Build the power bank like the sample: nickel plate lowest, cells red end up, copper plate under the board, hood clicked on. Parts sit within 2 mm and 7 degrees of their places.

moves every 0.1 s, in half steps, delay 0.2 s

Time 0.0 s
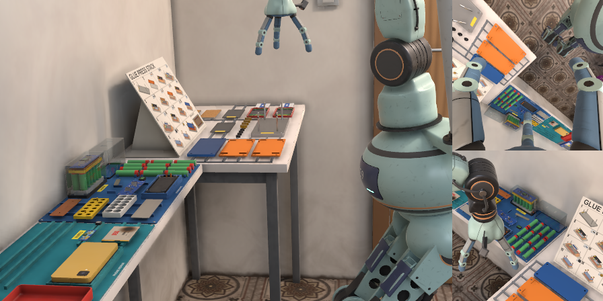C514 R536547727500600500508500400142t500418647i571541647m429541647e595459667

hold
B503502497
B512507490
B523515480
B534521471
B543526464
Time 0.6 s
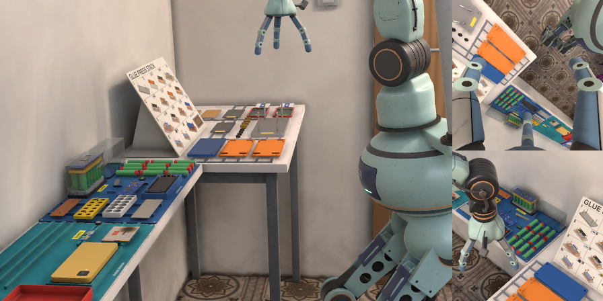C514 R534547727500600500505500400142t500418647i571541647m429541647e590459664

B550529458
B552531456
B551530457
B548528459
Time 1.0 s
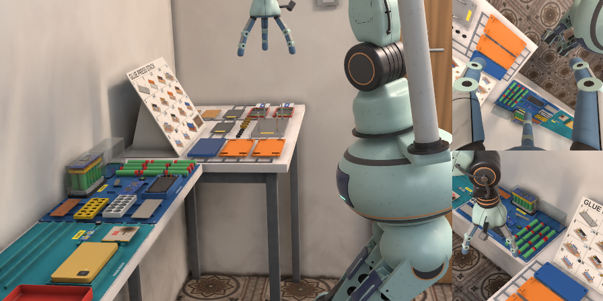C514 R520547720500600500493500400142t500418647i571541647m429541647e570459652

B541524464
B532519472
B522514481
B510507491
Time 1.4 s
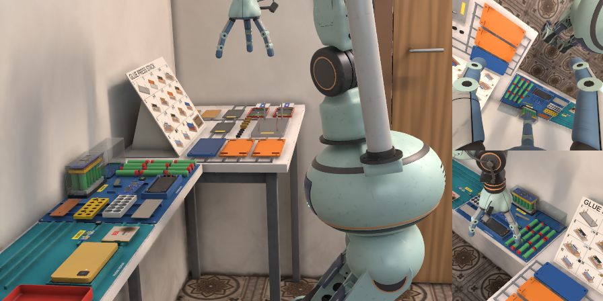C514 R508547716500600500482500402142t500418647i571541647m429541647e550459643

hold
hold
hold
hold
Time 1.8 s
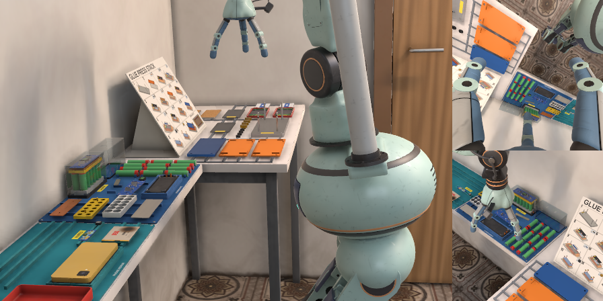C514 R508547716500600500481500402142t500418647i571541647m429541647e547459642

hold
hold
hold
R494506490500504500500t500508500i493496500m507496500
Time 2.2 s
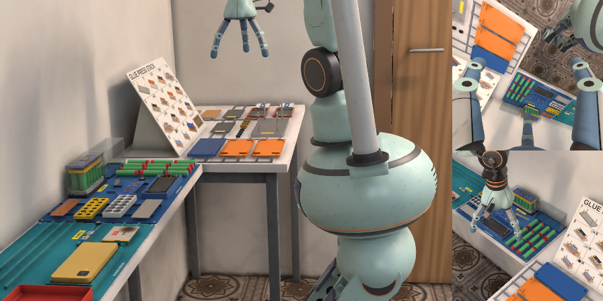C514 R507547716500600500481500402142t500418647i571541647m429541647e547459642

R484516478500510500500t500512500i490494500m510494500
R472530458500518500500t500511500i490495500m510495500
R463542442500526500500t500508499i491495499m509495499
R455550431500532500500t500506500i491495500m509495500
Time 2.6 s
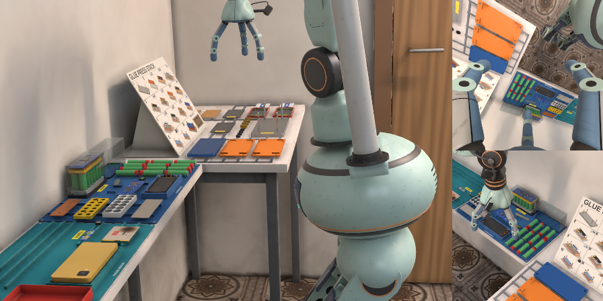C514 R504551711500600500473500404125t500429647i561535647m439535647e548459641

R451554426500536500500t500505500i491494500m509494500
R450554423499536502500t500506500i490494500m510494500
R448556423499536502500t500507500i490494500m510494500
R448556423497536501500t500508500i490494500m510494500
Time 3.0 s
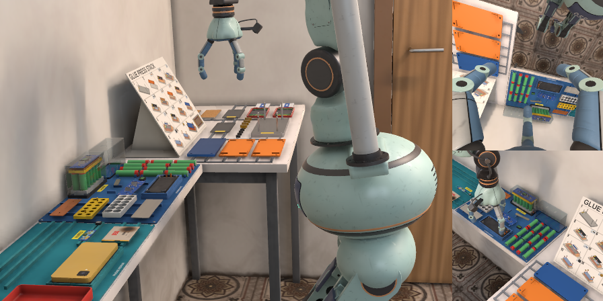C514 R493562695501600501449501414103t500437647i550529647m450529647e549459641

R448556423497536501500t500508500i491495500m509495500
R448556423499536502500t500508500i496498500m504498500
R448556423499538502500t500508500i496498500m504498500
R448556423499538502500t500508500i498499500m502499500
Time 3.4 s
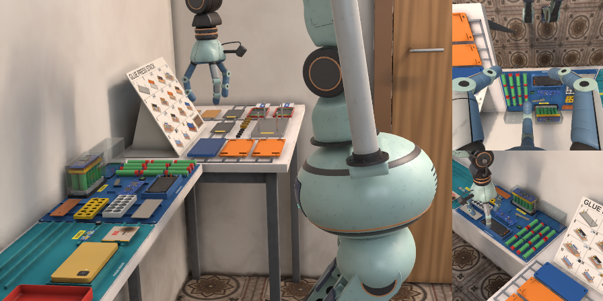C514 R481575678501600501428501431081t500447647i540523647m460523647e543460644

R447556424497536501500t500501500i495497499m505497499
R446556423497536501500t500504499i491495498m509495498
R446556423499536502500t500502500i498499500m502499500
R447556422499536502500t500508499i495497499m505497499
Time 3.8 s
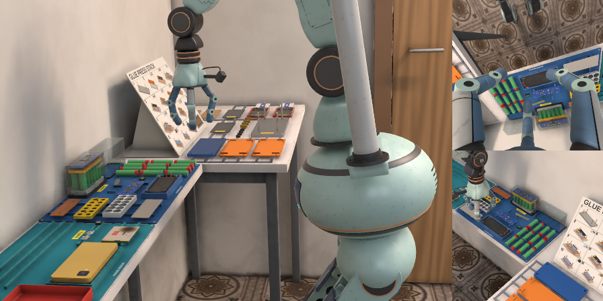C514 R470587661501600500412501453069t500453647i535520646m465520646e530463646

R446556423497536501500t500502500i505503501m495503501
R446556423497536501500
R447558422500538500500
R446556423500536500500
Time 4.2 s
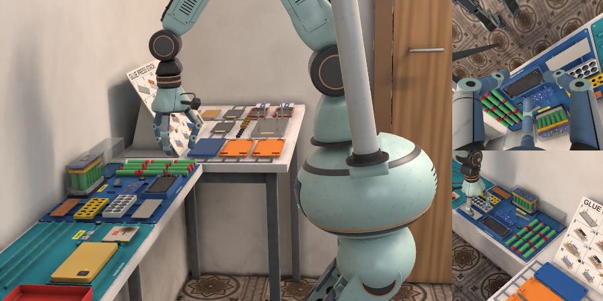C514 R458600643502600500402502479068t500457646i536521646m464521646e514470643

R446556423497536501500
R450552428497534501500
R454548437499530502500
R465534454499522502500
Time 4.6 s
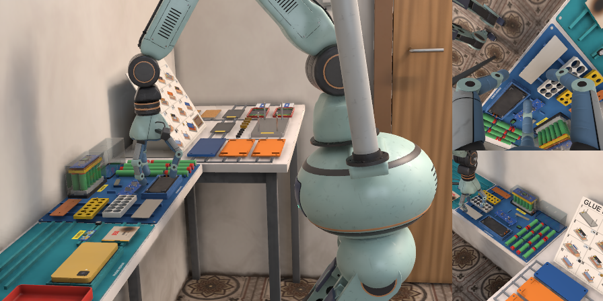C514 R447612627502600500400502506071t500457646i538522647m462522647e499480636

R478520473499514502500
R490510488
hold
hold
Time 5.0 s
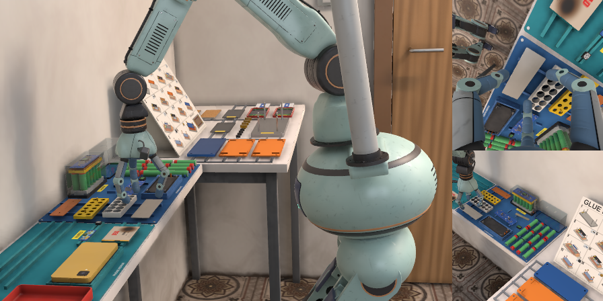C514 R441617619501600499402501518071t500457646i538522647m462522647e494486632

hold
hold
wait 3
R500508496
R502518492502502501500
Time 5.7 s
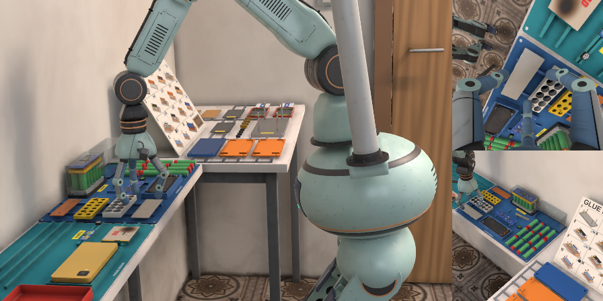C514 R441617619501600499402501518071t500457646i538522647m462522647e494486632

R501526494
R500526496
R501524498
R500520500
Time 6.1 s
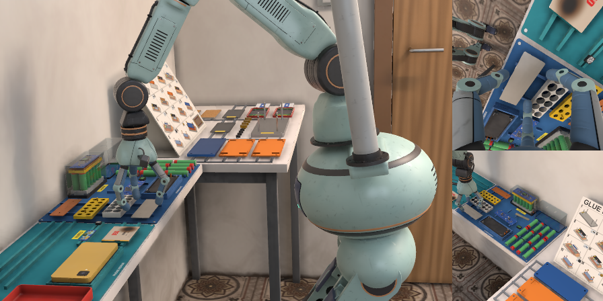C514 R442622618501600500402501519071t500457646i538522647m462522647e491488631

R500512500
R500504500
hold
Rt500505500i495497500m505497500
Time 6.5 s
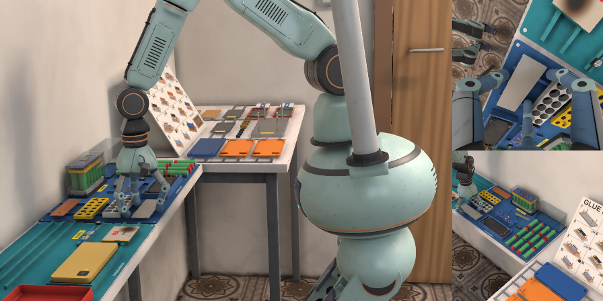C514 R442625618501600500402501518071t500457646i538522647m462522647e490490631

Rt500511500i490494500m510494500
Rt500512500i490494500m510494500
Rt500511500i489494500m511494500
Rt500501500i498498500m502499500
Rt500505499i493495498m507495498
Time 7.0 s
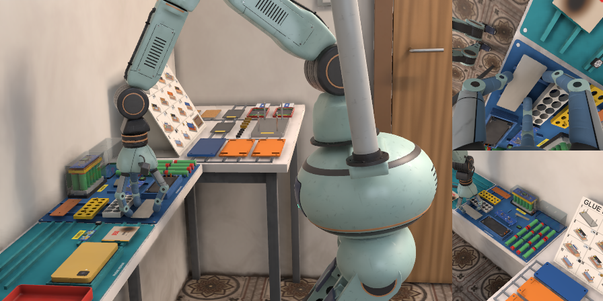C514 R442625618501600500402501518052t500467647i529517647m471517647e490490631

Rt500508498i489493496m511493496
Rt500509498i489493496m511493496
Rt500510497i490492496m510492496
Rt500510497i489492496m509492496
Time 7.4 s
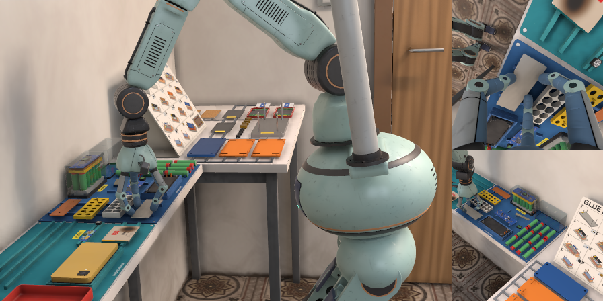C514 R441624618501600500402501518041t500470646i524515646m478515646e490490631

Rt500511496i488491494m509491495
hold
R501492503
R502482510
R504478534500500500500
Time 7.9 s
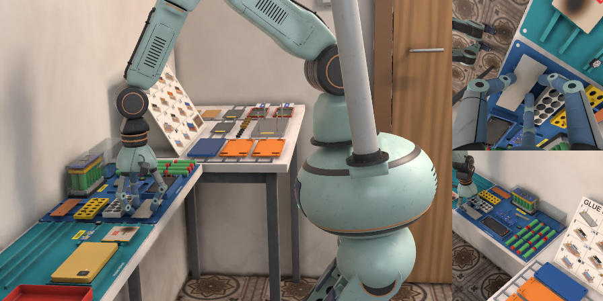C514 R441624618501600500402501518039t500470646i523515646m481515645e490490631

R506480560499500497500
R509486580
R510494592499500497500
R510498596500500496500
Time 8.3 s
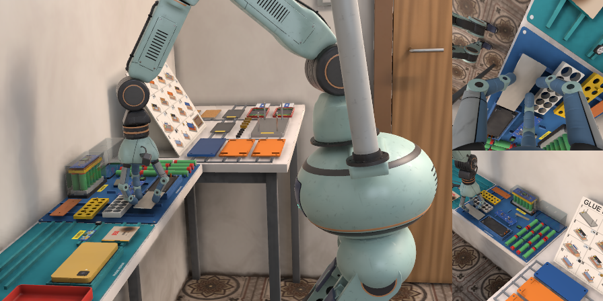C514 R443620628502600499402502518035t500469646i518514644m482515645e493486637

R512498597
R511498590502500496500
R510500575
R506500553
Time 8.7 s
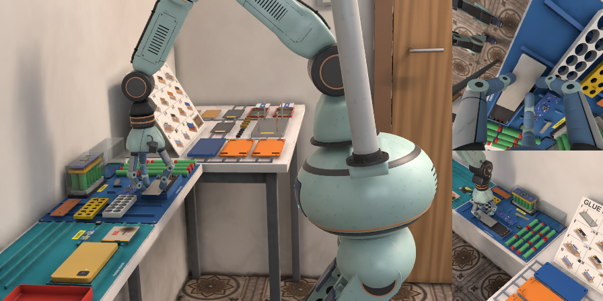C514 R445620649504600499402504518035t500469646i518514644m482514644e494485647

R503500533
R501500514
R501500503
hold
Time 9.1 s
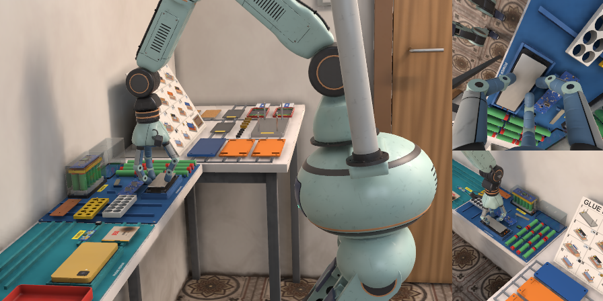C514 R447620659505600499402505518035t500469646i517514644m482514644e494486651

hold
hold
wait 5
R499500502501502498500
R496504503502502496500
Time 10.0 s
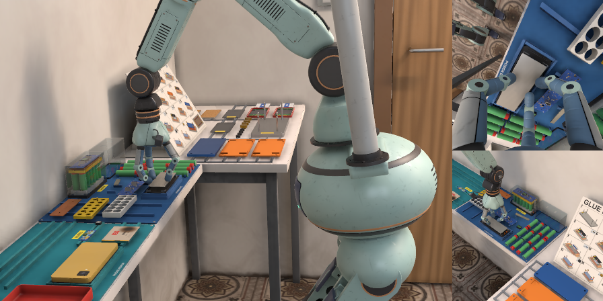C514 R447620659505600499402505518034t500470646i517514644m483514644e494486651

R495508502502502496500
R497510501
R500508500
R500508500
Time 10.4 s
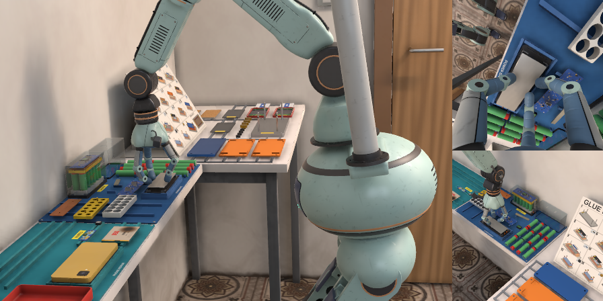C514 R446621660507600500402507520034t500470646i517513644m483514644e493487651

R500506500
hold
hold
Rt500510497i497495499m503494498
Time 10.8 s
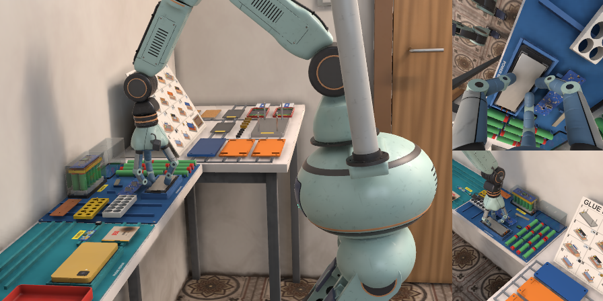C514 R446622660507600500402507520033t500470646i516513643m483514644e492488651

Rt500501499i507500501m494500501
Rt500491500i517506503m484506502
Rt500488500i521508503m480508503
Rt500488501i520509503m480509502
Rt500494500i517509502m485507501
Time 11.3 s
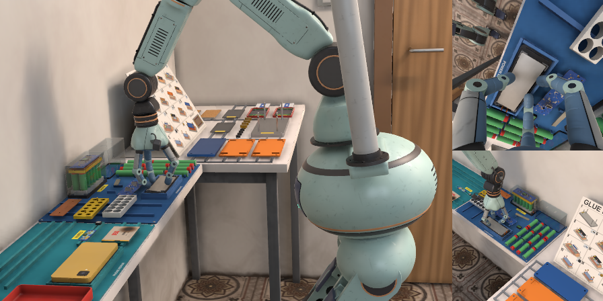C514 R446622660507600500402507520051t500462646i526516645m472517645e492488651

Rt500498500i513507501m490505500
Ri511506501
R500502500501500498500i509505501
Rm499500500
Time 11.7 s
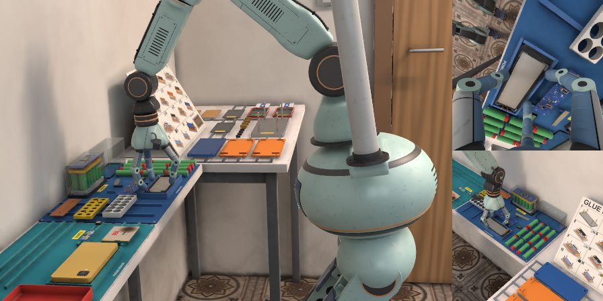C514 R446622660507600500402506520074t500457646i538521645m458524646e493488651

Ri506504501m503498500
R499502497i504503501m505497500
Ri503503502
Ri502502502m503499500
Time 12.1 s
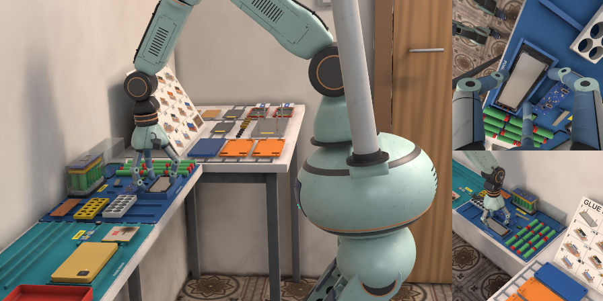C514 R446622660507600500402507520076t500457646i541523646m459523646e493488651

hold
Ri501502501
Ri501501501
Ri500501501
Ri499501501
R498500499t500499500i500501500
R498492495500500500500
R488488480i500501500
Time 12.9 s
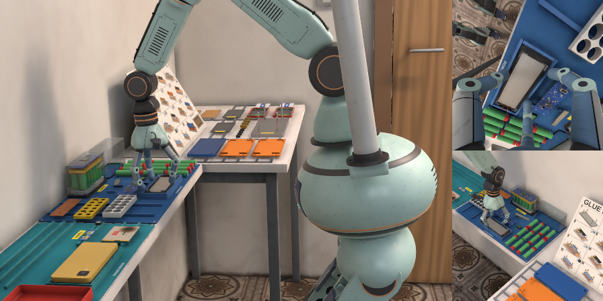C514 R446621659507600500402507520073t500457646i540523647m462522646e493487651

R476488460499500502500i499499499
R464492440501500503500
R455492426500498504500
R452492420500498504500i499499500
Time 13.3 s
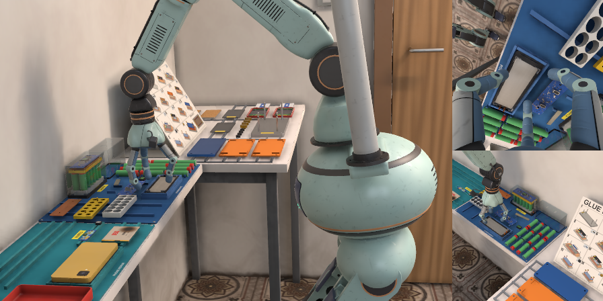C514 R442619653506600500402506520073t500456646i539523647m462522646e492487647

R452492420500500504500
R456494425500500504500
R461494434498498504500
R468496449498498504500
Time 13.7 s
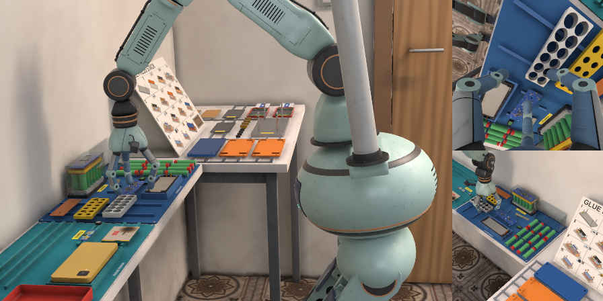C514 R432617636503600500402503519072t500456646i538522647m462522646e489490639

R480496469
R492498482499500502500
R497500494
hold
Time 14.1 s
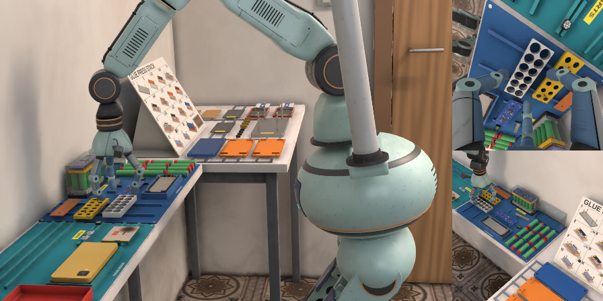C514 R426616626501600500402501518072t500456646i538522647m462522646e488492635

hold
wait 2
R500508500
R500518500
R500524500
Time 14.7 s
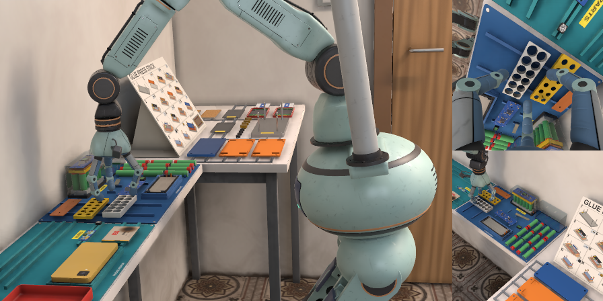C514 R426617626501600500402501518072t500456646i538522647m462522646e487493635

R499526502502500501500
R499522502
R500518500
R500510500
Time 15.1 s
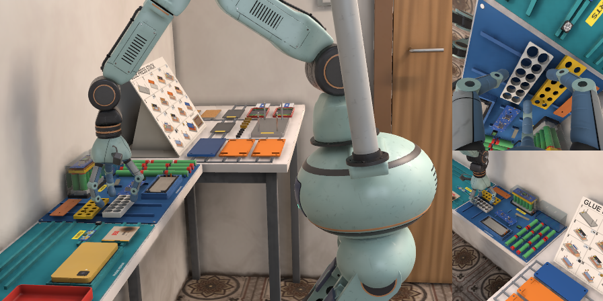C514 R426622626501600500402500518072t500456646i538522647m462522646e485496635

hold
hold
Rt500512500i490494500m510494500
hold
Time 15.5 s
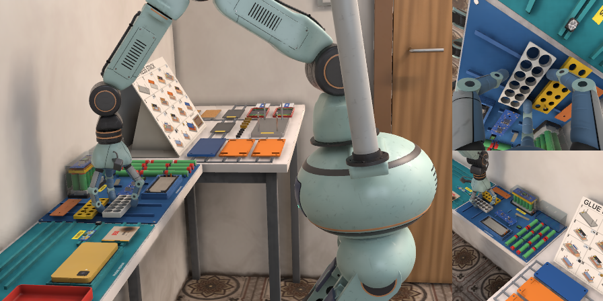C514 R426624626500600501402500518072t500456646i538522647m462522646e484496634

Rt500512500i490494500m510494500
Rt500502499i499498499m501498499
Rt500505498i496495498m504495498
Rt500509497i492492497m508493497
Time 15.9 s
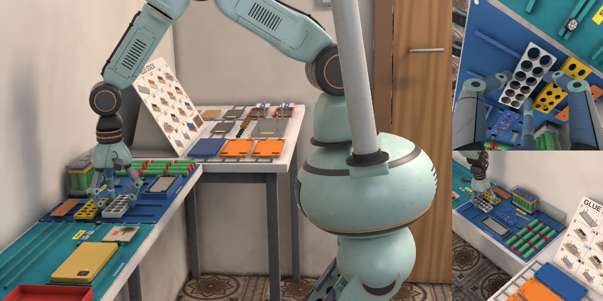C514 R426624626500600500402500518058t500462647i531520647m469520647e485496634

Rt500511497i491492497m508493497
Ri493493497
Rt500510498i495493498m505493499
Rm504493499
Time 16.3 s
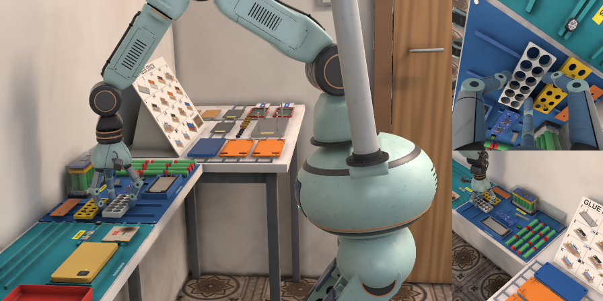C514 R426624626500600501402500518055t500462647i528518646m472518645e485496634

hold
R502494501i496492498m503492498
R504484505
R511480522i493494498m507495498
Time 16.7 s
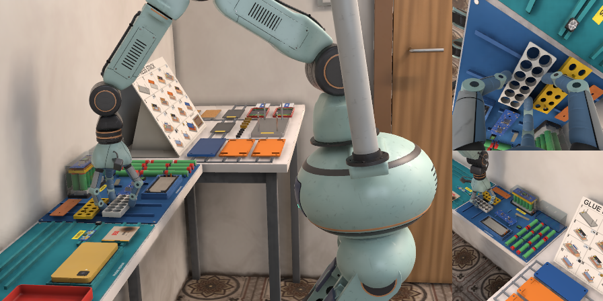C514 R426623626500600501402500518055t500462647i528518646m471518646e485496635

R526482545
R539488566
R545494581
R549498587t500510497i495494498m504494498
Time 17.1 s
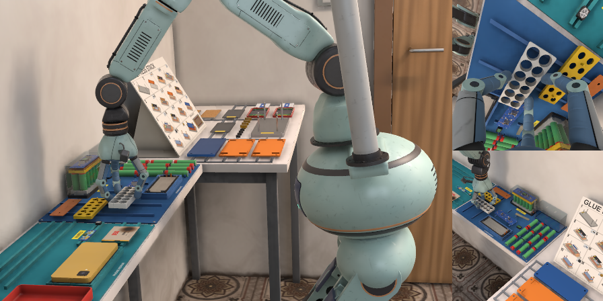C514 R431620635500600500402500518053t500462647i527518646m473518646e489491639

R550500588
R549500583
R545500576
R536500560i496493498m503493498
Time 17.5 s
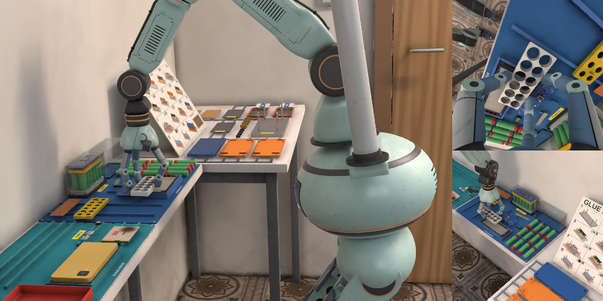C514 R442619654500600500402500518053t500462646i526518646m474518645e494486648

R523500542
R511500522
Ri495494498m505495498
hold
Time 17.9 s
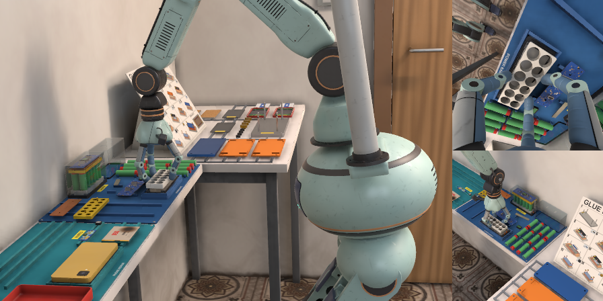C514 R448619664500600500402500518053t500462646i526518645m473518645e496484653

hold
hold
hold
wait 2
R500502500
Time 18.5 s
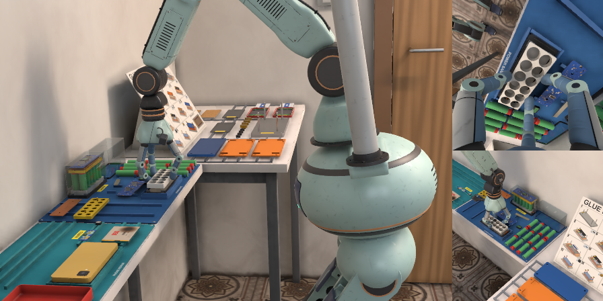C514 R448619664500600500402500518052t500462646i526518645m474518645e496484653

R499504502497500496500
R499504502498500495500
R499506502
R499508502
R500508500
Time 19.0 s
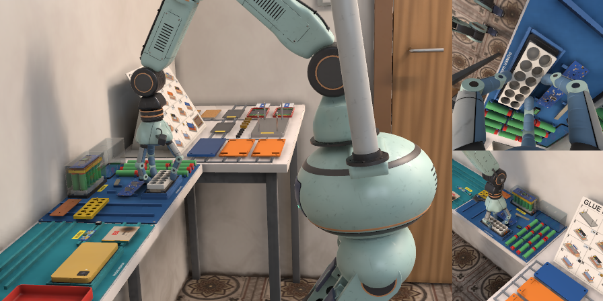C514 R448620664503600500402503518052t500462646i526518645m474518645e495486654

R500506500
hold
hold
hold
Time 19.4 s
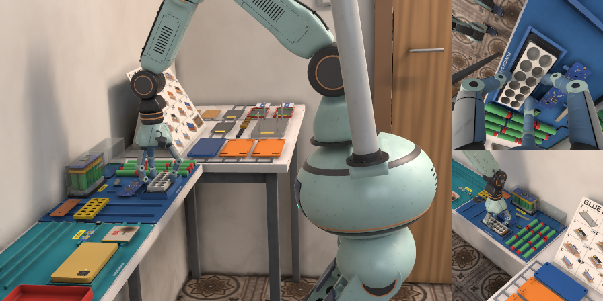C514 R448622664503600500402503518053t500461647i526519646m474519645e494486654

Rt500505499i498497499m502497499
Rt500501500i499500500m501500500
Rt500498500i502501500m498501500
Rt500496500i504502500m496502500
Rt500494500i510504501m491503501
Rt500495500i510503501m491503501
Rt500499500i507501501m493501501
hold
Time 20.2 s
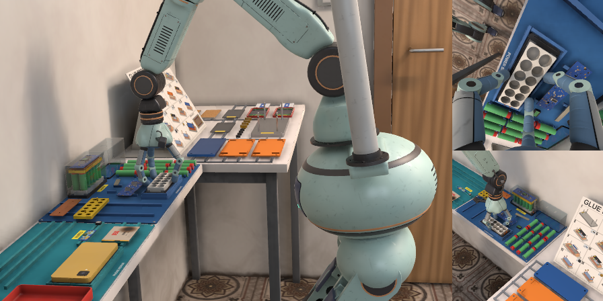C514 R448622664503600500402503518068t500455647i534522646m467522646e494486654

hold
Ri501500500m499500500
Rm499500500
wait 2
R500488500t500512500i490494500m510494500
R500474500500504500500
R502466508500518500500t500512500i489494500m510494500
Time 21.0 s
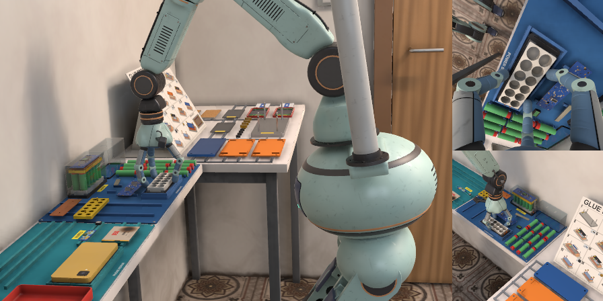C514 R448621664503600500402503518070t500457647i537522647m463521646e495486654

R507466517500534500500t500512500i489494500m510494500
R510478528500556500500t500512500i489494500m510494500
R513490534502572501500t500503499i496498499m503498499
R514498537502578501500t500506498i492495497m508496498
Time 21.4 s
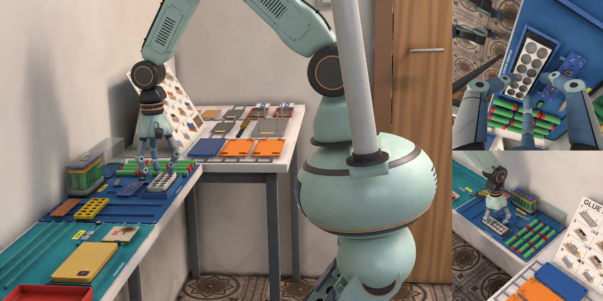C514 R448614667502600499407502537039t500474647i524514647m476514647e499482655

R513500539502578501500t500502500i498498500m501499500
R512500541503578499500t500505499i495497498m505497499
R514502542502580501500t500506498i493496497m507496497
R515504540502580501500t500500501i499500500m500500501
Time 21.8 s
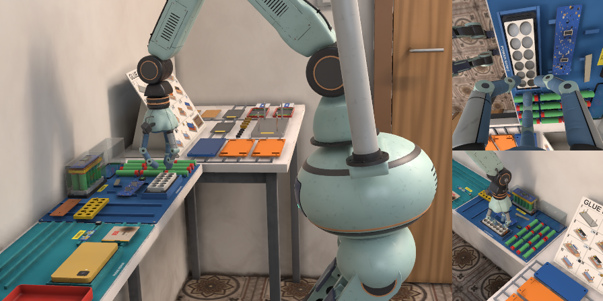C514 R452614675501600499443501582025t500480646i517510646m482510646e501481658

R516506542502576501500t500501500i498499500m502499500
R517514545502564501500t500496502i505503503m497502503
R516522547500550500500i504502502m498501501
R512524538500532500500
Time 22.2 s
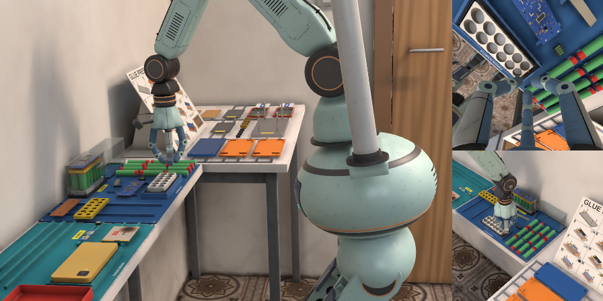C514 R455615684500600500498500600019t500482646i514508645m485509645e502482663

R509518525502516501500
R505510512
hold
R500500500
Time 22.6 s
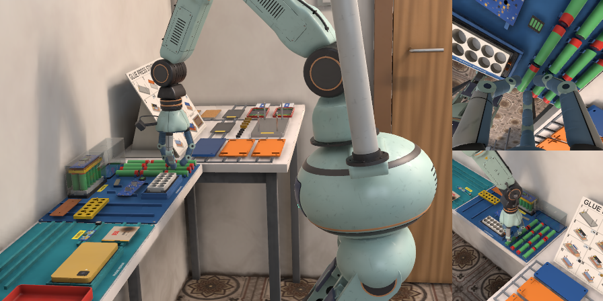C514 R458619692500600500519500598025t500479647i517510647m483510646e501484667

hold
hold
R500508500
R501518503
R500522504500498500500
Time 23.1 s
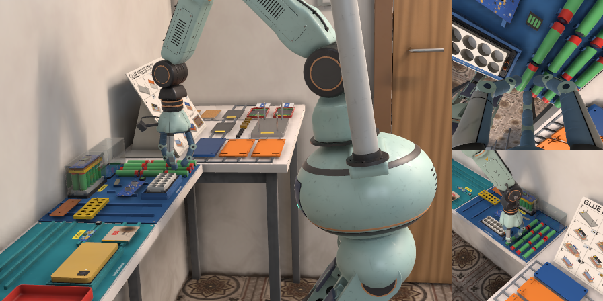C514 R458620692500600500519500598025t500479647i518510647m483510646e500485667

R499524502
R500522500
R500516500
R500510500
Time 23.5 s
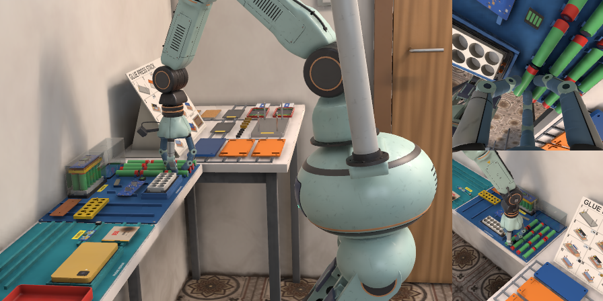C514 R458625692500600500518500598025t500479647i518510647m483510646e498488669

hold
Rt500502499m498500501
Ri498498501
hold
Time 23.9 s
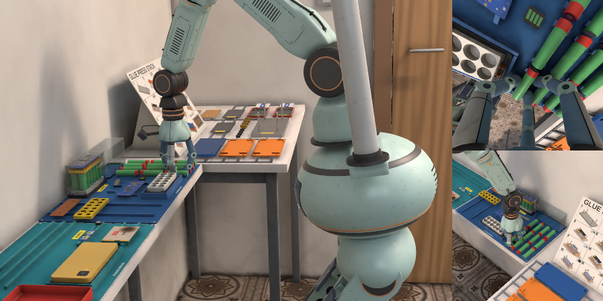C514 R458626692500600500518500598024t500478647i516510646m484510646e497488669

Rt500501500i498497501
Rt500503499i499498499m502498500
Rt500509496i493494495m508495496
Rt500514494i487491492m513492493
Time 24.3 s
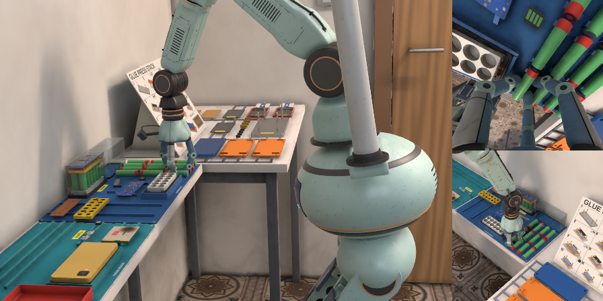C514 R458626692500600500518500598022t500478647i514509647m484510646e497488669

Rt500514494i486491491m513491492
Ri490491493m509492494
Rm507492495
hold
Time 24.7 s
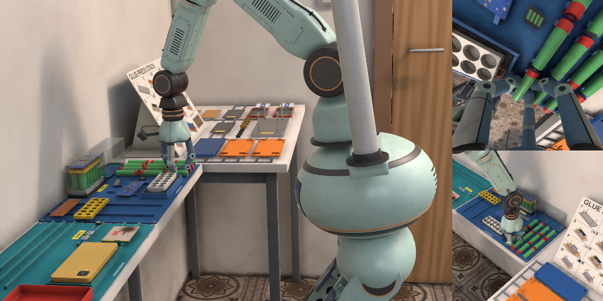C514 R458626692500600500518500598012t500480646i506508643m492508643e497488669

hold
R502490501
R498478499500498500500
R477468497500484500500
R450464496500466500500
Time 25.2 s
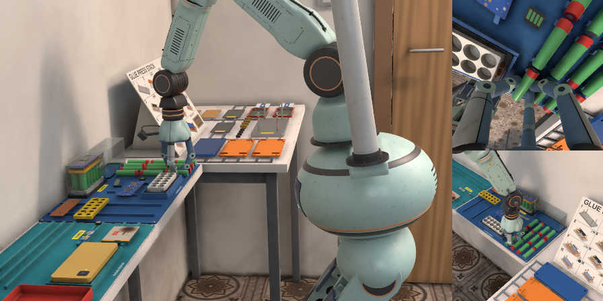C514 R458625692500600500518500598012t500480646i506508643m492508642e498487668

R424474493500446500500
R408488489500432500500
R413494476500424500500
R431496463500424500500
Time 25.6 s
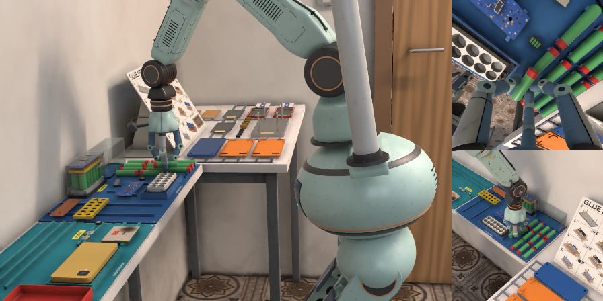C514 R445618691500600500486500599012t500480646i506508642m492508642e495490666

R452498454499424502500
R469500447499422502500
R482500440499422502500
R487500436500422500500
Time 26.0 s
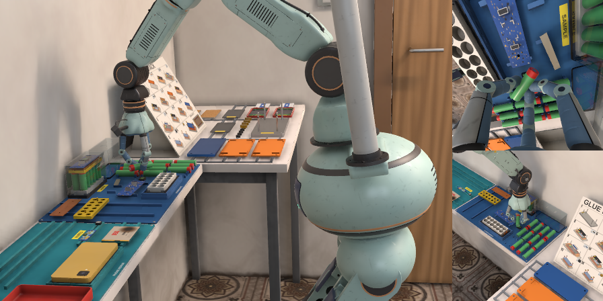C514 R431618683500600500434500575012t500480646i506508642m492508642e490493661

R488498433500422500500
R489500431499422502500
R490500434499424502500
R490500434500424500500
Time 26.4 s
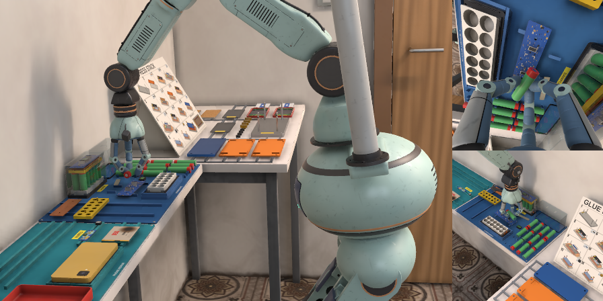C514 R428618668500600500403500525012t500480646i506508642m492508642e489493654

R493500433500422500500
R495502434500422500500
R500502432500422500500
R505504432498424499500
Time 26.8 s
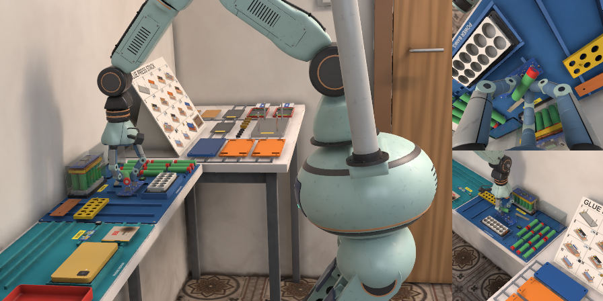C514 R426618653500600500406500467012t500480646i506508642m492508642e488493647

R509506428498422499500
R515508426500422500500
R519510431500428500500
R520508441500438500500
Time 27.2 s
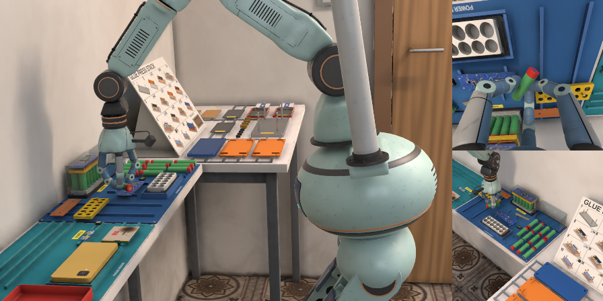C514 R427619638500600500441500420012t500480646i506508642m492508642e487492640

R516506457498456499500
R510504473498472499500
R506502489
hold
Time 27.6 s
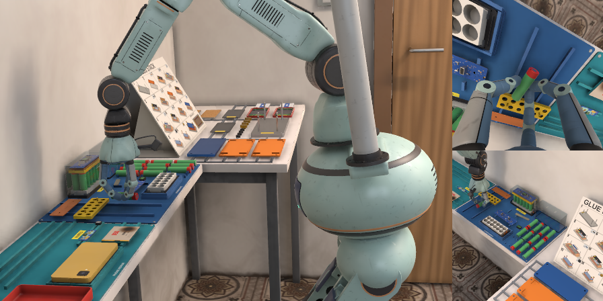C514 R431621626501600500478500402012t500480646i506508642m492508642e488492635

R500500500500500500500
hold
hold
hold
hold
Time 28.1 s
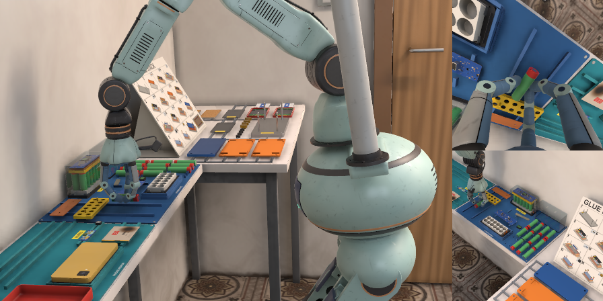C514 R431621625501600500481500402012t500480646i506508642m492508642e488492635

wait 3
R502504496
R504510493i494493495m506493496
R504518488501498503500t500511496i497495498m502495498
R505522487t500505499i505499502m496499502
R504518493t500501500i510502504m491502504
R501512498t500496500i515505504m486504504
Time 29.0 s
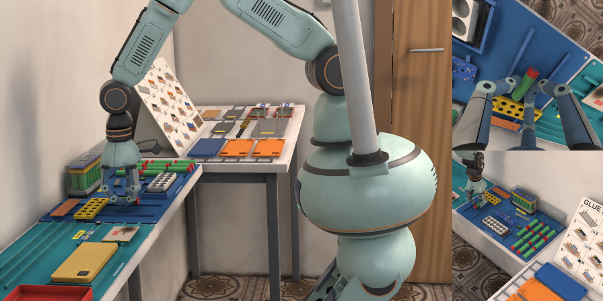C514 R432624623500600500482500402013t500479647i506508643m492508643e487494633

Rt500496499i515504503m486504503
Rt500496499i512503501m489503501
Ri507501501m496501501
Rt500500501m499500500
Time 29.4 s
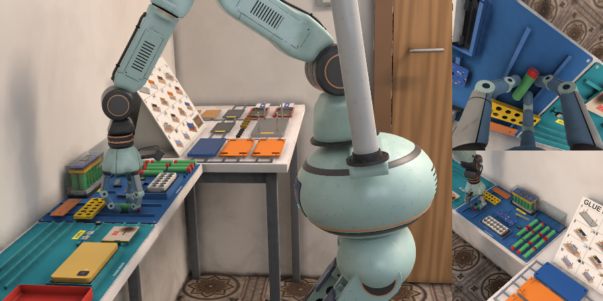C514 R432626623500600500482500402032t500476646i520512646m479512647e486494633

Rt500501501
Rm501500500
Rt500502500i501500500
Rt500505498i494497498m507497498
R500500500t500506498i491496497m509495497
R500494500t500503498i494497498m505497498
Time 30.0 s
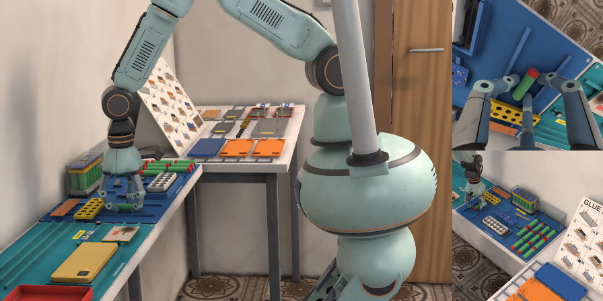C514 R432626623500600500482500402035t500476647i523513647m478513647e486494633

R503486499t500498500i501500500m498501500
R517488498500494500500t500495501i505502502m494503502
R531494496500482500500t500498501i502501502m497501502
R539498498500450500500t500503499i497498499m503498499
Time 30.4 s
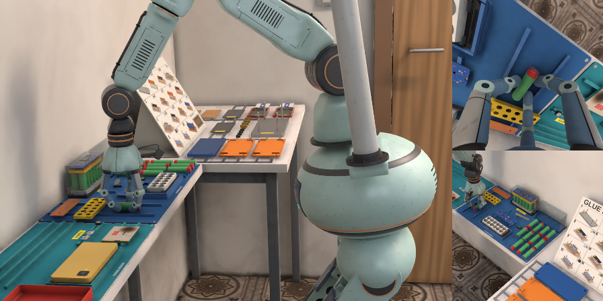C514 R433624623500600500482500402027t500478646i518511645m482511645e488492633

R538502502501422498500t500507498i492496497m509495497
R523508503501434498500t500501500i499499500m501499500
R510514503500464500500t500502500i497498499m503498499
R502510501500486500500t500502502i499500502m501499502
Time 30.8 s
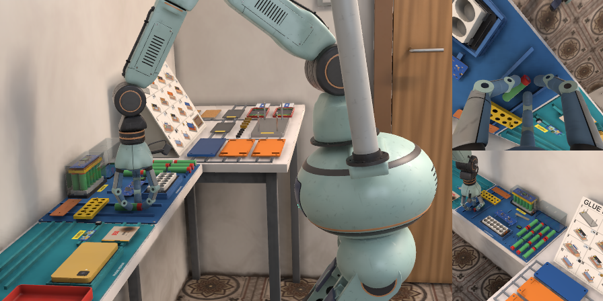C514 R441624623500600500523500403021t500480645i516509645m485509645e490490633

R500506500500496500500t500503501
Rt500498500i498499501m497502501
Rt500501500i501500500m501500500
Rt500505499i496498498m505497498
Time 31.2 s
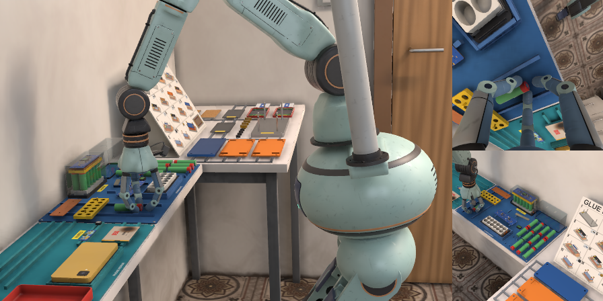C514 R441626623500600500534500406021t500481647i515509646m485509647e489490633

Rt500509497i493496496m510494496
Rt500509496i491494495m511493494
hold
Rt500508497m508491495
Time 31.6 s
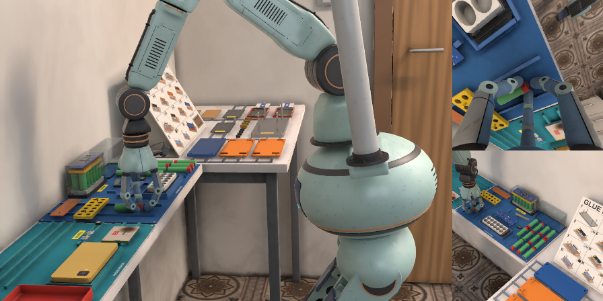C514 R441626623500600500533500406013t500483646i509505643m488510646e489490633

Ri497499499m507490496
hold
hold
R500496500502506501500t500507497i499500500m505490496
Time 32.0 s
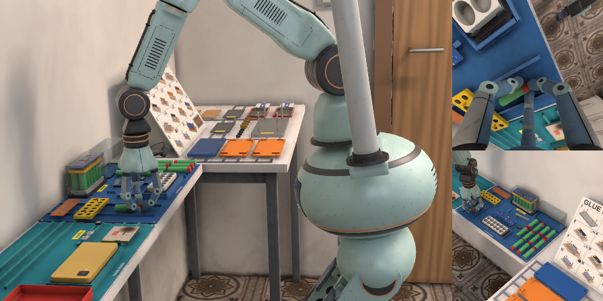C514 R441626623500600500533500406011t500483646i508504643m488510646e489490633

R498490499504514502500t500505498i500501501m503491497
R495482497504524505500t500504498i502502501m502492497
R493474496508536506500i503502502m501493498
R492468498512544511500t500503498i503501501m501495498
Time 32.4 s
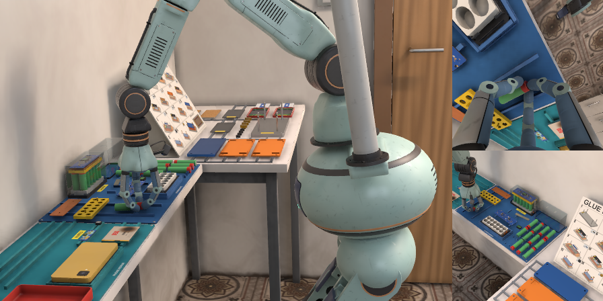C514 R441624623498600503523503403013t500483646i508505643m487509646e491489632

R492468498515550515500t500503499i503501501
R493474496517550518500m502496499
R492480498520548522500
R492482498521546525500t500503499m502497499
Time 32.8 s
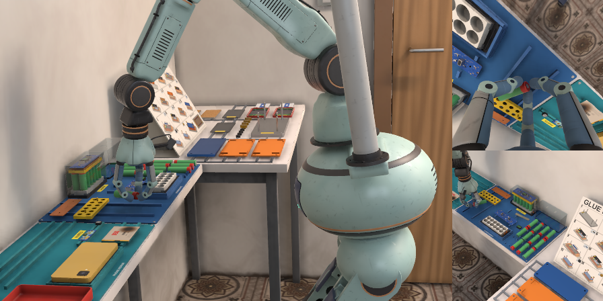C514 R439617623491598516487514402016t500482647i511507645m486508646e495485629

R492482498521546525500
R494484499517542523500
R494488499516538520500i501501500
R496492498512528516500t500502499
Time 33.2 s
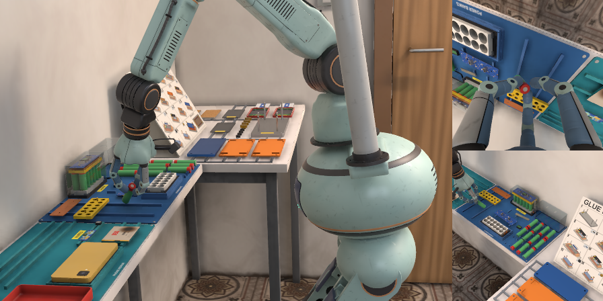C514 R437613623482592535453523415017t500482647i512507645m485509647e496485623

R496494498507516508500
R498496499503508504500
hold
hold
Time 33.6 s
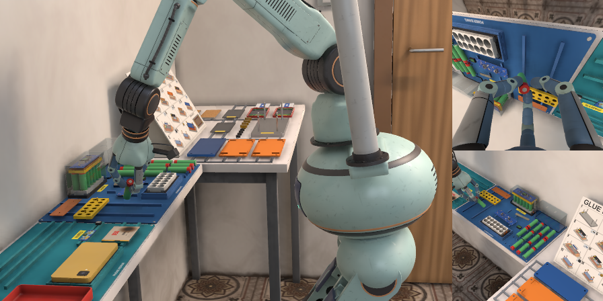C514 R436612623481588543439524424018t500482647i513508645m485509647e496487620

R502502501505500503500
R502502501512500504500
R501504498519498508500
R501504498524498510500
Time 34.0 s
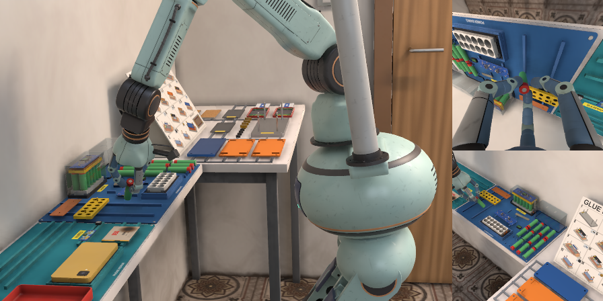C514 R436612623479586547439526425018t500482647i513508645m485509647e495487619

R501502498519500510500
R501502498512500507500
R500502500507500504500
hold
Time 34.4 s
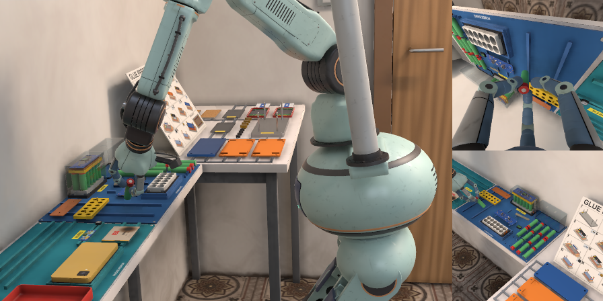C514 R436612623473577558437532429018t500482647i513508645m485509647e494491614

hold
hold
R502490505494502499500t500505498i497498499m506494497
R506480514488506498500t500508496i493495496m510492494
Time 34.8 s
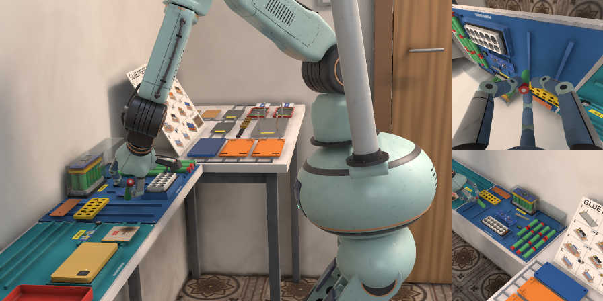C514 R436612623473576559437532429018t500482647i513508645m485509647e493491613

R512470536479514498500t500509496i492495496m510492494
R515466556471520496500
R519474576465522493500i497499499m508491495
R522488591466522491500t500507497i499500500m506491495
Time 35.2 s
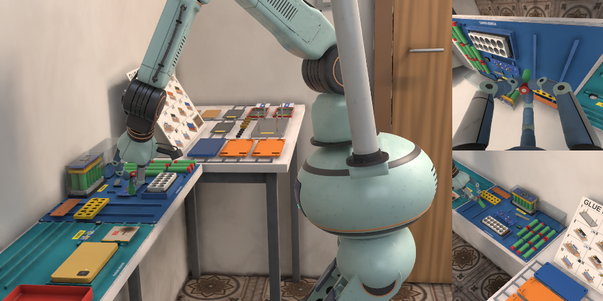C514 R438607630479585548431522431012t500483646i508504643m488509646e499483623

R522494595466522491500t500506498i501500500m505492496
R522496598466524491500
R521496600466524491500i499500500
R521498597469524490500m505491496
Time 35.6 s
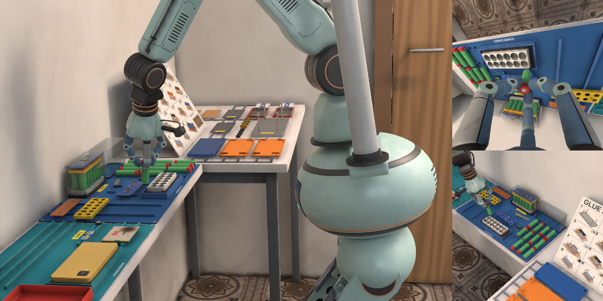C514 R444605650492596527421510440013t500483646i509505643m487509646e504477639

R520500586475518491500
R518502573483512493500t500507497i498499499
R515504553492506498500m506491496
R509504534498502499500
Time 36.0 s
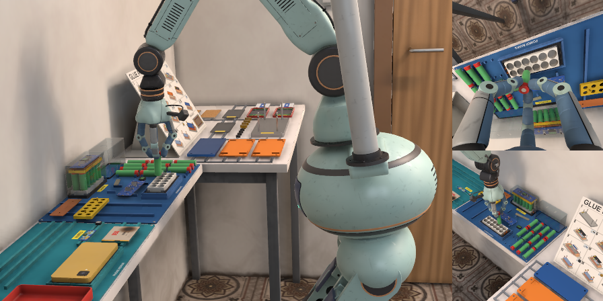C514 R449605669500600508413504450013t500482646i508505643m487508646e505477652

R504502518t500508497
R502502508m507490495
Ri498499499
R499500502
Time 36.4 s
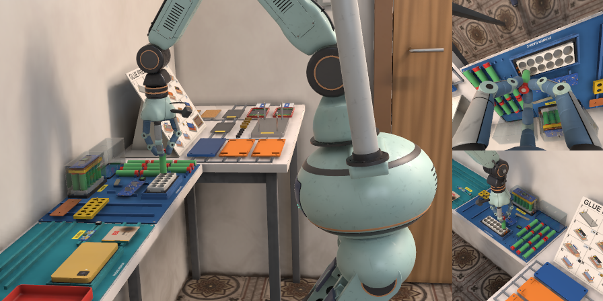C514 R450606674500600506413504451013t500483647i508505643m487508646e505477654

Rt500508496
R500500500
Rt500509496i498498499m508490494
Rm508489494
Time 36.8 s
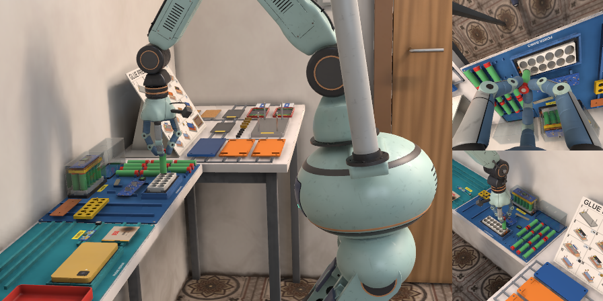C514 R450606675500600507413504451012t500483646i508505643m487508646e505477654

hold
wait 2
R503502499
R502504501
R497506501
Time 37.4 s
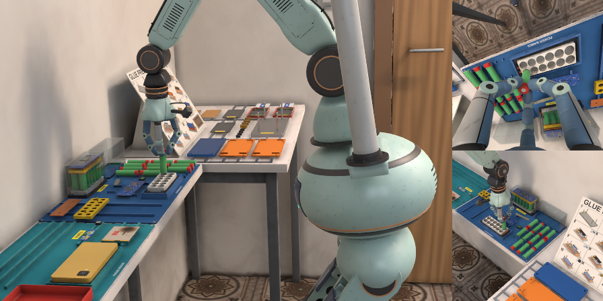C514 R450606674500600507413504451012t500483646i508504643m487508646e505477654

R496508503
R496510503
R500510500
R501506498
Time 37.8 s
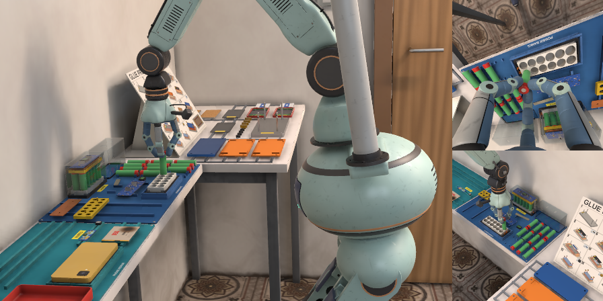C514 R450608675500600507413504451012t500483646i508504643m487508646e504478655

hold
R500500500
hold
Rt500507497i499499499m507492496
Rt500503499i499500500m502496499
Rt500499500i501500500m499500500
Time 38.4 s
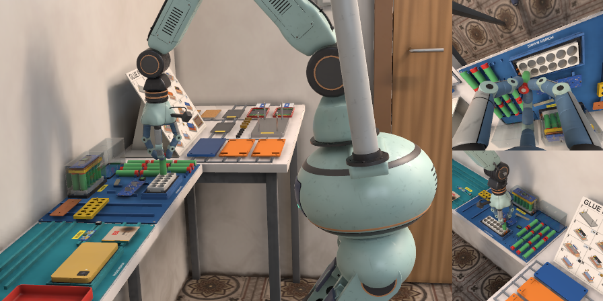C514 R450609675500600507413504451012t500483646i508504643m487508646e503479655

Rt500497500i502501500m498501500
hold
Ri502501500
hold
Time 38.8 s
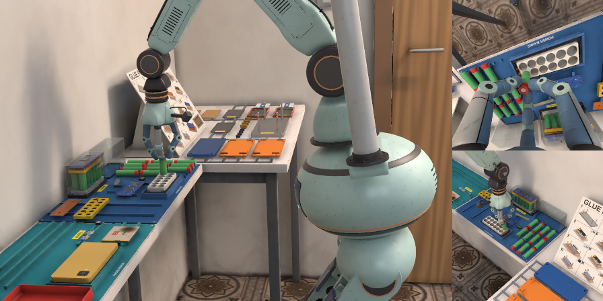C514 R450609675500600507413504451016t500480647i509505643m485509647e503479655

Rt500501500
R500498500i504502502m499500500
R500492500i505503502
R500486500
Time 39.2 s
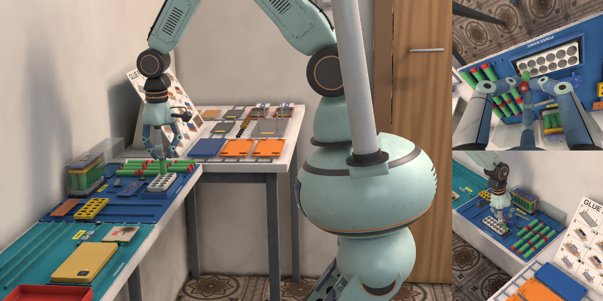C514 R450609675500600507413504451018t500480647i510506643m484510647e503478655

R500482500
R500482500i502501501
R500488500i502501501
Ri502501501
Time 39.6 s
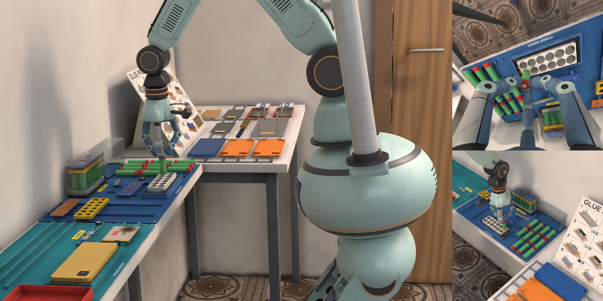C514 R450606675500600507413504451021t500481647i515508645m484510647e506477654

hold
Ri501501501m499500500
Rt500499500m499501500
R502498508498502499500i501501500
R507494522497506501500
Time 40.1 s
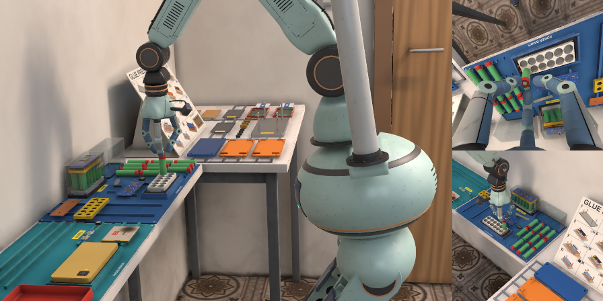C514 R450605675500600507413504451024t500480647i517510647m483510647e506476654

R516494547496512503500
R524500570495516502500
R529514581493518501500
R530530584493518501500
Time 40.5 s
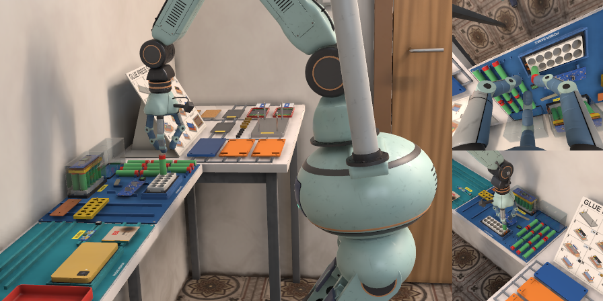C514 R453604684500600503409501458025t500480647i518510646m483510647e508476659

R523552567496512500500
R517568545
R507558524
R504536514
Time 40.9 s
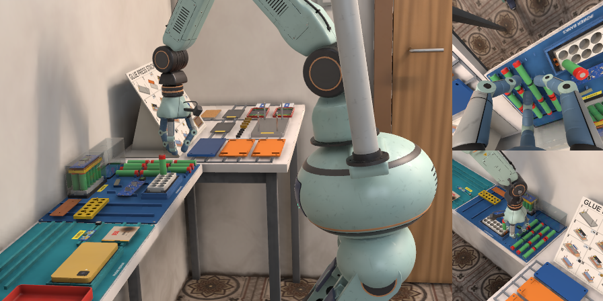C514 R459615699500600499406500466025t500480647i518510646m483510647e504483669

R503516506502502501500
hold
hold
hold
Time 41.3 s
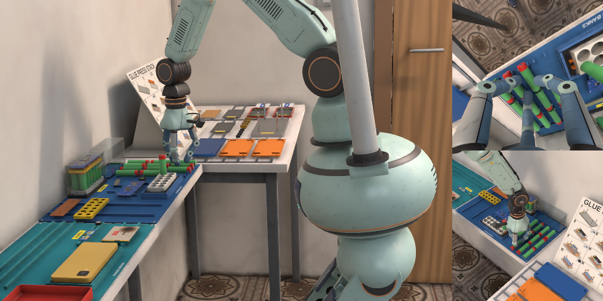C514 R460620701500600500406500467025t500480647i518510646m483510647e502485671

hold
R500510500
R500518500
R499524502
R499526502500502500500
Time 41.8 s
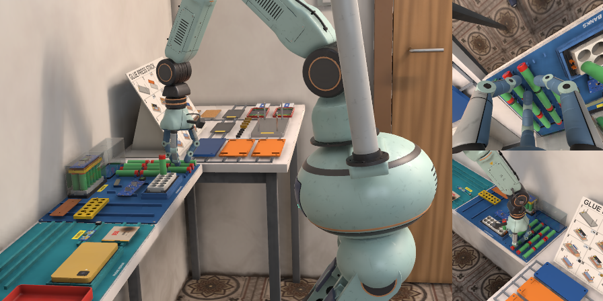C514 R460621701500600500406500467025t500480647i518510646m483510647e501486672

R499522502
R500516500
R501512498
R501508498
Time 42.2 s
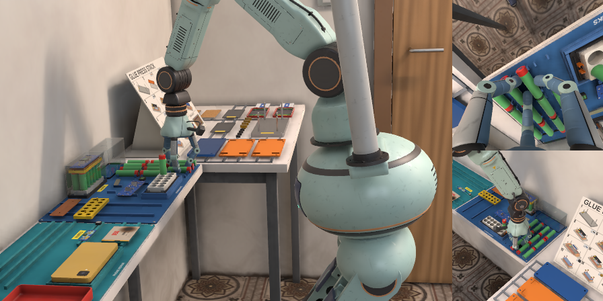C514 R459626701500600500405500468024t500481646i519511647m483509646e498489673

Rt500503501i499500500
hold
Rt500504500
Rt500502498i496497498m502499499
Rt500507496i489493495m508495496
Rt500511494i484490492m514492493
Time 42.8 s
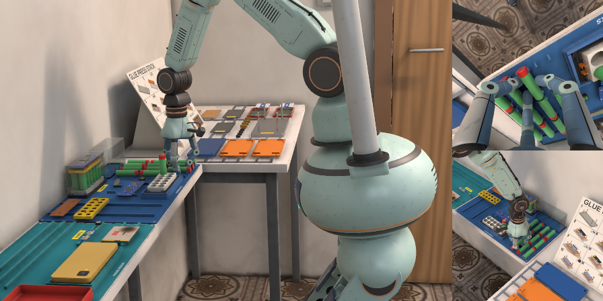C514 R459626701500600500405500468022t500483647i519512647m484509645e498489673

Rt500512495i484490492
Rt500511495
hold
hold
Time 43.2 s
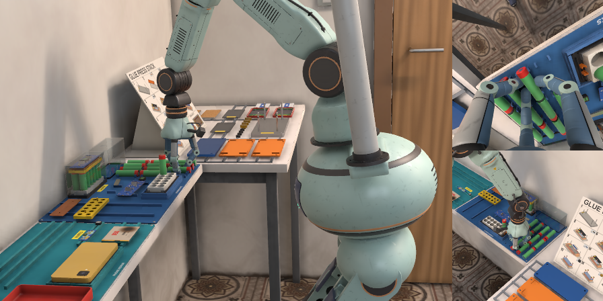C514 R459626701500600500405500468015t500485645i518511646m490502642e498490674

R499492497
R496480498500500500500
R479468498
R454462496
R429474494t500506497i484488491m507502497
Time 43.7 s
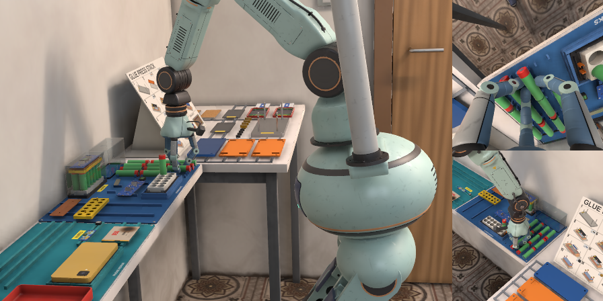C514 R459623701500600500405500468013t500488644i517512646m491500641e500488672

R411488489
R408494469
R418496449
R441496428
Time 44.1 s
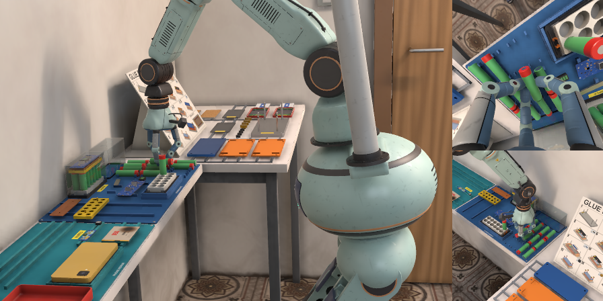C514 R442619699500600500405500468012t500488644i517513646m491500641e494492669

R466498411
R477498404i484487491m508503498
R482500402
R483500400
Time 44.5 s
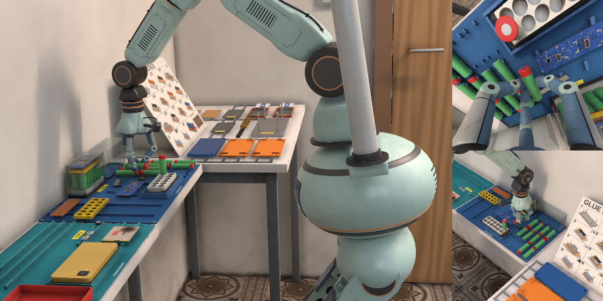C514 R431618682500600500405500468012t500488644i517513646m491500641e490493660

R485500401
R489500401
R495502400498498499500
R504506400m508504497
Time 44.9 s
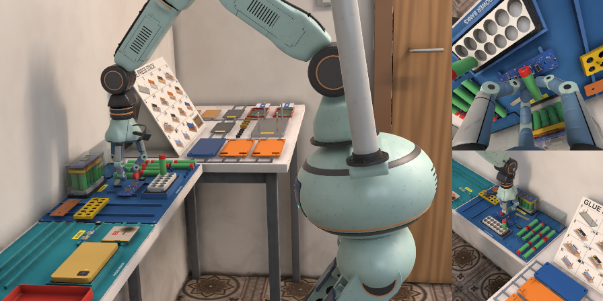C514 R427618660500600500405500468012t500488644i517512646m492500641e488493650

R515508404
R526510414
R529510429
R526508448
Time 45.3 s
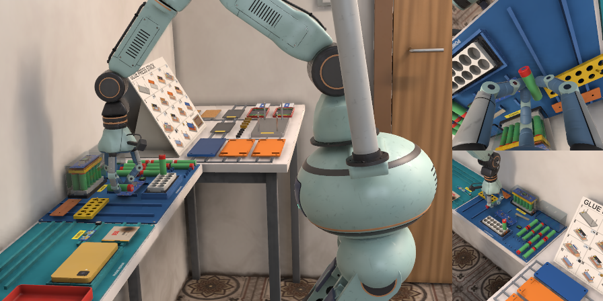C514 R428619638500600500406500467012t500488644i518512646m492500641e488492640

R514504469t500505498i484487491m509505498
R507502488500498500500
hold
Rm509505496
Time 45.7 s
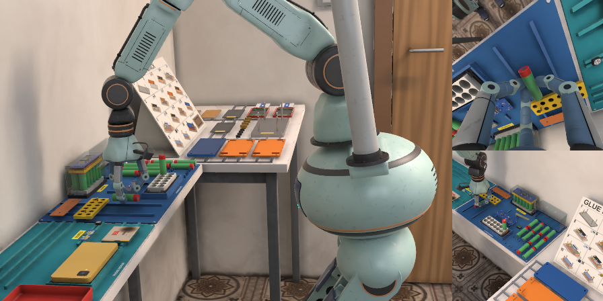C514 R432621628500600500406500467012t500488644i518512646m492501641e489491636

hold
Rm509505497
hold
hold
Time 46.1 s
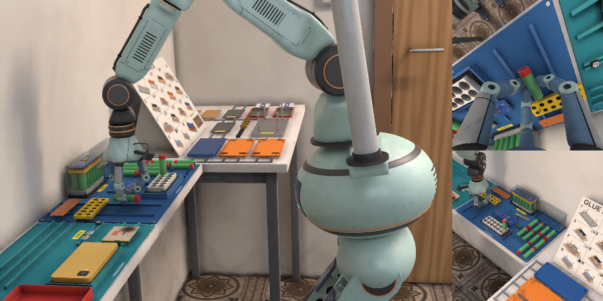C514 R433621628500600500406500466012t500488644i518512646m492501641e489491636

R500504496t500502499i491493496m504501499
R499510493t500501500i499500500m500500499
R500518491t500498500i501501500m499501500
R500522491t500499500
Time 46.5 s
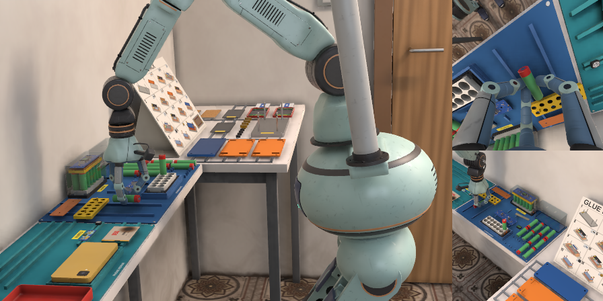C514 R433622628500600500406500466013t500488644i519513647m492501641e488492635

R501520494
R501514498t500497500i501500500m498502501
R500506500t500494500i504501500m494504501
Ri504502500m494504501
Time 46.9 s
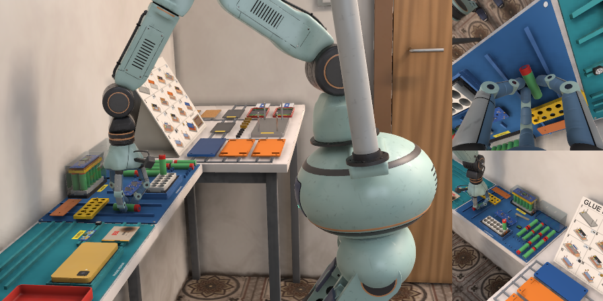C514 R433626626500600500406500466016t500486645i520514647m491501641e486494635

Ri505502500m495504501
Ri505502500m499501500
R500500500
hold
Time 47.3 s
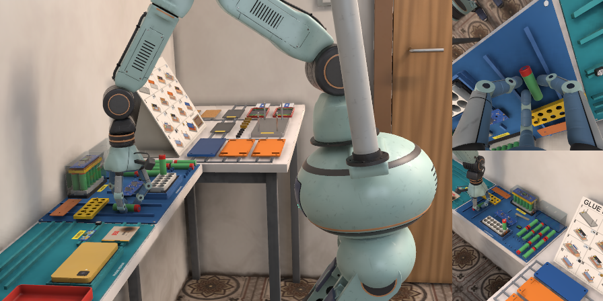C514 R433626626500600500406500466025t500481645i522515646m485506642e486494635

Ri502501501m501499500
hold
Rt500497501i503501501m497502501
R500494500t500495501m495505503
R503486499501502498500i503500501m494506504
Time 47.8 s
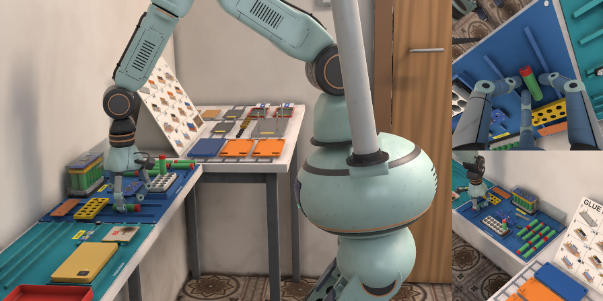C514 R433626626500600500406500466027t500480645i525516646m486505642e486494635

R518488496501508498500t500496501i500499500m495505503
R532494492500518500500t500503501i495496500m501501502
R539498487500550500500t500503501i490494500m502500501
R535502485500578500500t500504500i495497499
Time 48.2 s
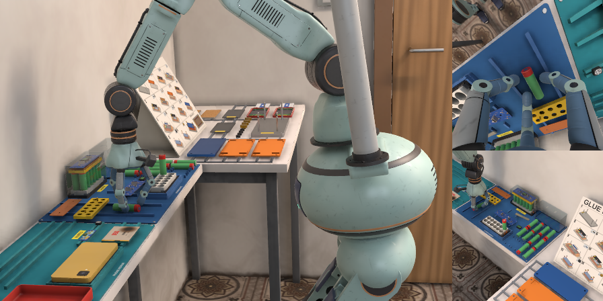C514 R436624625500600500404501473036t500476646i526515647m480511646e489491634

R522508489500566500500t500502500i495497500
R509514496500538500500t500503499i497498498m504498498
R503510499t500506498i493496497m508495496
R500506500500504500500t500506498i493496497m508495497
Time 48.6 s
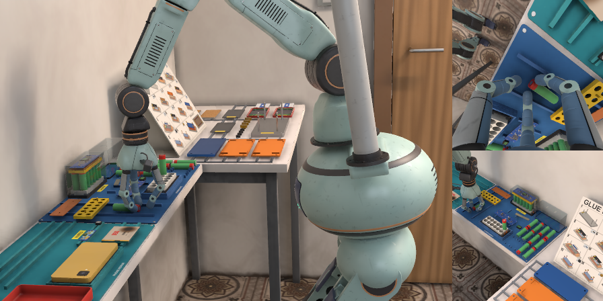C514 R441625623500600500401500517025t500480646i519511646m483510646e490490633

Rt500506498i492496497m508495497
Rt500504498i492497497m508496497
Ri492497497
hold
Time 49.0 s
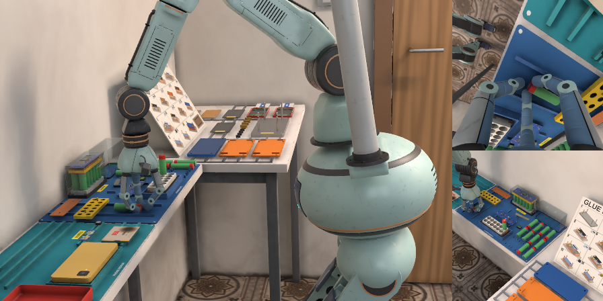C514 R441626623500600500402500519014t500487644i516507645m487505645e489491633

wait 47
R500498500
Rt500498501i495500498m505501498
R500498500t500493503i499503501m499504501
R500498500t500491504i502504502m495506502
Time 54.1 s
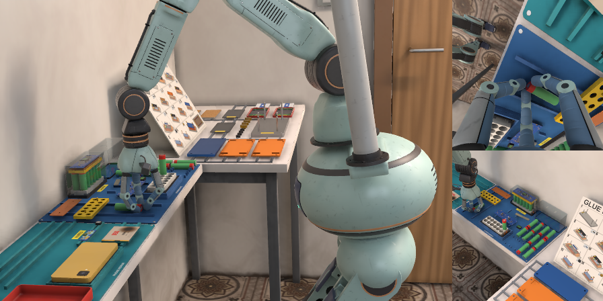C514 R441626623500600500402500519013t500488643i516506645m487504645e489490633

R501498498i502504502m495506502
Rt500503501i501502501m499502501
R502502501t500503499i496498499m505498499
R502504501t500506497i491495496m510495496
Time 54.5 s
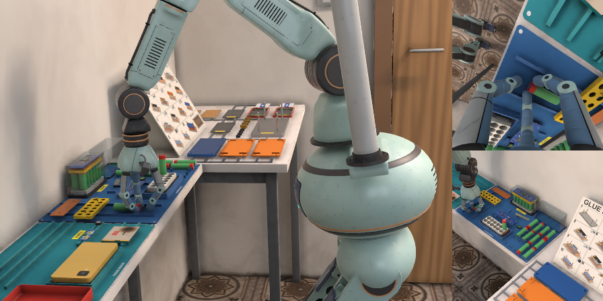C514 R441626623500600500402500519025t500480647i518510647m482510646e490490633

Rt500503500i496497500m504498500
Rt500501500i498499499m501500499
Rt500502499i494498497m505498497
Rt500506497i490496495m510496495
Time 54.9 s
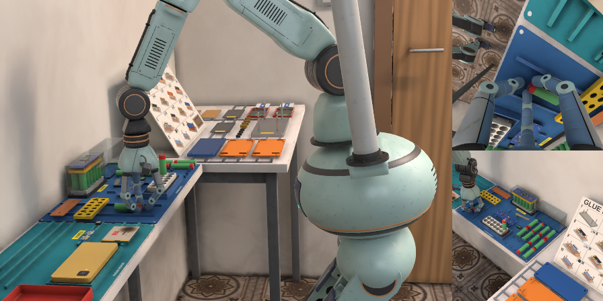C514 R442626623500600500402500519017t500486646i516508646m485507646e490490633

Ri490496495m510496495
hold
hold
hold
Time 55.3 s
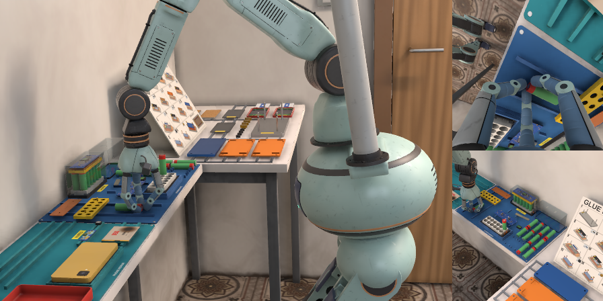C514 R442626623500600500402500519011t500491643i515506645m486505645e489490633

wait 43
R498494499500506500500
R496486498504516502500t500498501i493499498m507499498
R494476499507532504500t500497501i494500498m506500498
R492468498508546506500t500496502i495501499m505501499
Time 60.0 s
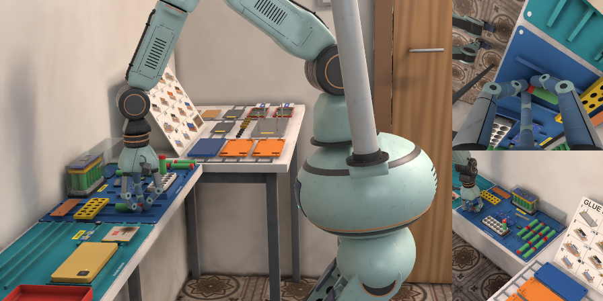C514 R441625623500600501402500522011t500491643i515505645m486505645e490490633

R490464497511554513500i496501499m504501499
R492470498516556517500t500498501
R493474496518558521500t500498501i497501499m503501499
R492478498518556521500
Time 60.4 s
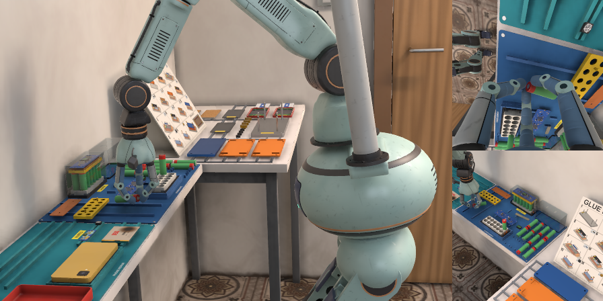C514 R439618623494599510416490554014t500488645i515506646m485506646e494485630

R490478497518554521500
R490482497516548520500
R494488499512534516500i497500499
R497492501509520509500m503501499
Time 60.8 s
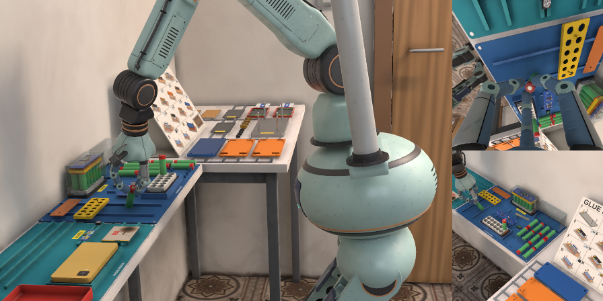C514 R437613622486595527448470580016t500486645i516507646m485507646e496485625

R499496502504510505500
hold
R500500500
hold
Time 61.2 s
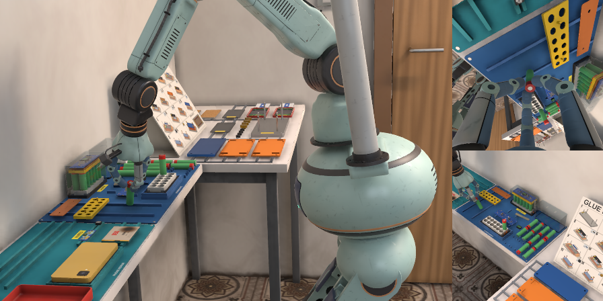C514 R436612623485593534461462584016t500486646i516507646m485507646e496485624

Rm502500499
R501496503498500499500t500502499i494498498m506498498
R502488508496498498500t500505497i490496495m510496495
R508478523493496496500
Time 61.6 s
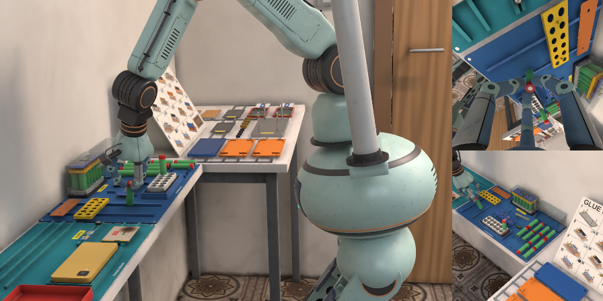C514 R436611623485593534461463584016t500486645i516507646m485507646e497485624

R516468542489494492500
R525468563485492490500
R532482580482492491500
R536496590482492491500
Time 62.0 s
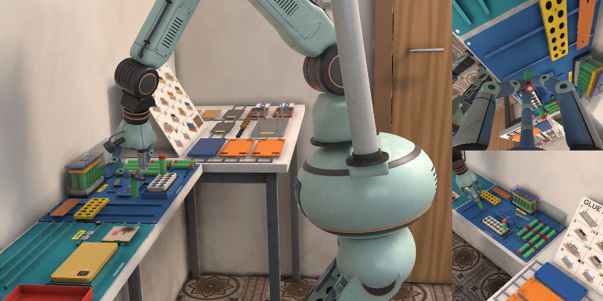C514 R440605632488596525455472585013t500489644i515506645m486506645e502478632

R534500593483492489500
R534500593483490489500
R536500594483490489500i490498496
R534500589487492491500
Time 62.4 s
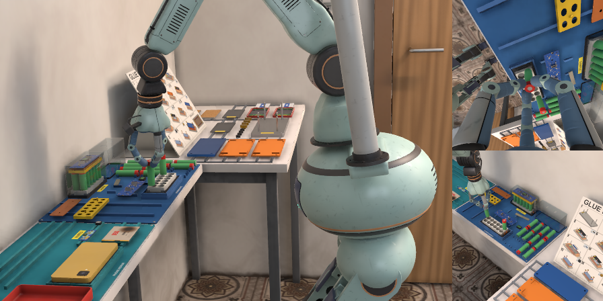C514 R448605652495599511448488585013t500489644i515506645m486506645e507475644

R528502583488492493500
R520504569491494495500t500502499m510497496
R509504548
R503504529
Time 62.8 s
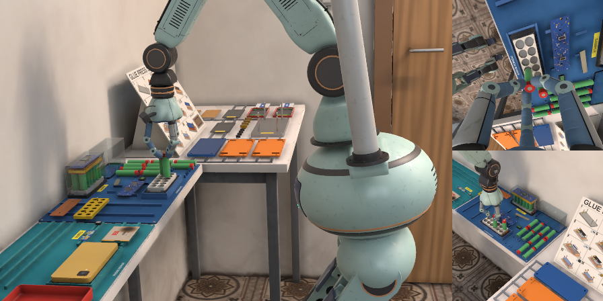C514 R455606669499600501444499583013t500489644i515506645m486506645e508475653

R501502514
R501500507
R501500503
hold
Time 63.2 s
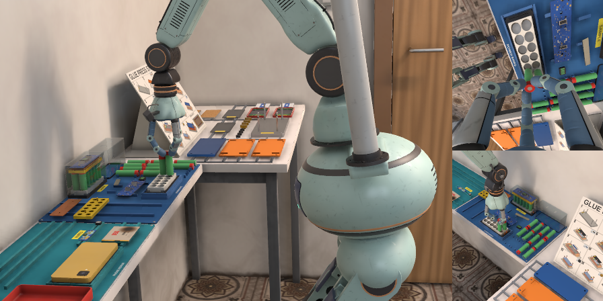C514 R455606673500600501444499583013t500489644i515506645m486506645e508475655

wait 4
Rm510498495
hold
hold
R499500502502500501500m510498496
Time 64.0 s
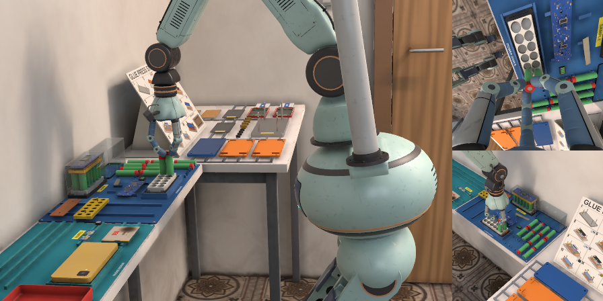C514 R455606674500600501443499582013t500489644i515506645m486506645e508475655

R500500504506500501500
R501500507506500501500
R502504505504500500500
R503510504
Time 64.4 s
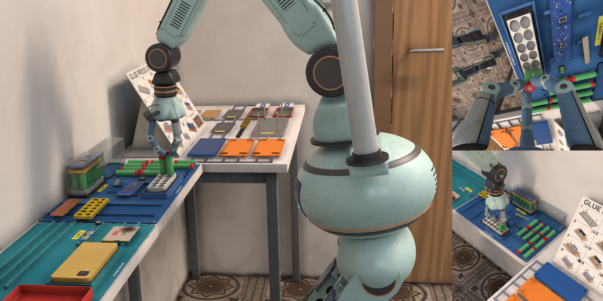C514 R455606674499600504443496582013t500489644i515506645m486506645e508475655

R502512501
R500508500
hold
hold
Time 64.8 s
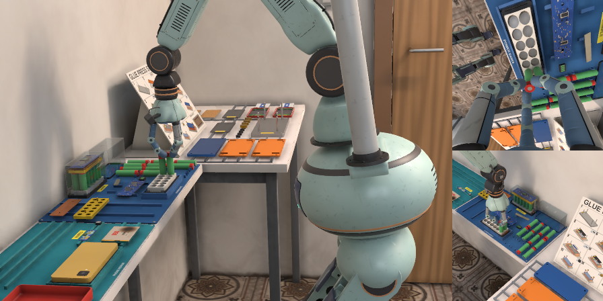C514 R456608675499600505444495582013t500489644i515506645m486506645e507476655

R500500500t500501500i492498497m509498497
Ri497499499m503499499
Rt500499500i501500500m499500500
Rt500498500i501501500m498501500
hold
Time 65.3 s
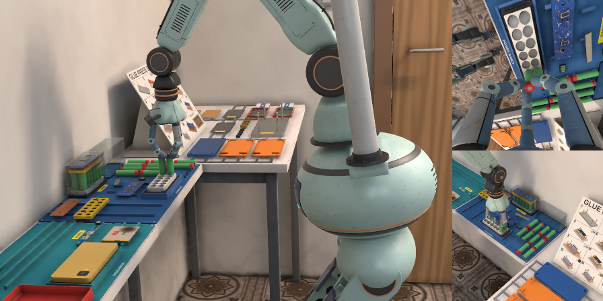C514 R456608675499600505444495582014t500488644i516506646m485506646e507476655

hold
hold
hold
R500498500m501500500
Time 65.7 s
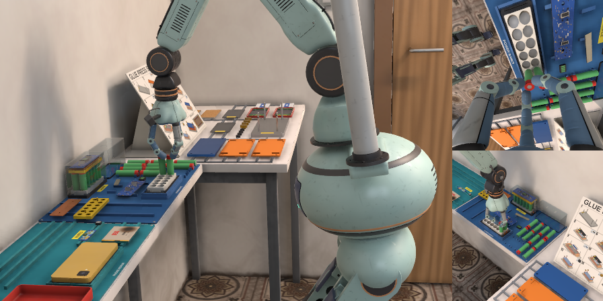C514 R456608675499600505444495582017t500486644i516507646m483507646e507476655

R500492500
R500486500
R500482500t500499500
R500482500t500497501i500501500m499501500
R500490500t500496502i501502501m499502501
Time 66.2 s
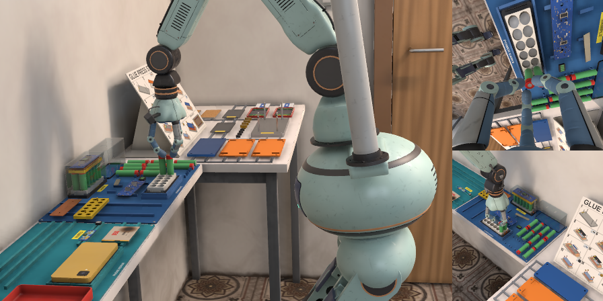C514 R455606675499600505443495582017t500486644i516507646m484507646e509475654

Rt500496502i501502501
Rt500497501i501502501m499502501
hold
R500500500500498500500t500498500m499501500
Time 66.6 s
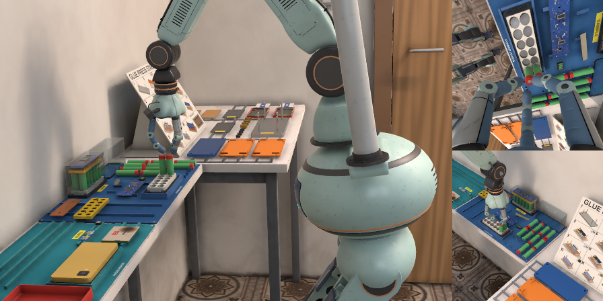C514 R455604675499600505444495582021t500482646i517509646m483509646e510474654

R502498505500492500500i501501500m499501500
R501498514500480500500
R504498531499460497500
R506498544497442496500
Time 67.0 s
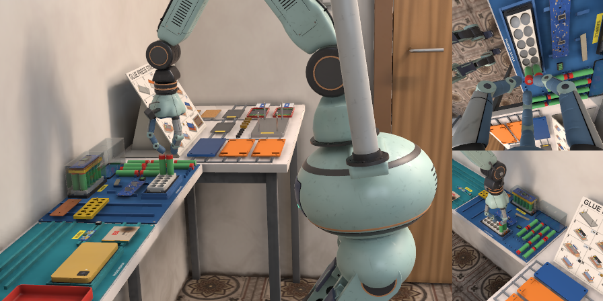C514 R456604676499600505440495580024t500480646i518510647m483510647e510474655

R507498554497428496500
R509500559499420497500
R509502564499418497500
R509506568499418497500
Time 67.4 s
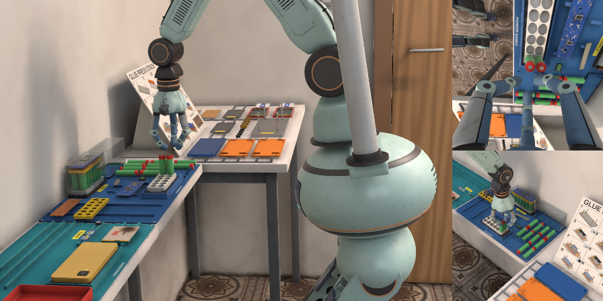C514 R457604686499600503410498544025t500480646i518510647m482510647e510475660

R510516566498422499500
R508526561498430499500
R507548554498450499500
R505568546500474500500
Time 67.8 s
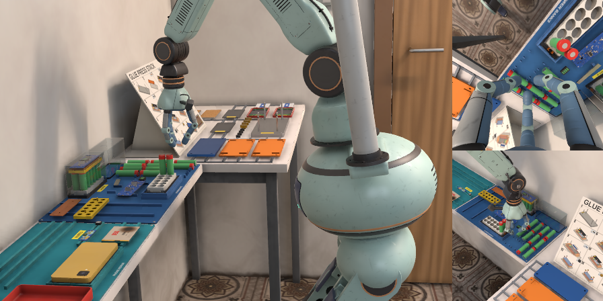C514 R460606700499600500401499487025t500480646i518510647m482510647e508479668

R504560531500488500500
R504540518500494500500
R502518508
hold
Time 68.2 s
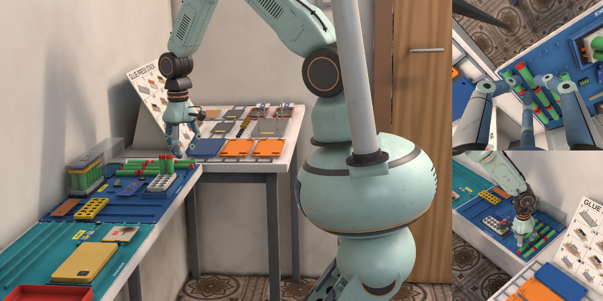C514 R461618709500600499405499468025t500480646i518510647m482510647e503487676

hold
hold
hold
R498508499
R498516499501500498500
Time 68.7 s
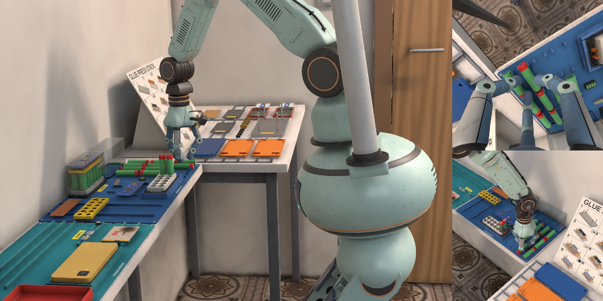C514 R461620710500600499406499467025t500480646i518510647m482510647e502487676

R500522500
R500524500
R500520500
R500516500
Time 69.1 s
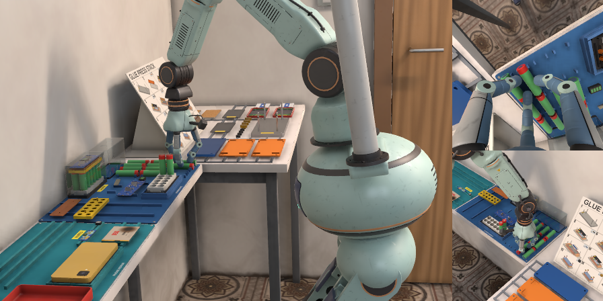C514 R461624710500600500406500467025t500480646i518510647m482510647e500490677

R501510498
Rt500499501
Ri498499499m498503501
Rt500503501i499500500
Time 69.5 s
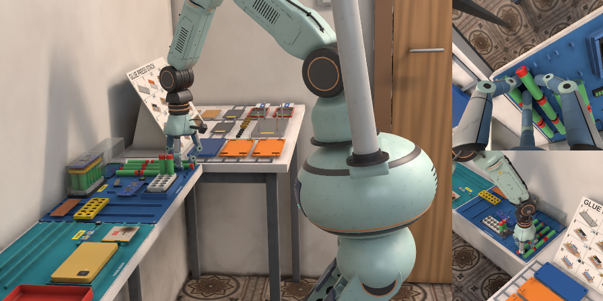C514 R461626710500600500406500467024t500481646i519511647m484508645e499491678

Rt500504500m498502501
Rt500500501
Rt500504498i493496497m505498499
Rt500508495i487492493m511495495
Rt500512494i482490491m515492493
Rm513494493
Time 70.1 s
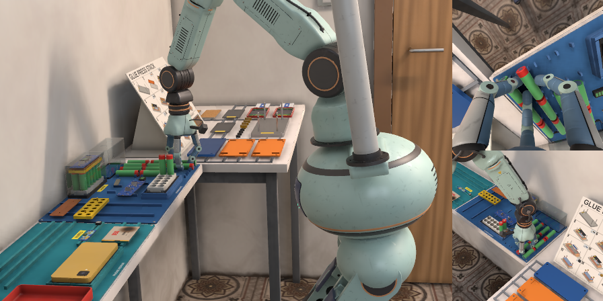C514 R461626710500600500406500467021t500483646i518511646m485508645e499491678

Ri484490492
Rm509499496
hold
hold
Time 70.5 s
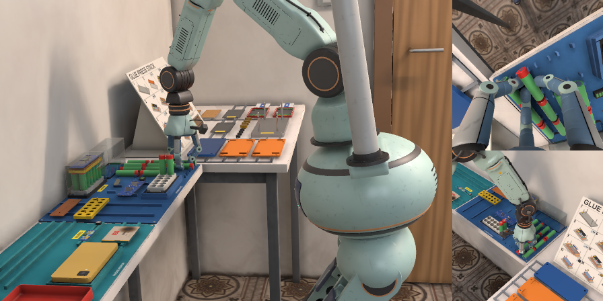C514 R461626710500600500406500467015t500485645i517511646m490501642e499491678

R498490499
R495478497
R479466489
R456464481t500506497i484488491
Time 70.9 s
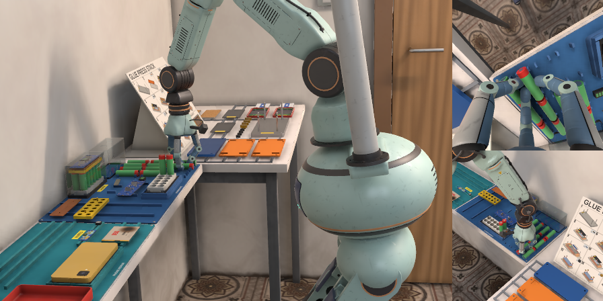C514 R461625710500600500406500467013t500486645i517512646m491500642e500490677

R431474472
R412488465
R412496453
R420496441i484487491m507503497
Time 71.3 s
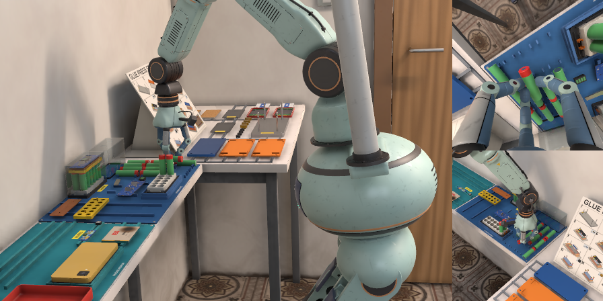C514 R449618705501600500406500467012t500487644i517512646m492500641e496491672

R436496425
R454498412
R470500403
R479500398
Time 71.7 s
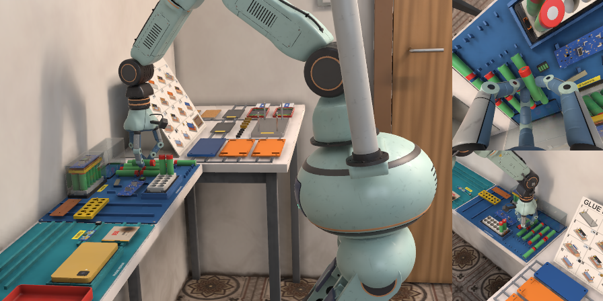C514 R433618690501600500405501467012t500487644i517512646m492500641e490494664

R484500398
R484500398m507504498
R484500398
R486500399
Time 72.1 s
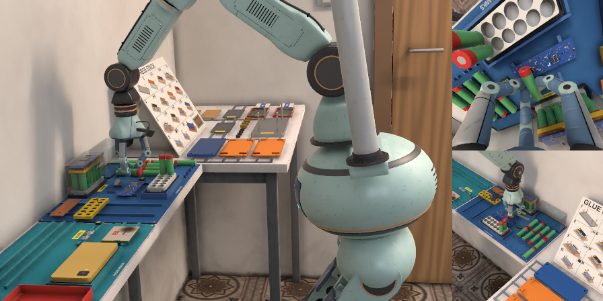C514 R428618668501600500406501467012t500487644i517512646m492500641e488493654

R494504397
R507508397
R524510404500498500500
R535514412t500504498i486487492m506506499
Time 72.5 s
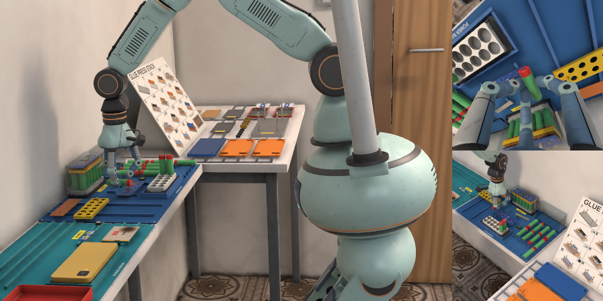C514 R426619646500600501405501467012t500488644i517512646m492500641e487493643

R531524433t500502499i488488493m504507500
R522530450t500501499i491492495m503505500
R510528476t500501500i496497499m501501500
R502520492t500499500i500501500m499500500
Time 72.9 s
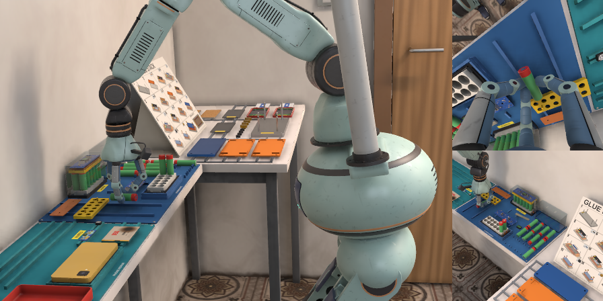C514 R432623628500600501406501467013t500487644i518512647m491501641e487493635

R501510498t500497500i502502500m497501500
Rt500496500i504503500m496503501
Rm497503501
hold
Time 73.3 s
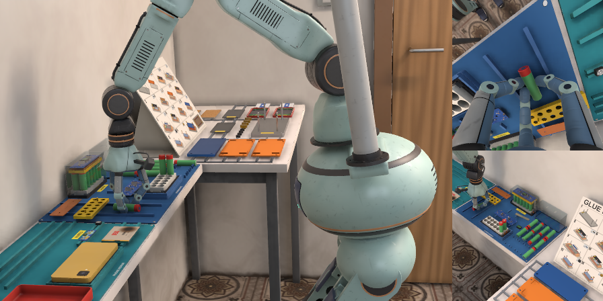C514 R433626626500600501406500467017t500484645i518513646m490500641e486494634

Ri504502501m498502500
Ri504503501m499501500
Ri505503501
hold
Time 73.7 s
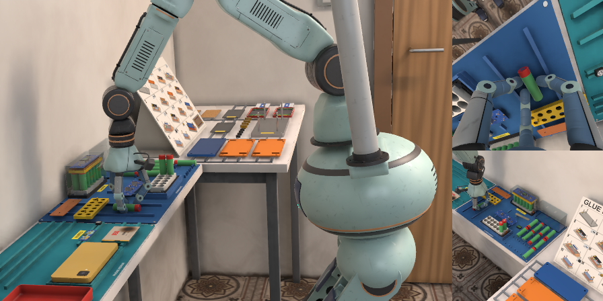C514 R433626626500600500406500467021t500482645i520514646m487503642e486494634

Ri505503502
hold
R500500500t500496500i506503502m496503501
R500494500t500494501i507503502m494506503
R503488499t500494501i507502502m493508504
R518488496500506500500t500496501i504500500
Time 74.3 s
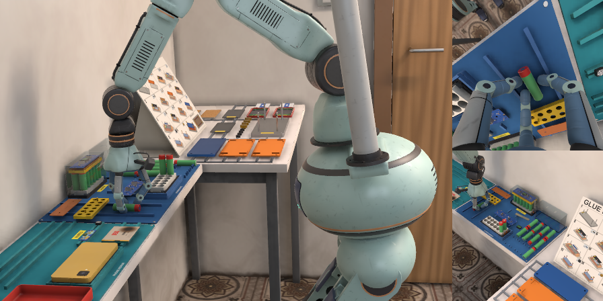C514 R433626626500600500406501467030t500479645i525516647m484505643e486494634

R532492492500518500500t500503501i496496500m501502503
R538498488500552500500t500503501i494496499m502500501
R533504486500578500500t500504500i493496499m503499500
R522510489500564500500t500503499i494497498m505498498
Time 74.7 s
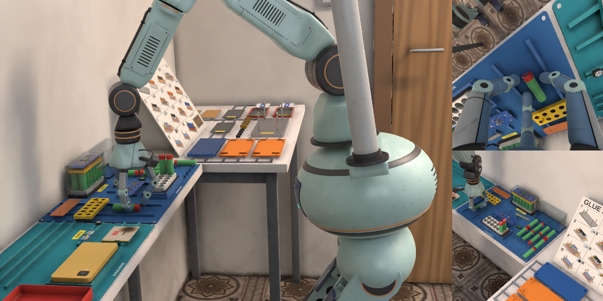C514 R438624624500600500401500485032t500478647i525514647m481511647e489490634

R509512496500536500500t500505500i496497500m504498500
R503510499500516500500i492495500
Rt500504501i492495501m502499501
Rt500503500i496498500m503498500
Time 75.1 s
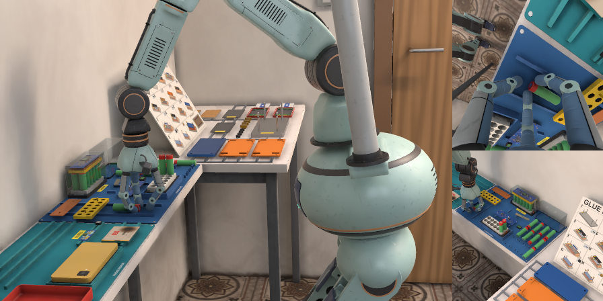C514 R441626623500600501402500518021t500483646i519510646m485509646e489490633

Rt500501499i498499499m502499499
Rt500503498i495497497m507497497
Rt500506497i490495495m510495495
Rt500507497i489495494m511495494
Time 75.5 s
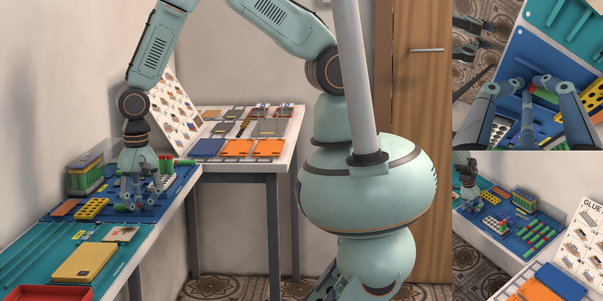C514 R441626623500600500402500519017t500486646i516508647m485508647e489490633

R500502500t500504498
Rm510497495
hold
Rt500499500i492498496m509499496
R498496499502506501500t500498501i493500498m507500498
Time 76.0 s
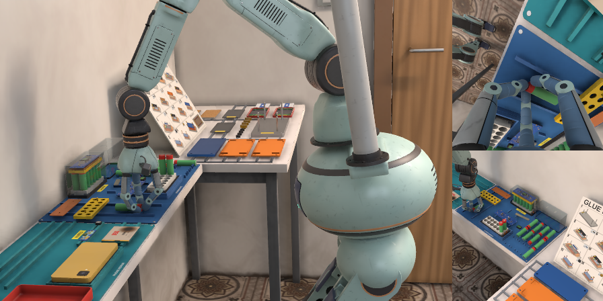C514 R441626623500600501402500518010t500492643i515505645m486504645e489491633

R498490499502512501500t500497501i495500498m506501498
R496482498505524503500i495501499m505501499
R495474497506536506500t500498501i496501499m504501499
R495476497506534506500t500498501i496501499m504501499
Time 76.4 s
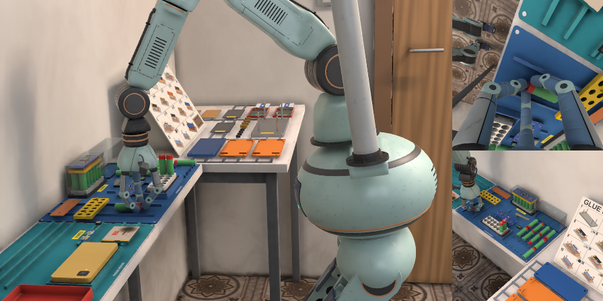C514 R441624623499600503404498528013t500489644i516506645m486505645e490489632

R496488500m504501499
R497498501502504501500i497501499m503501499
hold
hold
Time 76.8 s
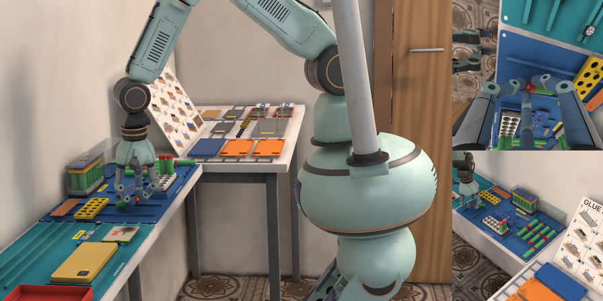C514 R440621622497600506410495543015t500487645i516507646m486506646e492488631

R498490499504516505500
R496480500509532509500t500499501
R494476499511540513500
R494478499516546517500
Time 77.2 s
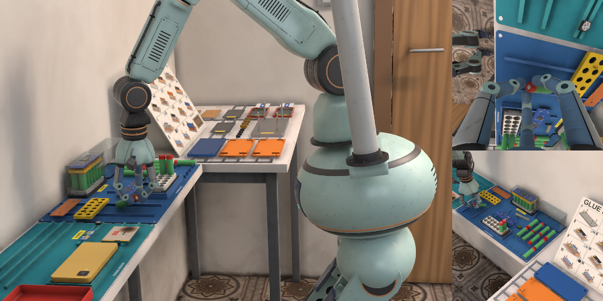C514 R439619623495599510416490553015t500487645i516508646m485506646e493486630

R495480497516548520500
R492482498516546520500
R492484498515542519500
R494486499514538516500
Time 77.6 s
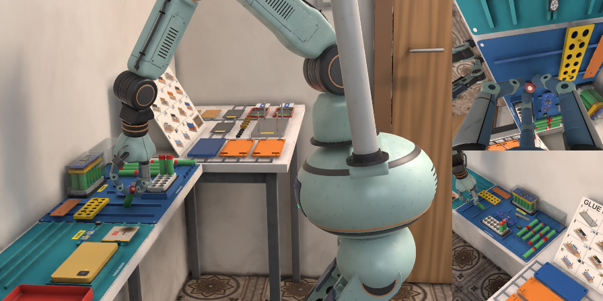C514 R437614623487596525441472576016t500486646i516508646m485506646e496485626

R496490500510528512500
R496494498505516507500
hold
R500500500502502501500
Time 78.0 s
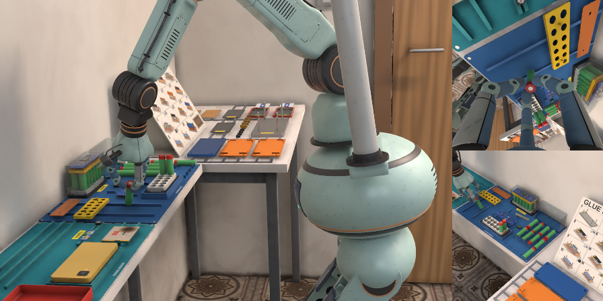C514 R436612623484592535461462584016t500486646i516508646m485506646e496485623

hold
hold
hold
R502488508496504500500t500501499i495499498m505499498
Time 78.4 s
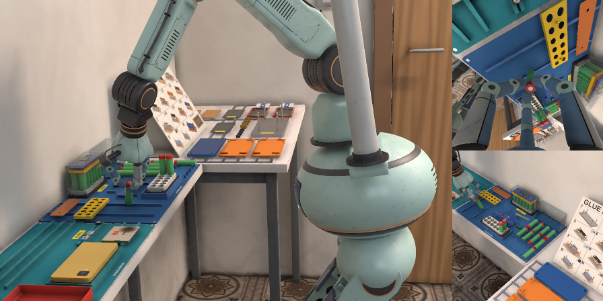C514 R436612623484592536462461584016t500486646i516508646m485506646e496485623

R506478519491508500500t500505498i491497496m509497496
R512470541483516498500t500506497i489496495m511496495
R519468567477524497500
R521478588475528496500
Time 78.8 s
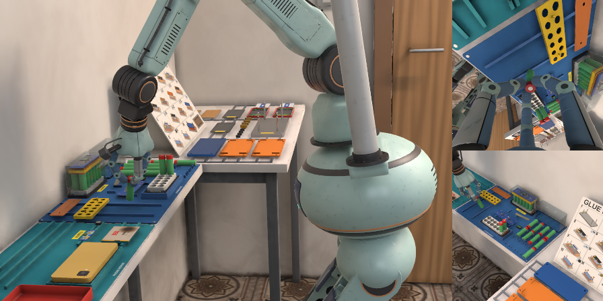C514 R438608627487594530467467589013t500489644i516507646m486505646e499481628

R521492600474528493500
R521498604475528491500t500502499
R522500607475528491500
R521502600479526493500
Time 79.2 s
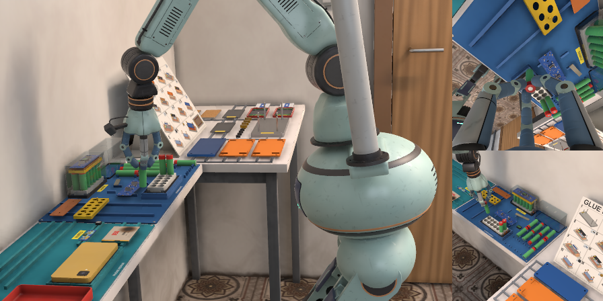C514 R443605648496599513486487598012t500490644i516507645m486505646e504477642

R520502590482520495500
R514504567490512497500
R510504541
R507502522
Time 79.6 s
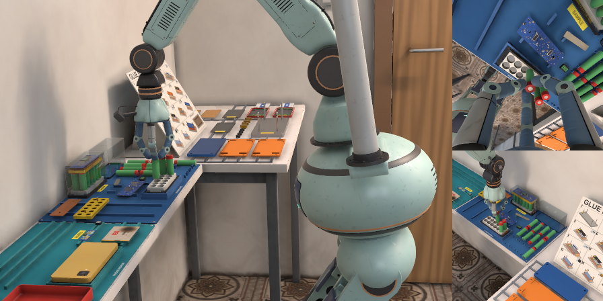C514 R447606667500600499501501600012t500490644i516507645m486505646e504477653

R503502511
R500502504
hold
hold
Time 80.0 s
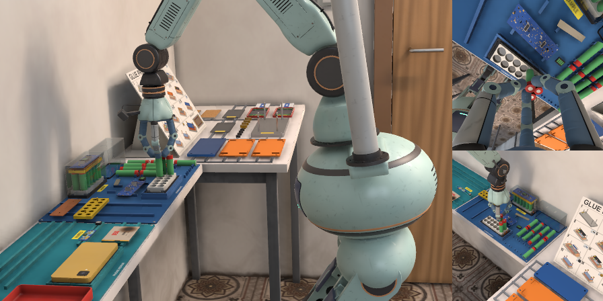C514 R448606670500600500501500600012t500490644i516507645m486505646e504478654

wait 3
Rm511498495
hold
Ri489497495
hold
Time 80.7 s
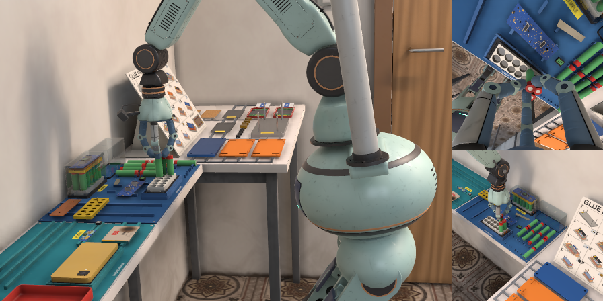C514 R448606670500600500501500600012t500490644i516507645m486505646e504478654

hold
R504498502
R505498503
R507502504
R505508503
R502510501
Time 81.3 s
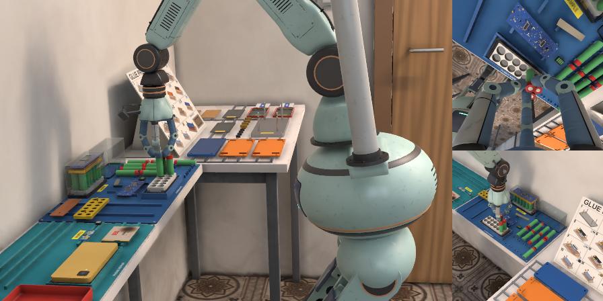C514 R449606670500600500501500600012t500490644i516507645m486505646e505477654

R500510500
hold
hold
hold
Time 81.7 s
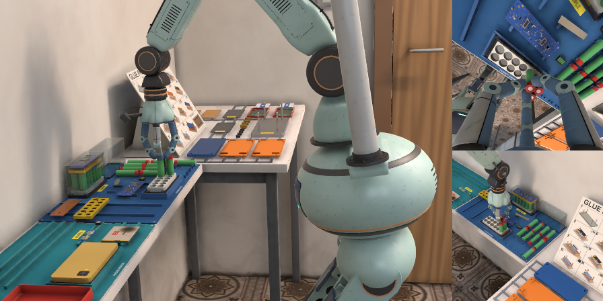C514 R449608671500600500501500600012t500490644i516507645m486505646e504478655

Rt500501500i494499498m506499498
Rt500499500i499500500m501500500
Rt500498500i502501500m498501500
Rt500497500i502501500m498501500
Rt500498500
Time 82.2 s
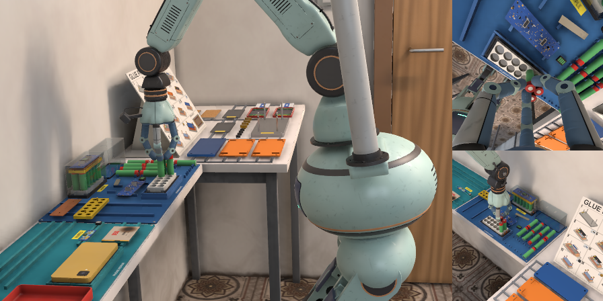C514 R449608671500600500501500600014t500489645i516507646m486506646e504478655

hold
hold
R500498500
R500494500
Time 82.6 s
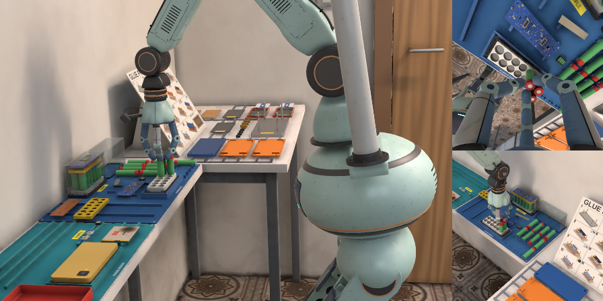C514 R449608671500600500501500600018t500486644i518508646m484506646e504478655

R500488500i498499500
R500484500
R500482500t500498501i499500500m499501500
R500486500t500496501i500501500m499502500
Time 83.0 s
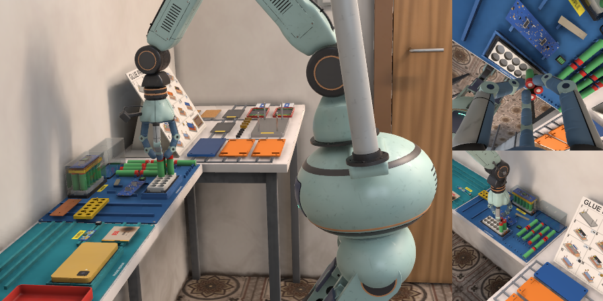C514 R449606671500600500501500600017t500486644i517508646m484506646e505477654

R500494500t500495501i500502500m499503500
Rt500496501
Ri501502501
R500500500
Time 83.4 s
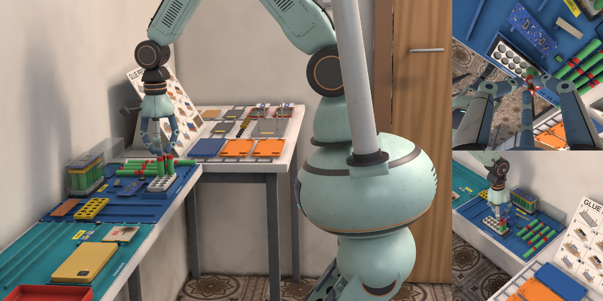C514 R449604671500600500501500600021t500482646i517509646m483509646e506476654

R502498505t500499501m499501501
R505498516500502500500
R509498534500504500500
R515498558500506500500t500499500
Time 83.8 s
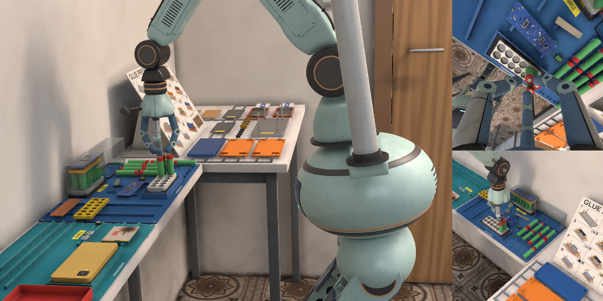C514 R450604672500600500502500600024t500480647i517510647m482510647e506476655

R521500579500510500500
R523500592502512501500
R525502597502510501500
R525502597500510500500
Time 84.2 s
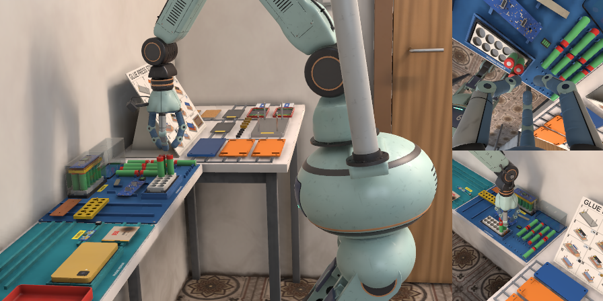C514 R454604688500600500508500600025t500479647i517510647m482510647e508477661

R524514595501510498500
R523530592503510499500
R520548577502508501500
R513560552
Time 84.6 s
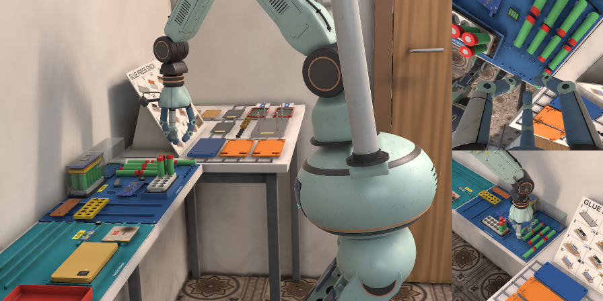C514 R460607709500600500516500599025t500479647i517510647m482510647e508481672

R507558533
R504540518
R502522508
R501508503
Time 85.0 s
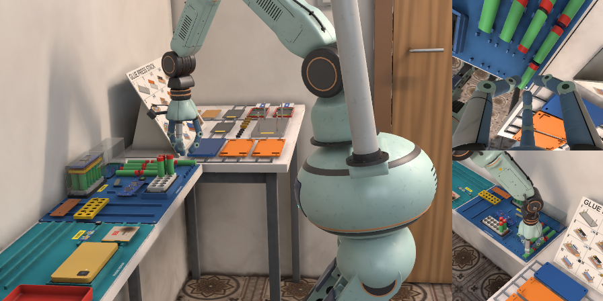C514 R462619718500600499517501598025t500479647i517510647m482510647e504488680

hold
R500500500
R500500500500502500500
hold
hold
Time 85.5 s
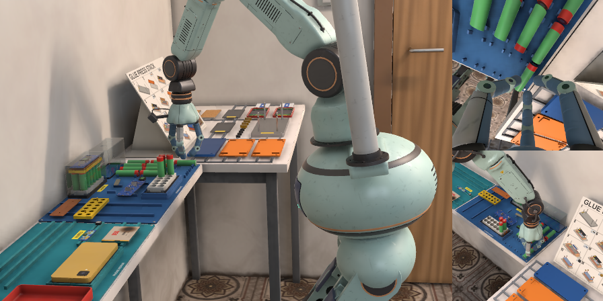C514 R462620718500600500518500598025t500479647i517510647m482510647e503489680

R500508500
R500518500
R500524500
R502524501
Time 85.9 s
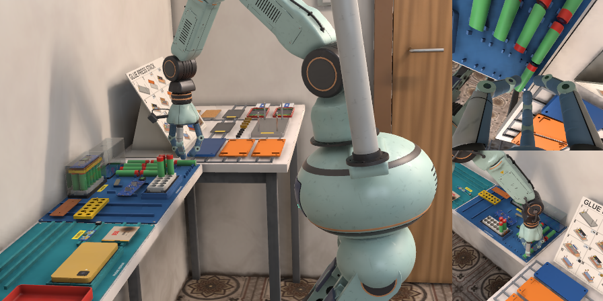C514 R463621718500600500518500598025t500479647i517510647m482510647e502490681

R500520500
R500516500
R500510500t500501500
Rm499499500
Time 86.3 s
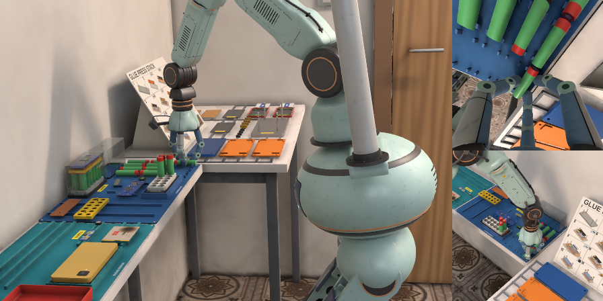C514 R463626718500600500518500598025t500479647i517511647m483511647e501493682

Rt500501500i496497500m504497500
hold
Ri500499500m504496500
Rt500505498i497497498m503497498
Rt500510496i491494495m508494495
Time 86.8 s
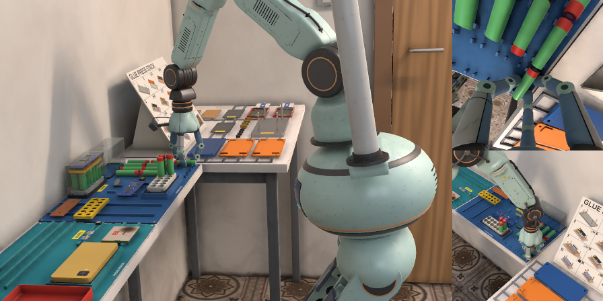C514 R463626718500600500518500598023t500478647i515510647m485510647e501493682

Rt500514493i485490491m513491491
Rt500515494m513490492
Rt500514494i492490494m508491494
Ri496491496m504491496
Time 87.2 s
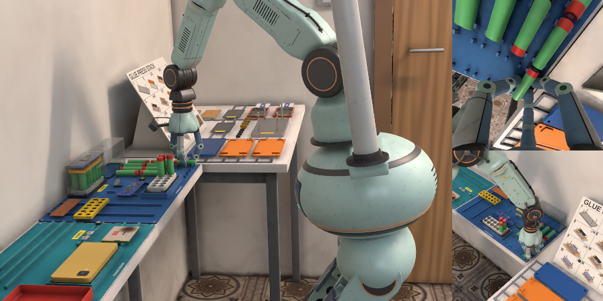C514 R463626718500600500518500598014t500480646i508509644m491509644e501493682

Ri497490497m503491497
Rm503490497
R500496500
R500484500i498489497m502489497
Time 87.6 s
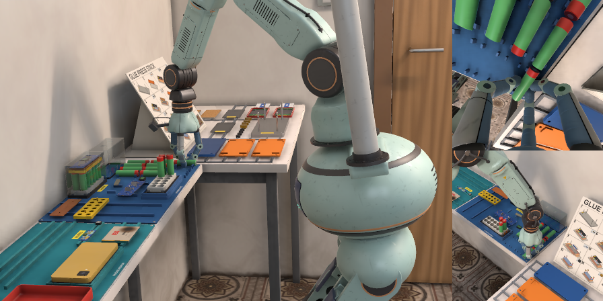C514 R463626718500600500518500598013t500480646i507508644m492508643e501493682

R489470492500492500500
R465464477500478500500i492492494m508492494
R439470461500464500500
R422484447500452500500
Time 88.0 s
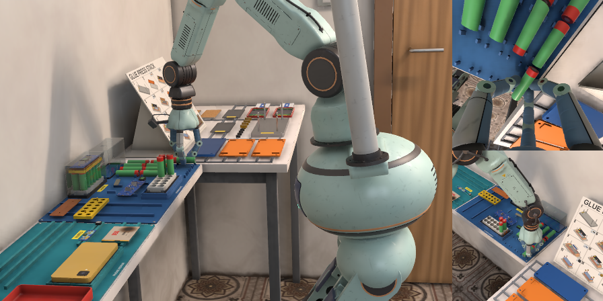C514 R461622717500600500514500599012t500479647i507507644m492507644e501490679

R415494439500444500500
R413496433500442500500
R424496430500438500500
R444498427499430502500
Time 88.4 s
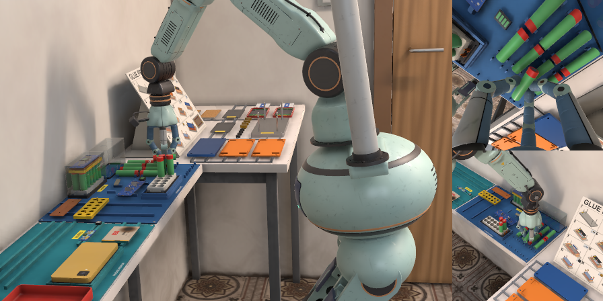C514 R443618705500600500476500597012t500479647i506508643m493508643e494493672

R462498423499424502500
R476498422500420500500
R483500421500420500500
R485500417499420502500
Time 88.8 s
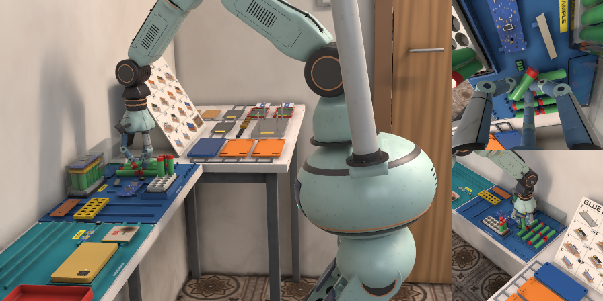C514 R432618689500600500429500571012t500479647i506508643m493508643e490494664

R485500417497420501500
R485500417498420499500
R485500417500420500500
R486500416500418500500
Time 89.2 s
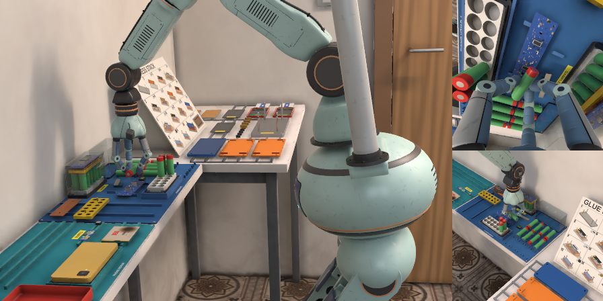C514 R428618670500600500401500517012t500479647i506508643m493508643e488493655

R490500417500418500500
R493502419499420502500
R502504420499420502500
R512506418500420500500
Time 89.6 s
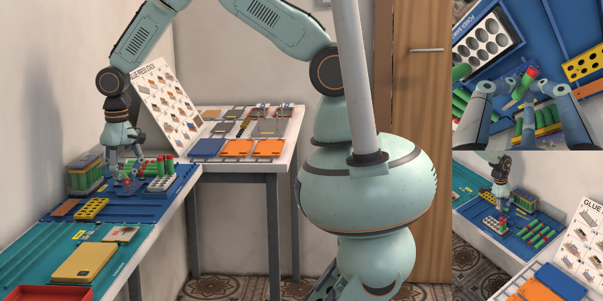C514 R425618652500600500410500456012t500479647i506508643m493508643e487493646

R521508418500420500500
R529510420500420500500
R528516431501432498500t500514495i494493496m506493496
R522524446501452498500t500509496i500496499m500496499
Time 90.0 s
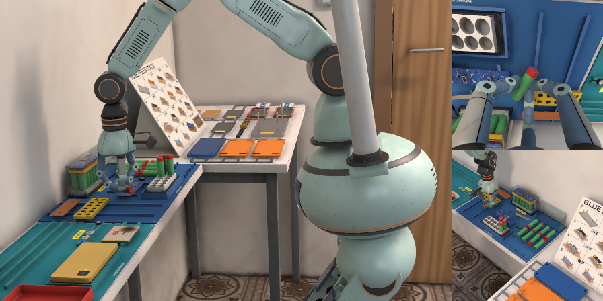C514 R428620634499600500452500412012t500479647i506508643m493508643e488492638

R514530462498472499500t500503499i508501503m492501503
R508526481t500501499i510502503m490502503
R502516496t500497499i516505503m485504503
Rt500496500i514504502m486504502
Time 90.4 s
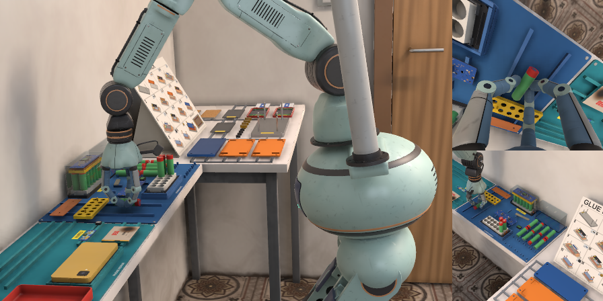C514 R432625623500600500482500402016t500479647i509509645m490509645e486494633

Rt500496500i511503501m489503501
Rt500498500i508502501
R500502500m496502501
Rt500504499i496498499m504499499
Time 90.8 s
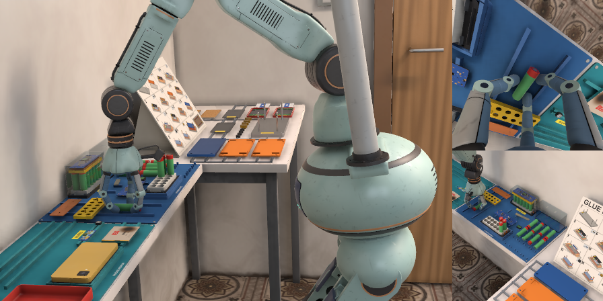C514 R432626623500600500482500402037t500475647i523513647m476513647e486494633

Rt500509497i488494496m512494496
Rt500513495i481491492m518491492
Ri485492493m515492493
R500496500t500504499i497497499m503497499
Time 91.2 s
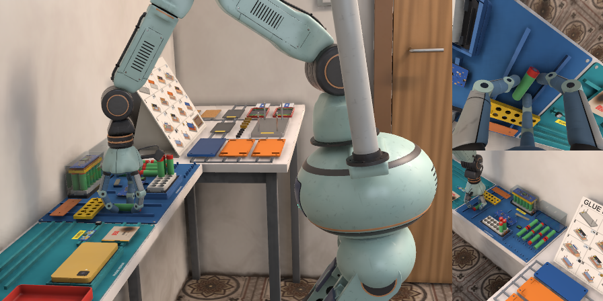C514 R432626623500600500482500402026t500480645i518510645m482510645e486495633

R500488500t500499500i509502503m491502503
R510486498502496501500t500498500i510502503m490503503
R524490497500492500500
R536496496500468500500i501500501m499500501
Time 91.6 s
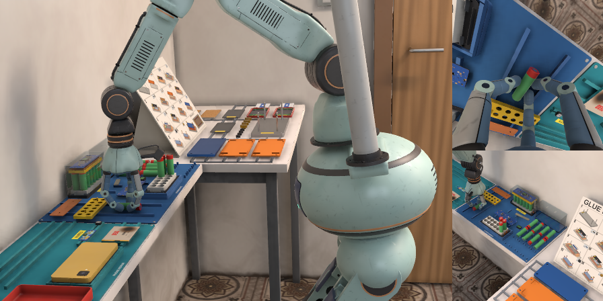C514 R433625623500600500482500402023t500478646i515510644m485510644e487493633

R538500500500430500500t500503499i495497499m505497499
R530504503500424500500t500502501i498500501m501499501
R516512504500448500500i499500502m501499502
R505512503501476498500t500501502i499500502m501500502
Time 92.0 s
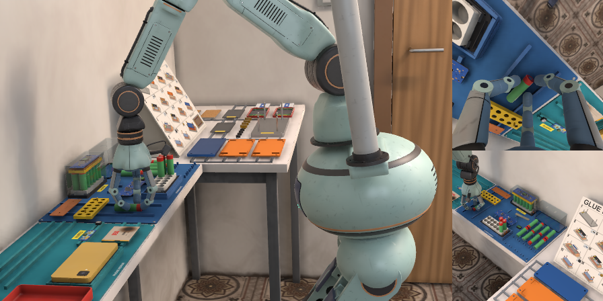C514 R440624622500600500517500401025t500479645i517509645m483510645e490490633

R502508501t500503501i497498501m503499501
Rt500504500i495497500m504498500
Rt500505500m505497500
Rt500502499i497499499m503498499
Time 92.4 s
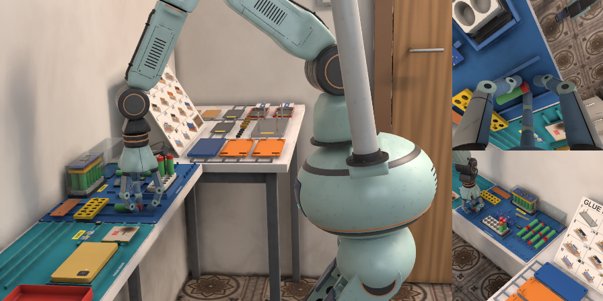C514 R441626623500600501534500406022t500481647i516509647m483510647e489490633

R500502500500500500500t500505497i495497496m507496496
Rt500508495i491495494m511493493
R500502500t500508496m510493494
Rt500508497m508492495
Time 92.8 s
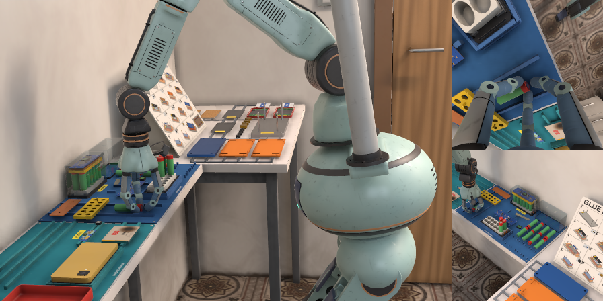C514 R441626623500600500534500406015t500483646i510506645m486510646e489490633

Ri497498499m507491496
Rm507490496
Rt500506498i499499500m505491497
Rt500505498i500501500m503491497
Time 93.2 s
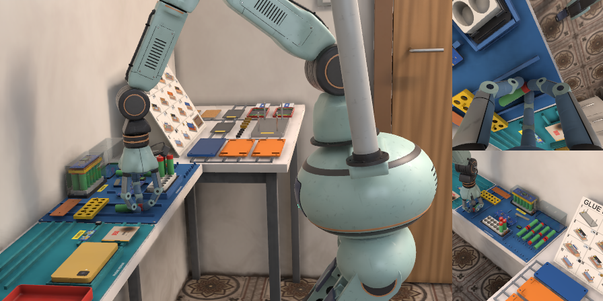C514 R441626623500600501534500406011t500484646i507504643m487510646e489490633

R500498500502504501500t500503499i502501501m502492498
R498494499503510504500i503502501m501494498
R496484498506520506500t500503499m501495499
R495474497511534508500i502501501
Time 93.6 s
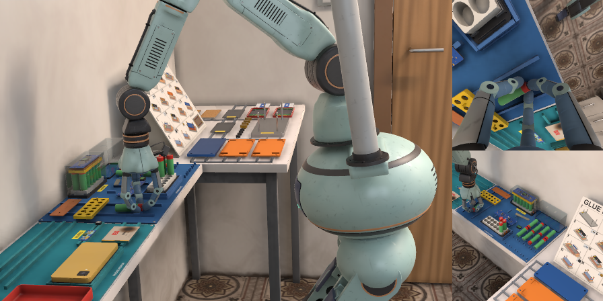C514 R441626623500600501531501405013t500483647i508505644m486509646e490490633

R493470496516544513500
R493470496520548518500m503496498
R495474497524548524500t500503499i501500501m503497498
R495480497527546530500
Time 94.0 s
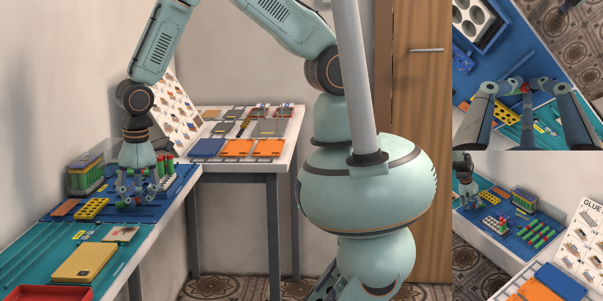C514 R440620623493599512504512401016t500483647i510506645m484509647e494486629

R495486497528544533500t500502499
R493486496529542536500m502497499
R492484498527540535500
R492486498524538531500i501501500
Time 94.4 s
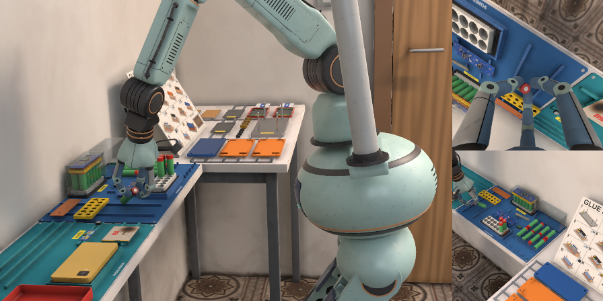C514 R438616623480591536467528410016t500483647i511506645m485509647e496486621

R494490499521530525500
R496494500514520516500
R496498498509512509500
R500500500
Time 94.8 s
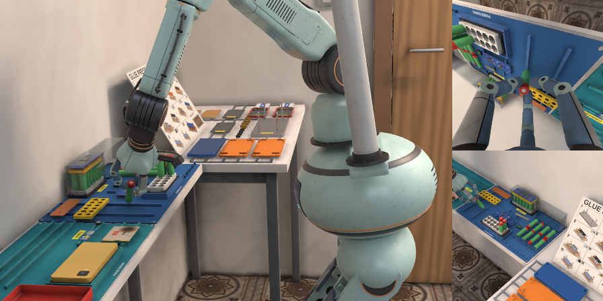C514 R437613623473578556440532427017t500483647i512507645m485509647e494491614

hold
hold
R502488508495498497500t500505498i496498498m505494497
R508476518489496494500t500508496i492495496m509492494
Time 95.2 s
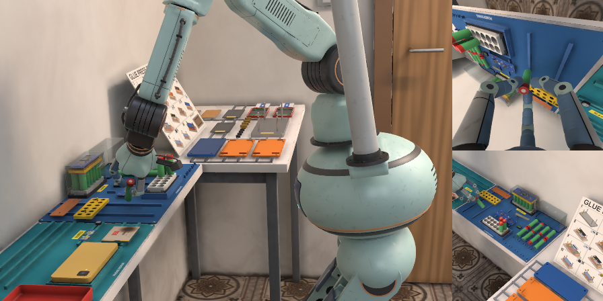C514 R436612623473576559437533430017t500483647i512507645m485509647e493491613

R519468542480494487500t500509496i492495496m510492494
R528468567471492482500
R535476587468490483500m509491495
R543490598466490482500
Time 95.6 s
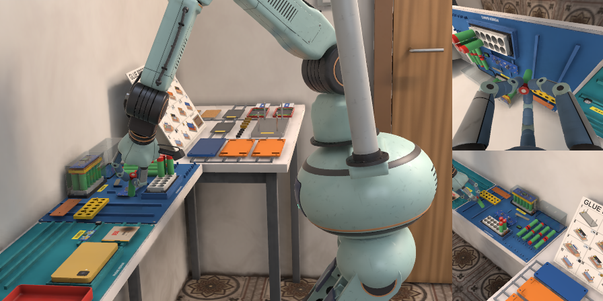C514 R439607629477584549442529424012t500484646i507504643m486509646e500481624

R544496600467490480500
R542496600469490481500
R537498597472490485500
R532500589475490487500
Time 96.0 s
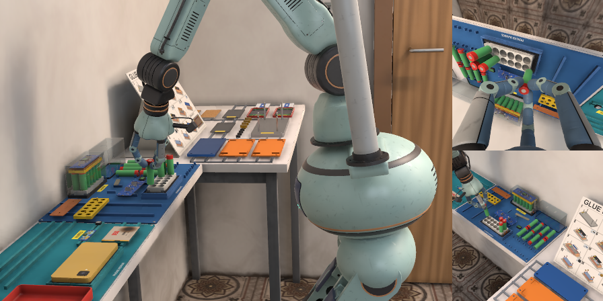C514 R449605650486596525451515414012t500484646i507504643m486509646e509473641

R521502568487494491500t500507497i498499499m506491496
R508504545i499500500m505491497
R503504524t500506498m505492497
R502502513
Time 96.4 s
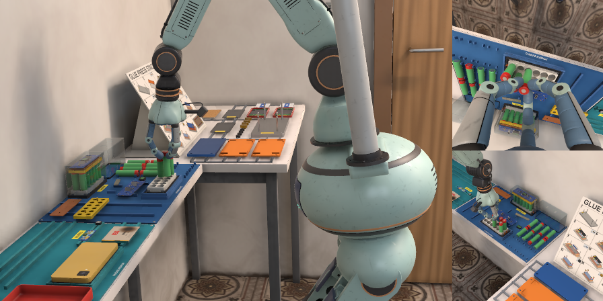C514 R455606667493599510456506410012t500484646i507504643m486509646e510473650

Rm506492496
hold
hold
hold
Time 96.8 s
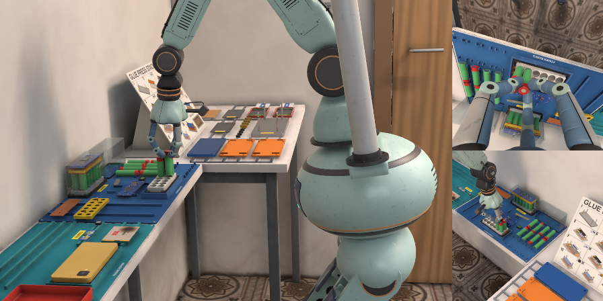C514 R455606669493599510456506410013t500483647i508505644m485509647e510473651

hold
Rt500507497i498499499m507491496
hold
Ri498498498m508491495
hold
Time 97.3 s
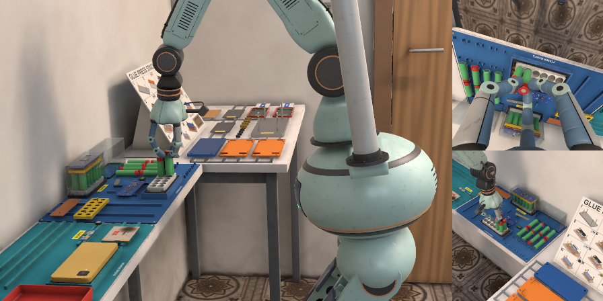C514 R455606669493599511456507410013t500483647i507505644m485508647e510473651

Rt500508496i498498498
Ri498499499
R500502500
R500504500
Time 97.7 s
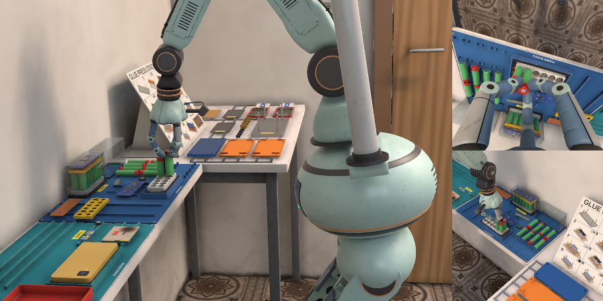C514 R455606669493599511456507410012t500484647i507504643m485508647e510473651

R497506501
R500500500i497498498m509490494
Rt500508496
hold
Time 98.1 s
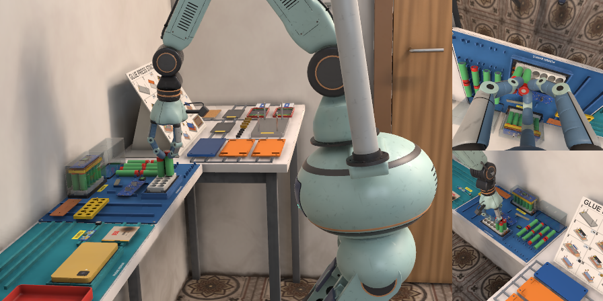C514 R455607669493599511456507410012t500484646i507504643m485508647e510473651

hold
hold
hold
R502500501
R502502501
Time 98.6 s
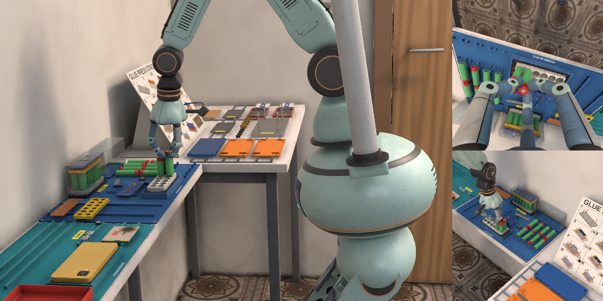C514 R455606669493599511456507410012t500484646i507504643m485508647e510473651

hold
hold
hold
hold
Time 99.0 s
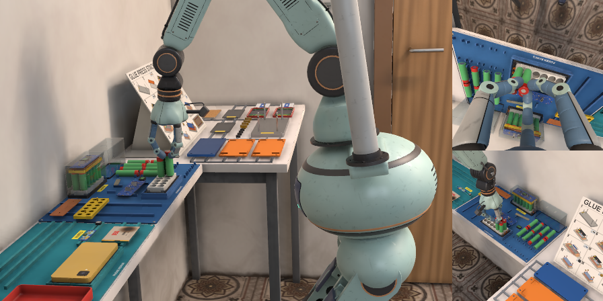C514 R456607669493599511456507410012t500484646i507504643m485508647e510473651

hold
Rt500508497i498499499
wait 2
R497500501
hold
R496502500
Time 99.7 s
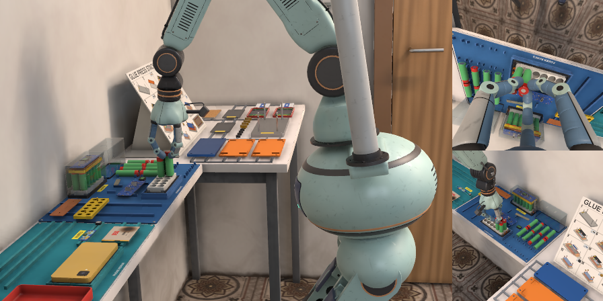C514 R455607669493599511456507410012t500483647i507504643m485508646e510473651

R496506500
R496510500
R497510501
R500508500
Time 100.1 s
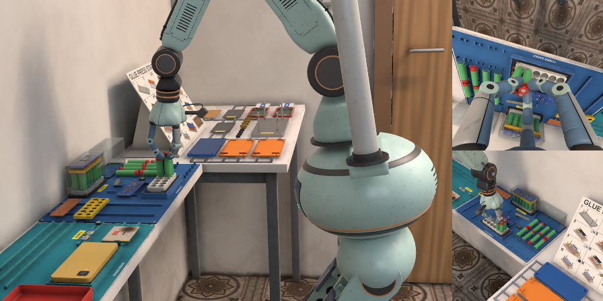C514 R454608669493599511456507410012t500483647i507504643m486508646e508474651

hold
hold
R500502500i499499500m509491495
Rt500504499m504495498
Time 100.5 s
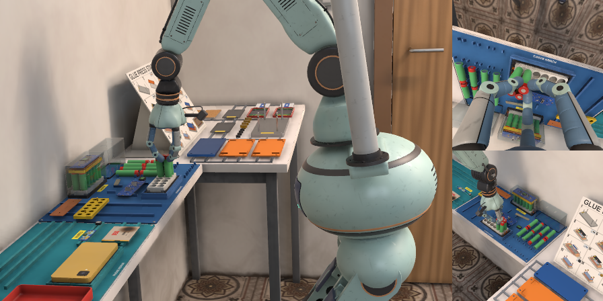C514 R454609669493599511456507410012t500483647i507504643m486508646e508475651

R500500500t500499500i500501500m499500500
Rt500497500i502501500m498501500
Ri503502500m498501500
hold
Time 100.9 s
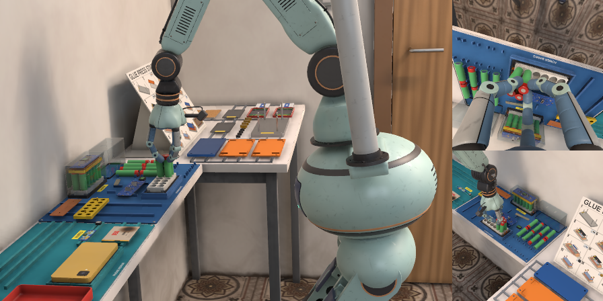C514 R454609669493599511456507410015t500481647i508505643m484509647e508475651

hold
hold
R500498500
R500492500
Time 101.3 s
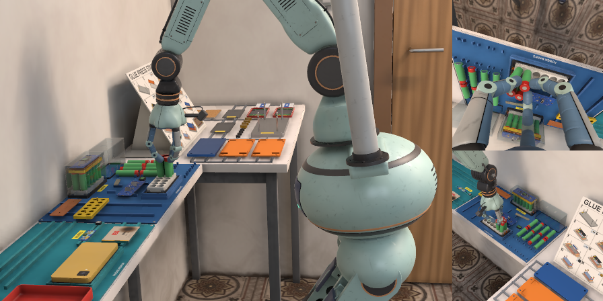C514 R454609669493599511456507410018t500480647i510506644m483510647e508475651

R500486500
R500482500
R500482500i501501500
R500486500
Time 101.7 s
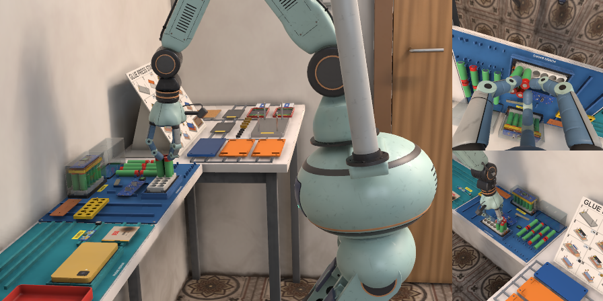C514 R455607669493599511456507410018t500480647i510506644m483510647e510473651

Ri504502502
Ri505502502
Ri505502502
hold
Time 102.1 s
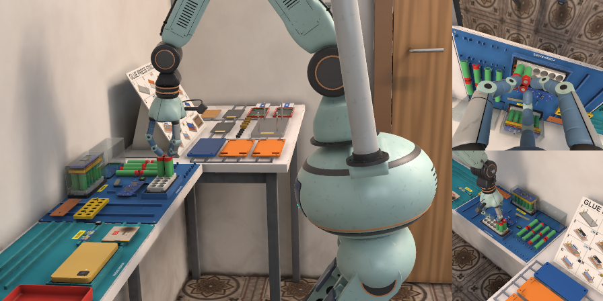C514 R455605669493599511456507410021t500480647i514508645m483510647e511473651

R499500502500502500500t500499500i503502501m499500500
R500498504499510502500
R500496509497522501500
R498496517496544503500
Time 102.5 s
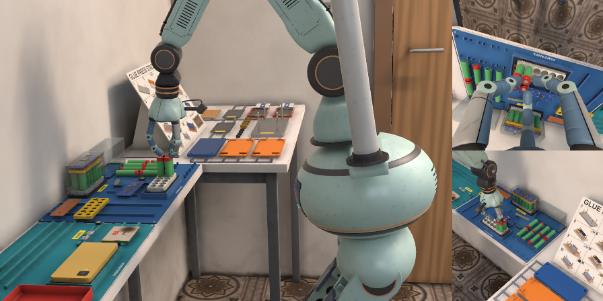C514 R454605670493599511453506412024t500480647i517510646m483510647e511473651

R494498524495562504500
R491500529495574504500
R493500530495580504500
R493500530494580506500
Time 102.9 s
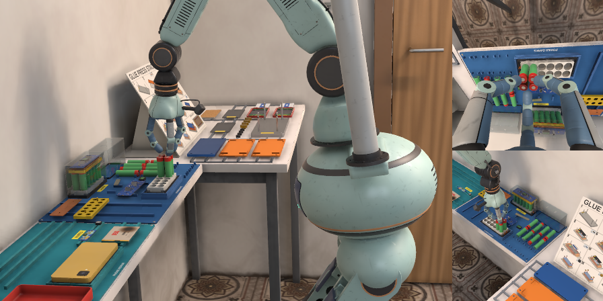C514 R454604675495599510420502440025t500479647i518510646m482510647e510474653

R493498530494580506500
R492498532494582506500
R492500532493582505500
R495500531493582505500
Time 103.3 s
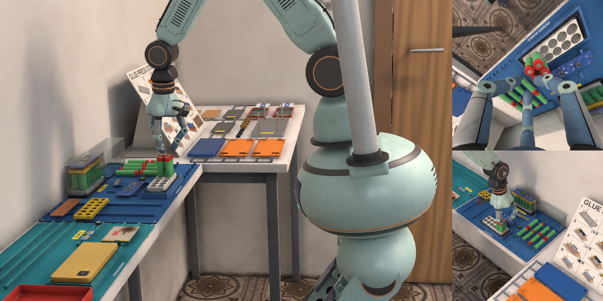C514 R452604681496600508400496497025t500479647i518510646m482510647e509475656

R495500531495582504500
R492500532495582504500
R492500532494582506500
R492500532495582504500
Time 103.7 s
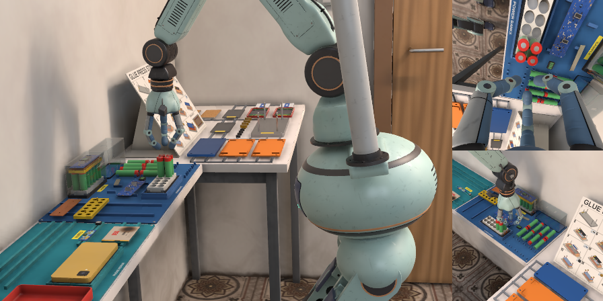C514 R451604688497600506417494556025t500479647i518510646m482510647e507477660

R494500533496580503500
R493502535497580501500
R493502535497580501500
R491502534497582501500
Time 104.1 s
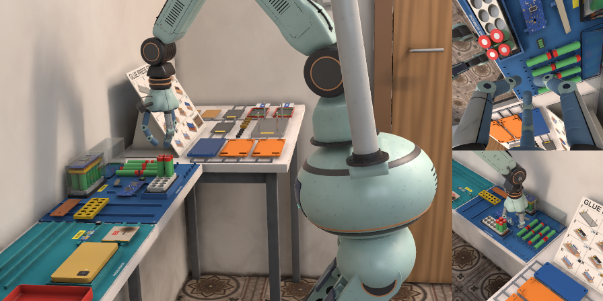C514 R449604696498600504465495594025t500479647i518510646m482510647e505479664

R491502534497582501500
R491502534497582501500
R493504535497582501500
R494506533499580502500
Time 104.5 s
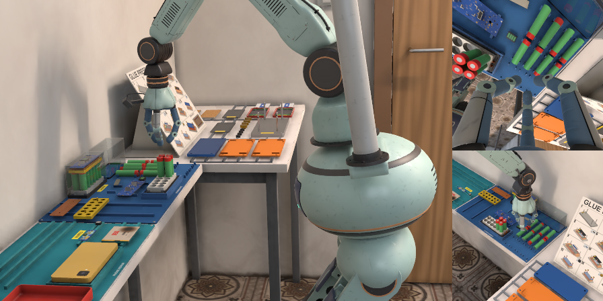C514 R448604703500600503527498596025t500479647i518510646m482510647e503483668

R495510531499580502500
R493514530497578501500
R491526534497572501500
R490550540499556502500
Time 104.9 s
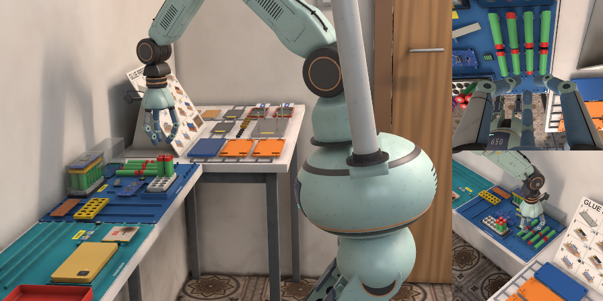C514 R446607710500600501578499563025t500479647i518510646m482510647e501486673

R491564538500538500500
R494552528500522500500
R496532516500512500500
R500514504
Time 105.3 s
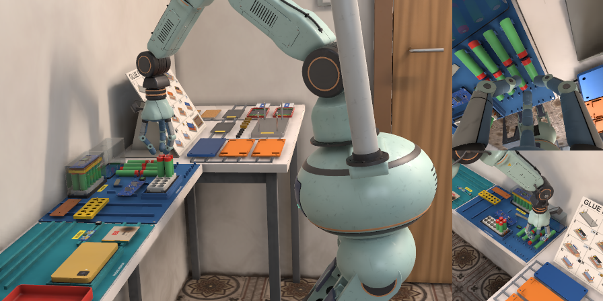C514 R445618718500600500594500535025t500479647i518510646m482510647e496496679

hold
hold
hold
hold
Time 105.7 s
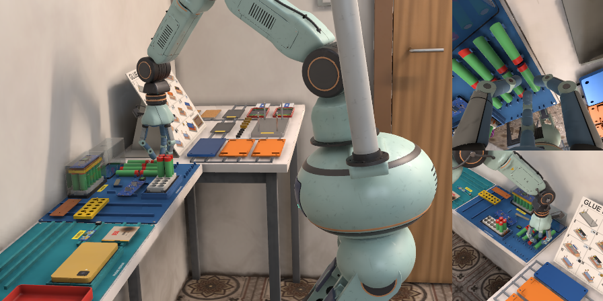C514 R445620719500600500594500533025t500479647i518510646m482510647e495497680

R500508500
R500516500
R500520500502500501500
R501522498
R501520498
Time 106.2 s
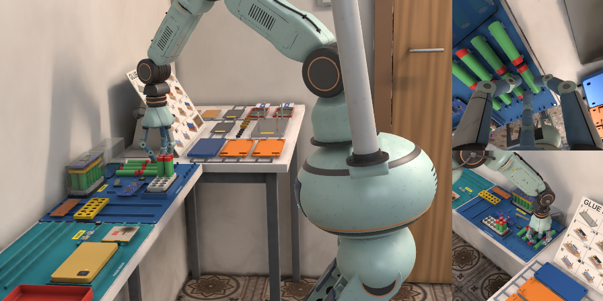C514 R445622719500600500594500533025t500479647i518510646m482510647e494498681

R500516500
R500510500
Rm500501500
Rt500503501m504499500
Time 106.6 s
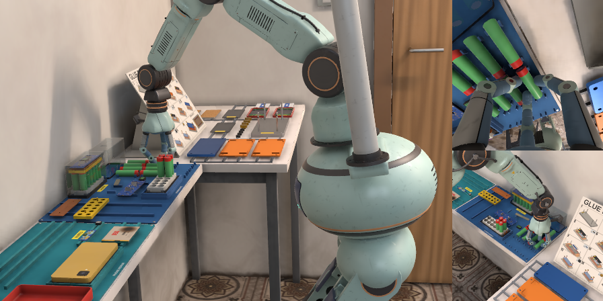C514 R445626718500600500594500533024t500481646i519511646m483509646e494500681

Rt500499501i499500500
Ri499500500m504499500
Rt500503498i495497498m503499498
Rt500508497i489494495m509496495
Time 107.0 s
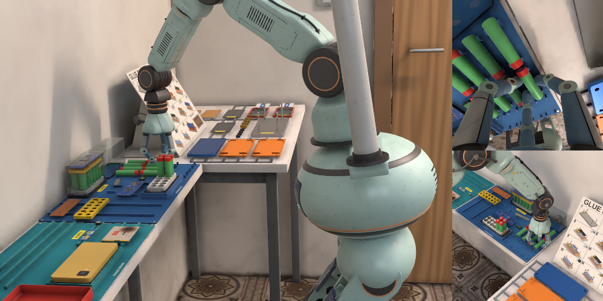C514 R445626718500600500594500533022t500482647i519511647m485508647e493500681

Rt500512494i483491491m515493491
Rt500512494i483490491
Rt500511495
Ri484490492
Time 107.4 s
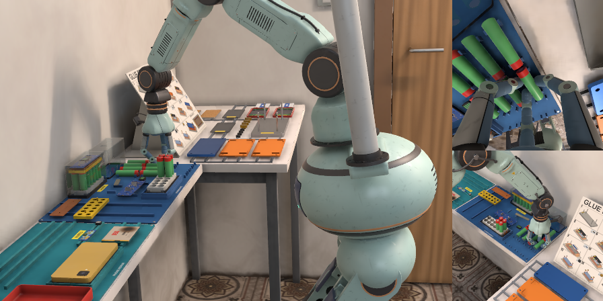C514 R445626718500600500594500533016t500485645i518511646m490503643e493500681

Rm509499496
hold
R501498503
R501490503
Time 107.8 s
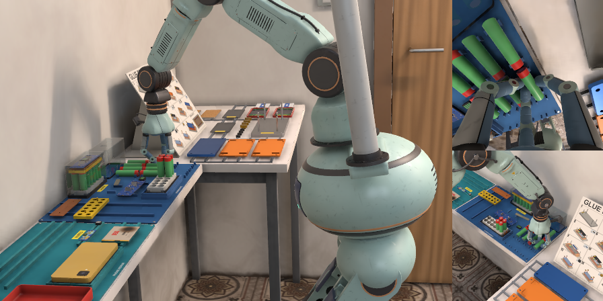C514 R444626718500600501594500534013t500486645i518511646m492500641e493500681

R498478499500498500500
R491466484500484500500
R479464464500468500500t500505498i486489493m505503499
R466472441500448500500t500502498i489490494m503504500
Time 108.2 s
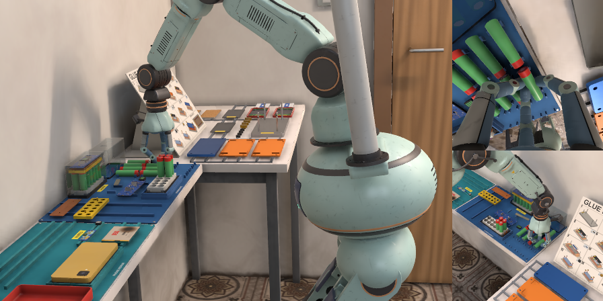C514 R444623718500600500593500536012t500488644i517513646m493499641e494498679

R459486424500432500500
R460494418500424500500t500504498i488490493m504504499
R466496416500422500500t500505498i486489493m506503499
R474498418500424500500t500507497i485489491m507502497
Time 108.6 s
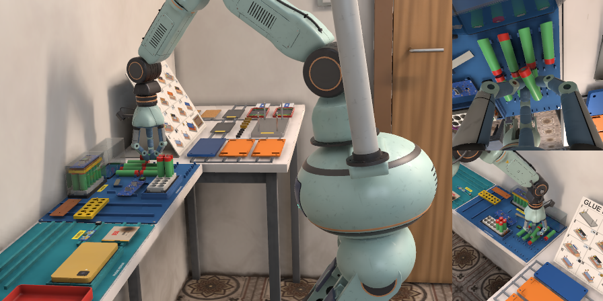C514 R436618704500600501570500571012t500487644i518512647m492499641e492495671

R481500422498424499500i484488491m508502497
R487500423498424499500
R490500422500424500500
R490500422500424500500
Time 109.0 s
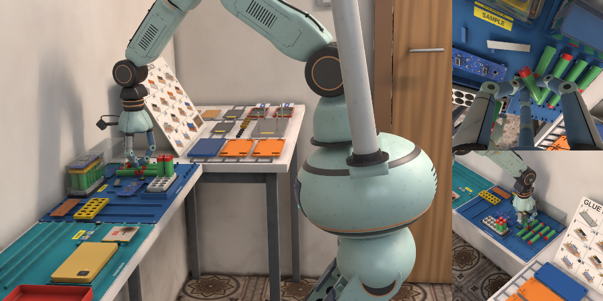C514 R431618686500600501519499598012t500488644i518512646m493499641e490494662

R488500421498422499500
R488500421498422499500
R490500422500424500500
R490500422500426500500
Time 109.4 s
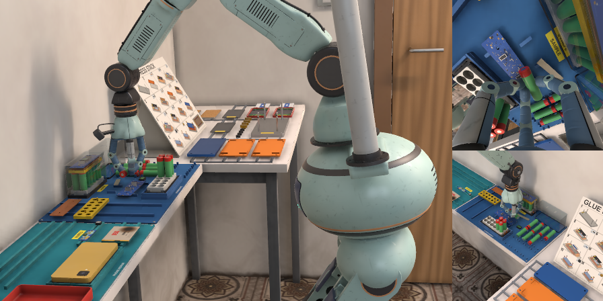C514 R428618669500600501461500592012t500488644i518512646m493499641e488493654

R490500422500424500500
R495502425498424499500
R502504424498424499500
R511506429498422499500
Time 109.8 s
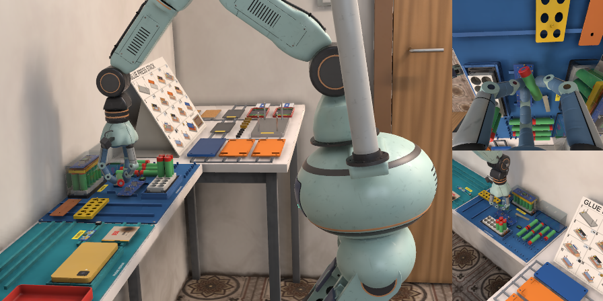C514 R426618651500600501417499555012t500488644i518512646m493499641e487493646

R519508435500424500500m508503497
R526510439500426500500
R528512443498430499500t500505498i488490493m505501498
R523520453498448499500t500501499i496497498m502501499
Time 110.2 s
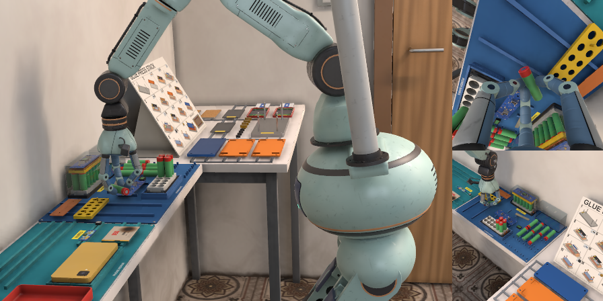C514 R428619636500600501400500500012t500488644i518512646m493499641e488492639

R513526466500470500500t500499500i501501500m499501500
R506526480500486500500t500499500m499501500
R502520492
R501510498t500497500i502500500m498502501
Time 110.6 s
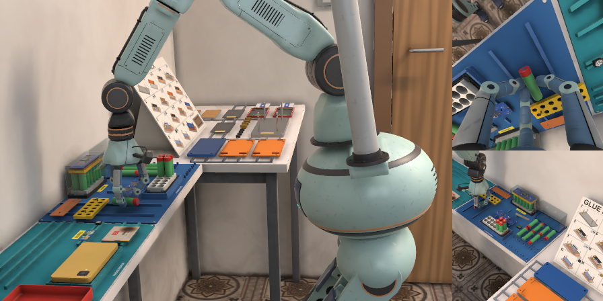C514 R433624627500600501406500467014t500486644i519514647m492499641e487493635

Rt500493501i504501500m492507503
Rt500491502i505501500m488511505
Ri506501500m486513505
Rm493507503
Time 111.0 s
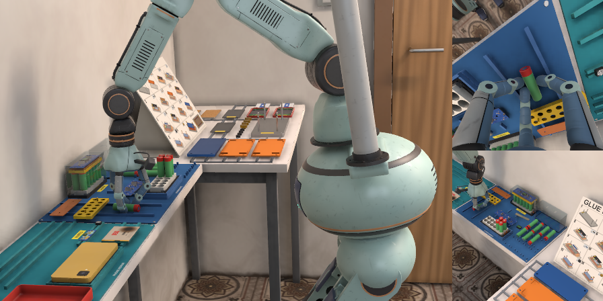C514 R433626626500600500406500466022t500482645i521514646m488503642e486494635

Ri504500500m498503501
Rt500499501i499498501
Rt500503499i496497499m504498499
Rt500508497i489494496m510495496
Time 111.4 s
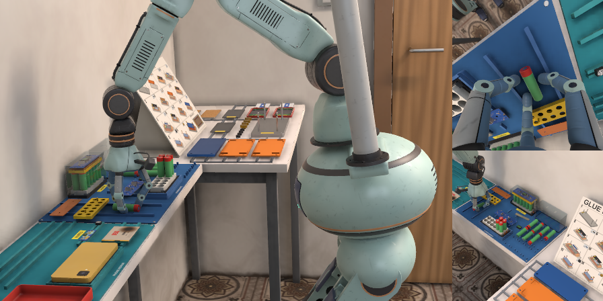C514 R433626626500600500406500466035t500477646i525514646m479512646e486494635

Rt500498500i497499500m499501500
Rt500494501i502502501m495503501
R500492500t500492502i503503502m492505503
R503486499500502500500t500496501m496502501
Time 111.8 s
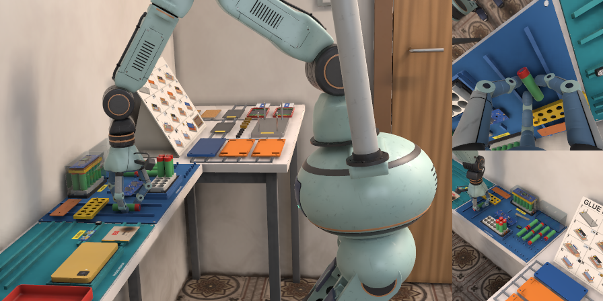C514 R433626626500600500406500466030t500477646i521512646m481511645e486494635

R518488496500506500500t500499500i501500500
R533494493500516500500t500505500i496497500m504498500
R538498488500550500500
R534502484500580500500t500505500i496498500m504498500
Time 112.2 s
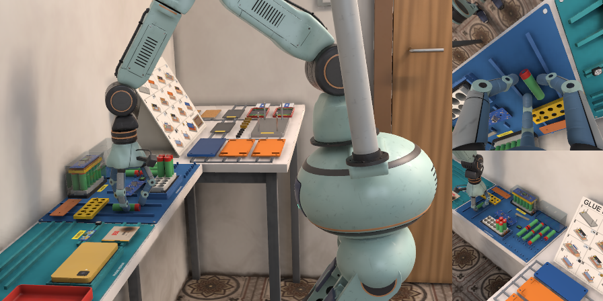C514 R436624625500600500404500472035t500475647i522513646m478513646e489491634

R522510489500566500500t500502499i498499499m502499499
R509514496498538499500t500505498i494496497m507496497
R503510499t500505500i496498500m504498500
R500504500500504500500t500503501
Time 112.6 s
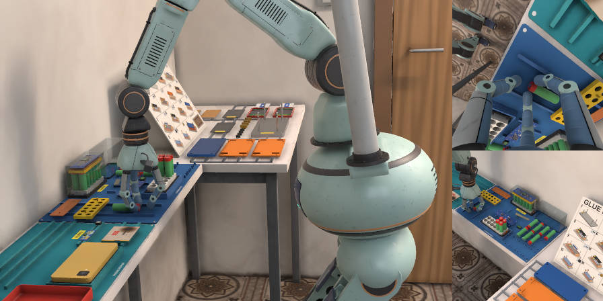C514 R441626623500600500401500517024t500480646i517510646m482510646e490490633

R500502500t500502501i503502501m497502501
Rt500500499i499500499m501499499
Rt500503498i494497497m506497497
Rt500507496i489494495m511494495
Rt500507497i489494495m511494495
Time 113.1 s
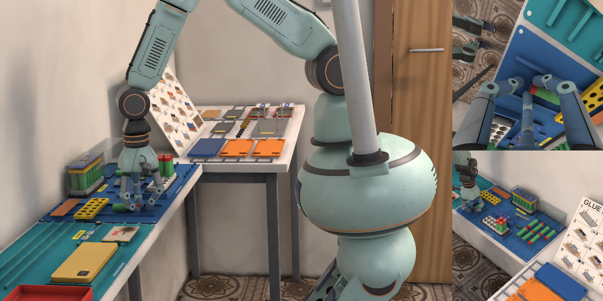C514 R441626623500600500402500519020t500484646i516509646m483509646e489491633

hold
hold
hold
hold
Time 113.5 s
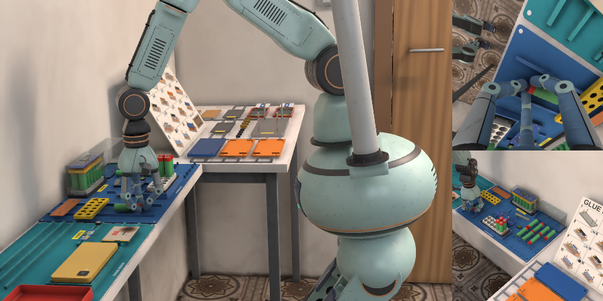C514 R441626623500600500402500518010t500491642i514504645m485505645e489491633

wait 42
R500496500502504501500t500499501i492499497m508499497
R498490499504512502500t500498502i493500498m507500498
R496482498505524503500t500497502i495501499m505501499
R495474497506536506500t500497501m504501499
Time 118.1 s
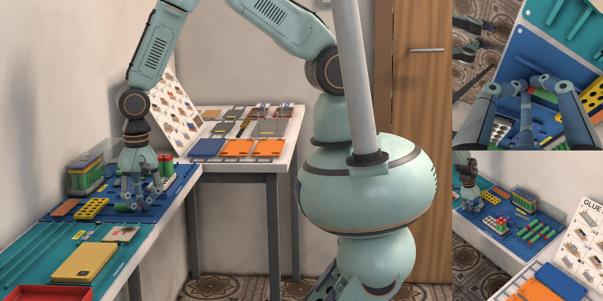C514 R441625623499600501403499523011t500490643i515505645m485505645e490490633

R492468498509544509500t500497501i496501499m504501499
R490468497512550511500i496501499
R492474498515550515500i497501499m503501499
R492478498518548521500
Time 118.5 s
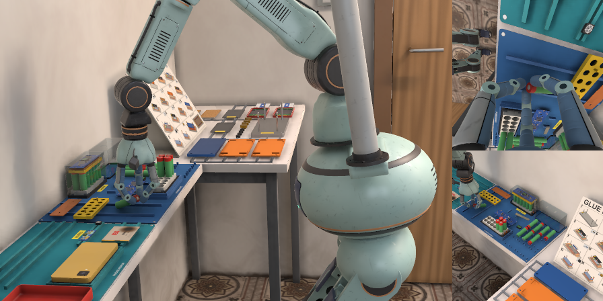C514 R439619623495599509415491551015t500487645i515506646m485506646e494486631

R495482497518548521500t500499500
R494482499518548521500i497501499m503500499
R492484498516542520500
R492486498513536518500
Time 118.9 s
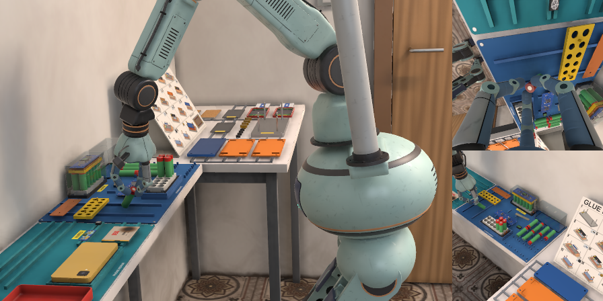C514 R438614623486595526441471575016t500486645i515507646m484507646e496485626

R494490499510526512500
R497494501507516508500
R500498500504508505500
hold
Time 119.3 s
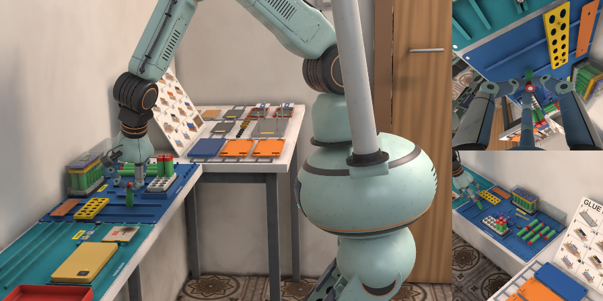C514 R436612623483591537461459583016t500486645i515507646m484507646e496485623

hold
hold
R502490505496504498500
R506480514494508499500t500503499i494498497m506498497
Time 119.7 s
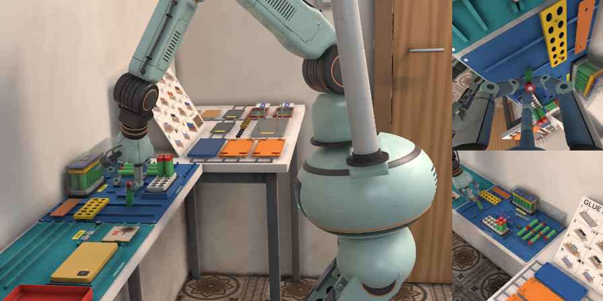C514 R436612623483591538462459583016t500486645i515507646m484507646e496485622

R511470535487516500500t500505498i490496495m510496495
R517468557481522497500t500505498
R520478577480526496500m510497496
R521490593478530495500
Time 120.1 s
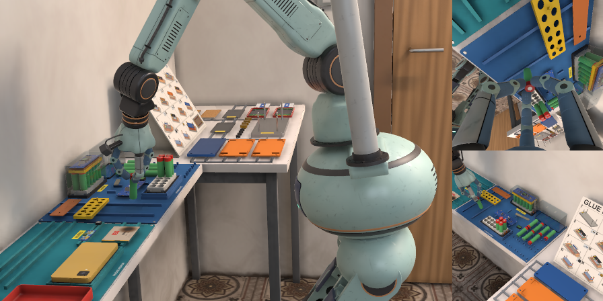C514 R439606630488594530471467590013t500489644i515506645m485506645e500480629

R521498597477532492500i490497496
R522500595479532493500
R520502590482526495500
R518502580488518496500
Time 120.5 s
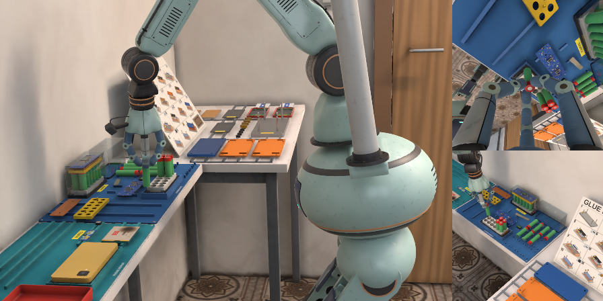C514 R444605650497599515492484598013t500489644i514506645m485506645e503477642

R513504557495510497500
R507504533
R504502518i490498496
R503502511
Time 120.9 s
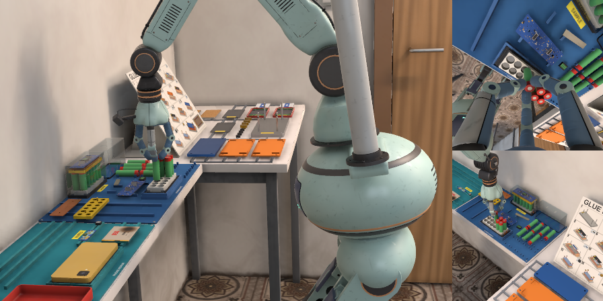C514 R447606663500600509501491600013t500489644i514505645m485506645e504477649

hold
R500500500
hold
hold
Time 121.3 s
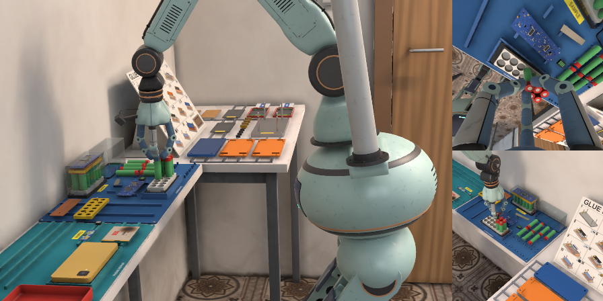C514 R448606665500600510501490600013t500489644i514506645m485506645e504477650

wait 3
R500498500
R501496503
R502498505
R504504505
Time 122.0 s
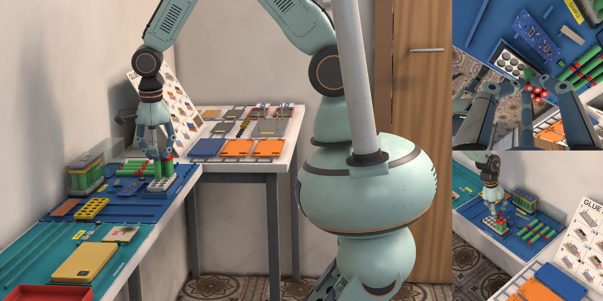C514 R448606665500600510500490600013t500489644i514506645m485506645e504477650

R504508502
R500510500t500502499
R500508500
R500504500
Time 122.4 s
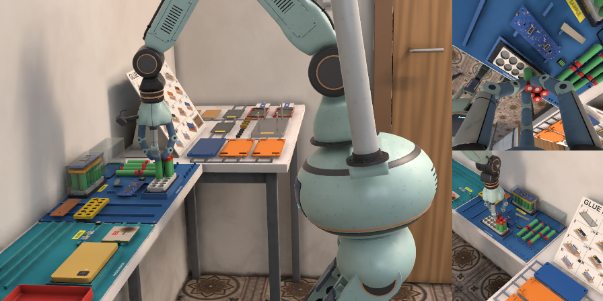C514 R448607665501600510500490600013t500489644i514506645m485506645e503478650

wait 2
Ri492499497m508498497
Rt500501500i497500499m503499499
Rt500499500i501500500m499501500
Rt500498500i502501500m498501500
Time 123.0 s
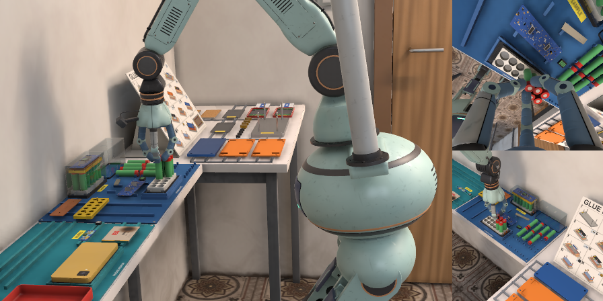C514 R448608665500600510500490600013t500489644i514506645m485506645e503478650

hold
hold
Rt500498500m501500500
R500498500
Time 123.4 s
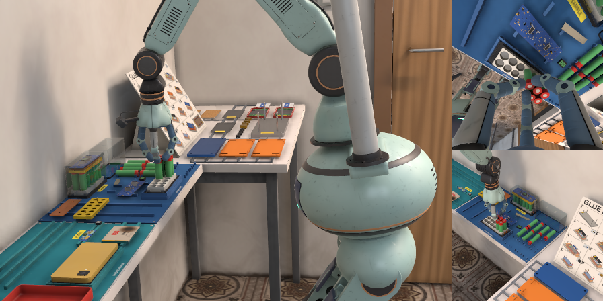C514 R448608665500600510500490600017t500487644i516507645m483507645e503478650

R500496500t500497501i500501500m500501500
R500492500t500496502i500502501m500502501
R500486500m499502501
R499482502t500497501i501502501m499502501
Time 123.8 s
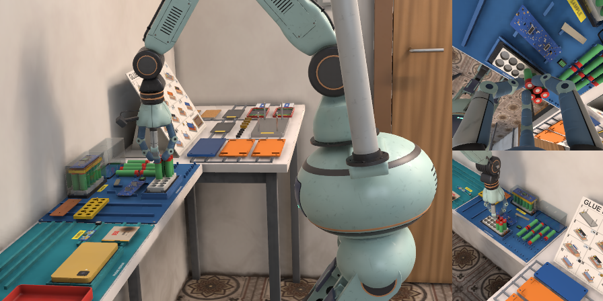C514 R448607665500600510501490600018t500485645i517507645m484507645e504477650

R499484502
R500490500
Ri500501500
hold
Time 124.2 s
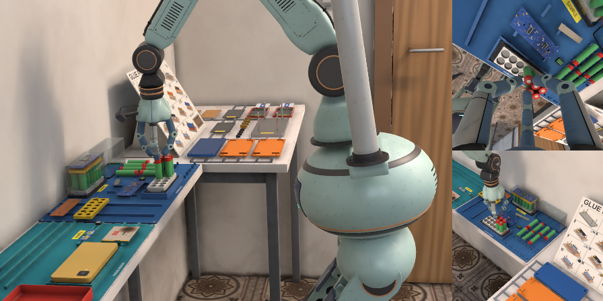C514 R448604666500600510501490600023t500481646i517509646m483509646e506476650

Rt500499500
R499500502i501501500m499501500
R498500508498502499500
R494498520497504501500
R490498540495508502500
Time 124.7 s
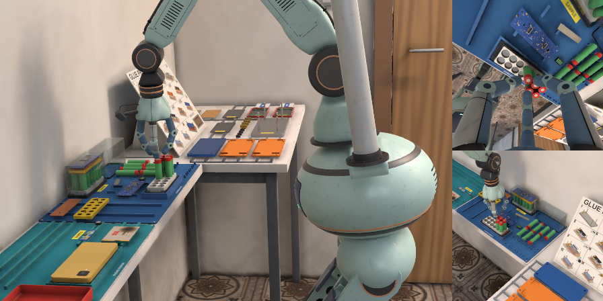C514 R448604666501600509501491600025t500480646i518510646m482510646e506476650

R485500558493512501500
R477504576493516501500
R475510584492518502500
R477528581493516501500
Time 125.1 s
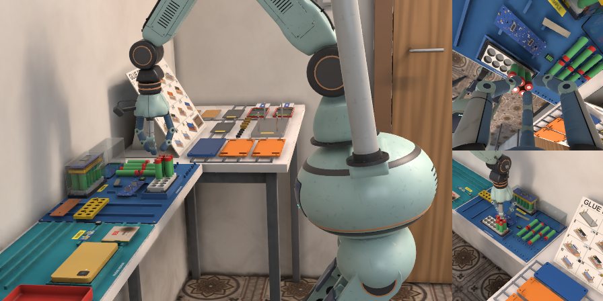C514 R445604678500600504510496599025t500480646i518511647m482510646e503479656

R481548569496512500500
R486560547497506501500
R491558529
R495544518
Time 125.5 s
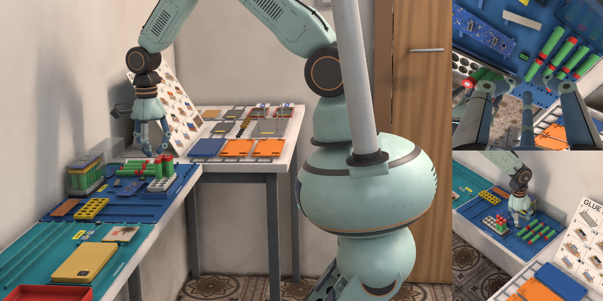C514 R441613693500600499519500598025t500480646i518511647m482510646e496488666

R499526511
R500512504
hold
hold
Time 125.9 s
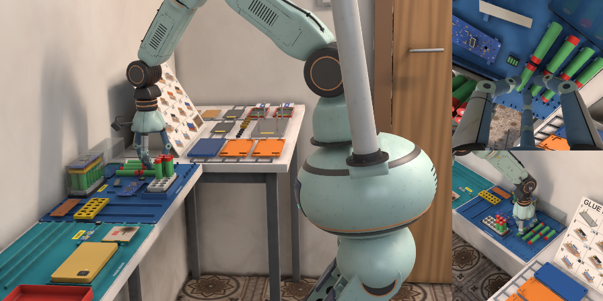C514 R440620696500600500519500598025t500480646i518511647m482510646e493492669

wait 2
R501508498
R501516498
R501522498
R501524498500498500500
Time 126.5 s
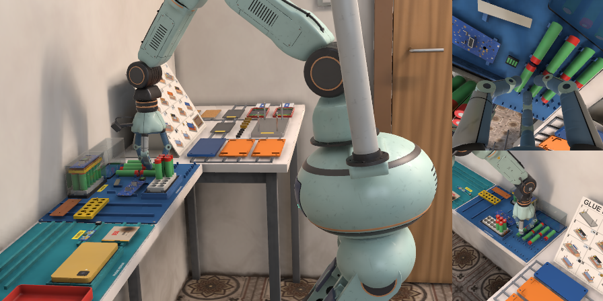C514 R440621695500600500519500598025t500480646i518511647m482510646e493493669

R500522500
R500516500
R500510500
Rt500500501i502499501
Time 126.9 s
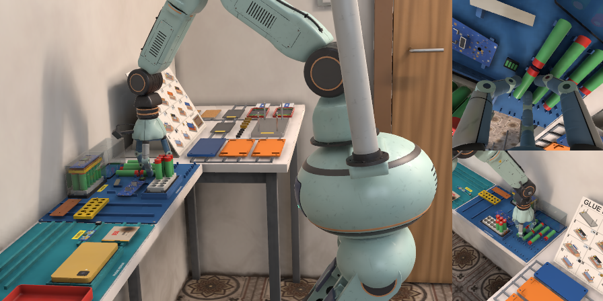C514 R440626695500600500518500598025t500479646i516511646m483511646e491496670

Rt500503499i499498499m502498499
Rt500508497i493495497m507495497
Rt500513494i488492494m513492494
Rt500513494i488491493m512491493
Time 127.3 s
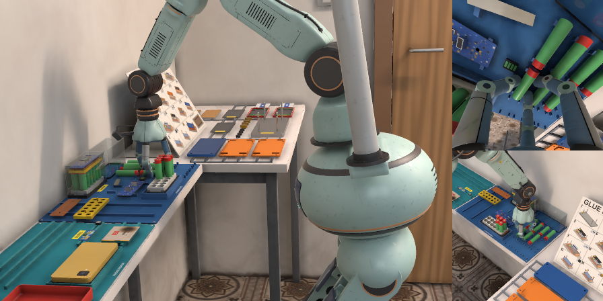C514 R440626695500600500518500598023t500479647i515510645m485510645e491496670

Rt500514494i491491494m509491494
Rt500513495i492492495m508492495
hold
hold
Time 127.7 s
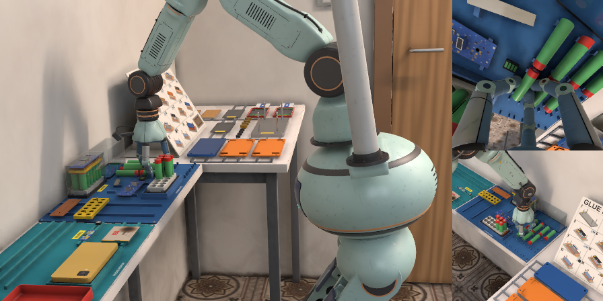C514 R440626695500600499518501598014t500480646i508509643m492509643e491496670

hold
R500492500
R498478499500498500500
R491466495500484500500
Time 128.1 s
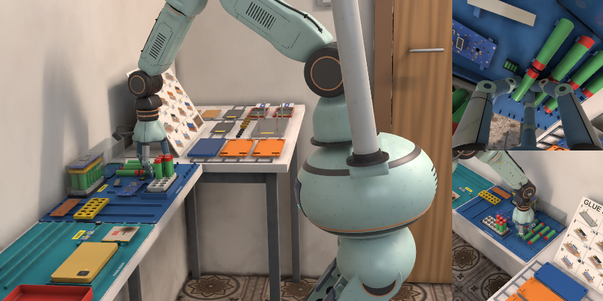C514 R440626695500600499518501598012t500480646i507509642m493509643e491496670

R484464492500468500500
R474474486500448500500
R466486479500432500500
R467494473500426500500
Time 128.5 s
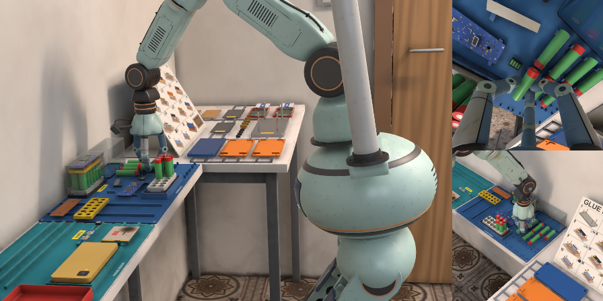C514 R438619694500600499500501600012t500480646i507509642m493509643e492493667

R470496466500424500500
R479498450500424500500
R487500439499424502500
R489500435499424502500
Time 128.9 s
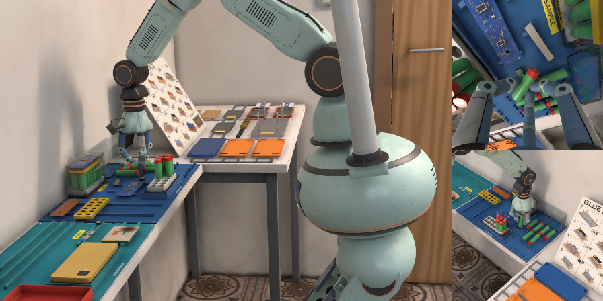C514 R431618687500600500446501584012t500480646i507509642m493509643e490494663

R490498434500424500500
R491498432500422500500
R491500432500422500500
R492500434500424500500
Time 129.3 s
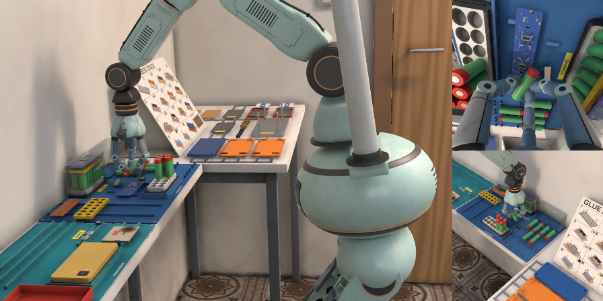C514 R428618673500600500409500541012t500480646i507509642m493509643e489493656

R492500434499426502500
R492500434499426502500
R492502434500424500500
R496502435500424500500
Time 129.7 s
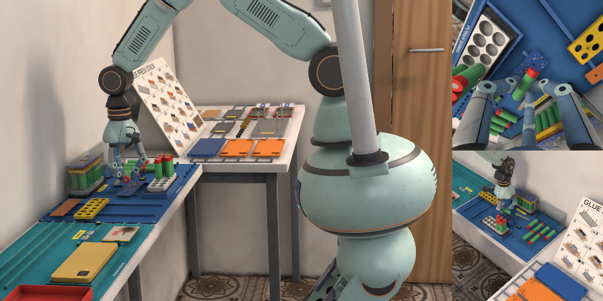C514 R426618658500600500401500483012t500480646i507509642m493509643e488493649

R502502433500424500500
R510504430500424500500
R518508428500424500500
R526510426500424500500
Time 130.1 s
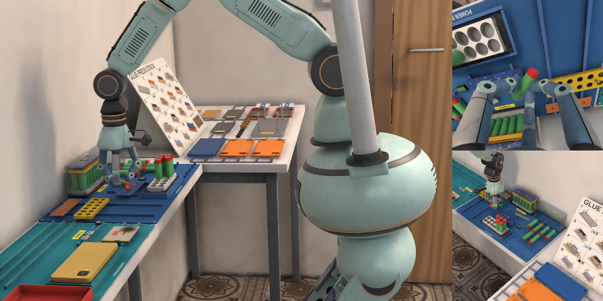C514 R426618643500600500427500432012t500480646i507509642m493509643e487492642

R527512428500428500500
R521520443498450499500t500512494i496493496m505493496
R514528460500470500500t500512495i496494497
R509528480t500509496i499496499m501495499
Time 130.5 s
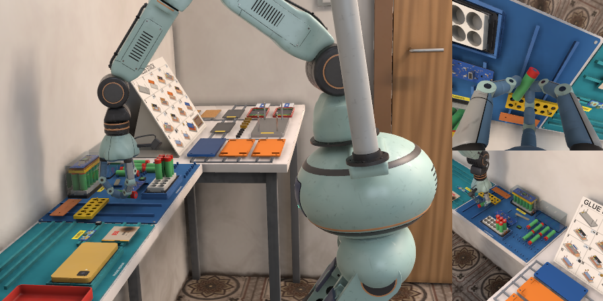C514 R431621627500600500473500404012t500480646i507509642m493509643e488492635

R502522492500496500500t500501498i507501502m493501502
Rt500496500i513504504m487504504
Rt500496500i514504504m486504503
R500500500t500496501i512502503m488502503
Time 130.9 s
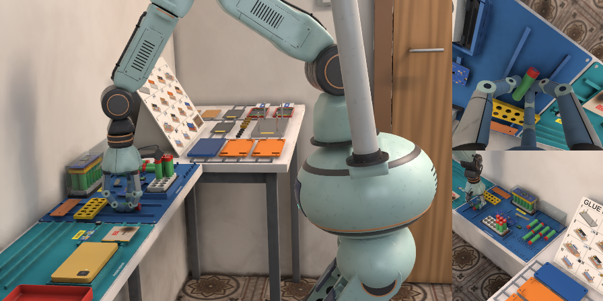C514 R432626623500600501482501402017t500479646i510510643m490510644e486495633

Ri505501501m495501501
Ri503500501
Rt500501500
hold
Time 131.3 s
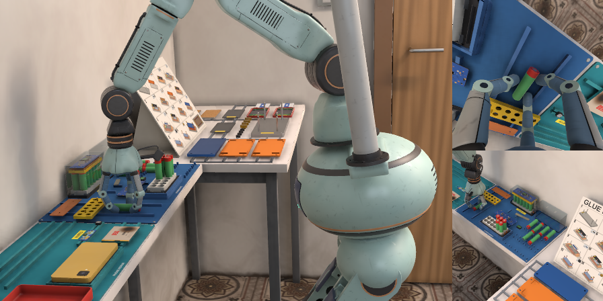C514 R432626623500600500482500402033t500476647i521512647m479512647e486495633

hold
R500494500t500498500i504502500m498501500
R504488500
R517488498500494500500i501501500m499501500
R531492496500482500500t500505500i496498500m504498500
R539498498500450500500
R538504502500422500500t500505500i495498500m504497500
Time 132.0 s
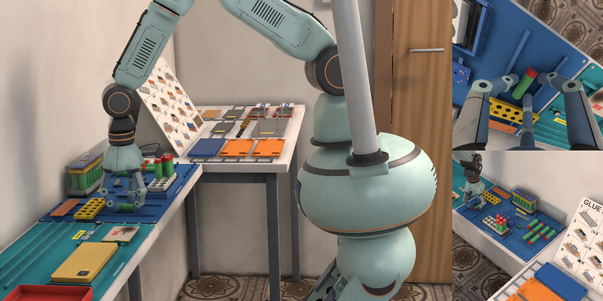C514 R435624622500600500486500401038t500474647i524513647m477513647e489491633

R523508503500434500500t500501499i498499499m502499499
R510512503501464498500t500504499i494497498m506497498
R502510501t500505500i496498500m504498500
R500506500500496500500t500504501
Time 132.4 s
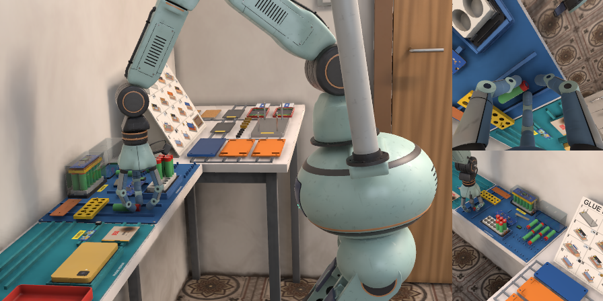C514 R441625623500600500530500405027t500480646i519511646m482511646e490490633

Rt500498501i498498501m498501501
Ri496498500
Rt500503499i498499499m503497499
Rt500507498i495497497m508495497
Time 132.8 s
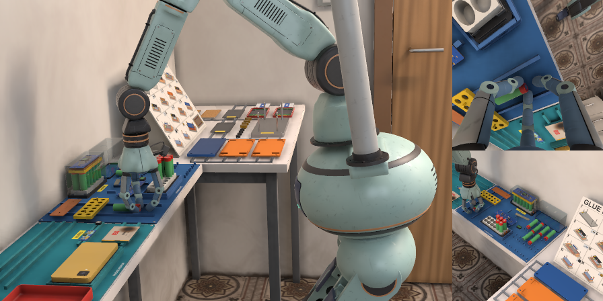C514 R441626623500600500534500406021t500482647i515509647m483510647e489490633

Rt500511496i492495495m512493495
hold
Ri495497497m509491494
Rm508490495
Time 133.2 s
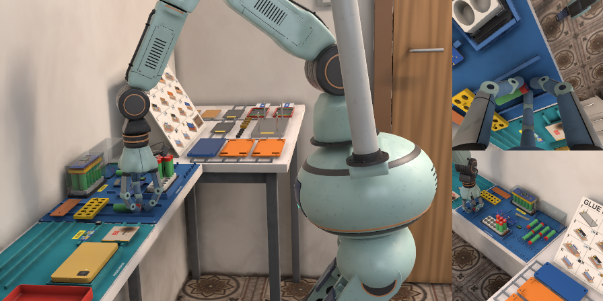C514 R441626623500600500534500406012t500485646i508505643m487511646e489490633

Rm507489495
hold
R500500500500502500500t500507497i501500501m506490496
R498496499502506501500t500506498i503502502m503491497
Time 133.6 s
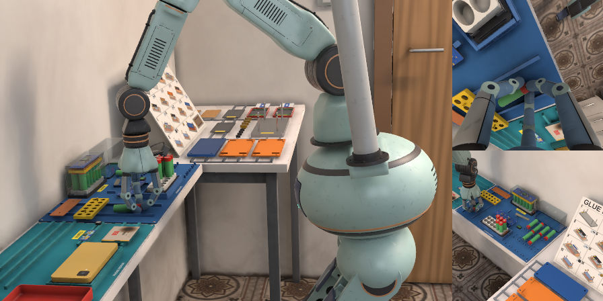C514 R441626623500600500533500406010t500485646i506503641m488511646e489490633

R496490498505514503500t500504498i504502502m502491497
R495478497508528506500t500504498i504503502m501492498
R495470497512540511500t500504498i503502502m501494498
R493468496518546517500i503502502m502495499
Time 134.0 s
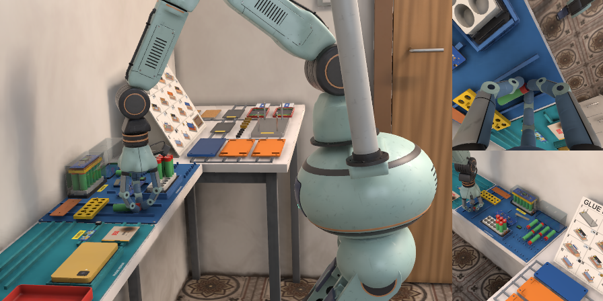C514 R441625623499600503525504403013t500484647i508505643m486510646e491489632

R493472496523548521500t500503499m502496499
R493478496524546527500
R495484497527544530500
R495486497528544533500i501501500
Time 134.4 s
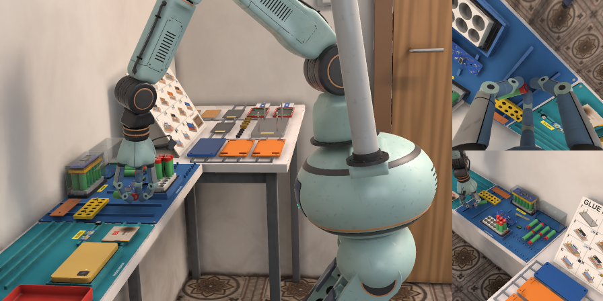C514 R439618623488597520490519402016t500484647i511507645m484509647e495485626

R492484498527544535500
R492486498526540532500
R492488498523534528500
R495492497516524520500
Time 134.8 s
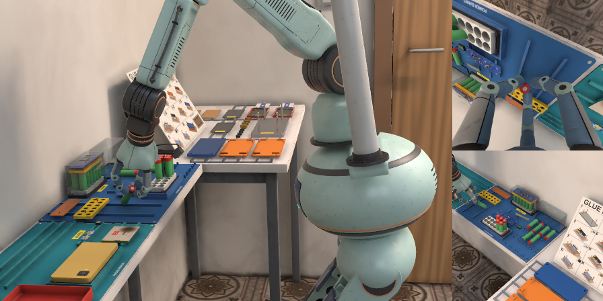C514 R437614623476586544454530416017t500484647i512507645m484509647e495488618

R498496499510516512500m503497499
R499498502506508506500
Rm503497498
hold
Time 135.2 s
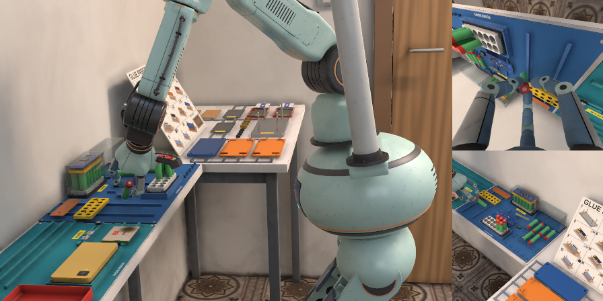C514 R436612623474577558437532429017t500484647i512508645m484510647e494491613

hold
R503490506495498497500t500505498i497498499m507494497
R507480517488498493500t500508496i493496496m511491494
R516468538474496484500t500509496i493495496
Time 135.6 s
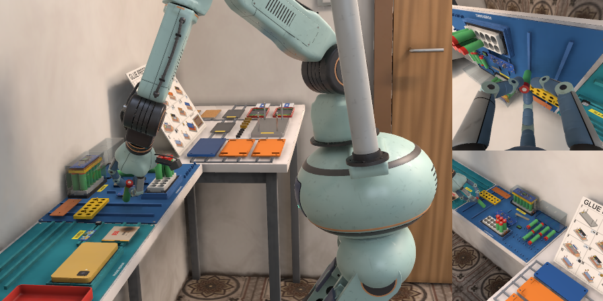C514 R436612623474577558437532429017t500484647i512508645m484510647e494490614

R525464559465492477500t500509496i495497497m510490494
R535474578459490476500i497498499
R541488590454490476500
R540496591456490476500m509489494
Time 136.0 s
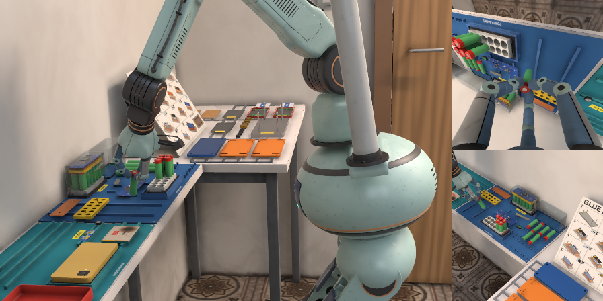C514 R441606632482590539445524420012t500485646i508505643m486510646e503478630

R536496590459488478500
R533498586464490478500
R528502579471492482500
R520504560481494490500
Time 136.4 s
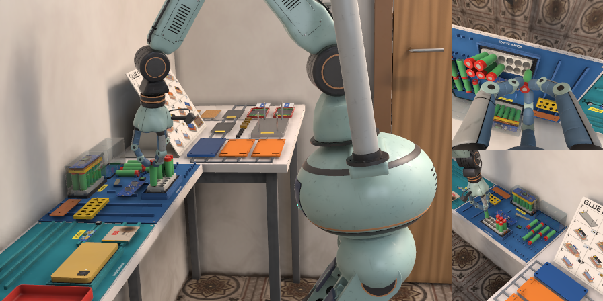C514 R450605652497600507453505412012t500485646i508505643m486510646e507475646

R510504541i497499498m508489494
R504502522
R501502512
hold
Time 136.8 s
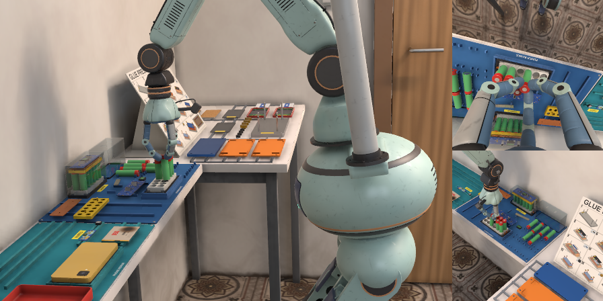C514 R454606664503600495456497410012t500485646i508505643m486510646e506476653

hold
hold
Ri497499499m508488494
hold
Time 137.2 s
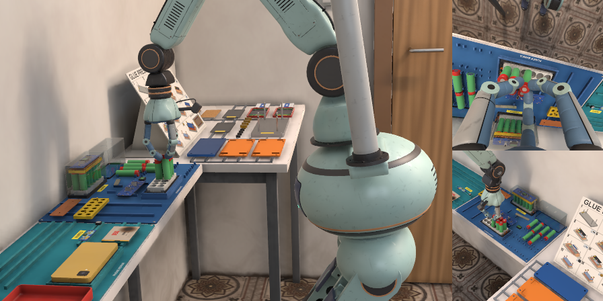C514 R454606664503600495456497410012t500485646i508505643m486510646e506476653

hold
hold
R502500501505500503500
R505500498523498508500
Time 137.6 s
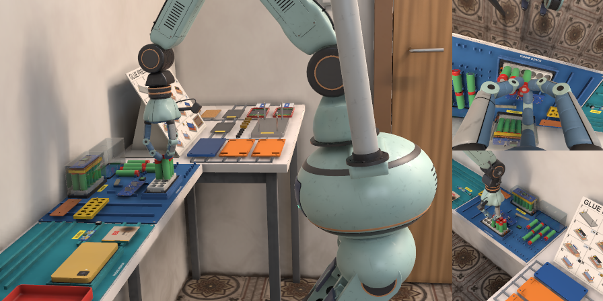C514 R454606664503600495456497410012t500484647i507505643m485509646e506476653

R505502496528498511500
R498506495517500507500
R495508497505500503500
R497510501i498500499
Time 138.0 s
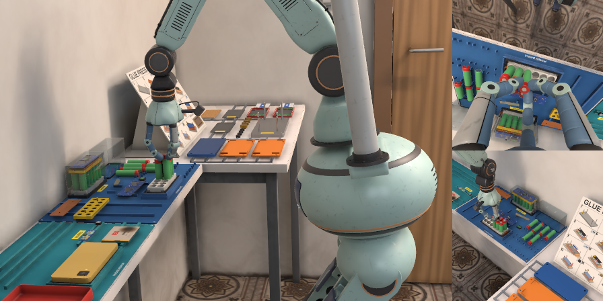C514 R454607664498599510457508410012t500484647i507505643m485509646e508474649

R500510500
R500506500
R500502500
hold
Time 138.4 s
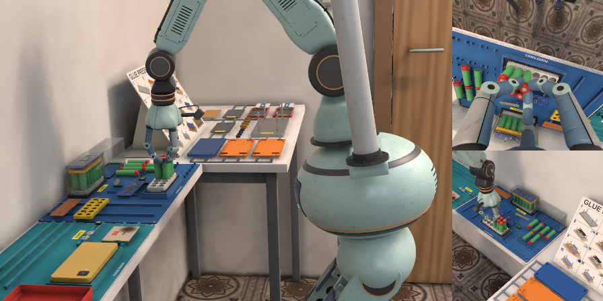C514 R454609664497599511457508410012t500484647i507505643m485509646e507475649

hold
Rt500507497i499500500m508492496
Rt500503499m503496499
Rt500499500i501500500m499500500
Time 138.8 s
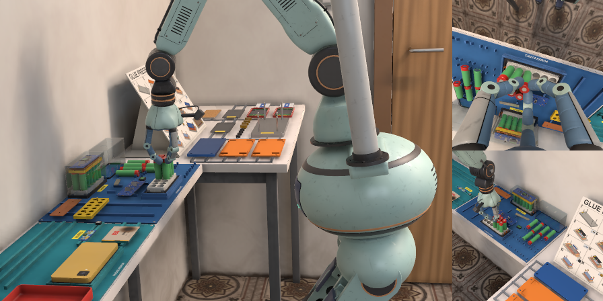C514 R454609664497599510457508410012t500484647i507505643m485509646e506475649

Rt500497500i503501500m498501500
Rt500497500m498501499
hold
Ri501501500
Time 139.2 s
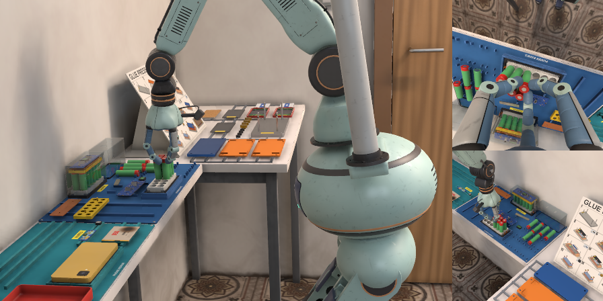C514 R454609664497599510457508410017t500482647i509506643m483511647e507475649

hold
hold
hold
R500498500
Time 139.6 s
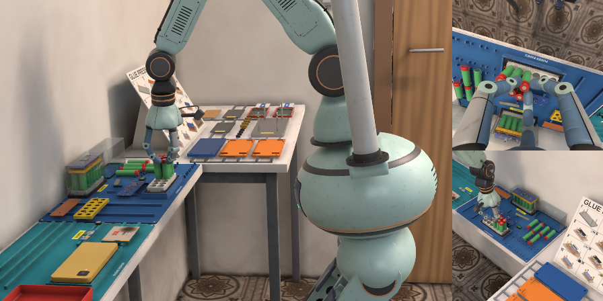C514 R454609664497599510457508410019t500481647i510507643m483511646e507475649

R500492500
R500484500
R500482500m501499500
R500484500
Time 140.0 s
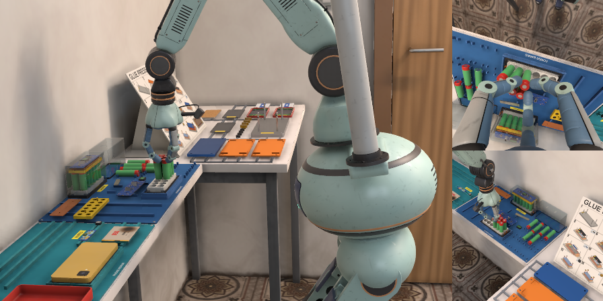C514 R454607664497599510457508410019t500481647i510507643m483511646e508474649

R500490500i502501501m500499500
Ri504502502
Ri505502502
Rt500499500i505502502
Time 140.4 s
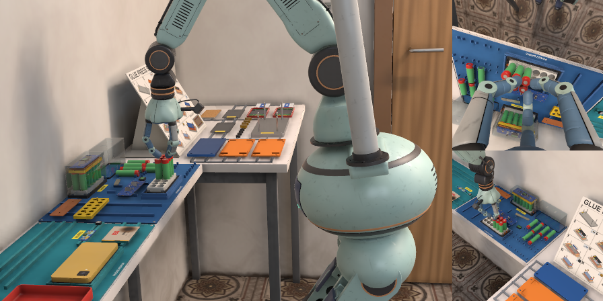C514 R454604664497599510457508410020t500481647i512508644m483510646e509473649

hold
Ri503501501
R499500502500506500500
R499498506499516502500
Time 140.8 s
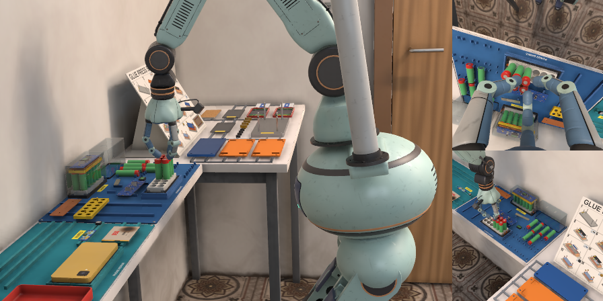C514 R454605664497599510457508410023t500480647i517510646m483510646e509473649

R495498513498534504500
R492498523498554504500m499500500
R491498529495568504500
R490498531495576504500
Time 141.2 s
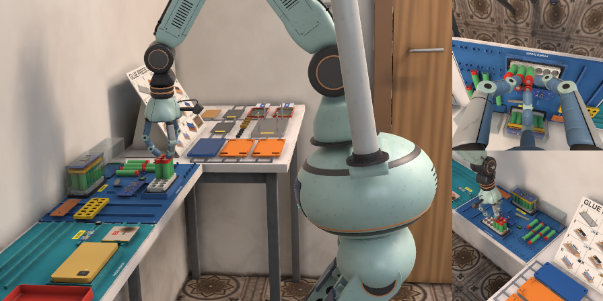C514 R453604667498599510436506424024t500480647i518510646m483510646e509474650

R489500533497580505500
R489500533496580507500
R489500533496580507500
R489498533495580504500
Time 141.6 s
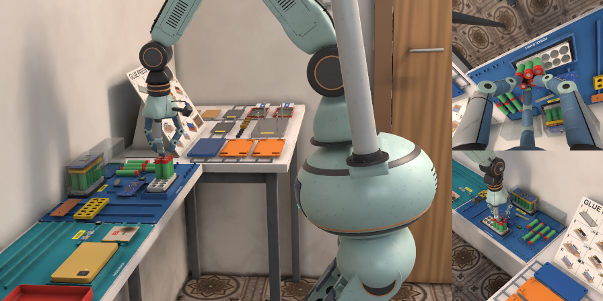C514 R451604674499600508404501473025t500480647i518510646m482510646e507475654

R490500531495580504500
R489500533497580505500
R488500535497580505500
R490500536496580503500
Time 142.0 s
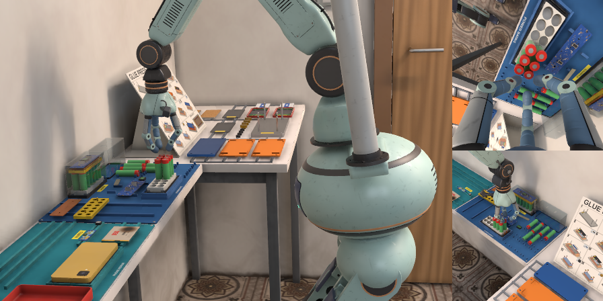C514 R449604681499600505406497533025t500480647i518510646m482510646e506477657

R488502535497580501500
R487504536497580501500
R488504535496580503500
R491506534496580503500
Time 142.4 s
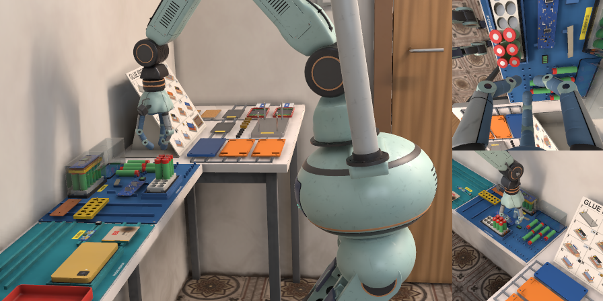C514 R446604689500600503442498581025t500480647i518510646m482510646e503480661

R488512535497578501500
R488522535497574501500
R487542536499558502500
R488562539500536500500
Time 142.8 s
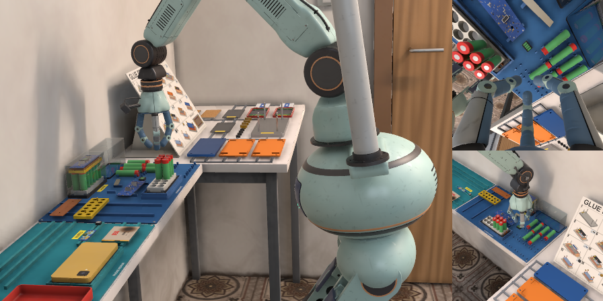C514 R444607697500600500497500600025t500480647i518510646m482510646e500484666

R489560533500522500500
R494540520502512501500
R498520508
hold
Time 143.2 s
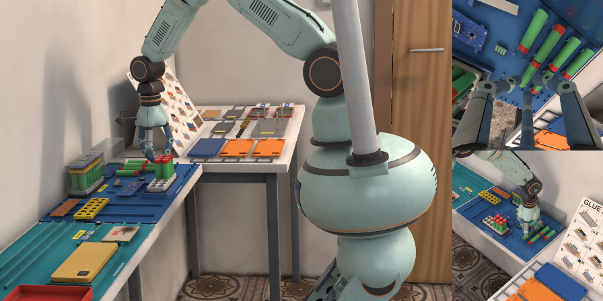C514 R442619704500600500518500598025t500480647i518510646m482510646e494493672

R500500500499500502500
hold
R500500500500500500500
R500500500
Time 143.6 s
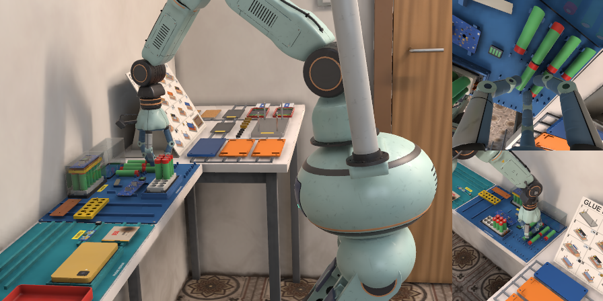C514 R442620704499600500518500598025t500480647i518510646m482510646e494493673

hold
hold
R500508500
R500518500500502500500
R500524500
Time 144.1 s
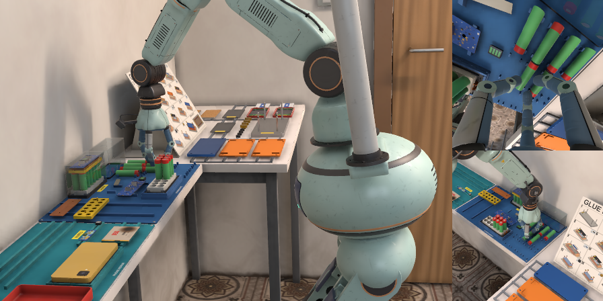C514 R442620704500600500518500598025t500480647i518510646m482510646e494494673

R502524501
R502520501
R500516500
R500512500
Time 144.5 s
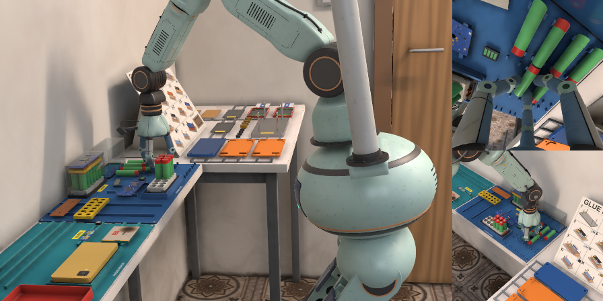C514 R442625704500600500519500598025t500479647i518510646m483510646e492497674

Rt500501499m498500501
Ri502501501m502498501
hold
Rt500501500m502498501
Ri501500501m500499500
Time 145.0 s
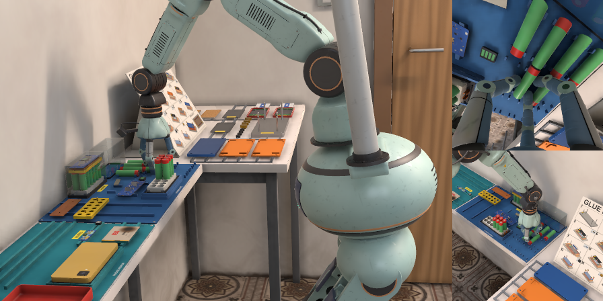C514 R442626704499600500519500598023t500478647i516510646m485510646e492497674

Rt500507498i495496498m505496497
Rt500511495i489493494m511492493
Rt500514494i486491492m514490491
Ri490492494m511491493
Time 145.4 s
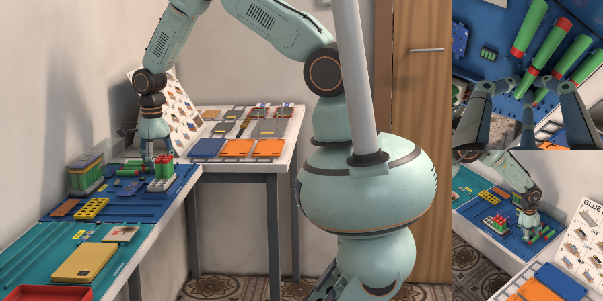C514 R442626704499600500519500598020t500479647i514509645m487509646e492497674

Ri495492496m507491495
Rt500514494i497492498m504491497
hold
Rm503490496
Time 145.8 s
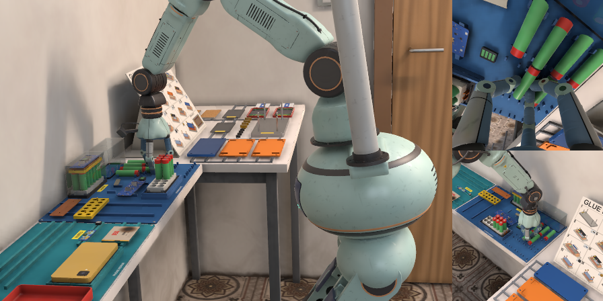C514 R442626704499600500519500598012t500480646i508508642m493508643e492497674

Ri498491497m503489496
R500498500
R500486500
R495472497500492500500t500513494i501492498m500491498
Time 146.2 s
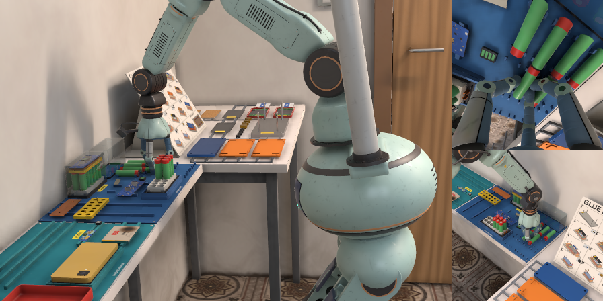C514 R442626704499600500519500598012t500479646i508508643m493508643e492497674

R489464492500476500500t500511495i504494500m497492499
R480468487500458500500m497492500
R468480483500438500500t500513495m496492500
R464490474500426500500t500515494i503493500m498492499
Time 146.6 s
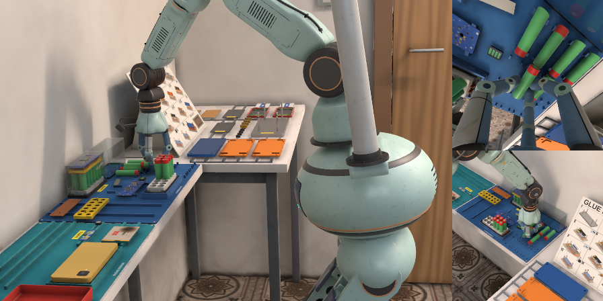C514 R440620703500600500507500600013t500478647i509507643m492507644e493494672

R467496464500424500500t500513495i494495496m506494495
R475498450500424500500t500514494i493494495m508493494
R480498435500424500500i492493495m508492494
R485500426500424500500i494493496
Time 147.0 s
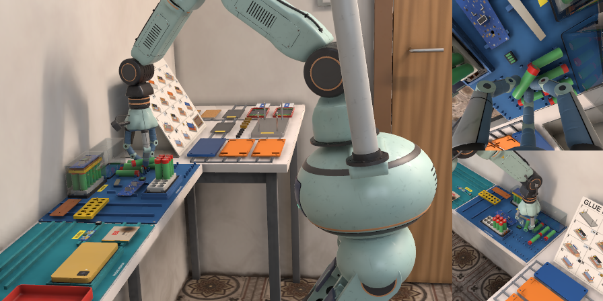C514 R433618696500600500453500588013t500479647i509508643m493508643e491495668

R489500424499424502500t500514493m506491495
R491500420499424502500
R491498420500424500500
R488500421500424500500
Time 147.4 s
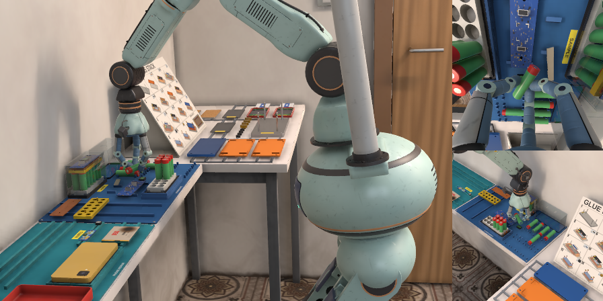C514 R430618680499600500412500548012t500479647i508508643m494508643e489493660

R488500421500424500500
R490500422500424500500
R490500422500424500500
R492502421500422500500t500514494i495492496m505491495
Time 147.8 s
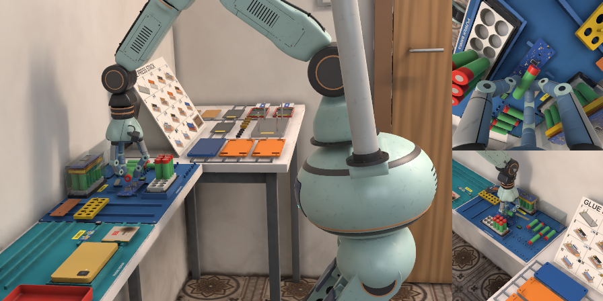C514 R427618662500600500400500491012t500479647i508508643m494508643e488493651

R497504421500422500500
R504504425498424499500
R512506427498426499500
R519508426500424500500
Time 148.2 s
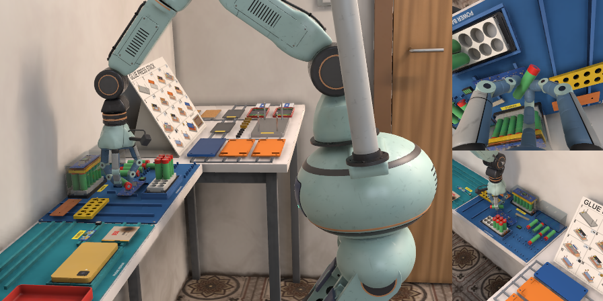C514 R426618645500600500422500437012t500479647i508507643m494508643e487493643

R523510426500424500500
R521516434500438500500t500513494i497492497m503491497
R517526450500460500500
R509528471500478500500t500507498i499496499m501496499
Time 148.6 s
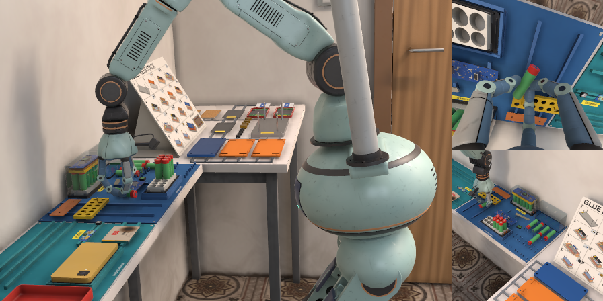C514 R430620629500600500468500405012t500479647i508507643m494508643e488492635

R504524488t500501500i499500500m501500500
R500514496t500498500i502501500m498501500
Rt500497499i504502500m496502500
Rt500497500
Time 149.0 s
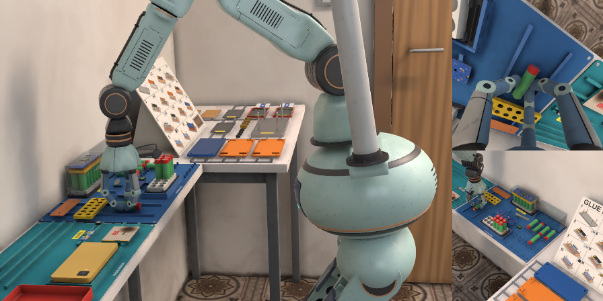C514 R431626623500600501482501402014t500478647i508508643m493508644e486495633

Rt500497500i503501500
hold
Rt500497500
hold
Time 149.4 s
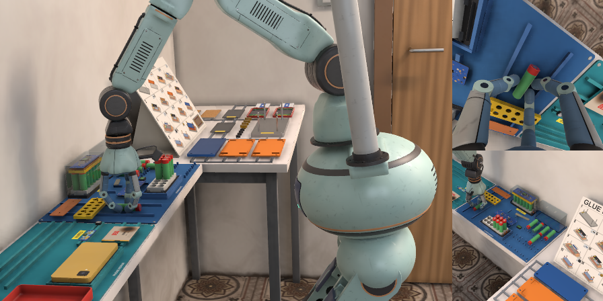C514 R431626623500600501482501402021t500475646i512510643m490510643e486495633

Rt500497501
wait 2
R502494501t500496501i506502502m492503502
R504488500i508503502m490503502
R519488499500494500500t500501500i508503503m491503503
R534492496500482500500t500507499i501499502m498499502
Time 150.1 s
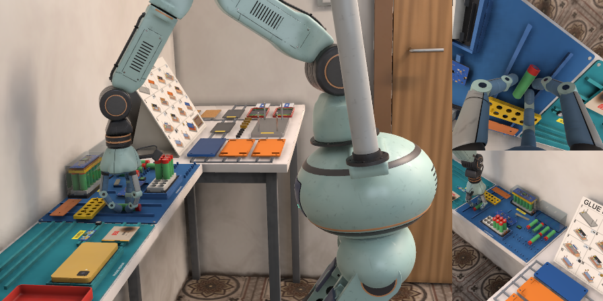C514 R431625623500600500482500402027t500471647i515511644m486511644e486494633

R542498498500450500500m501498501
R540504501500420500500t500506499
R526508502500434500500i498498499m503498499
R512512502500466500500t500505498i494496497m507495497
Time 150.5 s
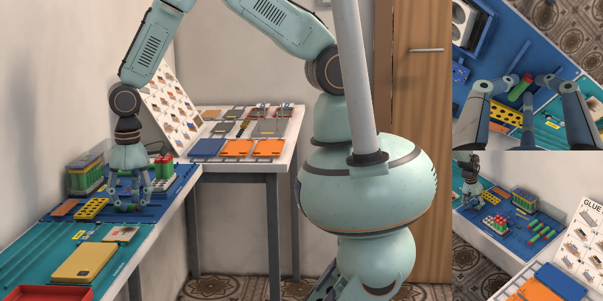C514 R439624623500600500509500400028t500477646i518511646m482511647e490490633

R502510501500486500500t500504500i497498500m504497500
R500506500t500503501
Rt500497501i499499502m497501501
Rt500500499i500500501m501499500
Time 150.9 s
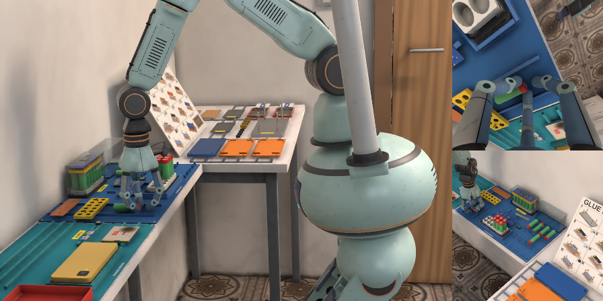C514 R441626623499600500533500406019t500481646i514508645m486509646e489490633

Rt500504498i496498498m505497497
Rt500508497i492496495m510494495
Rt500509497i491495495m511493495
Rm509493495
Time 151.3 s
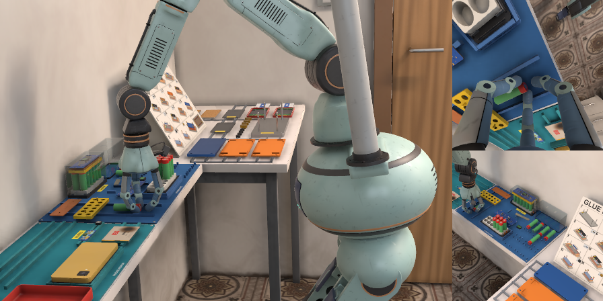C514 R441626623500600500533500406017t500481646i512507645m486509646e489490633

Rm506492496
Ri499499500m505491496
Rm505490496
hold
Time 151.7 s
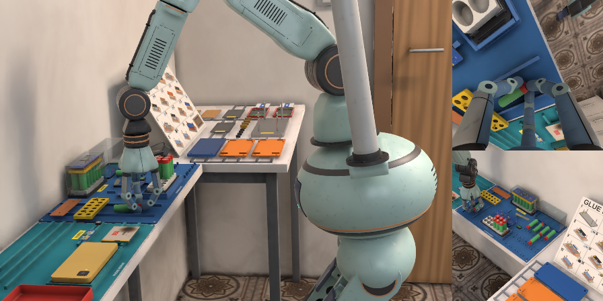C514 R441626623500600500533500406010t500483646i506503642m490510645e489490633

Rt500506497i500501500m503491497
R498496499502506501500t500505498i502502501m501492498
R498490499505514503500t500504499i504502502m500493499
R496478498510528507500t500503499i505502502m500494499
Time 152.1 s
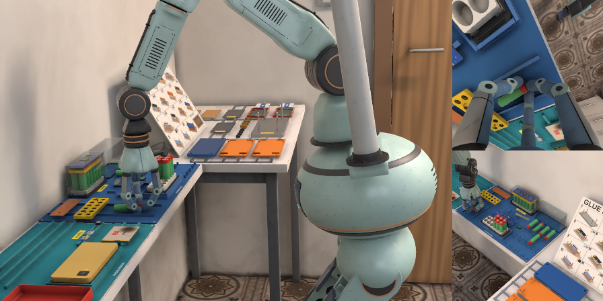C514 R441626623499600501531501405011t500482646i506504642m489509646e490490633

R493470496515540510500i504502502m500495499
R491470495518546517500t500503499i503502501m501496499
R493474496522548523500m501497499
R495478497526548528500t500502499i502501501
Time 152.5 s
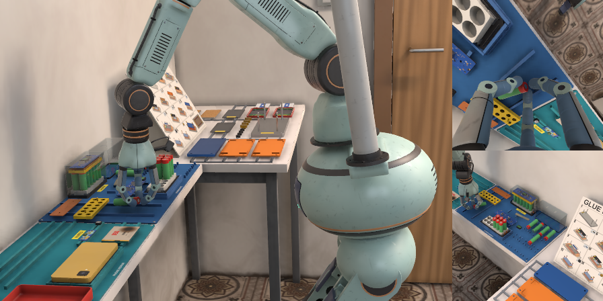C514 R440620623493599512505513401016t500482646i511506644m486508647e493487629

R495482497529544531500
R495486497530542534500
R492486498529540536500m501498499
R492486498527538535500
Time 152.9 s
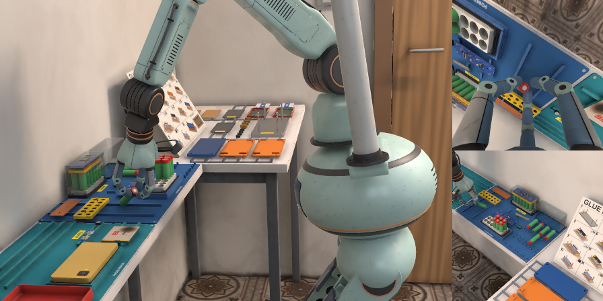C514 R438616623479590537467529410017t500481646i512507645m486508647e495486621

R492488498524534531500
R494492499516526520500
R496496500510516512500
R500498500506508506500
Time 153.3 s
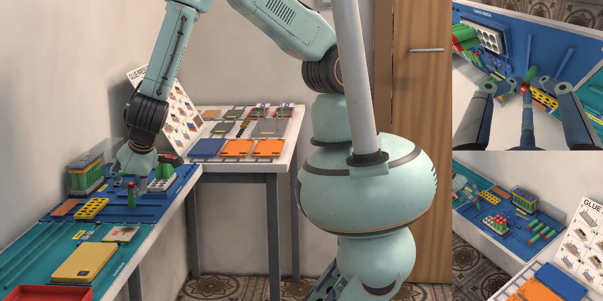C514 R436613623473577558440533427018t500481646i512507645m485509647e494491613

hold
R500500500
hold
hold
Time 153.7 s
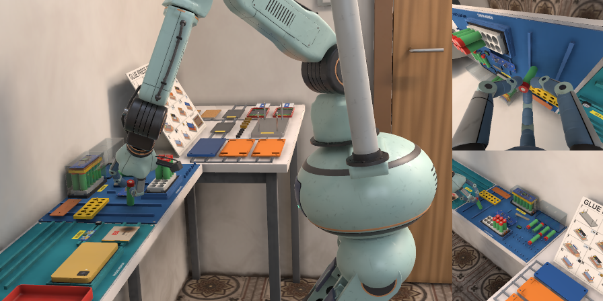C514 R436612623473575561437534430018t500481646i512507645m485509647e493492612

hold
R503490506497504501500t500505498i497498498m506495497
R507478517494508499500t500508497i493496496m510493495
R514468542486518497500i493496496m510493494
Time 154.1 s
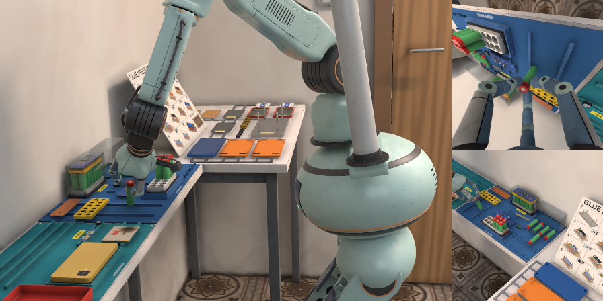C514 R436612623473575561436533431017t500482646i512507645m486509646e494491613

R521466568481530497500t500508497m509492495
R524478587478538495500m508491495
R527492598476540494500t500508496
R526500596480536496500
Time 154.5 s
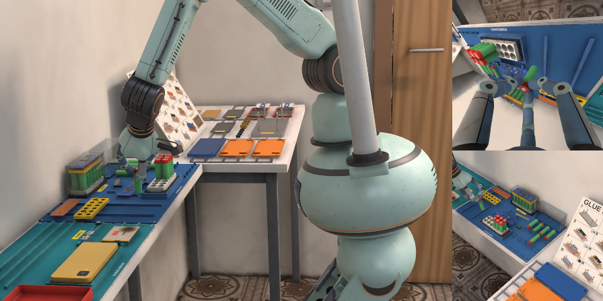C514 R441606637487583554423526441013t500483646i509505643m488509646e498484624

R525500588484530496500
R519502567490516497500
R511504542
R507504524m508490495
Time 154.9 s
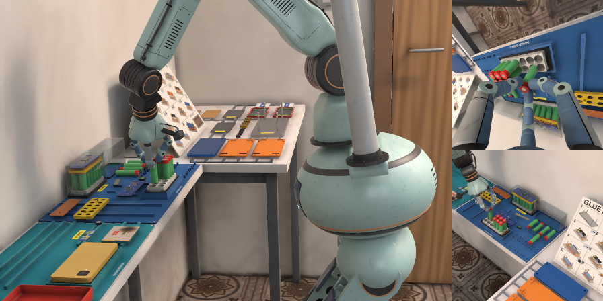C514 R447606655499590544413521455013t500483646i509505643m488509646e500480636

R502502513
hold
hold
R500500500i496499499m507489495
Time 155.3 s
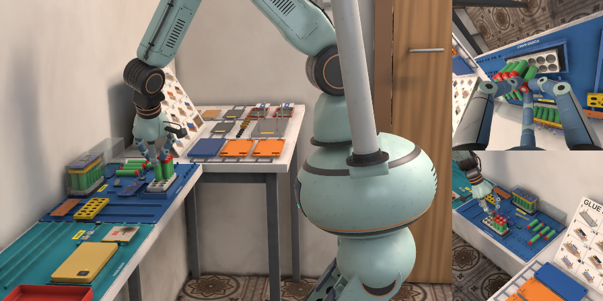C514 R447607659500590544413522455013t500483646i509505643m487509646e500480638

hold
hold
hold
hold
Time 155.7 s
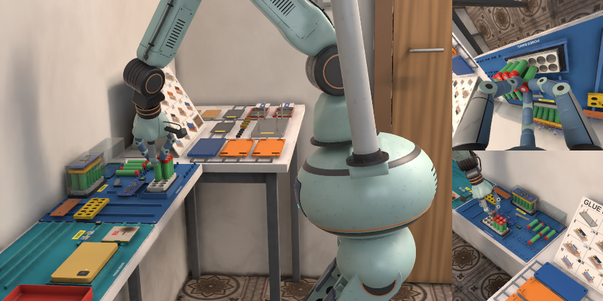C514 R447607659500590544413522455013t500483646i508505644m486508646e500480638

R500500500497502501500
R496498503492502502500
R495498504490500502500
R494504506
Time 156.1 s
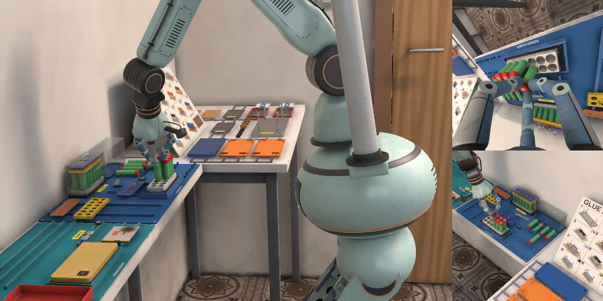C514 R447607659499591542413520455013t500483646i508505644m486508647e500480639

R495508504
R499510502
R500500500
hold
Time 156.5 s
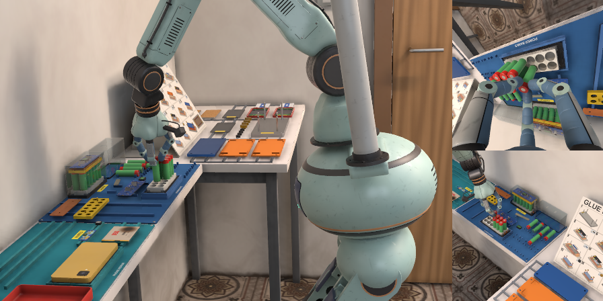C514 R446608660499592540413518455012t500483646i507505643m486508646e500480640

Ri499499499m509490494
hold
hold
hold
R502498501
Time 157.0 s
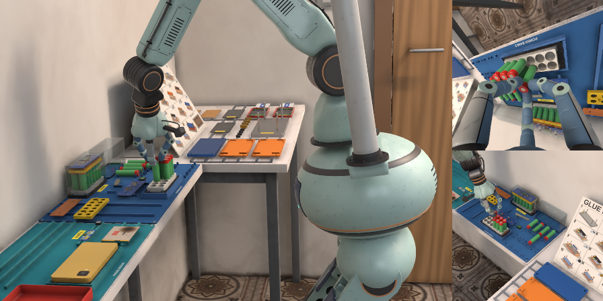C514 R446607660499592540413519455013t500483646i508505643m486508647e500480640

R503496499
R504494497
R504496497
hold
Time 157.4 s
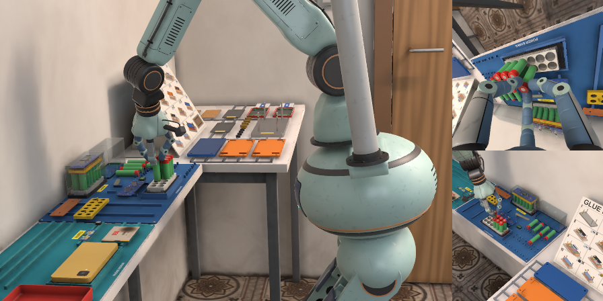C514 R447607660499592539413519455013t500483646i508505643m486508647e501479640

R500498500
hold
hold
hold
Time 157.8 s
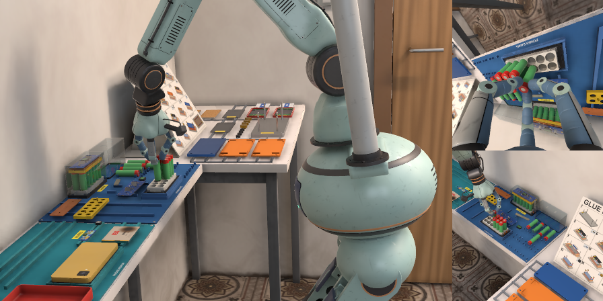C514 R447606660499592539413519455013t500483646i508505643m486508647e501479640

Ri500499500
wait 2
R499500497
R498500495
R497502496
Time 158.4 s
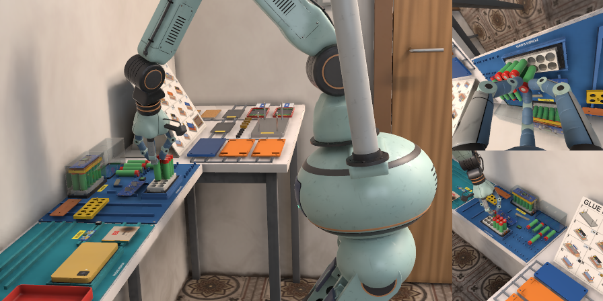C514 R447606660499592539413519455013t500483646i508505644m486508647e501479640

R496506503
R495508504
R498510504
R500510500
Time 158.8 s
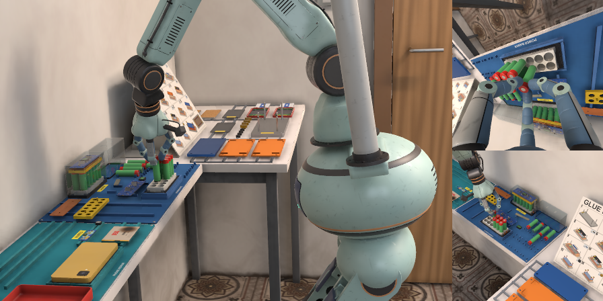C514 R446607659499592539413519455013t500483646i508505644m486508647e500480640

hold
R500502500
hold
hold
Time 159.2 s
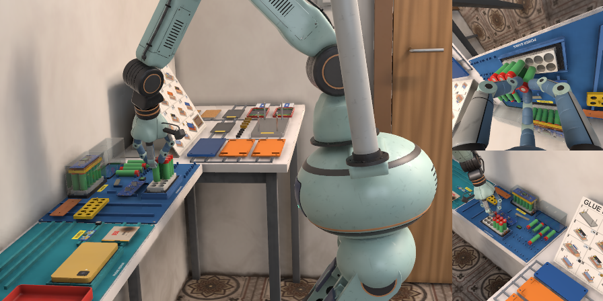C514 R446609659499592540413519455013t500483646i508505644m486508647e499481640

Rt499507497i499500500m508492494
Rt500503499i499500500m503496498
Rt500499500i501500500m499500500
Rt500498500i502501500m498501500
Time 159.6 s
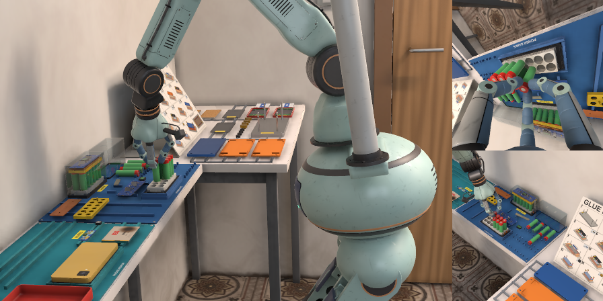C514 R446609660499592539413519455013t500482646i508505644m487508646e499481640

hold
hold
hold
hold
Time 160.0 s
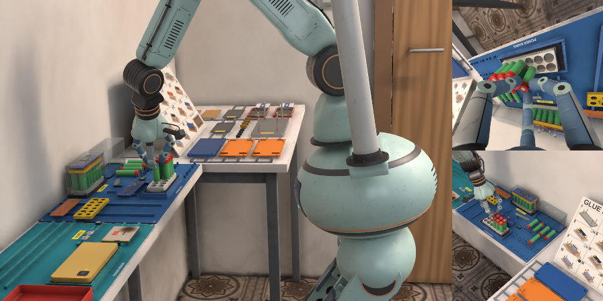C514 R446609660499592539413519455017t500480646i510506644m484509646e499481640

R500498500
R500492500
R500486500t500501500i503502501m498501500
R500484500i504502501
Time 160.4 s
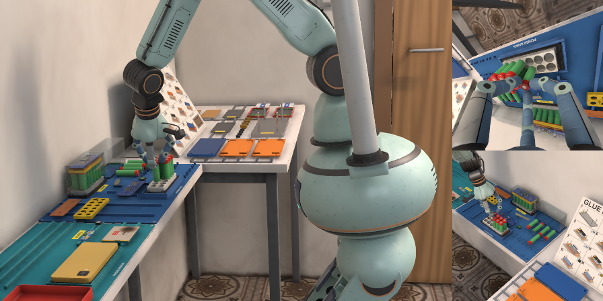C514 R446608660499592539413519455017t500480646i510506644m484509646e499480640

R500484500t500500501i505503502
R500488500i504502502
hold
Ri502501501
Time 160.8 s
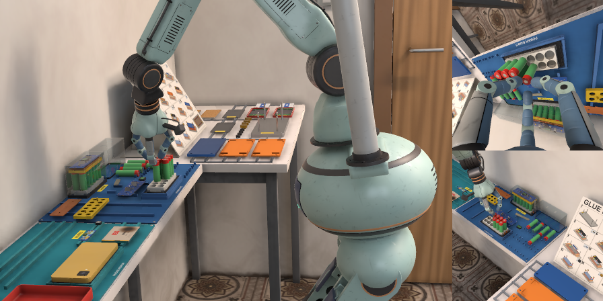C514 R446605660499592539413518455022t500481646i514508645m483510646e501478640

R500500500
Rt500499500i502501500
R500490504
R500480513
R498478542493502501500
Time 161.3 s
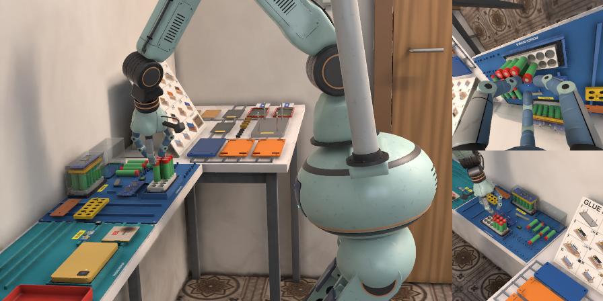C514 R446604660499592539413519455025t500480647i517510646m483510646e502478640

R495484572484508500500
R494490596478510502500
R492496609476510503500
R492500613474512502500
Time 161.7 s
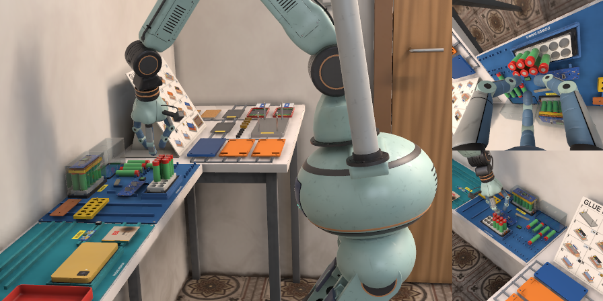C514 R446600674500596530411513457025t500480647i518510646m483510646e505476648

R493506612474512502500
R493524607476510503500
R494546596479508500500
R494564579486506501500
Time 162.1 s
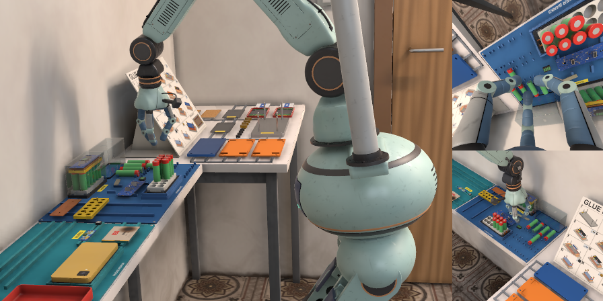C514 R444603698500600510407504463025t500480647i518510646m483510646e503481663

R495572556491504500500
R498560538496502500500
R499538522
R500518509499500502500
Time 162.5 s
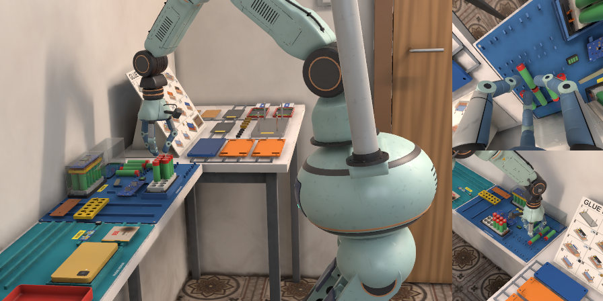C514 R444617711501600501406501467025t500480647i518510646m483510646e496493675

R499506502
hold
hold
hold
R500508500
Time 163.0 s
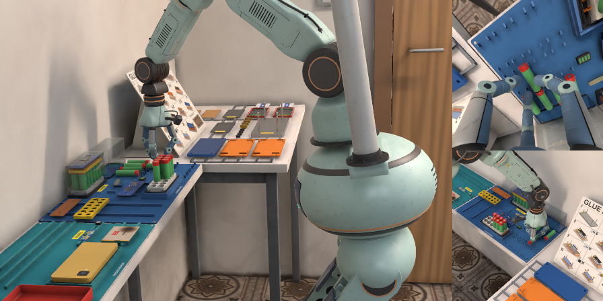C514 R444619712500600500406500467025t500480647i518510646m483510646e495495677

R500518500500502500500
R498524499
R498526499500502500500
R500522500
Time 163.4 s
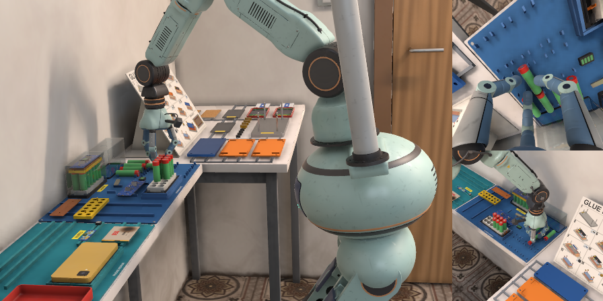C514 R443623712500600500406500467025t500480647i518510646m483510646e494497677

R500516500
R500512500
hold
Ri498499500m498503502
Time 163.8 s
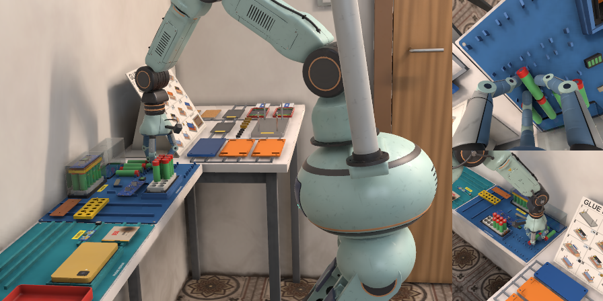C514 R443626713500600500405500468024t500481646i519511647m484508645e493499678

Rt500504501i499500500m502500502
hold
Rt500505500m499502501
Rt500504497i493496497m505498497
Rt500509495i486492494m511494494
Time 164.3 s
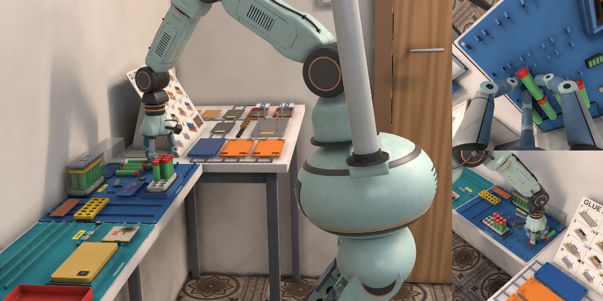C514 R443626713500600501405500468022t500482648i519512647m485508647e493499678

Rt500512493i482489491m515492491
hold
hold
R501490498m509499496
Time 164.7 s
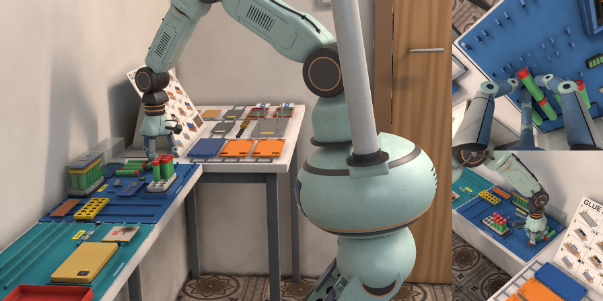C514 R443626713500600500405500468016t500484646i518511646m490502643e493499678

R497478496
R485466481
R472462460
R457474436t500506497i484487490m507502497
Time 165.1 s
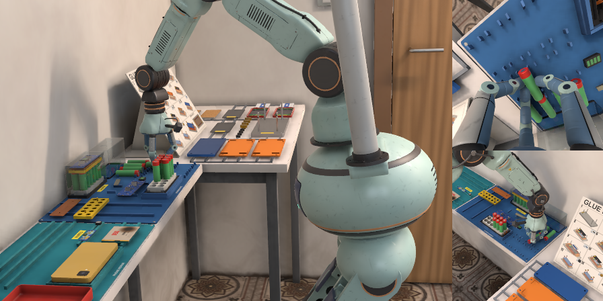C514 R443623712500600500405500468012t500488644i517512647m492499641e494497677

R450488419
R459494408500498500500
R470496403
R479500398i484487491m508503498
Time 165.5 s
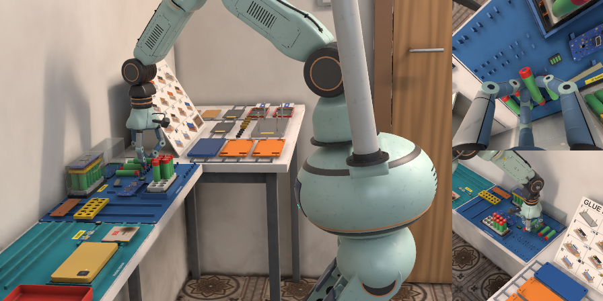C514 R433618697500600501405500468012t500488644i517512646m492499641e491495667

R485502397
R485500397
R485500397
R485500397
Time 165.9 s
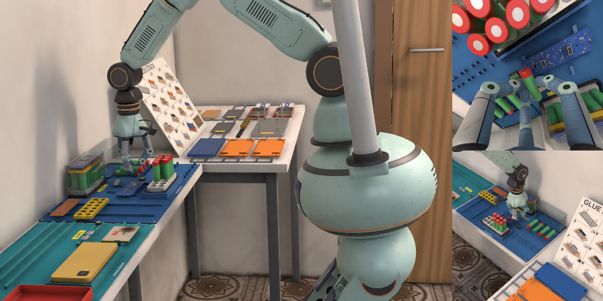C514 R429618675500600501406500467012t500488644i517512647m492499641e489493656

R487502398
R497504396i484487490m509504497
R509506398
R526508405
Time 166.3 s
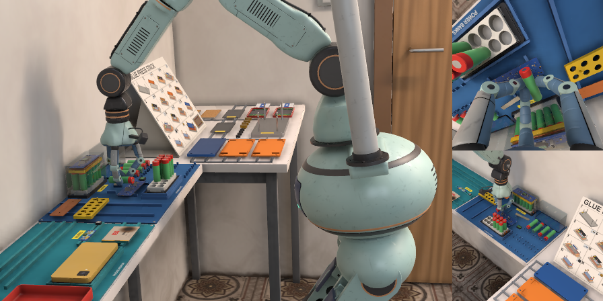C514 R425618651500600501406500467012t500488644i517512647m492499641e487493645

R538514412t500504498i488490493m507503498
R533522429498498499500t500502499i496496498m502501499
R521528452t500499500i501501500m499501500
R510528476t500499500
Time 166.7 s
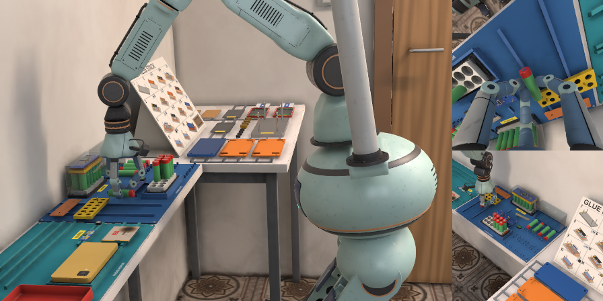C514 R431621631500600501406500467012t500487644i518512647m493499641e488492636

R505522491
Rt500497500i501500500m498502501
Rt500493501i504501500m492507503
Rt500491502i505501500m488511505
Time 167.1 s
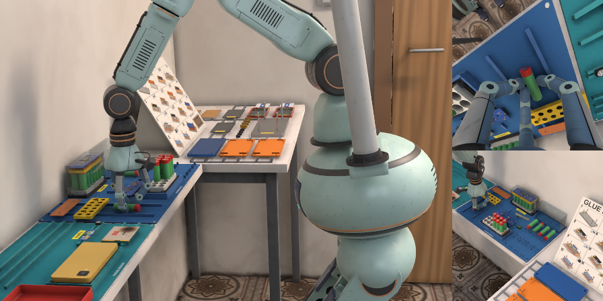C514 R433626626500600501406500466015t500486644i519514647m491499641e486494634

Ri506500500m486513505
Ri506500500m492509503
Ri505500501m498503501
Rt500498501i500499501
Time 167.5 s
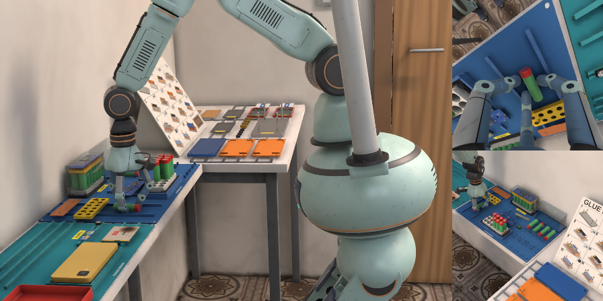C514 R433626626500600500406500466032t500477646i522514646m479511646e486494634

Rt500503499i495497499m505498499
Rt500508497i488494496m511494496
Rt500512495i485492493m514492493
Rt500494502i503502502m495503502
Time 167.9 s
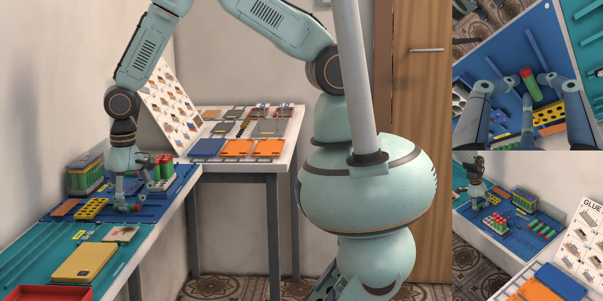C514 R433626626500600500406500466026t500480645i520511645m483510645e486494635

R500494500t500490503i505503503m490507504
R503486499500502500500t500488503i505503502m489509504
R514486496500506500500t500496501m495504502
R528492494500512500500t500504500i496498500m504498500
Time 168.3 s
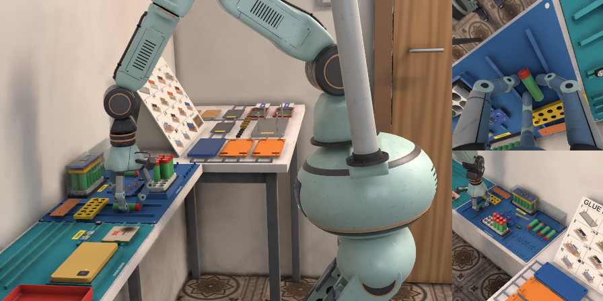C514 R433625626500600500406500467037t500473647i522513647m477513647e487493635

R533500488500544500500t500506499
R533502486500578500500t500506499i495497499m506496499
R522508489500570500500t500504499i496498498m505497498
R512512495500540500500t500502500i497498500m503498500
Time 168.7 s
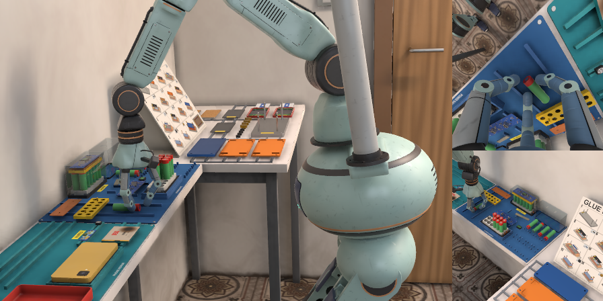C514 R440624624500600501400500499029t500478646i519511647m481511647e490490633

R504512497500518500500t500504500i497498500m504498500
Ri497498501
R500502500t500504500i496498500m504498500
Rt500500501i499500499m501500499
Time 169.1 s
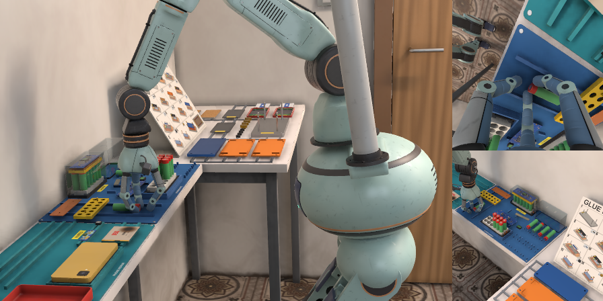C514 R441626623500600501402500518021t500482646i516509647m484509647e489490633

Rt500502499i495498498m505497498
Rt500505497i491495495m509495495
Rt500507496i489494494m511494494
hold
Rt500502499
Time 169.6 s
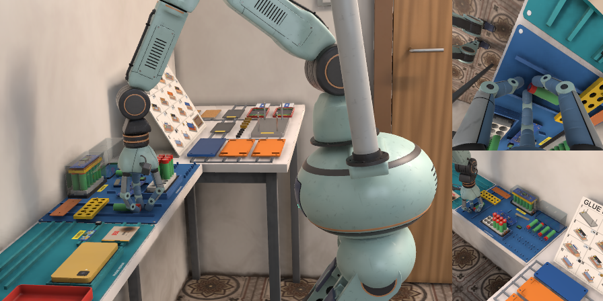C514 R441626623500600501402500518015t500486645i515507646m485506646e489490633

Ri490498496
Rm510498496
hold
hold
hold
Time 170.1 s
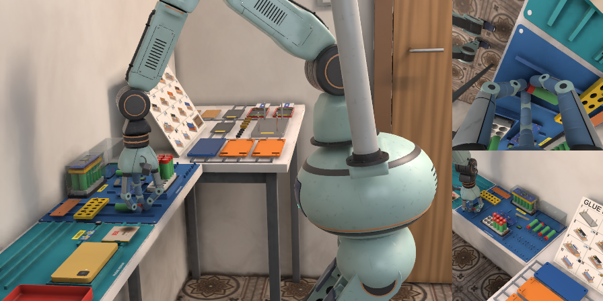C514 R441626623500600501402500518011t500490643i515505645m486504645e489491633

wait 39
R498496499500506500500
R498490499502514501500t500498501i492499497m508500497
R496482498505524503500t500497501i494500498m507500498
R495474497508534506500t500497502i495501499m506501499
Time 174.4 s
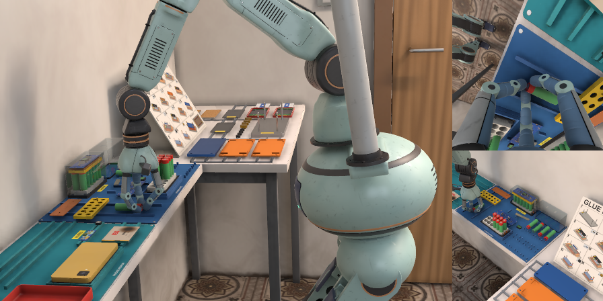C514 R441626623500600501402500521011t500490643i515505645m486504645e490490633

R492470498510544510500t500497501m505501499
R491470500512550511500t500498501i496501499m504501499
R492474498515550515500i496501499
R493478496516548520500t500499501m504501499
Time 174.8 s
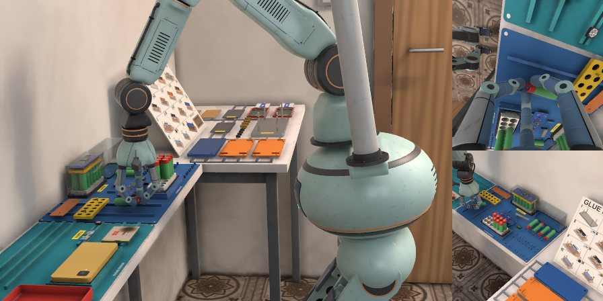C514 R440620623495600508412492548015t500486645i515506646m485505646e493486631

R493480496518548521500
R492482498518548521500i497501499
R491484500516544520500m504500498
R494486499513536518500
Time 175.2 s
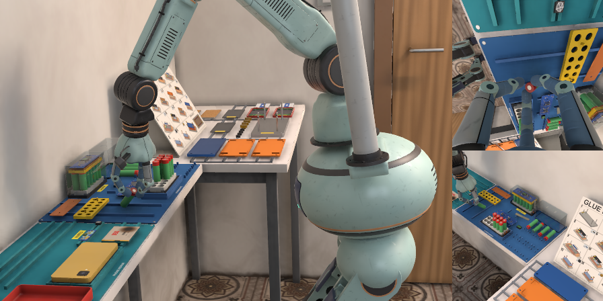C514 R438615623487596524437473573016t500485646i516506646m485506646e496485626

R496490500510526512500m503500499
R498494499508516506500
R498498499504508505500t500499500
hold
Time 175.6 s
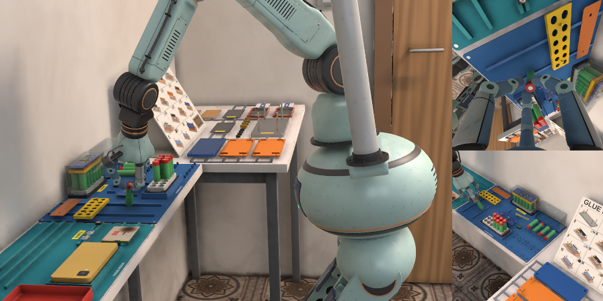C514 R436612623484592536460460583017t500485646i516507646m485506646e496486622

hold
hold
R502488508495498497500t500502499i495499498m505499498
R508476520492496494500t500505498i491497496m509497496
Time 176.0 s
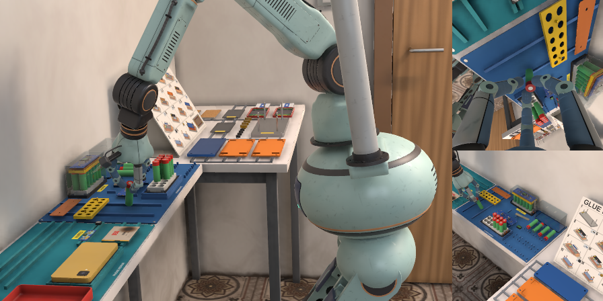C514 R436612623483591538462459583018t500484646i516507646m485507646e496486622

R521470545483492489500t500506497i489496495m511496494
R534468568474488484500
R544478587469486481500t500502499m510497495
R547492595466486482500
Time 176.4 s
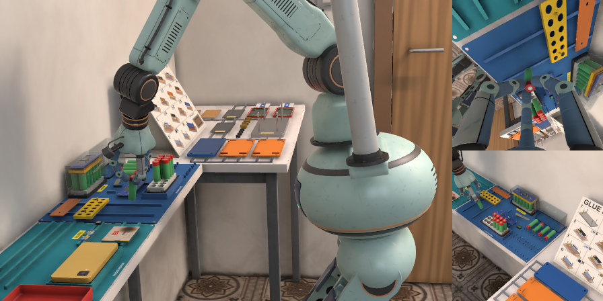C514 R439607630488595528456470585013t500488644i515506645m486505645e502478632

R545498594468486483500m510498496
R539500589474488486500
R523504567486492492500
R511506547496496495500
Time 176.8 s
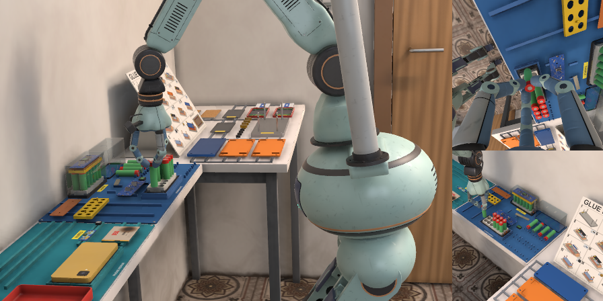C514 R450605649498600503445497584013t500488644i515506645m486505645e507475646

R505504525
R501502512
R500500504
hold
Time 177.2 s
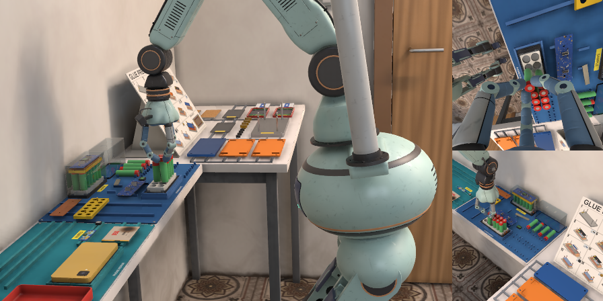C514 R453606659501600498443502582013t500488644i515506645m486505645e507475650

hold
R500500500
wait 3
R501500503504500505500
R503500504511500508500
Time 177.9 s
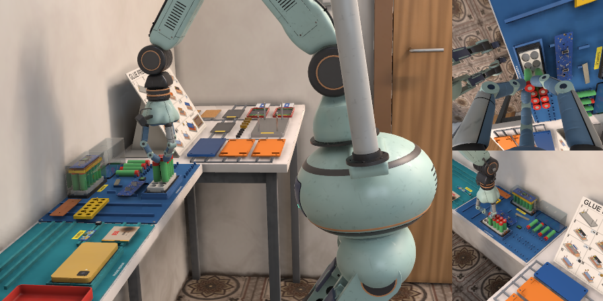C514 R453606659501600499443502582013t500488644i515506645m486505645e507475650

R504502502511500508500
R503506504
R500508504
R499510502
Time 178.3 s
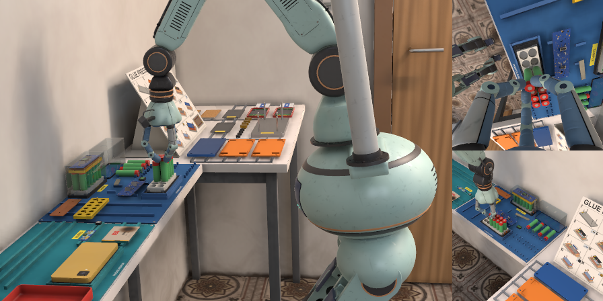C514 R453607660496600505443493582013t500488644i515506645m486505645e508474649

R501508498m511499496
R501504498
Ri489498495
hold
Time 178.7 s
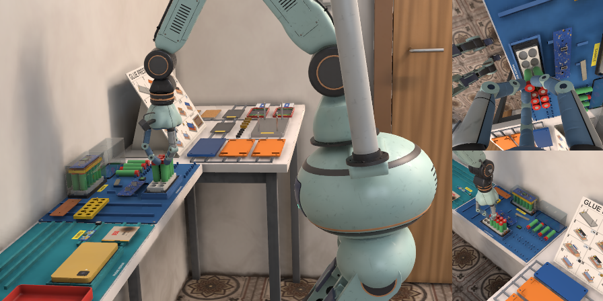C514 R453608660496600505443494582013t500488644i515505645m486505645e507475649

hold
Rt500501500i494499498m505499498
Rt500499500i500500501m501500500
Rt500498500i502501500m498501500
hold
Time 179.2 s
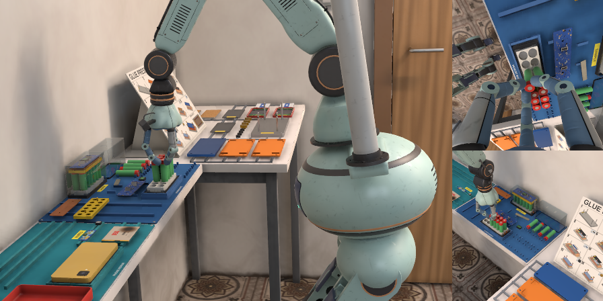C514 R453608660496600505443494582013t500488644i515506646m486505646e507475649

hold
hold
hold
R500498500
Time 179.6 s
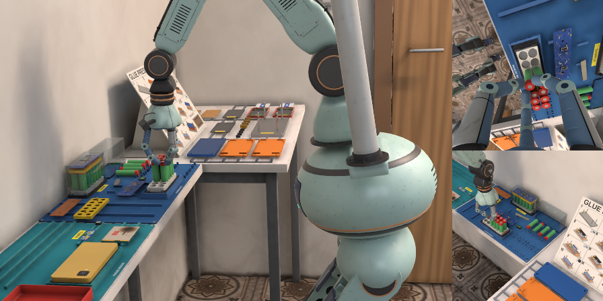C514 R453608660496600505443494582017t500486644i517506645m484506646e507475649

R500494500
R500488500
R500484500
R500482500
R500486500t500498501i500501500m499502500
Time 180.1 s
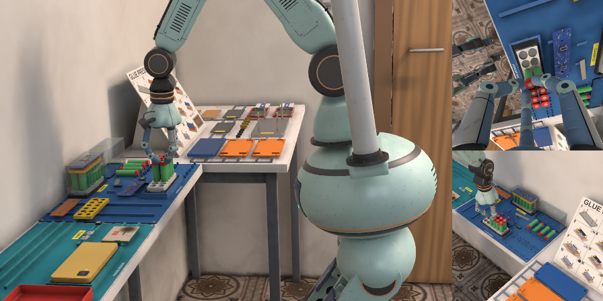C514 R453606660496600505443494582017t500486644i517506645m484506646e509474649

Rt500496502i500502501m499503501
Rt500495502i500503501m499503501
R500500500t500496502
Rm500502500
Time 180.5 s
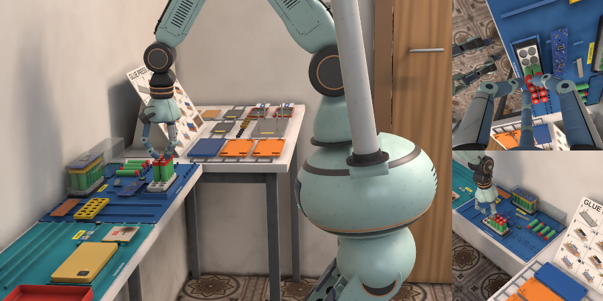C514 R453604660496600505443494582021t500482646i517509646m483509646e510473648

R498500504500496500500t500498501i501501500m499501500
R494498511502488501500m499501500
R486498522502476501500
R477498535502458501500
R467500548504442502500
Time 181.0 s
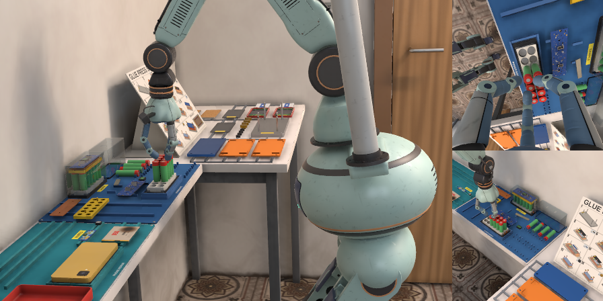C514 R452604662496600506438493578024t500480647i518510646m482510646e509473649

R463500557503432504500
R461500561504428505500
R458500566507426504500
R458504566508426502500
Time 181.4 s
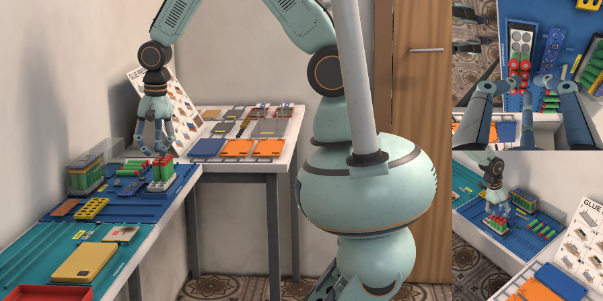C514 R445604673492600504410491543025t500480647i518510646m482510647e506476655

R456508565508426502500
R454520561507434504500
R452538556505450503500
R452550547505468503500
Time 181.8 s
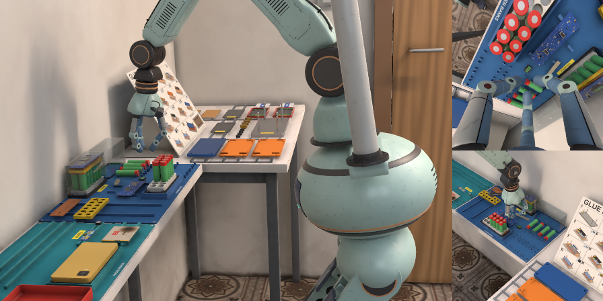C514 R435605687488599503401488489025t500480647i518510646m482510647e500483662

R456556536504482502500
R467550523502492501500
R477536513502496501500
R487518507
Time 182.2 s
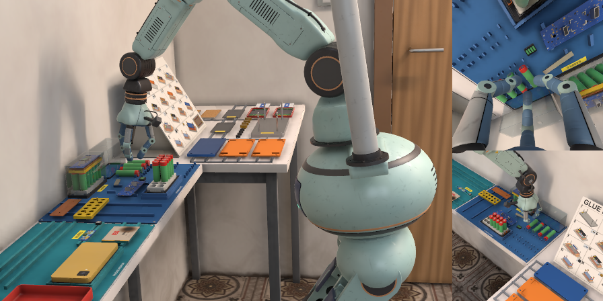C514 R426616697486599503406488468025t500480647i518510646m482510647e491495668

R496506503
hold
hold
hold
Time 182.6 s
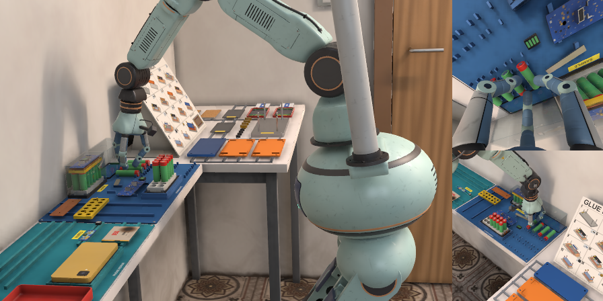C514 R423620698486599503407488466025t500480647i518510646m482510647e490497669

hold
R500508500
R500516500
R498520499498502495500
R497520501497502489500
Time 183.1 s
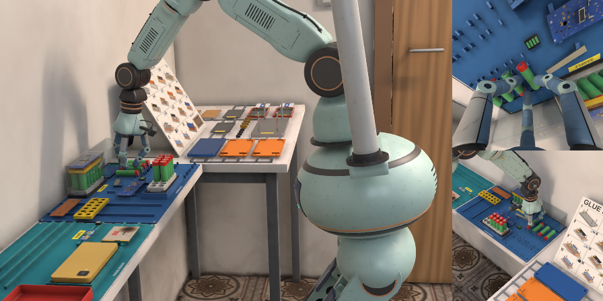C514 R424621698486599503407488466025t500480647i518510646m482510647e489498669

R496516503497502485500
R496512500496500482500
R496512498498500487500
R498512499499500493500t500499500
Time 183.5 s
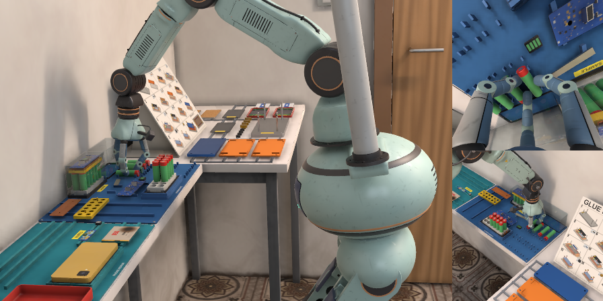C514 R423625698495600501405495468025t500480647i518510646m482510647e485504670

Ri499500500
Rm499502501
Rt500498501i498500500
Ri499500500m503500501
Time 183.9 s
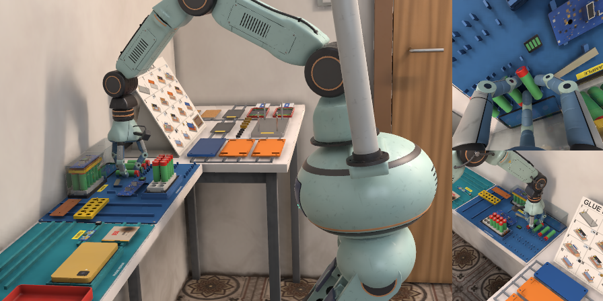C514 R423626698499600501405500467024t500481646i519511647m483508646e484506671

hold
Rt500499500i498499499m500501500
Rt500504498i492495496m505498497
Rt500509496i486492493m511495494
Rt500512495i483490491m514493492
hold
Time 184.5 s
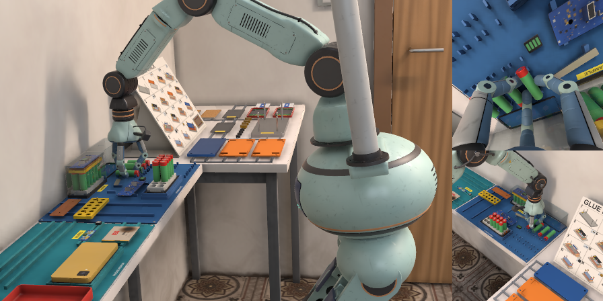C514 R423626698500600500405500467020t500482645i518510646m486506645e484506671

hold
Rt500509496m508500497
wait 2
R500492500
R502480496
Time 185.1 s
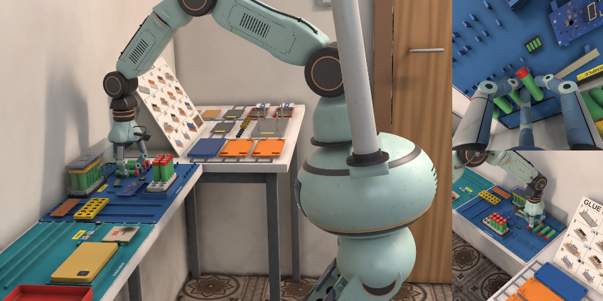C514 R423626698500600500405500467015t500484645i517511646m491501641e484506671

R517466484
R534464466t500504498i486490493m505503499
R535470439t500502499i489491494m503504500
R526482417
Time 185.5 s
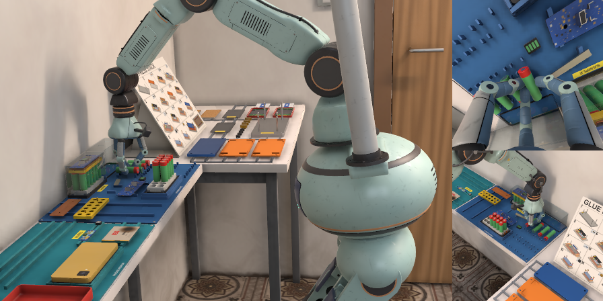C514 R426621696499600501405500468013t500487644i517512646m491500641e487499668

R510492405i488490494m504504499
R493498403
R487500402498498499500m504505499
R487500402m504505500
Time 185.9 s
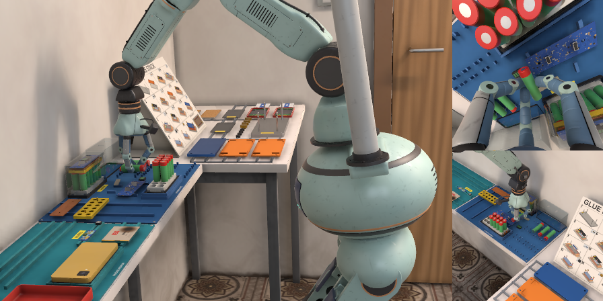C514 R429618677499600501405499468014t500486644i517512646m491500641e489493658

R487500402
R487502400
R496504401
R511506404
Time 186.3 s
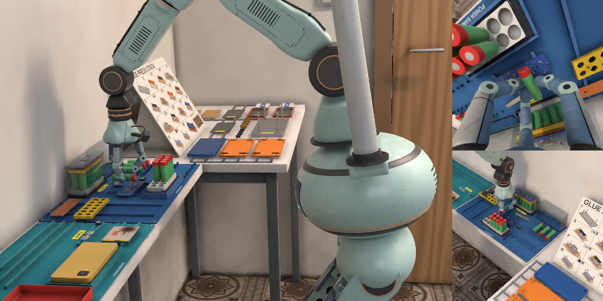C514 R426618656500600501406500467014t500486644i517512646m491501642e488493648

R527510408
R536514415t500502499m505505499
R529522436
R518530458t500501499i491493495m503502499
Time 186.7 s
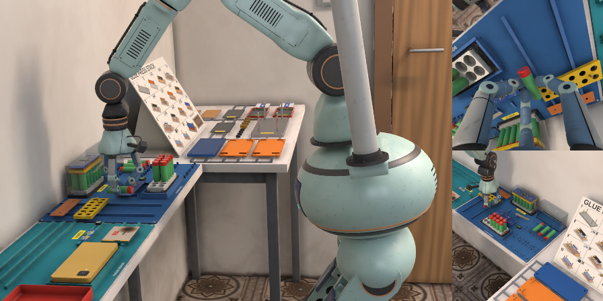C514 R429620634500600501406500467014t500486644i517512646m491501642e488491638

R508528477t500501500i497498499m501501500
R503522490499500497500t500499500i501501500m499501500
Rt500497500i503502500m497502501
Rt500496500i503502500m496503501
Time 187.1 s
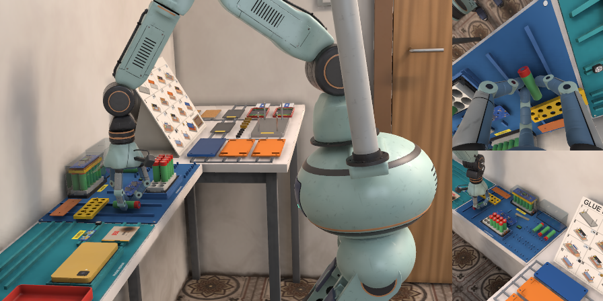C514 R433626626500600501406500467015t500485644i518512647m491500641e486494634

hold
hold
Ri503501501
hold
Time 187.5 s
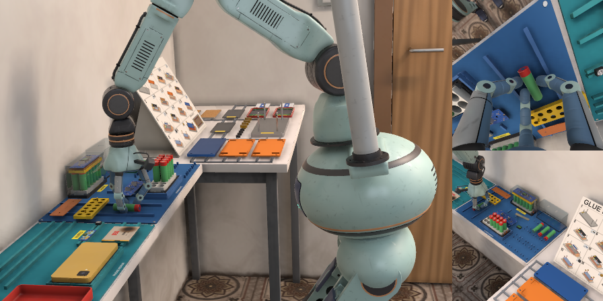C514 R433626626500600500406500467021t500481644i520513646m487502642e486494635

hold
R500494500t500496501i506502501m494505502
R504486500t500494502i507502501m493507503
R518488496500506500500i502500500m493508503
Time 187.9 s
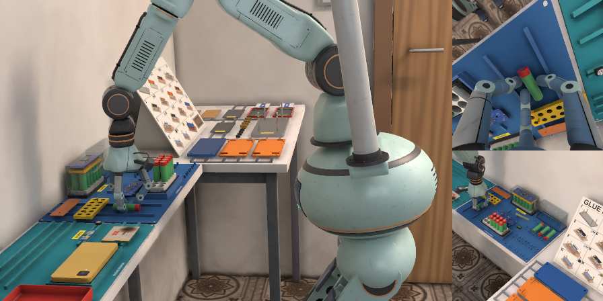C514 R433626626500600500406500467025t500480645i522514647m486504643e486494635

R532494492500518500500t500501501i496497500m499504503
R536498488500550500500
R534502487500578500500t500504500i495497500m503499501
R522508489500564500500t500500501m501500500
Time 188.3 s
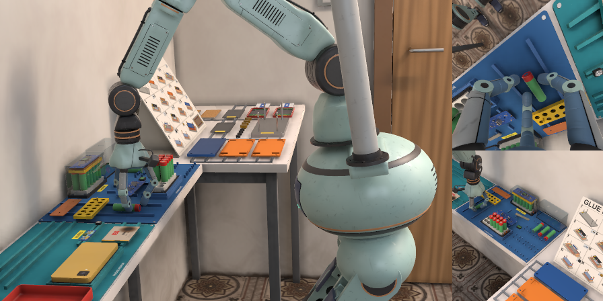C514 R438624624500600500401500486031t500478646i522513647m481511647e489490634

R510514494500538500500t500504499i495497498m505497498
Rt500505500i496497500m505498500
R500506500t500505500i496497500m504498500
R500502500500500500500t500504501i497498501m501500501
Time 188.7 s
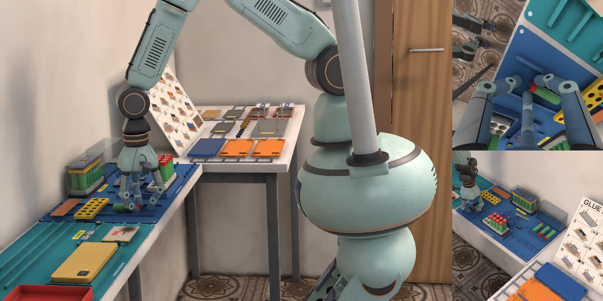C514 R441626623500600500402500518021t500482646i517510646m485509646e489490633

Rt500501499i497499498m503499498
Rt500503497i493496496m507496496
Rt500506496i490495494m510494494
Rt500505497
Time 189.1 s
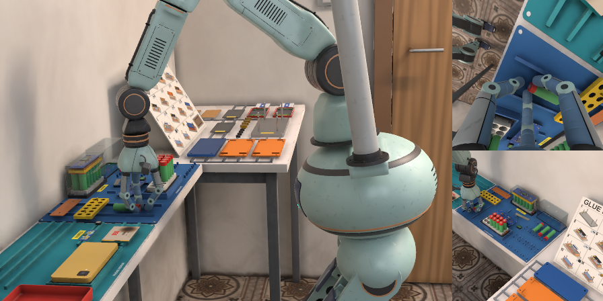C514 R441626623500600500402500518017t500486645i516508646m486507646e489490633

hold
Rm509498496
hold
hold
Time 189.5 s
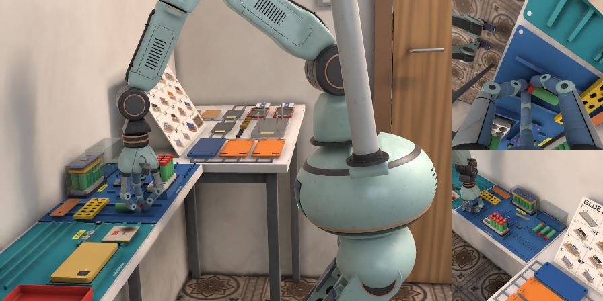C514 R441626623500600500402500518011t500491643i515506645m486504645e489491633

R498496499502506501500t500499501i492499497m508499497
R498490499504514502500t500497501i494500498m506500498
R496482498504524505500t500497502i495500499m505501499
R494474499508536506500t500497501i496501499m504502499
R492468498511544508500t500498501i497501499
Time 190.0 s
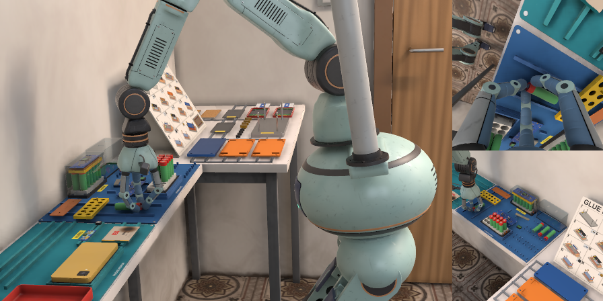C514 R441625623499600502403499525013t500489643i516506645m486504645e491489632

R490468497514548512500t500498501i497501499m503501499
R493474496516550517500m503501499
R495480497517548523500
R495482497517548523500t500499500i497500499m502501499
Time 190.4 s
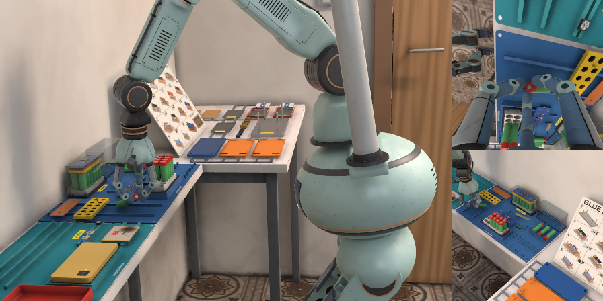C514 R439618623493599512417488555016t500486645i516507646m486506645e494486629

R492482498518548521500
R491482500518544521500i498500499
R492486498515536519500
R496490498510526512500
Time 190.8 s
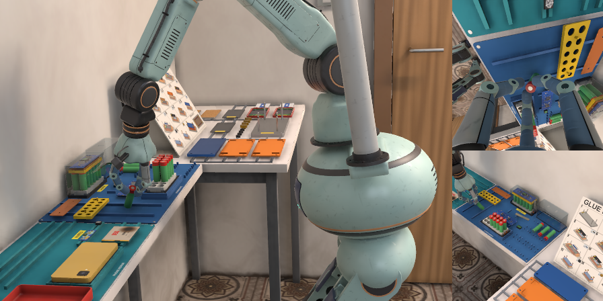C514 R437614623485594530445467577017t500485645i516508646m485507645e496485624

R498494499507516508500
Ri498500500
R500500500502502501500m502500500
hold
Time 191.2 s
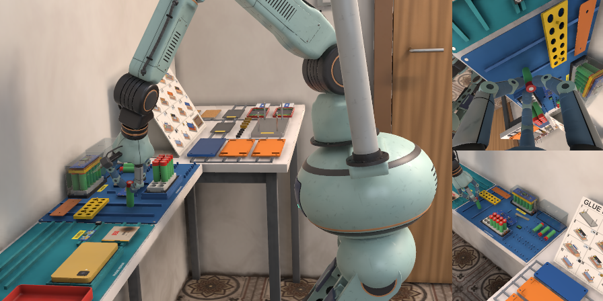C514 R436612623482590539462457582017t500485645i517508645m485507645e496486622

hold
R502490505498504499500t500501500i496499498m504499498
R505480516496508500500t500504498i492497496m508497496
R512470536489518499500t500505498i490496495m510496495
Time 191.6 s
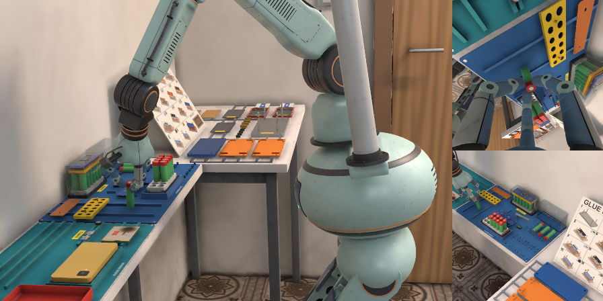C514 R436612623482590540463457582018t500485645i517508646m485507646e496485622

R517468557486528497500
R522480578481538497500
R523494592480544496500
R522500591482540495500
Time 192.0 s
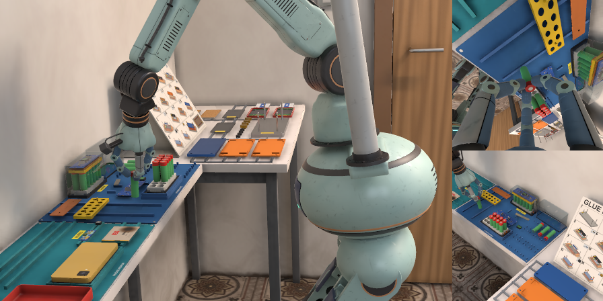C514 R439606632489593534476465590013t500489644i516506645m486505645e501480631

R519502578488528496500
R515504556495516497500
R510504537
R505504521
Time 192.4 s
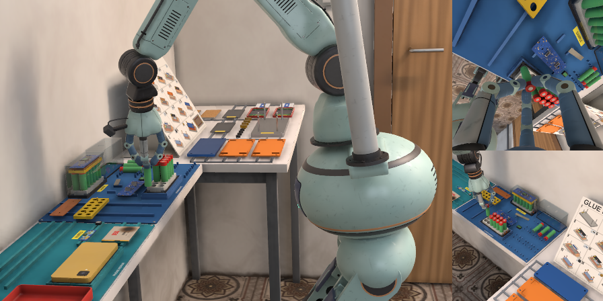C514 R444606650499597524500476597013t500489644i516506645m486505645e502478640

R502502510
hold
hold
R500500500
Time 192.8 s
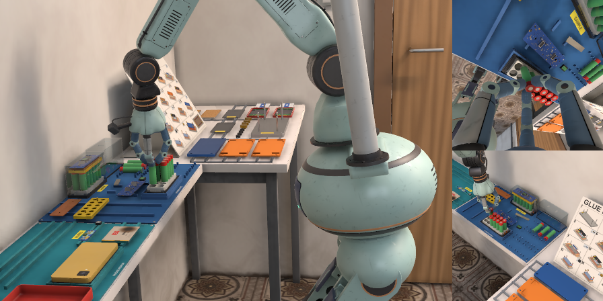C514 R446607654500597524501476597013t500489644i516506645m486505645e502478642

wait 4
R502498501
R504498505
R505500507
R504504505
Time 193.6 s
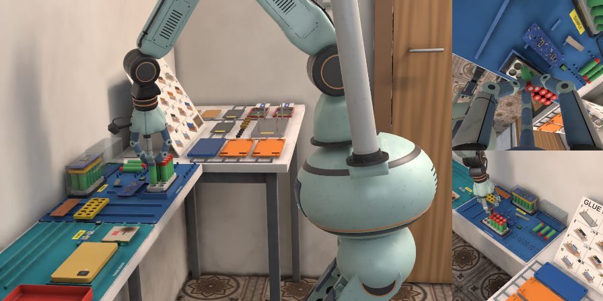C514 R446606655500597524501476597013t500489644i516506645m486505645e502478642

R504508502
R502510501i490498496
R500508500
hold
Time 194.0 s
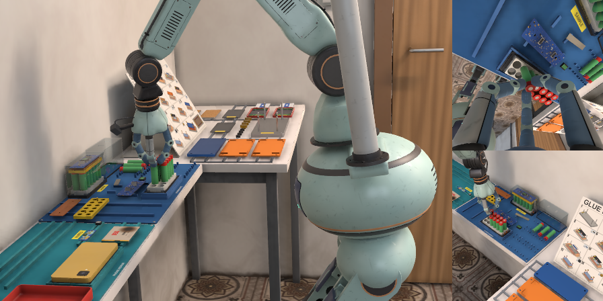C514 R447608656500597524501476597013t500489644i516507645m486505645e502478642

hold
R500500500i492498497m508499497
Rt500501500i497499499m503499499
Rt500499500i501500500m499500500
Rt500498500i501501500m499501500
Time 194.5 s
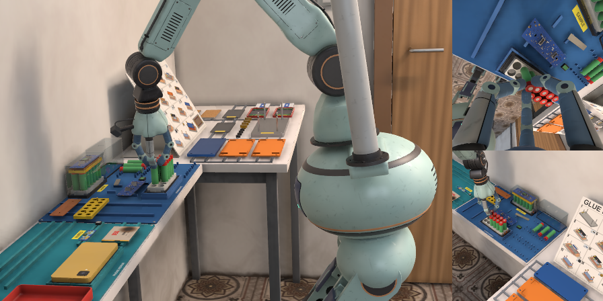C514 R447608656500597524501476597013t500489644i516507645m486505645e501479642

R500498500
R500492500
R500486500
R500482500t500497501i499501500m499502500
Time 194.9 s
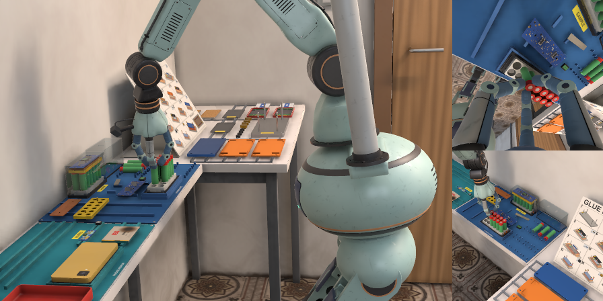C514 R447608656500597524501476597016t500487644i517507645m485506645e502478642

R500482500t500495502i500501501m498502501
R500488500t500495502i500502501m498503501
hold
Rt500498501
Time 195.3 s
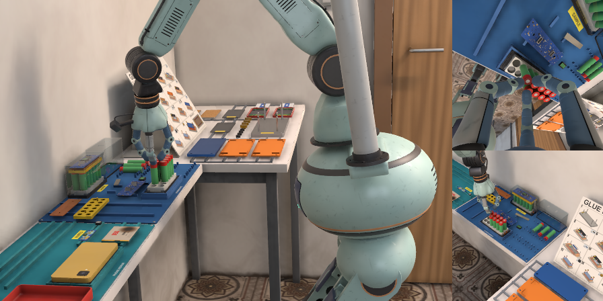C514 R447604656500597524501476597020t500483645i517508646m484508646e504477642

hold
Rt500498501i501501501m499501501
R497498510499502502500t500499500
R492498523496502503500
R485498549493504505500
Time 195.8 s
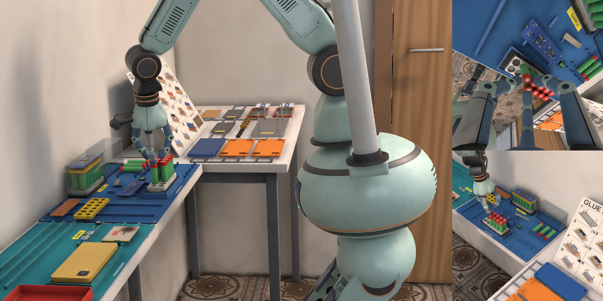C514 R447604656500597524501476597024t500480647i517510647m483510646e504477643

R478498575491508509500
R472498594487510511500
R469498601486510513500
R467500605486510513500
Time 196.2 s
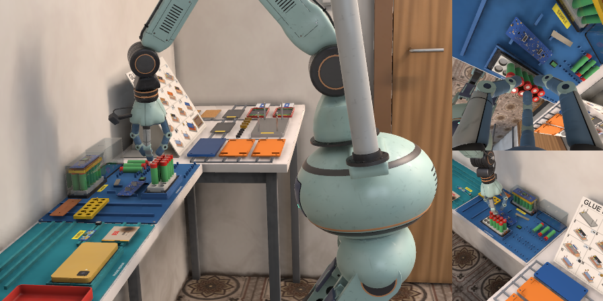C514 R443604668496598518507483598025t500480646i518510647m482510647e504477650

R467506605487508511500
R462518600488508510500
R459534594489508508500
R460552571493504505500
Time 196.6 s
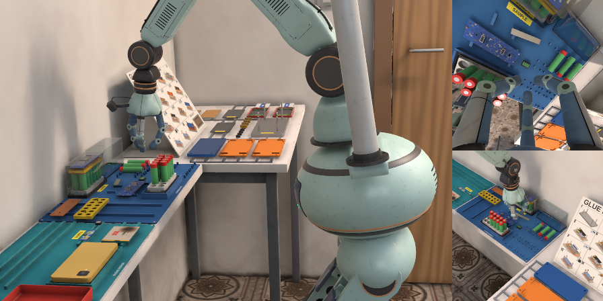C514 R436605691488599507515494599025t500480646i518510647m482510647e500483663

R459564551498502504500
R468556530
R480538516
R490516506499500502500
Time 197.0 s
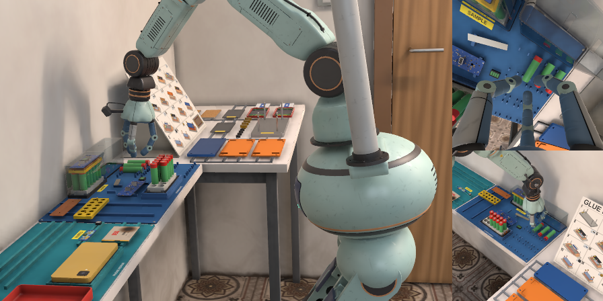C514 R427616706486599503518500598025t500480646i518510647m482510647e492496673

hold
hold
hold
hold
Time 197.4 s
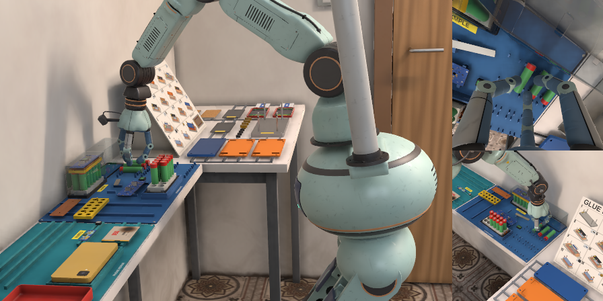C514 R425620707485599502518501598025t500480646i518510647m482510647e491498674

R500508500
R500518500501500498500
R498522499499500493500
R496522498498500487500
R496518500497500485500
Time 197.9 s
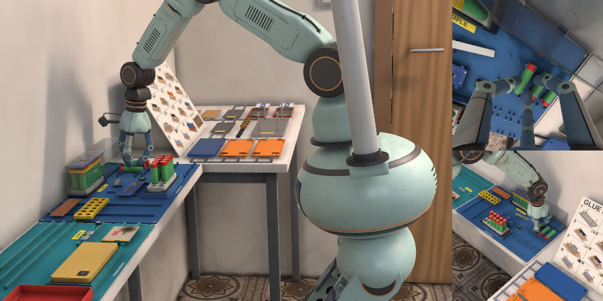C514 R425622707486599502518500598025t500480646i518510647m482510647e489501674

R496512500496500482500
R497510501496500486500
R500510500499500493500
R500508500i502499500
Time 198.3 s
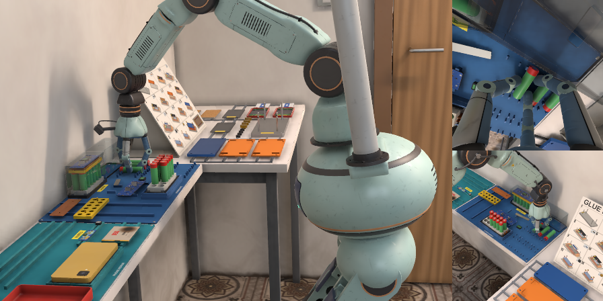C514 R425625707498600500518501598025t500479647i517511647m483511647e485507675

Rm498499500
Ri503499500
Ri498497500m498499500
Ri498497501
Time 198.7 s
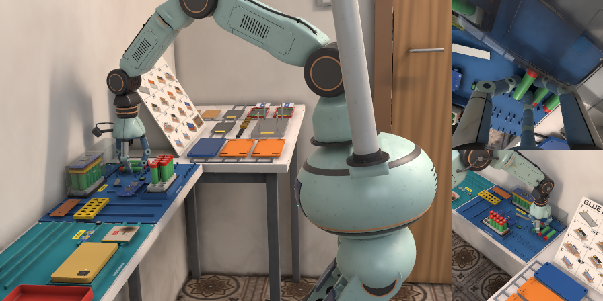C514 R425626707500600500518500598024t500479647i516511646m484510646e485508675

Rm498500501
Rt500503499i499498499m501498500
Rt500508497i494495496m508495497
Rt500513494i488491492m513491493
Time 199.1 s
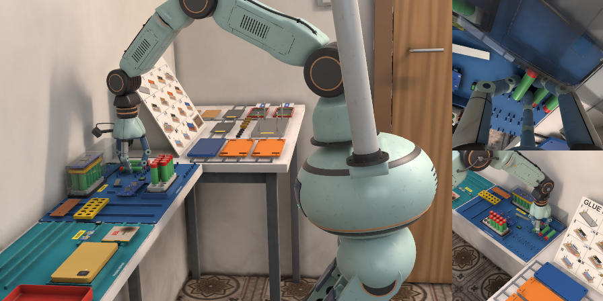C514 R424626707500600500518500598023t500479647i514510647m484510646e485508675

Rt500514494i487490492m513491493
Rm511491493
Ri492491494
Rm506492495
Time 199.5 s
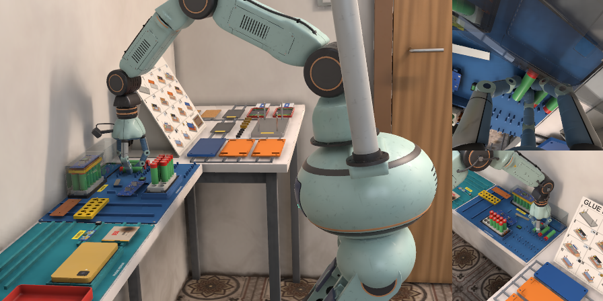C514 R425626707500600500518500598013t500480646i507509643m492509643e485508675

hold
R500500500
R500490500
R501476498500496500500
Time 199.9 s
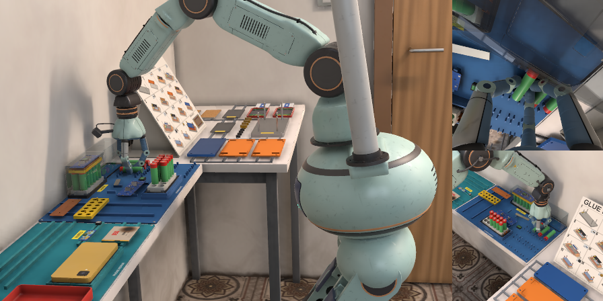C514 R425626707500600500518500598012t500480646i507509643m493509643e485508675

R511468488500476500500
R523472478500454500500
R528478469500436500500
R530484461500424500500
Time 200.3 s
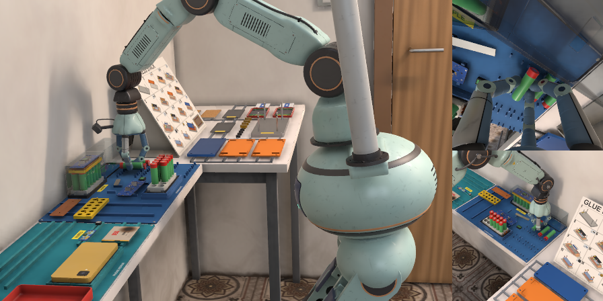C514 R426621705500600500505500600012t500480646i507508643m493508642e487502673

R523490449500420500500
R513492437500418500500
R501496426500418500500
R491498420500418500500
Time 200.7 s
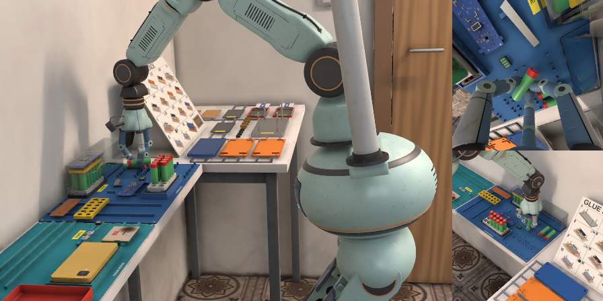C514 R431618695500600500450500587012t500480646i507508643m493508642e490495667

R489500415498416499500
R486498416498418499500
R486500416500420500500
R489500415500418500500
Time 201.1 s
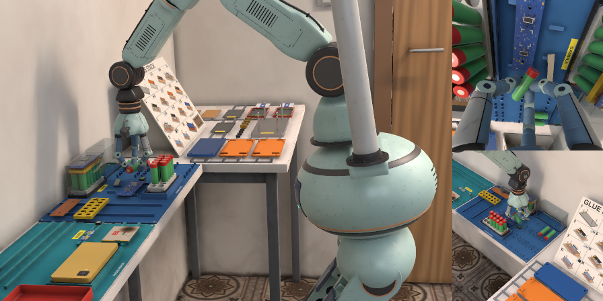C514 R429618678500600500409500541012t500480646i507508643m493508642e489493658

R488500416500418500500
R488500416499420502500
R492500417497420501500
R498502419498420499500
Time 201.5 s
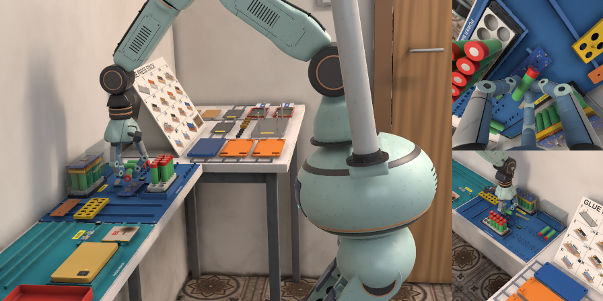C514 R426618659500600500402500479012t500480646i507508643m493508642e488493649

R504506420500418500500
R514508419500418500500
R523510419500418500500
R529514425500422500500
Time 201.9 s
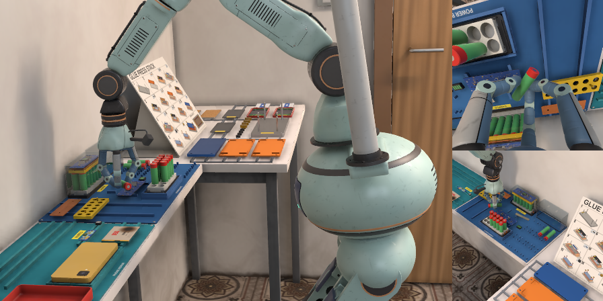C514 R426619641500600500432500426012t500480646i507508643m493508642e487492641

R525522436500440500500
R517528452500462500500i493492495m506493496
R510528473500482500500t500510496i497495498m502495498
R503522490t500502499i507500502m493500502
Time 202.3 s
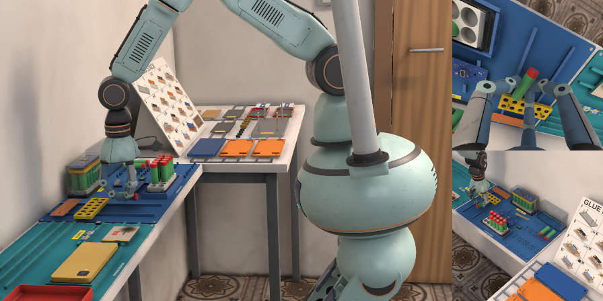C514 R431622625500600500477500403012t500480646i507508643m493508642e487493634

Rt500497500i513504504m487504504
Rt500496500i514504503m486504504
R500502500t500496500i513503502m488503503
R500502500500500500500i506501501m495501501
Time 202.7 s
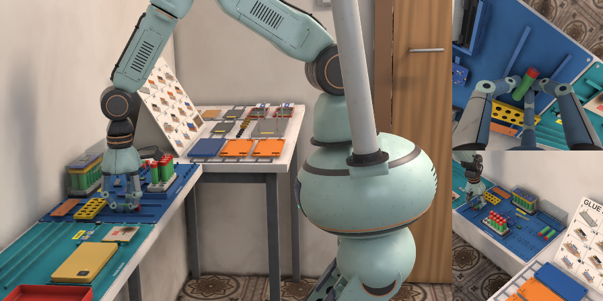C514 R432626623500600500482500402023t500478646i514511645m485511645e486495633

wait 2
Rm499500500
Rt500504499i495497498m505497498
Rt500508497i490494496m510494496
Rt500510496i487493494m513493494
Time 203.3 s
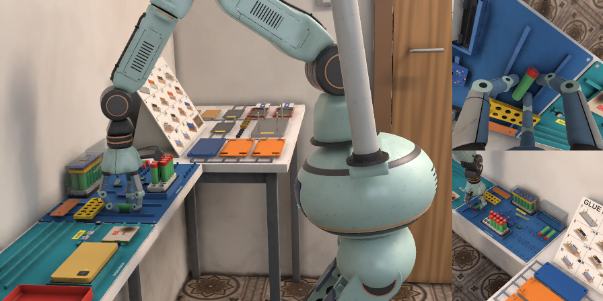C514 R432626623500600500482500402033t500475646i521512646m479512646e486495633

R500498500t500507497i491495496m508495496
R502492501t500504499i498498499m502498499
R504486500t500499500i506502502m494502502
R519488499500494500500t500496502i511504504m489504504
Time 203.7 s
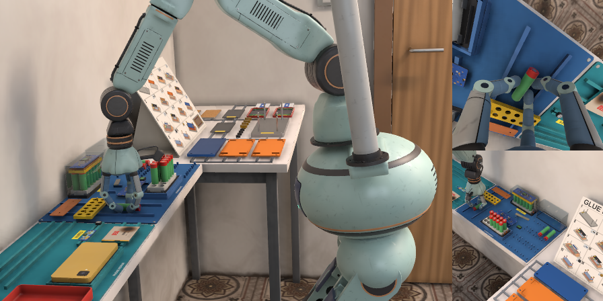C514 R432626623500600500482500402017t500479645i511509643m489508643e486494633

R531492496500482500500t500498501i506501503m494501503
R539498498500448500500t500502499i498498500m502498500
R538504502500420500500t500506498i492495497m508495497
R525508504500434500500t500504501i499499501m501500501
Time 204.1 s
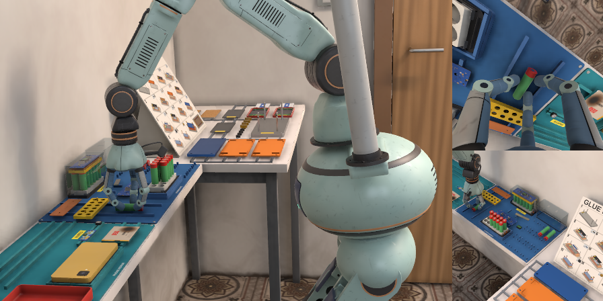C514 R437624622500600500493500400030t500476646i519511646m481511646e489491633

R510512503500464500500t500500501i500500501m500500501
R502510501500486500500t500503499i496498499m504498499
R500506500t500508496i490494495m511494495
Rt500508497m510494495
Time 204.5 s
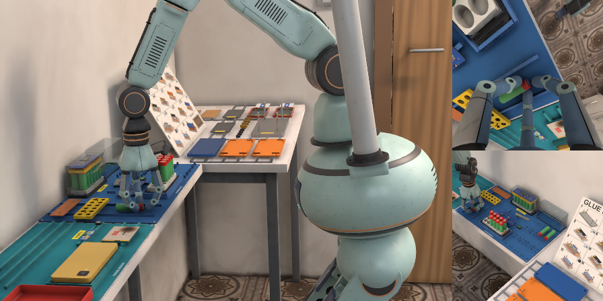C514 R441626623500600500533500406022t500480646i515509646m485509646e490490633

Rm507494496
Rt500505498i498499499m505494497
Rt500503499i500500501m503495498
hold
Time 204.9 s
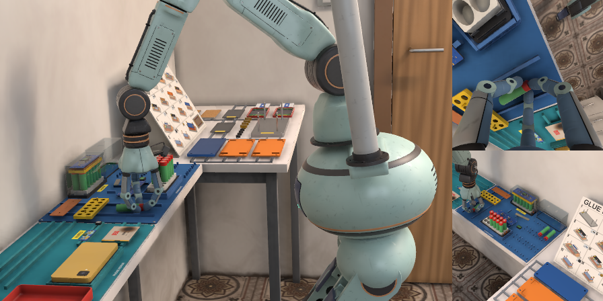C514 R441626623500600500534500406014t500482645i510505643m488509645e489490633

Ri499500500
Rt500503499m502496498
Rt500501500i500500499m501499500
R500500500t500499500i501501500m499501500
Rt500498500i502501500m499501500
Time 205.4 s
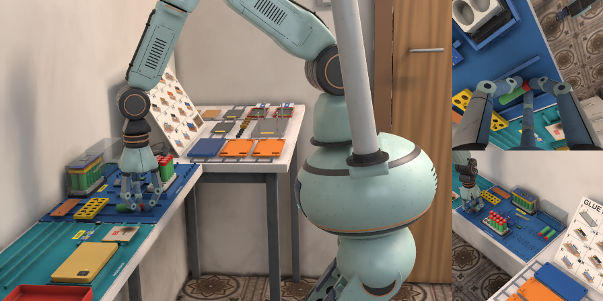C514 R441626623500600500533500406015t500481646i510506644m487509645e489490633

hold
hold
hold
R500498500t500502500
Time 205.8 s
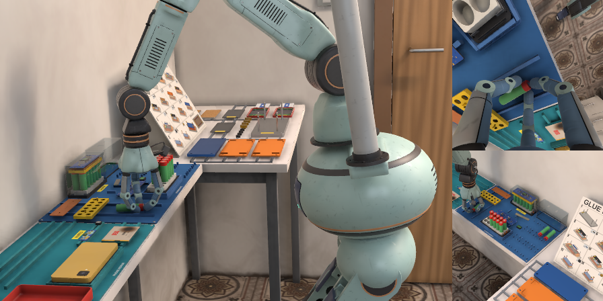C514 R441626623500600500533500406018t500479646i512507644m486510645e489490633

R502498501
R505498498
R508500498t500503501i501501503m501497502
R507502499t500503501
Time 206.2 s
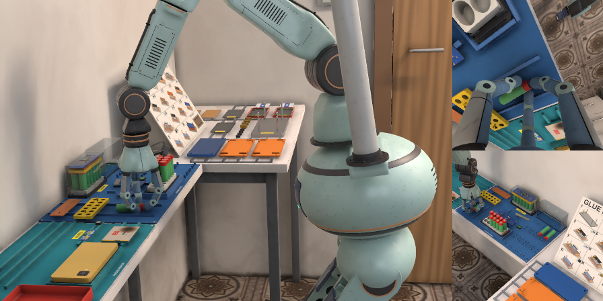C514 R442626623500600500533500406018t500481646i512507644m486510645e490490633

R503504499t500499500i503502501m499499500
Rt500503498i498499498m504497497
Rt500506496i493496495m508495494
Rt500508496i491495495m510494494
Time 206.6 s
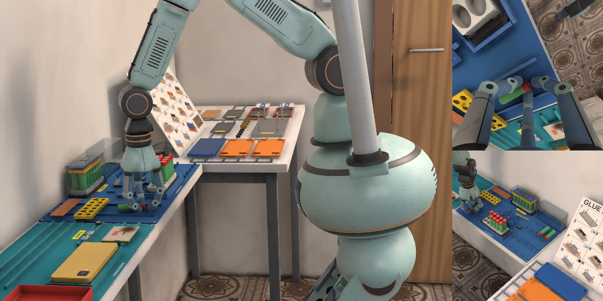C514 R443626622500600500533500406019t500481647i514508646m485509647e490490633

Rt500507497i494496497m508494495
R500500500m507493496
Rt500504499i500500501m504495498
hold
Ri499499500
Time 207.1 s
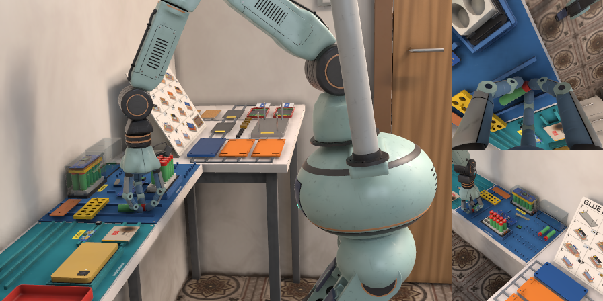C514 R443626623500600500533500406013t500483645i509505643m488510645e490490633

Rt500503499i499499499m503496498
Rt500501499i499500499m501499499
R500500500t500499500i501501500m499500500
Rt500497500i503501500m498501500
hold
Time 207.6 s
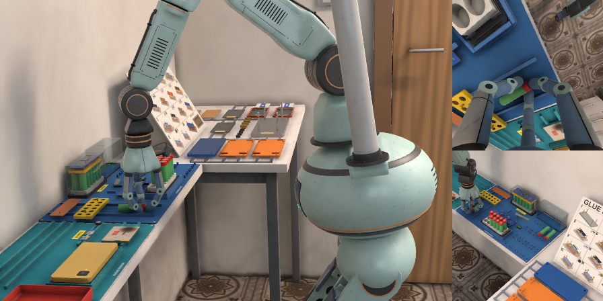C514 R443626622500600500533500406015t500482646i510506644m487510645e490490633

hold
hold
R500498500
hold
R504498500i503502501m498500500
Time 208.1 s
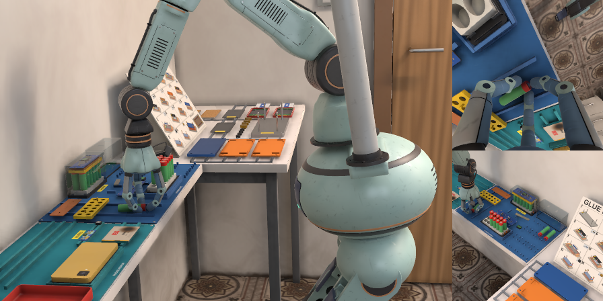C514 R443626623500600500533500406020t500480646i513507644m485511645e490490633

R510498498t500503501i500501503m501497501
R507500499
R503504499t500504501
Rt500501499i499499499m501498499
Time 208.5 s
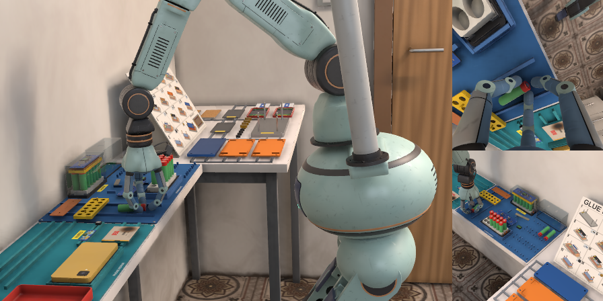C514 R444626622500600500533500406020t500481646i514508646m485510646e491489633

Rt500504498i495497497m505496497
Rt500507496i492495495m509494495
R500502500t500508496i492495495m509494495
Rt500509496m509493495
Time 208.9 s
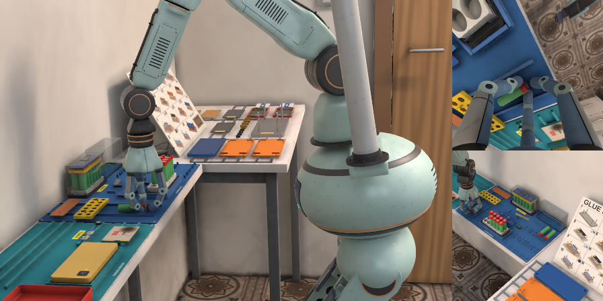C514 R444626622500600500533500406014t500483646i509505644m487509646e490489633

Rt500508497i497498499
Rm507491495
Rt500507497
hold
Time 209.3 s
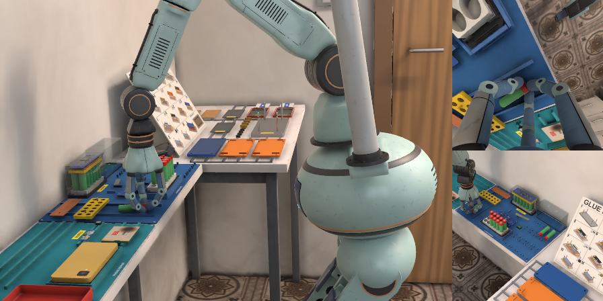C514 R444626622500600500533500406010t500484646i506503643m488510645e490489633

Rt500504498i501501500m504492497
R498498499500504500500t500503499i502502501m502493498
R498494499504510502500t500502499i503502501m501494499
R496486498507520504500i503502502m500495499
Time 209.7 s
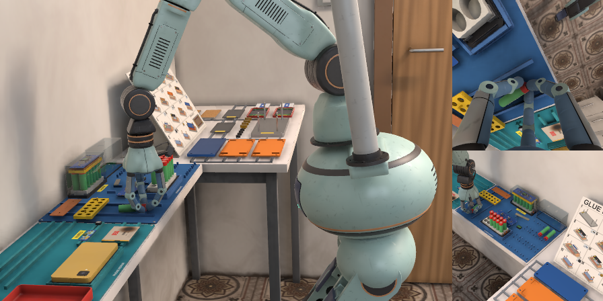C514 R444626622500600500532500405012t500483646i507504643m487510646e490489633

R495476497510532507500t500503499m501496499
R492470498514542512500
R493468496518548517500t500503499i501500500
R493472496520548522500i501500500
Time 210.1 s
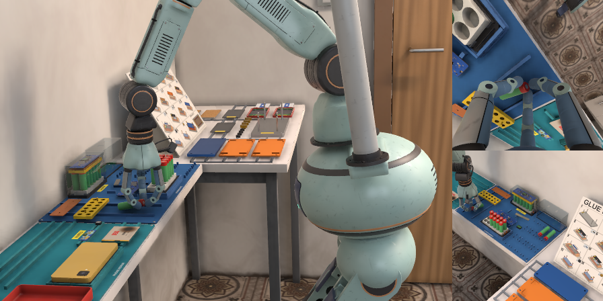C514 R442621622495599509510509401015t500482646i509506645m485509646e493486630

R495480497523546526500t500502499m502497499
R495484497525546529500
R493484496526546532500i501501500
R492484498524542531500
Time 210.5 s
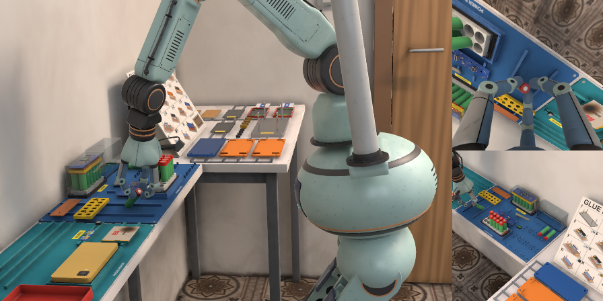C514 R441616622483594529472524407016t500482646i510506645m485509646e497485624

R492486498523538528500
R494490499520530522500i501500501
R496494498513520514500
R498496499505512507500
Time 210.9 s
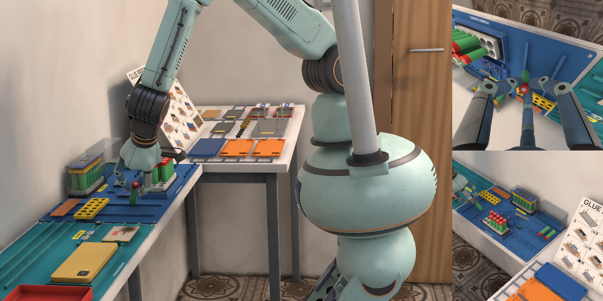C514 R439613622476583551443530424016t500482646i511507645m485509646e496488616

hold
hold
R502492508496498498500t500503499i498499499m503496498
R507480517491496495500t500506498i494497497m508494496
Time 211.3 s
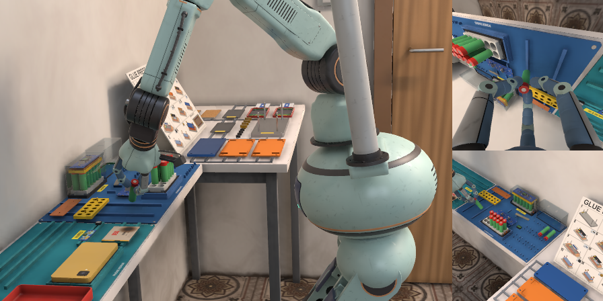C514 R439612622476581554438530427017t500482646i512507646m485509646e495489615

R516468538480494487500t500508496i492495495m510493494
R526464557470490480500
R535474575460486477500t500508497m509492495
R539488584458486477500i496498498
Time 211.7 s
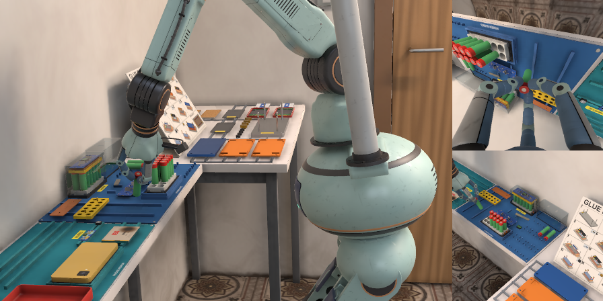C514 R442606630481590541444524421012t500483646i508504643m487509646e502480626

R534496584463486480500m508491495
R527498580468488483500
R518502564479492489500
R507504542t500506498i499500500m505493497
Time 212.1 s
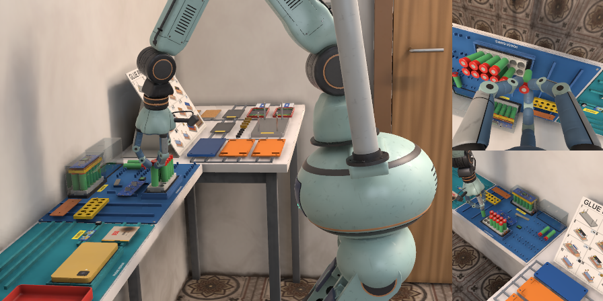C514 R451605648493599511455507411012t500483646i508504643m487509646e509473642

R503504524501498498500
R503502511
R502500505i498499499
hold
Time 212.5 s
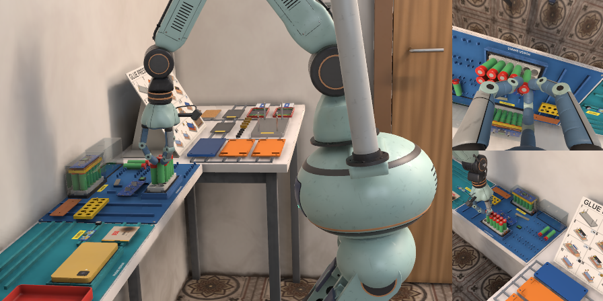C514 R452606654495600508457505410013t500483647i508505644m487509646e508474646

hold
hold
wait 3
R501500498501500498500
R501502498503500495500t500506497m505492496
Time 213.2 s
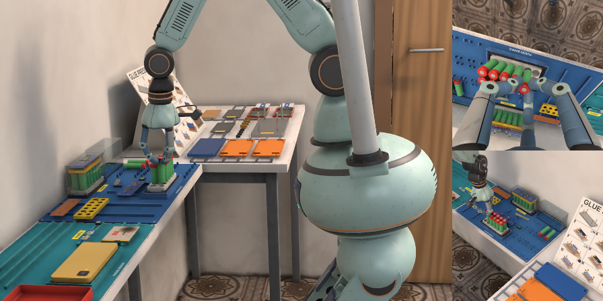C514 R452606654495600508457505410013t500483647i508505644m487509646e508474646

R500504500504500493500
R498506499
R496508500
R500500500i497499499m506491496
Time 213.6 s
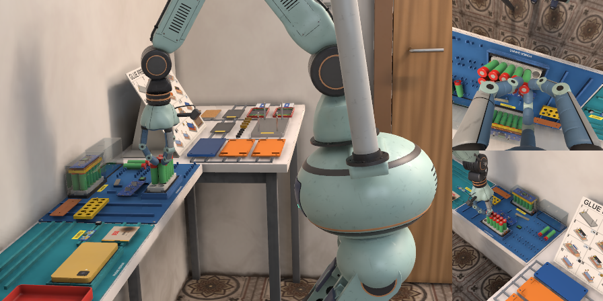C514 R452606654498599510457509410013t500483646i508505644m486509646e507475645

R500498500
hold
hold
hold
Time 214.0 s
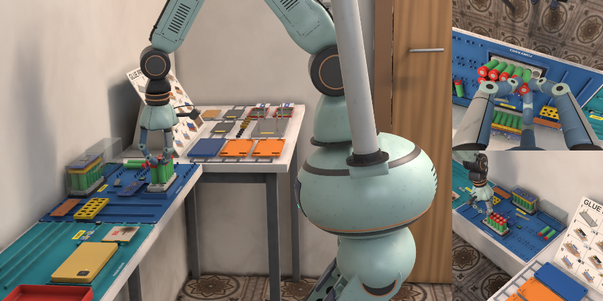C514 R452606654498599510457509410012t500483646i507505644m486509646e507475645

hold
R500502500
R502502501
hold
Rt500507497i498498498m508491495
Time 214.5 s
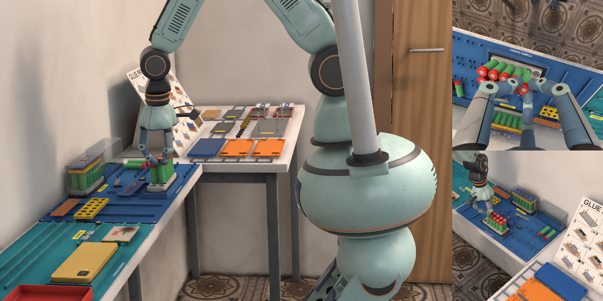C514 R452606654498599510457509410012t500483646i507505644m486509646e507475645

hold
hold
hold
hold
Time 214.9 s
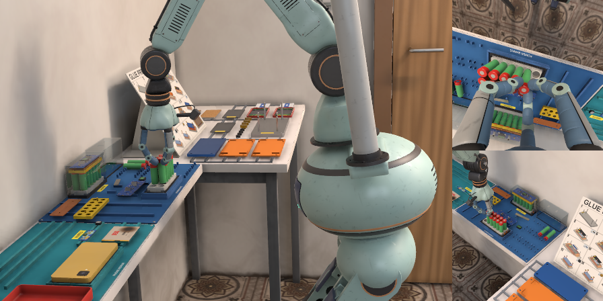C514 R452606654498599510457509410012t500483646i507505644m486509646e507475645

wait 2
R498500499
R496504498
R496508500
R500500500i498498499m509491494
hold
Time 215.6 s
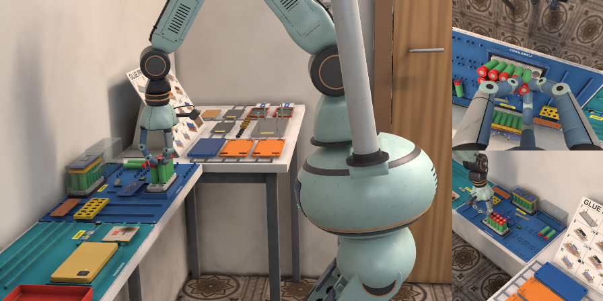C514 R452607654498599510457509410012t500484646i507505644m486509646e506475645

Rt499508497m509491494
hold
hold
hold
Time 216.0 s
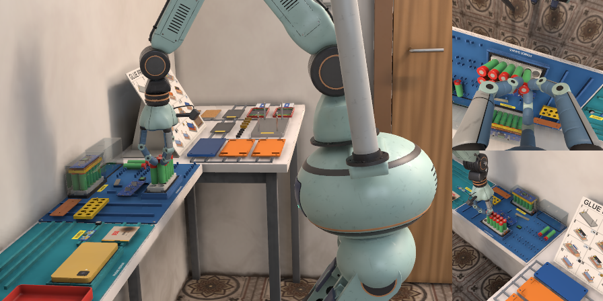C514 R452606654498599510457509410012t500483646i508504644m486509646e507475645

R503500499
hold
hold
hold
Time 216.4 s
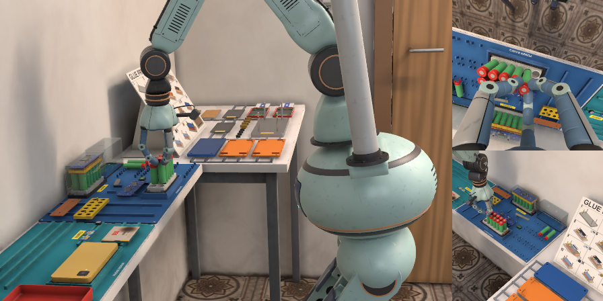C514 R452606654498599510457509410012t500483646i508504644m487509646e507475645

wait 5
R502500501
hold
R500502500
R497506501
R500500500m509490494
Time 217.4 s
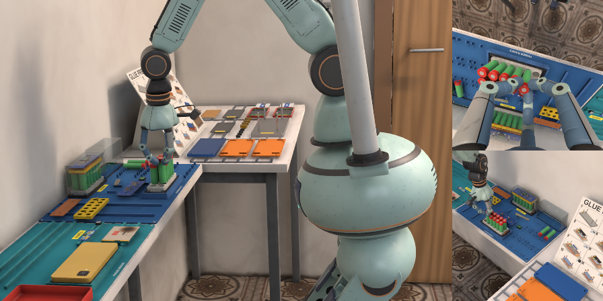C514 R452606654498599510457509410012t500483646i508504644m487509646e507475645

R500500500i497498498
Rt499508496
R497500501t499508496
Ri497499499
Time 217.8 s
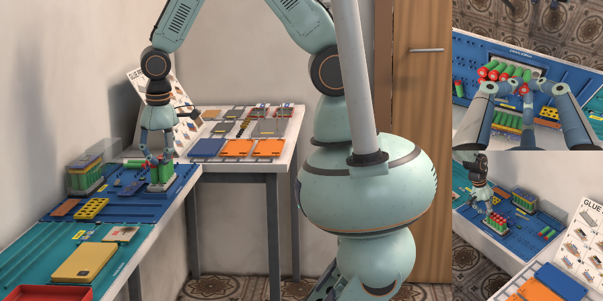C514 R452607654498599510457509410012t500483646i508504644m487509646e507475645

hold
Rt499508497i498499500m508490495
Rt499506497i501501500m506492496
Rt499506498
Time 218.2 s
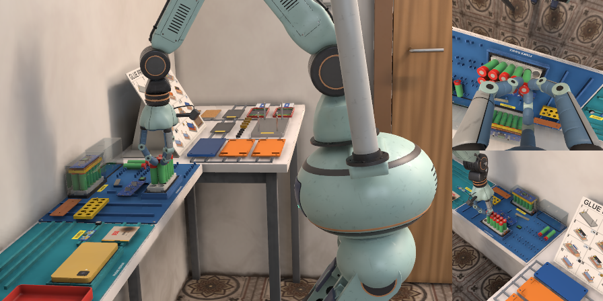C514 R452607654498599510457509410012t500483646i508505644m487509646e507475645

R503498499
hold
R500500500t500507497i497498499m508492496
hold
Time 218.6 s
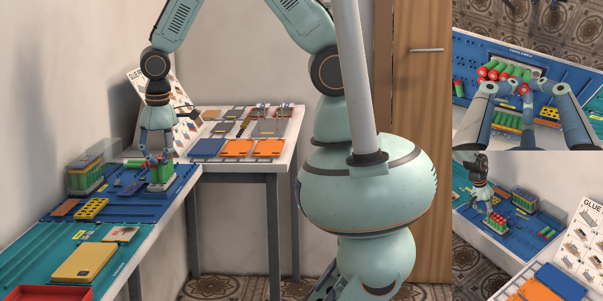C514 R452606654498599510457509410013t500483647i509505644m486509646e507475645

Ri499499500m507491496
Rt499507497m507491495
Rt499507497i499499499
Rt499507497
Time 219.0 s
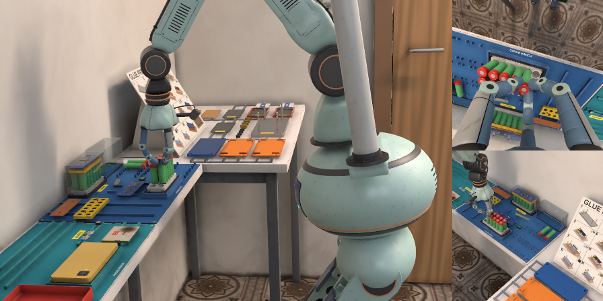C514 R452606654498599510457509410013t500483647i508505644m487509646e507475645

Rt499507497i498499499m508490495
Rt499507497
Rt499507497
R501500498t499507497m508490494
Ri497499499
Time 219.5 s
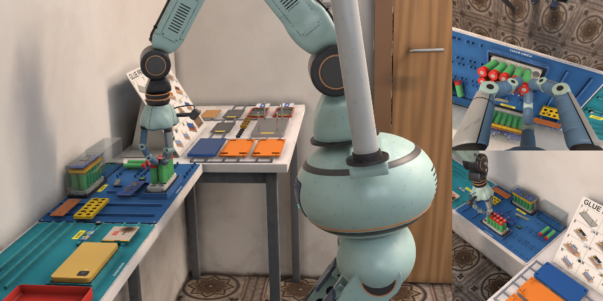C514 R452606654498599510457509410012t500483647i508505644m487509646e507475645

R499502497t499508496i497499498
R496508498t499508496
R497512501t499508496i497498498
R499498502t499507497
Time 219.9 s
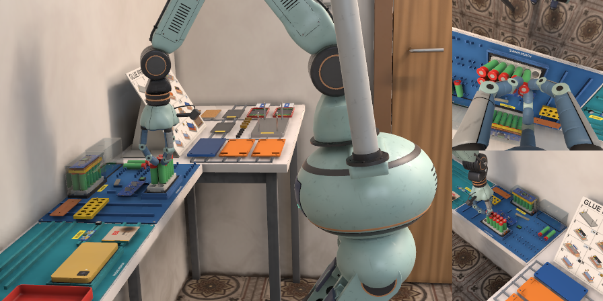C514 R452607654498599510457509410012t500483646i508505644m487509646e507475645

Rt499507498
Rt499508497m510489493
hold
hold
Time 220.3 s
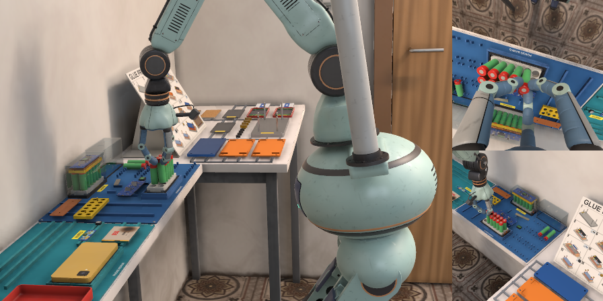C514 R452606654499599510457509410012t500483646i507505644m486509646e507475645

Rt499508497m508490495
R498500499
R501500498
R503500499m509489494
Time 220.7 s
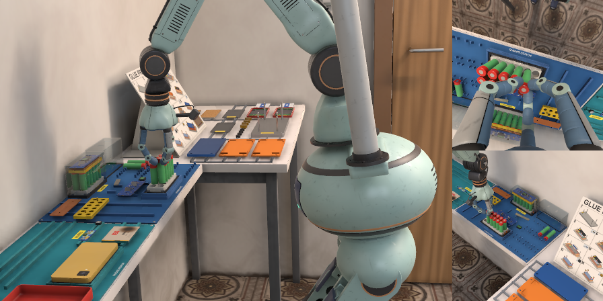C514 R452606654498599510457509410012t500483646i507504644m486509646e507475645

hold
hold
hold
hold
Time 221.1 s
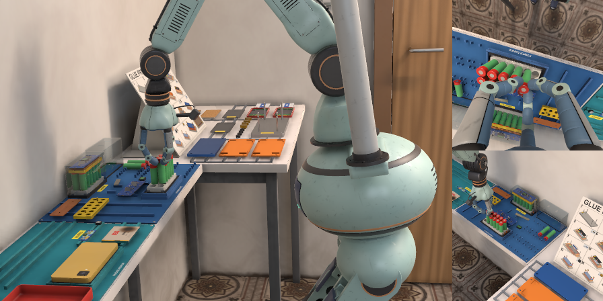C514 R452606654498599510457509410012t500483647i507504644m486508646e507475645

hold
hold
Rt499508496i498499499m509490494
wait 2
R503502499504500502500
R506502497508500506500
R507500495510500507500
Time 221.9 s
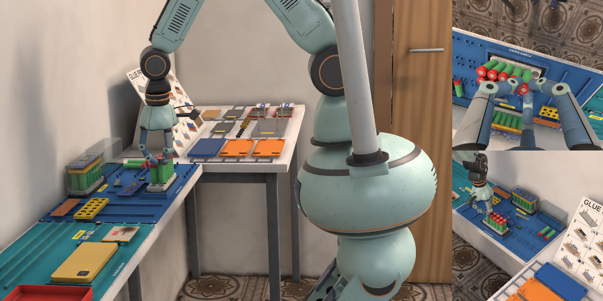C514 R452606654498599511457509410012t500483646i507504644m486508646e507475645

R505500496508500506500
R502500496
R501500498502500501500
hold
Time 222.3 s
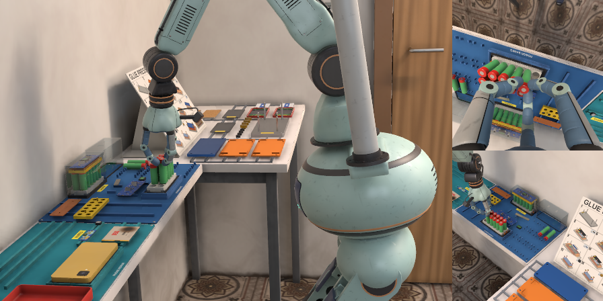C514 R453607653494598517457512411012t500483646i507505644m486508646e508474643

hold
hold
hold
R499498502499500502500
R497502501
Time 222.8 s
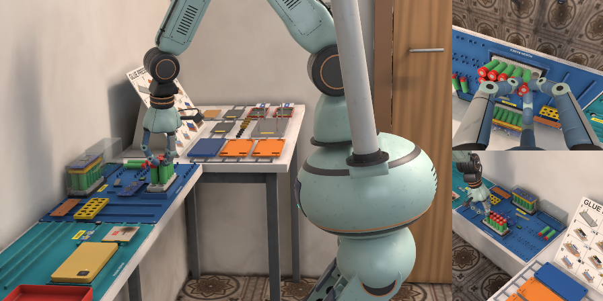C514 R453607653493598517457513411012t500483646i507505644m486508646e508474643

R496506503
R495508502
R498508499
R501508498
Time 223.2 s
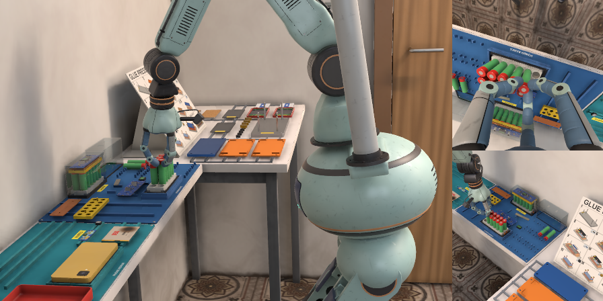C514 R452608653493598517456512411012t500483646i507504644m486508646e507474643

hold
hold
hold
Rt500505498i499500500m505494497
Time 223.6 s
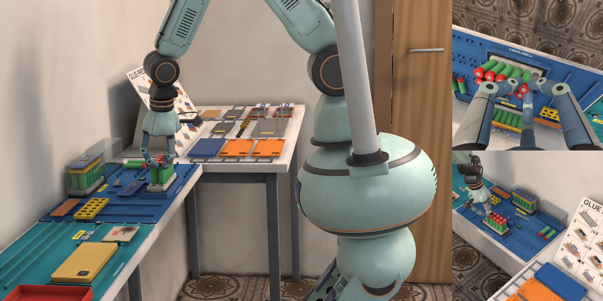C514 R452609653493598517456512411012t500483646i507505644m486508646e507475643

Rt500501500i499500500m501499500
Rt500498500i502501500m498501500
Rt500497500i502501500m498501500
Ri502501500
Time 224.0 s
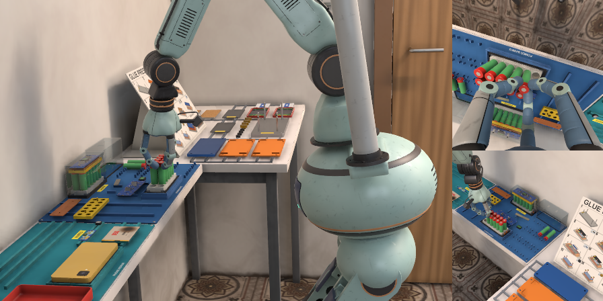C514 R452609653493598517456512411014t500482647i508505644m485510647e507475643

hold
hold
hold
R500494500
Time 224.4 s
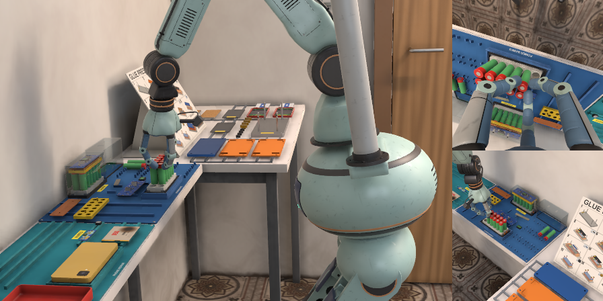C514 R452609653493598517456512411018t500480647i510506644m484510647e507475643

R500488500
R500484500
R500482500
R498486499t500501500i504502501
R500494500i506503502m499500500
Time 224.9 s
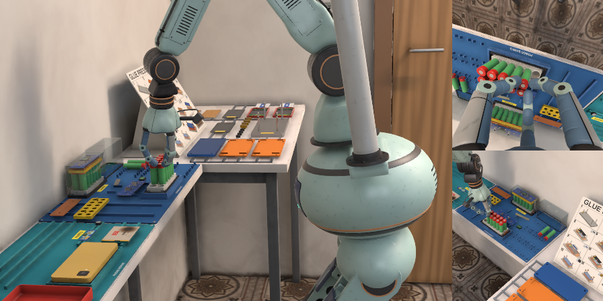C514 R452606653493598517456512411018t500480647i510506644m484510647e509473643

R500498500i506503502
Rm499500500
Rt500499500
R497500505500502500500i502501501m499500500
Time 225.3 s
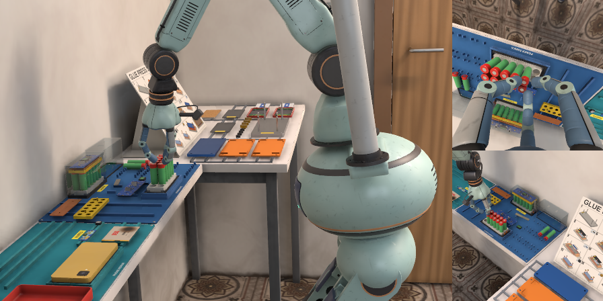C514 R452605653493598517457512411022t500481647i516509646m483510647e510473643

R494498515499506502500
R488496535495514504500
R480496562493524505500
R473498585492534507500
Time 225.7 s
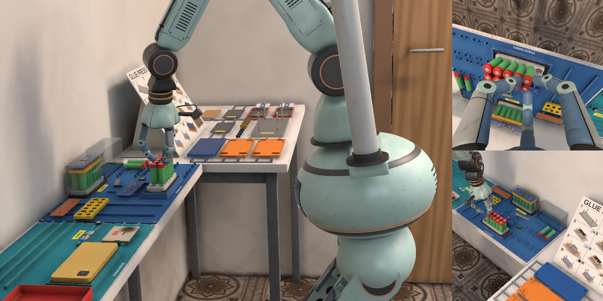C514 R451604657492598516452510413024t500480647i517510647m483510647e510473645

R466498598491538509500
R465498604490540510500
R467500605489540508500
R465502604489538508500
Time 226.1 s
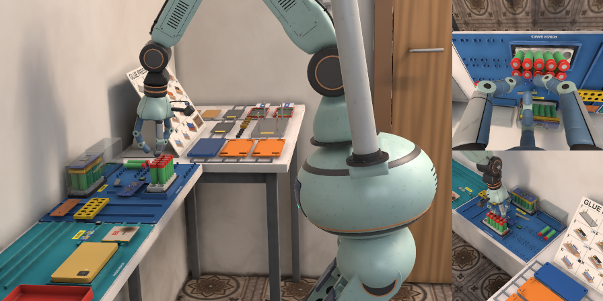C514 R444604677490599510429500429024t500480647i517510647m483510647e507476654

R465504604489538508500
R464514601490538506500
R462528593491534504500
R459544580493526505500
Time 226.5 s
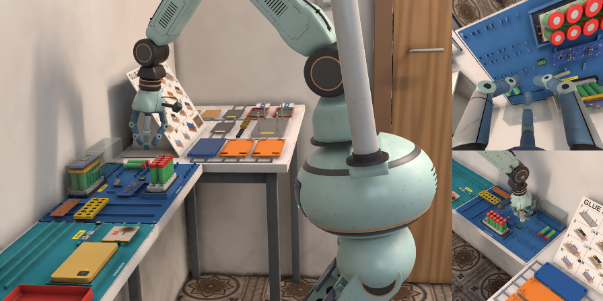C514 R437605700487599505412491453024t500480647i517510647m483510647e502483666

R459560560495514504500
R463560539499508502500
R475542521
R486524509
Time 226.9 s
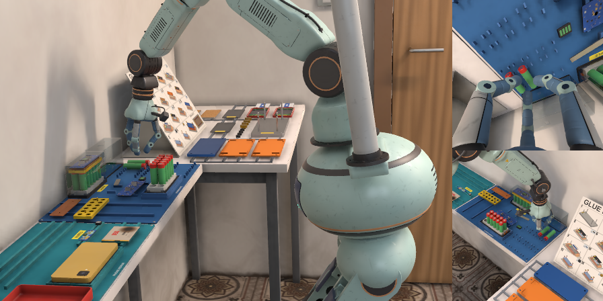C514 R429617714486599502407488466024t500480647i517510647m483510647e493497676

R495510502
hold
hold
R500500500
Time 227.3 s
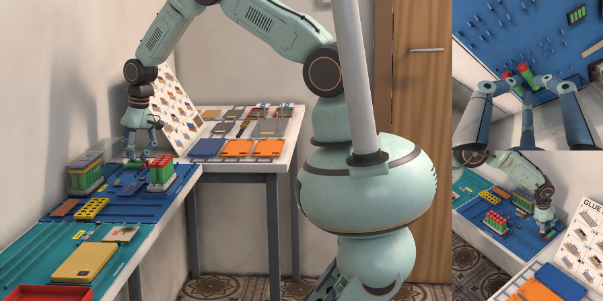C514 R427620715486599503407487466024t500480647i517510647m483510647e491500678

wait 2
R500508500500502500500
R497516501
R495522502498502495500
R495522502497502489500
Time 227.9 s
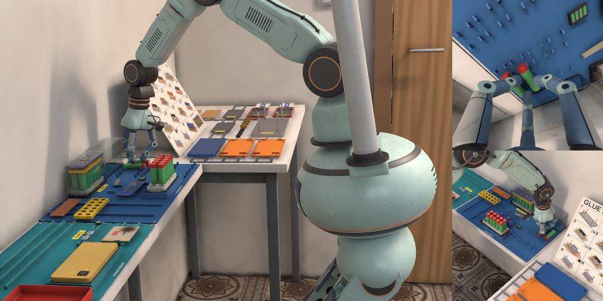C514 R427622715486599503406487467024t500480647i517510647m483510647e491501678

R495518502497502485500
R497512501498500483500
R497510501499500486500
R498512499498500492500
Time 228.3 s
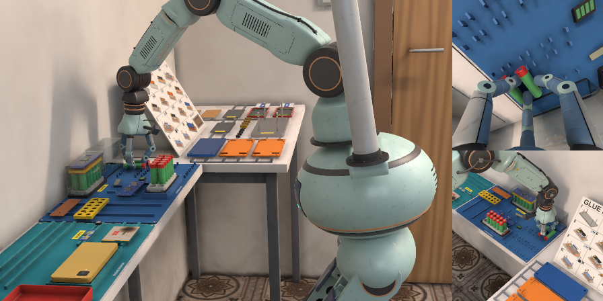C514 R426625716496600501405497468025t500480646i518511647m483509646e487508679

Rm499502501
Ri499500499m498503502
Rt500504500m498503501
hold
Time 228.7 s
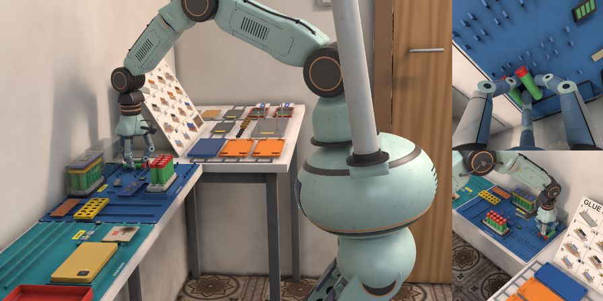C514 R426626716499600500405499468024t500480646i519511647m484508645e486510679

Rt500505500
Rt500502499i496498499m501500500
R498508499t500507496i490494495m508496497
Rt500511494i484490492m513493494
Rt500512494i483490491m514493493
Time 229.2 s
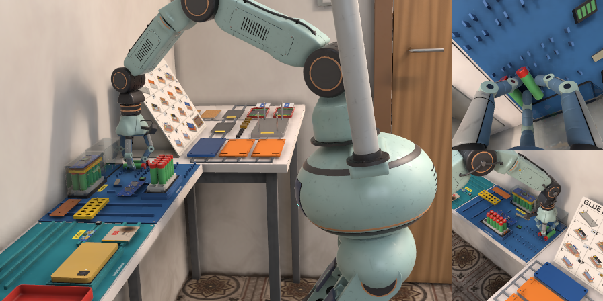C514 R426626716500600500405500468022t500482647i519511647m485508645e486510680

Rm511496494
hold
hold
R498492499
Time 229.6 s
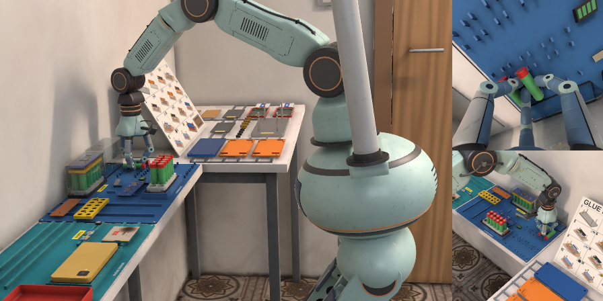C514 R426626716500600499405500468015t500484645i518511646m490501642e486511680

R500480496
R510470473
R521468448
R527474424
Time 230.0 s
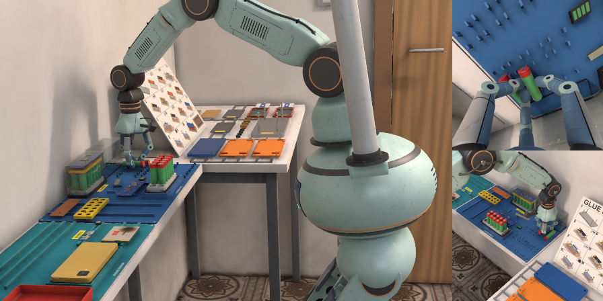C514 R427623713500600500405500468013t500487644i517513646m491500641e487507678

R527482408t500506497i484487491m507502498
R513490400
R500494398498498499500
R490498395i485487491m508503497
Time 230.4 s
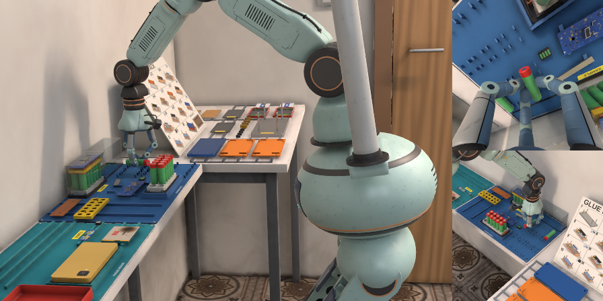C514 R431618694499600500405499468012t500488644i517513646m491500641e490496668

R488500396
R486500399
R485500397
R484500398m508504498
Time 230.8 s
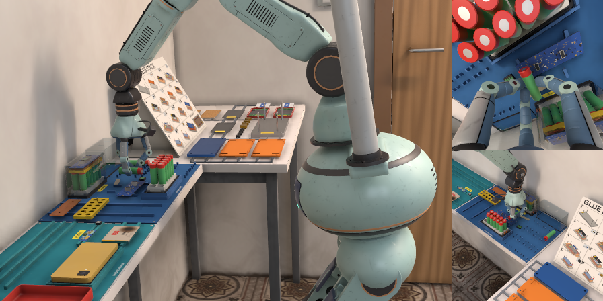C514 R428618671500600500405500468012t500488644i517512646m492500641e489493657

R487500398500498500500
R496502398
R509506398
R525510402
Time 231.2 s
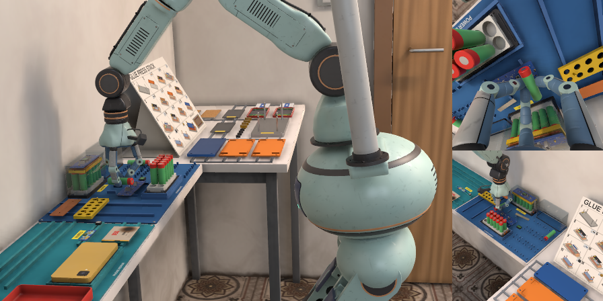C514 R425618649500600500406500467012t500488644i517512646m492500641e487493646

R536514411t500505498m508505498
R531522433t500504498i486488492m508506498
R521528452t500503499i489491495m506504499
R511528474t500501499i496497498m502501499
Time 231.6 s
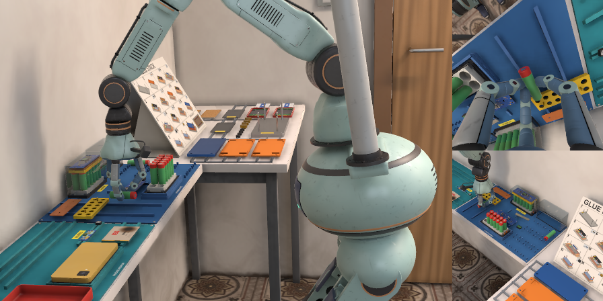C514 R431622629500600500406500467012t500487644i517512646m492500641e488492636

R505522491t500499500i500501500m499500500
Rt500497500i502501499m497501500
Rt500496500i503502500m496503501
R499502502501500498500
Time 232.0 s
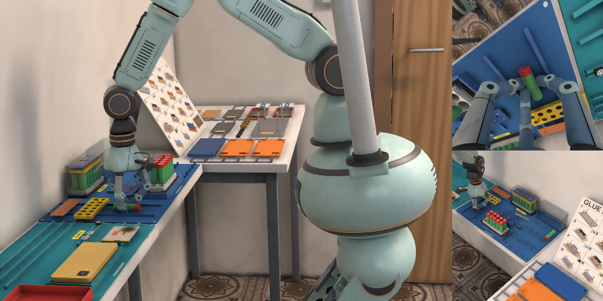C514 R433626626500600500406500467016t500486644i519513646m490500641e486494635

hold
hold
Ri502502501
Ri503502501
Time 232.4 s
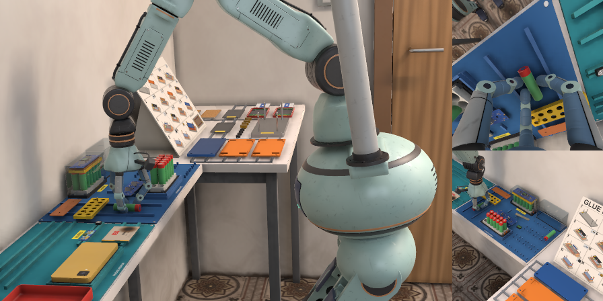C514 R433626626500600500406500467020t500483644i520514646m488503642e486494635

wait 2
R501494498t500495501i506503501m494505502
R504486497t500493502i507503501m492507504
R516488495500506500500t500493502i502499500m492508504
R531494494500518500500t500501502i496496500m499504503
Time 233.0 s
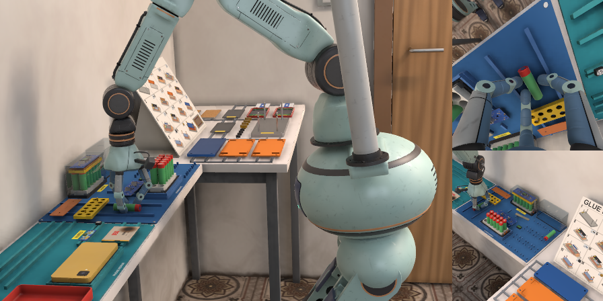C514 R433625626500600500406500467030t500479645i525516647m483506644e487493635

R535498489500550500500t500503501i496496500
R533502486500578500500t500504500i496497500
R522508489500564500500i495497500
R510512494500536500500t500505500m504497500
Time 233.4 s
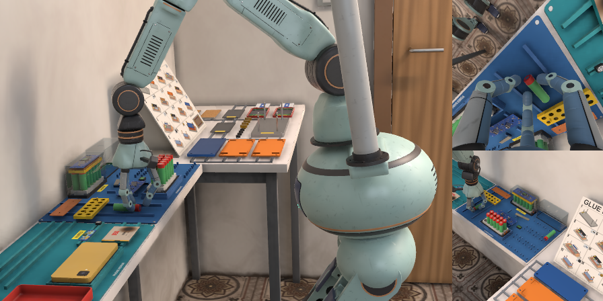C514 R440624623500600500400500502029t500479647i522512647m482511647e490490633

R501510498500516500500t500505500i495497500m504497500
R500506500t500505500i495497500m505497500
Ri495497500
Ri498500499m502500499
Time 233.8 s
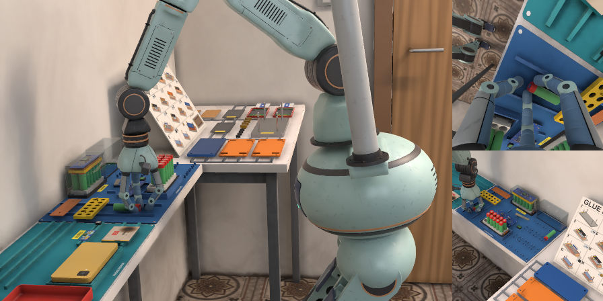C514 R441626623500600500402500519019t500485647i517509647m485508647e489490633

Rt500503498i495497497m506497497
R500504500t500506497i491495495m510495495
Rt500507496i488494494m512494494
hold
hold
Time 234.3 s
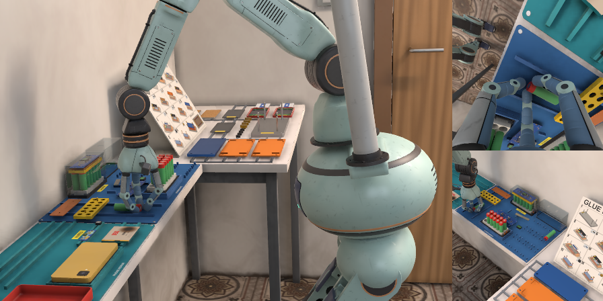C514 R441626623500600500402500519012t500490644i516507646m487505646e489491633

R500496500500504500500t500499501i492499497m507499497
R498490499502512501500t500495502i497501499m503502499
R494482499505524503500
R492474498508536506500
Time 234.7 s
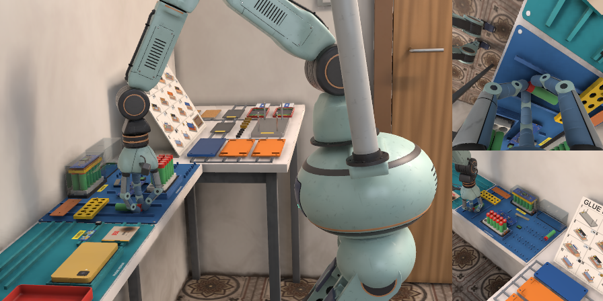C514 R441626623500600501402500521011t500491644i516506646m487504646e490490633

R490470497509544509500t500499501
R490468497512548511500
R492472498515550515500i496500499
R493478496516550520500
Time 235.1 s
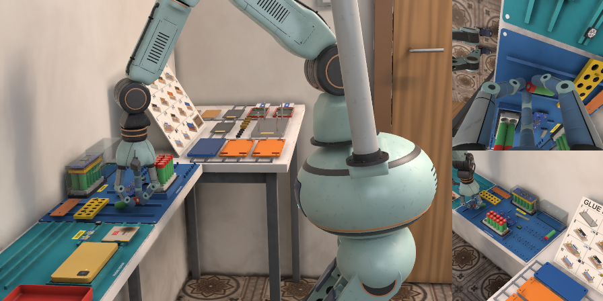C514 R439620623496600507412493547015t500487645i517507646m486506646e493487631

R495482497516548520500
R494482499516548520500
R491482500516544520500
R492486498514536516500
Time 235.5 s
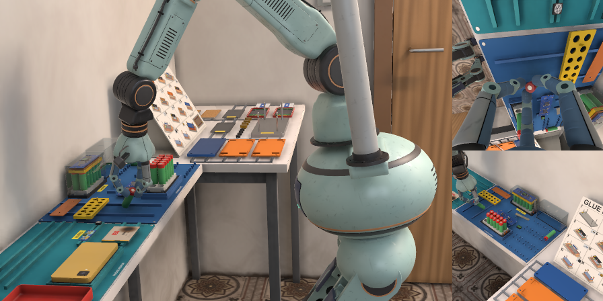C514 R437615622487597523437474573015t500487646i517508646m486506646e496485626

R496490500510526512500
R498494499505516507500
R500498500503508504500
hold
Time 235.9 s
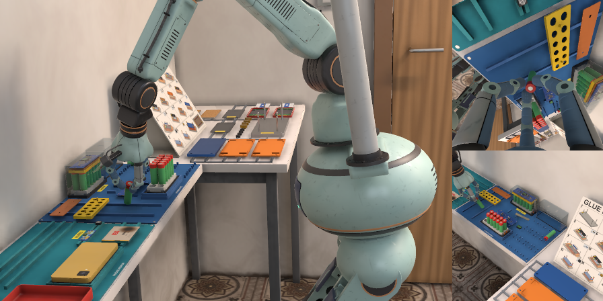C514 R436612623484592535460461583015t500487646i517508646m486506646e496485623

hold
R502490505496502500500t500501499i494499498m505499498
R506480514489508499500t500505498i490496496m509497496
R512472533480518496500t500506497i489495495m511496495
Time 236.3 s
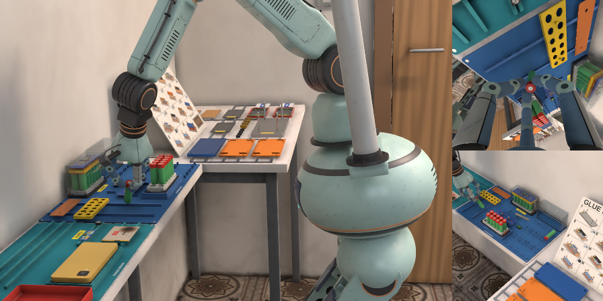C514 R436612623484592536462461584015t500487646i517508646m486506646e497485624

R516468551469528495500i489496495
R521476568457538491500
R522488578451544490500
R519498576457538491500
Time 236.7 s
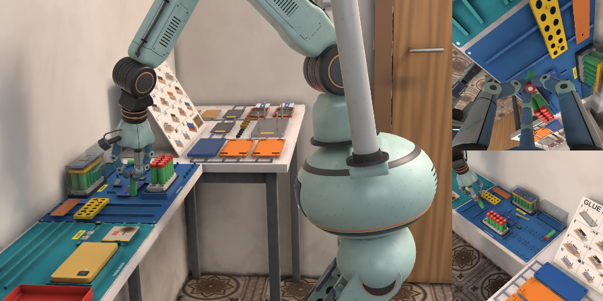C514 R439606631491598520476479595012t500490644i516507646m487505646e502478635

R516502568468528492500
R514502550482516495500i489497495
R510502532
R504504518
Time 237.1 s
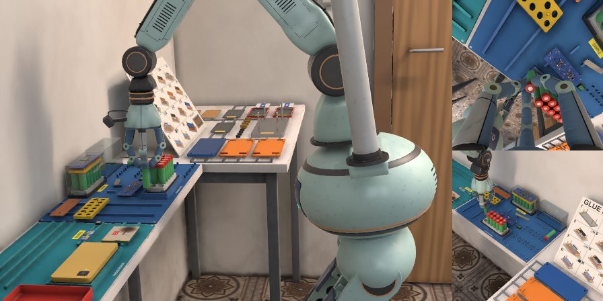C514 R444605646499600492501508600012t500490644i516507646m487505646e503477647

R502502510m511497495
hold
R502500501t500503499
hold
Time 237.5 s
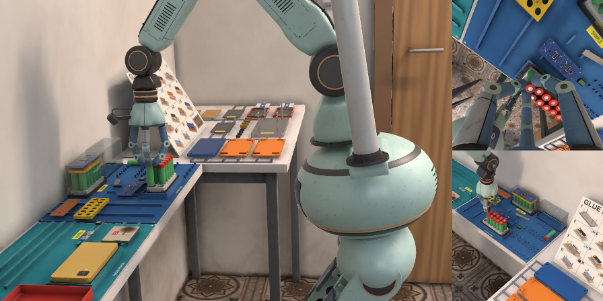C514 R445606650499600491501509600012t500490644i516507646m487505646e503478648

hold
hold
Rt500503498
Ri488497495
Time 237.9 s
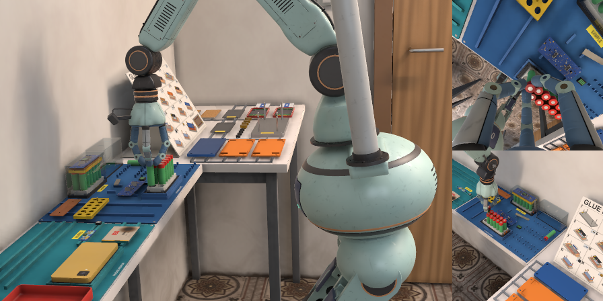C514 R445606650499600491501509600012t500490645i516507646m487505646e503478648

hold
hold
hold
R503500499
R504502500m512497495
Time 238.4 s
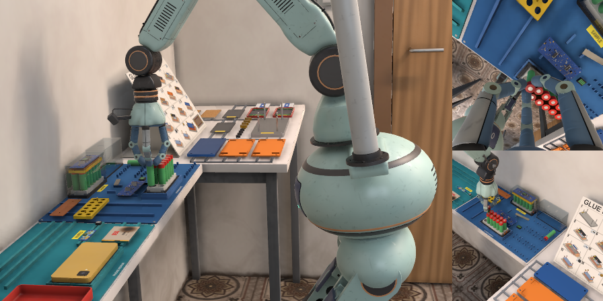C514 R445606650499600491501509600012t500490644i515507646m487505646e503478648

R504506502
R504510502
R502510501
R500508500
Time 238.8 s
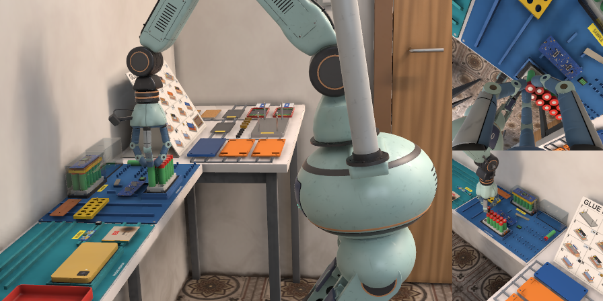C514 R446607650499600491501509600012t500490644i516507646m487505646e503478648

hold
R500502500t500503499
Rm512497494
hold
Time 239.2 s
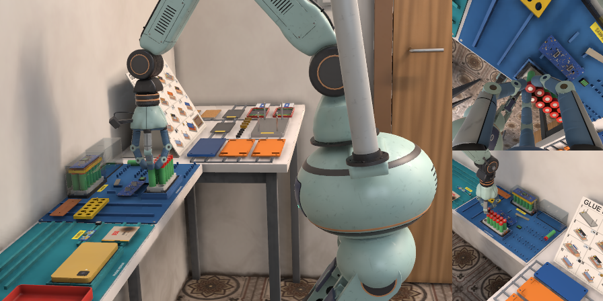C514 R446608650499600491501509600012t500490644i516507646m487505646e502478648

Rt500502499i490498496m510498496
Rt500501500i496499499m504499499
Rt500499500i501500500m499500500
Rt500497500i502501500m498501500
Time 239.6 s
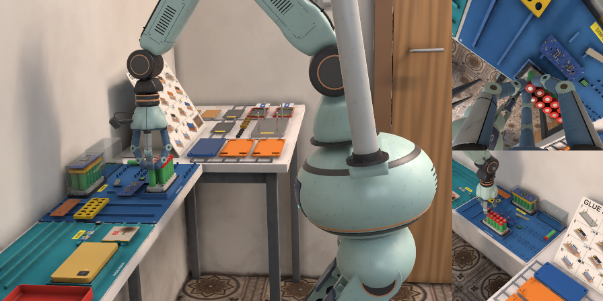C514 R446608650499600491501509600013t500490645i516507646m486505646e502478648

Rt500496500i503502500m497502500
Rt500497500
Ri501501500m499501500
Ri498499500
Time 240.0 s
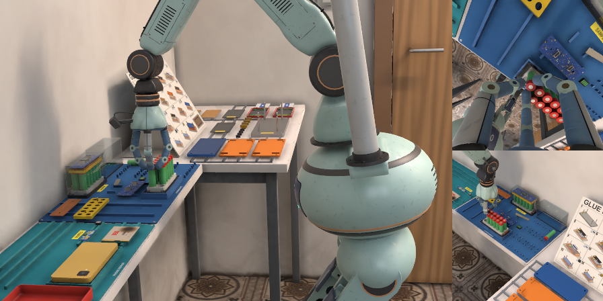C514 R446608650499600491501509600019t500486645i519509646m484507646e502478648

hold
hold
R500498500
R500492500
R500484500
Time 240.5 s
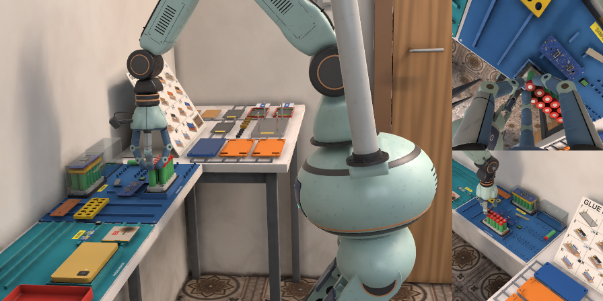C514 R446608650499600491501509600018t500485645i517508646m483507646e502478648

R500482500t500499500m499501500
R500482500t500497501i500501500m499502500
Rt500496501i500502500
R500496500m500502500
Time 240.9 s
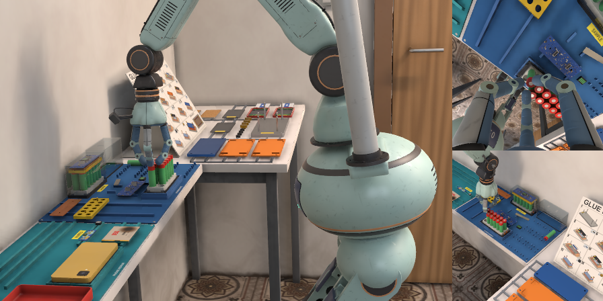C514 R446605650499600491501509600020t500484645i517508646m483508646e504477648

Rt500497501
hold
Ri501501500m499501500
R498500508502494501500
R497498519502484501500
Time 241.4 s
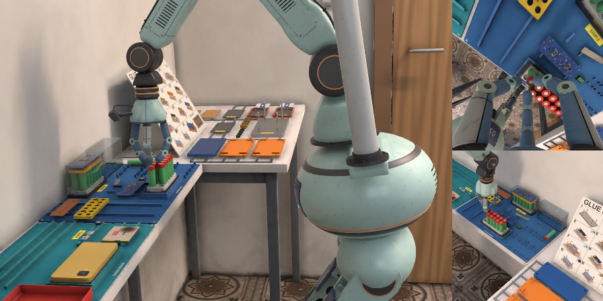C514 R446604650499600491501509600024t500480646i517510646m483510646e505476648

R494498537503468504500
R489500558505452507500
R487500575507438508500
R487498584507430508500
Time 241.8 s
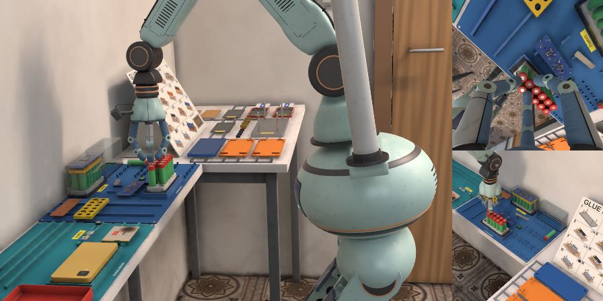C514 R444604658498600493477506597025t500480646i518510646m482510646e504477651

R485498587507426508500
R485500587509428509500
R484502589509426509500
R485502592510426507500
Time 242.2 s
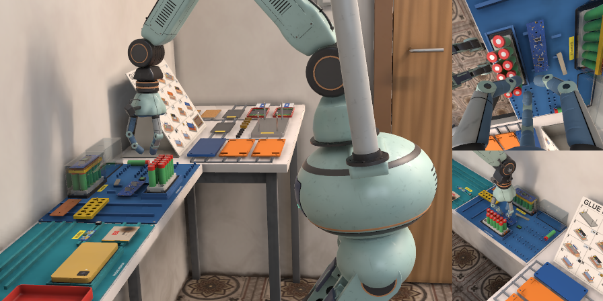C514 R441604677494600496430499572025t500480646i518510646m482510646e503479658

R483502595512426507500
R482504597514426508500
R483506595513426505500
R482510593513428505500
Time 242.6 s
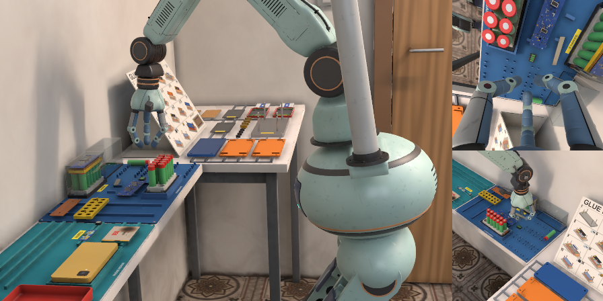C514 R438604699490599499403490523025t500480646i518510646m482510646e502483667

R476524587511438506500
R471540575509450505500
R470554556508468502500
R470558539506482501500
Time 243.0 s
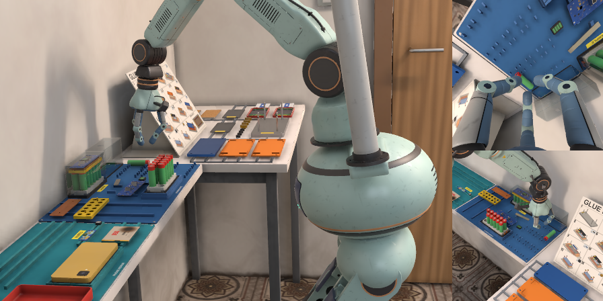C514 R433610718487599501404487476025t500480646i518510646m482510646e497493677

R478546524504490502500
R485530515
R492514507502498501500
hold
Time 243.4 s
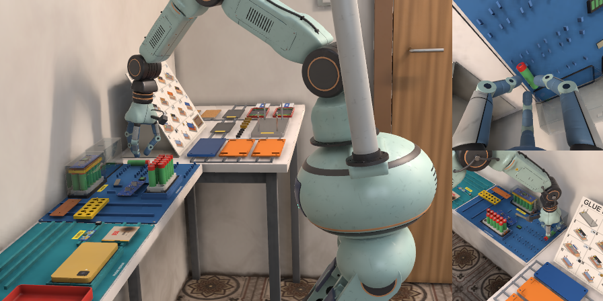C514 R428619724486599502406487467025t500480646i518510646m482510646e492502682

hold
hold
hold
R501508498
R501516498
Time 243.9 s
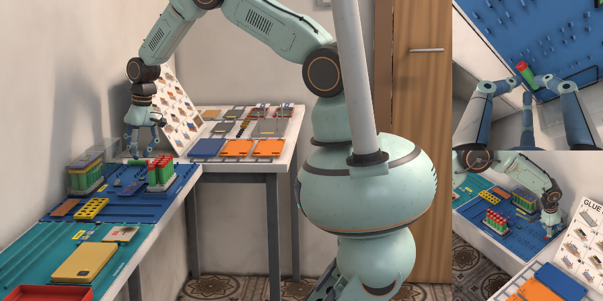C514 R428620724486599503407488466025t500480646i518510646m482510646e492503682

R498520499498502495500
R496520500498502487500
R495516502498500483500
R495512502498500483500
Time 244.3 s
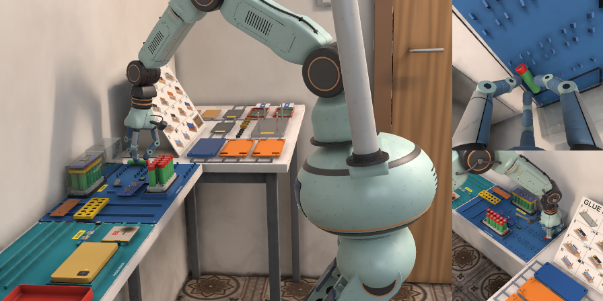C514 R428623724489599502406490467025t500480646i518510646m482510646e490507683

R496510500498500487500t500499500
R498510499
R498510499499500497500m500502501
Rm500503501
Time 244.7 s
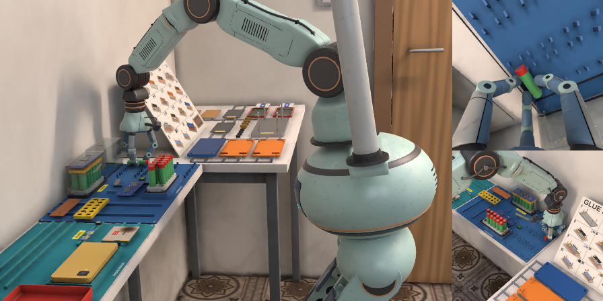C514 R427626724499600500405499467025t500479647i519511647m482508646e487512684

Ri499500500m500504501
Ri500501500m504501501
hold
Rm504500500
Rt500502499i497499499
Rt500507497i491495496m509497496
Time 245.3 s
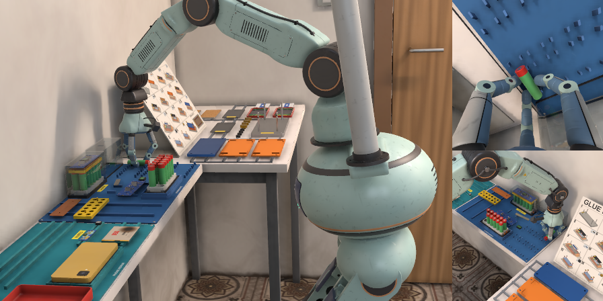C514 R427626724500600500405500467024t500479646i519511646m484507646e487513684

Rt500512495i485491492m514494492
Rt500512495i484491492m515494492
hold
Rt500509496
hold
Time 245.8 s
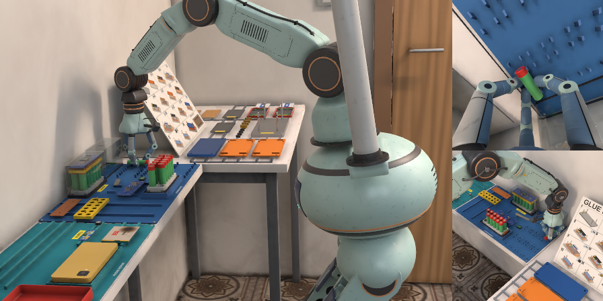C514 R427626724500600500406500467016t500483645i517511645m489502643e487513684

hold
R499488497
R501474494
R506468467
R514472435i484489492m509501497
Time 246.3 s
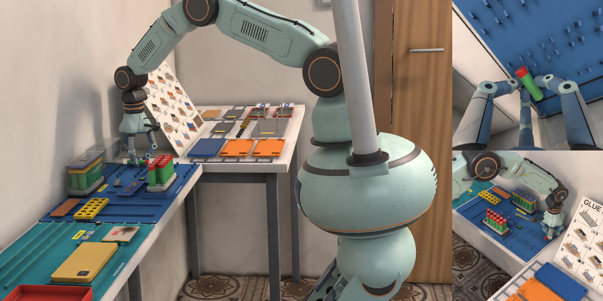C514 R427625724500600500406500467014t500485644i518511646m491500642e487511683

R518478412t500501500i489491495m504505500
R517484396
R513490391i488491493m505504498
R505492389t500503498i486490492m507503497
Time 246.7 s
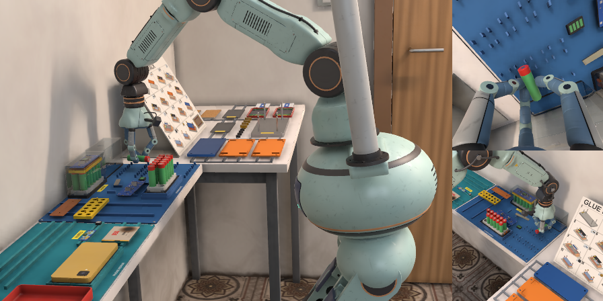C514 R430619709500600501405500467014t500486644i518512646m491499642e489500673

R496496389498498499500t500505497i484489491m509503496
R490498391t500503498i486490492m507504498
R486500390t500501499i488491493m505505499
R483500391
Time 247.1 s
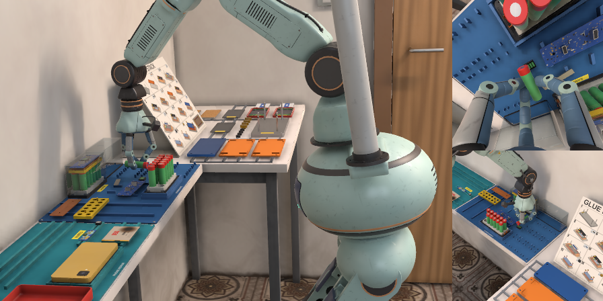C514 R430618685500600500406500467013t500487643i518512646m491499641e489494661

R485500392t500501500i488492494m505506500
R486500390
R492502392
R500504394m506506499
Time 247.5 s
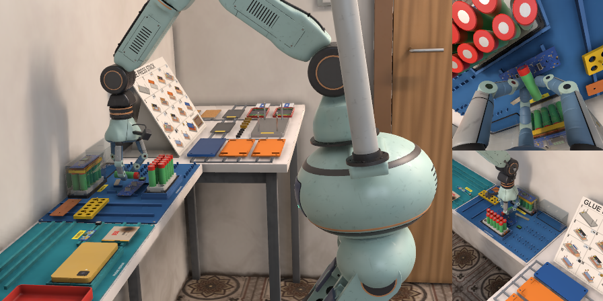C514 R426618660500600500406500467014t500486644i518512646m491500642e488493650

R517508396i488491494
R534514402
R535524421i487491493
R526530443i491493496m504504500
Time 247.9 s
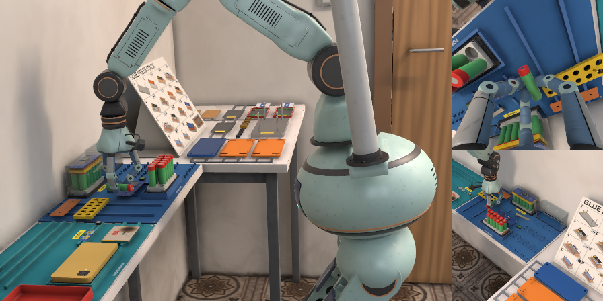C514 R428619637500600500406500467014t500486644i518512646m491500642e488492639

R514530469t500501500i497498499m501501500
R504524488t500499500i501501500m499501500
Rt500496500i502501500m497502500
Rt500495500i503502500m496503500
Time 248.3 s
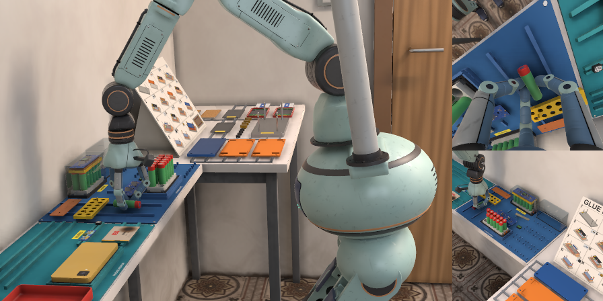C514 R433626626500600500406500467015t500486644i519512647m491500642e486494635

hold
hold
Ri503502500
hold
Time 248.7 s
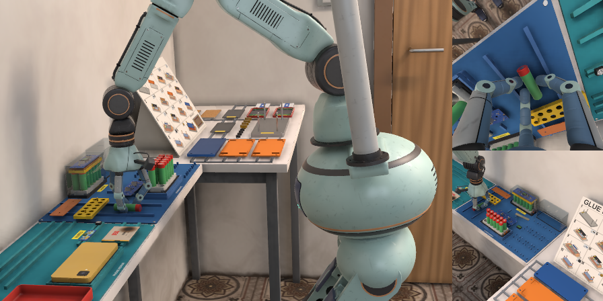C514 R433626626500600500406500467021t500481644i520513646m487502642e486494635

Ri503502501
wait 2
R501494498t500496501i504502501m494506502
R504486497t500495502i505502501m492508503
R518488496503506499500t500495502i501499500m493508503
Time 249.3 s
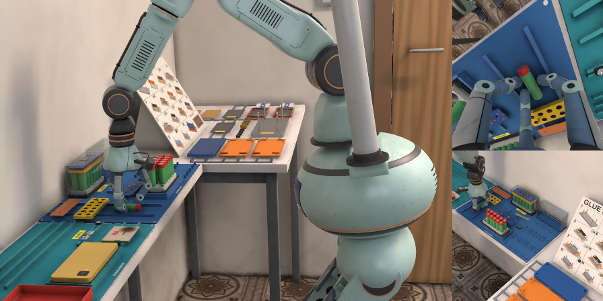C514 R433626626500600500406500467026t500480644i523515647m486504643e486494635

R533494493501518498500t500501502i496496500m500503503
R538500488500550500500t500503501m502501502
R534502487500578500500i495497500
R522508489500564500500t500502500i495497500
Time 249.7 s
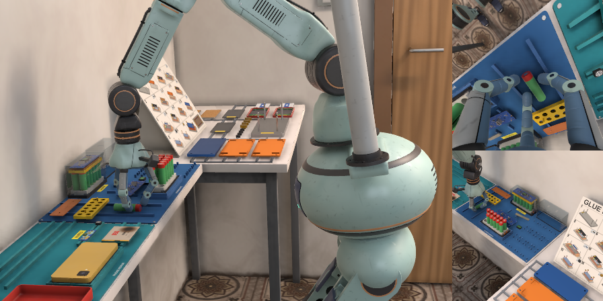C514 R438624624500600501401500485030t500478647i522513647m481511647e489490634

R510512494500536500500t500504498i496498498m504498498
R503510499500516500500t500505500i496498500m504497500
R500506500i496498500m504498500
Rt500503501m503498501
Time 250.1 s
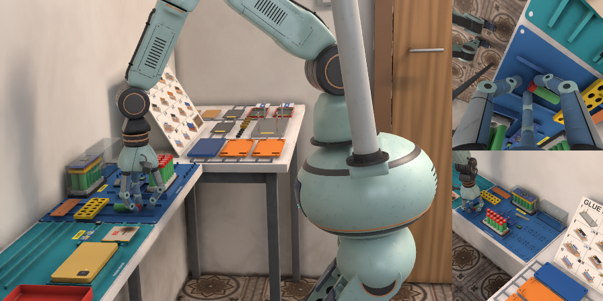C514 R441626623500600501402500518021t500483646i518510646m484509646e489490633

Rt500500499i498499499m502499499
Rt500503498i495497497m506497497
Rt500506497i491495495m510495495
Rt500507497i490495495m510495495
Rt500504498
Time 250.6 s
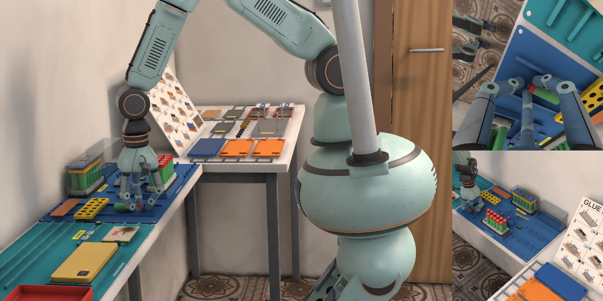C514 R441626623500600501402500519016t500486645i516508646m486507646e489491633

hold
hold
hold
hold
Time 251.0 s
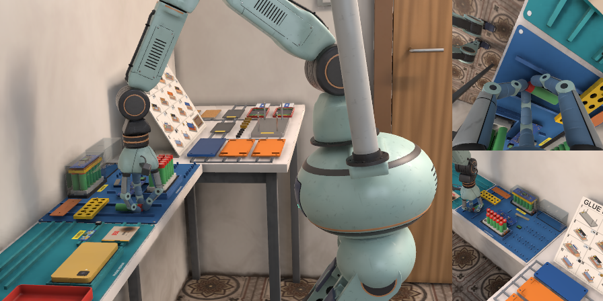C514 R441626623500600501402500518011t500491643i516506645m486504645e489491633

hold
R498496499502506501500t500499501i493499497m507499497
R498490499504512502500t500497501i494500498m506500498
R496482498505524503500i495501498m505501498
R495474497508536506500t500497501i496501499m504501499
R492470498510544510500t500498501i496501499m503502499
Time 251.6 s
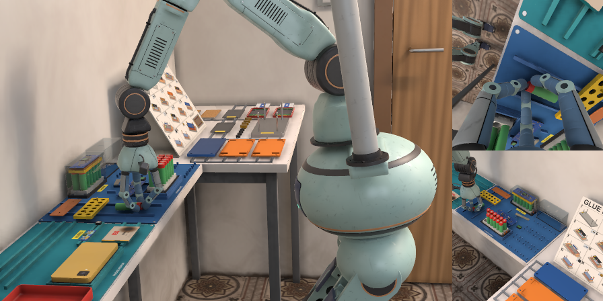C514 R441624623499600503404498528013t500489644i516506645m486504645e490489632

R492474498510540510500t500498501i497501499
R496488498i497501499m503501499
hold
hold
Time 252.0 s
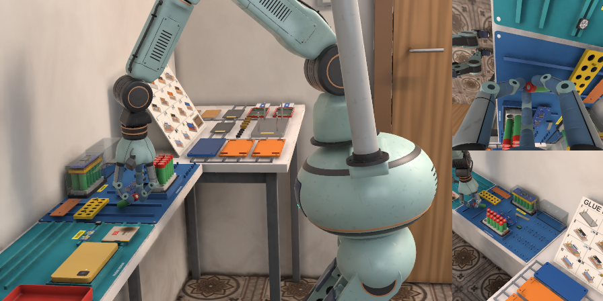C514 R439619622495599510414490551016t500487645i516508646m486506646e493486630

R500496500502506501500m503500499
R498492499503512504500
R496486500510526512500i497500499
R496484500515540519500
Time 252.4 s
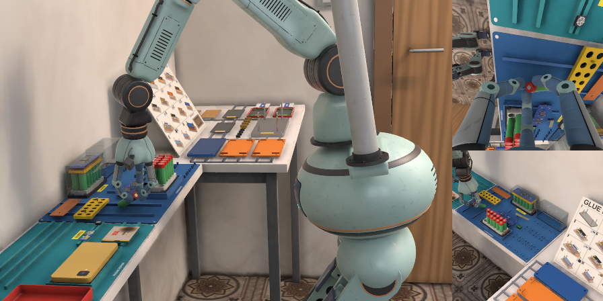C514 R439618622494599512417489555016t500486645i517508646m486506646e494486630

R495482497518546521500
R493482496520546522500t500499500m502501499
R492482498518542521500
R494486499515536519500
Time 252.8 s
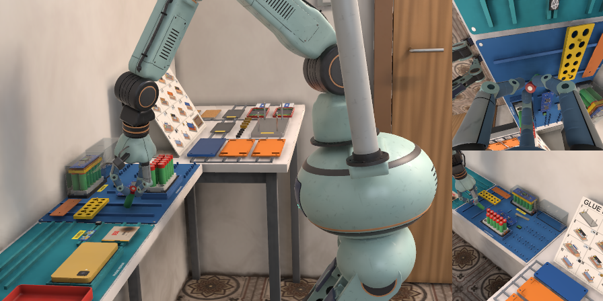C514 R437614623485595528441469575016t500486645i517508646m486506646e496485625

R496490500510528515500m503500499
R497494501507518508500
hold
hold
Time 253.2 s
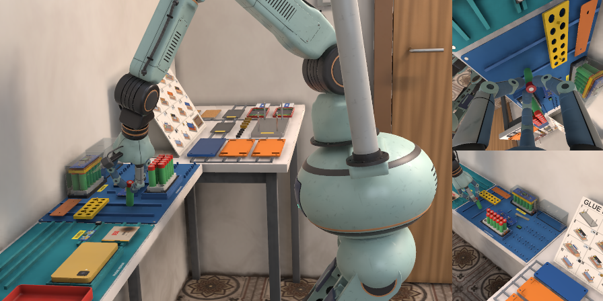C514 R436612623482590539462457582017t500485645i516508646m485507646e496486622

hold
R502492505498498499500t500501500i496499499m504499499
R507482513496498498500t500505498i492497496m508497496
R517472527491494495500t500506497i490496495m510496495
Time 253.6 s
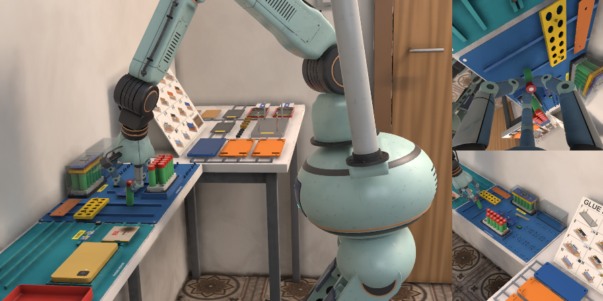C514 R436611623482590539462457582017t500486645i516508646m485507646e496485622

R528466545486488492500t500505498m510496495
R545476560479484489500t500502499
R556492569476482485500
R547500568482486488500
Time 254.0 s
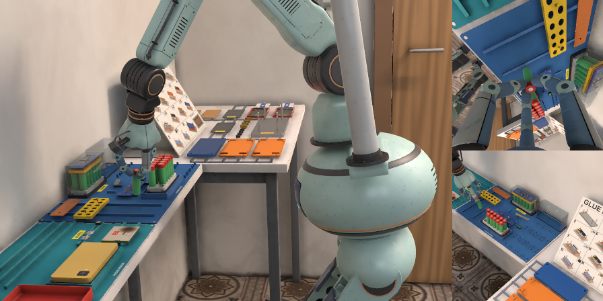C514 R443605632485595528453468582012t500489644i516507645m486505645e504477631

R534502564488490493500
R518504546493494496500
R509504530
R502504517m510498496
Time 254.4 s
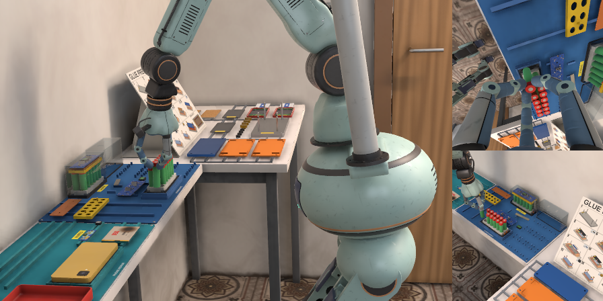C514 R451606645488598516445480581013t500489644i516507645m486505645e509473640

R500502509
hold
hold
hold
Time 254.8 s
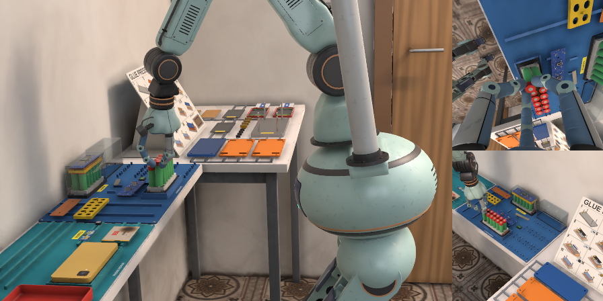C514 R451606648489598516444481581013t500489644i516507645m486505645e509473641

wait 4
R501500503501500498500
R500498504502500496500
R499500506503502495500
R499506506
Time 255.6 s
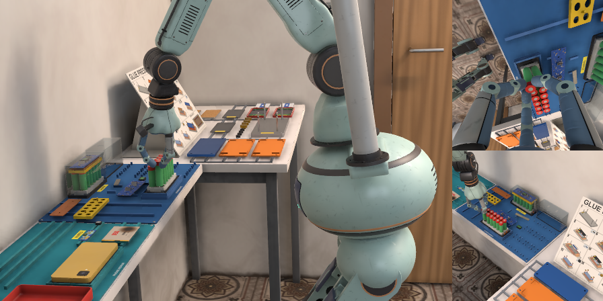C514 R451606648490598517444481581013t500489644i516507645m486505645e509473641

R499510506
R501510503i490498496
R500508500
hold
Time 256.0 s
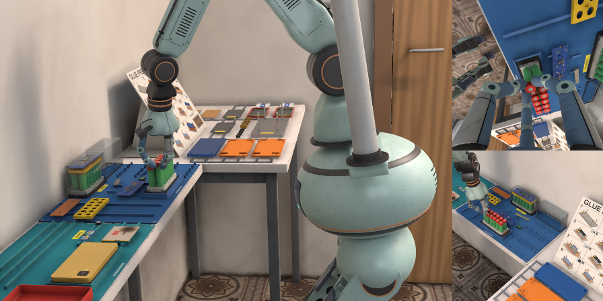C514 R451608649492598517445481581013t500489644i516507645m486505645e507475641

hold
hold
Rt500501500i494499498m506499498
Rt500501500i499500500m501500500
Rt500498500i501501500m499501500
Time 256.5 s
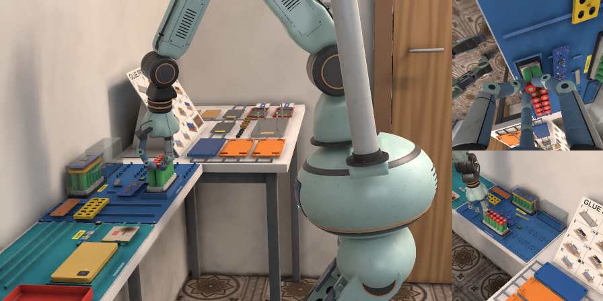C514 R451609649492598518445481581013t500489644i516507645m486505645e506475641

R500498500i501501500
R500496500
R500490500
R500484500
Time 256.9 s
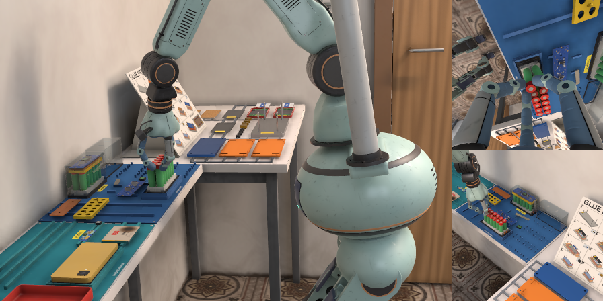C514 R451608649492598518445481581016t500487644i517508645m485506645e507475641

R500482500t500498500i498499500m499501500
R500484500t500496501i499500500m498502500
Rt500495502i500501501m498503501
Rt500496502i501502501
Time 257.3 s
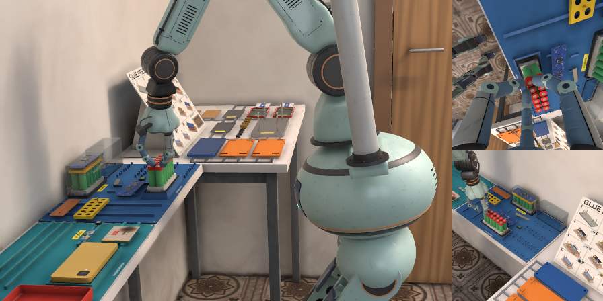C514 R451605649492598517445481581017t500486644i516507645m485507645e509473641

Rt500497502m499502501
Rt500498501
R498498499500498500500t500489501i509506501m491506501
R491492495498494499500t500478500i519512500m481511500
R476490485497486496500t500478500i520512500m480512500
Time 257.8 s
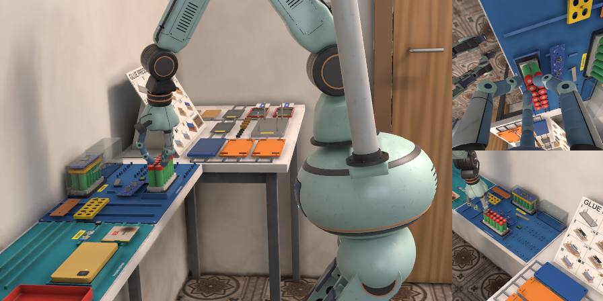C514 R451604649492598517444481581023t500480646i517509646m483510646e509473641

R453496473496474495500
R431502463495462493500t500494500
R419504457493456492500
R416504453493454492500
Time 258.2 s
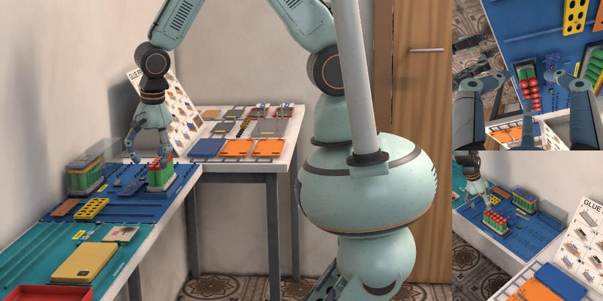C514 R444603645492599514432485572070t500457647i537521647m463521647e505476640

R416504453493452492500
R420510455491452491500
R422522456490452493500
R428538461492458494500
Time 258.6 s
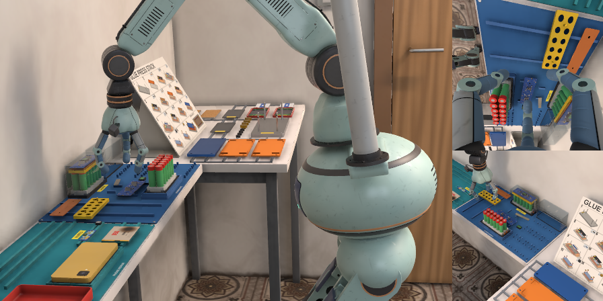C514 R426604634496600507411494544073t500456647i538522647m462522647e493486637

R440552468495472497500
R455554474496484500500
R473542483497492501500
R488524493499496502500
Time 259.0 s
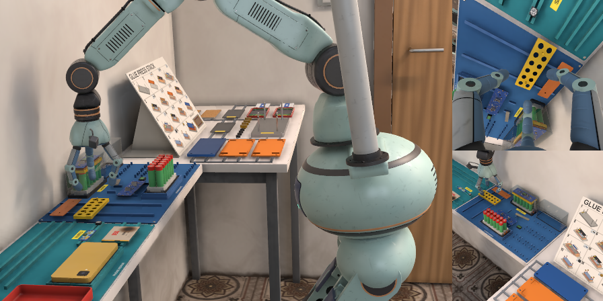C514 R411613626500600501402500519073t500456647i538522647m462522647e481501634

R496510500
hold
R500500500
hold
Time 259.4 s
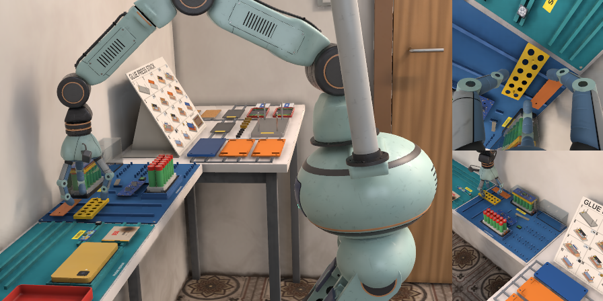C514 R409618625500600500401500516073t500456647i538522647m462522647e479504634

hold
R502508501501500503500
R503516499500500504500
R501522498500500504500
R501526498
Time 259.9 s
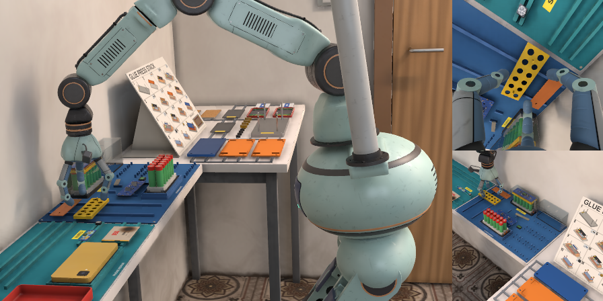C514 R409619625498600500401498517073t500456647i538522647m462522647e479504634

R501524498501500503500
R500518500
hold
hold
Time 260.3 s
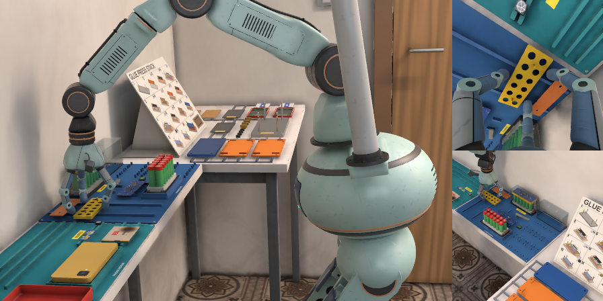C514 R409624624496600501401496517073t500456647i538522647m462522647e478506633

Rt500506500i495497500m505497500
Rt500512500i490494500m510494500
Rt500512500i490494500m510494500
Rt500502500i497498500m510494500
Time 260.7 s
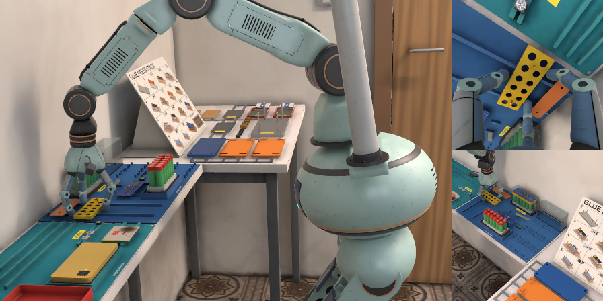C514 R409625624496600501401496517067t500459647i536521647m464521647e478506633

Rt500499499i502500500m511493500
Rt500505498i497497499m502497499
Rt500511498i492494498m502497498
Rt500515497i487492496m504496497
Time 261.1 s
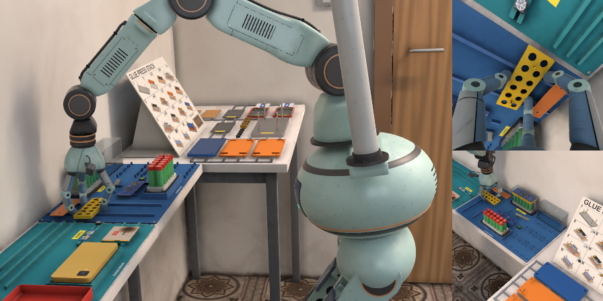C514 R409625624496600501401496517057t500461647i533520647m474517648e478506633

Ri489491497m507493497
Rt500512497i493491497m506492497
Ri495493498m507492497
Rm505493498
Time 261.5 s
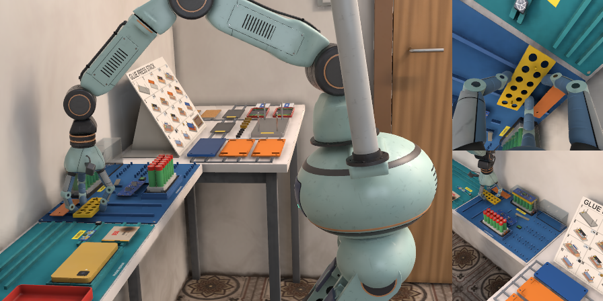C514 R409625624496600501401496517049t500464647i524518645m475518646e478506633

hold
hold
R500490500
R503476504
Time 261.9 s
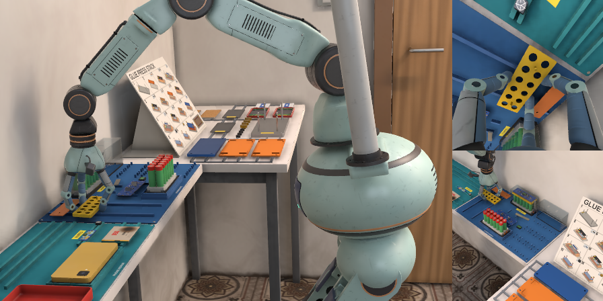C514 R409625624496600501401496516048t500464647i524518645m477518645e478506633

R510454510
R523438521
R534428534499500497500i496492498m503493498
R544432544
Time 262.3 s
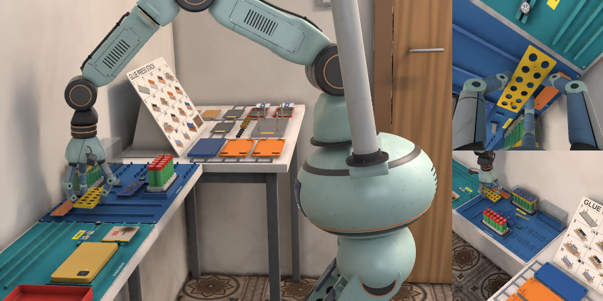C514 R411616627496600501401496516048t500464647i524518645m477518645e483499635

R555452554499502497500
R565474564
R567492570502502496500
R569498571
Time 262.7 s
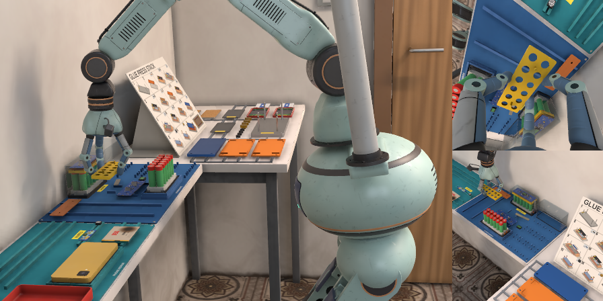C514 R423605639497600500402497517048t500464647i524518645m477518645e493486641

R569500571500500496500
R567500570
R563500565499502497500
R555500554502502496500
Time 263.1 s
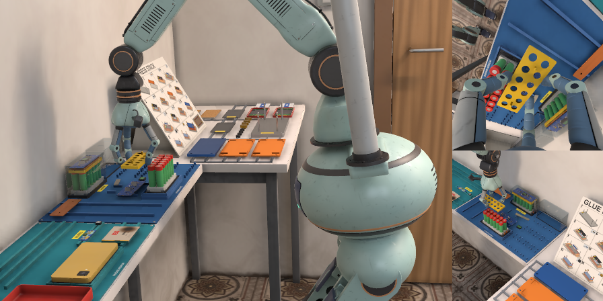C514 R438605654499600500402499518048t500464647i524518645m477518645e501479648

R538506536
R519512519501500498500i496491498m502493499
R507510508
Ri495493498m504493498
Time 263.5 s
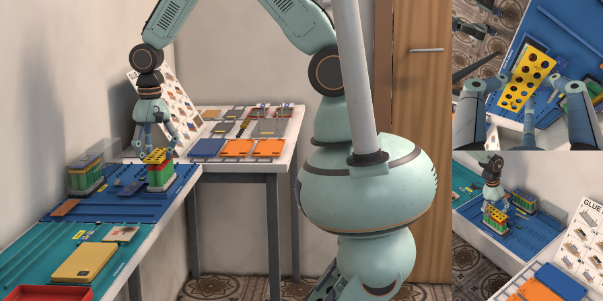C514 R447606663500600500402500518048t500464647i524518645m477518645e504477651

hold
hold
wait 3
R500502500
R500506500497500496500
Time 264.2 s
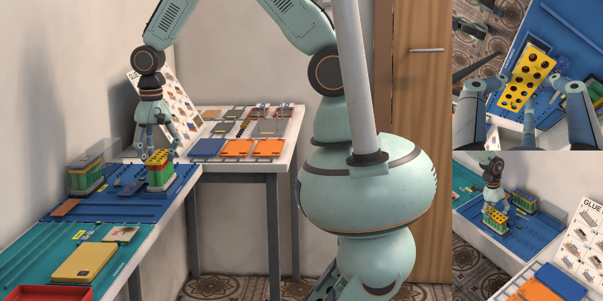C514 R447606663501600500402500519048t500464647i524518645m477518645e504477651

R500508500498498495500
R499510502
R500510500
R500508500
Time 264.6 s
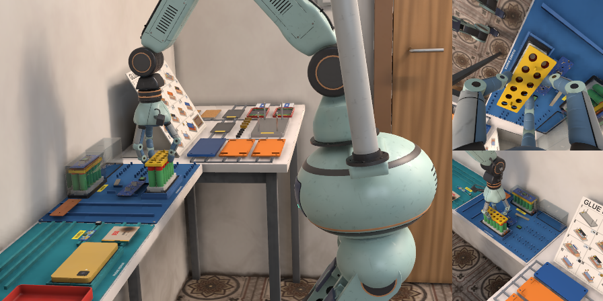C514 R447608663503600500402503518048t500464647i524518645m477518645e502479652

R500506500
R500502500
hold
hold
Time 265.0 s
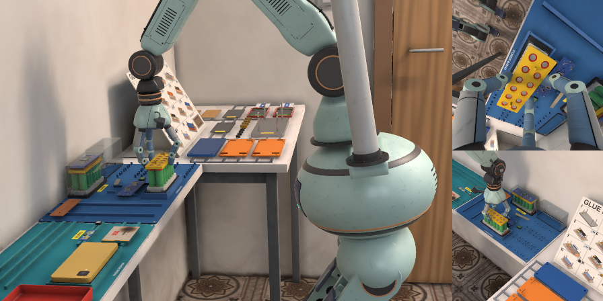C514 R448609663503600500402503518048t500464647i523518645m477518645e501480652

Rt500506499i498496499m502497499
Rt500499500i499500500m501500500
Rt500498500i502501500m498501500
Rt500496500i504502500m496502500
Rt500492499i512505500m488505500
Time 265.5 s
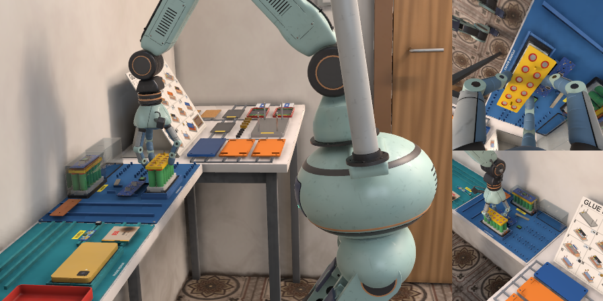C514 R448609663503600500402503518050t500462647i524519645m476519645e501479652

Ri513504501m488504501
Rt500497500i509502501m491502501
Rt500501500i504500501m495500501
Ri502499500
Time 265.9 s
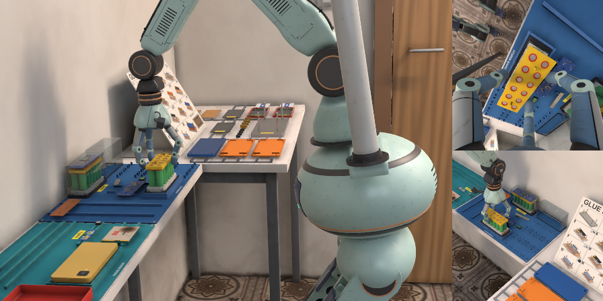C514 R448609663503600500402503518071t500455646i536523646m465523646e501479652

Ri501499500m499499500
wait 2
R500488500t500488500i511506500m489506500
R495474497t500477500i520512500m479512500
R476468481
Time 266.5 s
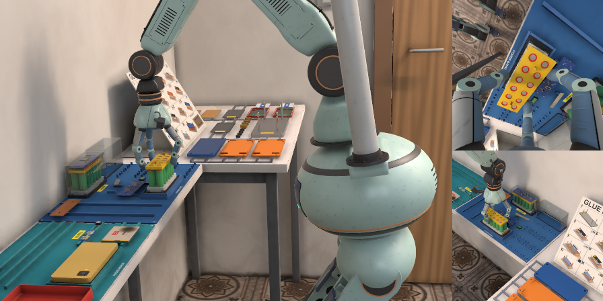C514 R447608663503600500402503518076t500454647i540523647m461523647e502479652

R454472462
R431484447499500497500
R418496438
R413500433i501500500
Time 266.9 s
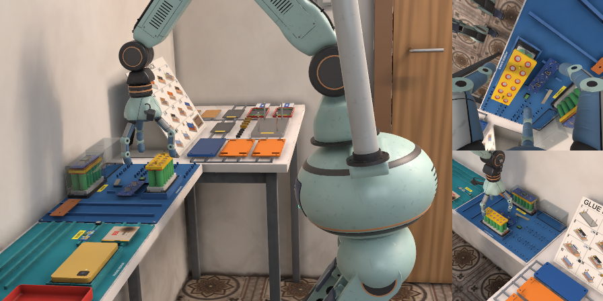C514 R438602656504600500402504518117t500434647i557533647m442533647e500480648

R416500432
R416502432
R415504434500502500500
R419516439
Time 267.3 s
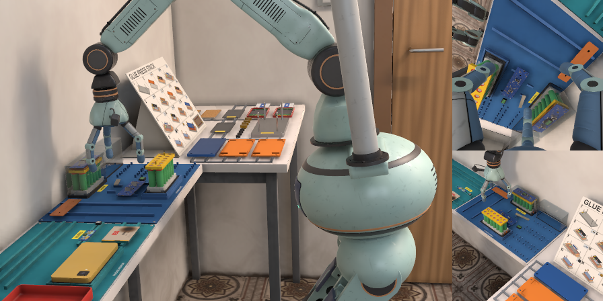C514 R419603641504600500402504518118t500433647i558534647m442534647e489490642

R430532444498500499500
R455558465
R482576488
R495566497
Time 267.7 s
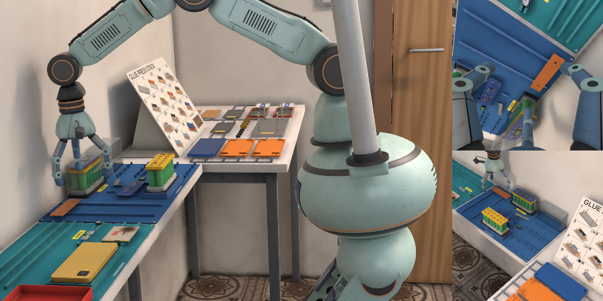C514 R405610630506600499402506518118t500433647i558533647m442534647e478506637

R498540499t500494500i505503500m495503500
R500518500t500488501i512507500m488507500
Rt500489500
Rt500493500
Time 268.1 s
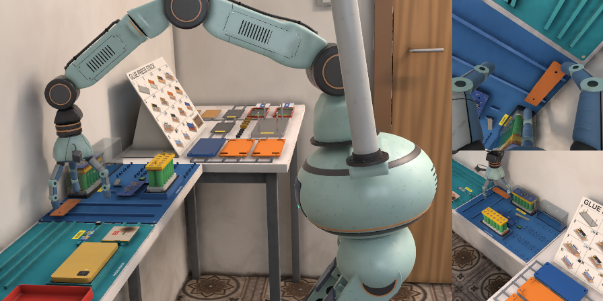C514 R404620629506600499402506518131t500427647i563537647m436537647e475512636

hold
R500500500
hold
hold
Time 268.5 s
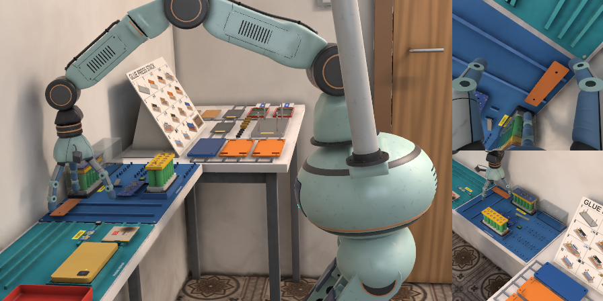C514 R404620630505600499402505518142t500420647i570541646m430541646e475511636

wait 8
R500508500
R500516500
R500520500
R499518502
R499516502
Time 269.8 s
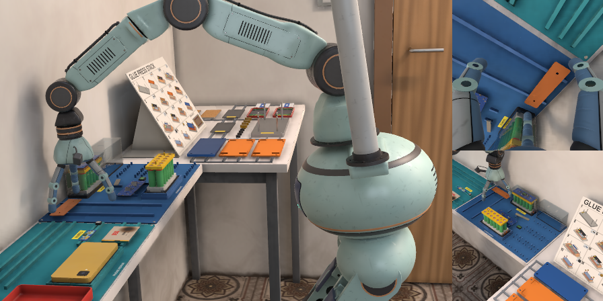C514 R404622630505600499402505518142t500420647i570541646m430541646e475513636

R500514500
hold
hold
R500500500t500505500i495497500m505497500
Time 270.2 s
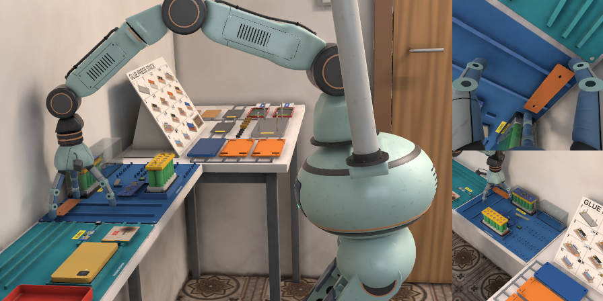C514 R404625630505600499402505518142t500420647i570541646m430541646e474515636

Ri497498501m503498501
Rt500505501i493496502m507496502
Rt500503500i496498500m504498500
Rt500502499i498498499m502498499
Ri503502499m497502499
Rt500502500
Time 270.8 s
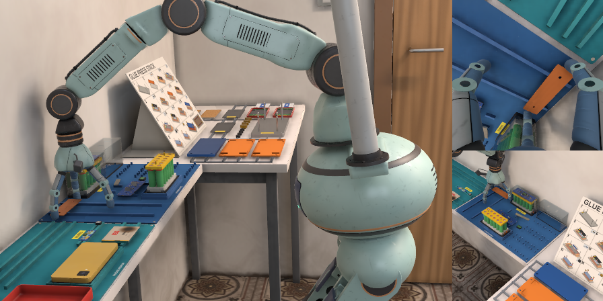C514 R404625630505600499402505518132t500427647i565537647m435537647e474515636

Rt500501500i498500500m502500500
Rt500502501i492495502m508495502
Rt500502500i496498500m504498500
Rt500500501i498499501m502499501
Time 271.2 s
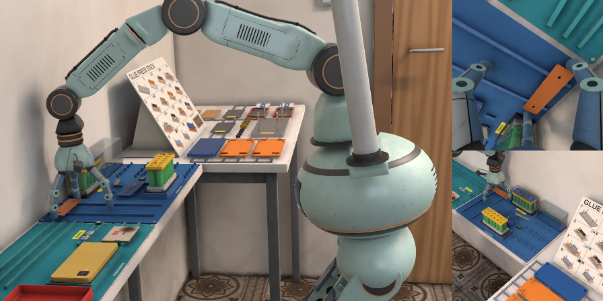C514 R404625630505600499402505518131t500428647i565537647m435537647e474515636

Rt500503501i493497502m507498502
Rt500505501i490495503m510496503
hold
Ri491497502m509496502
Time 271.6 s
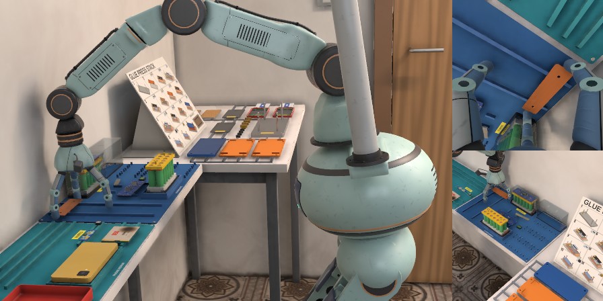C514 R404625630505600499402505518127t500432648i564535647m436535647e474515636

hold
hold
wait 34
R505502498
R510502498
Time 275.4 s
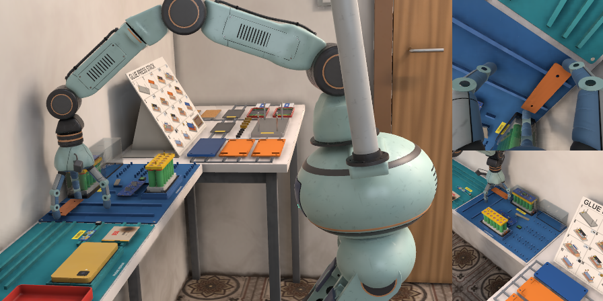C514 R404625630505600499402505518124t500434648i564533648m436534648e474515636

R511500497
R510500498
R507500499t500497500i494500502m505500502
Rt500490499i501504500m499504500
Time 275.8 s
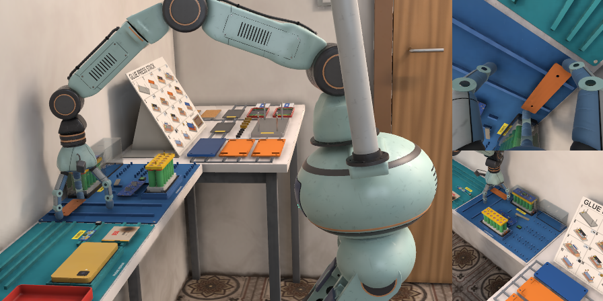C514 R406625629505600499402505518124t500434648i564534648m436534648e475513636

Rt500487498i505506499m495506499
Rt500489499i505506499
Ri504504499m496504499
Rt500498500i502501500m498501500
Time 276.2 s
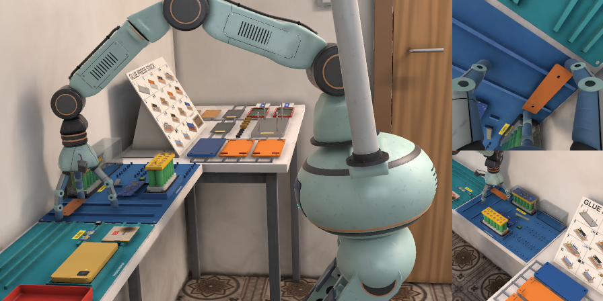C514 R407625629505600499402505518141t500422647i568539647m432539647e475512636

hold
Ri500499500
R500494500m501500500
R500488500
R500484500
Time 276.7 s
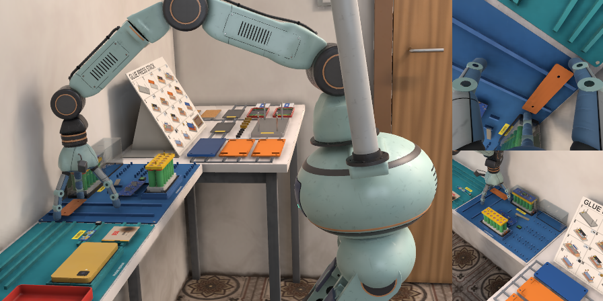C514 R406625629505600499402505518142t500420647i570540647m430540647e475512636

R500484500
R500490500
hold
hold
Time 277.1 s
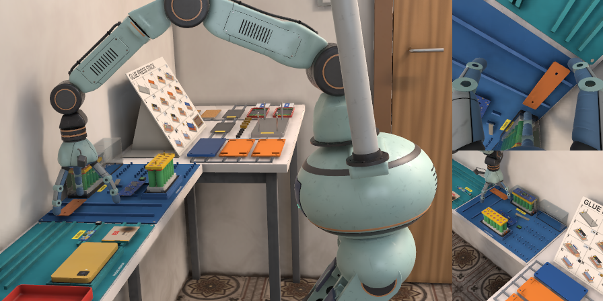C514 R407622629505600499402505518142t500420647i570540647m431540647e476510636

R498496499t500506500i495498500m504497500
R498494499t500512500i490494500m510494500
R496492498t500511500i490495500
R494494499t500508499i491495499m509495499
R492496498501500503500t500506500i491495500m509495500
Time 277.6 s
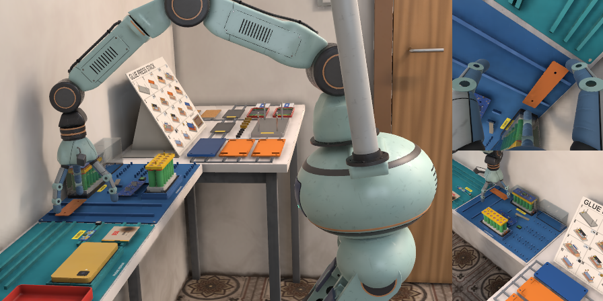C514 R406621629505600499402505518127t500429647i562536647m438536647e476510636

R489498499t500505500i490494500m510495500
R490496497t500506500i490494500m510494500
R490498497501500503500t500507500i490494500m510494500
R489498499t500508500i490494500m510494500
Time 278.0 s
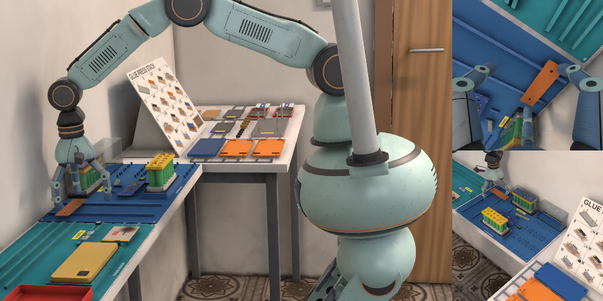C514 R404620629504600499402504518105t500437647i551529647m449530647e476511636

R489498499t500508500i490494500m510494500
R490498497499500502500t500508500i490494500m510494500
R490500497501500503500t500508500i496498500m504497500
R490498497501500503500t500509500i496498500m504497500
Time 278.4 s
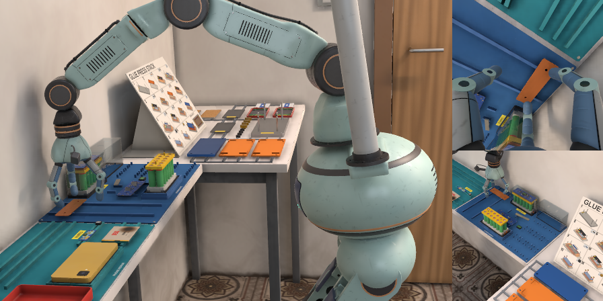C514 R402620628503600500402503518080t500446647i539522647m461523647e475512635

R492498498t500511500
R489498499501500503500t500502499i494497499m506497499
R489500499t500504500i499499500m501500500
R490498497t500503499i497498499m504498499
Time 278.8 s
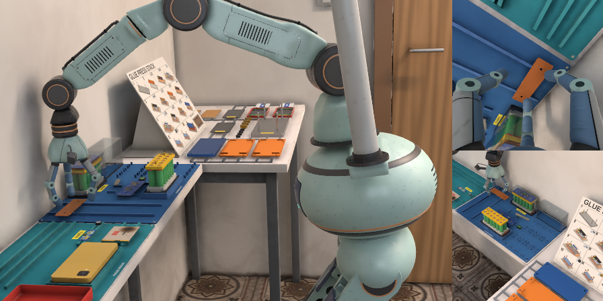C514 R400619628501600500402501518064t500458647i534520647m466519647e475513635

R490498497499500502500t500508499i493496498m507496498
R490498497501500503500t500501500i499500500m501500500
R490498497501500503500t500500501i503502501m496502501
R490498497m495503501
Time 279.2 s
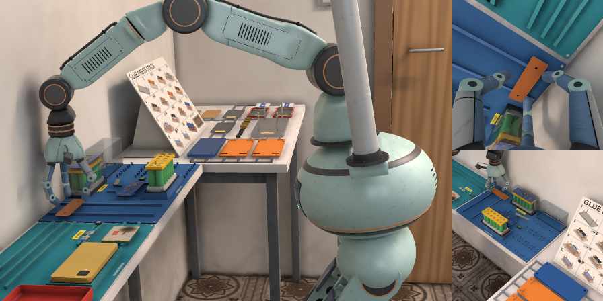C514 R398619627500600500402500518053t500463646i529516645m472516645e474514635

R489498499501500503500
R489498499
R490498497499500502500
R491500495499500502500
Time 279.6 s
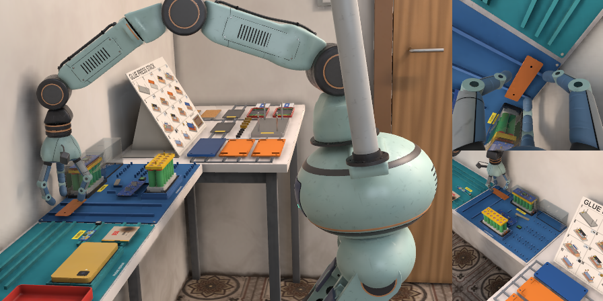C514 R395618627498600501402498518060t500462647i533519647m467519647e474515634

R492500498501500503500
hold
hold
hold
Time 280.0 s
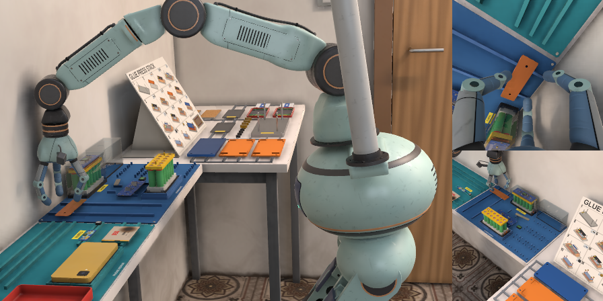C514 R393618626497600501402496518060t500462647i533519647m467519647e473516634

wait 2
R505506498
R510514498
R507522499
R503524499
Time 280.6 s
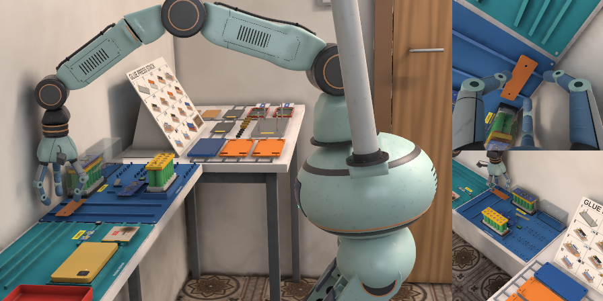C514 R394619626496600501402496518060t500462647i533519647m467519647e474516634

R500524500
R500518500
R502510501
hold
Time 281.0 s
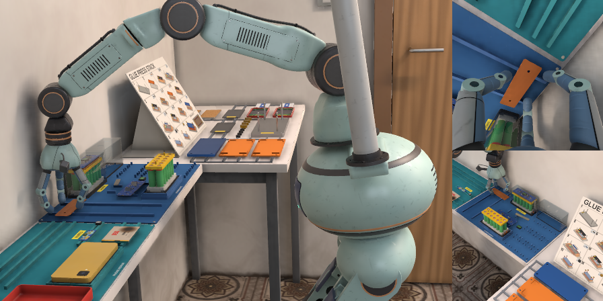C514 R395624626496600501402496518060t500462647i533519647m467519647e473518634

R500502500
Rt500507500i495497500m505497500
Rt500513500i490494500m510494500
Rt500513500i490494500m510494500
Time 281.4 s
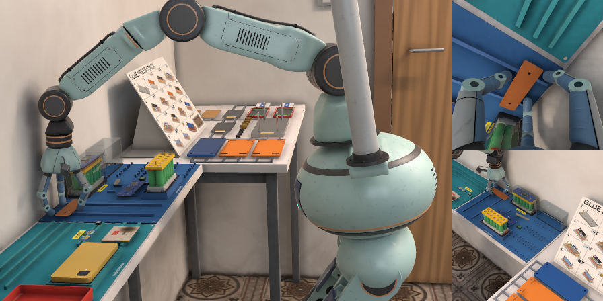C514 R395625626496600501402496518060t500462647i533519647m467519647e473518634

Rt500507500i489494500m510494500
Rt500502499m508495500
Rt500507497i496496498m504497498
Rt500509497i496496497m504496497
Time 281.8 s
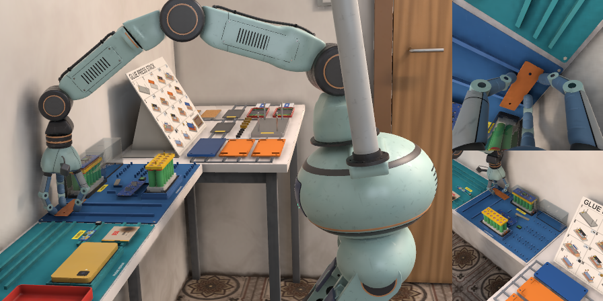C514 R395625626496600501402496518040t500470648i522515647m477514647e473518634

hold
Rt500507498
Rt500507497i496495497m504495497
Rt500508497i494494497m505495497
R500502500t500508498m506494497
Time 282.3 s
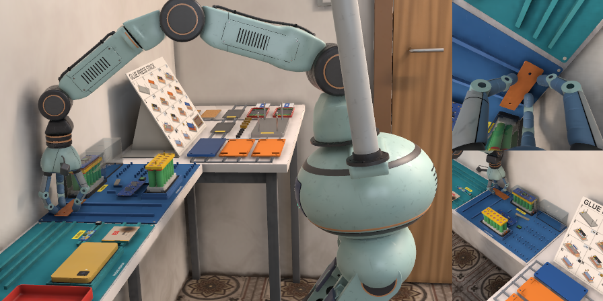C514 R395625626497600501402496518037t500472647i521515646m479515646e473518634

R502492501i494494497
R504478502t500507498i493494497m506494497
R507452504500500500500t500509497i492493496m506494497
R514428508499500497500m506494497
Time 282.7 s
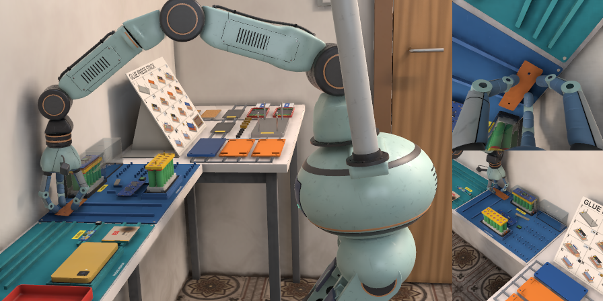C514 R395623626497600501402496518031t500475646i519513645m482513645e473517634

R522414514
R532414521500500496500
R552434535500500496500
R570460547500500496500
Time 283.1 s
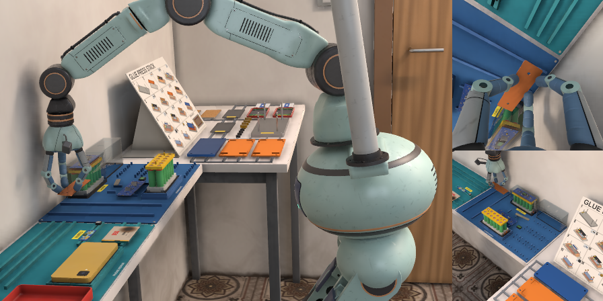C514 R399608628497600500402497518030t500475646i519513645m483512644e479504636

R581482552500500496500
R584496554498500495500
R586500555
R585500557500500496500
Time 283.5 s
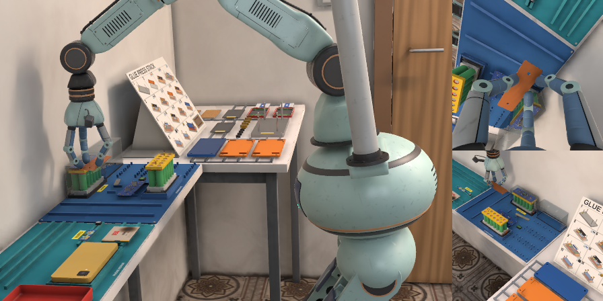C514 R415600638500600500402500518030t500475646i519513645m483512644e490489642

R585498557501500494500
R584500554
R577502550500500496500
R566504542500500496500
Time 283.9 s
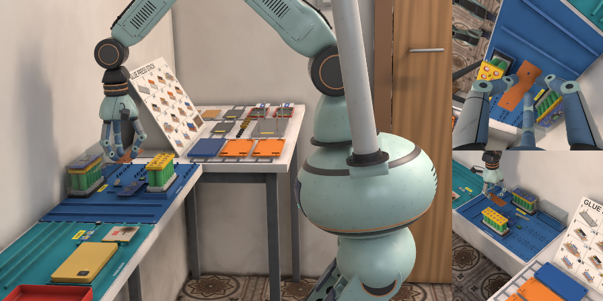C514 R434600651503600499402503518030t500475646i519513645m483512644e500480647

R542512527
R520518513
R507512504
R500504500
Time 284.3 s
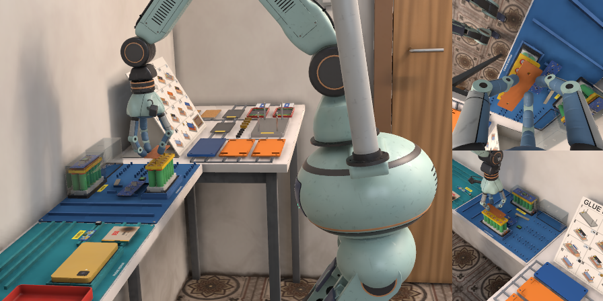C514 R446602658504600499402505518030t500475646i519513645m483512644e504477649

hold
hold
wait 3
R500502500498498499500
R500504500496494498500
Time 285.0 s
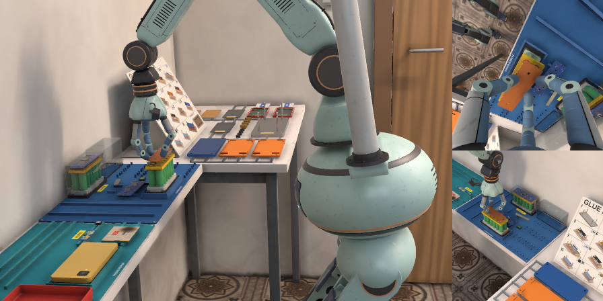C514 R446603659505600499402505518030t500475646i519513645m483512644e504477649

R500508500496494498500
R503510499
R503510499
R500510500
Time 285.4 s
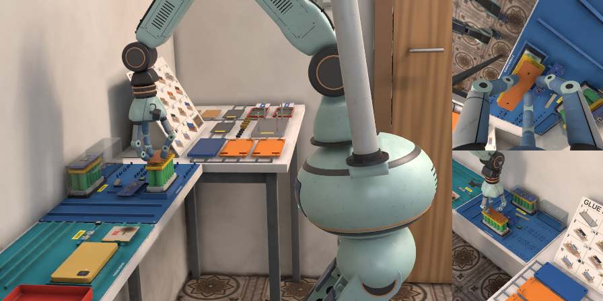C514 R446604658506600497401506515030t500475646i519513645m483512644e503478650

hold
R500502500
hold
hold
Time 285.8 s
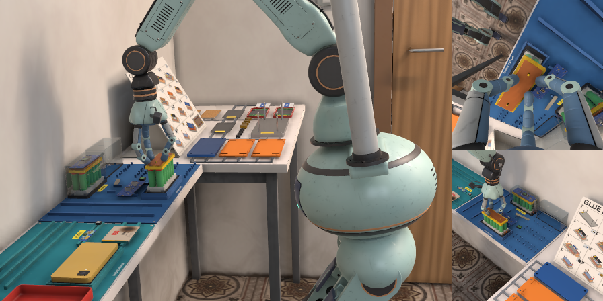C514 R446606658506600497401506515030t500475646i519513645m483512644e502479650

hold
Rt500507497i495495497m503496498
Rt500500499i502499500m496500501
Rt500491500i511504501m487505502
Rt500488500i514506501m484507502
Rt500489501i513506502m485508502
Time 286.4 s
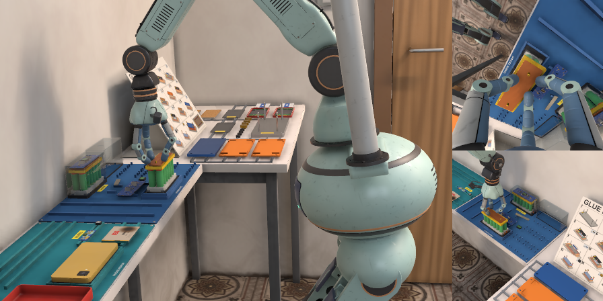C514 R447606658506600497401506515031t500474646i519513645m482512645e502479650

Rm488507501
Rt500498500i502501500m490505501
Rm493504501
Rm501499500
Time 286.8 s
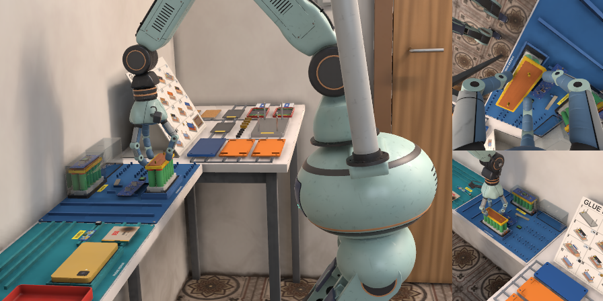C514 R447605658506600498401506515060t500462647i533518647m466519646e502479650

Ri501501500m504498500
hold
Rm503499500
hold
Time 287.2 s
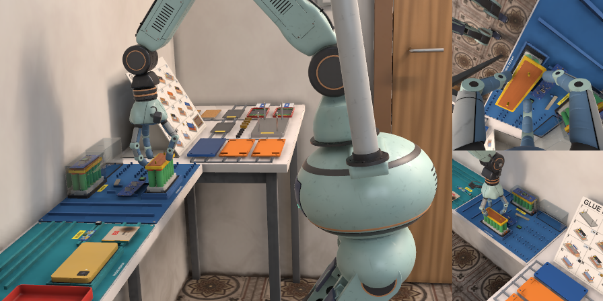C514 R447606658506600497401506515061t500462646i533518646m465520647e502479650

R497496501t500497500i504503501m498501500
R496484503
R491478504500510500500
R486480506502530501500i501500500
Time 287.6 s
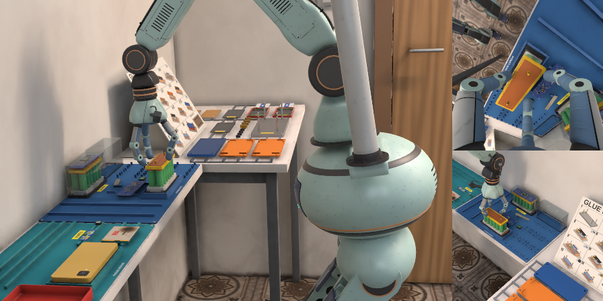C514 R446604659506600497401506515065t500460646i535520647m466520647e503478650

R475488509504546500500i499500500
R468494513504556500500
R466500513503560499500
R465500515504562500500i500499500
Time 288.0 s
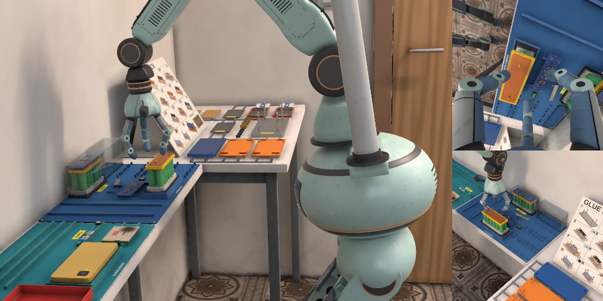C514 R441601661505600498411505545066t500459646i536521647m465520647e502479651

R467508514504562500500
R469522511504562500500
R477544508504556502500
R486568506504550502500
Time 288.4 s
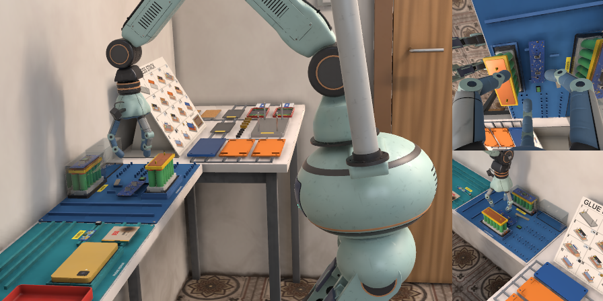C514 R434603664505600499441504581066t500459646i536520647m465520647e497484652

R492570502502538501500
R496550500502524501500
R497526501502514501500
R500510500
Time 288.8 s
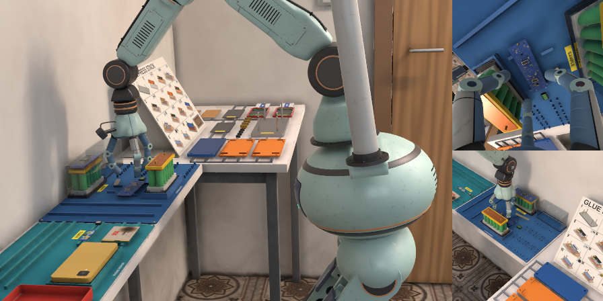C514 R432617665504600499467502594066t500459646i536520647m465520647e490491653

hold
hold
hold
hold
R502508501
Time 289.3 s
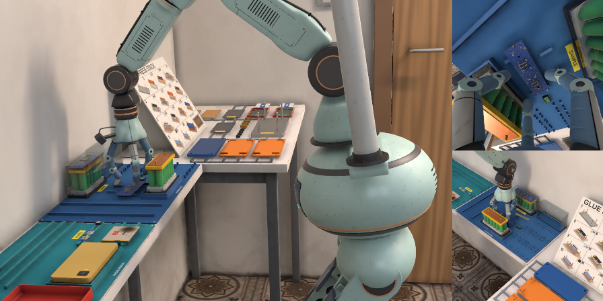C514 R432618665504600500469502595066t500459646i536520647m465520647e489492653

R504518502
R504524502
R502526501502498501500
R500522500
R501516498
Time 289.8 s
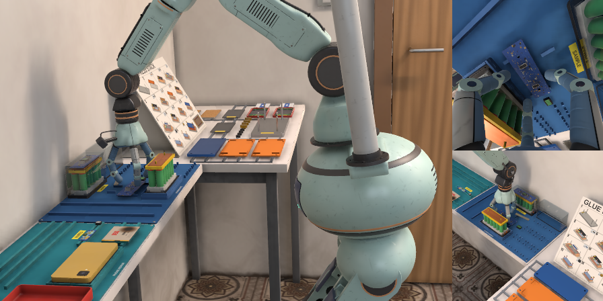C514 R432622665504600500469501595066t500459646i536520647m465520647e487494654

R500510500
hold
hold
Rt500505500i494497500m505497500
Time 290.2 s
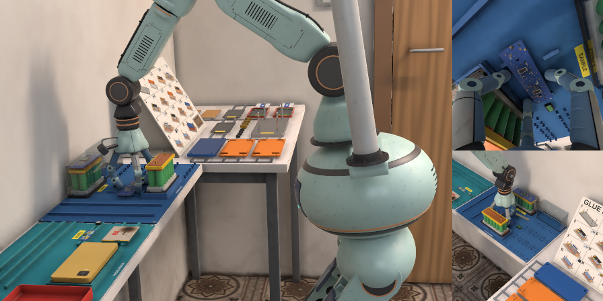C514 R432625665504600500469501595066t500459646i536520647m465520647e486496654

Rt500511500i489494500m510494500
Rt500512500i489494499m511494500
Rt500512500i489494499m511494500
Rt500509500i498499499
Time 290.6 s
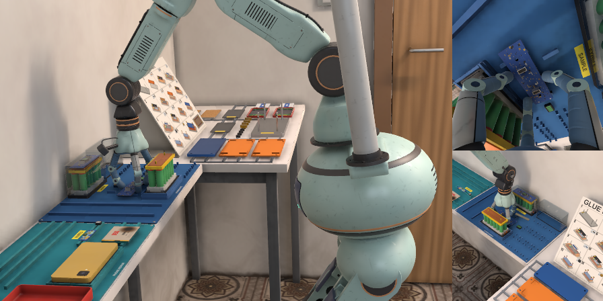C514 R432625665504600500469501595050t500468647i529517647m472516647e486496654

Rt500501499i494497498m504499498
Rt500501498i492495497m505498497
Rt500501498
Rt500505498i489494497m508497497
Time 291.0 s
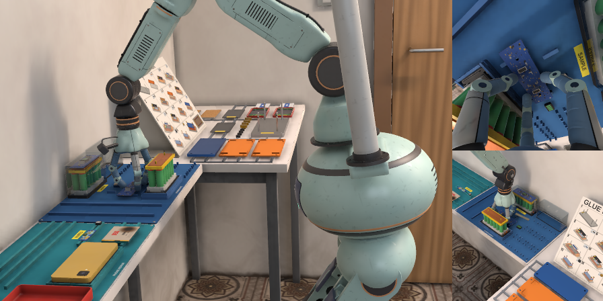C514 R432625665504600500468501595043t500472646i528516647m475513646e486495654

Rt500506499
hold
R500502500
R500494500t500505499i490494498m508498498
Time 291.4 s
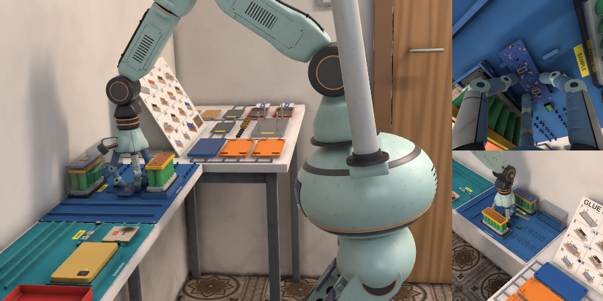C514 R432624665503600500468501595038t500473646i525515646m477511645e487495654

R500478500500500500500t500506498i489493497m509498497
R500452500
R500426500501500503500
R500410500500498504500
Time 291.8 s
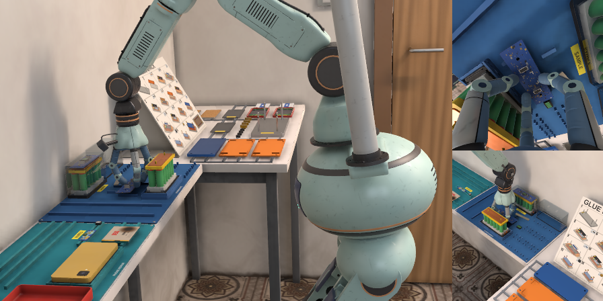C514 R432619665503600500468501595036t500475646i525515647m478510645e489492654

R507408499502498505500
R541436499502500505500
R578470499500498504500
R590490498500498504500
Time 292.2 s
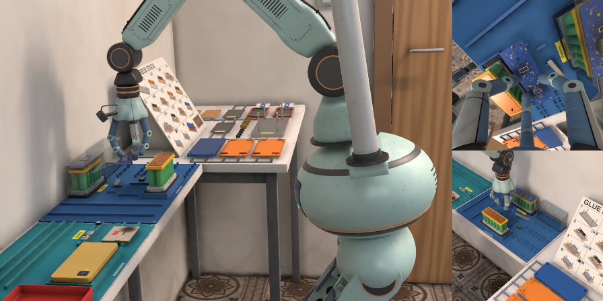C514 R436601665499600501468498595036t500475645i525515647m479509645e501480651

R582498499500500504500
R553508499501500503500
R525516500
R507512499
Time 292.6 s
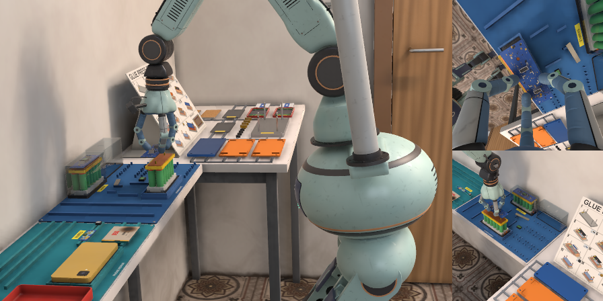C514 R452601664495600502467497594036t500475645i525515647m479509645e512472650

hold
R500500500
hold
hold
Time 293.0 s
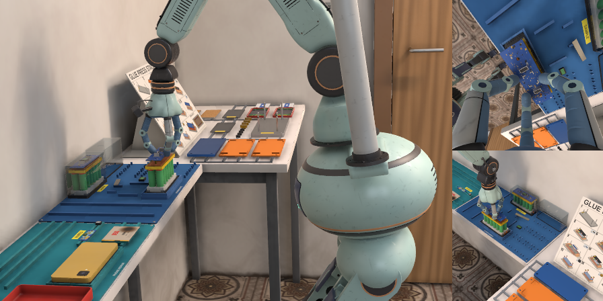C514 R453602664495600502467497594036t500475645i525515647m479509645e511472651

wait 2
R500502500498500499500
R499504502
R500506504498500499500
R501508503
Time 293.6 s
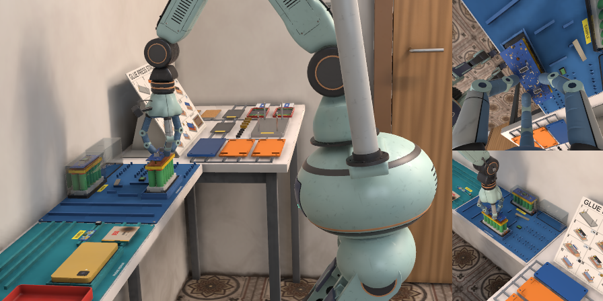C514 R453603664495600501467498594036t500475645i525515647m479509645e511473651

R500508500
R500508500
R500506500
hold
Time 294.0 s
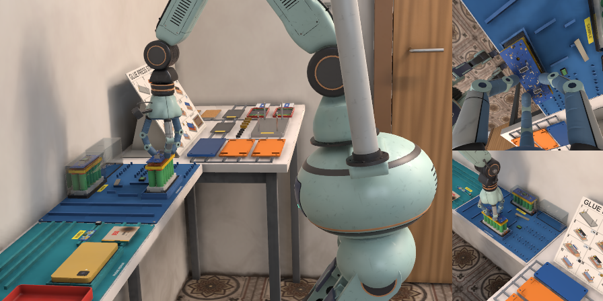C514 R453604665496600500467498594036t500475645i525515647m479509645e509474651

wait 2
Rt500503499i490494496m506500498
Rt500496500i498498498m498504500
Rt500488501i507503499m490509501
Rt500485502i510505500m487511502
Rt500488501i511506500m488508501
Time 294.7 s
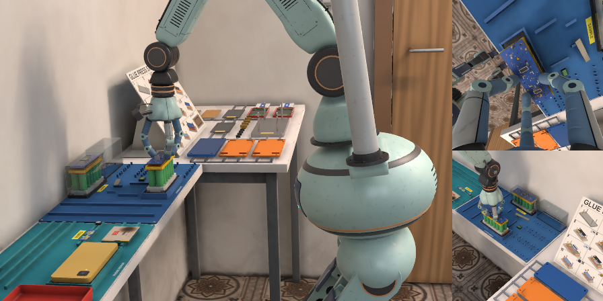C514 R453605665496600500467498594038t500473645i525515646m478510645e509474651

Rm494504500
Rt500498500i502501500m498501500
hold
hold
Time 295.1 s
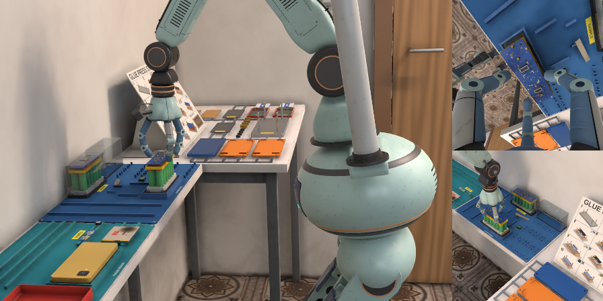C514 R453605665496600500467498594066t500459647i536521646m465520646e509474651

hold
R497494501500496500500
R496486500502492501500
R492484502504478500500
R488486505507464499500
R481486506510454498500
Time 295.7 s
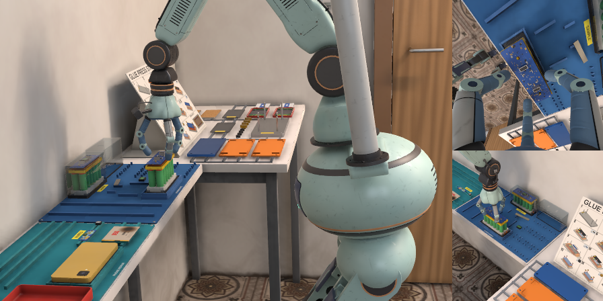C514 R452603665495600501462497592065t500459647i535520646m465520646e510473651

R478482507510448498500
R480484508510450498500
R483486507509458500500
R488490505505470498500
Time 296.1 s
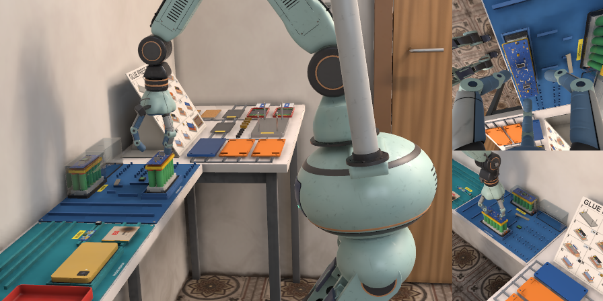C514 R448599666495600506432492573065t500459647i535520646m465520646e510473650

R494494503503482499500
R497498501502492501500
hold
R500500500
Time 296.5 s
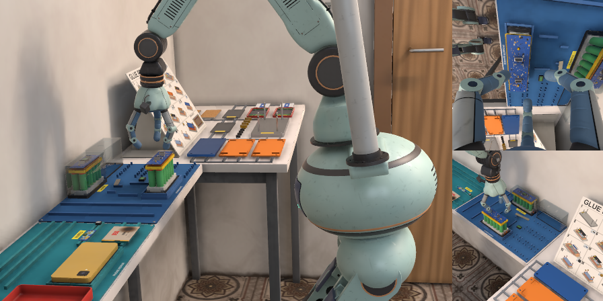C514 R446597668494599509419490557065t500459647i535520646m465520646e511473650

hold
Rm499500500
Rt500494502i505503502m494503502
Rt500481503i516509503m483510503
Rt500471502i528516502m472516502
Rt500468498i529517498m471517498
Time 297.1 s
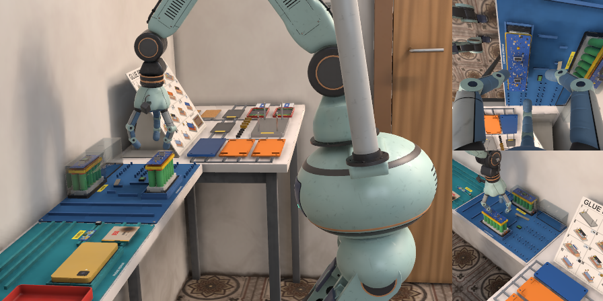C514 R446597668494599509419490557080t500452649i541524649m459524649e511473650

Rt500478497i520512497m480512497
Rt500488497i510506497m490506497
hold
hold
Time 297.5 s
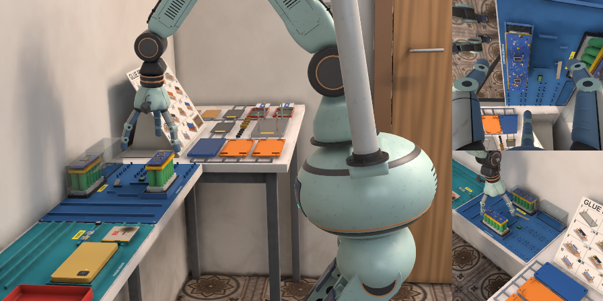C514 R446597668494599509419490557142t500420647i570540647m430540647e511473650

hold
R497498501501494498500t500506500i495497500m505497500
R495498502504486497500t500513500i490494500m511494500
R493500501504480497500t500512500i490494500m510494500
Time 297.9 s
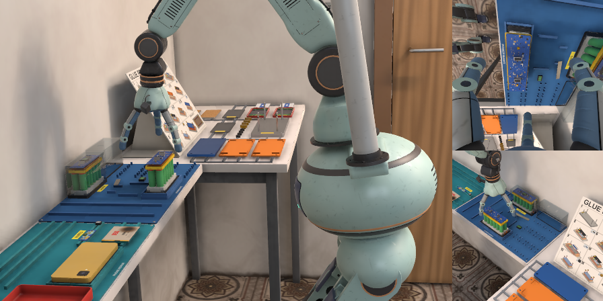C514 R446597668494599509418490556142t500420647i569540647m430540647e510473650

R492500502504478497500t500509500i491495500m509495500
R491500504505478496500t500506500i491495500m510494500
R491500504506478494500t500505500i491494500m510494500
R492500502505476496500t500505500i491495500m509495500
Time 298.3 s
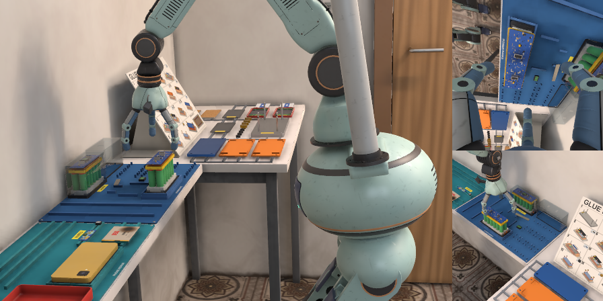C514 R444597668495599512410491541115t500434647i557533647m444533647e509474650

R490500502505476496500t500506500i491495500m510494500
R491500504505478496500t500507500i490495500m510494500
R491500504505478496500t500508500i490494500m510494499
R492500502505476496500t500509500i490494496m510494494
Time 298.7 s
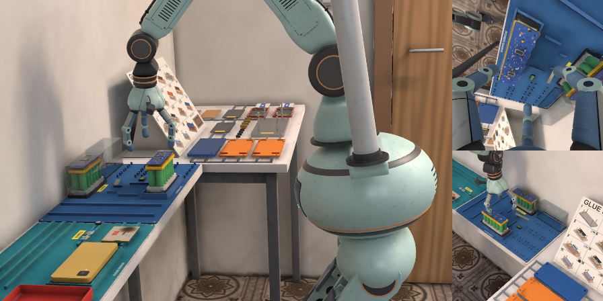C514 R442597669497599514403493525093t500441647i545526647m456525647e507475649

R492500502505476496500t500509500i490494492m510494490
R492500502505476496500t500508499i489494487m511494487
R489500503505478496500t500511494i490494489m510494491
R489500503505478496500t500512491i491494494m510495496
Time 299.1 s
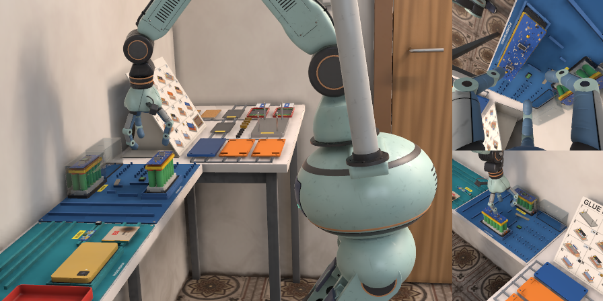C514 R440597670497598517400496507064t500452647i532518639m470517637e506476649

R492500502506478494500t500512489i491495498m509495499
R492500502506478494500t500512491i490494499
R491500504505476496500t500509495i495497500m505497500
R491500504505476496500t500507498i495497500m504497500
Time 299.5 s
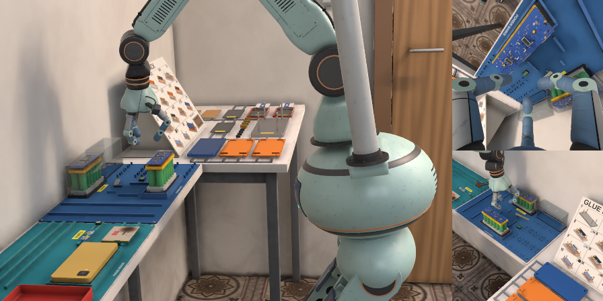C514 R438597671498598520401500489036t500468635i520512633m480512633e504477649

R492500502505478496500t500505499
R492500502505478496500t500504500
R492500502505476496500t500506500
R492500502505476496500t500504499i498499498m502499498
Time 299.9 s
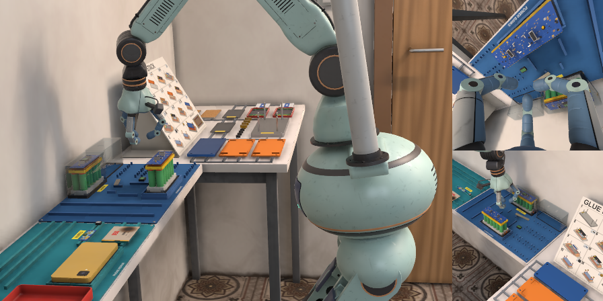C514 R436597671498597523404505472025t500476633i516509633m484509633e503478648

R492500502505478496500t500505498i495497497m505497497
R491502504505478496500t500501500i499500500m501500500
R491502504505476496500t500502499i498499499m502499499
R492502502505476496500t500501501i503502502m497502502
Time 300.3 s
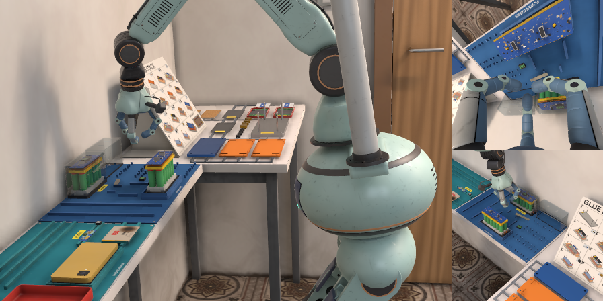C514 R434597672497596526411509456016t500481632i513507631m487507631e502478648

R493502501506478497500
R494502503506478497500
R494502503505478496500
R494502503505478496500
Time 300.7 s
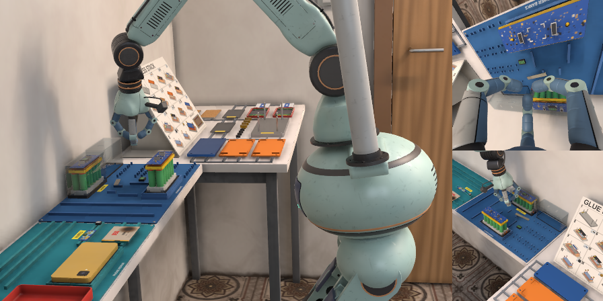C514 R433597673495595529421514441020t500482632i515509633m485509633e501479648

R492502502505476496500
R492502502505476496500
R495502502505478496500
R495504502505478496500
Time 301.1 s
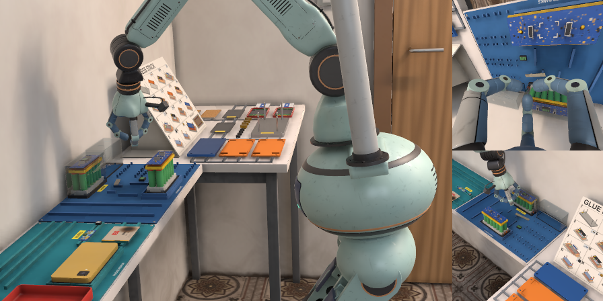C514 R431598674493595531433519428020t500482633i515509633m484509633e500480647

R494504503505476496500
R494504503505476496500
R495504502505478496500
R492506502506478494500
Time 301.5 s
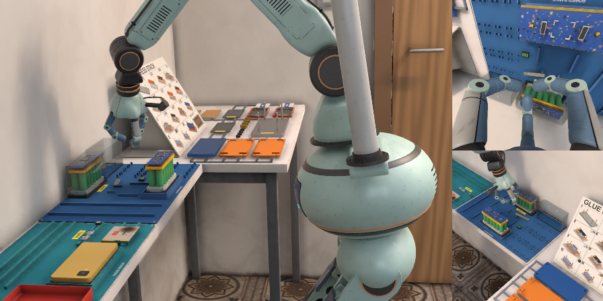C514 R430599674491594533447524419020t500482633i515509633m484509633e500480647

R489510503506474492500
R480522508508468489500
R471536512510460485500
R468554513514454482500
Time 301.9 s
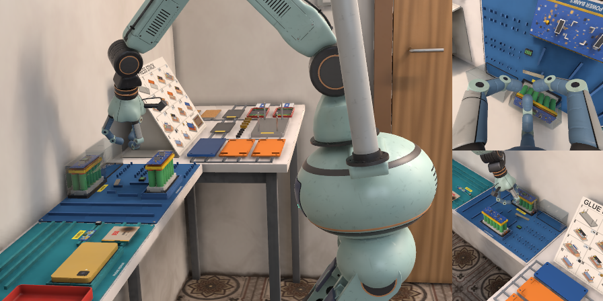C514 R427601675490593536466531411020t500482633i515509633m484509633e497483647

R469566511514450482500
R473568508514450482500
R477560508513456484500
R483546507511466488500
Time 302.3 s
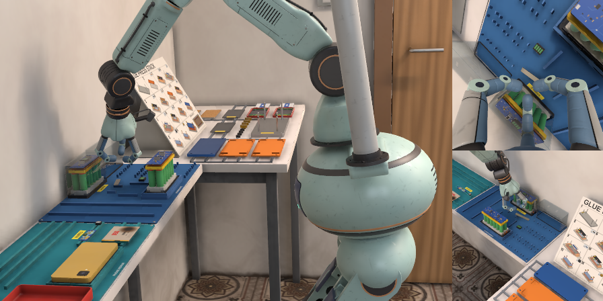C514 R420615678489591541505542409020t500482633i515509633m484509633e487493648

R489528503506478492500
R495512502
hold
R500500500500500500500
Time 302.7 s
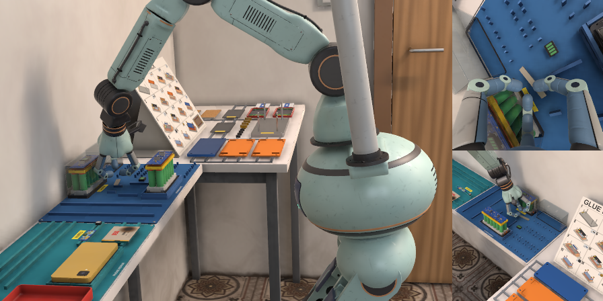C514 R418622679488589544524545414020t500482633i515509633m484509633e483499648

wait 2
R500508500
R500516500
R500522500
R500522500501502503500
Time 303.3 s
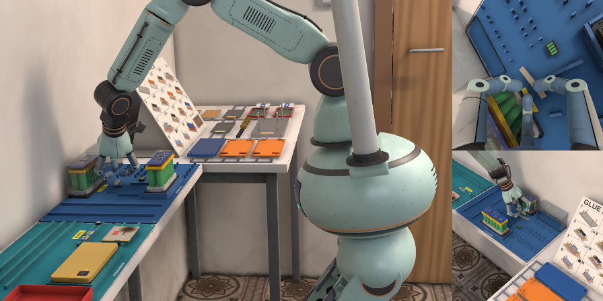C514 R418623679488589544524545414020t500482633i515509633m484509633e482500648

R500518500
R500516500500500500500
hold
hold
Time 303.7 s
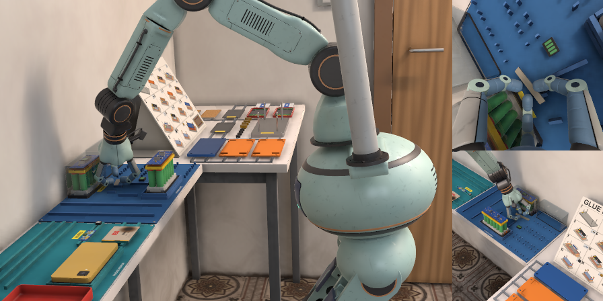C514 R418627679487589544523546414020t500482633i515509633m484509633e480503648

R499506502t500505500i496499501m505497500
hold
Rt500501500i500501500m501500499
Rt500502498i496499498m503498497
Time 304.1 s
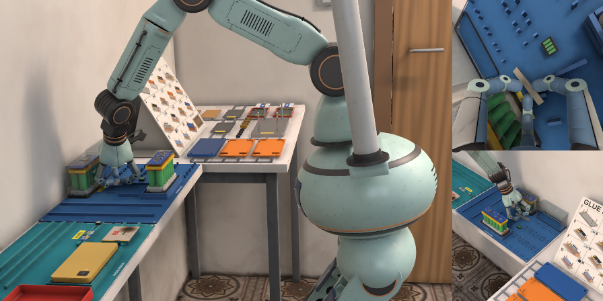C514 R418627679488589544524546414016t500485633i514507632m486508633e480503648

Ri496499498m504498497
hold
Rt500501500
hold
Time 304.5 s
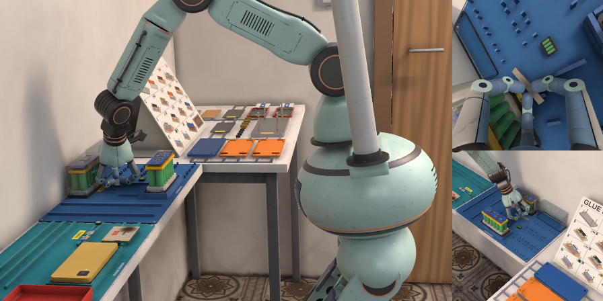C514 R418627679488589544523545414012t500487631i514506632m488506632e480503648

hold
R498498504
R499492502
R503484499
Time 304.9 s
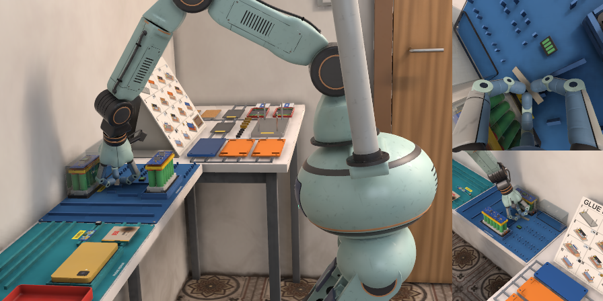C514 R418627679488589544523545414011t500488631i514506632m488506632e480503648

R506476497
R508466498
R510462498
R510468498
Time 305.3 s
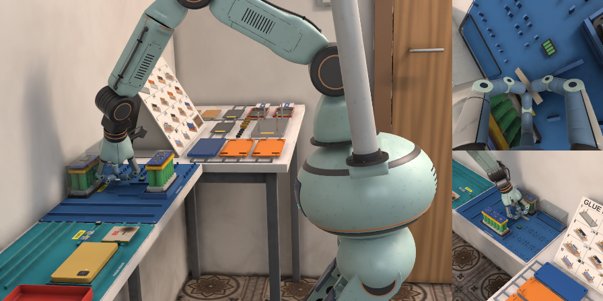C514 R419623679487589544523546414011t500488631i514506632m488505632e483499647

R508478498
hold
hold
R500500500
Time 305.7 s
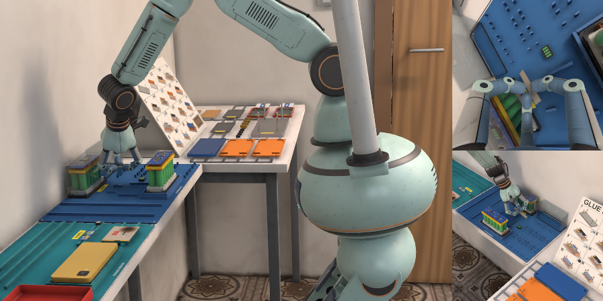C514 R420617678487589544523546414011t500488631i514506632m488505632e486495647

hold
hold
hold
R497510501
R492520502
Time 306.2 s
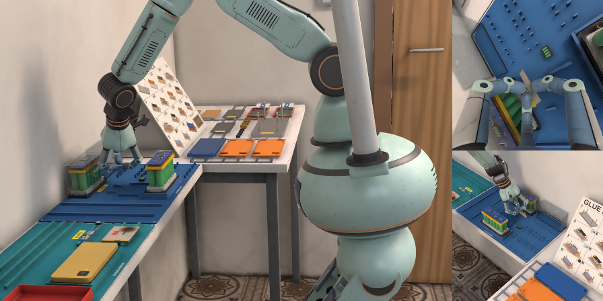C514 R420617678487589544523546414011t500488631i514506632m488505632e486495647

R487528502
R487530502
R493526501
R497520501
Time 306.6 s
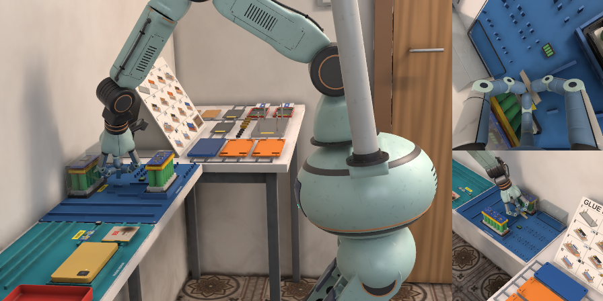C514 R419622678488589544523546414011t500488631i514506632m488505632e483499647

R500518500
R499514502
R500508500t500499500i497500498m502501499
Rt500496501i500502499m499502500
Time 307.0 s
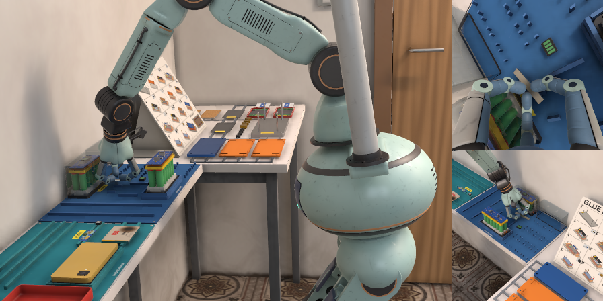C514 R418626679487589544523546414011t500488631i514506632m488505632e481502647

Rt500495502i502503500m497503501
Rm497503501
hold
Rt500499500
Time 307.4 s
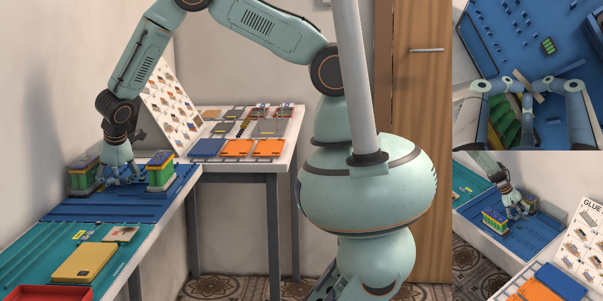C514 R418627679487589544523546414016t500484632i514508632m486507632e481502647

hold
R500498500
R500488500
R500478500
R500474500
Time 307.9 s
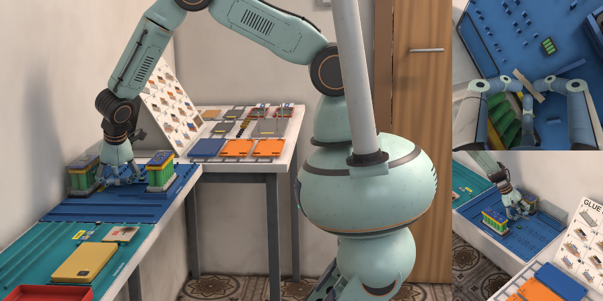C514 R418626679487589544523546414020t500482633i516509632m485509633e481502647

R500474500
R500484500
hold
hold
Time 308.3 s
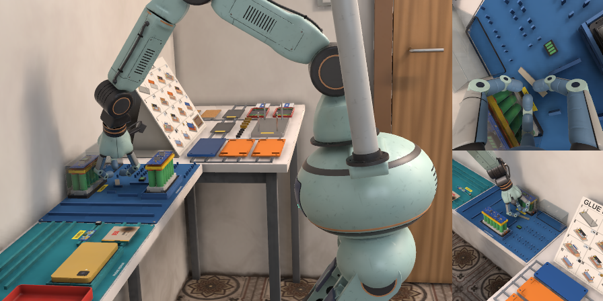C514 R418621679487589544523546414020t500482633i516509632m485509633e483498647

hold
hold
R500488500
R500470500
R500442500
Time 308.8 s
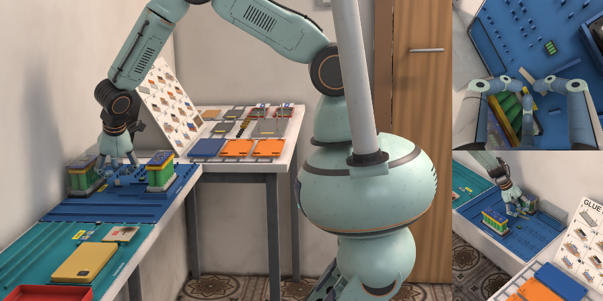C514 R418620679487589544523546414020t500482633i516509632m485509633e484498647

R502422501t500494500i505503500m495503500
R503424499497506501500t500485502i515509504m485509504
R504442502495514502500t500481509i521512512m478513512
R503468504491524504500t500470513i526515513m473515513
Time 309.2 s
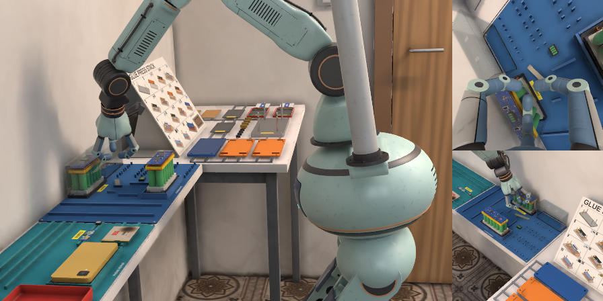C514 R418605678488589543522545413032t500476633i521512633m480512634e490489647

R503490504487532507500i519511509
R504498502485534508500
R504500502485534508500
R504500505485536508500
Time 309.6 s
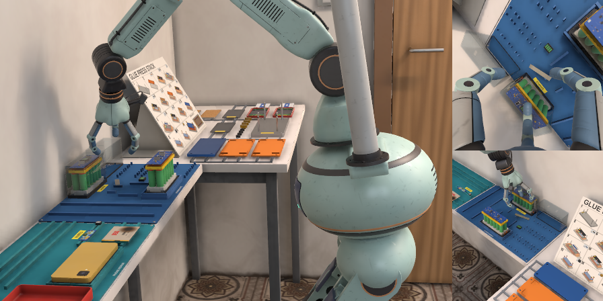C514 R419601679492592537500537407090t500447647i546527647m454526647e492488648

R504500505485536508500t500499500
R504500502485536508500
R504500505486538506500
R504500505486540504500
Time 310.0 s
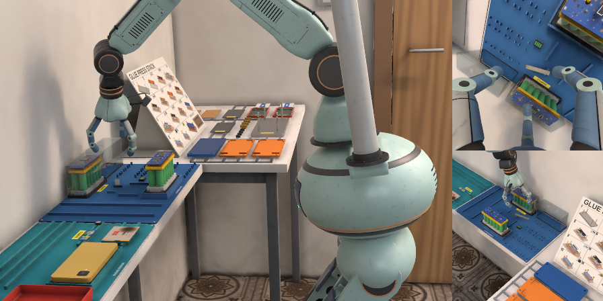C514 R420601679495596528473526407093t500446647i547527647m453527647e492488651

R504500502486542501500
R504500505486542501500
R504500505486542501500
R505498503487542502500
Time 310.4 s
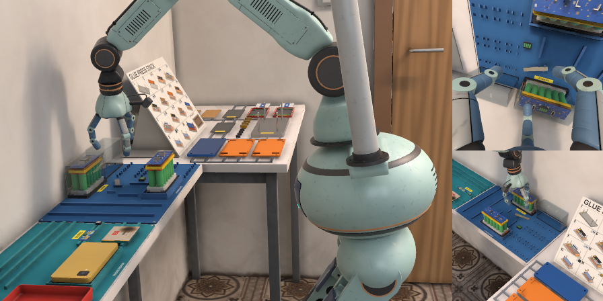C514 R421601680500598519444516419093t500446647i547527647m453527647e492489654

R505500503488542501500
R503500504488542498500
R504500505488542496500
R504500505489542494500
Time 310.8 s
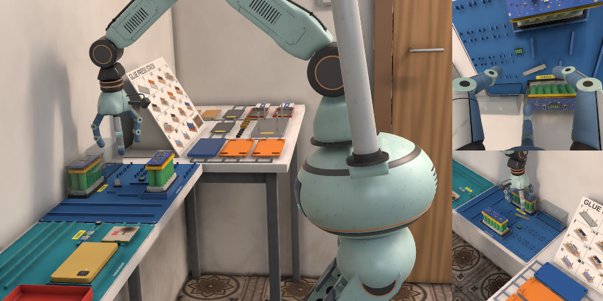C514 R422601680504600508421508440093t500446647i547527647m453527647e491491657

R504500505489542494500
R503500504489542494500
R504506502489540494500
R504526502492530498500
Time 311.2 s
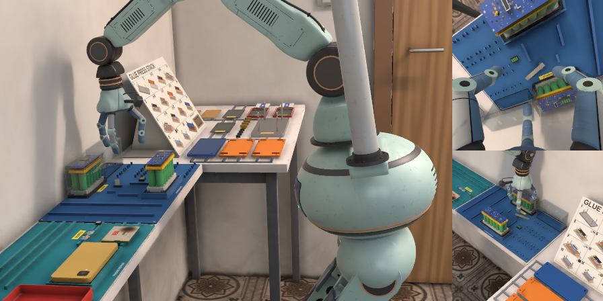C514 R423601681509600498406508468093t500446647i547527647m453527647e490493660

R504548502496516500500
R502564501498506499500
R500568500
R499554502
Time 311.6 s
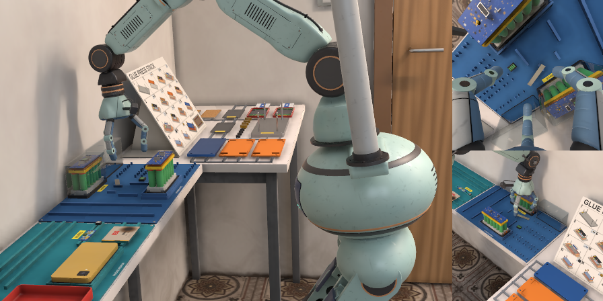C514 R424610681510599492402509482093t500446647i547527647m453527647e486498663

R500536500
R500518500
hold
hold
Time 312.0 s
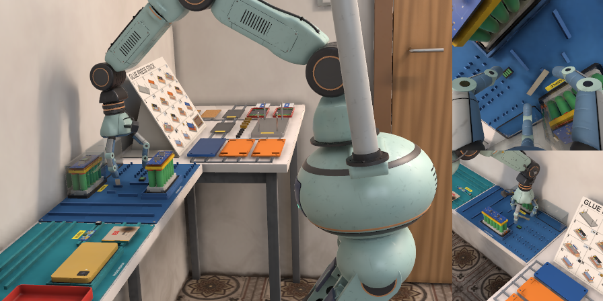C514 R424619681510599492402509482093t500446647i547527647m453527647e483503664

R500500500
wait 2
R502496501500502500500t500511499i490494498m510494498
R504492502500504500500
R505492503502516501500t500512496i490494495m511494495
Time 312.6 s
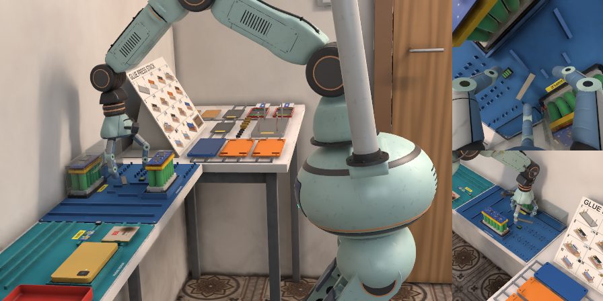C514 R424619681510599492402509482088t500448647i545526646m455526646e484503664

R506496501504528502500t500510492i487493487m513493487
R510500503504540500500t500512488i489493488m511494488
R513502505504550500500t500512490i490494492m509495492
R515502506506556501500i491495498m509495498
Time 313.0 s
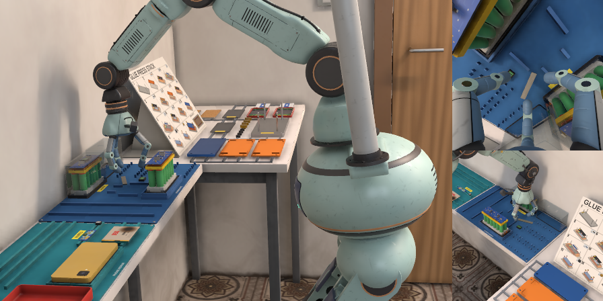C514 R426618682508599493400508502051t500464638i528516635m472516635e485500664

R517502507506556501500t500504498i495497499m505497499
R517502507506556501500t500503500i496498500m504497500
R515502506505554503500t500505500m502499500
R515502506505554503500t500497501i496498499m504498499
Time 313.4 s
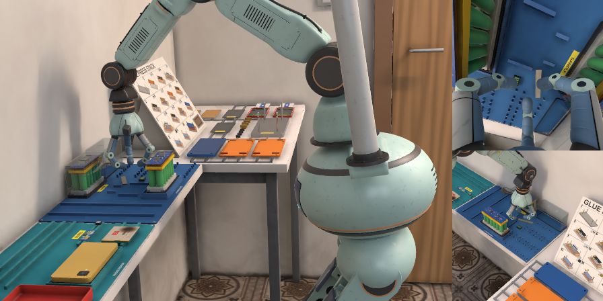C514 R429618683504600495410506544035t500473633i521512633m479512633e488497664

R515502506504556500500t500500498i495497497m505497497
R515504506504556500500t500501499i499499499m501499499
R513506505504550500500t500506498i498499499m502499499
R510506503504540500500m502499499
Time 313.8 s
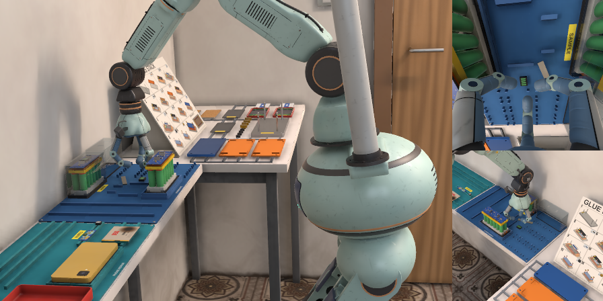C514 R432619684502600497436503577028t500474632i517510631m483510631e490495664

R507506504504530502500t500502501i502501502m498502502
R507506504502522501500m497502502
R510508503502518501500
R508512502502514501500
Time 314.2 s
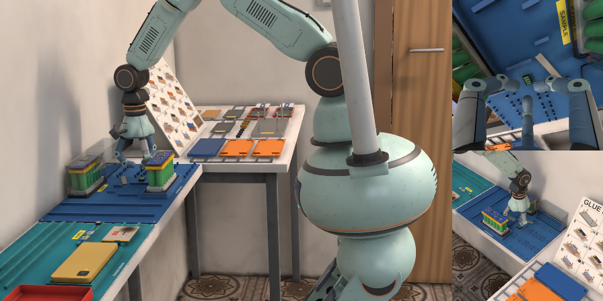C514 R434620685501600500457501590027t500478632i518510632m482511632e490494664

R505510503502512501500
R504506502
R500502500500502500500
hold
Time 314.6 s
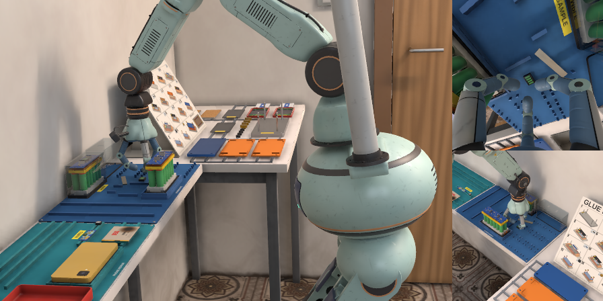C514 R435622686500600501465499594028t500478633i519511633m481511633e490494664

R500500500
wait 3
R500508500
R499516502
R499524502
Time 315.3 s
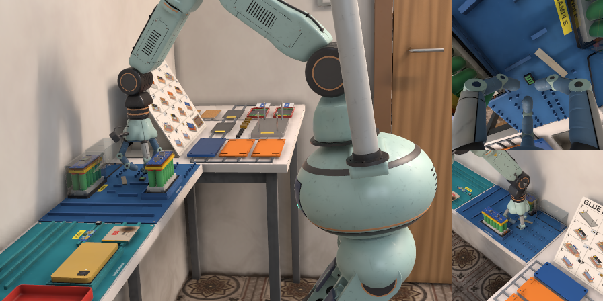C514 R435623686500600501465499594028t500478633i519511633m481511633e490495664

R499526502
R500524500
R500518500
R500510500
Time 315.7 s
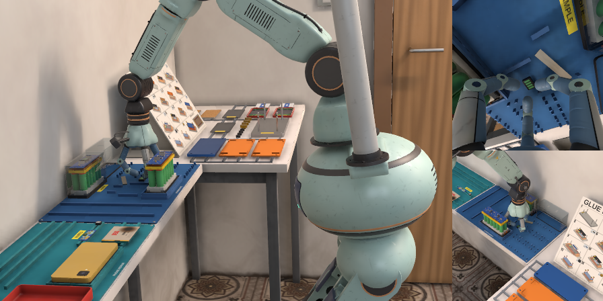C514 R435628686500600501465500594028t500478633i519511633m481511633e487498665

hold
hold
Rt500506500i495497500m504497500
hold
Rm504497500
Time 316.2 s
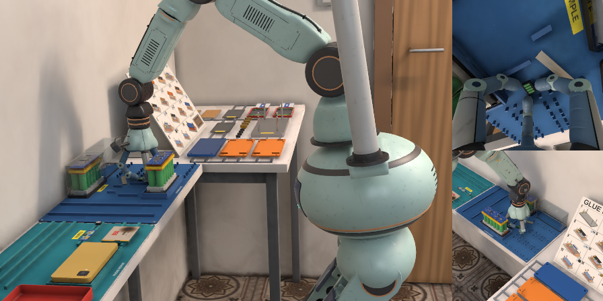C514 R435629686500600500465500594028t500478633i519511633m481511633e487499665

Rt500504500i495497500m505498500
Rt500500499i498499498m502499498
Rt500502498i495497496m504498497
hold
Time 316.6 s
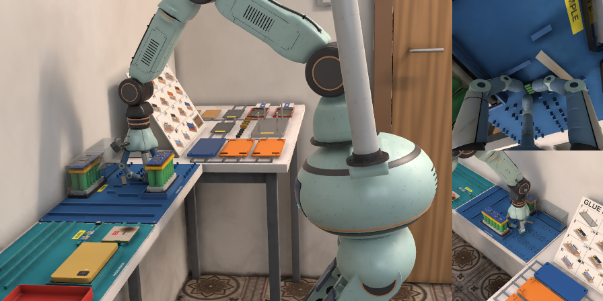C514 R435629686500600500465500594019t500483632i514508633m485508632e487499665

hold
R500488500i496498498
R501472498
R506450492
R510428485t500501499i498498499m502499499
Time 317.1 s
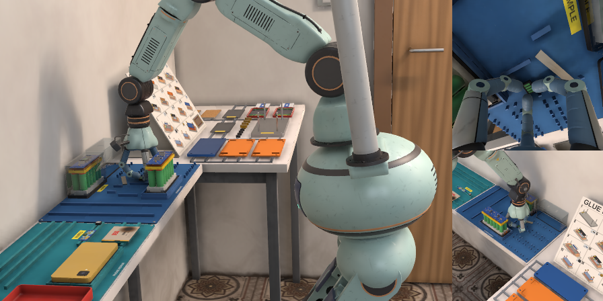C514 R435627686500600501465499594018t500483632i514508632m485508632e488497665

R513412480i498499499
R520408472
R534428453498502499500i497498498
R547454434t500502499
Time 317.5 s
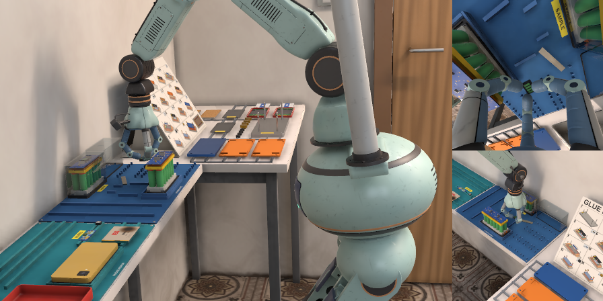C514 R438609681500600501465499594018t500483632i514508632m485508632e498485660

R552480428m503498499
R547496432
R533508454i498498498m502499499
R517514477t500501499
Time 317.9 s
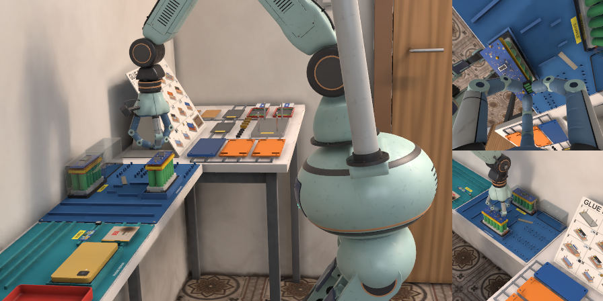C514 R448603667500600500466499594018t500483632i514508632m485508632e507475652

R506510492
R501504498i498499499
Rm501499499
R500500500
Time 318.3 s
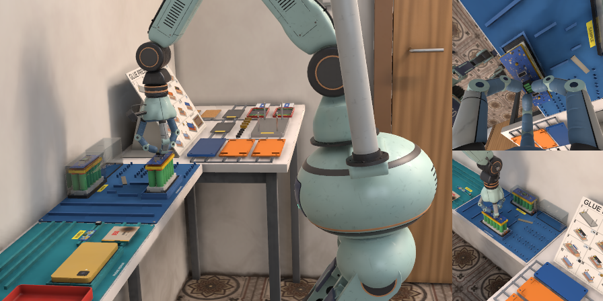C514 R451604663500600500466500594018t500482632i514508632m485508632e507475651

hold
hold
hold
R500502500503502499500
R498506499503504499500
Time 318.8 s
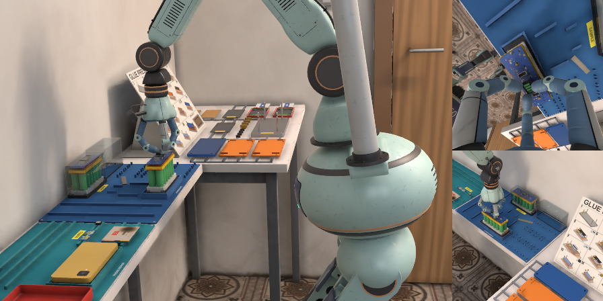C514 R451604663500600500466500594018t500482632i514508632m485508632e507475651

R498508499503504499500
R500508500
R500508500
R500508500
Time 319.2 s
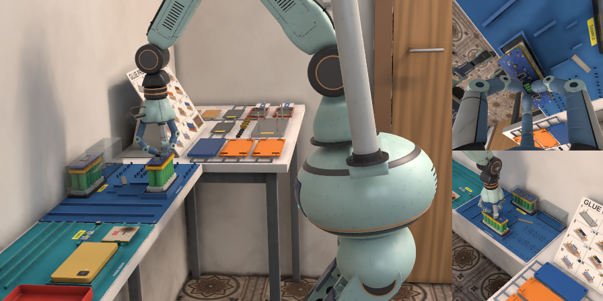C514 R451606663501600502468498595018t500482632i514508632m485508632e506476651

R500506500
hold
R500500500
Ri498498499m502499498
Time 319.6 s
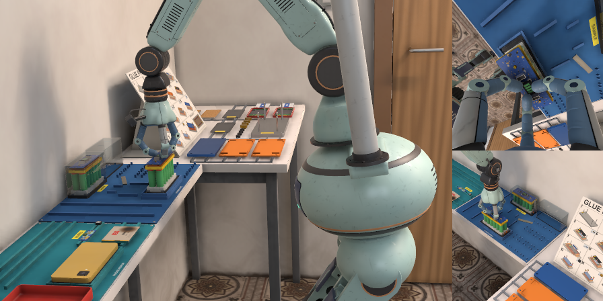C514 R451607663501600502468498595018t500482632i514508632m485508632e505477651

Rt500502499
hold
hold
hold
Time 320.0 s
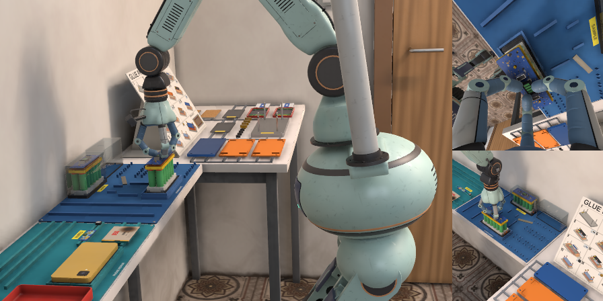C514 R451607663501600502468498595018t500482632i514508632m485508632e505477651

Ri499498499m502499499
Rt500501500i500499500m501500500
Rt500499500i501500500m499500500
Rt500497500i503502500m497502500
R500500500
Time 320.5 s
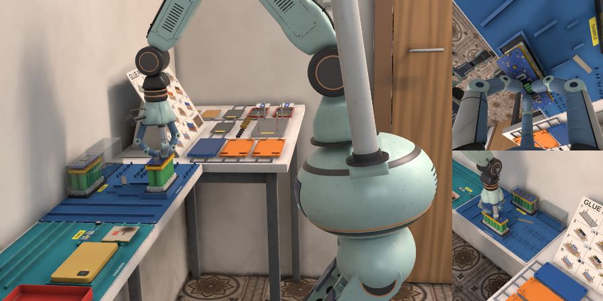C514 R451607663501600502468498595018t500482632i514507632m485508632e505477651

Rm498501500
hold
Ri501501500
R500498500i501501500
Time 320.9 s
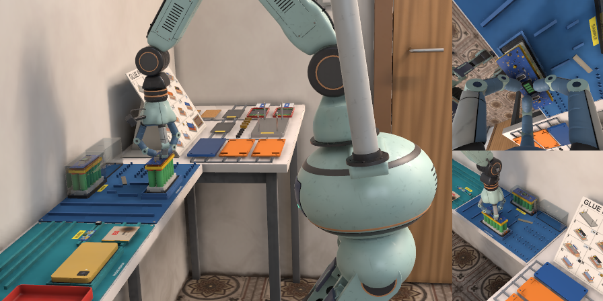C514 R451607663501600502468498595024t500480632i517509632m482509632e505477651

Rm500501500
Rt500500501m500501501
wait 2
R497494501501496498500t500501499i499499499m501499499
R494486503501492498500t500503498i496498498m504498497
R489488508502476496500t500501499i499500499m502499499
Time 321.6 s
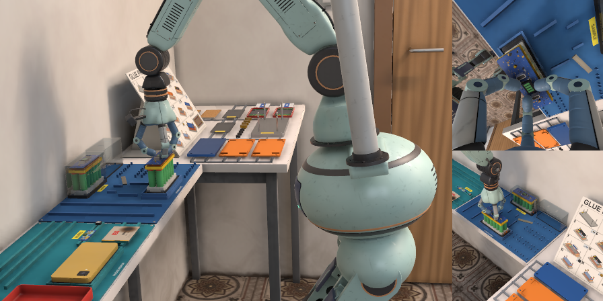C514 R451606664501600502468498595026t500479633i518510632m482510633e505476651

R487494511504460493500t500502499i497499499m503498499
R483498511506448489500t500504499i495497498m505497498
R480500512507442488500t500505498i495497497m506497497
R482500513507440488500t500499501i501500501m499500501
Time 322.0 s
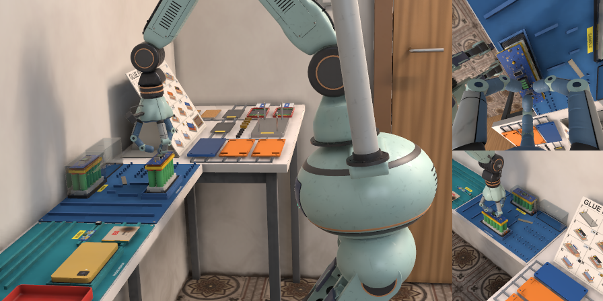C514 R448604665504600505447498585020t500482631i515509631m485508631e504478651

R482500513506442489500t500498502i503502503m496502503
R481500515506442489500
R481502515506440489500t500499501i502501502
R480500512506440489500
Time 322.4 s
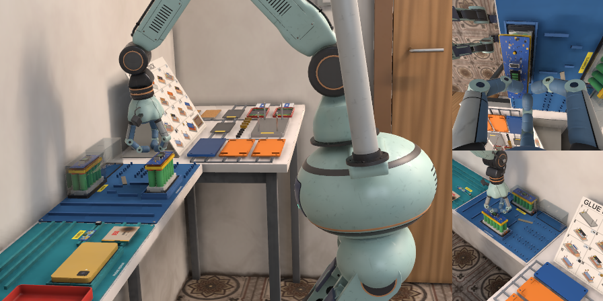C514 R444604669509599512415501553018t500483632i514508631m486508632e499481650

R480500512507442490500
R482500513507442490500
R482500513506440489500
R482502513506440489500
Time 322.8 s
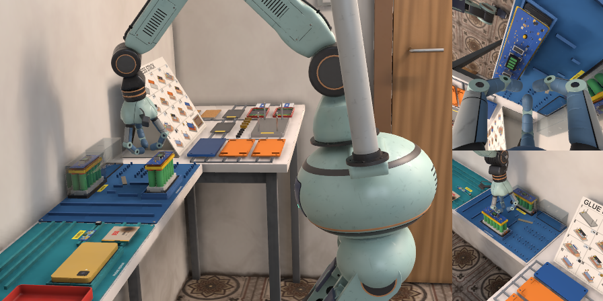C514 R440604672510597522401508511020t500482632i515509633m484509632e497483650

R482502513507440490500
R484504514508440489500
R484504512507442488500
R484504512506442489500
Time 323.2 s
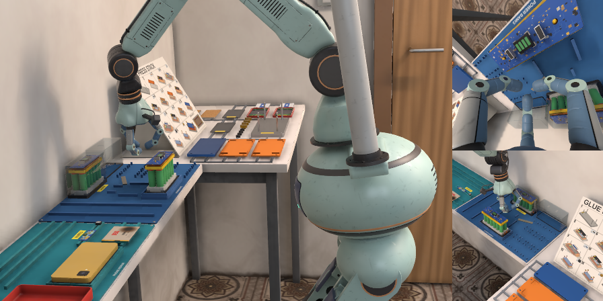C514 R436605675506595530407517466020t500482632i515509633m484509632e495485649

R484506512506440489500
R487508511506440489500
R485508510507440490500
R484510514508440489500
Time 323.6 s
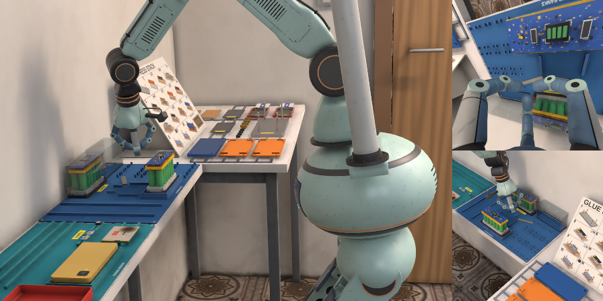C514 R432606678500594535433526430020t500482632i515509633m484509632e494485649

R481516515508442486500
R474530520509444482500
R466546525513444480500
R466554525513448480500
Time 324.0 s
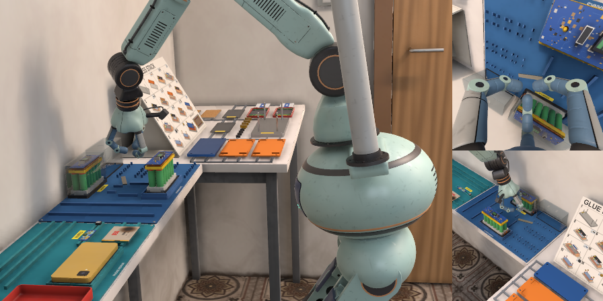C514 R428609681493592539473536411020t500482632i515509633m484509632e492488650

R474554520511456483500
R484540514508468489500
R491524509506480494500
hold
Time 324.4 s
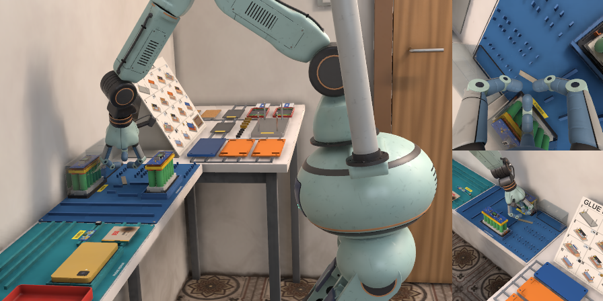C514 R422620686491590544512544411020t500482632i515509633m484509632e484498651

R499502502
R500500500500500500500
hold
hold
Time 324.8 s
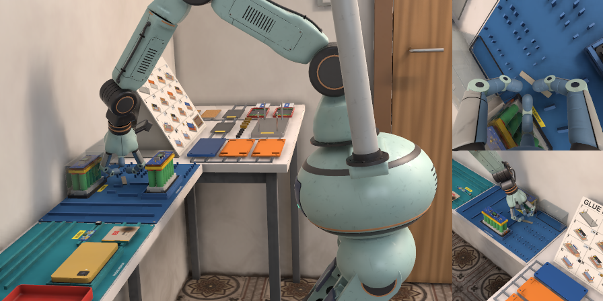C514 R421622687490589545518546413020t500482632i515509633m484509632e483499652

R502508501
R502518501
R502524501
R500524500
R500522500
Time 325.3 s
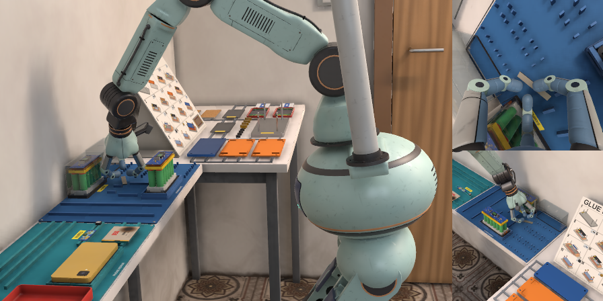C514 R421626687490589545518546413020t500482632i515509633m484509632e482501652

R500518500
R500510500
Rm500501501
Rt500505500i496499501m504499501
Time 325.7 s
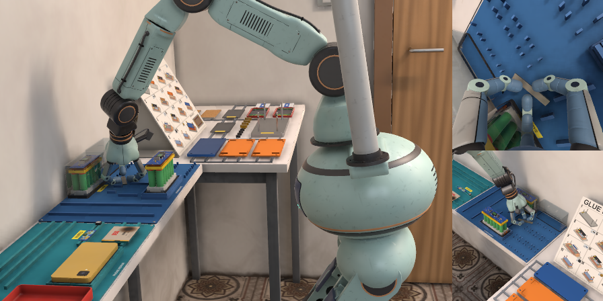C514 R421629687490589544518546413019t500482632i515507632m485508632e481503652

hold
Rm504499501
Rt500501499i498500499m502500499
Rt500502498i495499497m505499497
Rt500503497i493498496m507498496
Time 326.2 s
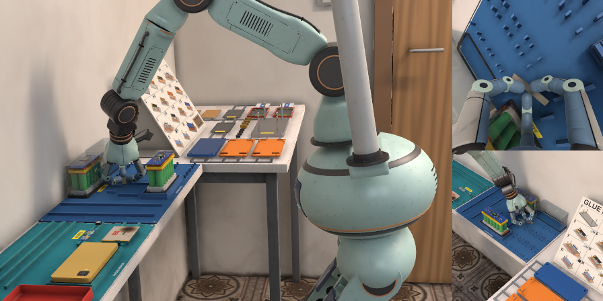C514 R421629687490589544518545413012t500487632i513505632m487506632e481503652

Rt500503498
hold
hold
R500494500
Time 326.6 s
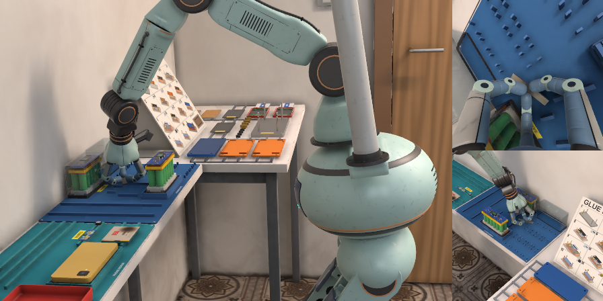C514 R421629687490589544518545413009t500490630i513504631m487505631e480503652

R501482498
R505468498
R513460498
R513460498
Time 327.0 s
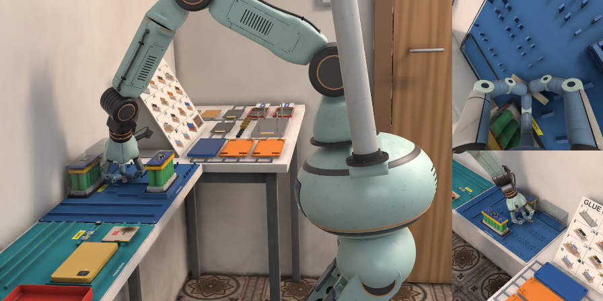C514 R422625687490589545518546413009t500490629i513504632m487505632e482501652

R510468498
R504484500
hold
R500500500
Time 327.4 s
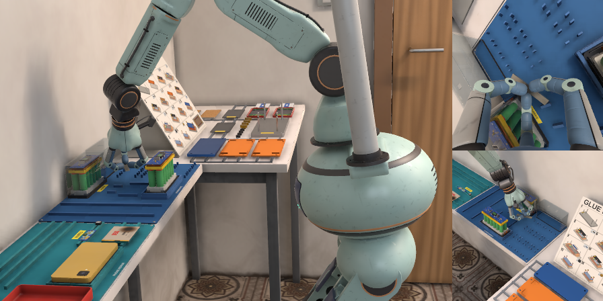C514 R424619687490589545518546413009t500490629i513504632m487505632e486495651

hold
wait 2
R503496499493502501500
R506490501486504501500
R512482502471506503500
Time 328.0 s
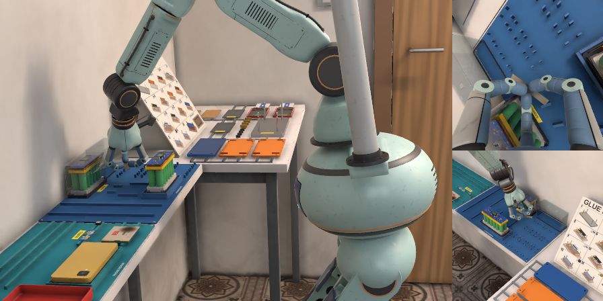C514 R424618686490589544518545412009t500490629i513504632m487505632e486495652

R517474502456508506500
R522472505448512508500
R527472505442512507500
R529478504440512502500
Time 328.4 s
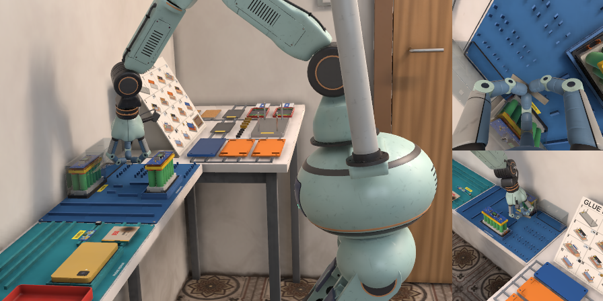C514 R427614686489597521512522403009t500490629i513504632m487505632e493489659

R530484503439512499500
R531490501438510497500
R536496501437510496500
R540500501437512496500
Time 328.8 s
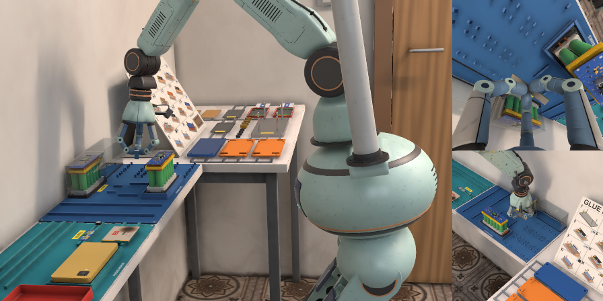C514 R434610686487597478502479402009t500490629i513504631m487505632e497489670

R543502500437512496500
R543502500437510496500
R542504502438510497500
R538506500443510497500
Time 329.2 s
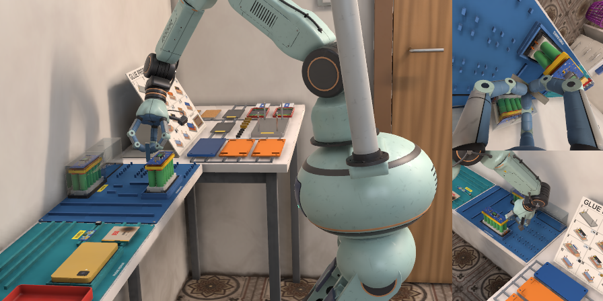C514 R443610684486577438494437423009t500490629i513504631m487505632e497499685

R537508499447510497500
R530516495461506497500
R522524493474502498500
R513520489
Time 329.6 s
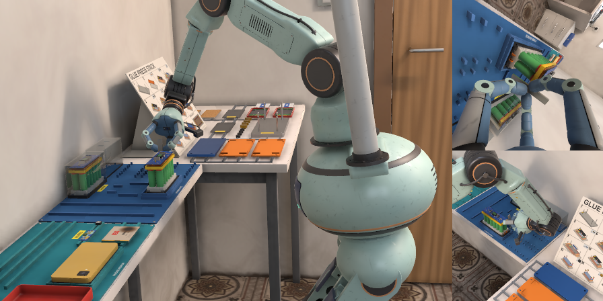C514 R451610684482547413488412455009t500490629i513504631m487505632e497513697

R507512488
R503504490
R500502496
hold
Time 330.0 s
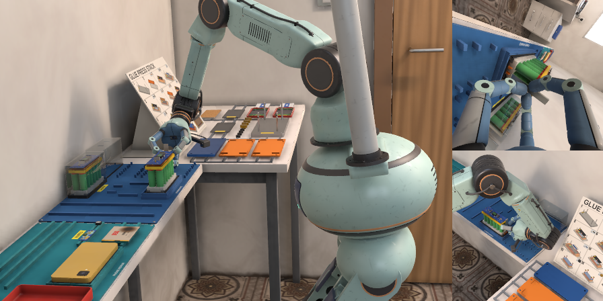C514 R453613681482540410487408462009t500490629i513504631m487505632e496516699

hold
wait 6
R502500501498502499500
R504502502496502498500
R504506500496502498500
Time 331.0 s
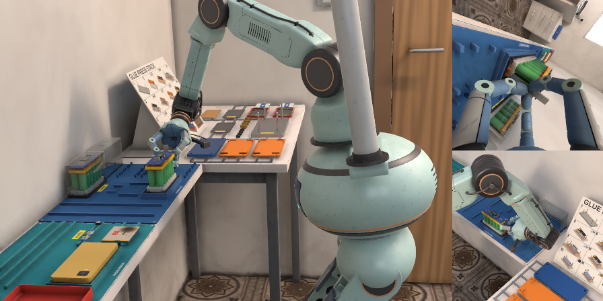C514 R453614681482540410487408462009t500490629i513504631m487505632e496516699

R503506499497502496500
R502504501
R500506500
R500508500
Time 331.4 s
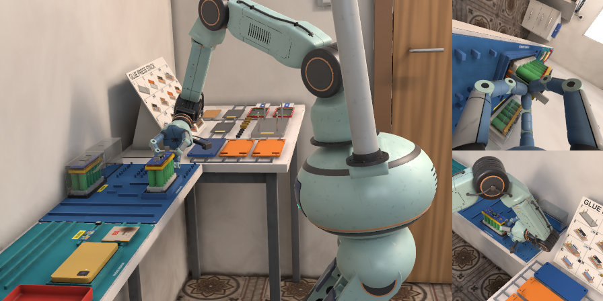C514 R454615681481538410484408464009t500490629i513504631m487505632e496518700

R500508500
hold
R500502500
hold
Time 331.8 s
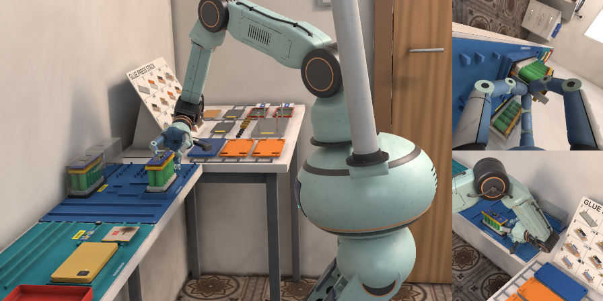C514 R454616681481538410484408464009t500490629i513504631m487505632e496519700

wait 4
R500502500502500501500
R501504498504500500500
R499504497506500501500
R499504497506500501500
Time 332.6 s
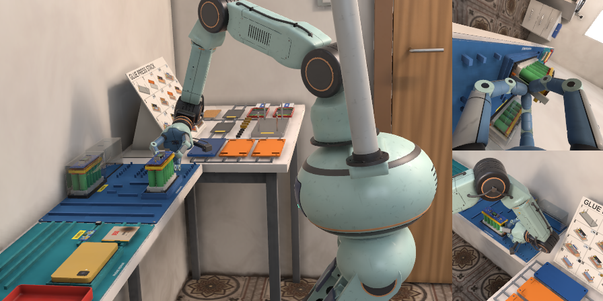C514 R454617681481539410484408464009t500490629i513504631m487505632e496518700

R501504498504500500500
R500502500503500499500
R500502500503500499500
hold
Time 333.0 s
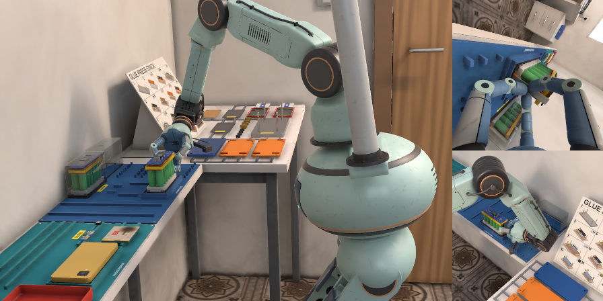C514 R454618681481542411485410460009t500490629i513504631m487505632e496517699

hold
hold
R500500500t500497501i496501498m504500497
Rt500492502i502504499m499503499
Rt500490503i505506501m495505501
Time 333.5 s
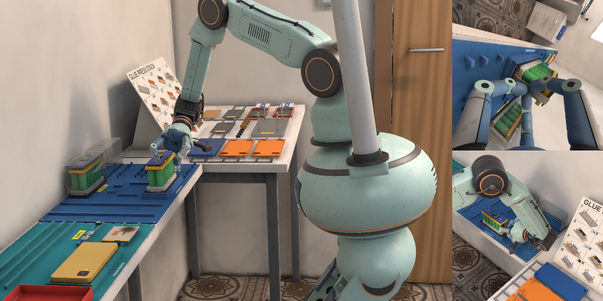C514 R454618681481543412484410459009t500490629i513504632m487505632e496517699

Rt500492502i506506501m494505501
hold
Ri502502501
Rm499500500
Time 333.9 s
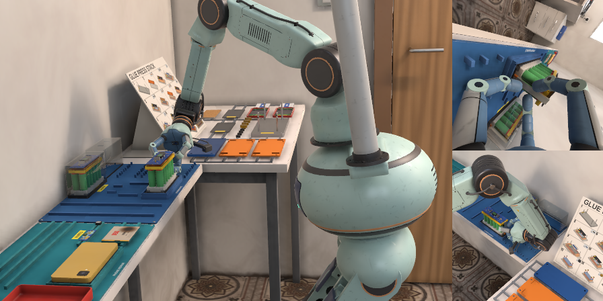C514 R454618681481543412484410459024t500480632i517510632m483510632e496517699

hold
Rm501500500
hold
R501500503
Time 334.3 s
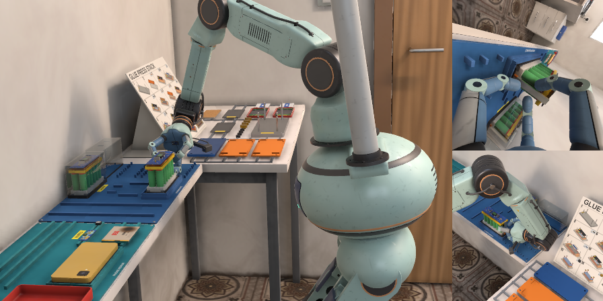C514 R454618681481543412484410459027t500479632i518511633m481511633e496517699

R502498505
R502496513
R503492520
R504480527
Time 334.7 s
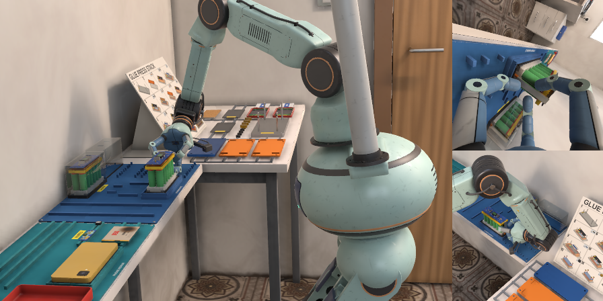C514 R454617681481543412484410459027t500479632i518511633m482511632e496517699

R504466531
R504468527
R502478517
R501488507
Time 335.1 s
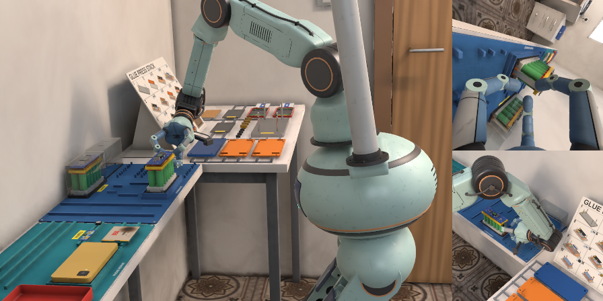C514 R455612688481543412484410459027t500479632i518511633m482511632e499514701

hold
hold
R499498502504502497500
R496494503512504495500
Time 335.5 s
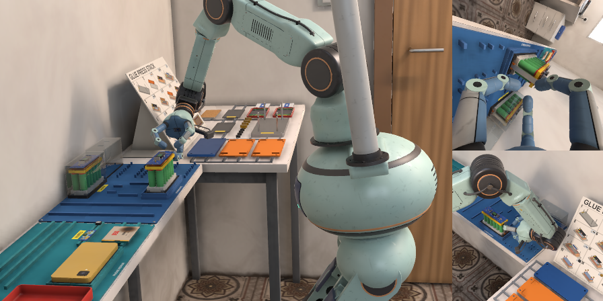C514 R455610689481543412484410459027t500479632i518511633m482511632e499514701

R495488502522506489500
R490482502531510485500
R488478505540512480500
R487476507546512477500
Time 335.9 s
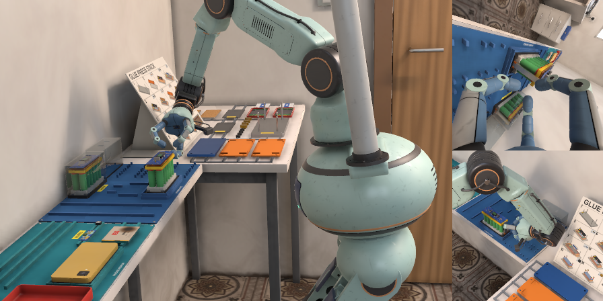C514 R454608690481555418477417450027t500479632i518511633m482511632e501504695

R486474506547514475500
R484474505546514477500
R485478503543512480500
R487482502537510481500
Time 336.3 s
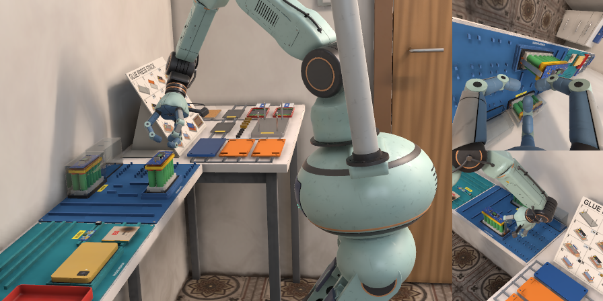C514 R451604692485581443458443429027t500479632i518511633m482511632e504489682

R491486504527508487500
R494492503517506493500
R497496501
hold
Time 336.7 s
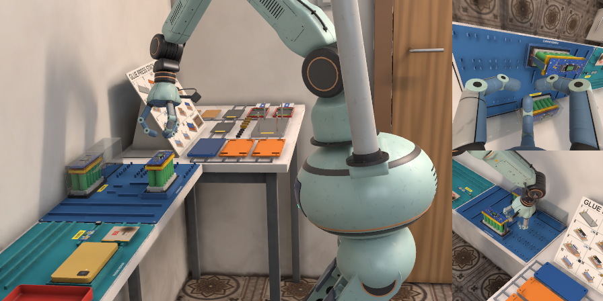C514 R449601693492594466448467422027t500479632i518511633m482511632e505483674

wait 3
Rt500496503i503501503m496502503
Rt500476510i521511511m479512511
Rt500443509i550528511m450528511
Rt500428496i562536498m438536498
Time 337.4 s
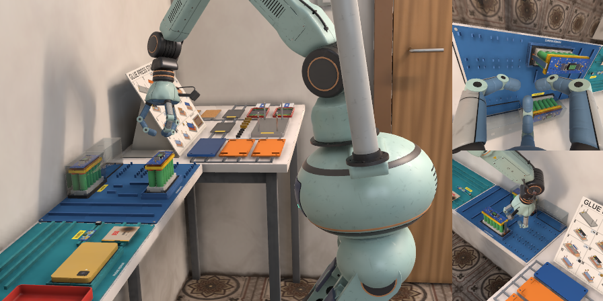C514 R449600693493594467447469421031t500476635i520512635m480512634e505483673

Rt500440485i553531486m447531487
Rt500467485i533520483m466519483
Rt500486491i516509489m484509489
hold
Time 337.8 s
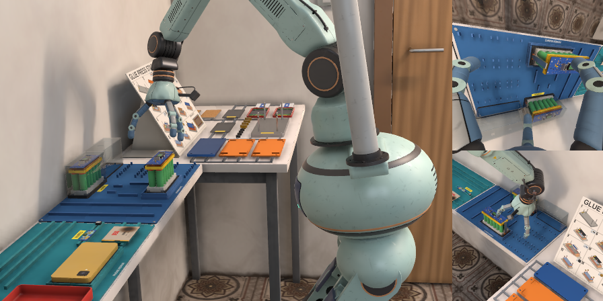C514 R449600693493594467447469421142t500399633i585549637m415550637e505483673

Ri502501498
R496500503501504498500t500511509i490494507m510494507
R491502504502510496500t500502501i497499502m503499502
R479504509506522494500t500503501i498499501m502499501
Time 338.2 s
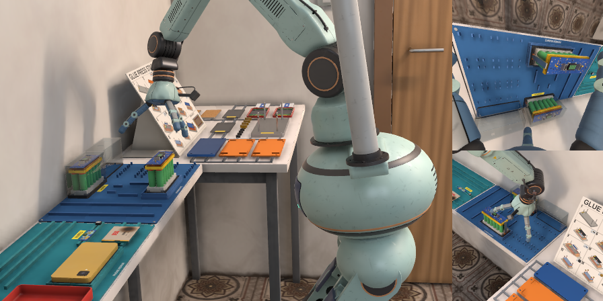C514 R449600693493594467446469422142t500391628i595555629m405555629e505483673

R464504517509536491500t500505504i497498501m503498502
R454504523510548490500t500505504i496498502m504498502
R446504528513556489500t500504504i496498503m504498503
R442506528513558489500t500501500i499500500m500500499
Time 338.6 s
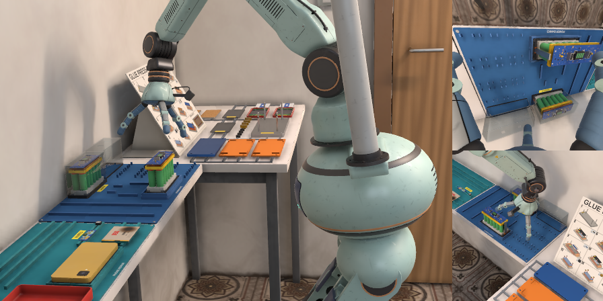C514 R443601696492596473430476433142t500399633i588551634m411551634e502486673

R443506526513558489500t500504502i495497503m503498502
R442506528513560489500t500501501i498499501m502499501
R441506530513560489500t500502502i498498502m503498502
R444506529513558489500t500498499i502501499m499500500
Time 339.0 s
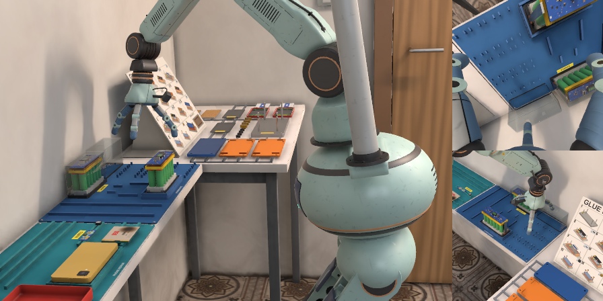C514 R431602703493599486406488468142t500402636i584549636m414550635e496492673

R448506525513552489500t500502501i497498502m504497503
R458504519509542491500t500499500i501500500m499500500
R473504513507528495500m500501500
R485502508504516497500t500499500m499501499
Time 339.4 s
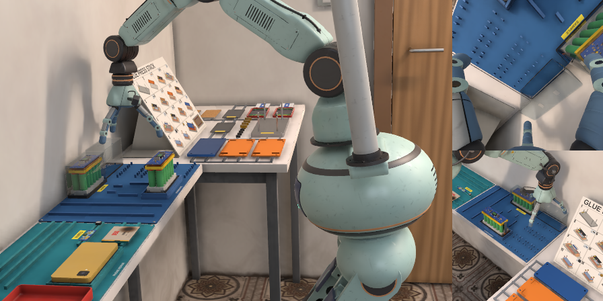C514 R419604709499600497400499509142t500403636i583548637m416548637e488502674

hold
hold
hold
hold
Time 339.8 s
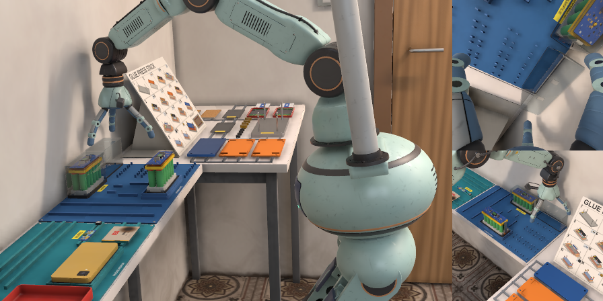C514 R416604711500600500402500519142t500402637i585549636m416549636e487504674

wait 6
R500502500
R502506501
R504510502
R502512501
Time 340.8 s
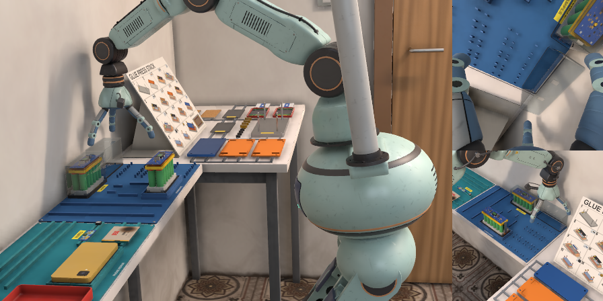C514 R417605711500600500402500519142t500402637i585549636m416549636e487504674

R500510500
R501510498
R501510498
R500510500
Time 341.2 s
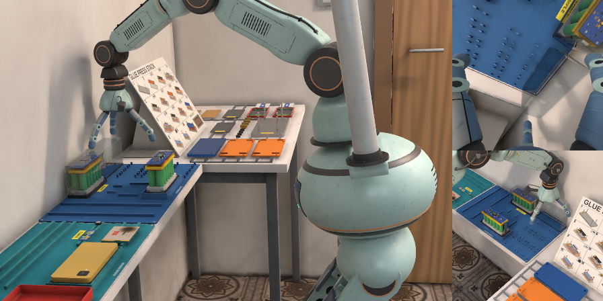C514 R417607711500600500402500519142t500402637i585549636m416549636e486505675

R500510500
R500512500
R500514500i497500502
R498516499
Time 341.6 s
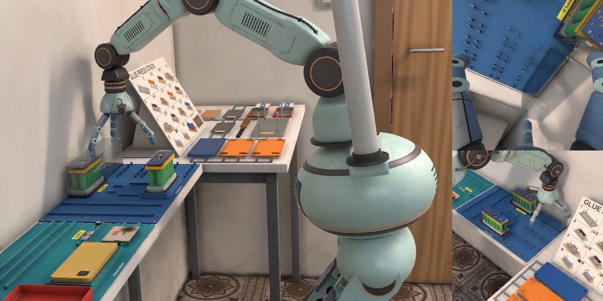C514 R417609711499600499402500519142t500402637i588550634m416549636e486506675

R498500499501500498500i494498504
Ri492497505
Ri493497504
hold
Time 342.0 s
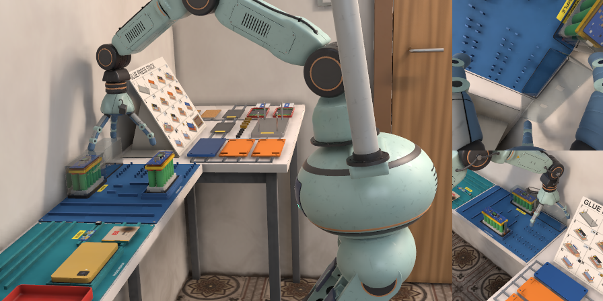C514 R417609711499600498402499519142t500402637i587550635m416549636e486506676

Ri494497503
hold
R500504500504500497500i494497504
R502506501i494497504
R502510501
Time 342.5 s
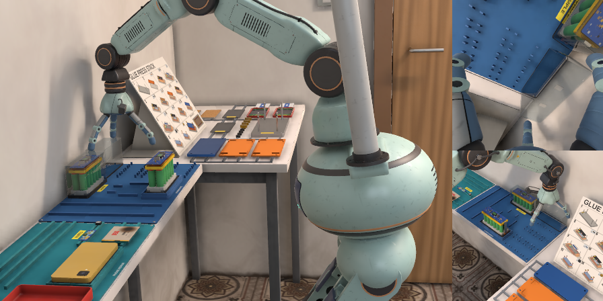C514 R417609711499600498402499519142t500402637i586550635m416549636e486506675

R500514500i493496505
R501518498i492496506
R498500499500500500500i491495506
R498498499504500497500i490495507
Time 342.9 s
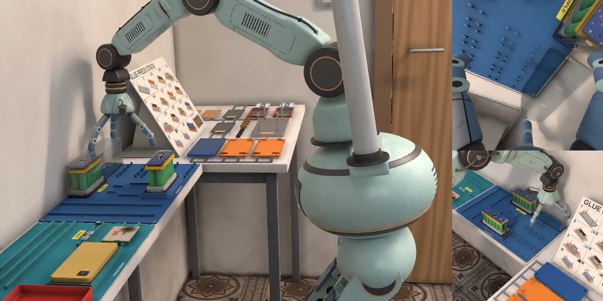C514 R417609711498600497402498519142t500402637i588551634m416549636e486506676

R500500500
Ri501500500
Ri502501499
Ri504502498
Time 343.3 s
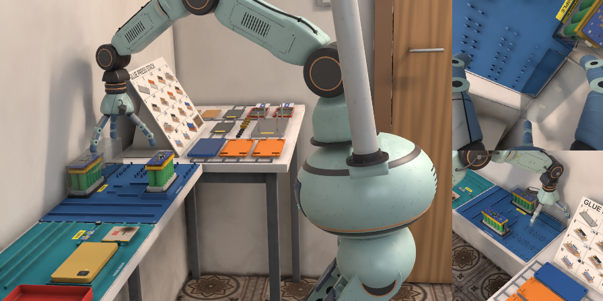C514 R417609711498600498402499519142t500402637i580547639m416549636e486506675

R500500500501500498500i503502498
R501502498502500496500i502501498
R501506498
R500508500
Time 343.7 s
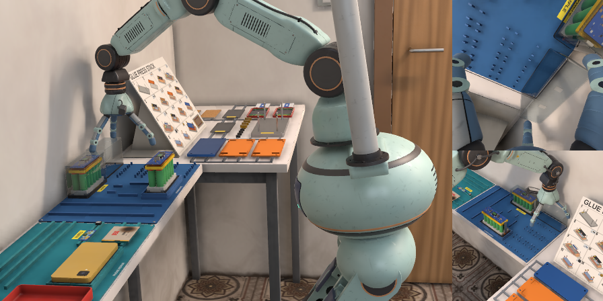C514 R417609711500600499402500519142t500402637i584549637m416549636e486506675

R502508501
R502508501
R500508500i501500500
R500506500
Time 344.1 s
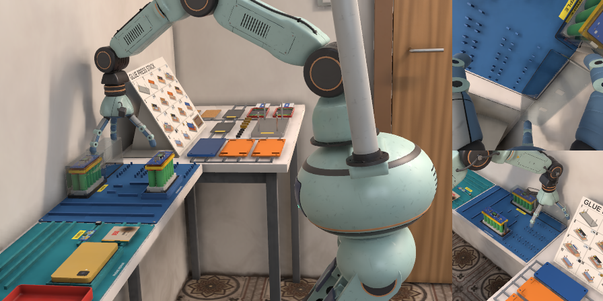C514 R417611711500600500402500519142t500402637i584549636m416549636e486507675

hold
hold
Rt500505503i497498502m501499501
R497500501t500507505i494497504m508495507
Rt500507504
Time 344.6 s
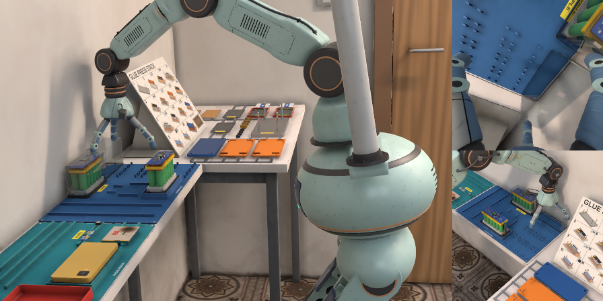C514 R417612711500600500402500519142t500402637i585549636m416549636e485507675

R497502501t500505503i500501500m499501499
Rt500501500i499500501m504499502
R496502500t500503501i494497503m508496504
Rt500506502i489494506m514493507
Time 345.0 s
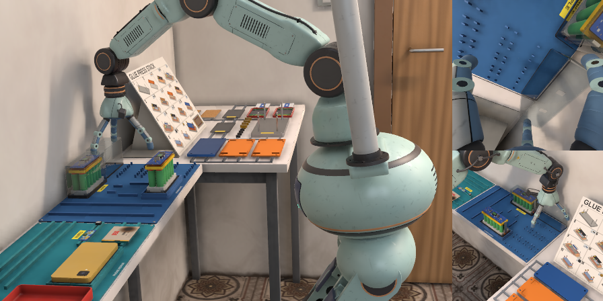C514 R417612711500600500402500519142t500410642i583547638m416547638e485508675

Rt500508504i486493507m516492508
Rt500506502
R500502500500500500500t500503501
hold
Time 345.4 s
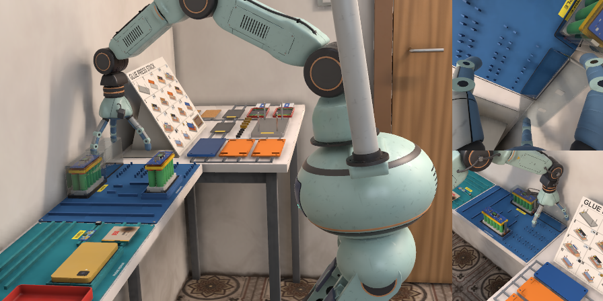C514 R416612711500600500402500519142t500416644i582544639m419543640e485508675

R500502500
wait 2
R503492499
R508478498
R523458492
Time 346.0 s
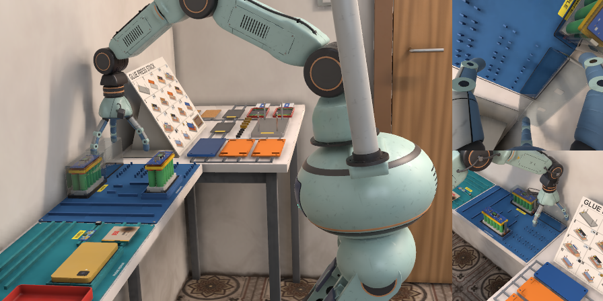C514 R416611711500600500402500519142t500418645i582543640m419542641e485507675

R542442486
R561440476
R574446467501500498500
R582448462
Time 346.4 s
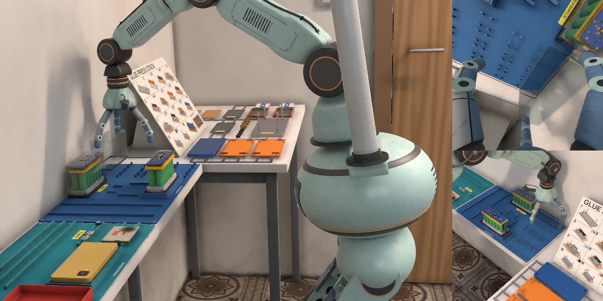C514 R422602709500600500402500519142t500418645i582543640m420541641e492495672

R580450457501500498500
R577456448
R570464437
R563474425
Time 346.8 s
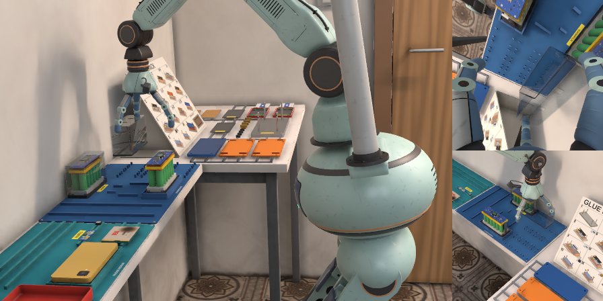C514 R440590700500600501402499519142t500418645i582543640m420541641e507478663

R555484414499500497500
R545494408
R537500406
R531502412
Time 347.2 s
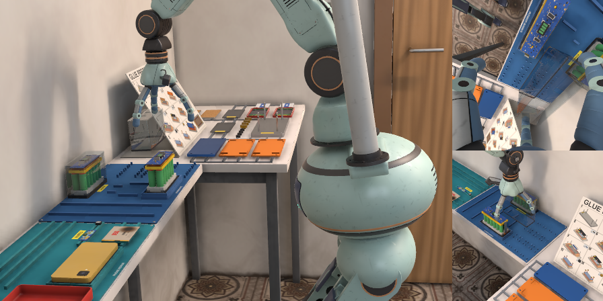C514 R453586682500600501402500519142t500418645i582543640m420541641e518469654

R528502422
R520502445
R512500468
R505500487
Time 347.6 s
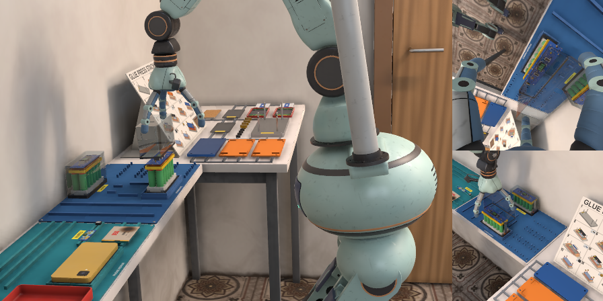C514 R459586664501600502402500519142t500418645i582543640m420541641e524466648

hold
R500500500
hold
hold
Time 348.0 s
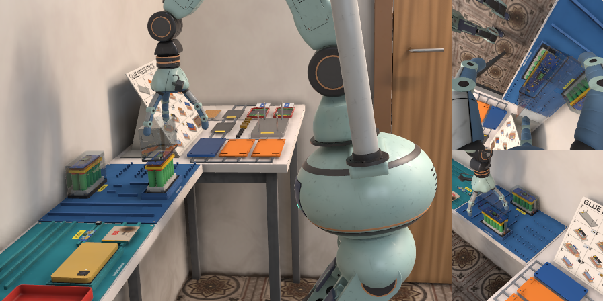C514 R460586661501600501402501519142t500418645i582543640m420541641e524465647

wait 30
R501506503503498504500
R501512503502496508500
R502520501
R502528501
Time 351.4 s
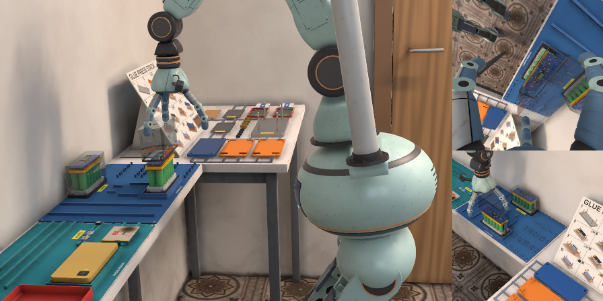C514 R460587662499600502402499518142t500418645i582543640m420541641e524465647

R499538502
R499546502
R502552501
R502552501
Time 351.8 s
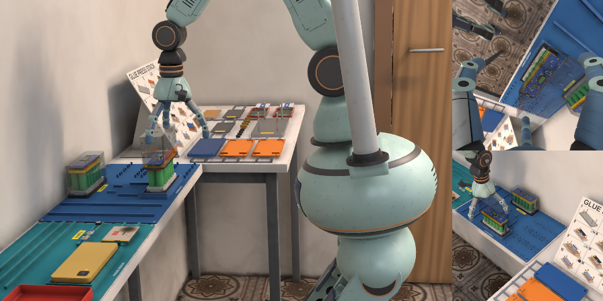C514 R460594662498600502401497517142t500418645i582543640m420541641e519468648

R502542501
R500528500
R500514500
hold
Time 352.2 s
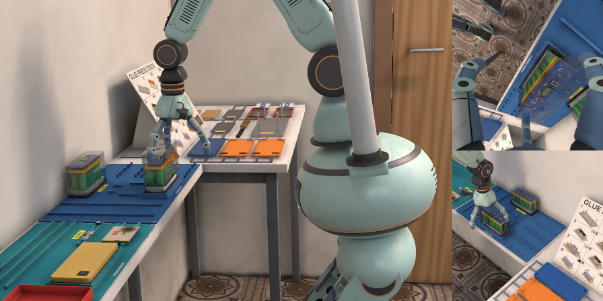C514 R460605662498600502401497517142t500418645i582543640m420541641e512472650

hold
hold
hold
hold
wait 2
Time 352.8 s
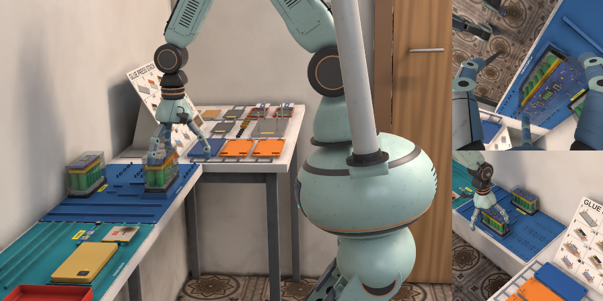C514 R460606662498600502401497517142t500418645i582543640m420541641e512472650

hold
R500502500
R500504500499500502500
R500506500
R502508501
R500508500
R500506500
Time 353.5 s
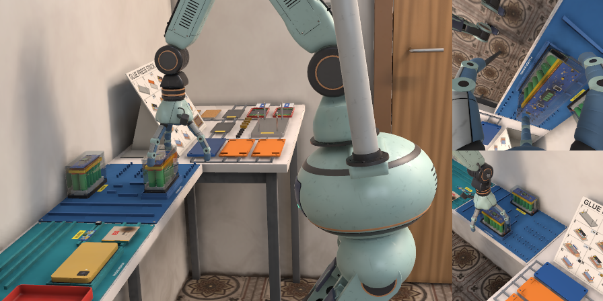C514 R460607662497600501401497517142t500418645i582543640m420541641e511472650

R500504500
hold
hold
R501502498
R501506498
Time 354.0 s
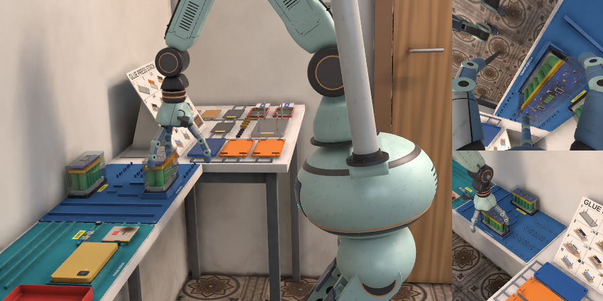C514 R460608662496600501402496517142t500418645i582543639m420541641e511473650

R500512500
R502518501
R503522499
R503522499501500498500
R503520499
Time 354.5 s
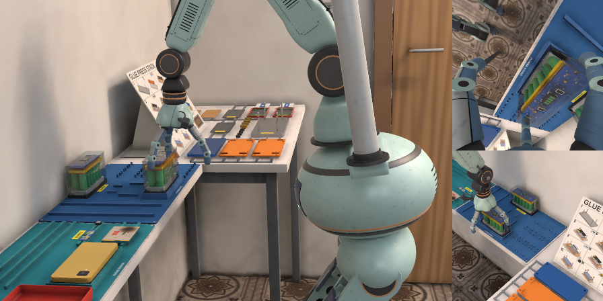C514 R460609662495600502402495517142t500418645i583543639m419542641e509473651

R503518499
hold
hold
R502508501t500499500i487496506m514496506
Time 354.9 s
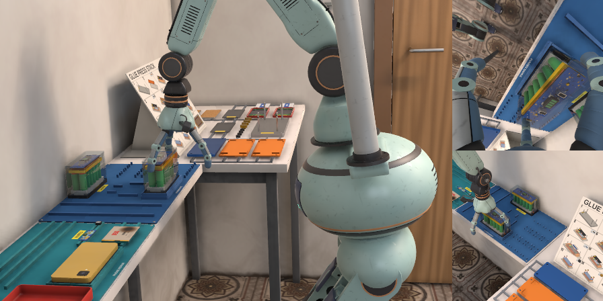C514 R460611662494600502402493517142t500418645i584544638m418543640e509474651

R500502500m513497506
R500494500t500498499i489498505m511498505
R500488500t500497499i490498505m510499505
R498486499499500497500t500497499i491499505m509499505
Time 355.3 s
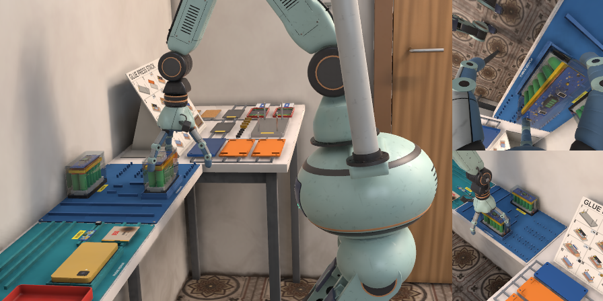C514 R460610662495600502402495517142t500417644i583544638m418543640e510473651

R498486499i492499504m509499504
R499490502t500498499i492499504m509499504
Ri492499504m508500503
hold
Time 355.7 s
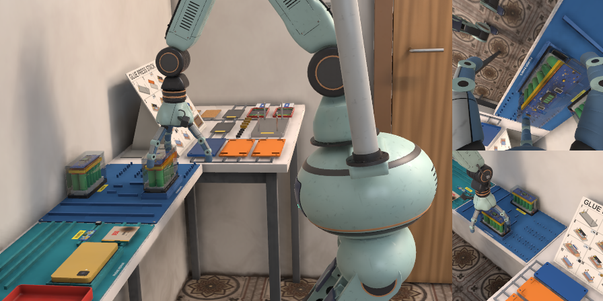C514 R460607662496600502402496517142t500414643i583544638m418543640e511472650

Ri493500504
hold
hold
hold
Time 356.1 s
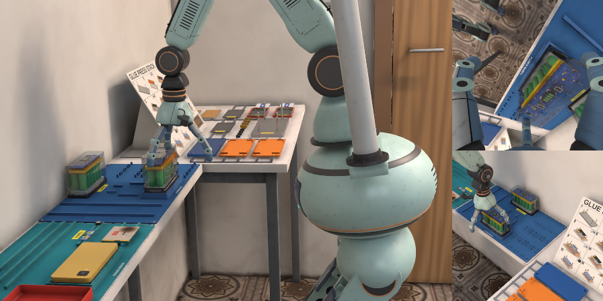C514 R460607662496600502402496517142t500413643i584545638m418543640e511472650

hold
hold
hold
hold
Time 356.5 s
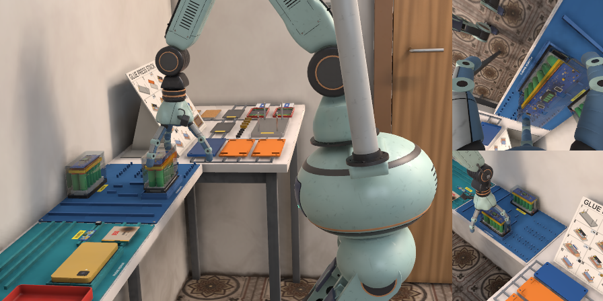C514 R460607662496600502402496517142t500413643i584545638m418543640e511472650

hold
hold
hold
hold
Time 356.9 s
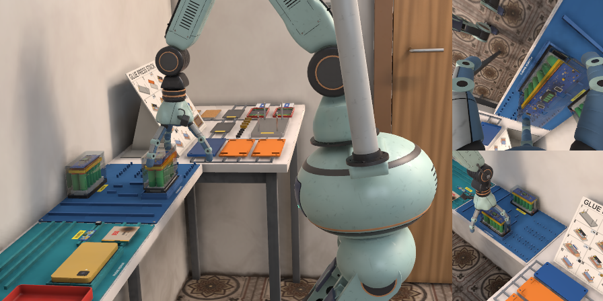C514 R460607662496600502402496517142t500413643i584545638m418543640e511472650

hold
hold
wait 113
R501496498t500501500i490498504m509498504
R501490498499500497500t500504502i486495506m514496506
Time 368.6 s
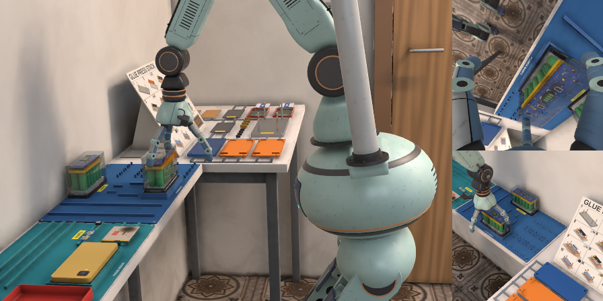C514 R460607662496600502402496517142t500413643i584545638m418543640e511472650

R501488498t500505502i485495507m515495507
R500490500
R500494500
hold
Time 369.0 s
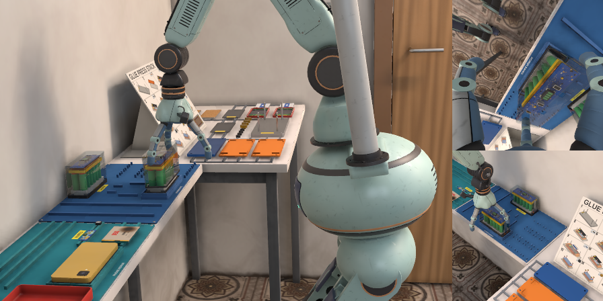C514 R460605662498600501401497517142t500417645i583543639m419541641e513471650

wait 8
R500502500
R500506500498500499500
R500508500
R499510502
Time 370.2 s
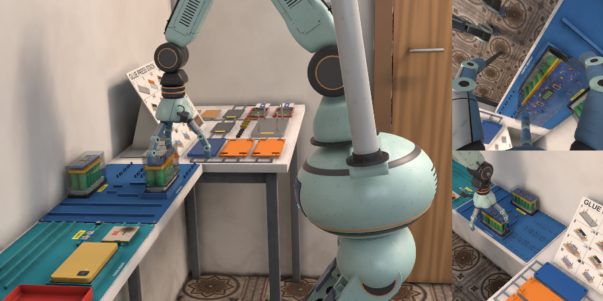C514 R461606662498600501401498517142t500418645i583543639m419541641e512472650

R500510500
R500510500
R500508500
R502510501
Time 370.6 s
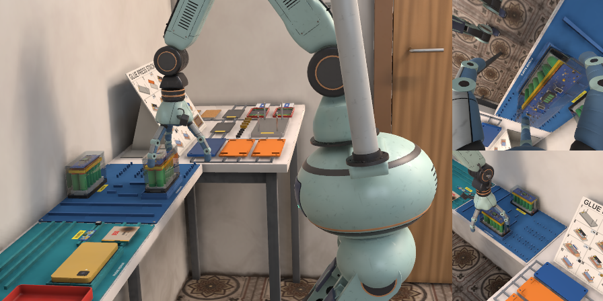C514 R460608662498600501401498517142t500418645i583543639m419541641e511473651

R500500500
hold
hold
hold
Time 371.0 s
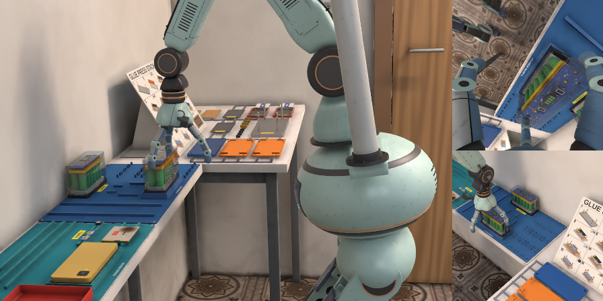C514 R460608662498600501401498517142t500418645i583542639m419541641e510473651

hold
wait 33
R499498502502500501500
hold
R498498499
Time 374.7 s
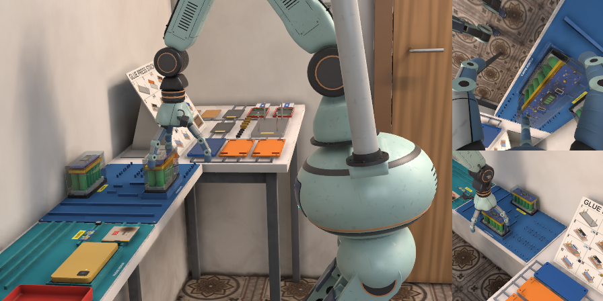C514 R460608662498600501401498517142t500418645i583542639m419541641e510473651

hold
hold
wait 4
R500500500501500503500
R500502500500500504500
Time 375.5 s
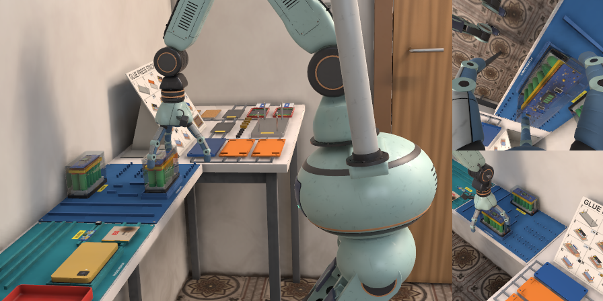C514 R460608662498600501401498517142t500418645i583542639m419541641e510473650

R499504502500500504500
R499508502
R500510500
R501508498
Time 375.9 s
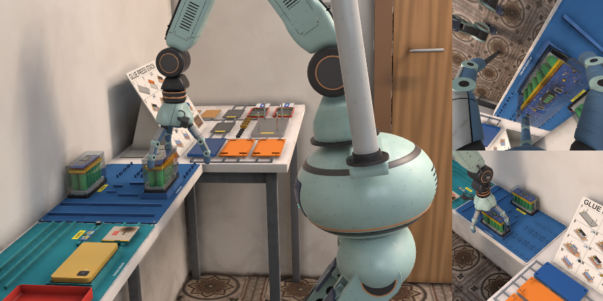C514 R460609662495600501402495517142t500418645i583542639m419541641e510473651

R501506498
R500500500
hold
hold
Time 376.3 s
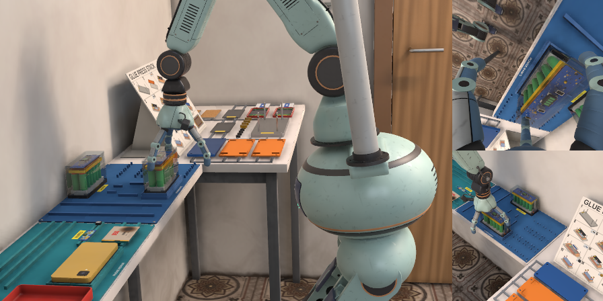C514 R460609662495600502402495517142t500418645i583542639m419541641e510473651

R500500500
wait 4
R500506500
R500510500
R500512500
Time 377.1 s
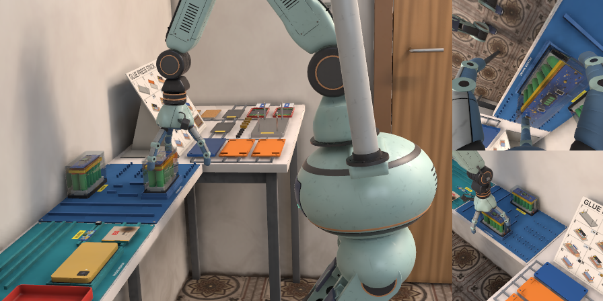C514 R460610662495600502402495517142t500418645i583542639m419541641e510473651

R502516501
hold
Rm515497506
hold
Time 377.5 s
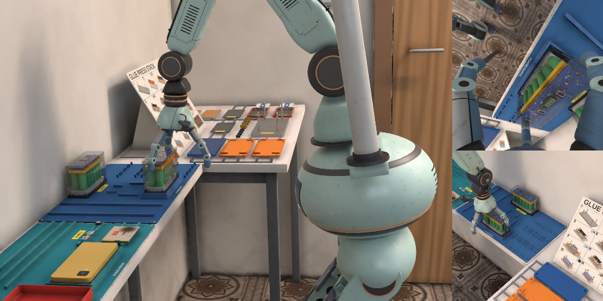C514 R460610662493600502402493517142t500418645i584543638m419542640e509473651

hold
R501516498
R501518498
R502520501
R502522501t500499500i486497506m514497506
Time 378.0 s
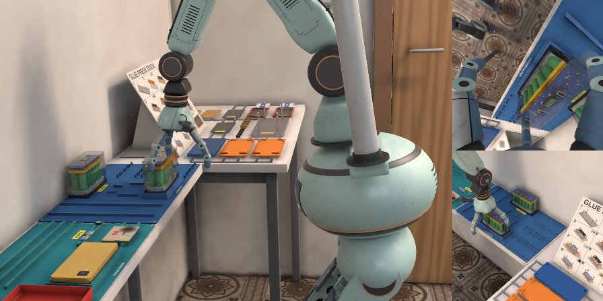C514 R460611662493600502402493517142t500418645i584544638m418542640e509474651

Rt500495498i491499504m508500504
Ri490499505
hold
hold
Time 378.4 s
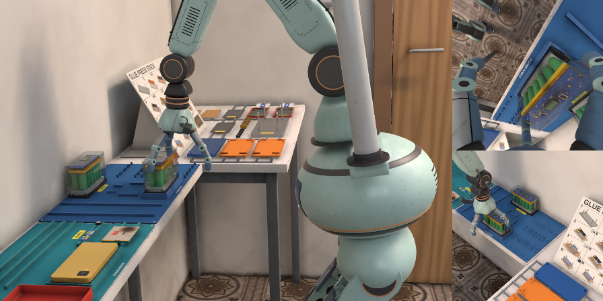C514 R460612662492600502402492517142t500415644i586545636m417544638e508474651

R500516500
R501520498
R503522499
R503522499
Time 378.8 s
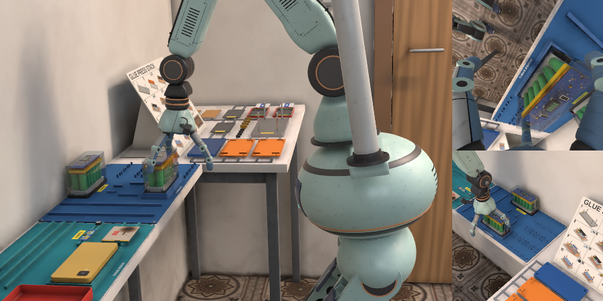C514 R460613662493600502402492517142t500413643i587547635m415545637e508475651

R502520501
hold
Ri487496508
hold
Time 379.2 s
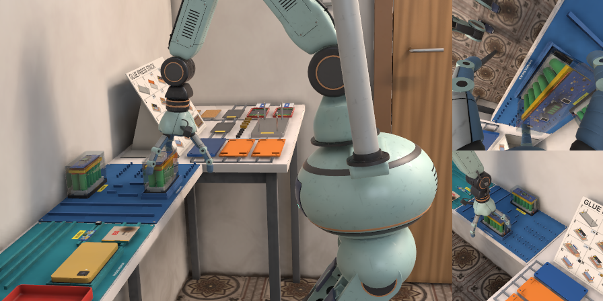C514 R460614662492600502402492517142t500413643i588548634m413546636e507475651

hold
R503520499
R503524499
R503526499
R502528501
R504528502
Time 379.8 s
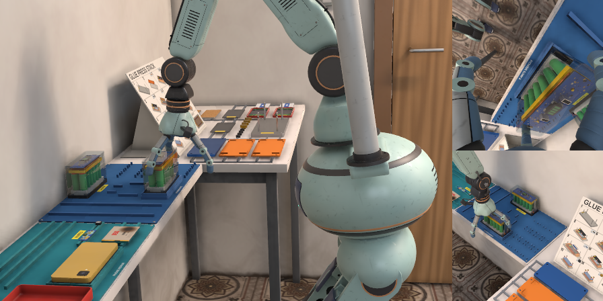C514 R460614662491600502402491517142t500413643i589548634m412547635e507475651

hold
hold
R502528501m516495510
R502530501
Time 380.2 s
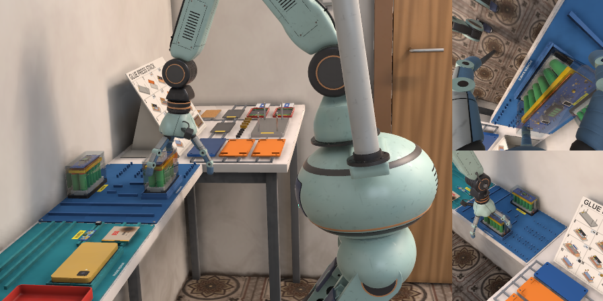C514 R460615662490600502402490517142t500413643i590548633m410547634e507475652

hold
hold
R502522501
R501516503
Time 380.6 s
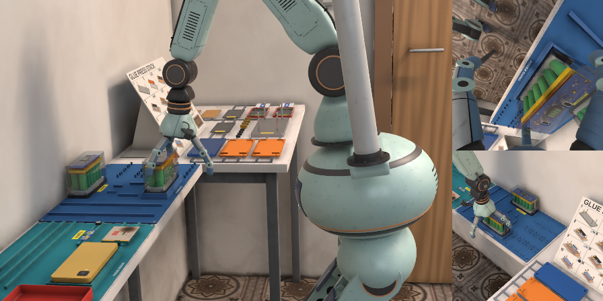C514 R460615662490599502402490517142t500413643i590548633m409548633e507476652

R499510502
R499504502
R499500502
R497498501
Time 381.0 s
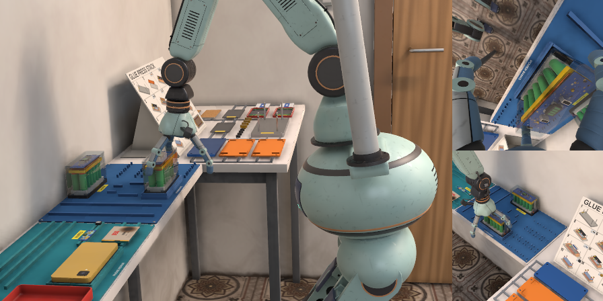C514 R460614662492600502402492517142t500413643i589548634m411547635e507475651

hold
Rm513497507
Ri488498507
hold
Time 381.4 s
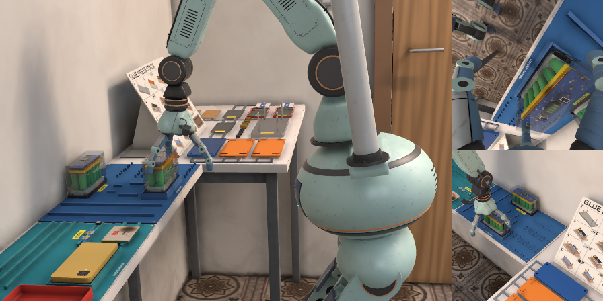C514 R460613662494600502402494517142t500413643i588546635m413545636e507475651

Rt500499500
R500500500
R500498500
R498496499
R498494499
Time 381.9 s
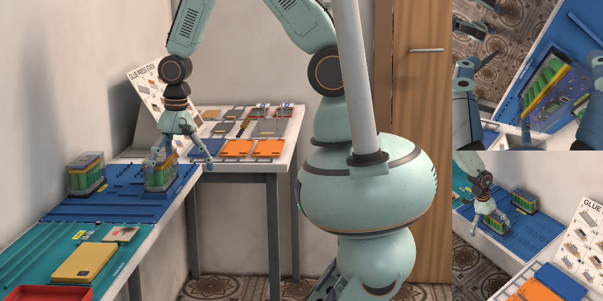C514 R460613662495600502402494517142t500412643i588546635m414545637e508475651

R500494500m511499506
hold
hold
hold
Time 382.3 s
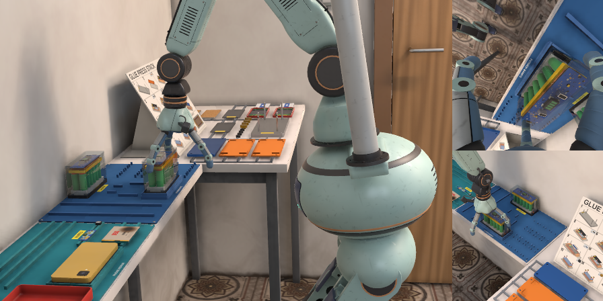C514 R460611662495600501402495517142t500412643i586546637m416544638e509474651

hold
R500498500
R500492500
R500488500
R500486500
R500486500
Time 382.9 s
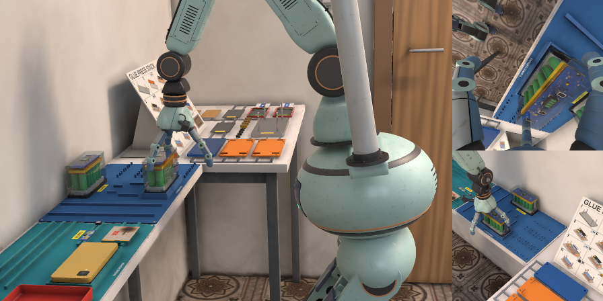C514 R460610662495600502402495517142t500412643i584545638m418544640e510473651

R500488500
hold
hold
hold
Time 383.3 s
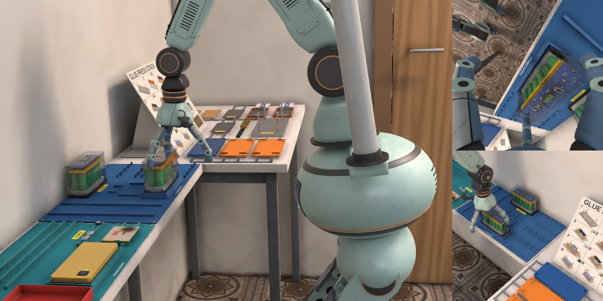C514 R460608662496600501402495517142t500412643i582545639m419544641e511472650

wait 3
R500498500t500495497i498502501m501502500
Rt500486490i506507495m492507494
Rt500481486i512510491m486511489
Rt500484488i512509490m487510489
Rm492505493
Rt500497497i503501497
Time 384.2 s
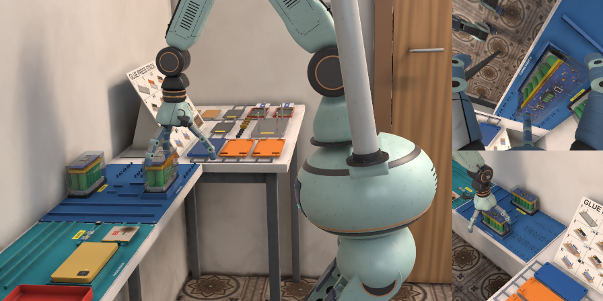C514 R460608662495600501402495517142t500396632i591553633m410552634e511472650

hold
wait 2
R500498500
R500488500
R501478498
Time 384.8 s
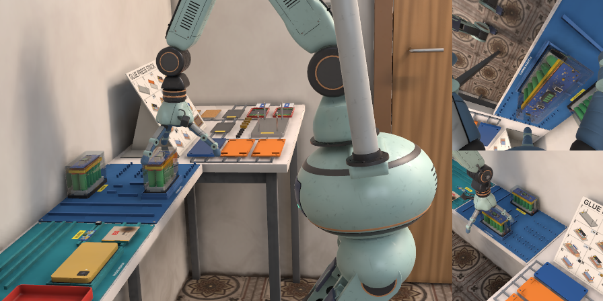C514 R460608662495600501402495517142t500391627i596555629m405555629e511472650

R504466497
R507456499
R522444498
R537434495
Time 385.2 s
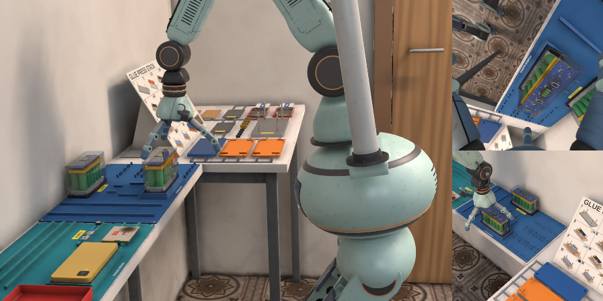C514 R460601662495600502402495517142t500391627i596555629m405555629e517469649

R545430492
R545432492
R533450493
R521468495
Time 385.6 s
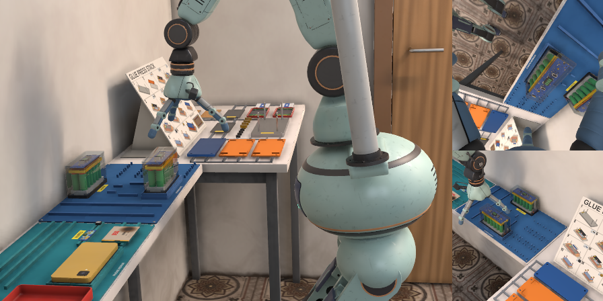C514 R468587661495600502402494517142t500391627i596555629m405555629e535462645

R508484498
hold
hold
hold
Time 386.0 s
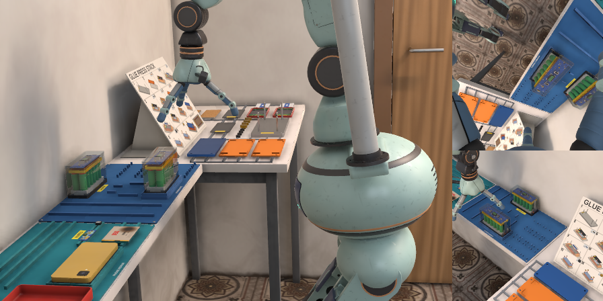C514 R472580660495600502402495517142t500391627i596555629m405555629e540460644

hold
hold
hold
hold
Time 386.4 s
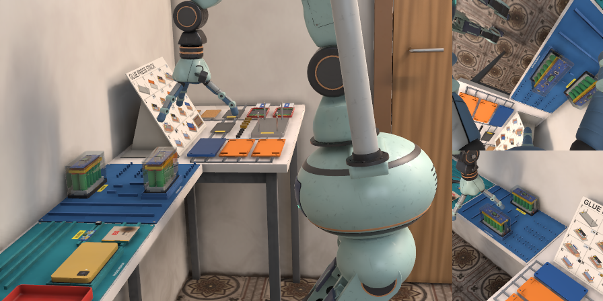C514 R472580660495600502402495517142t500391627i596555629m405555629e540460644

hold
hold
hold
hold
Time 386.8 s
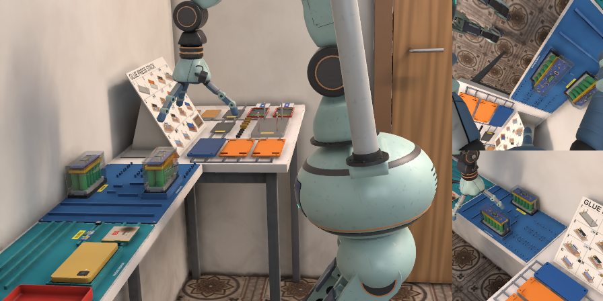C514 R472580660495600502402495517142t500391627i596555629m405555629e540460644

done
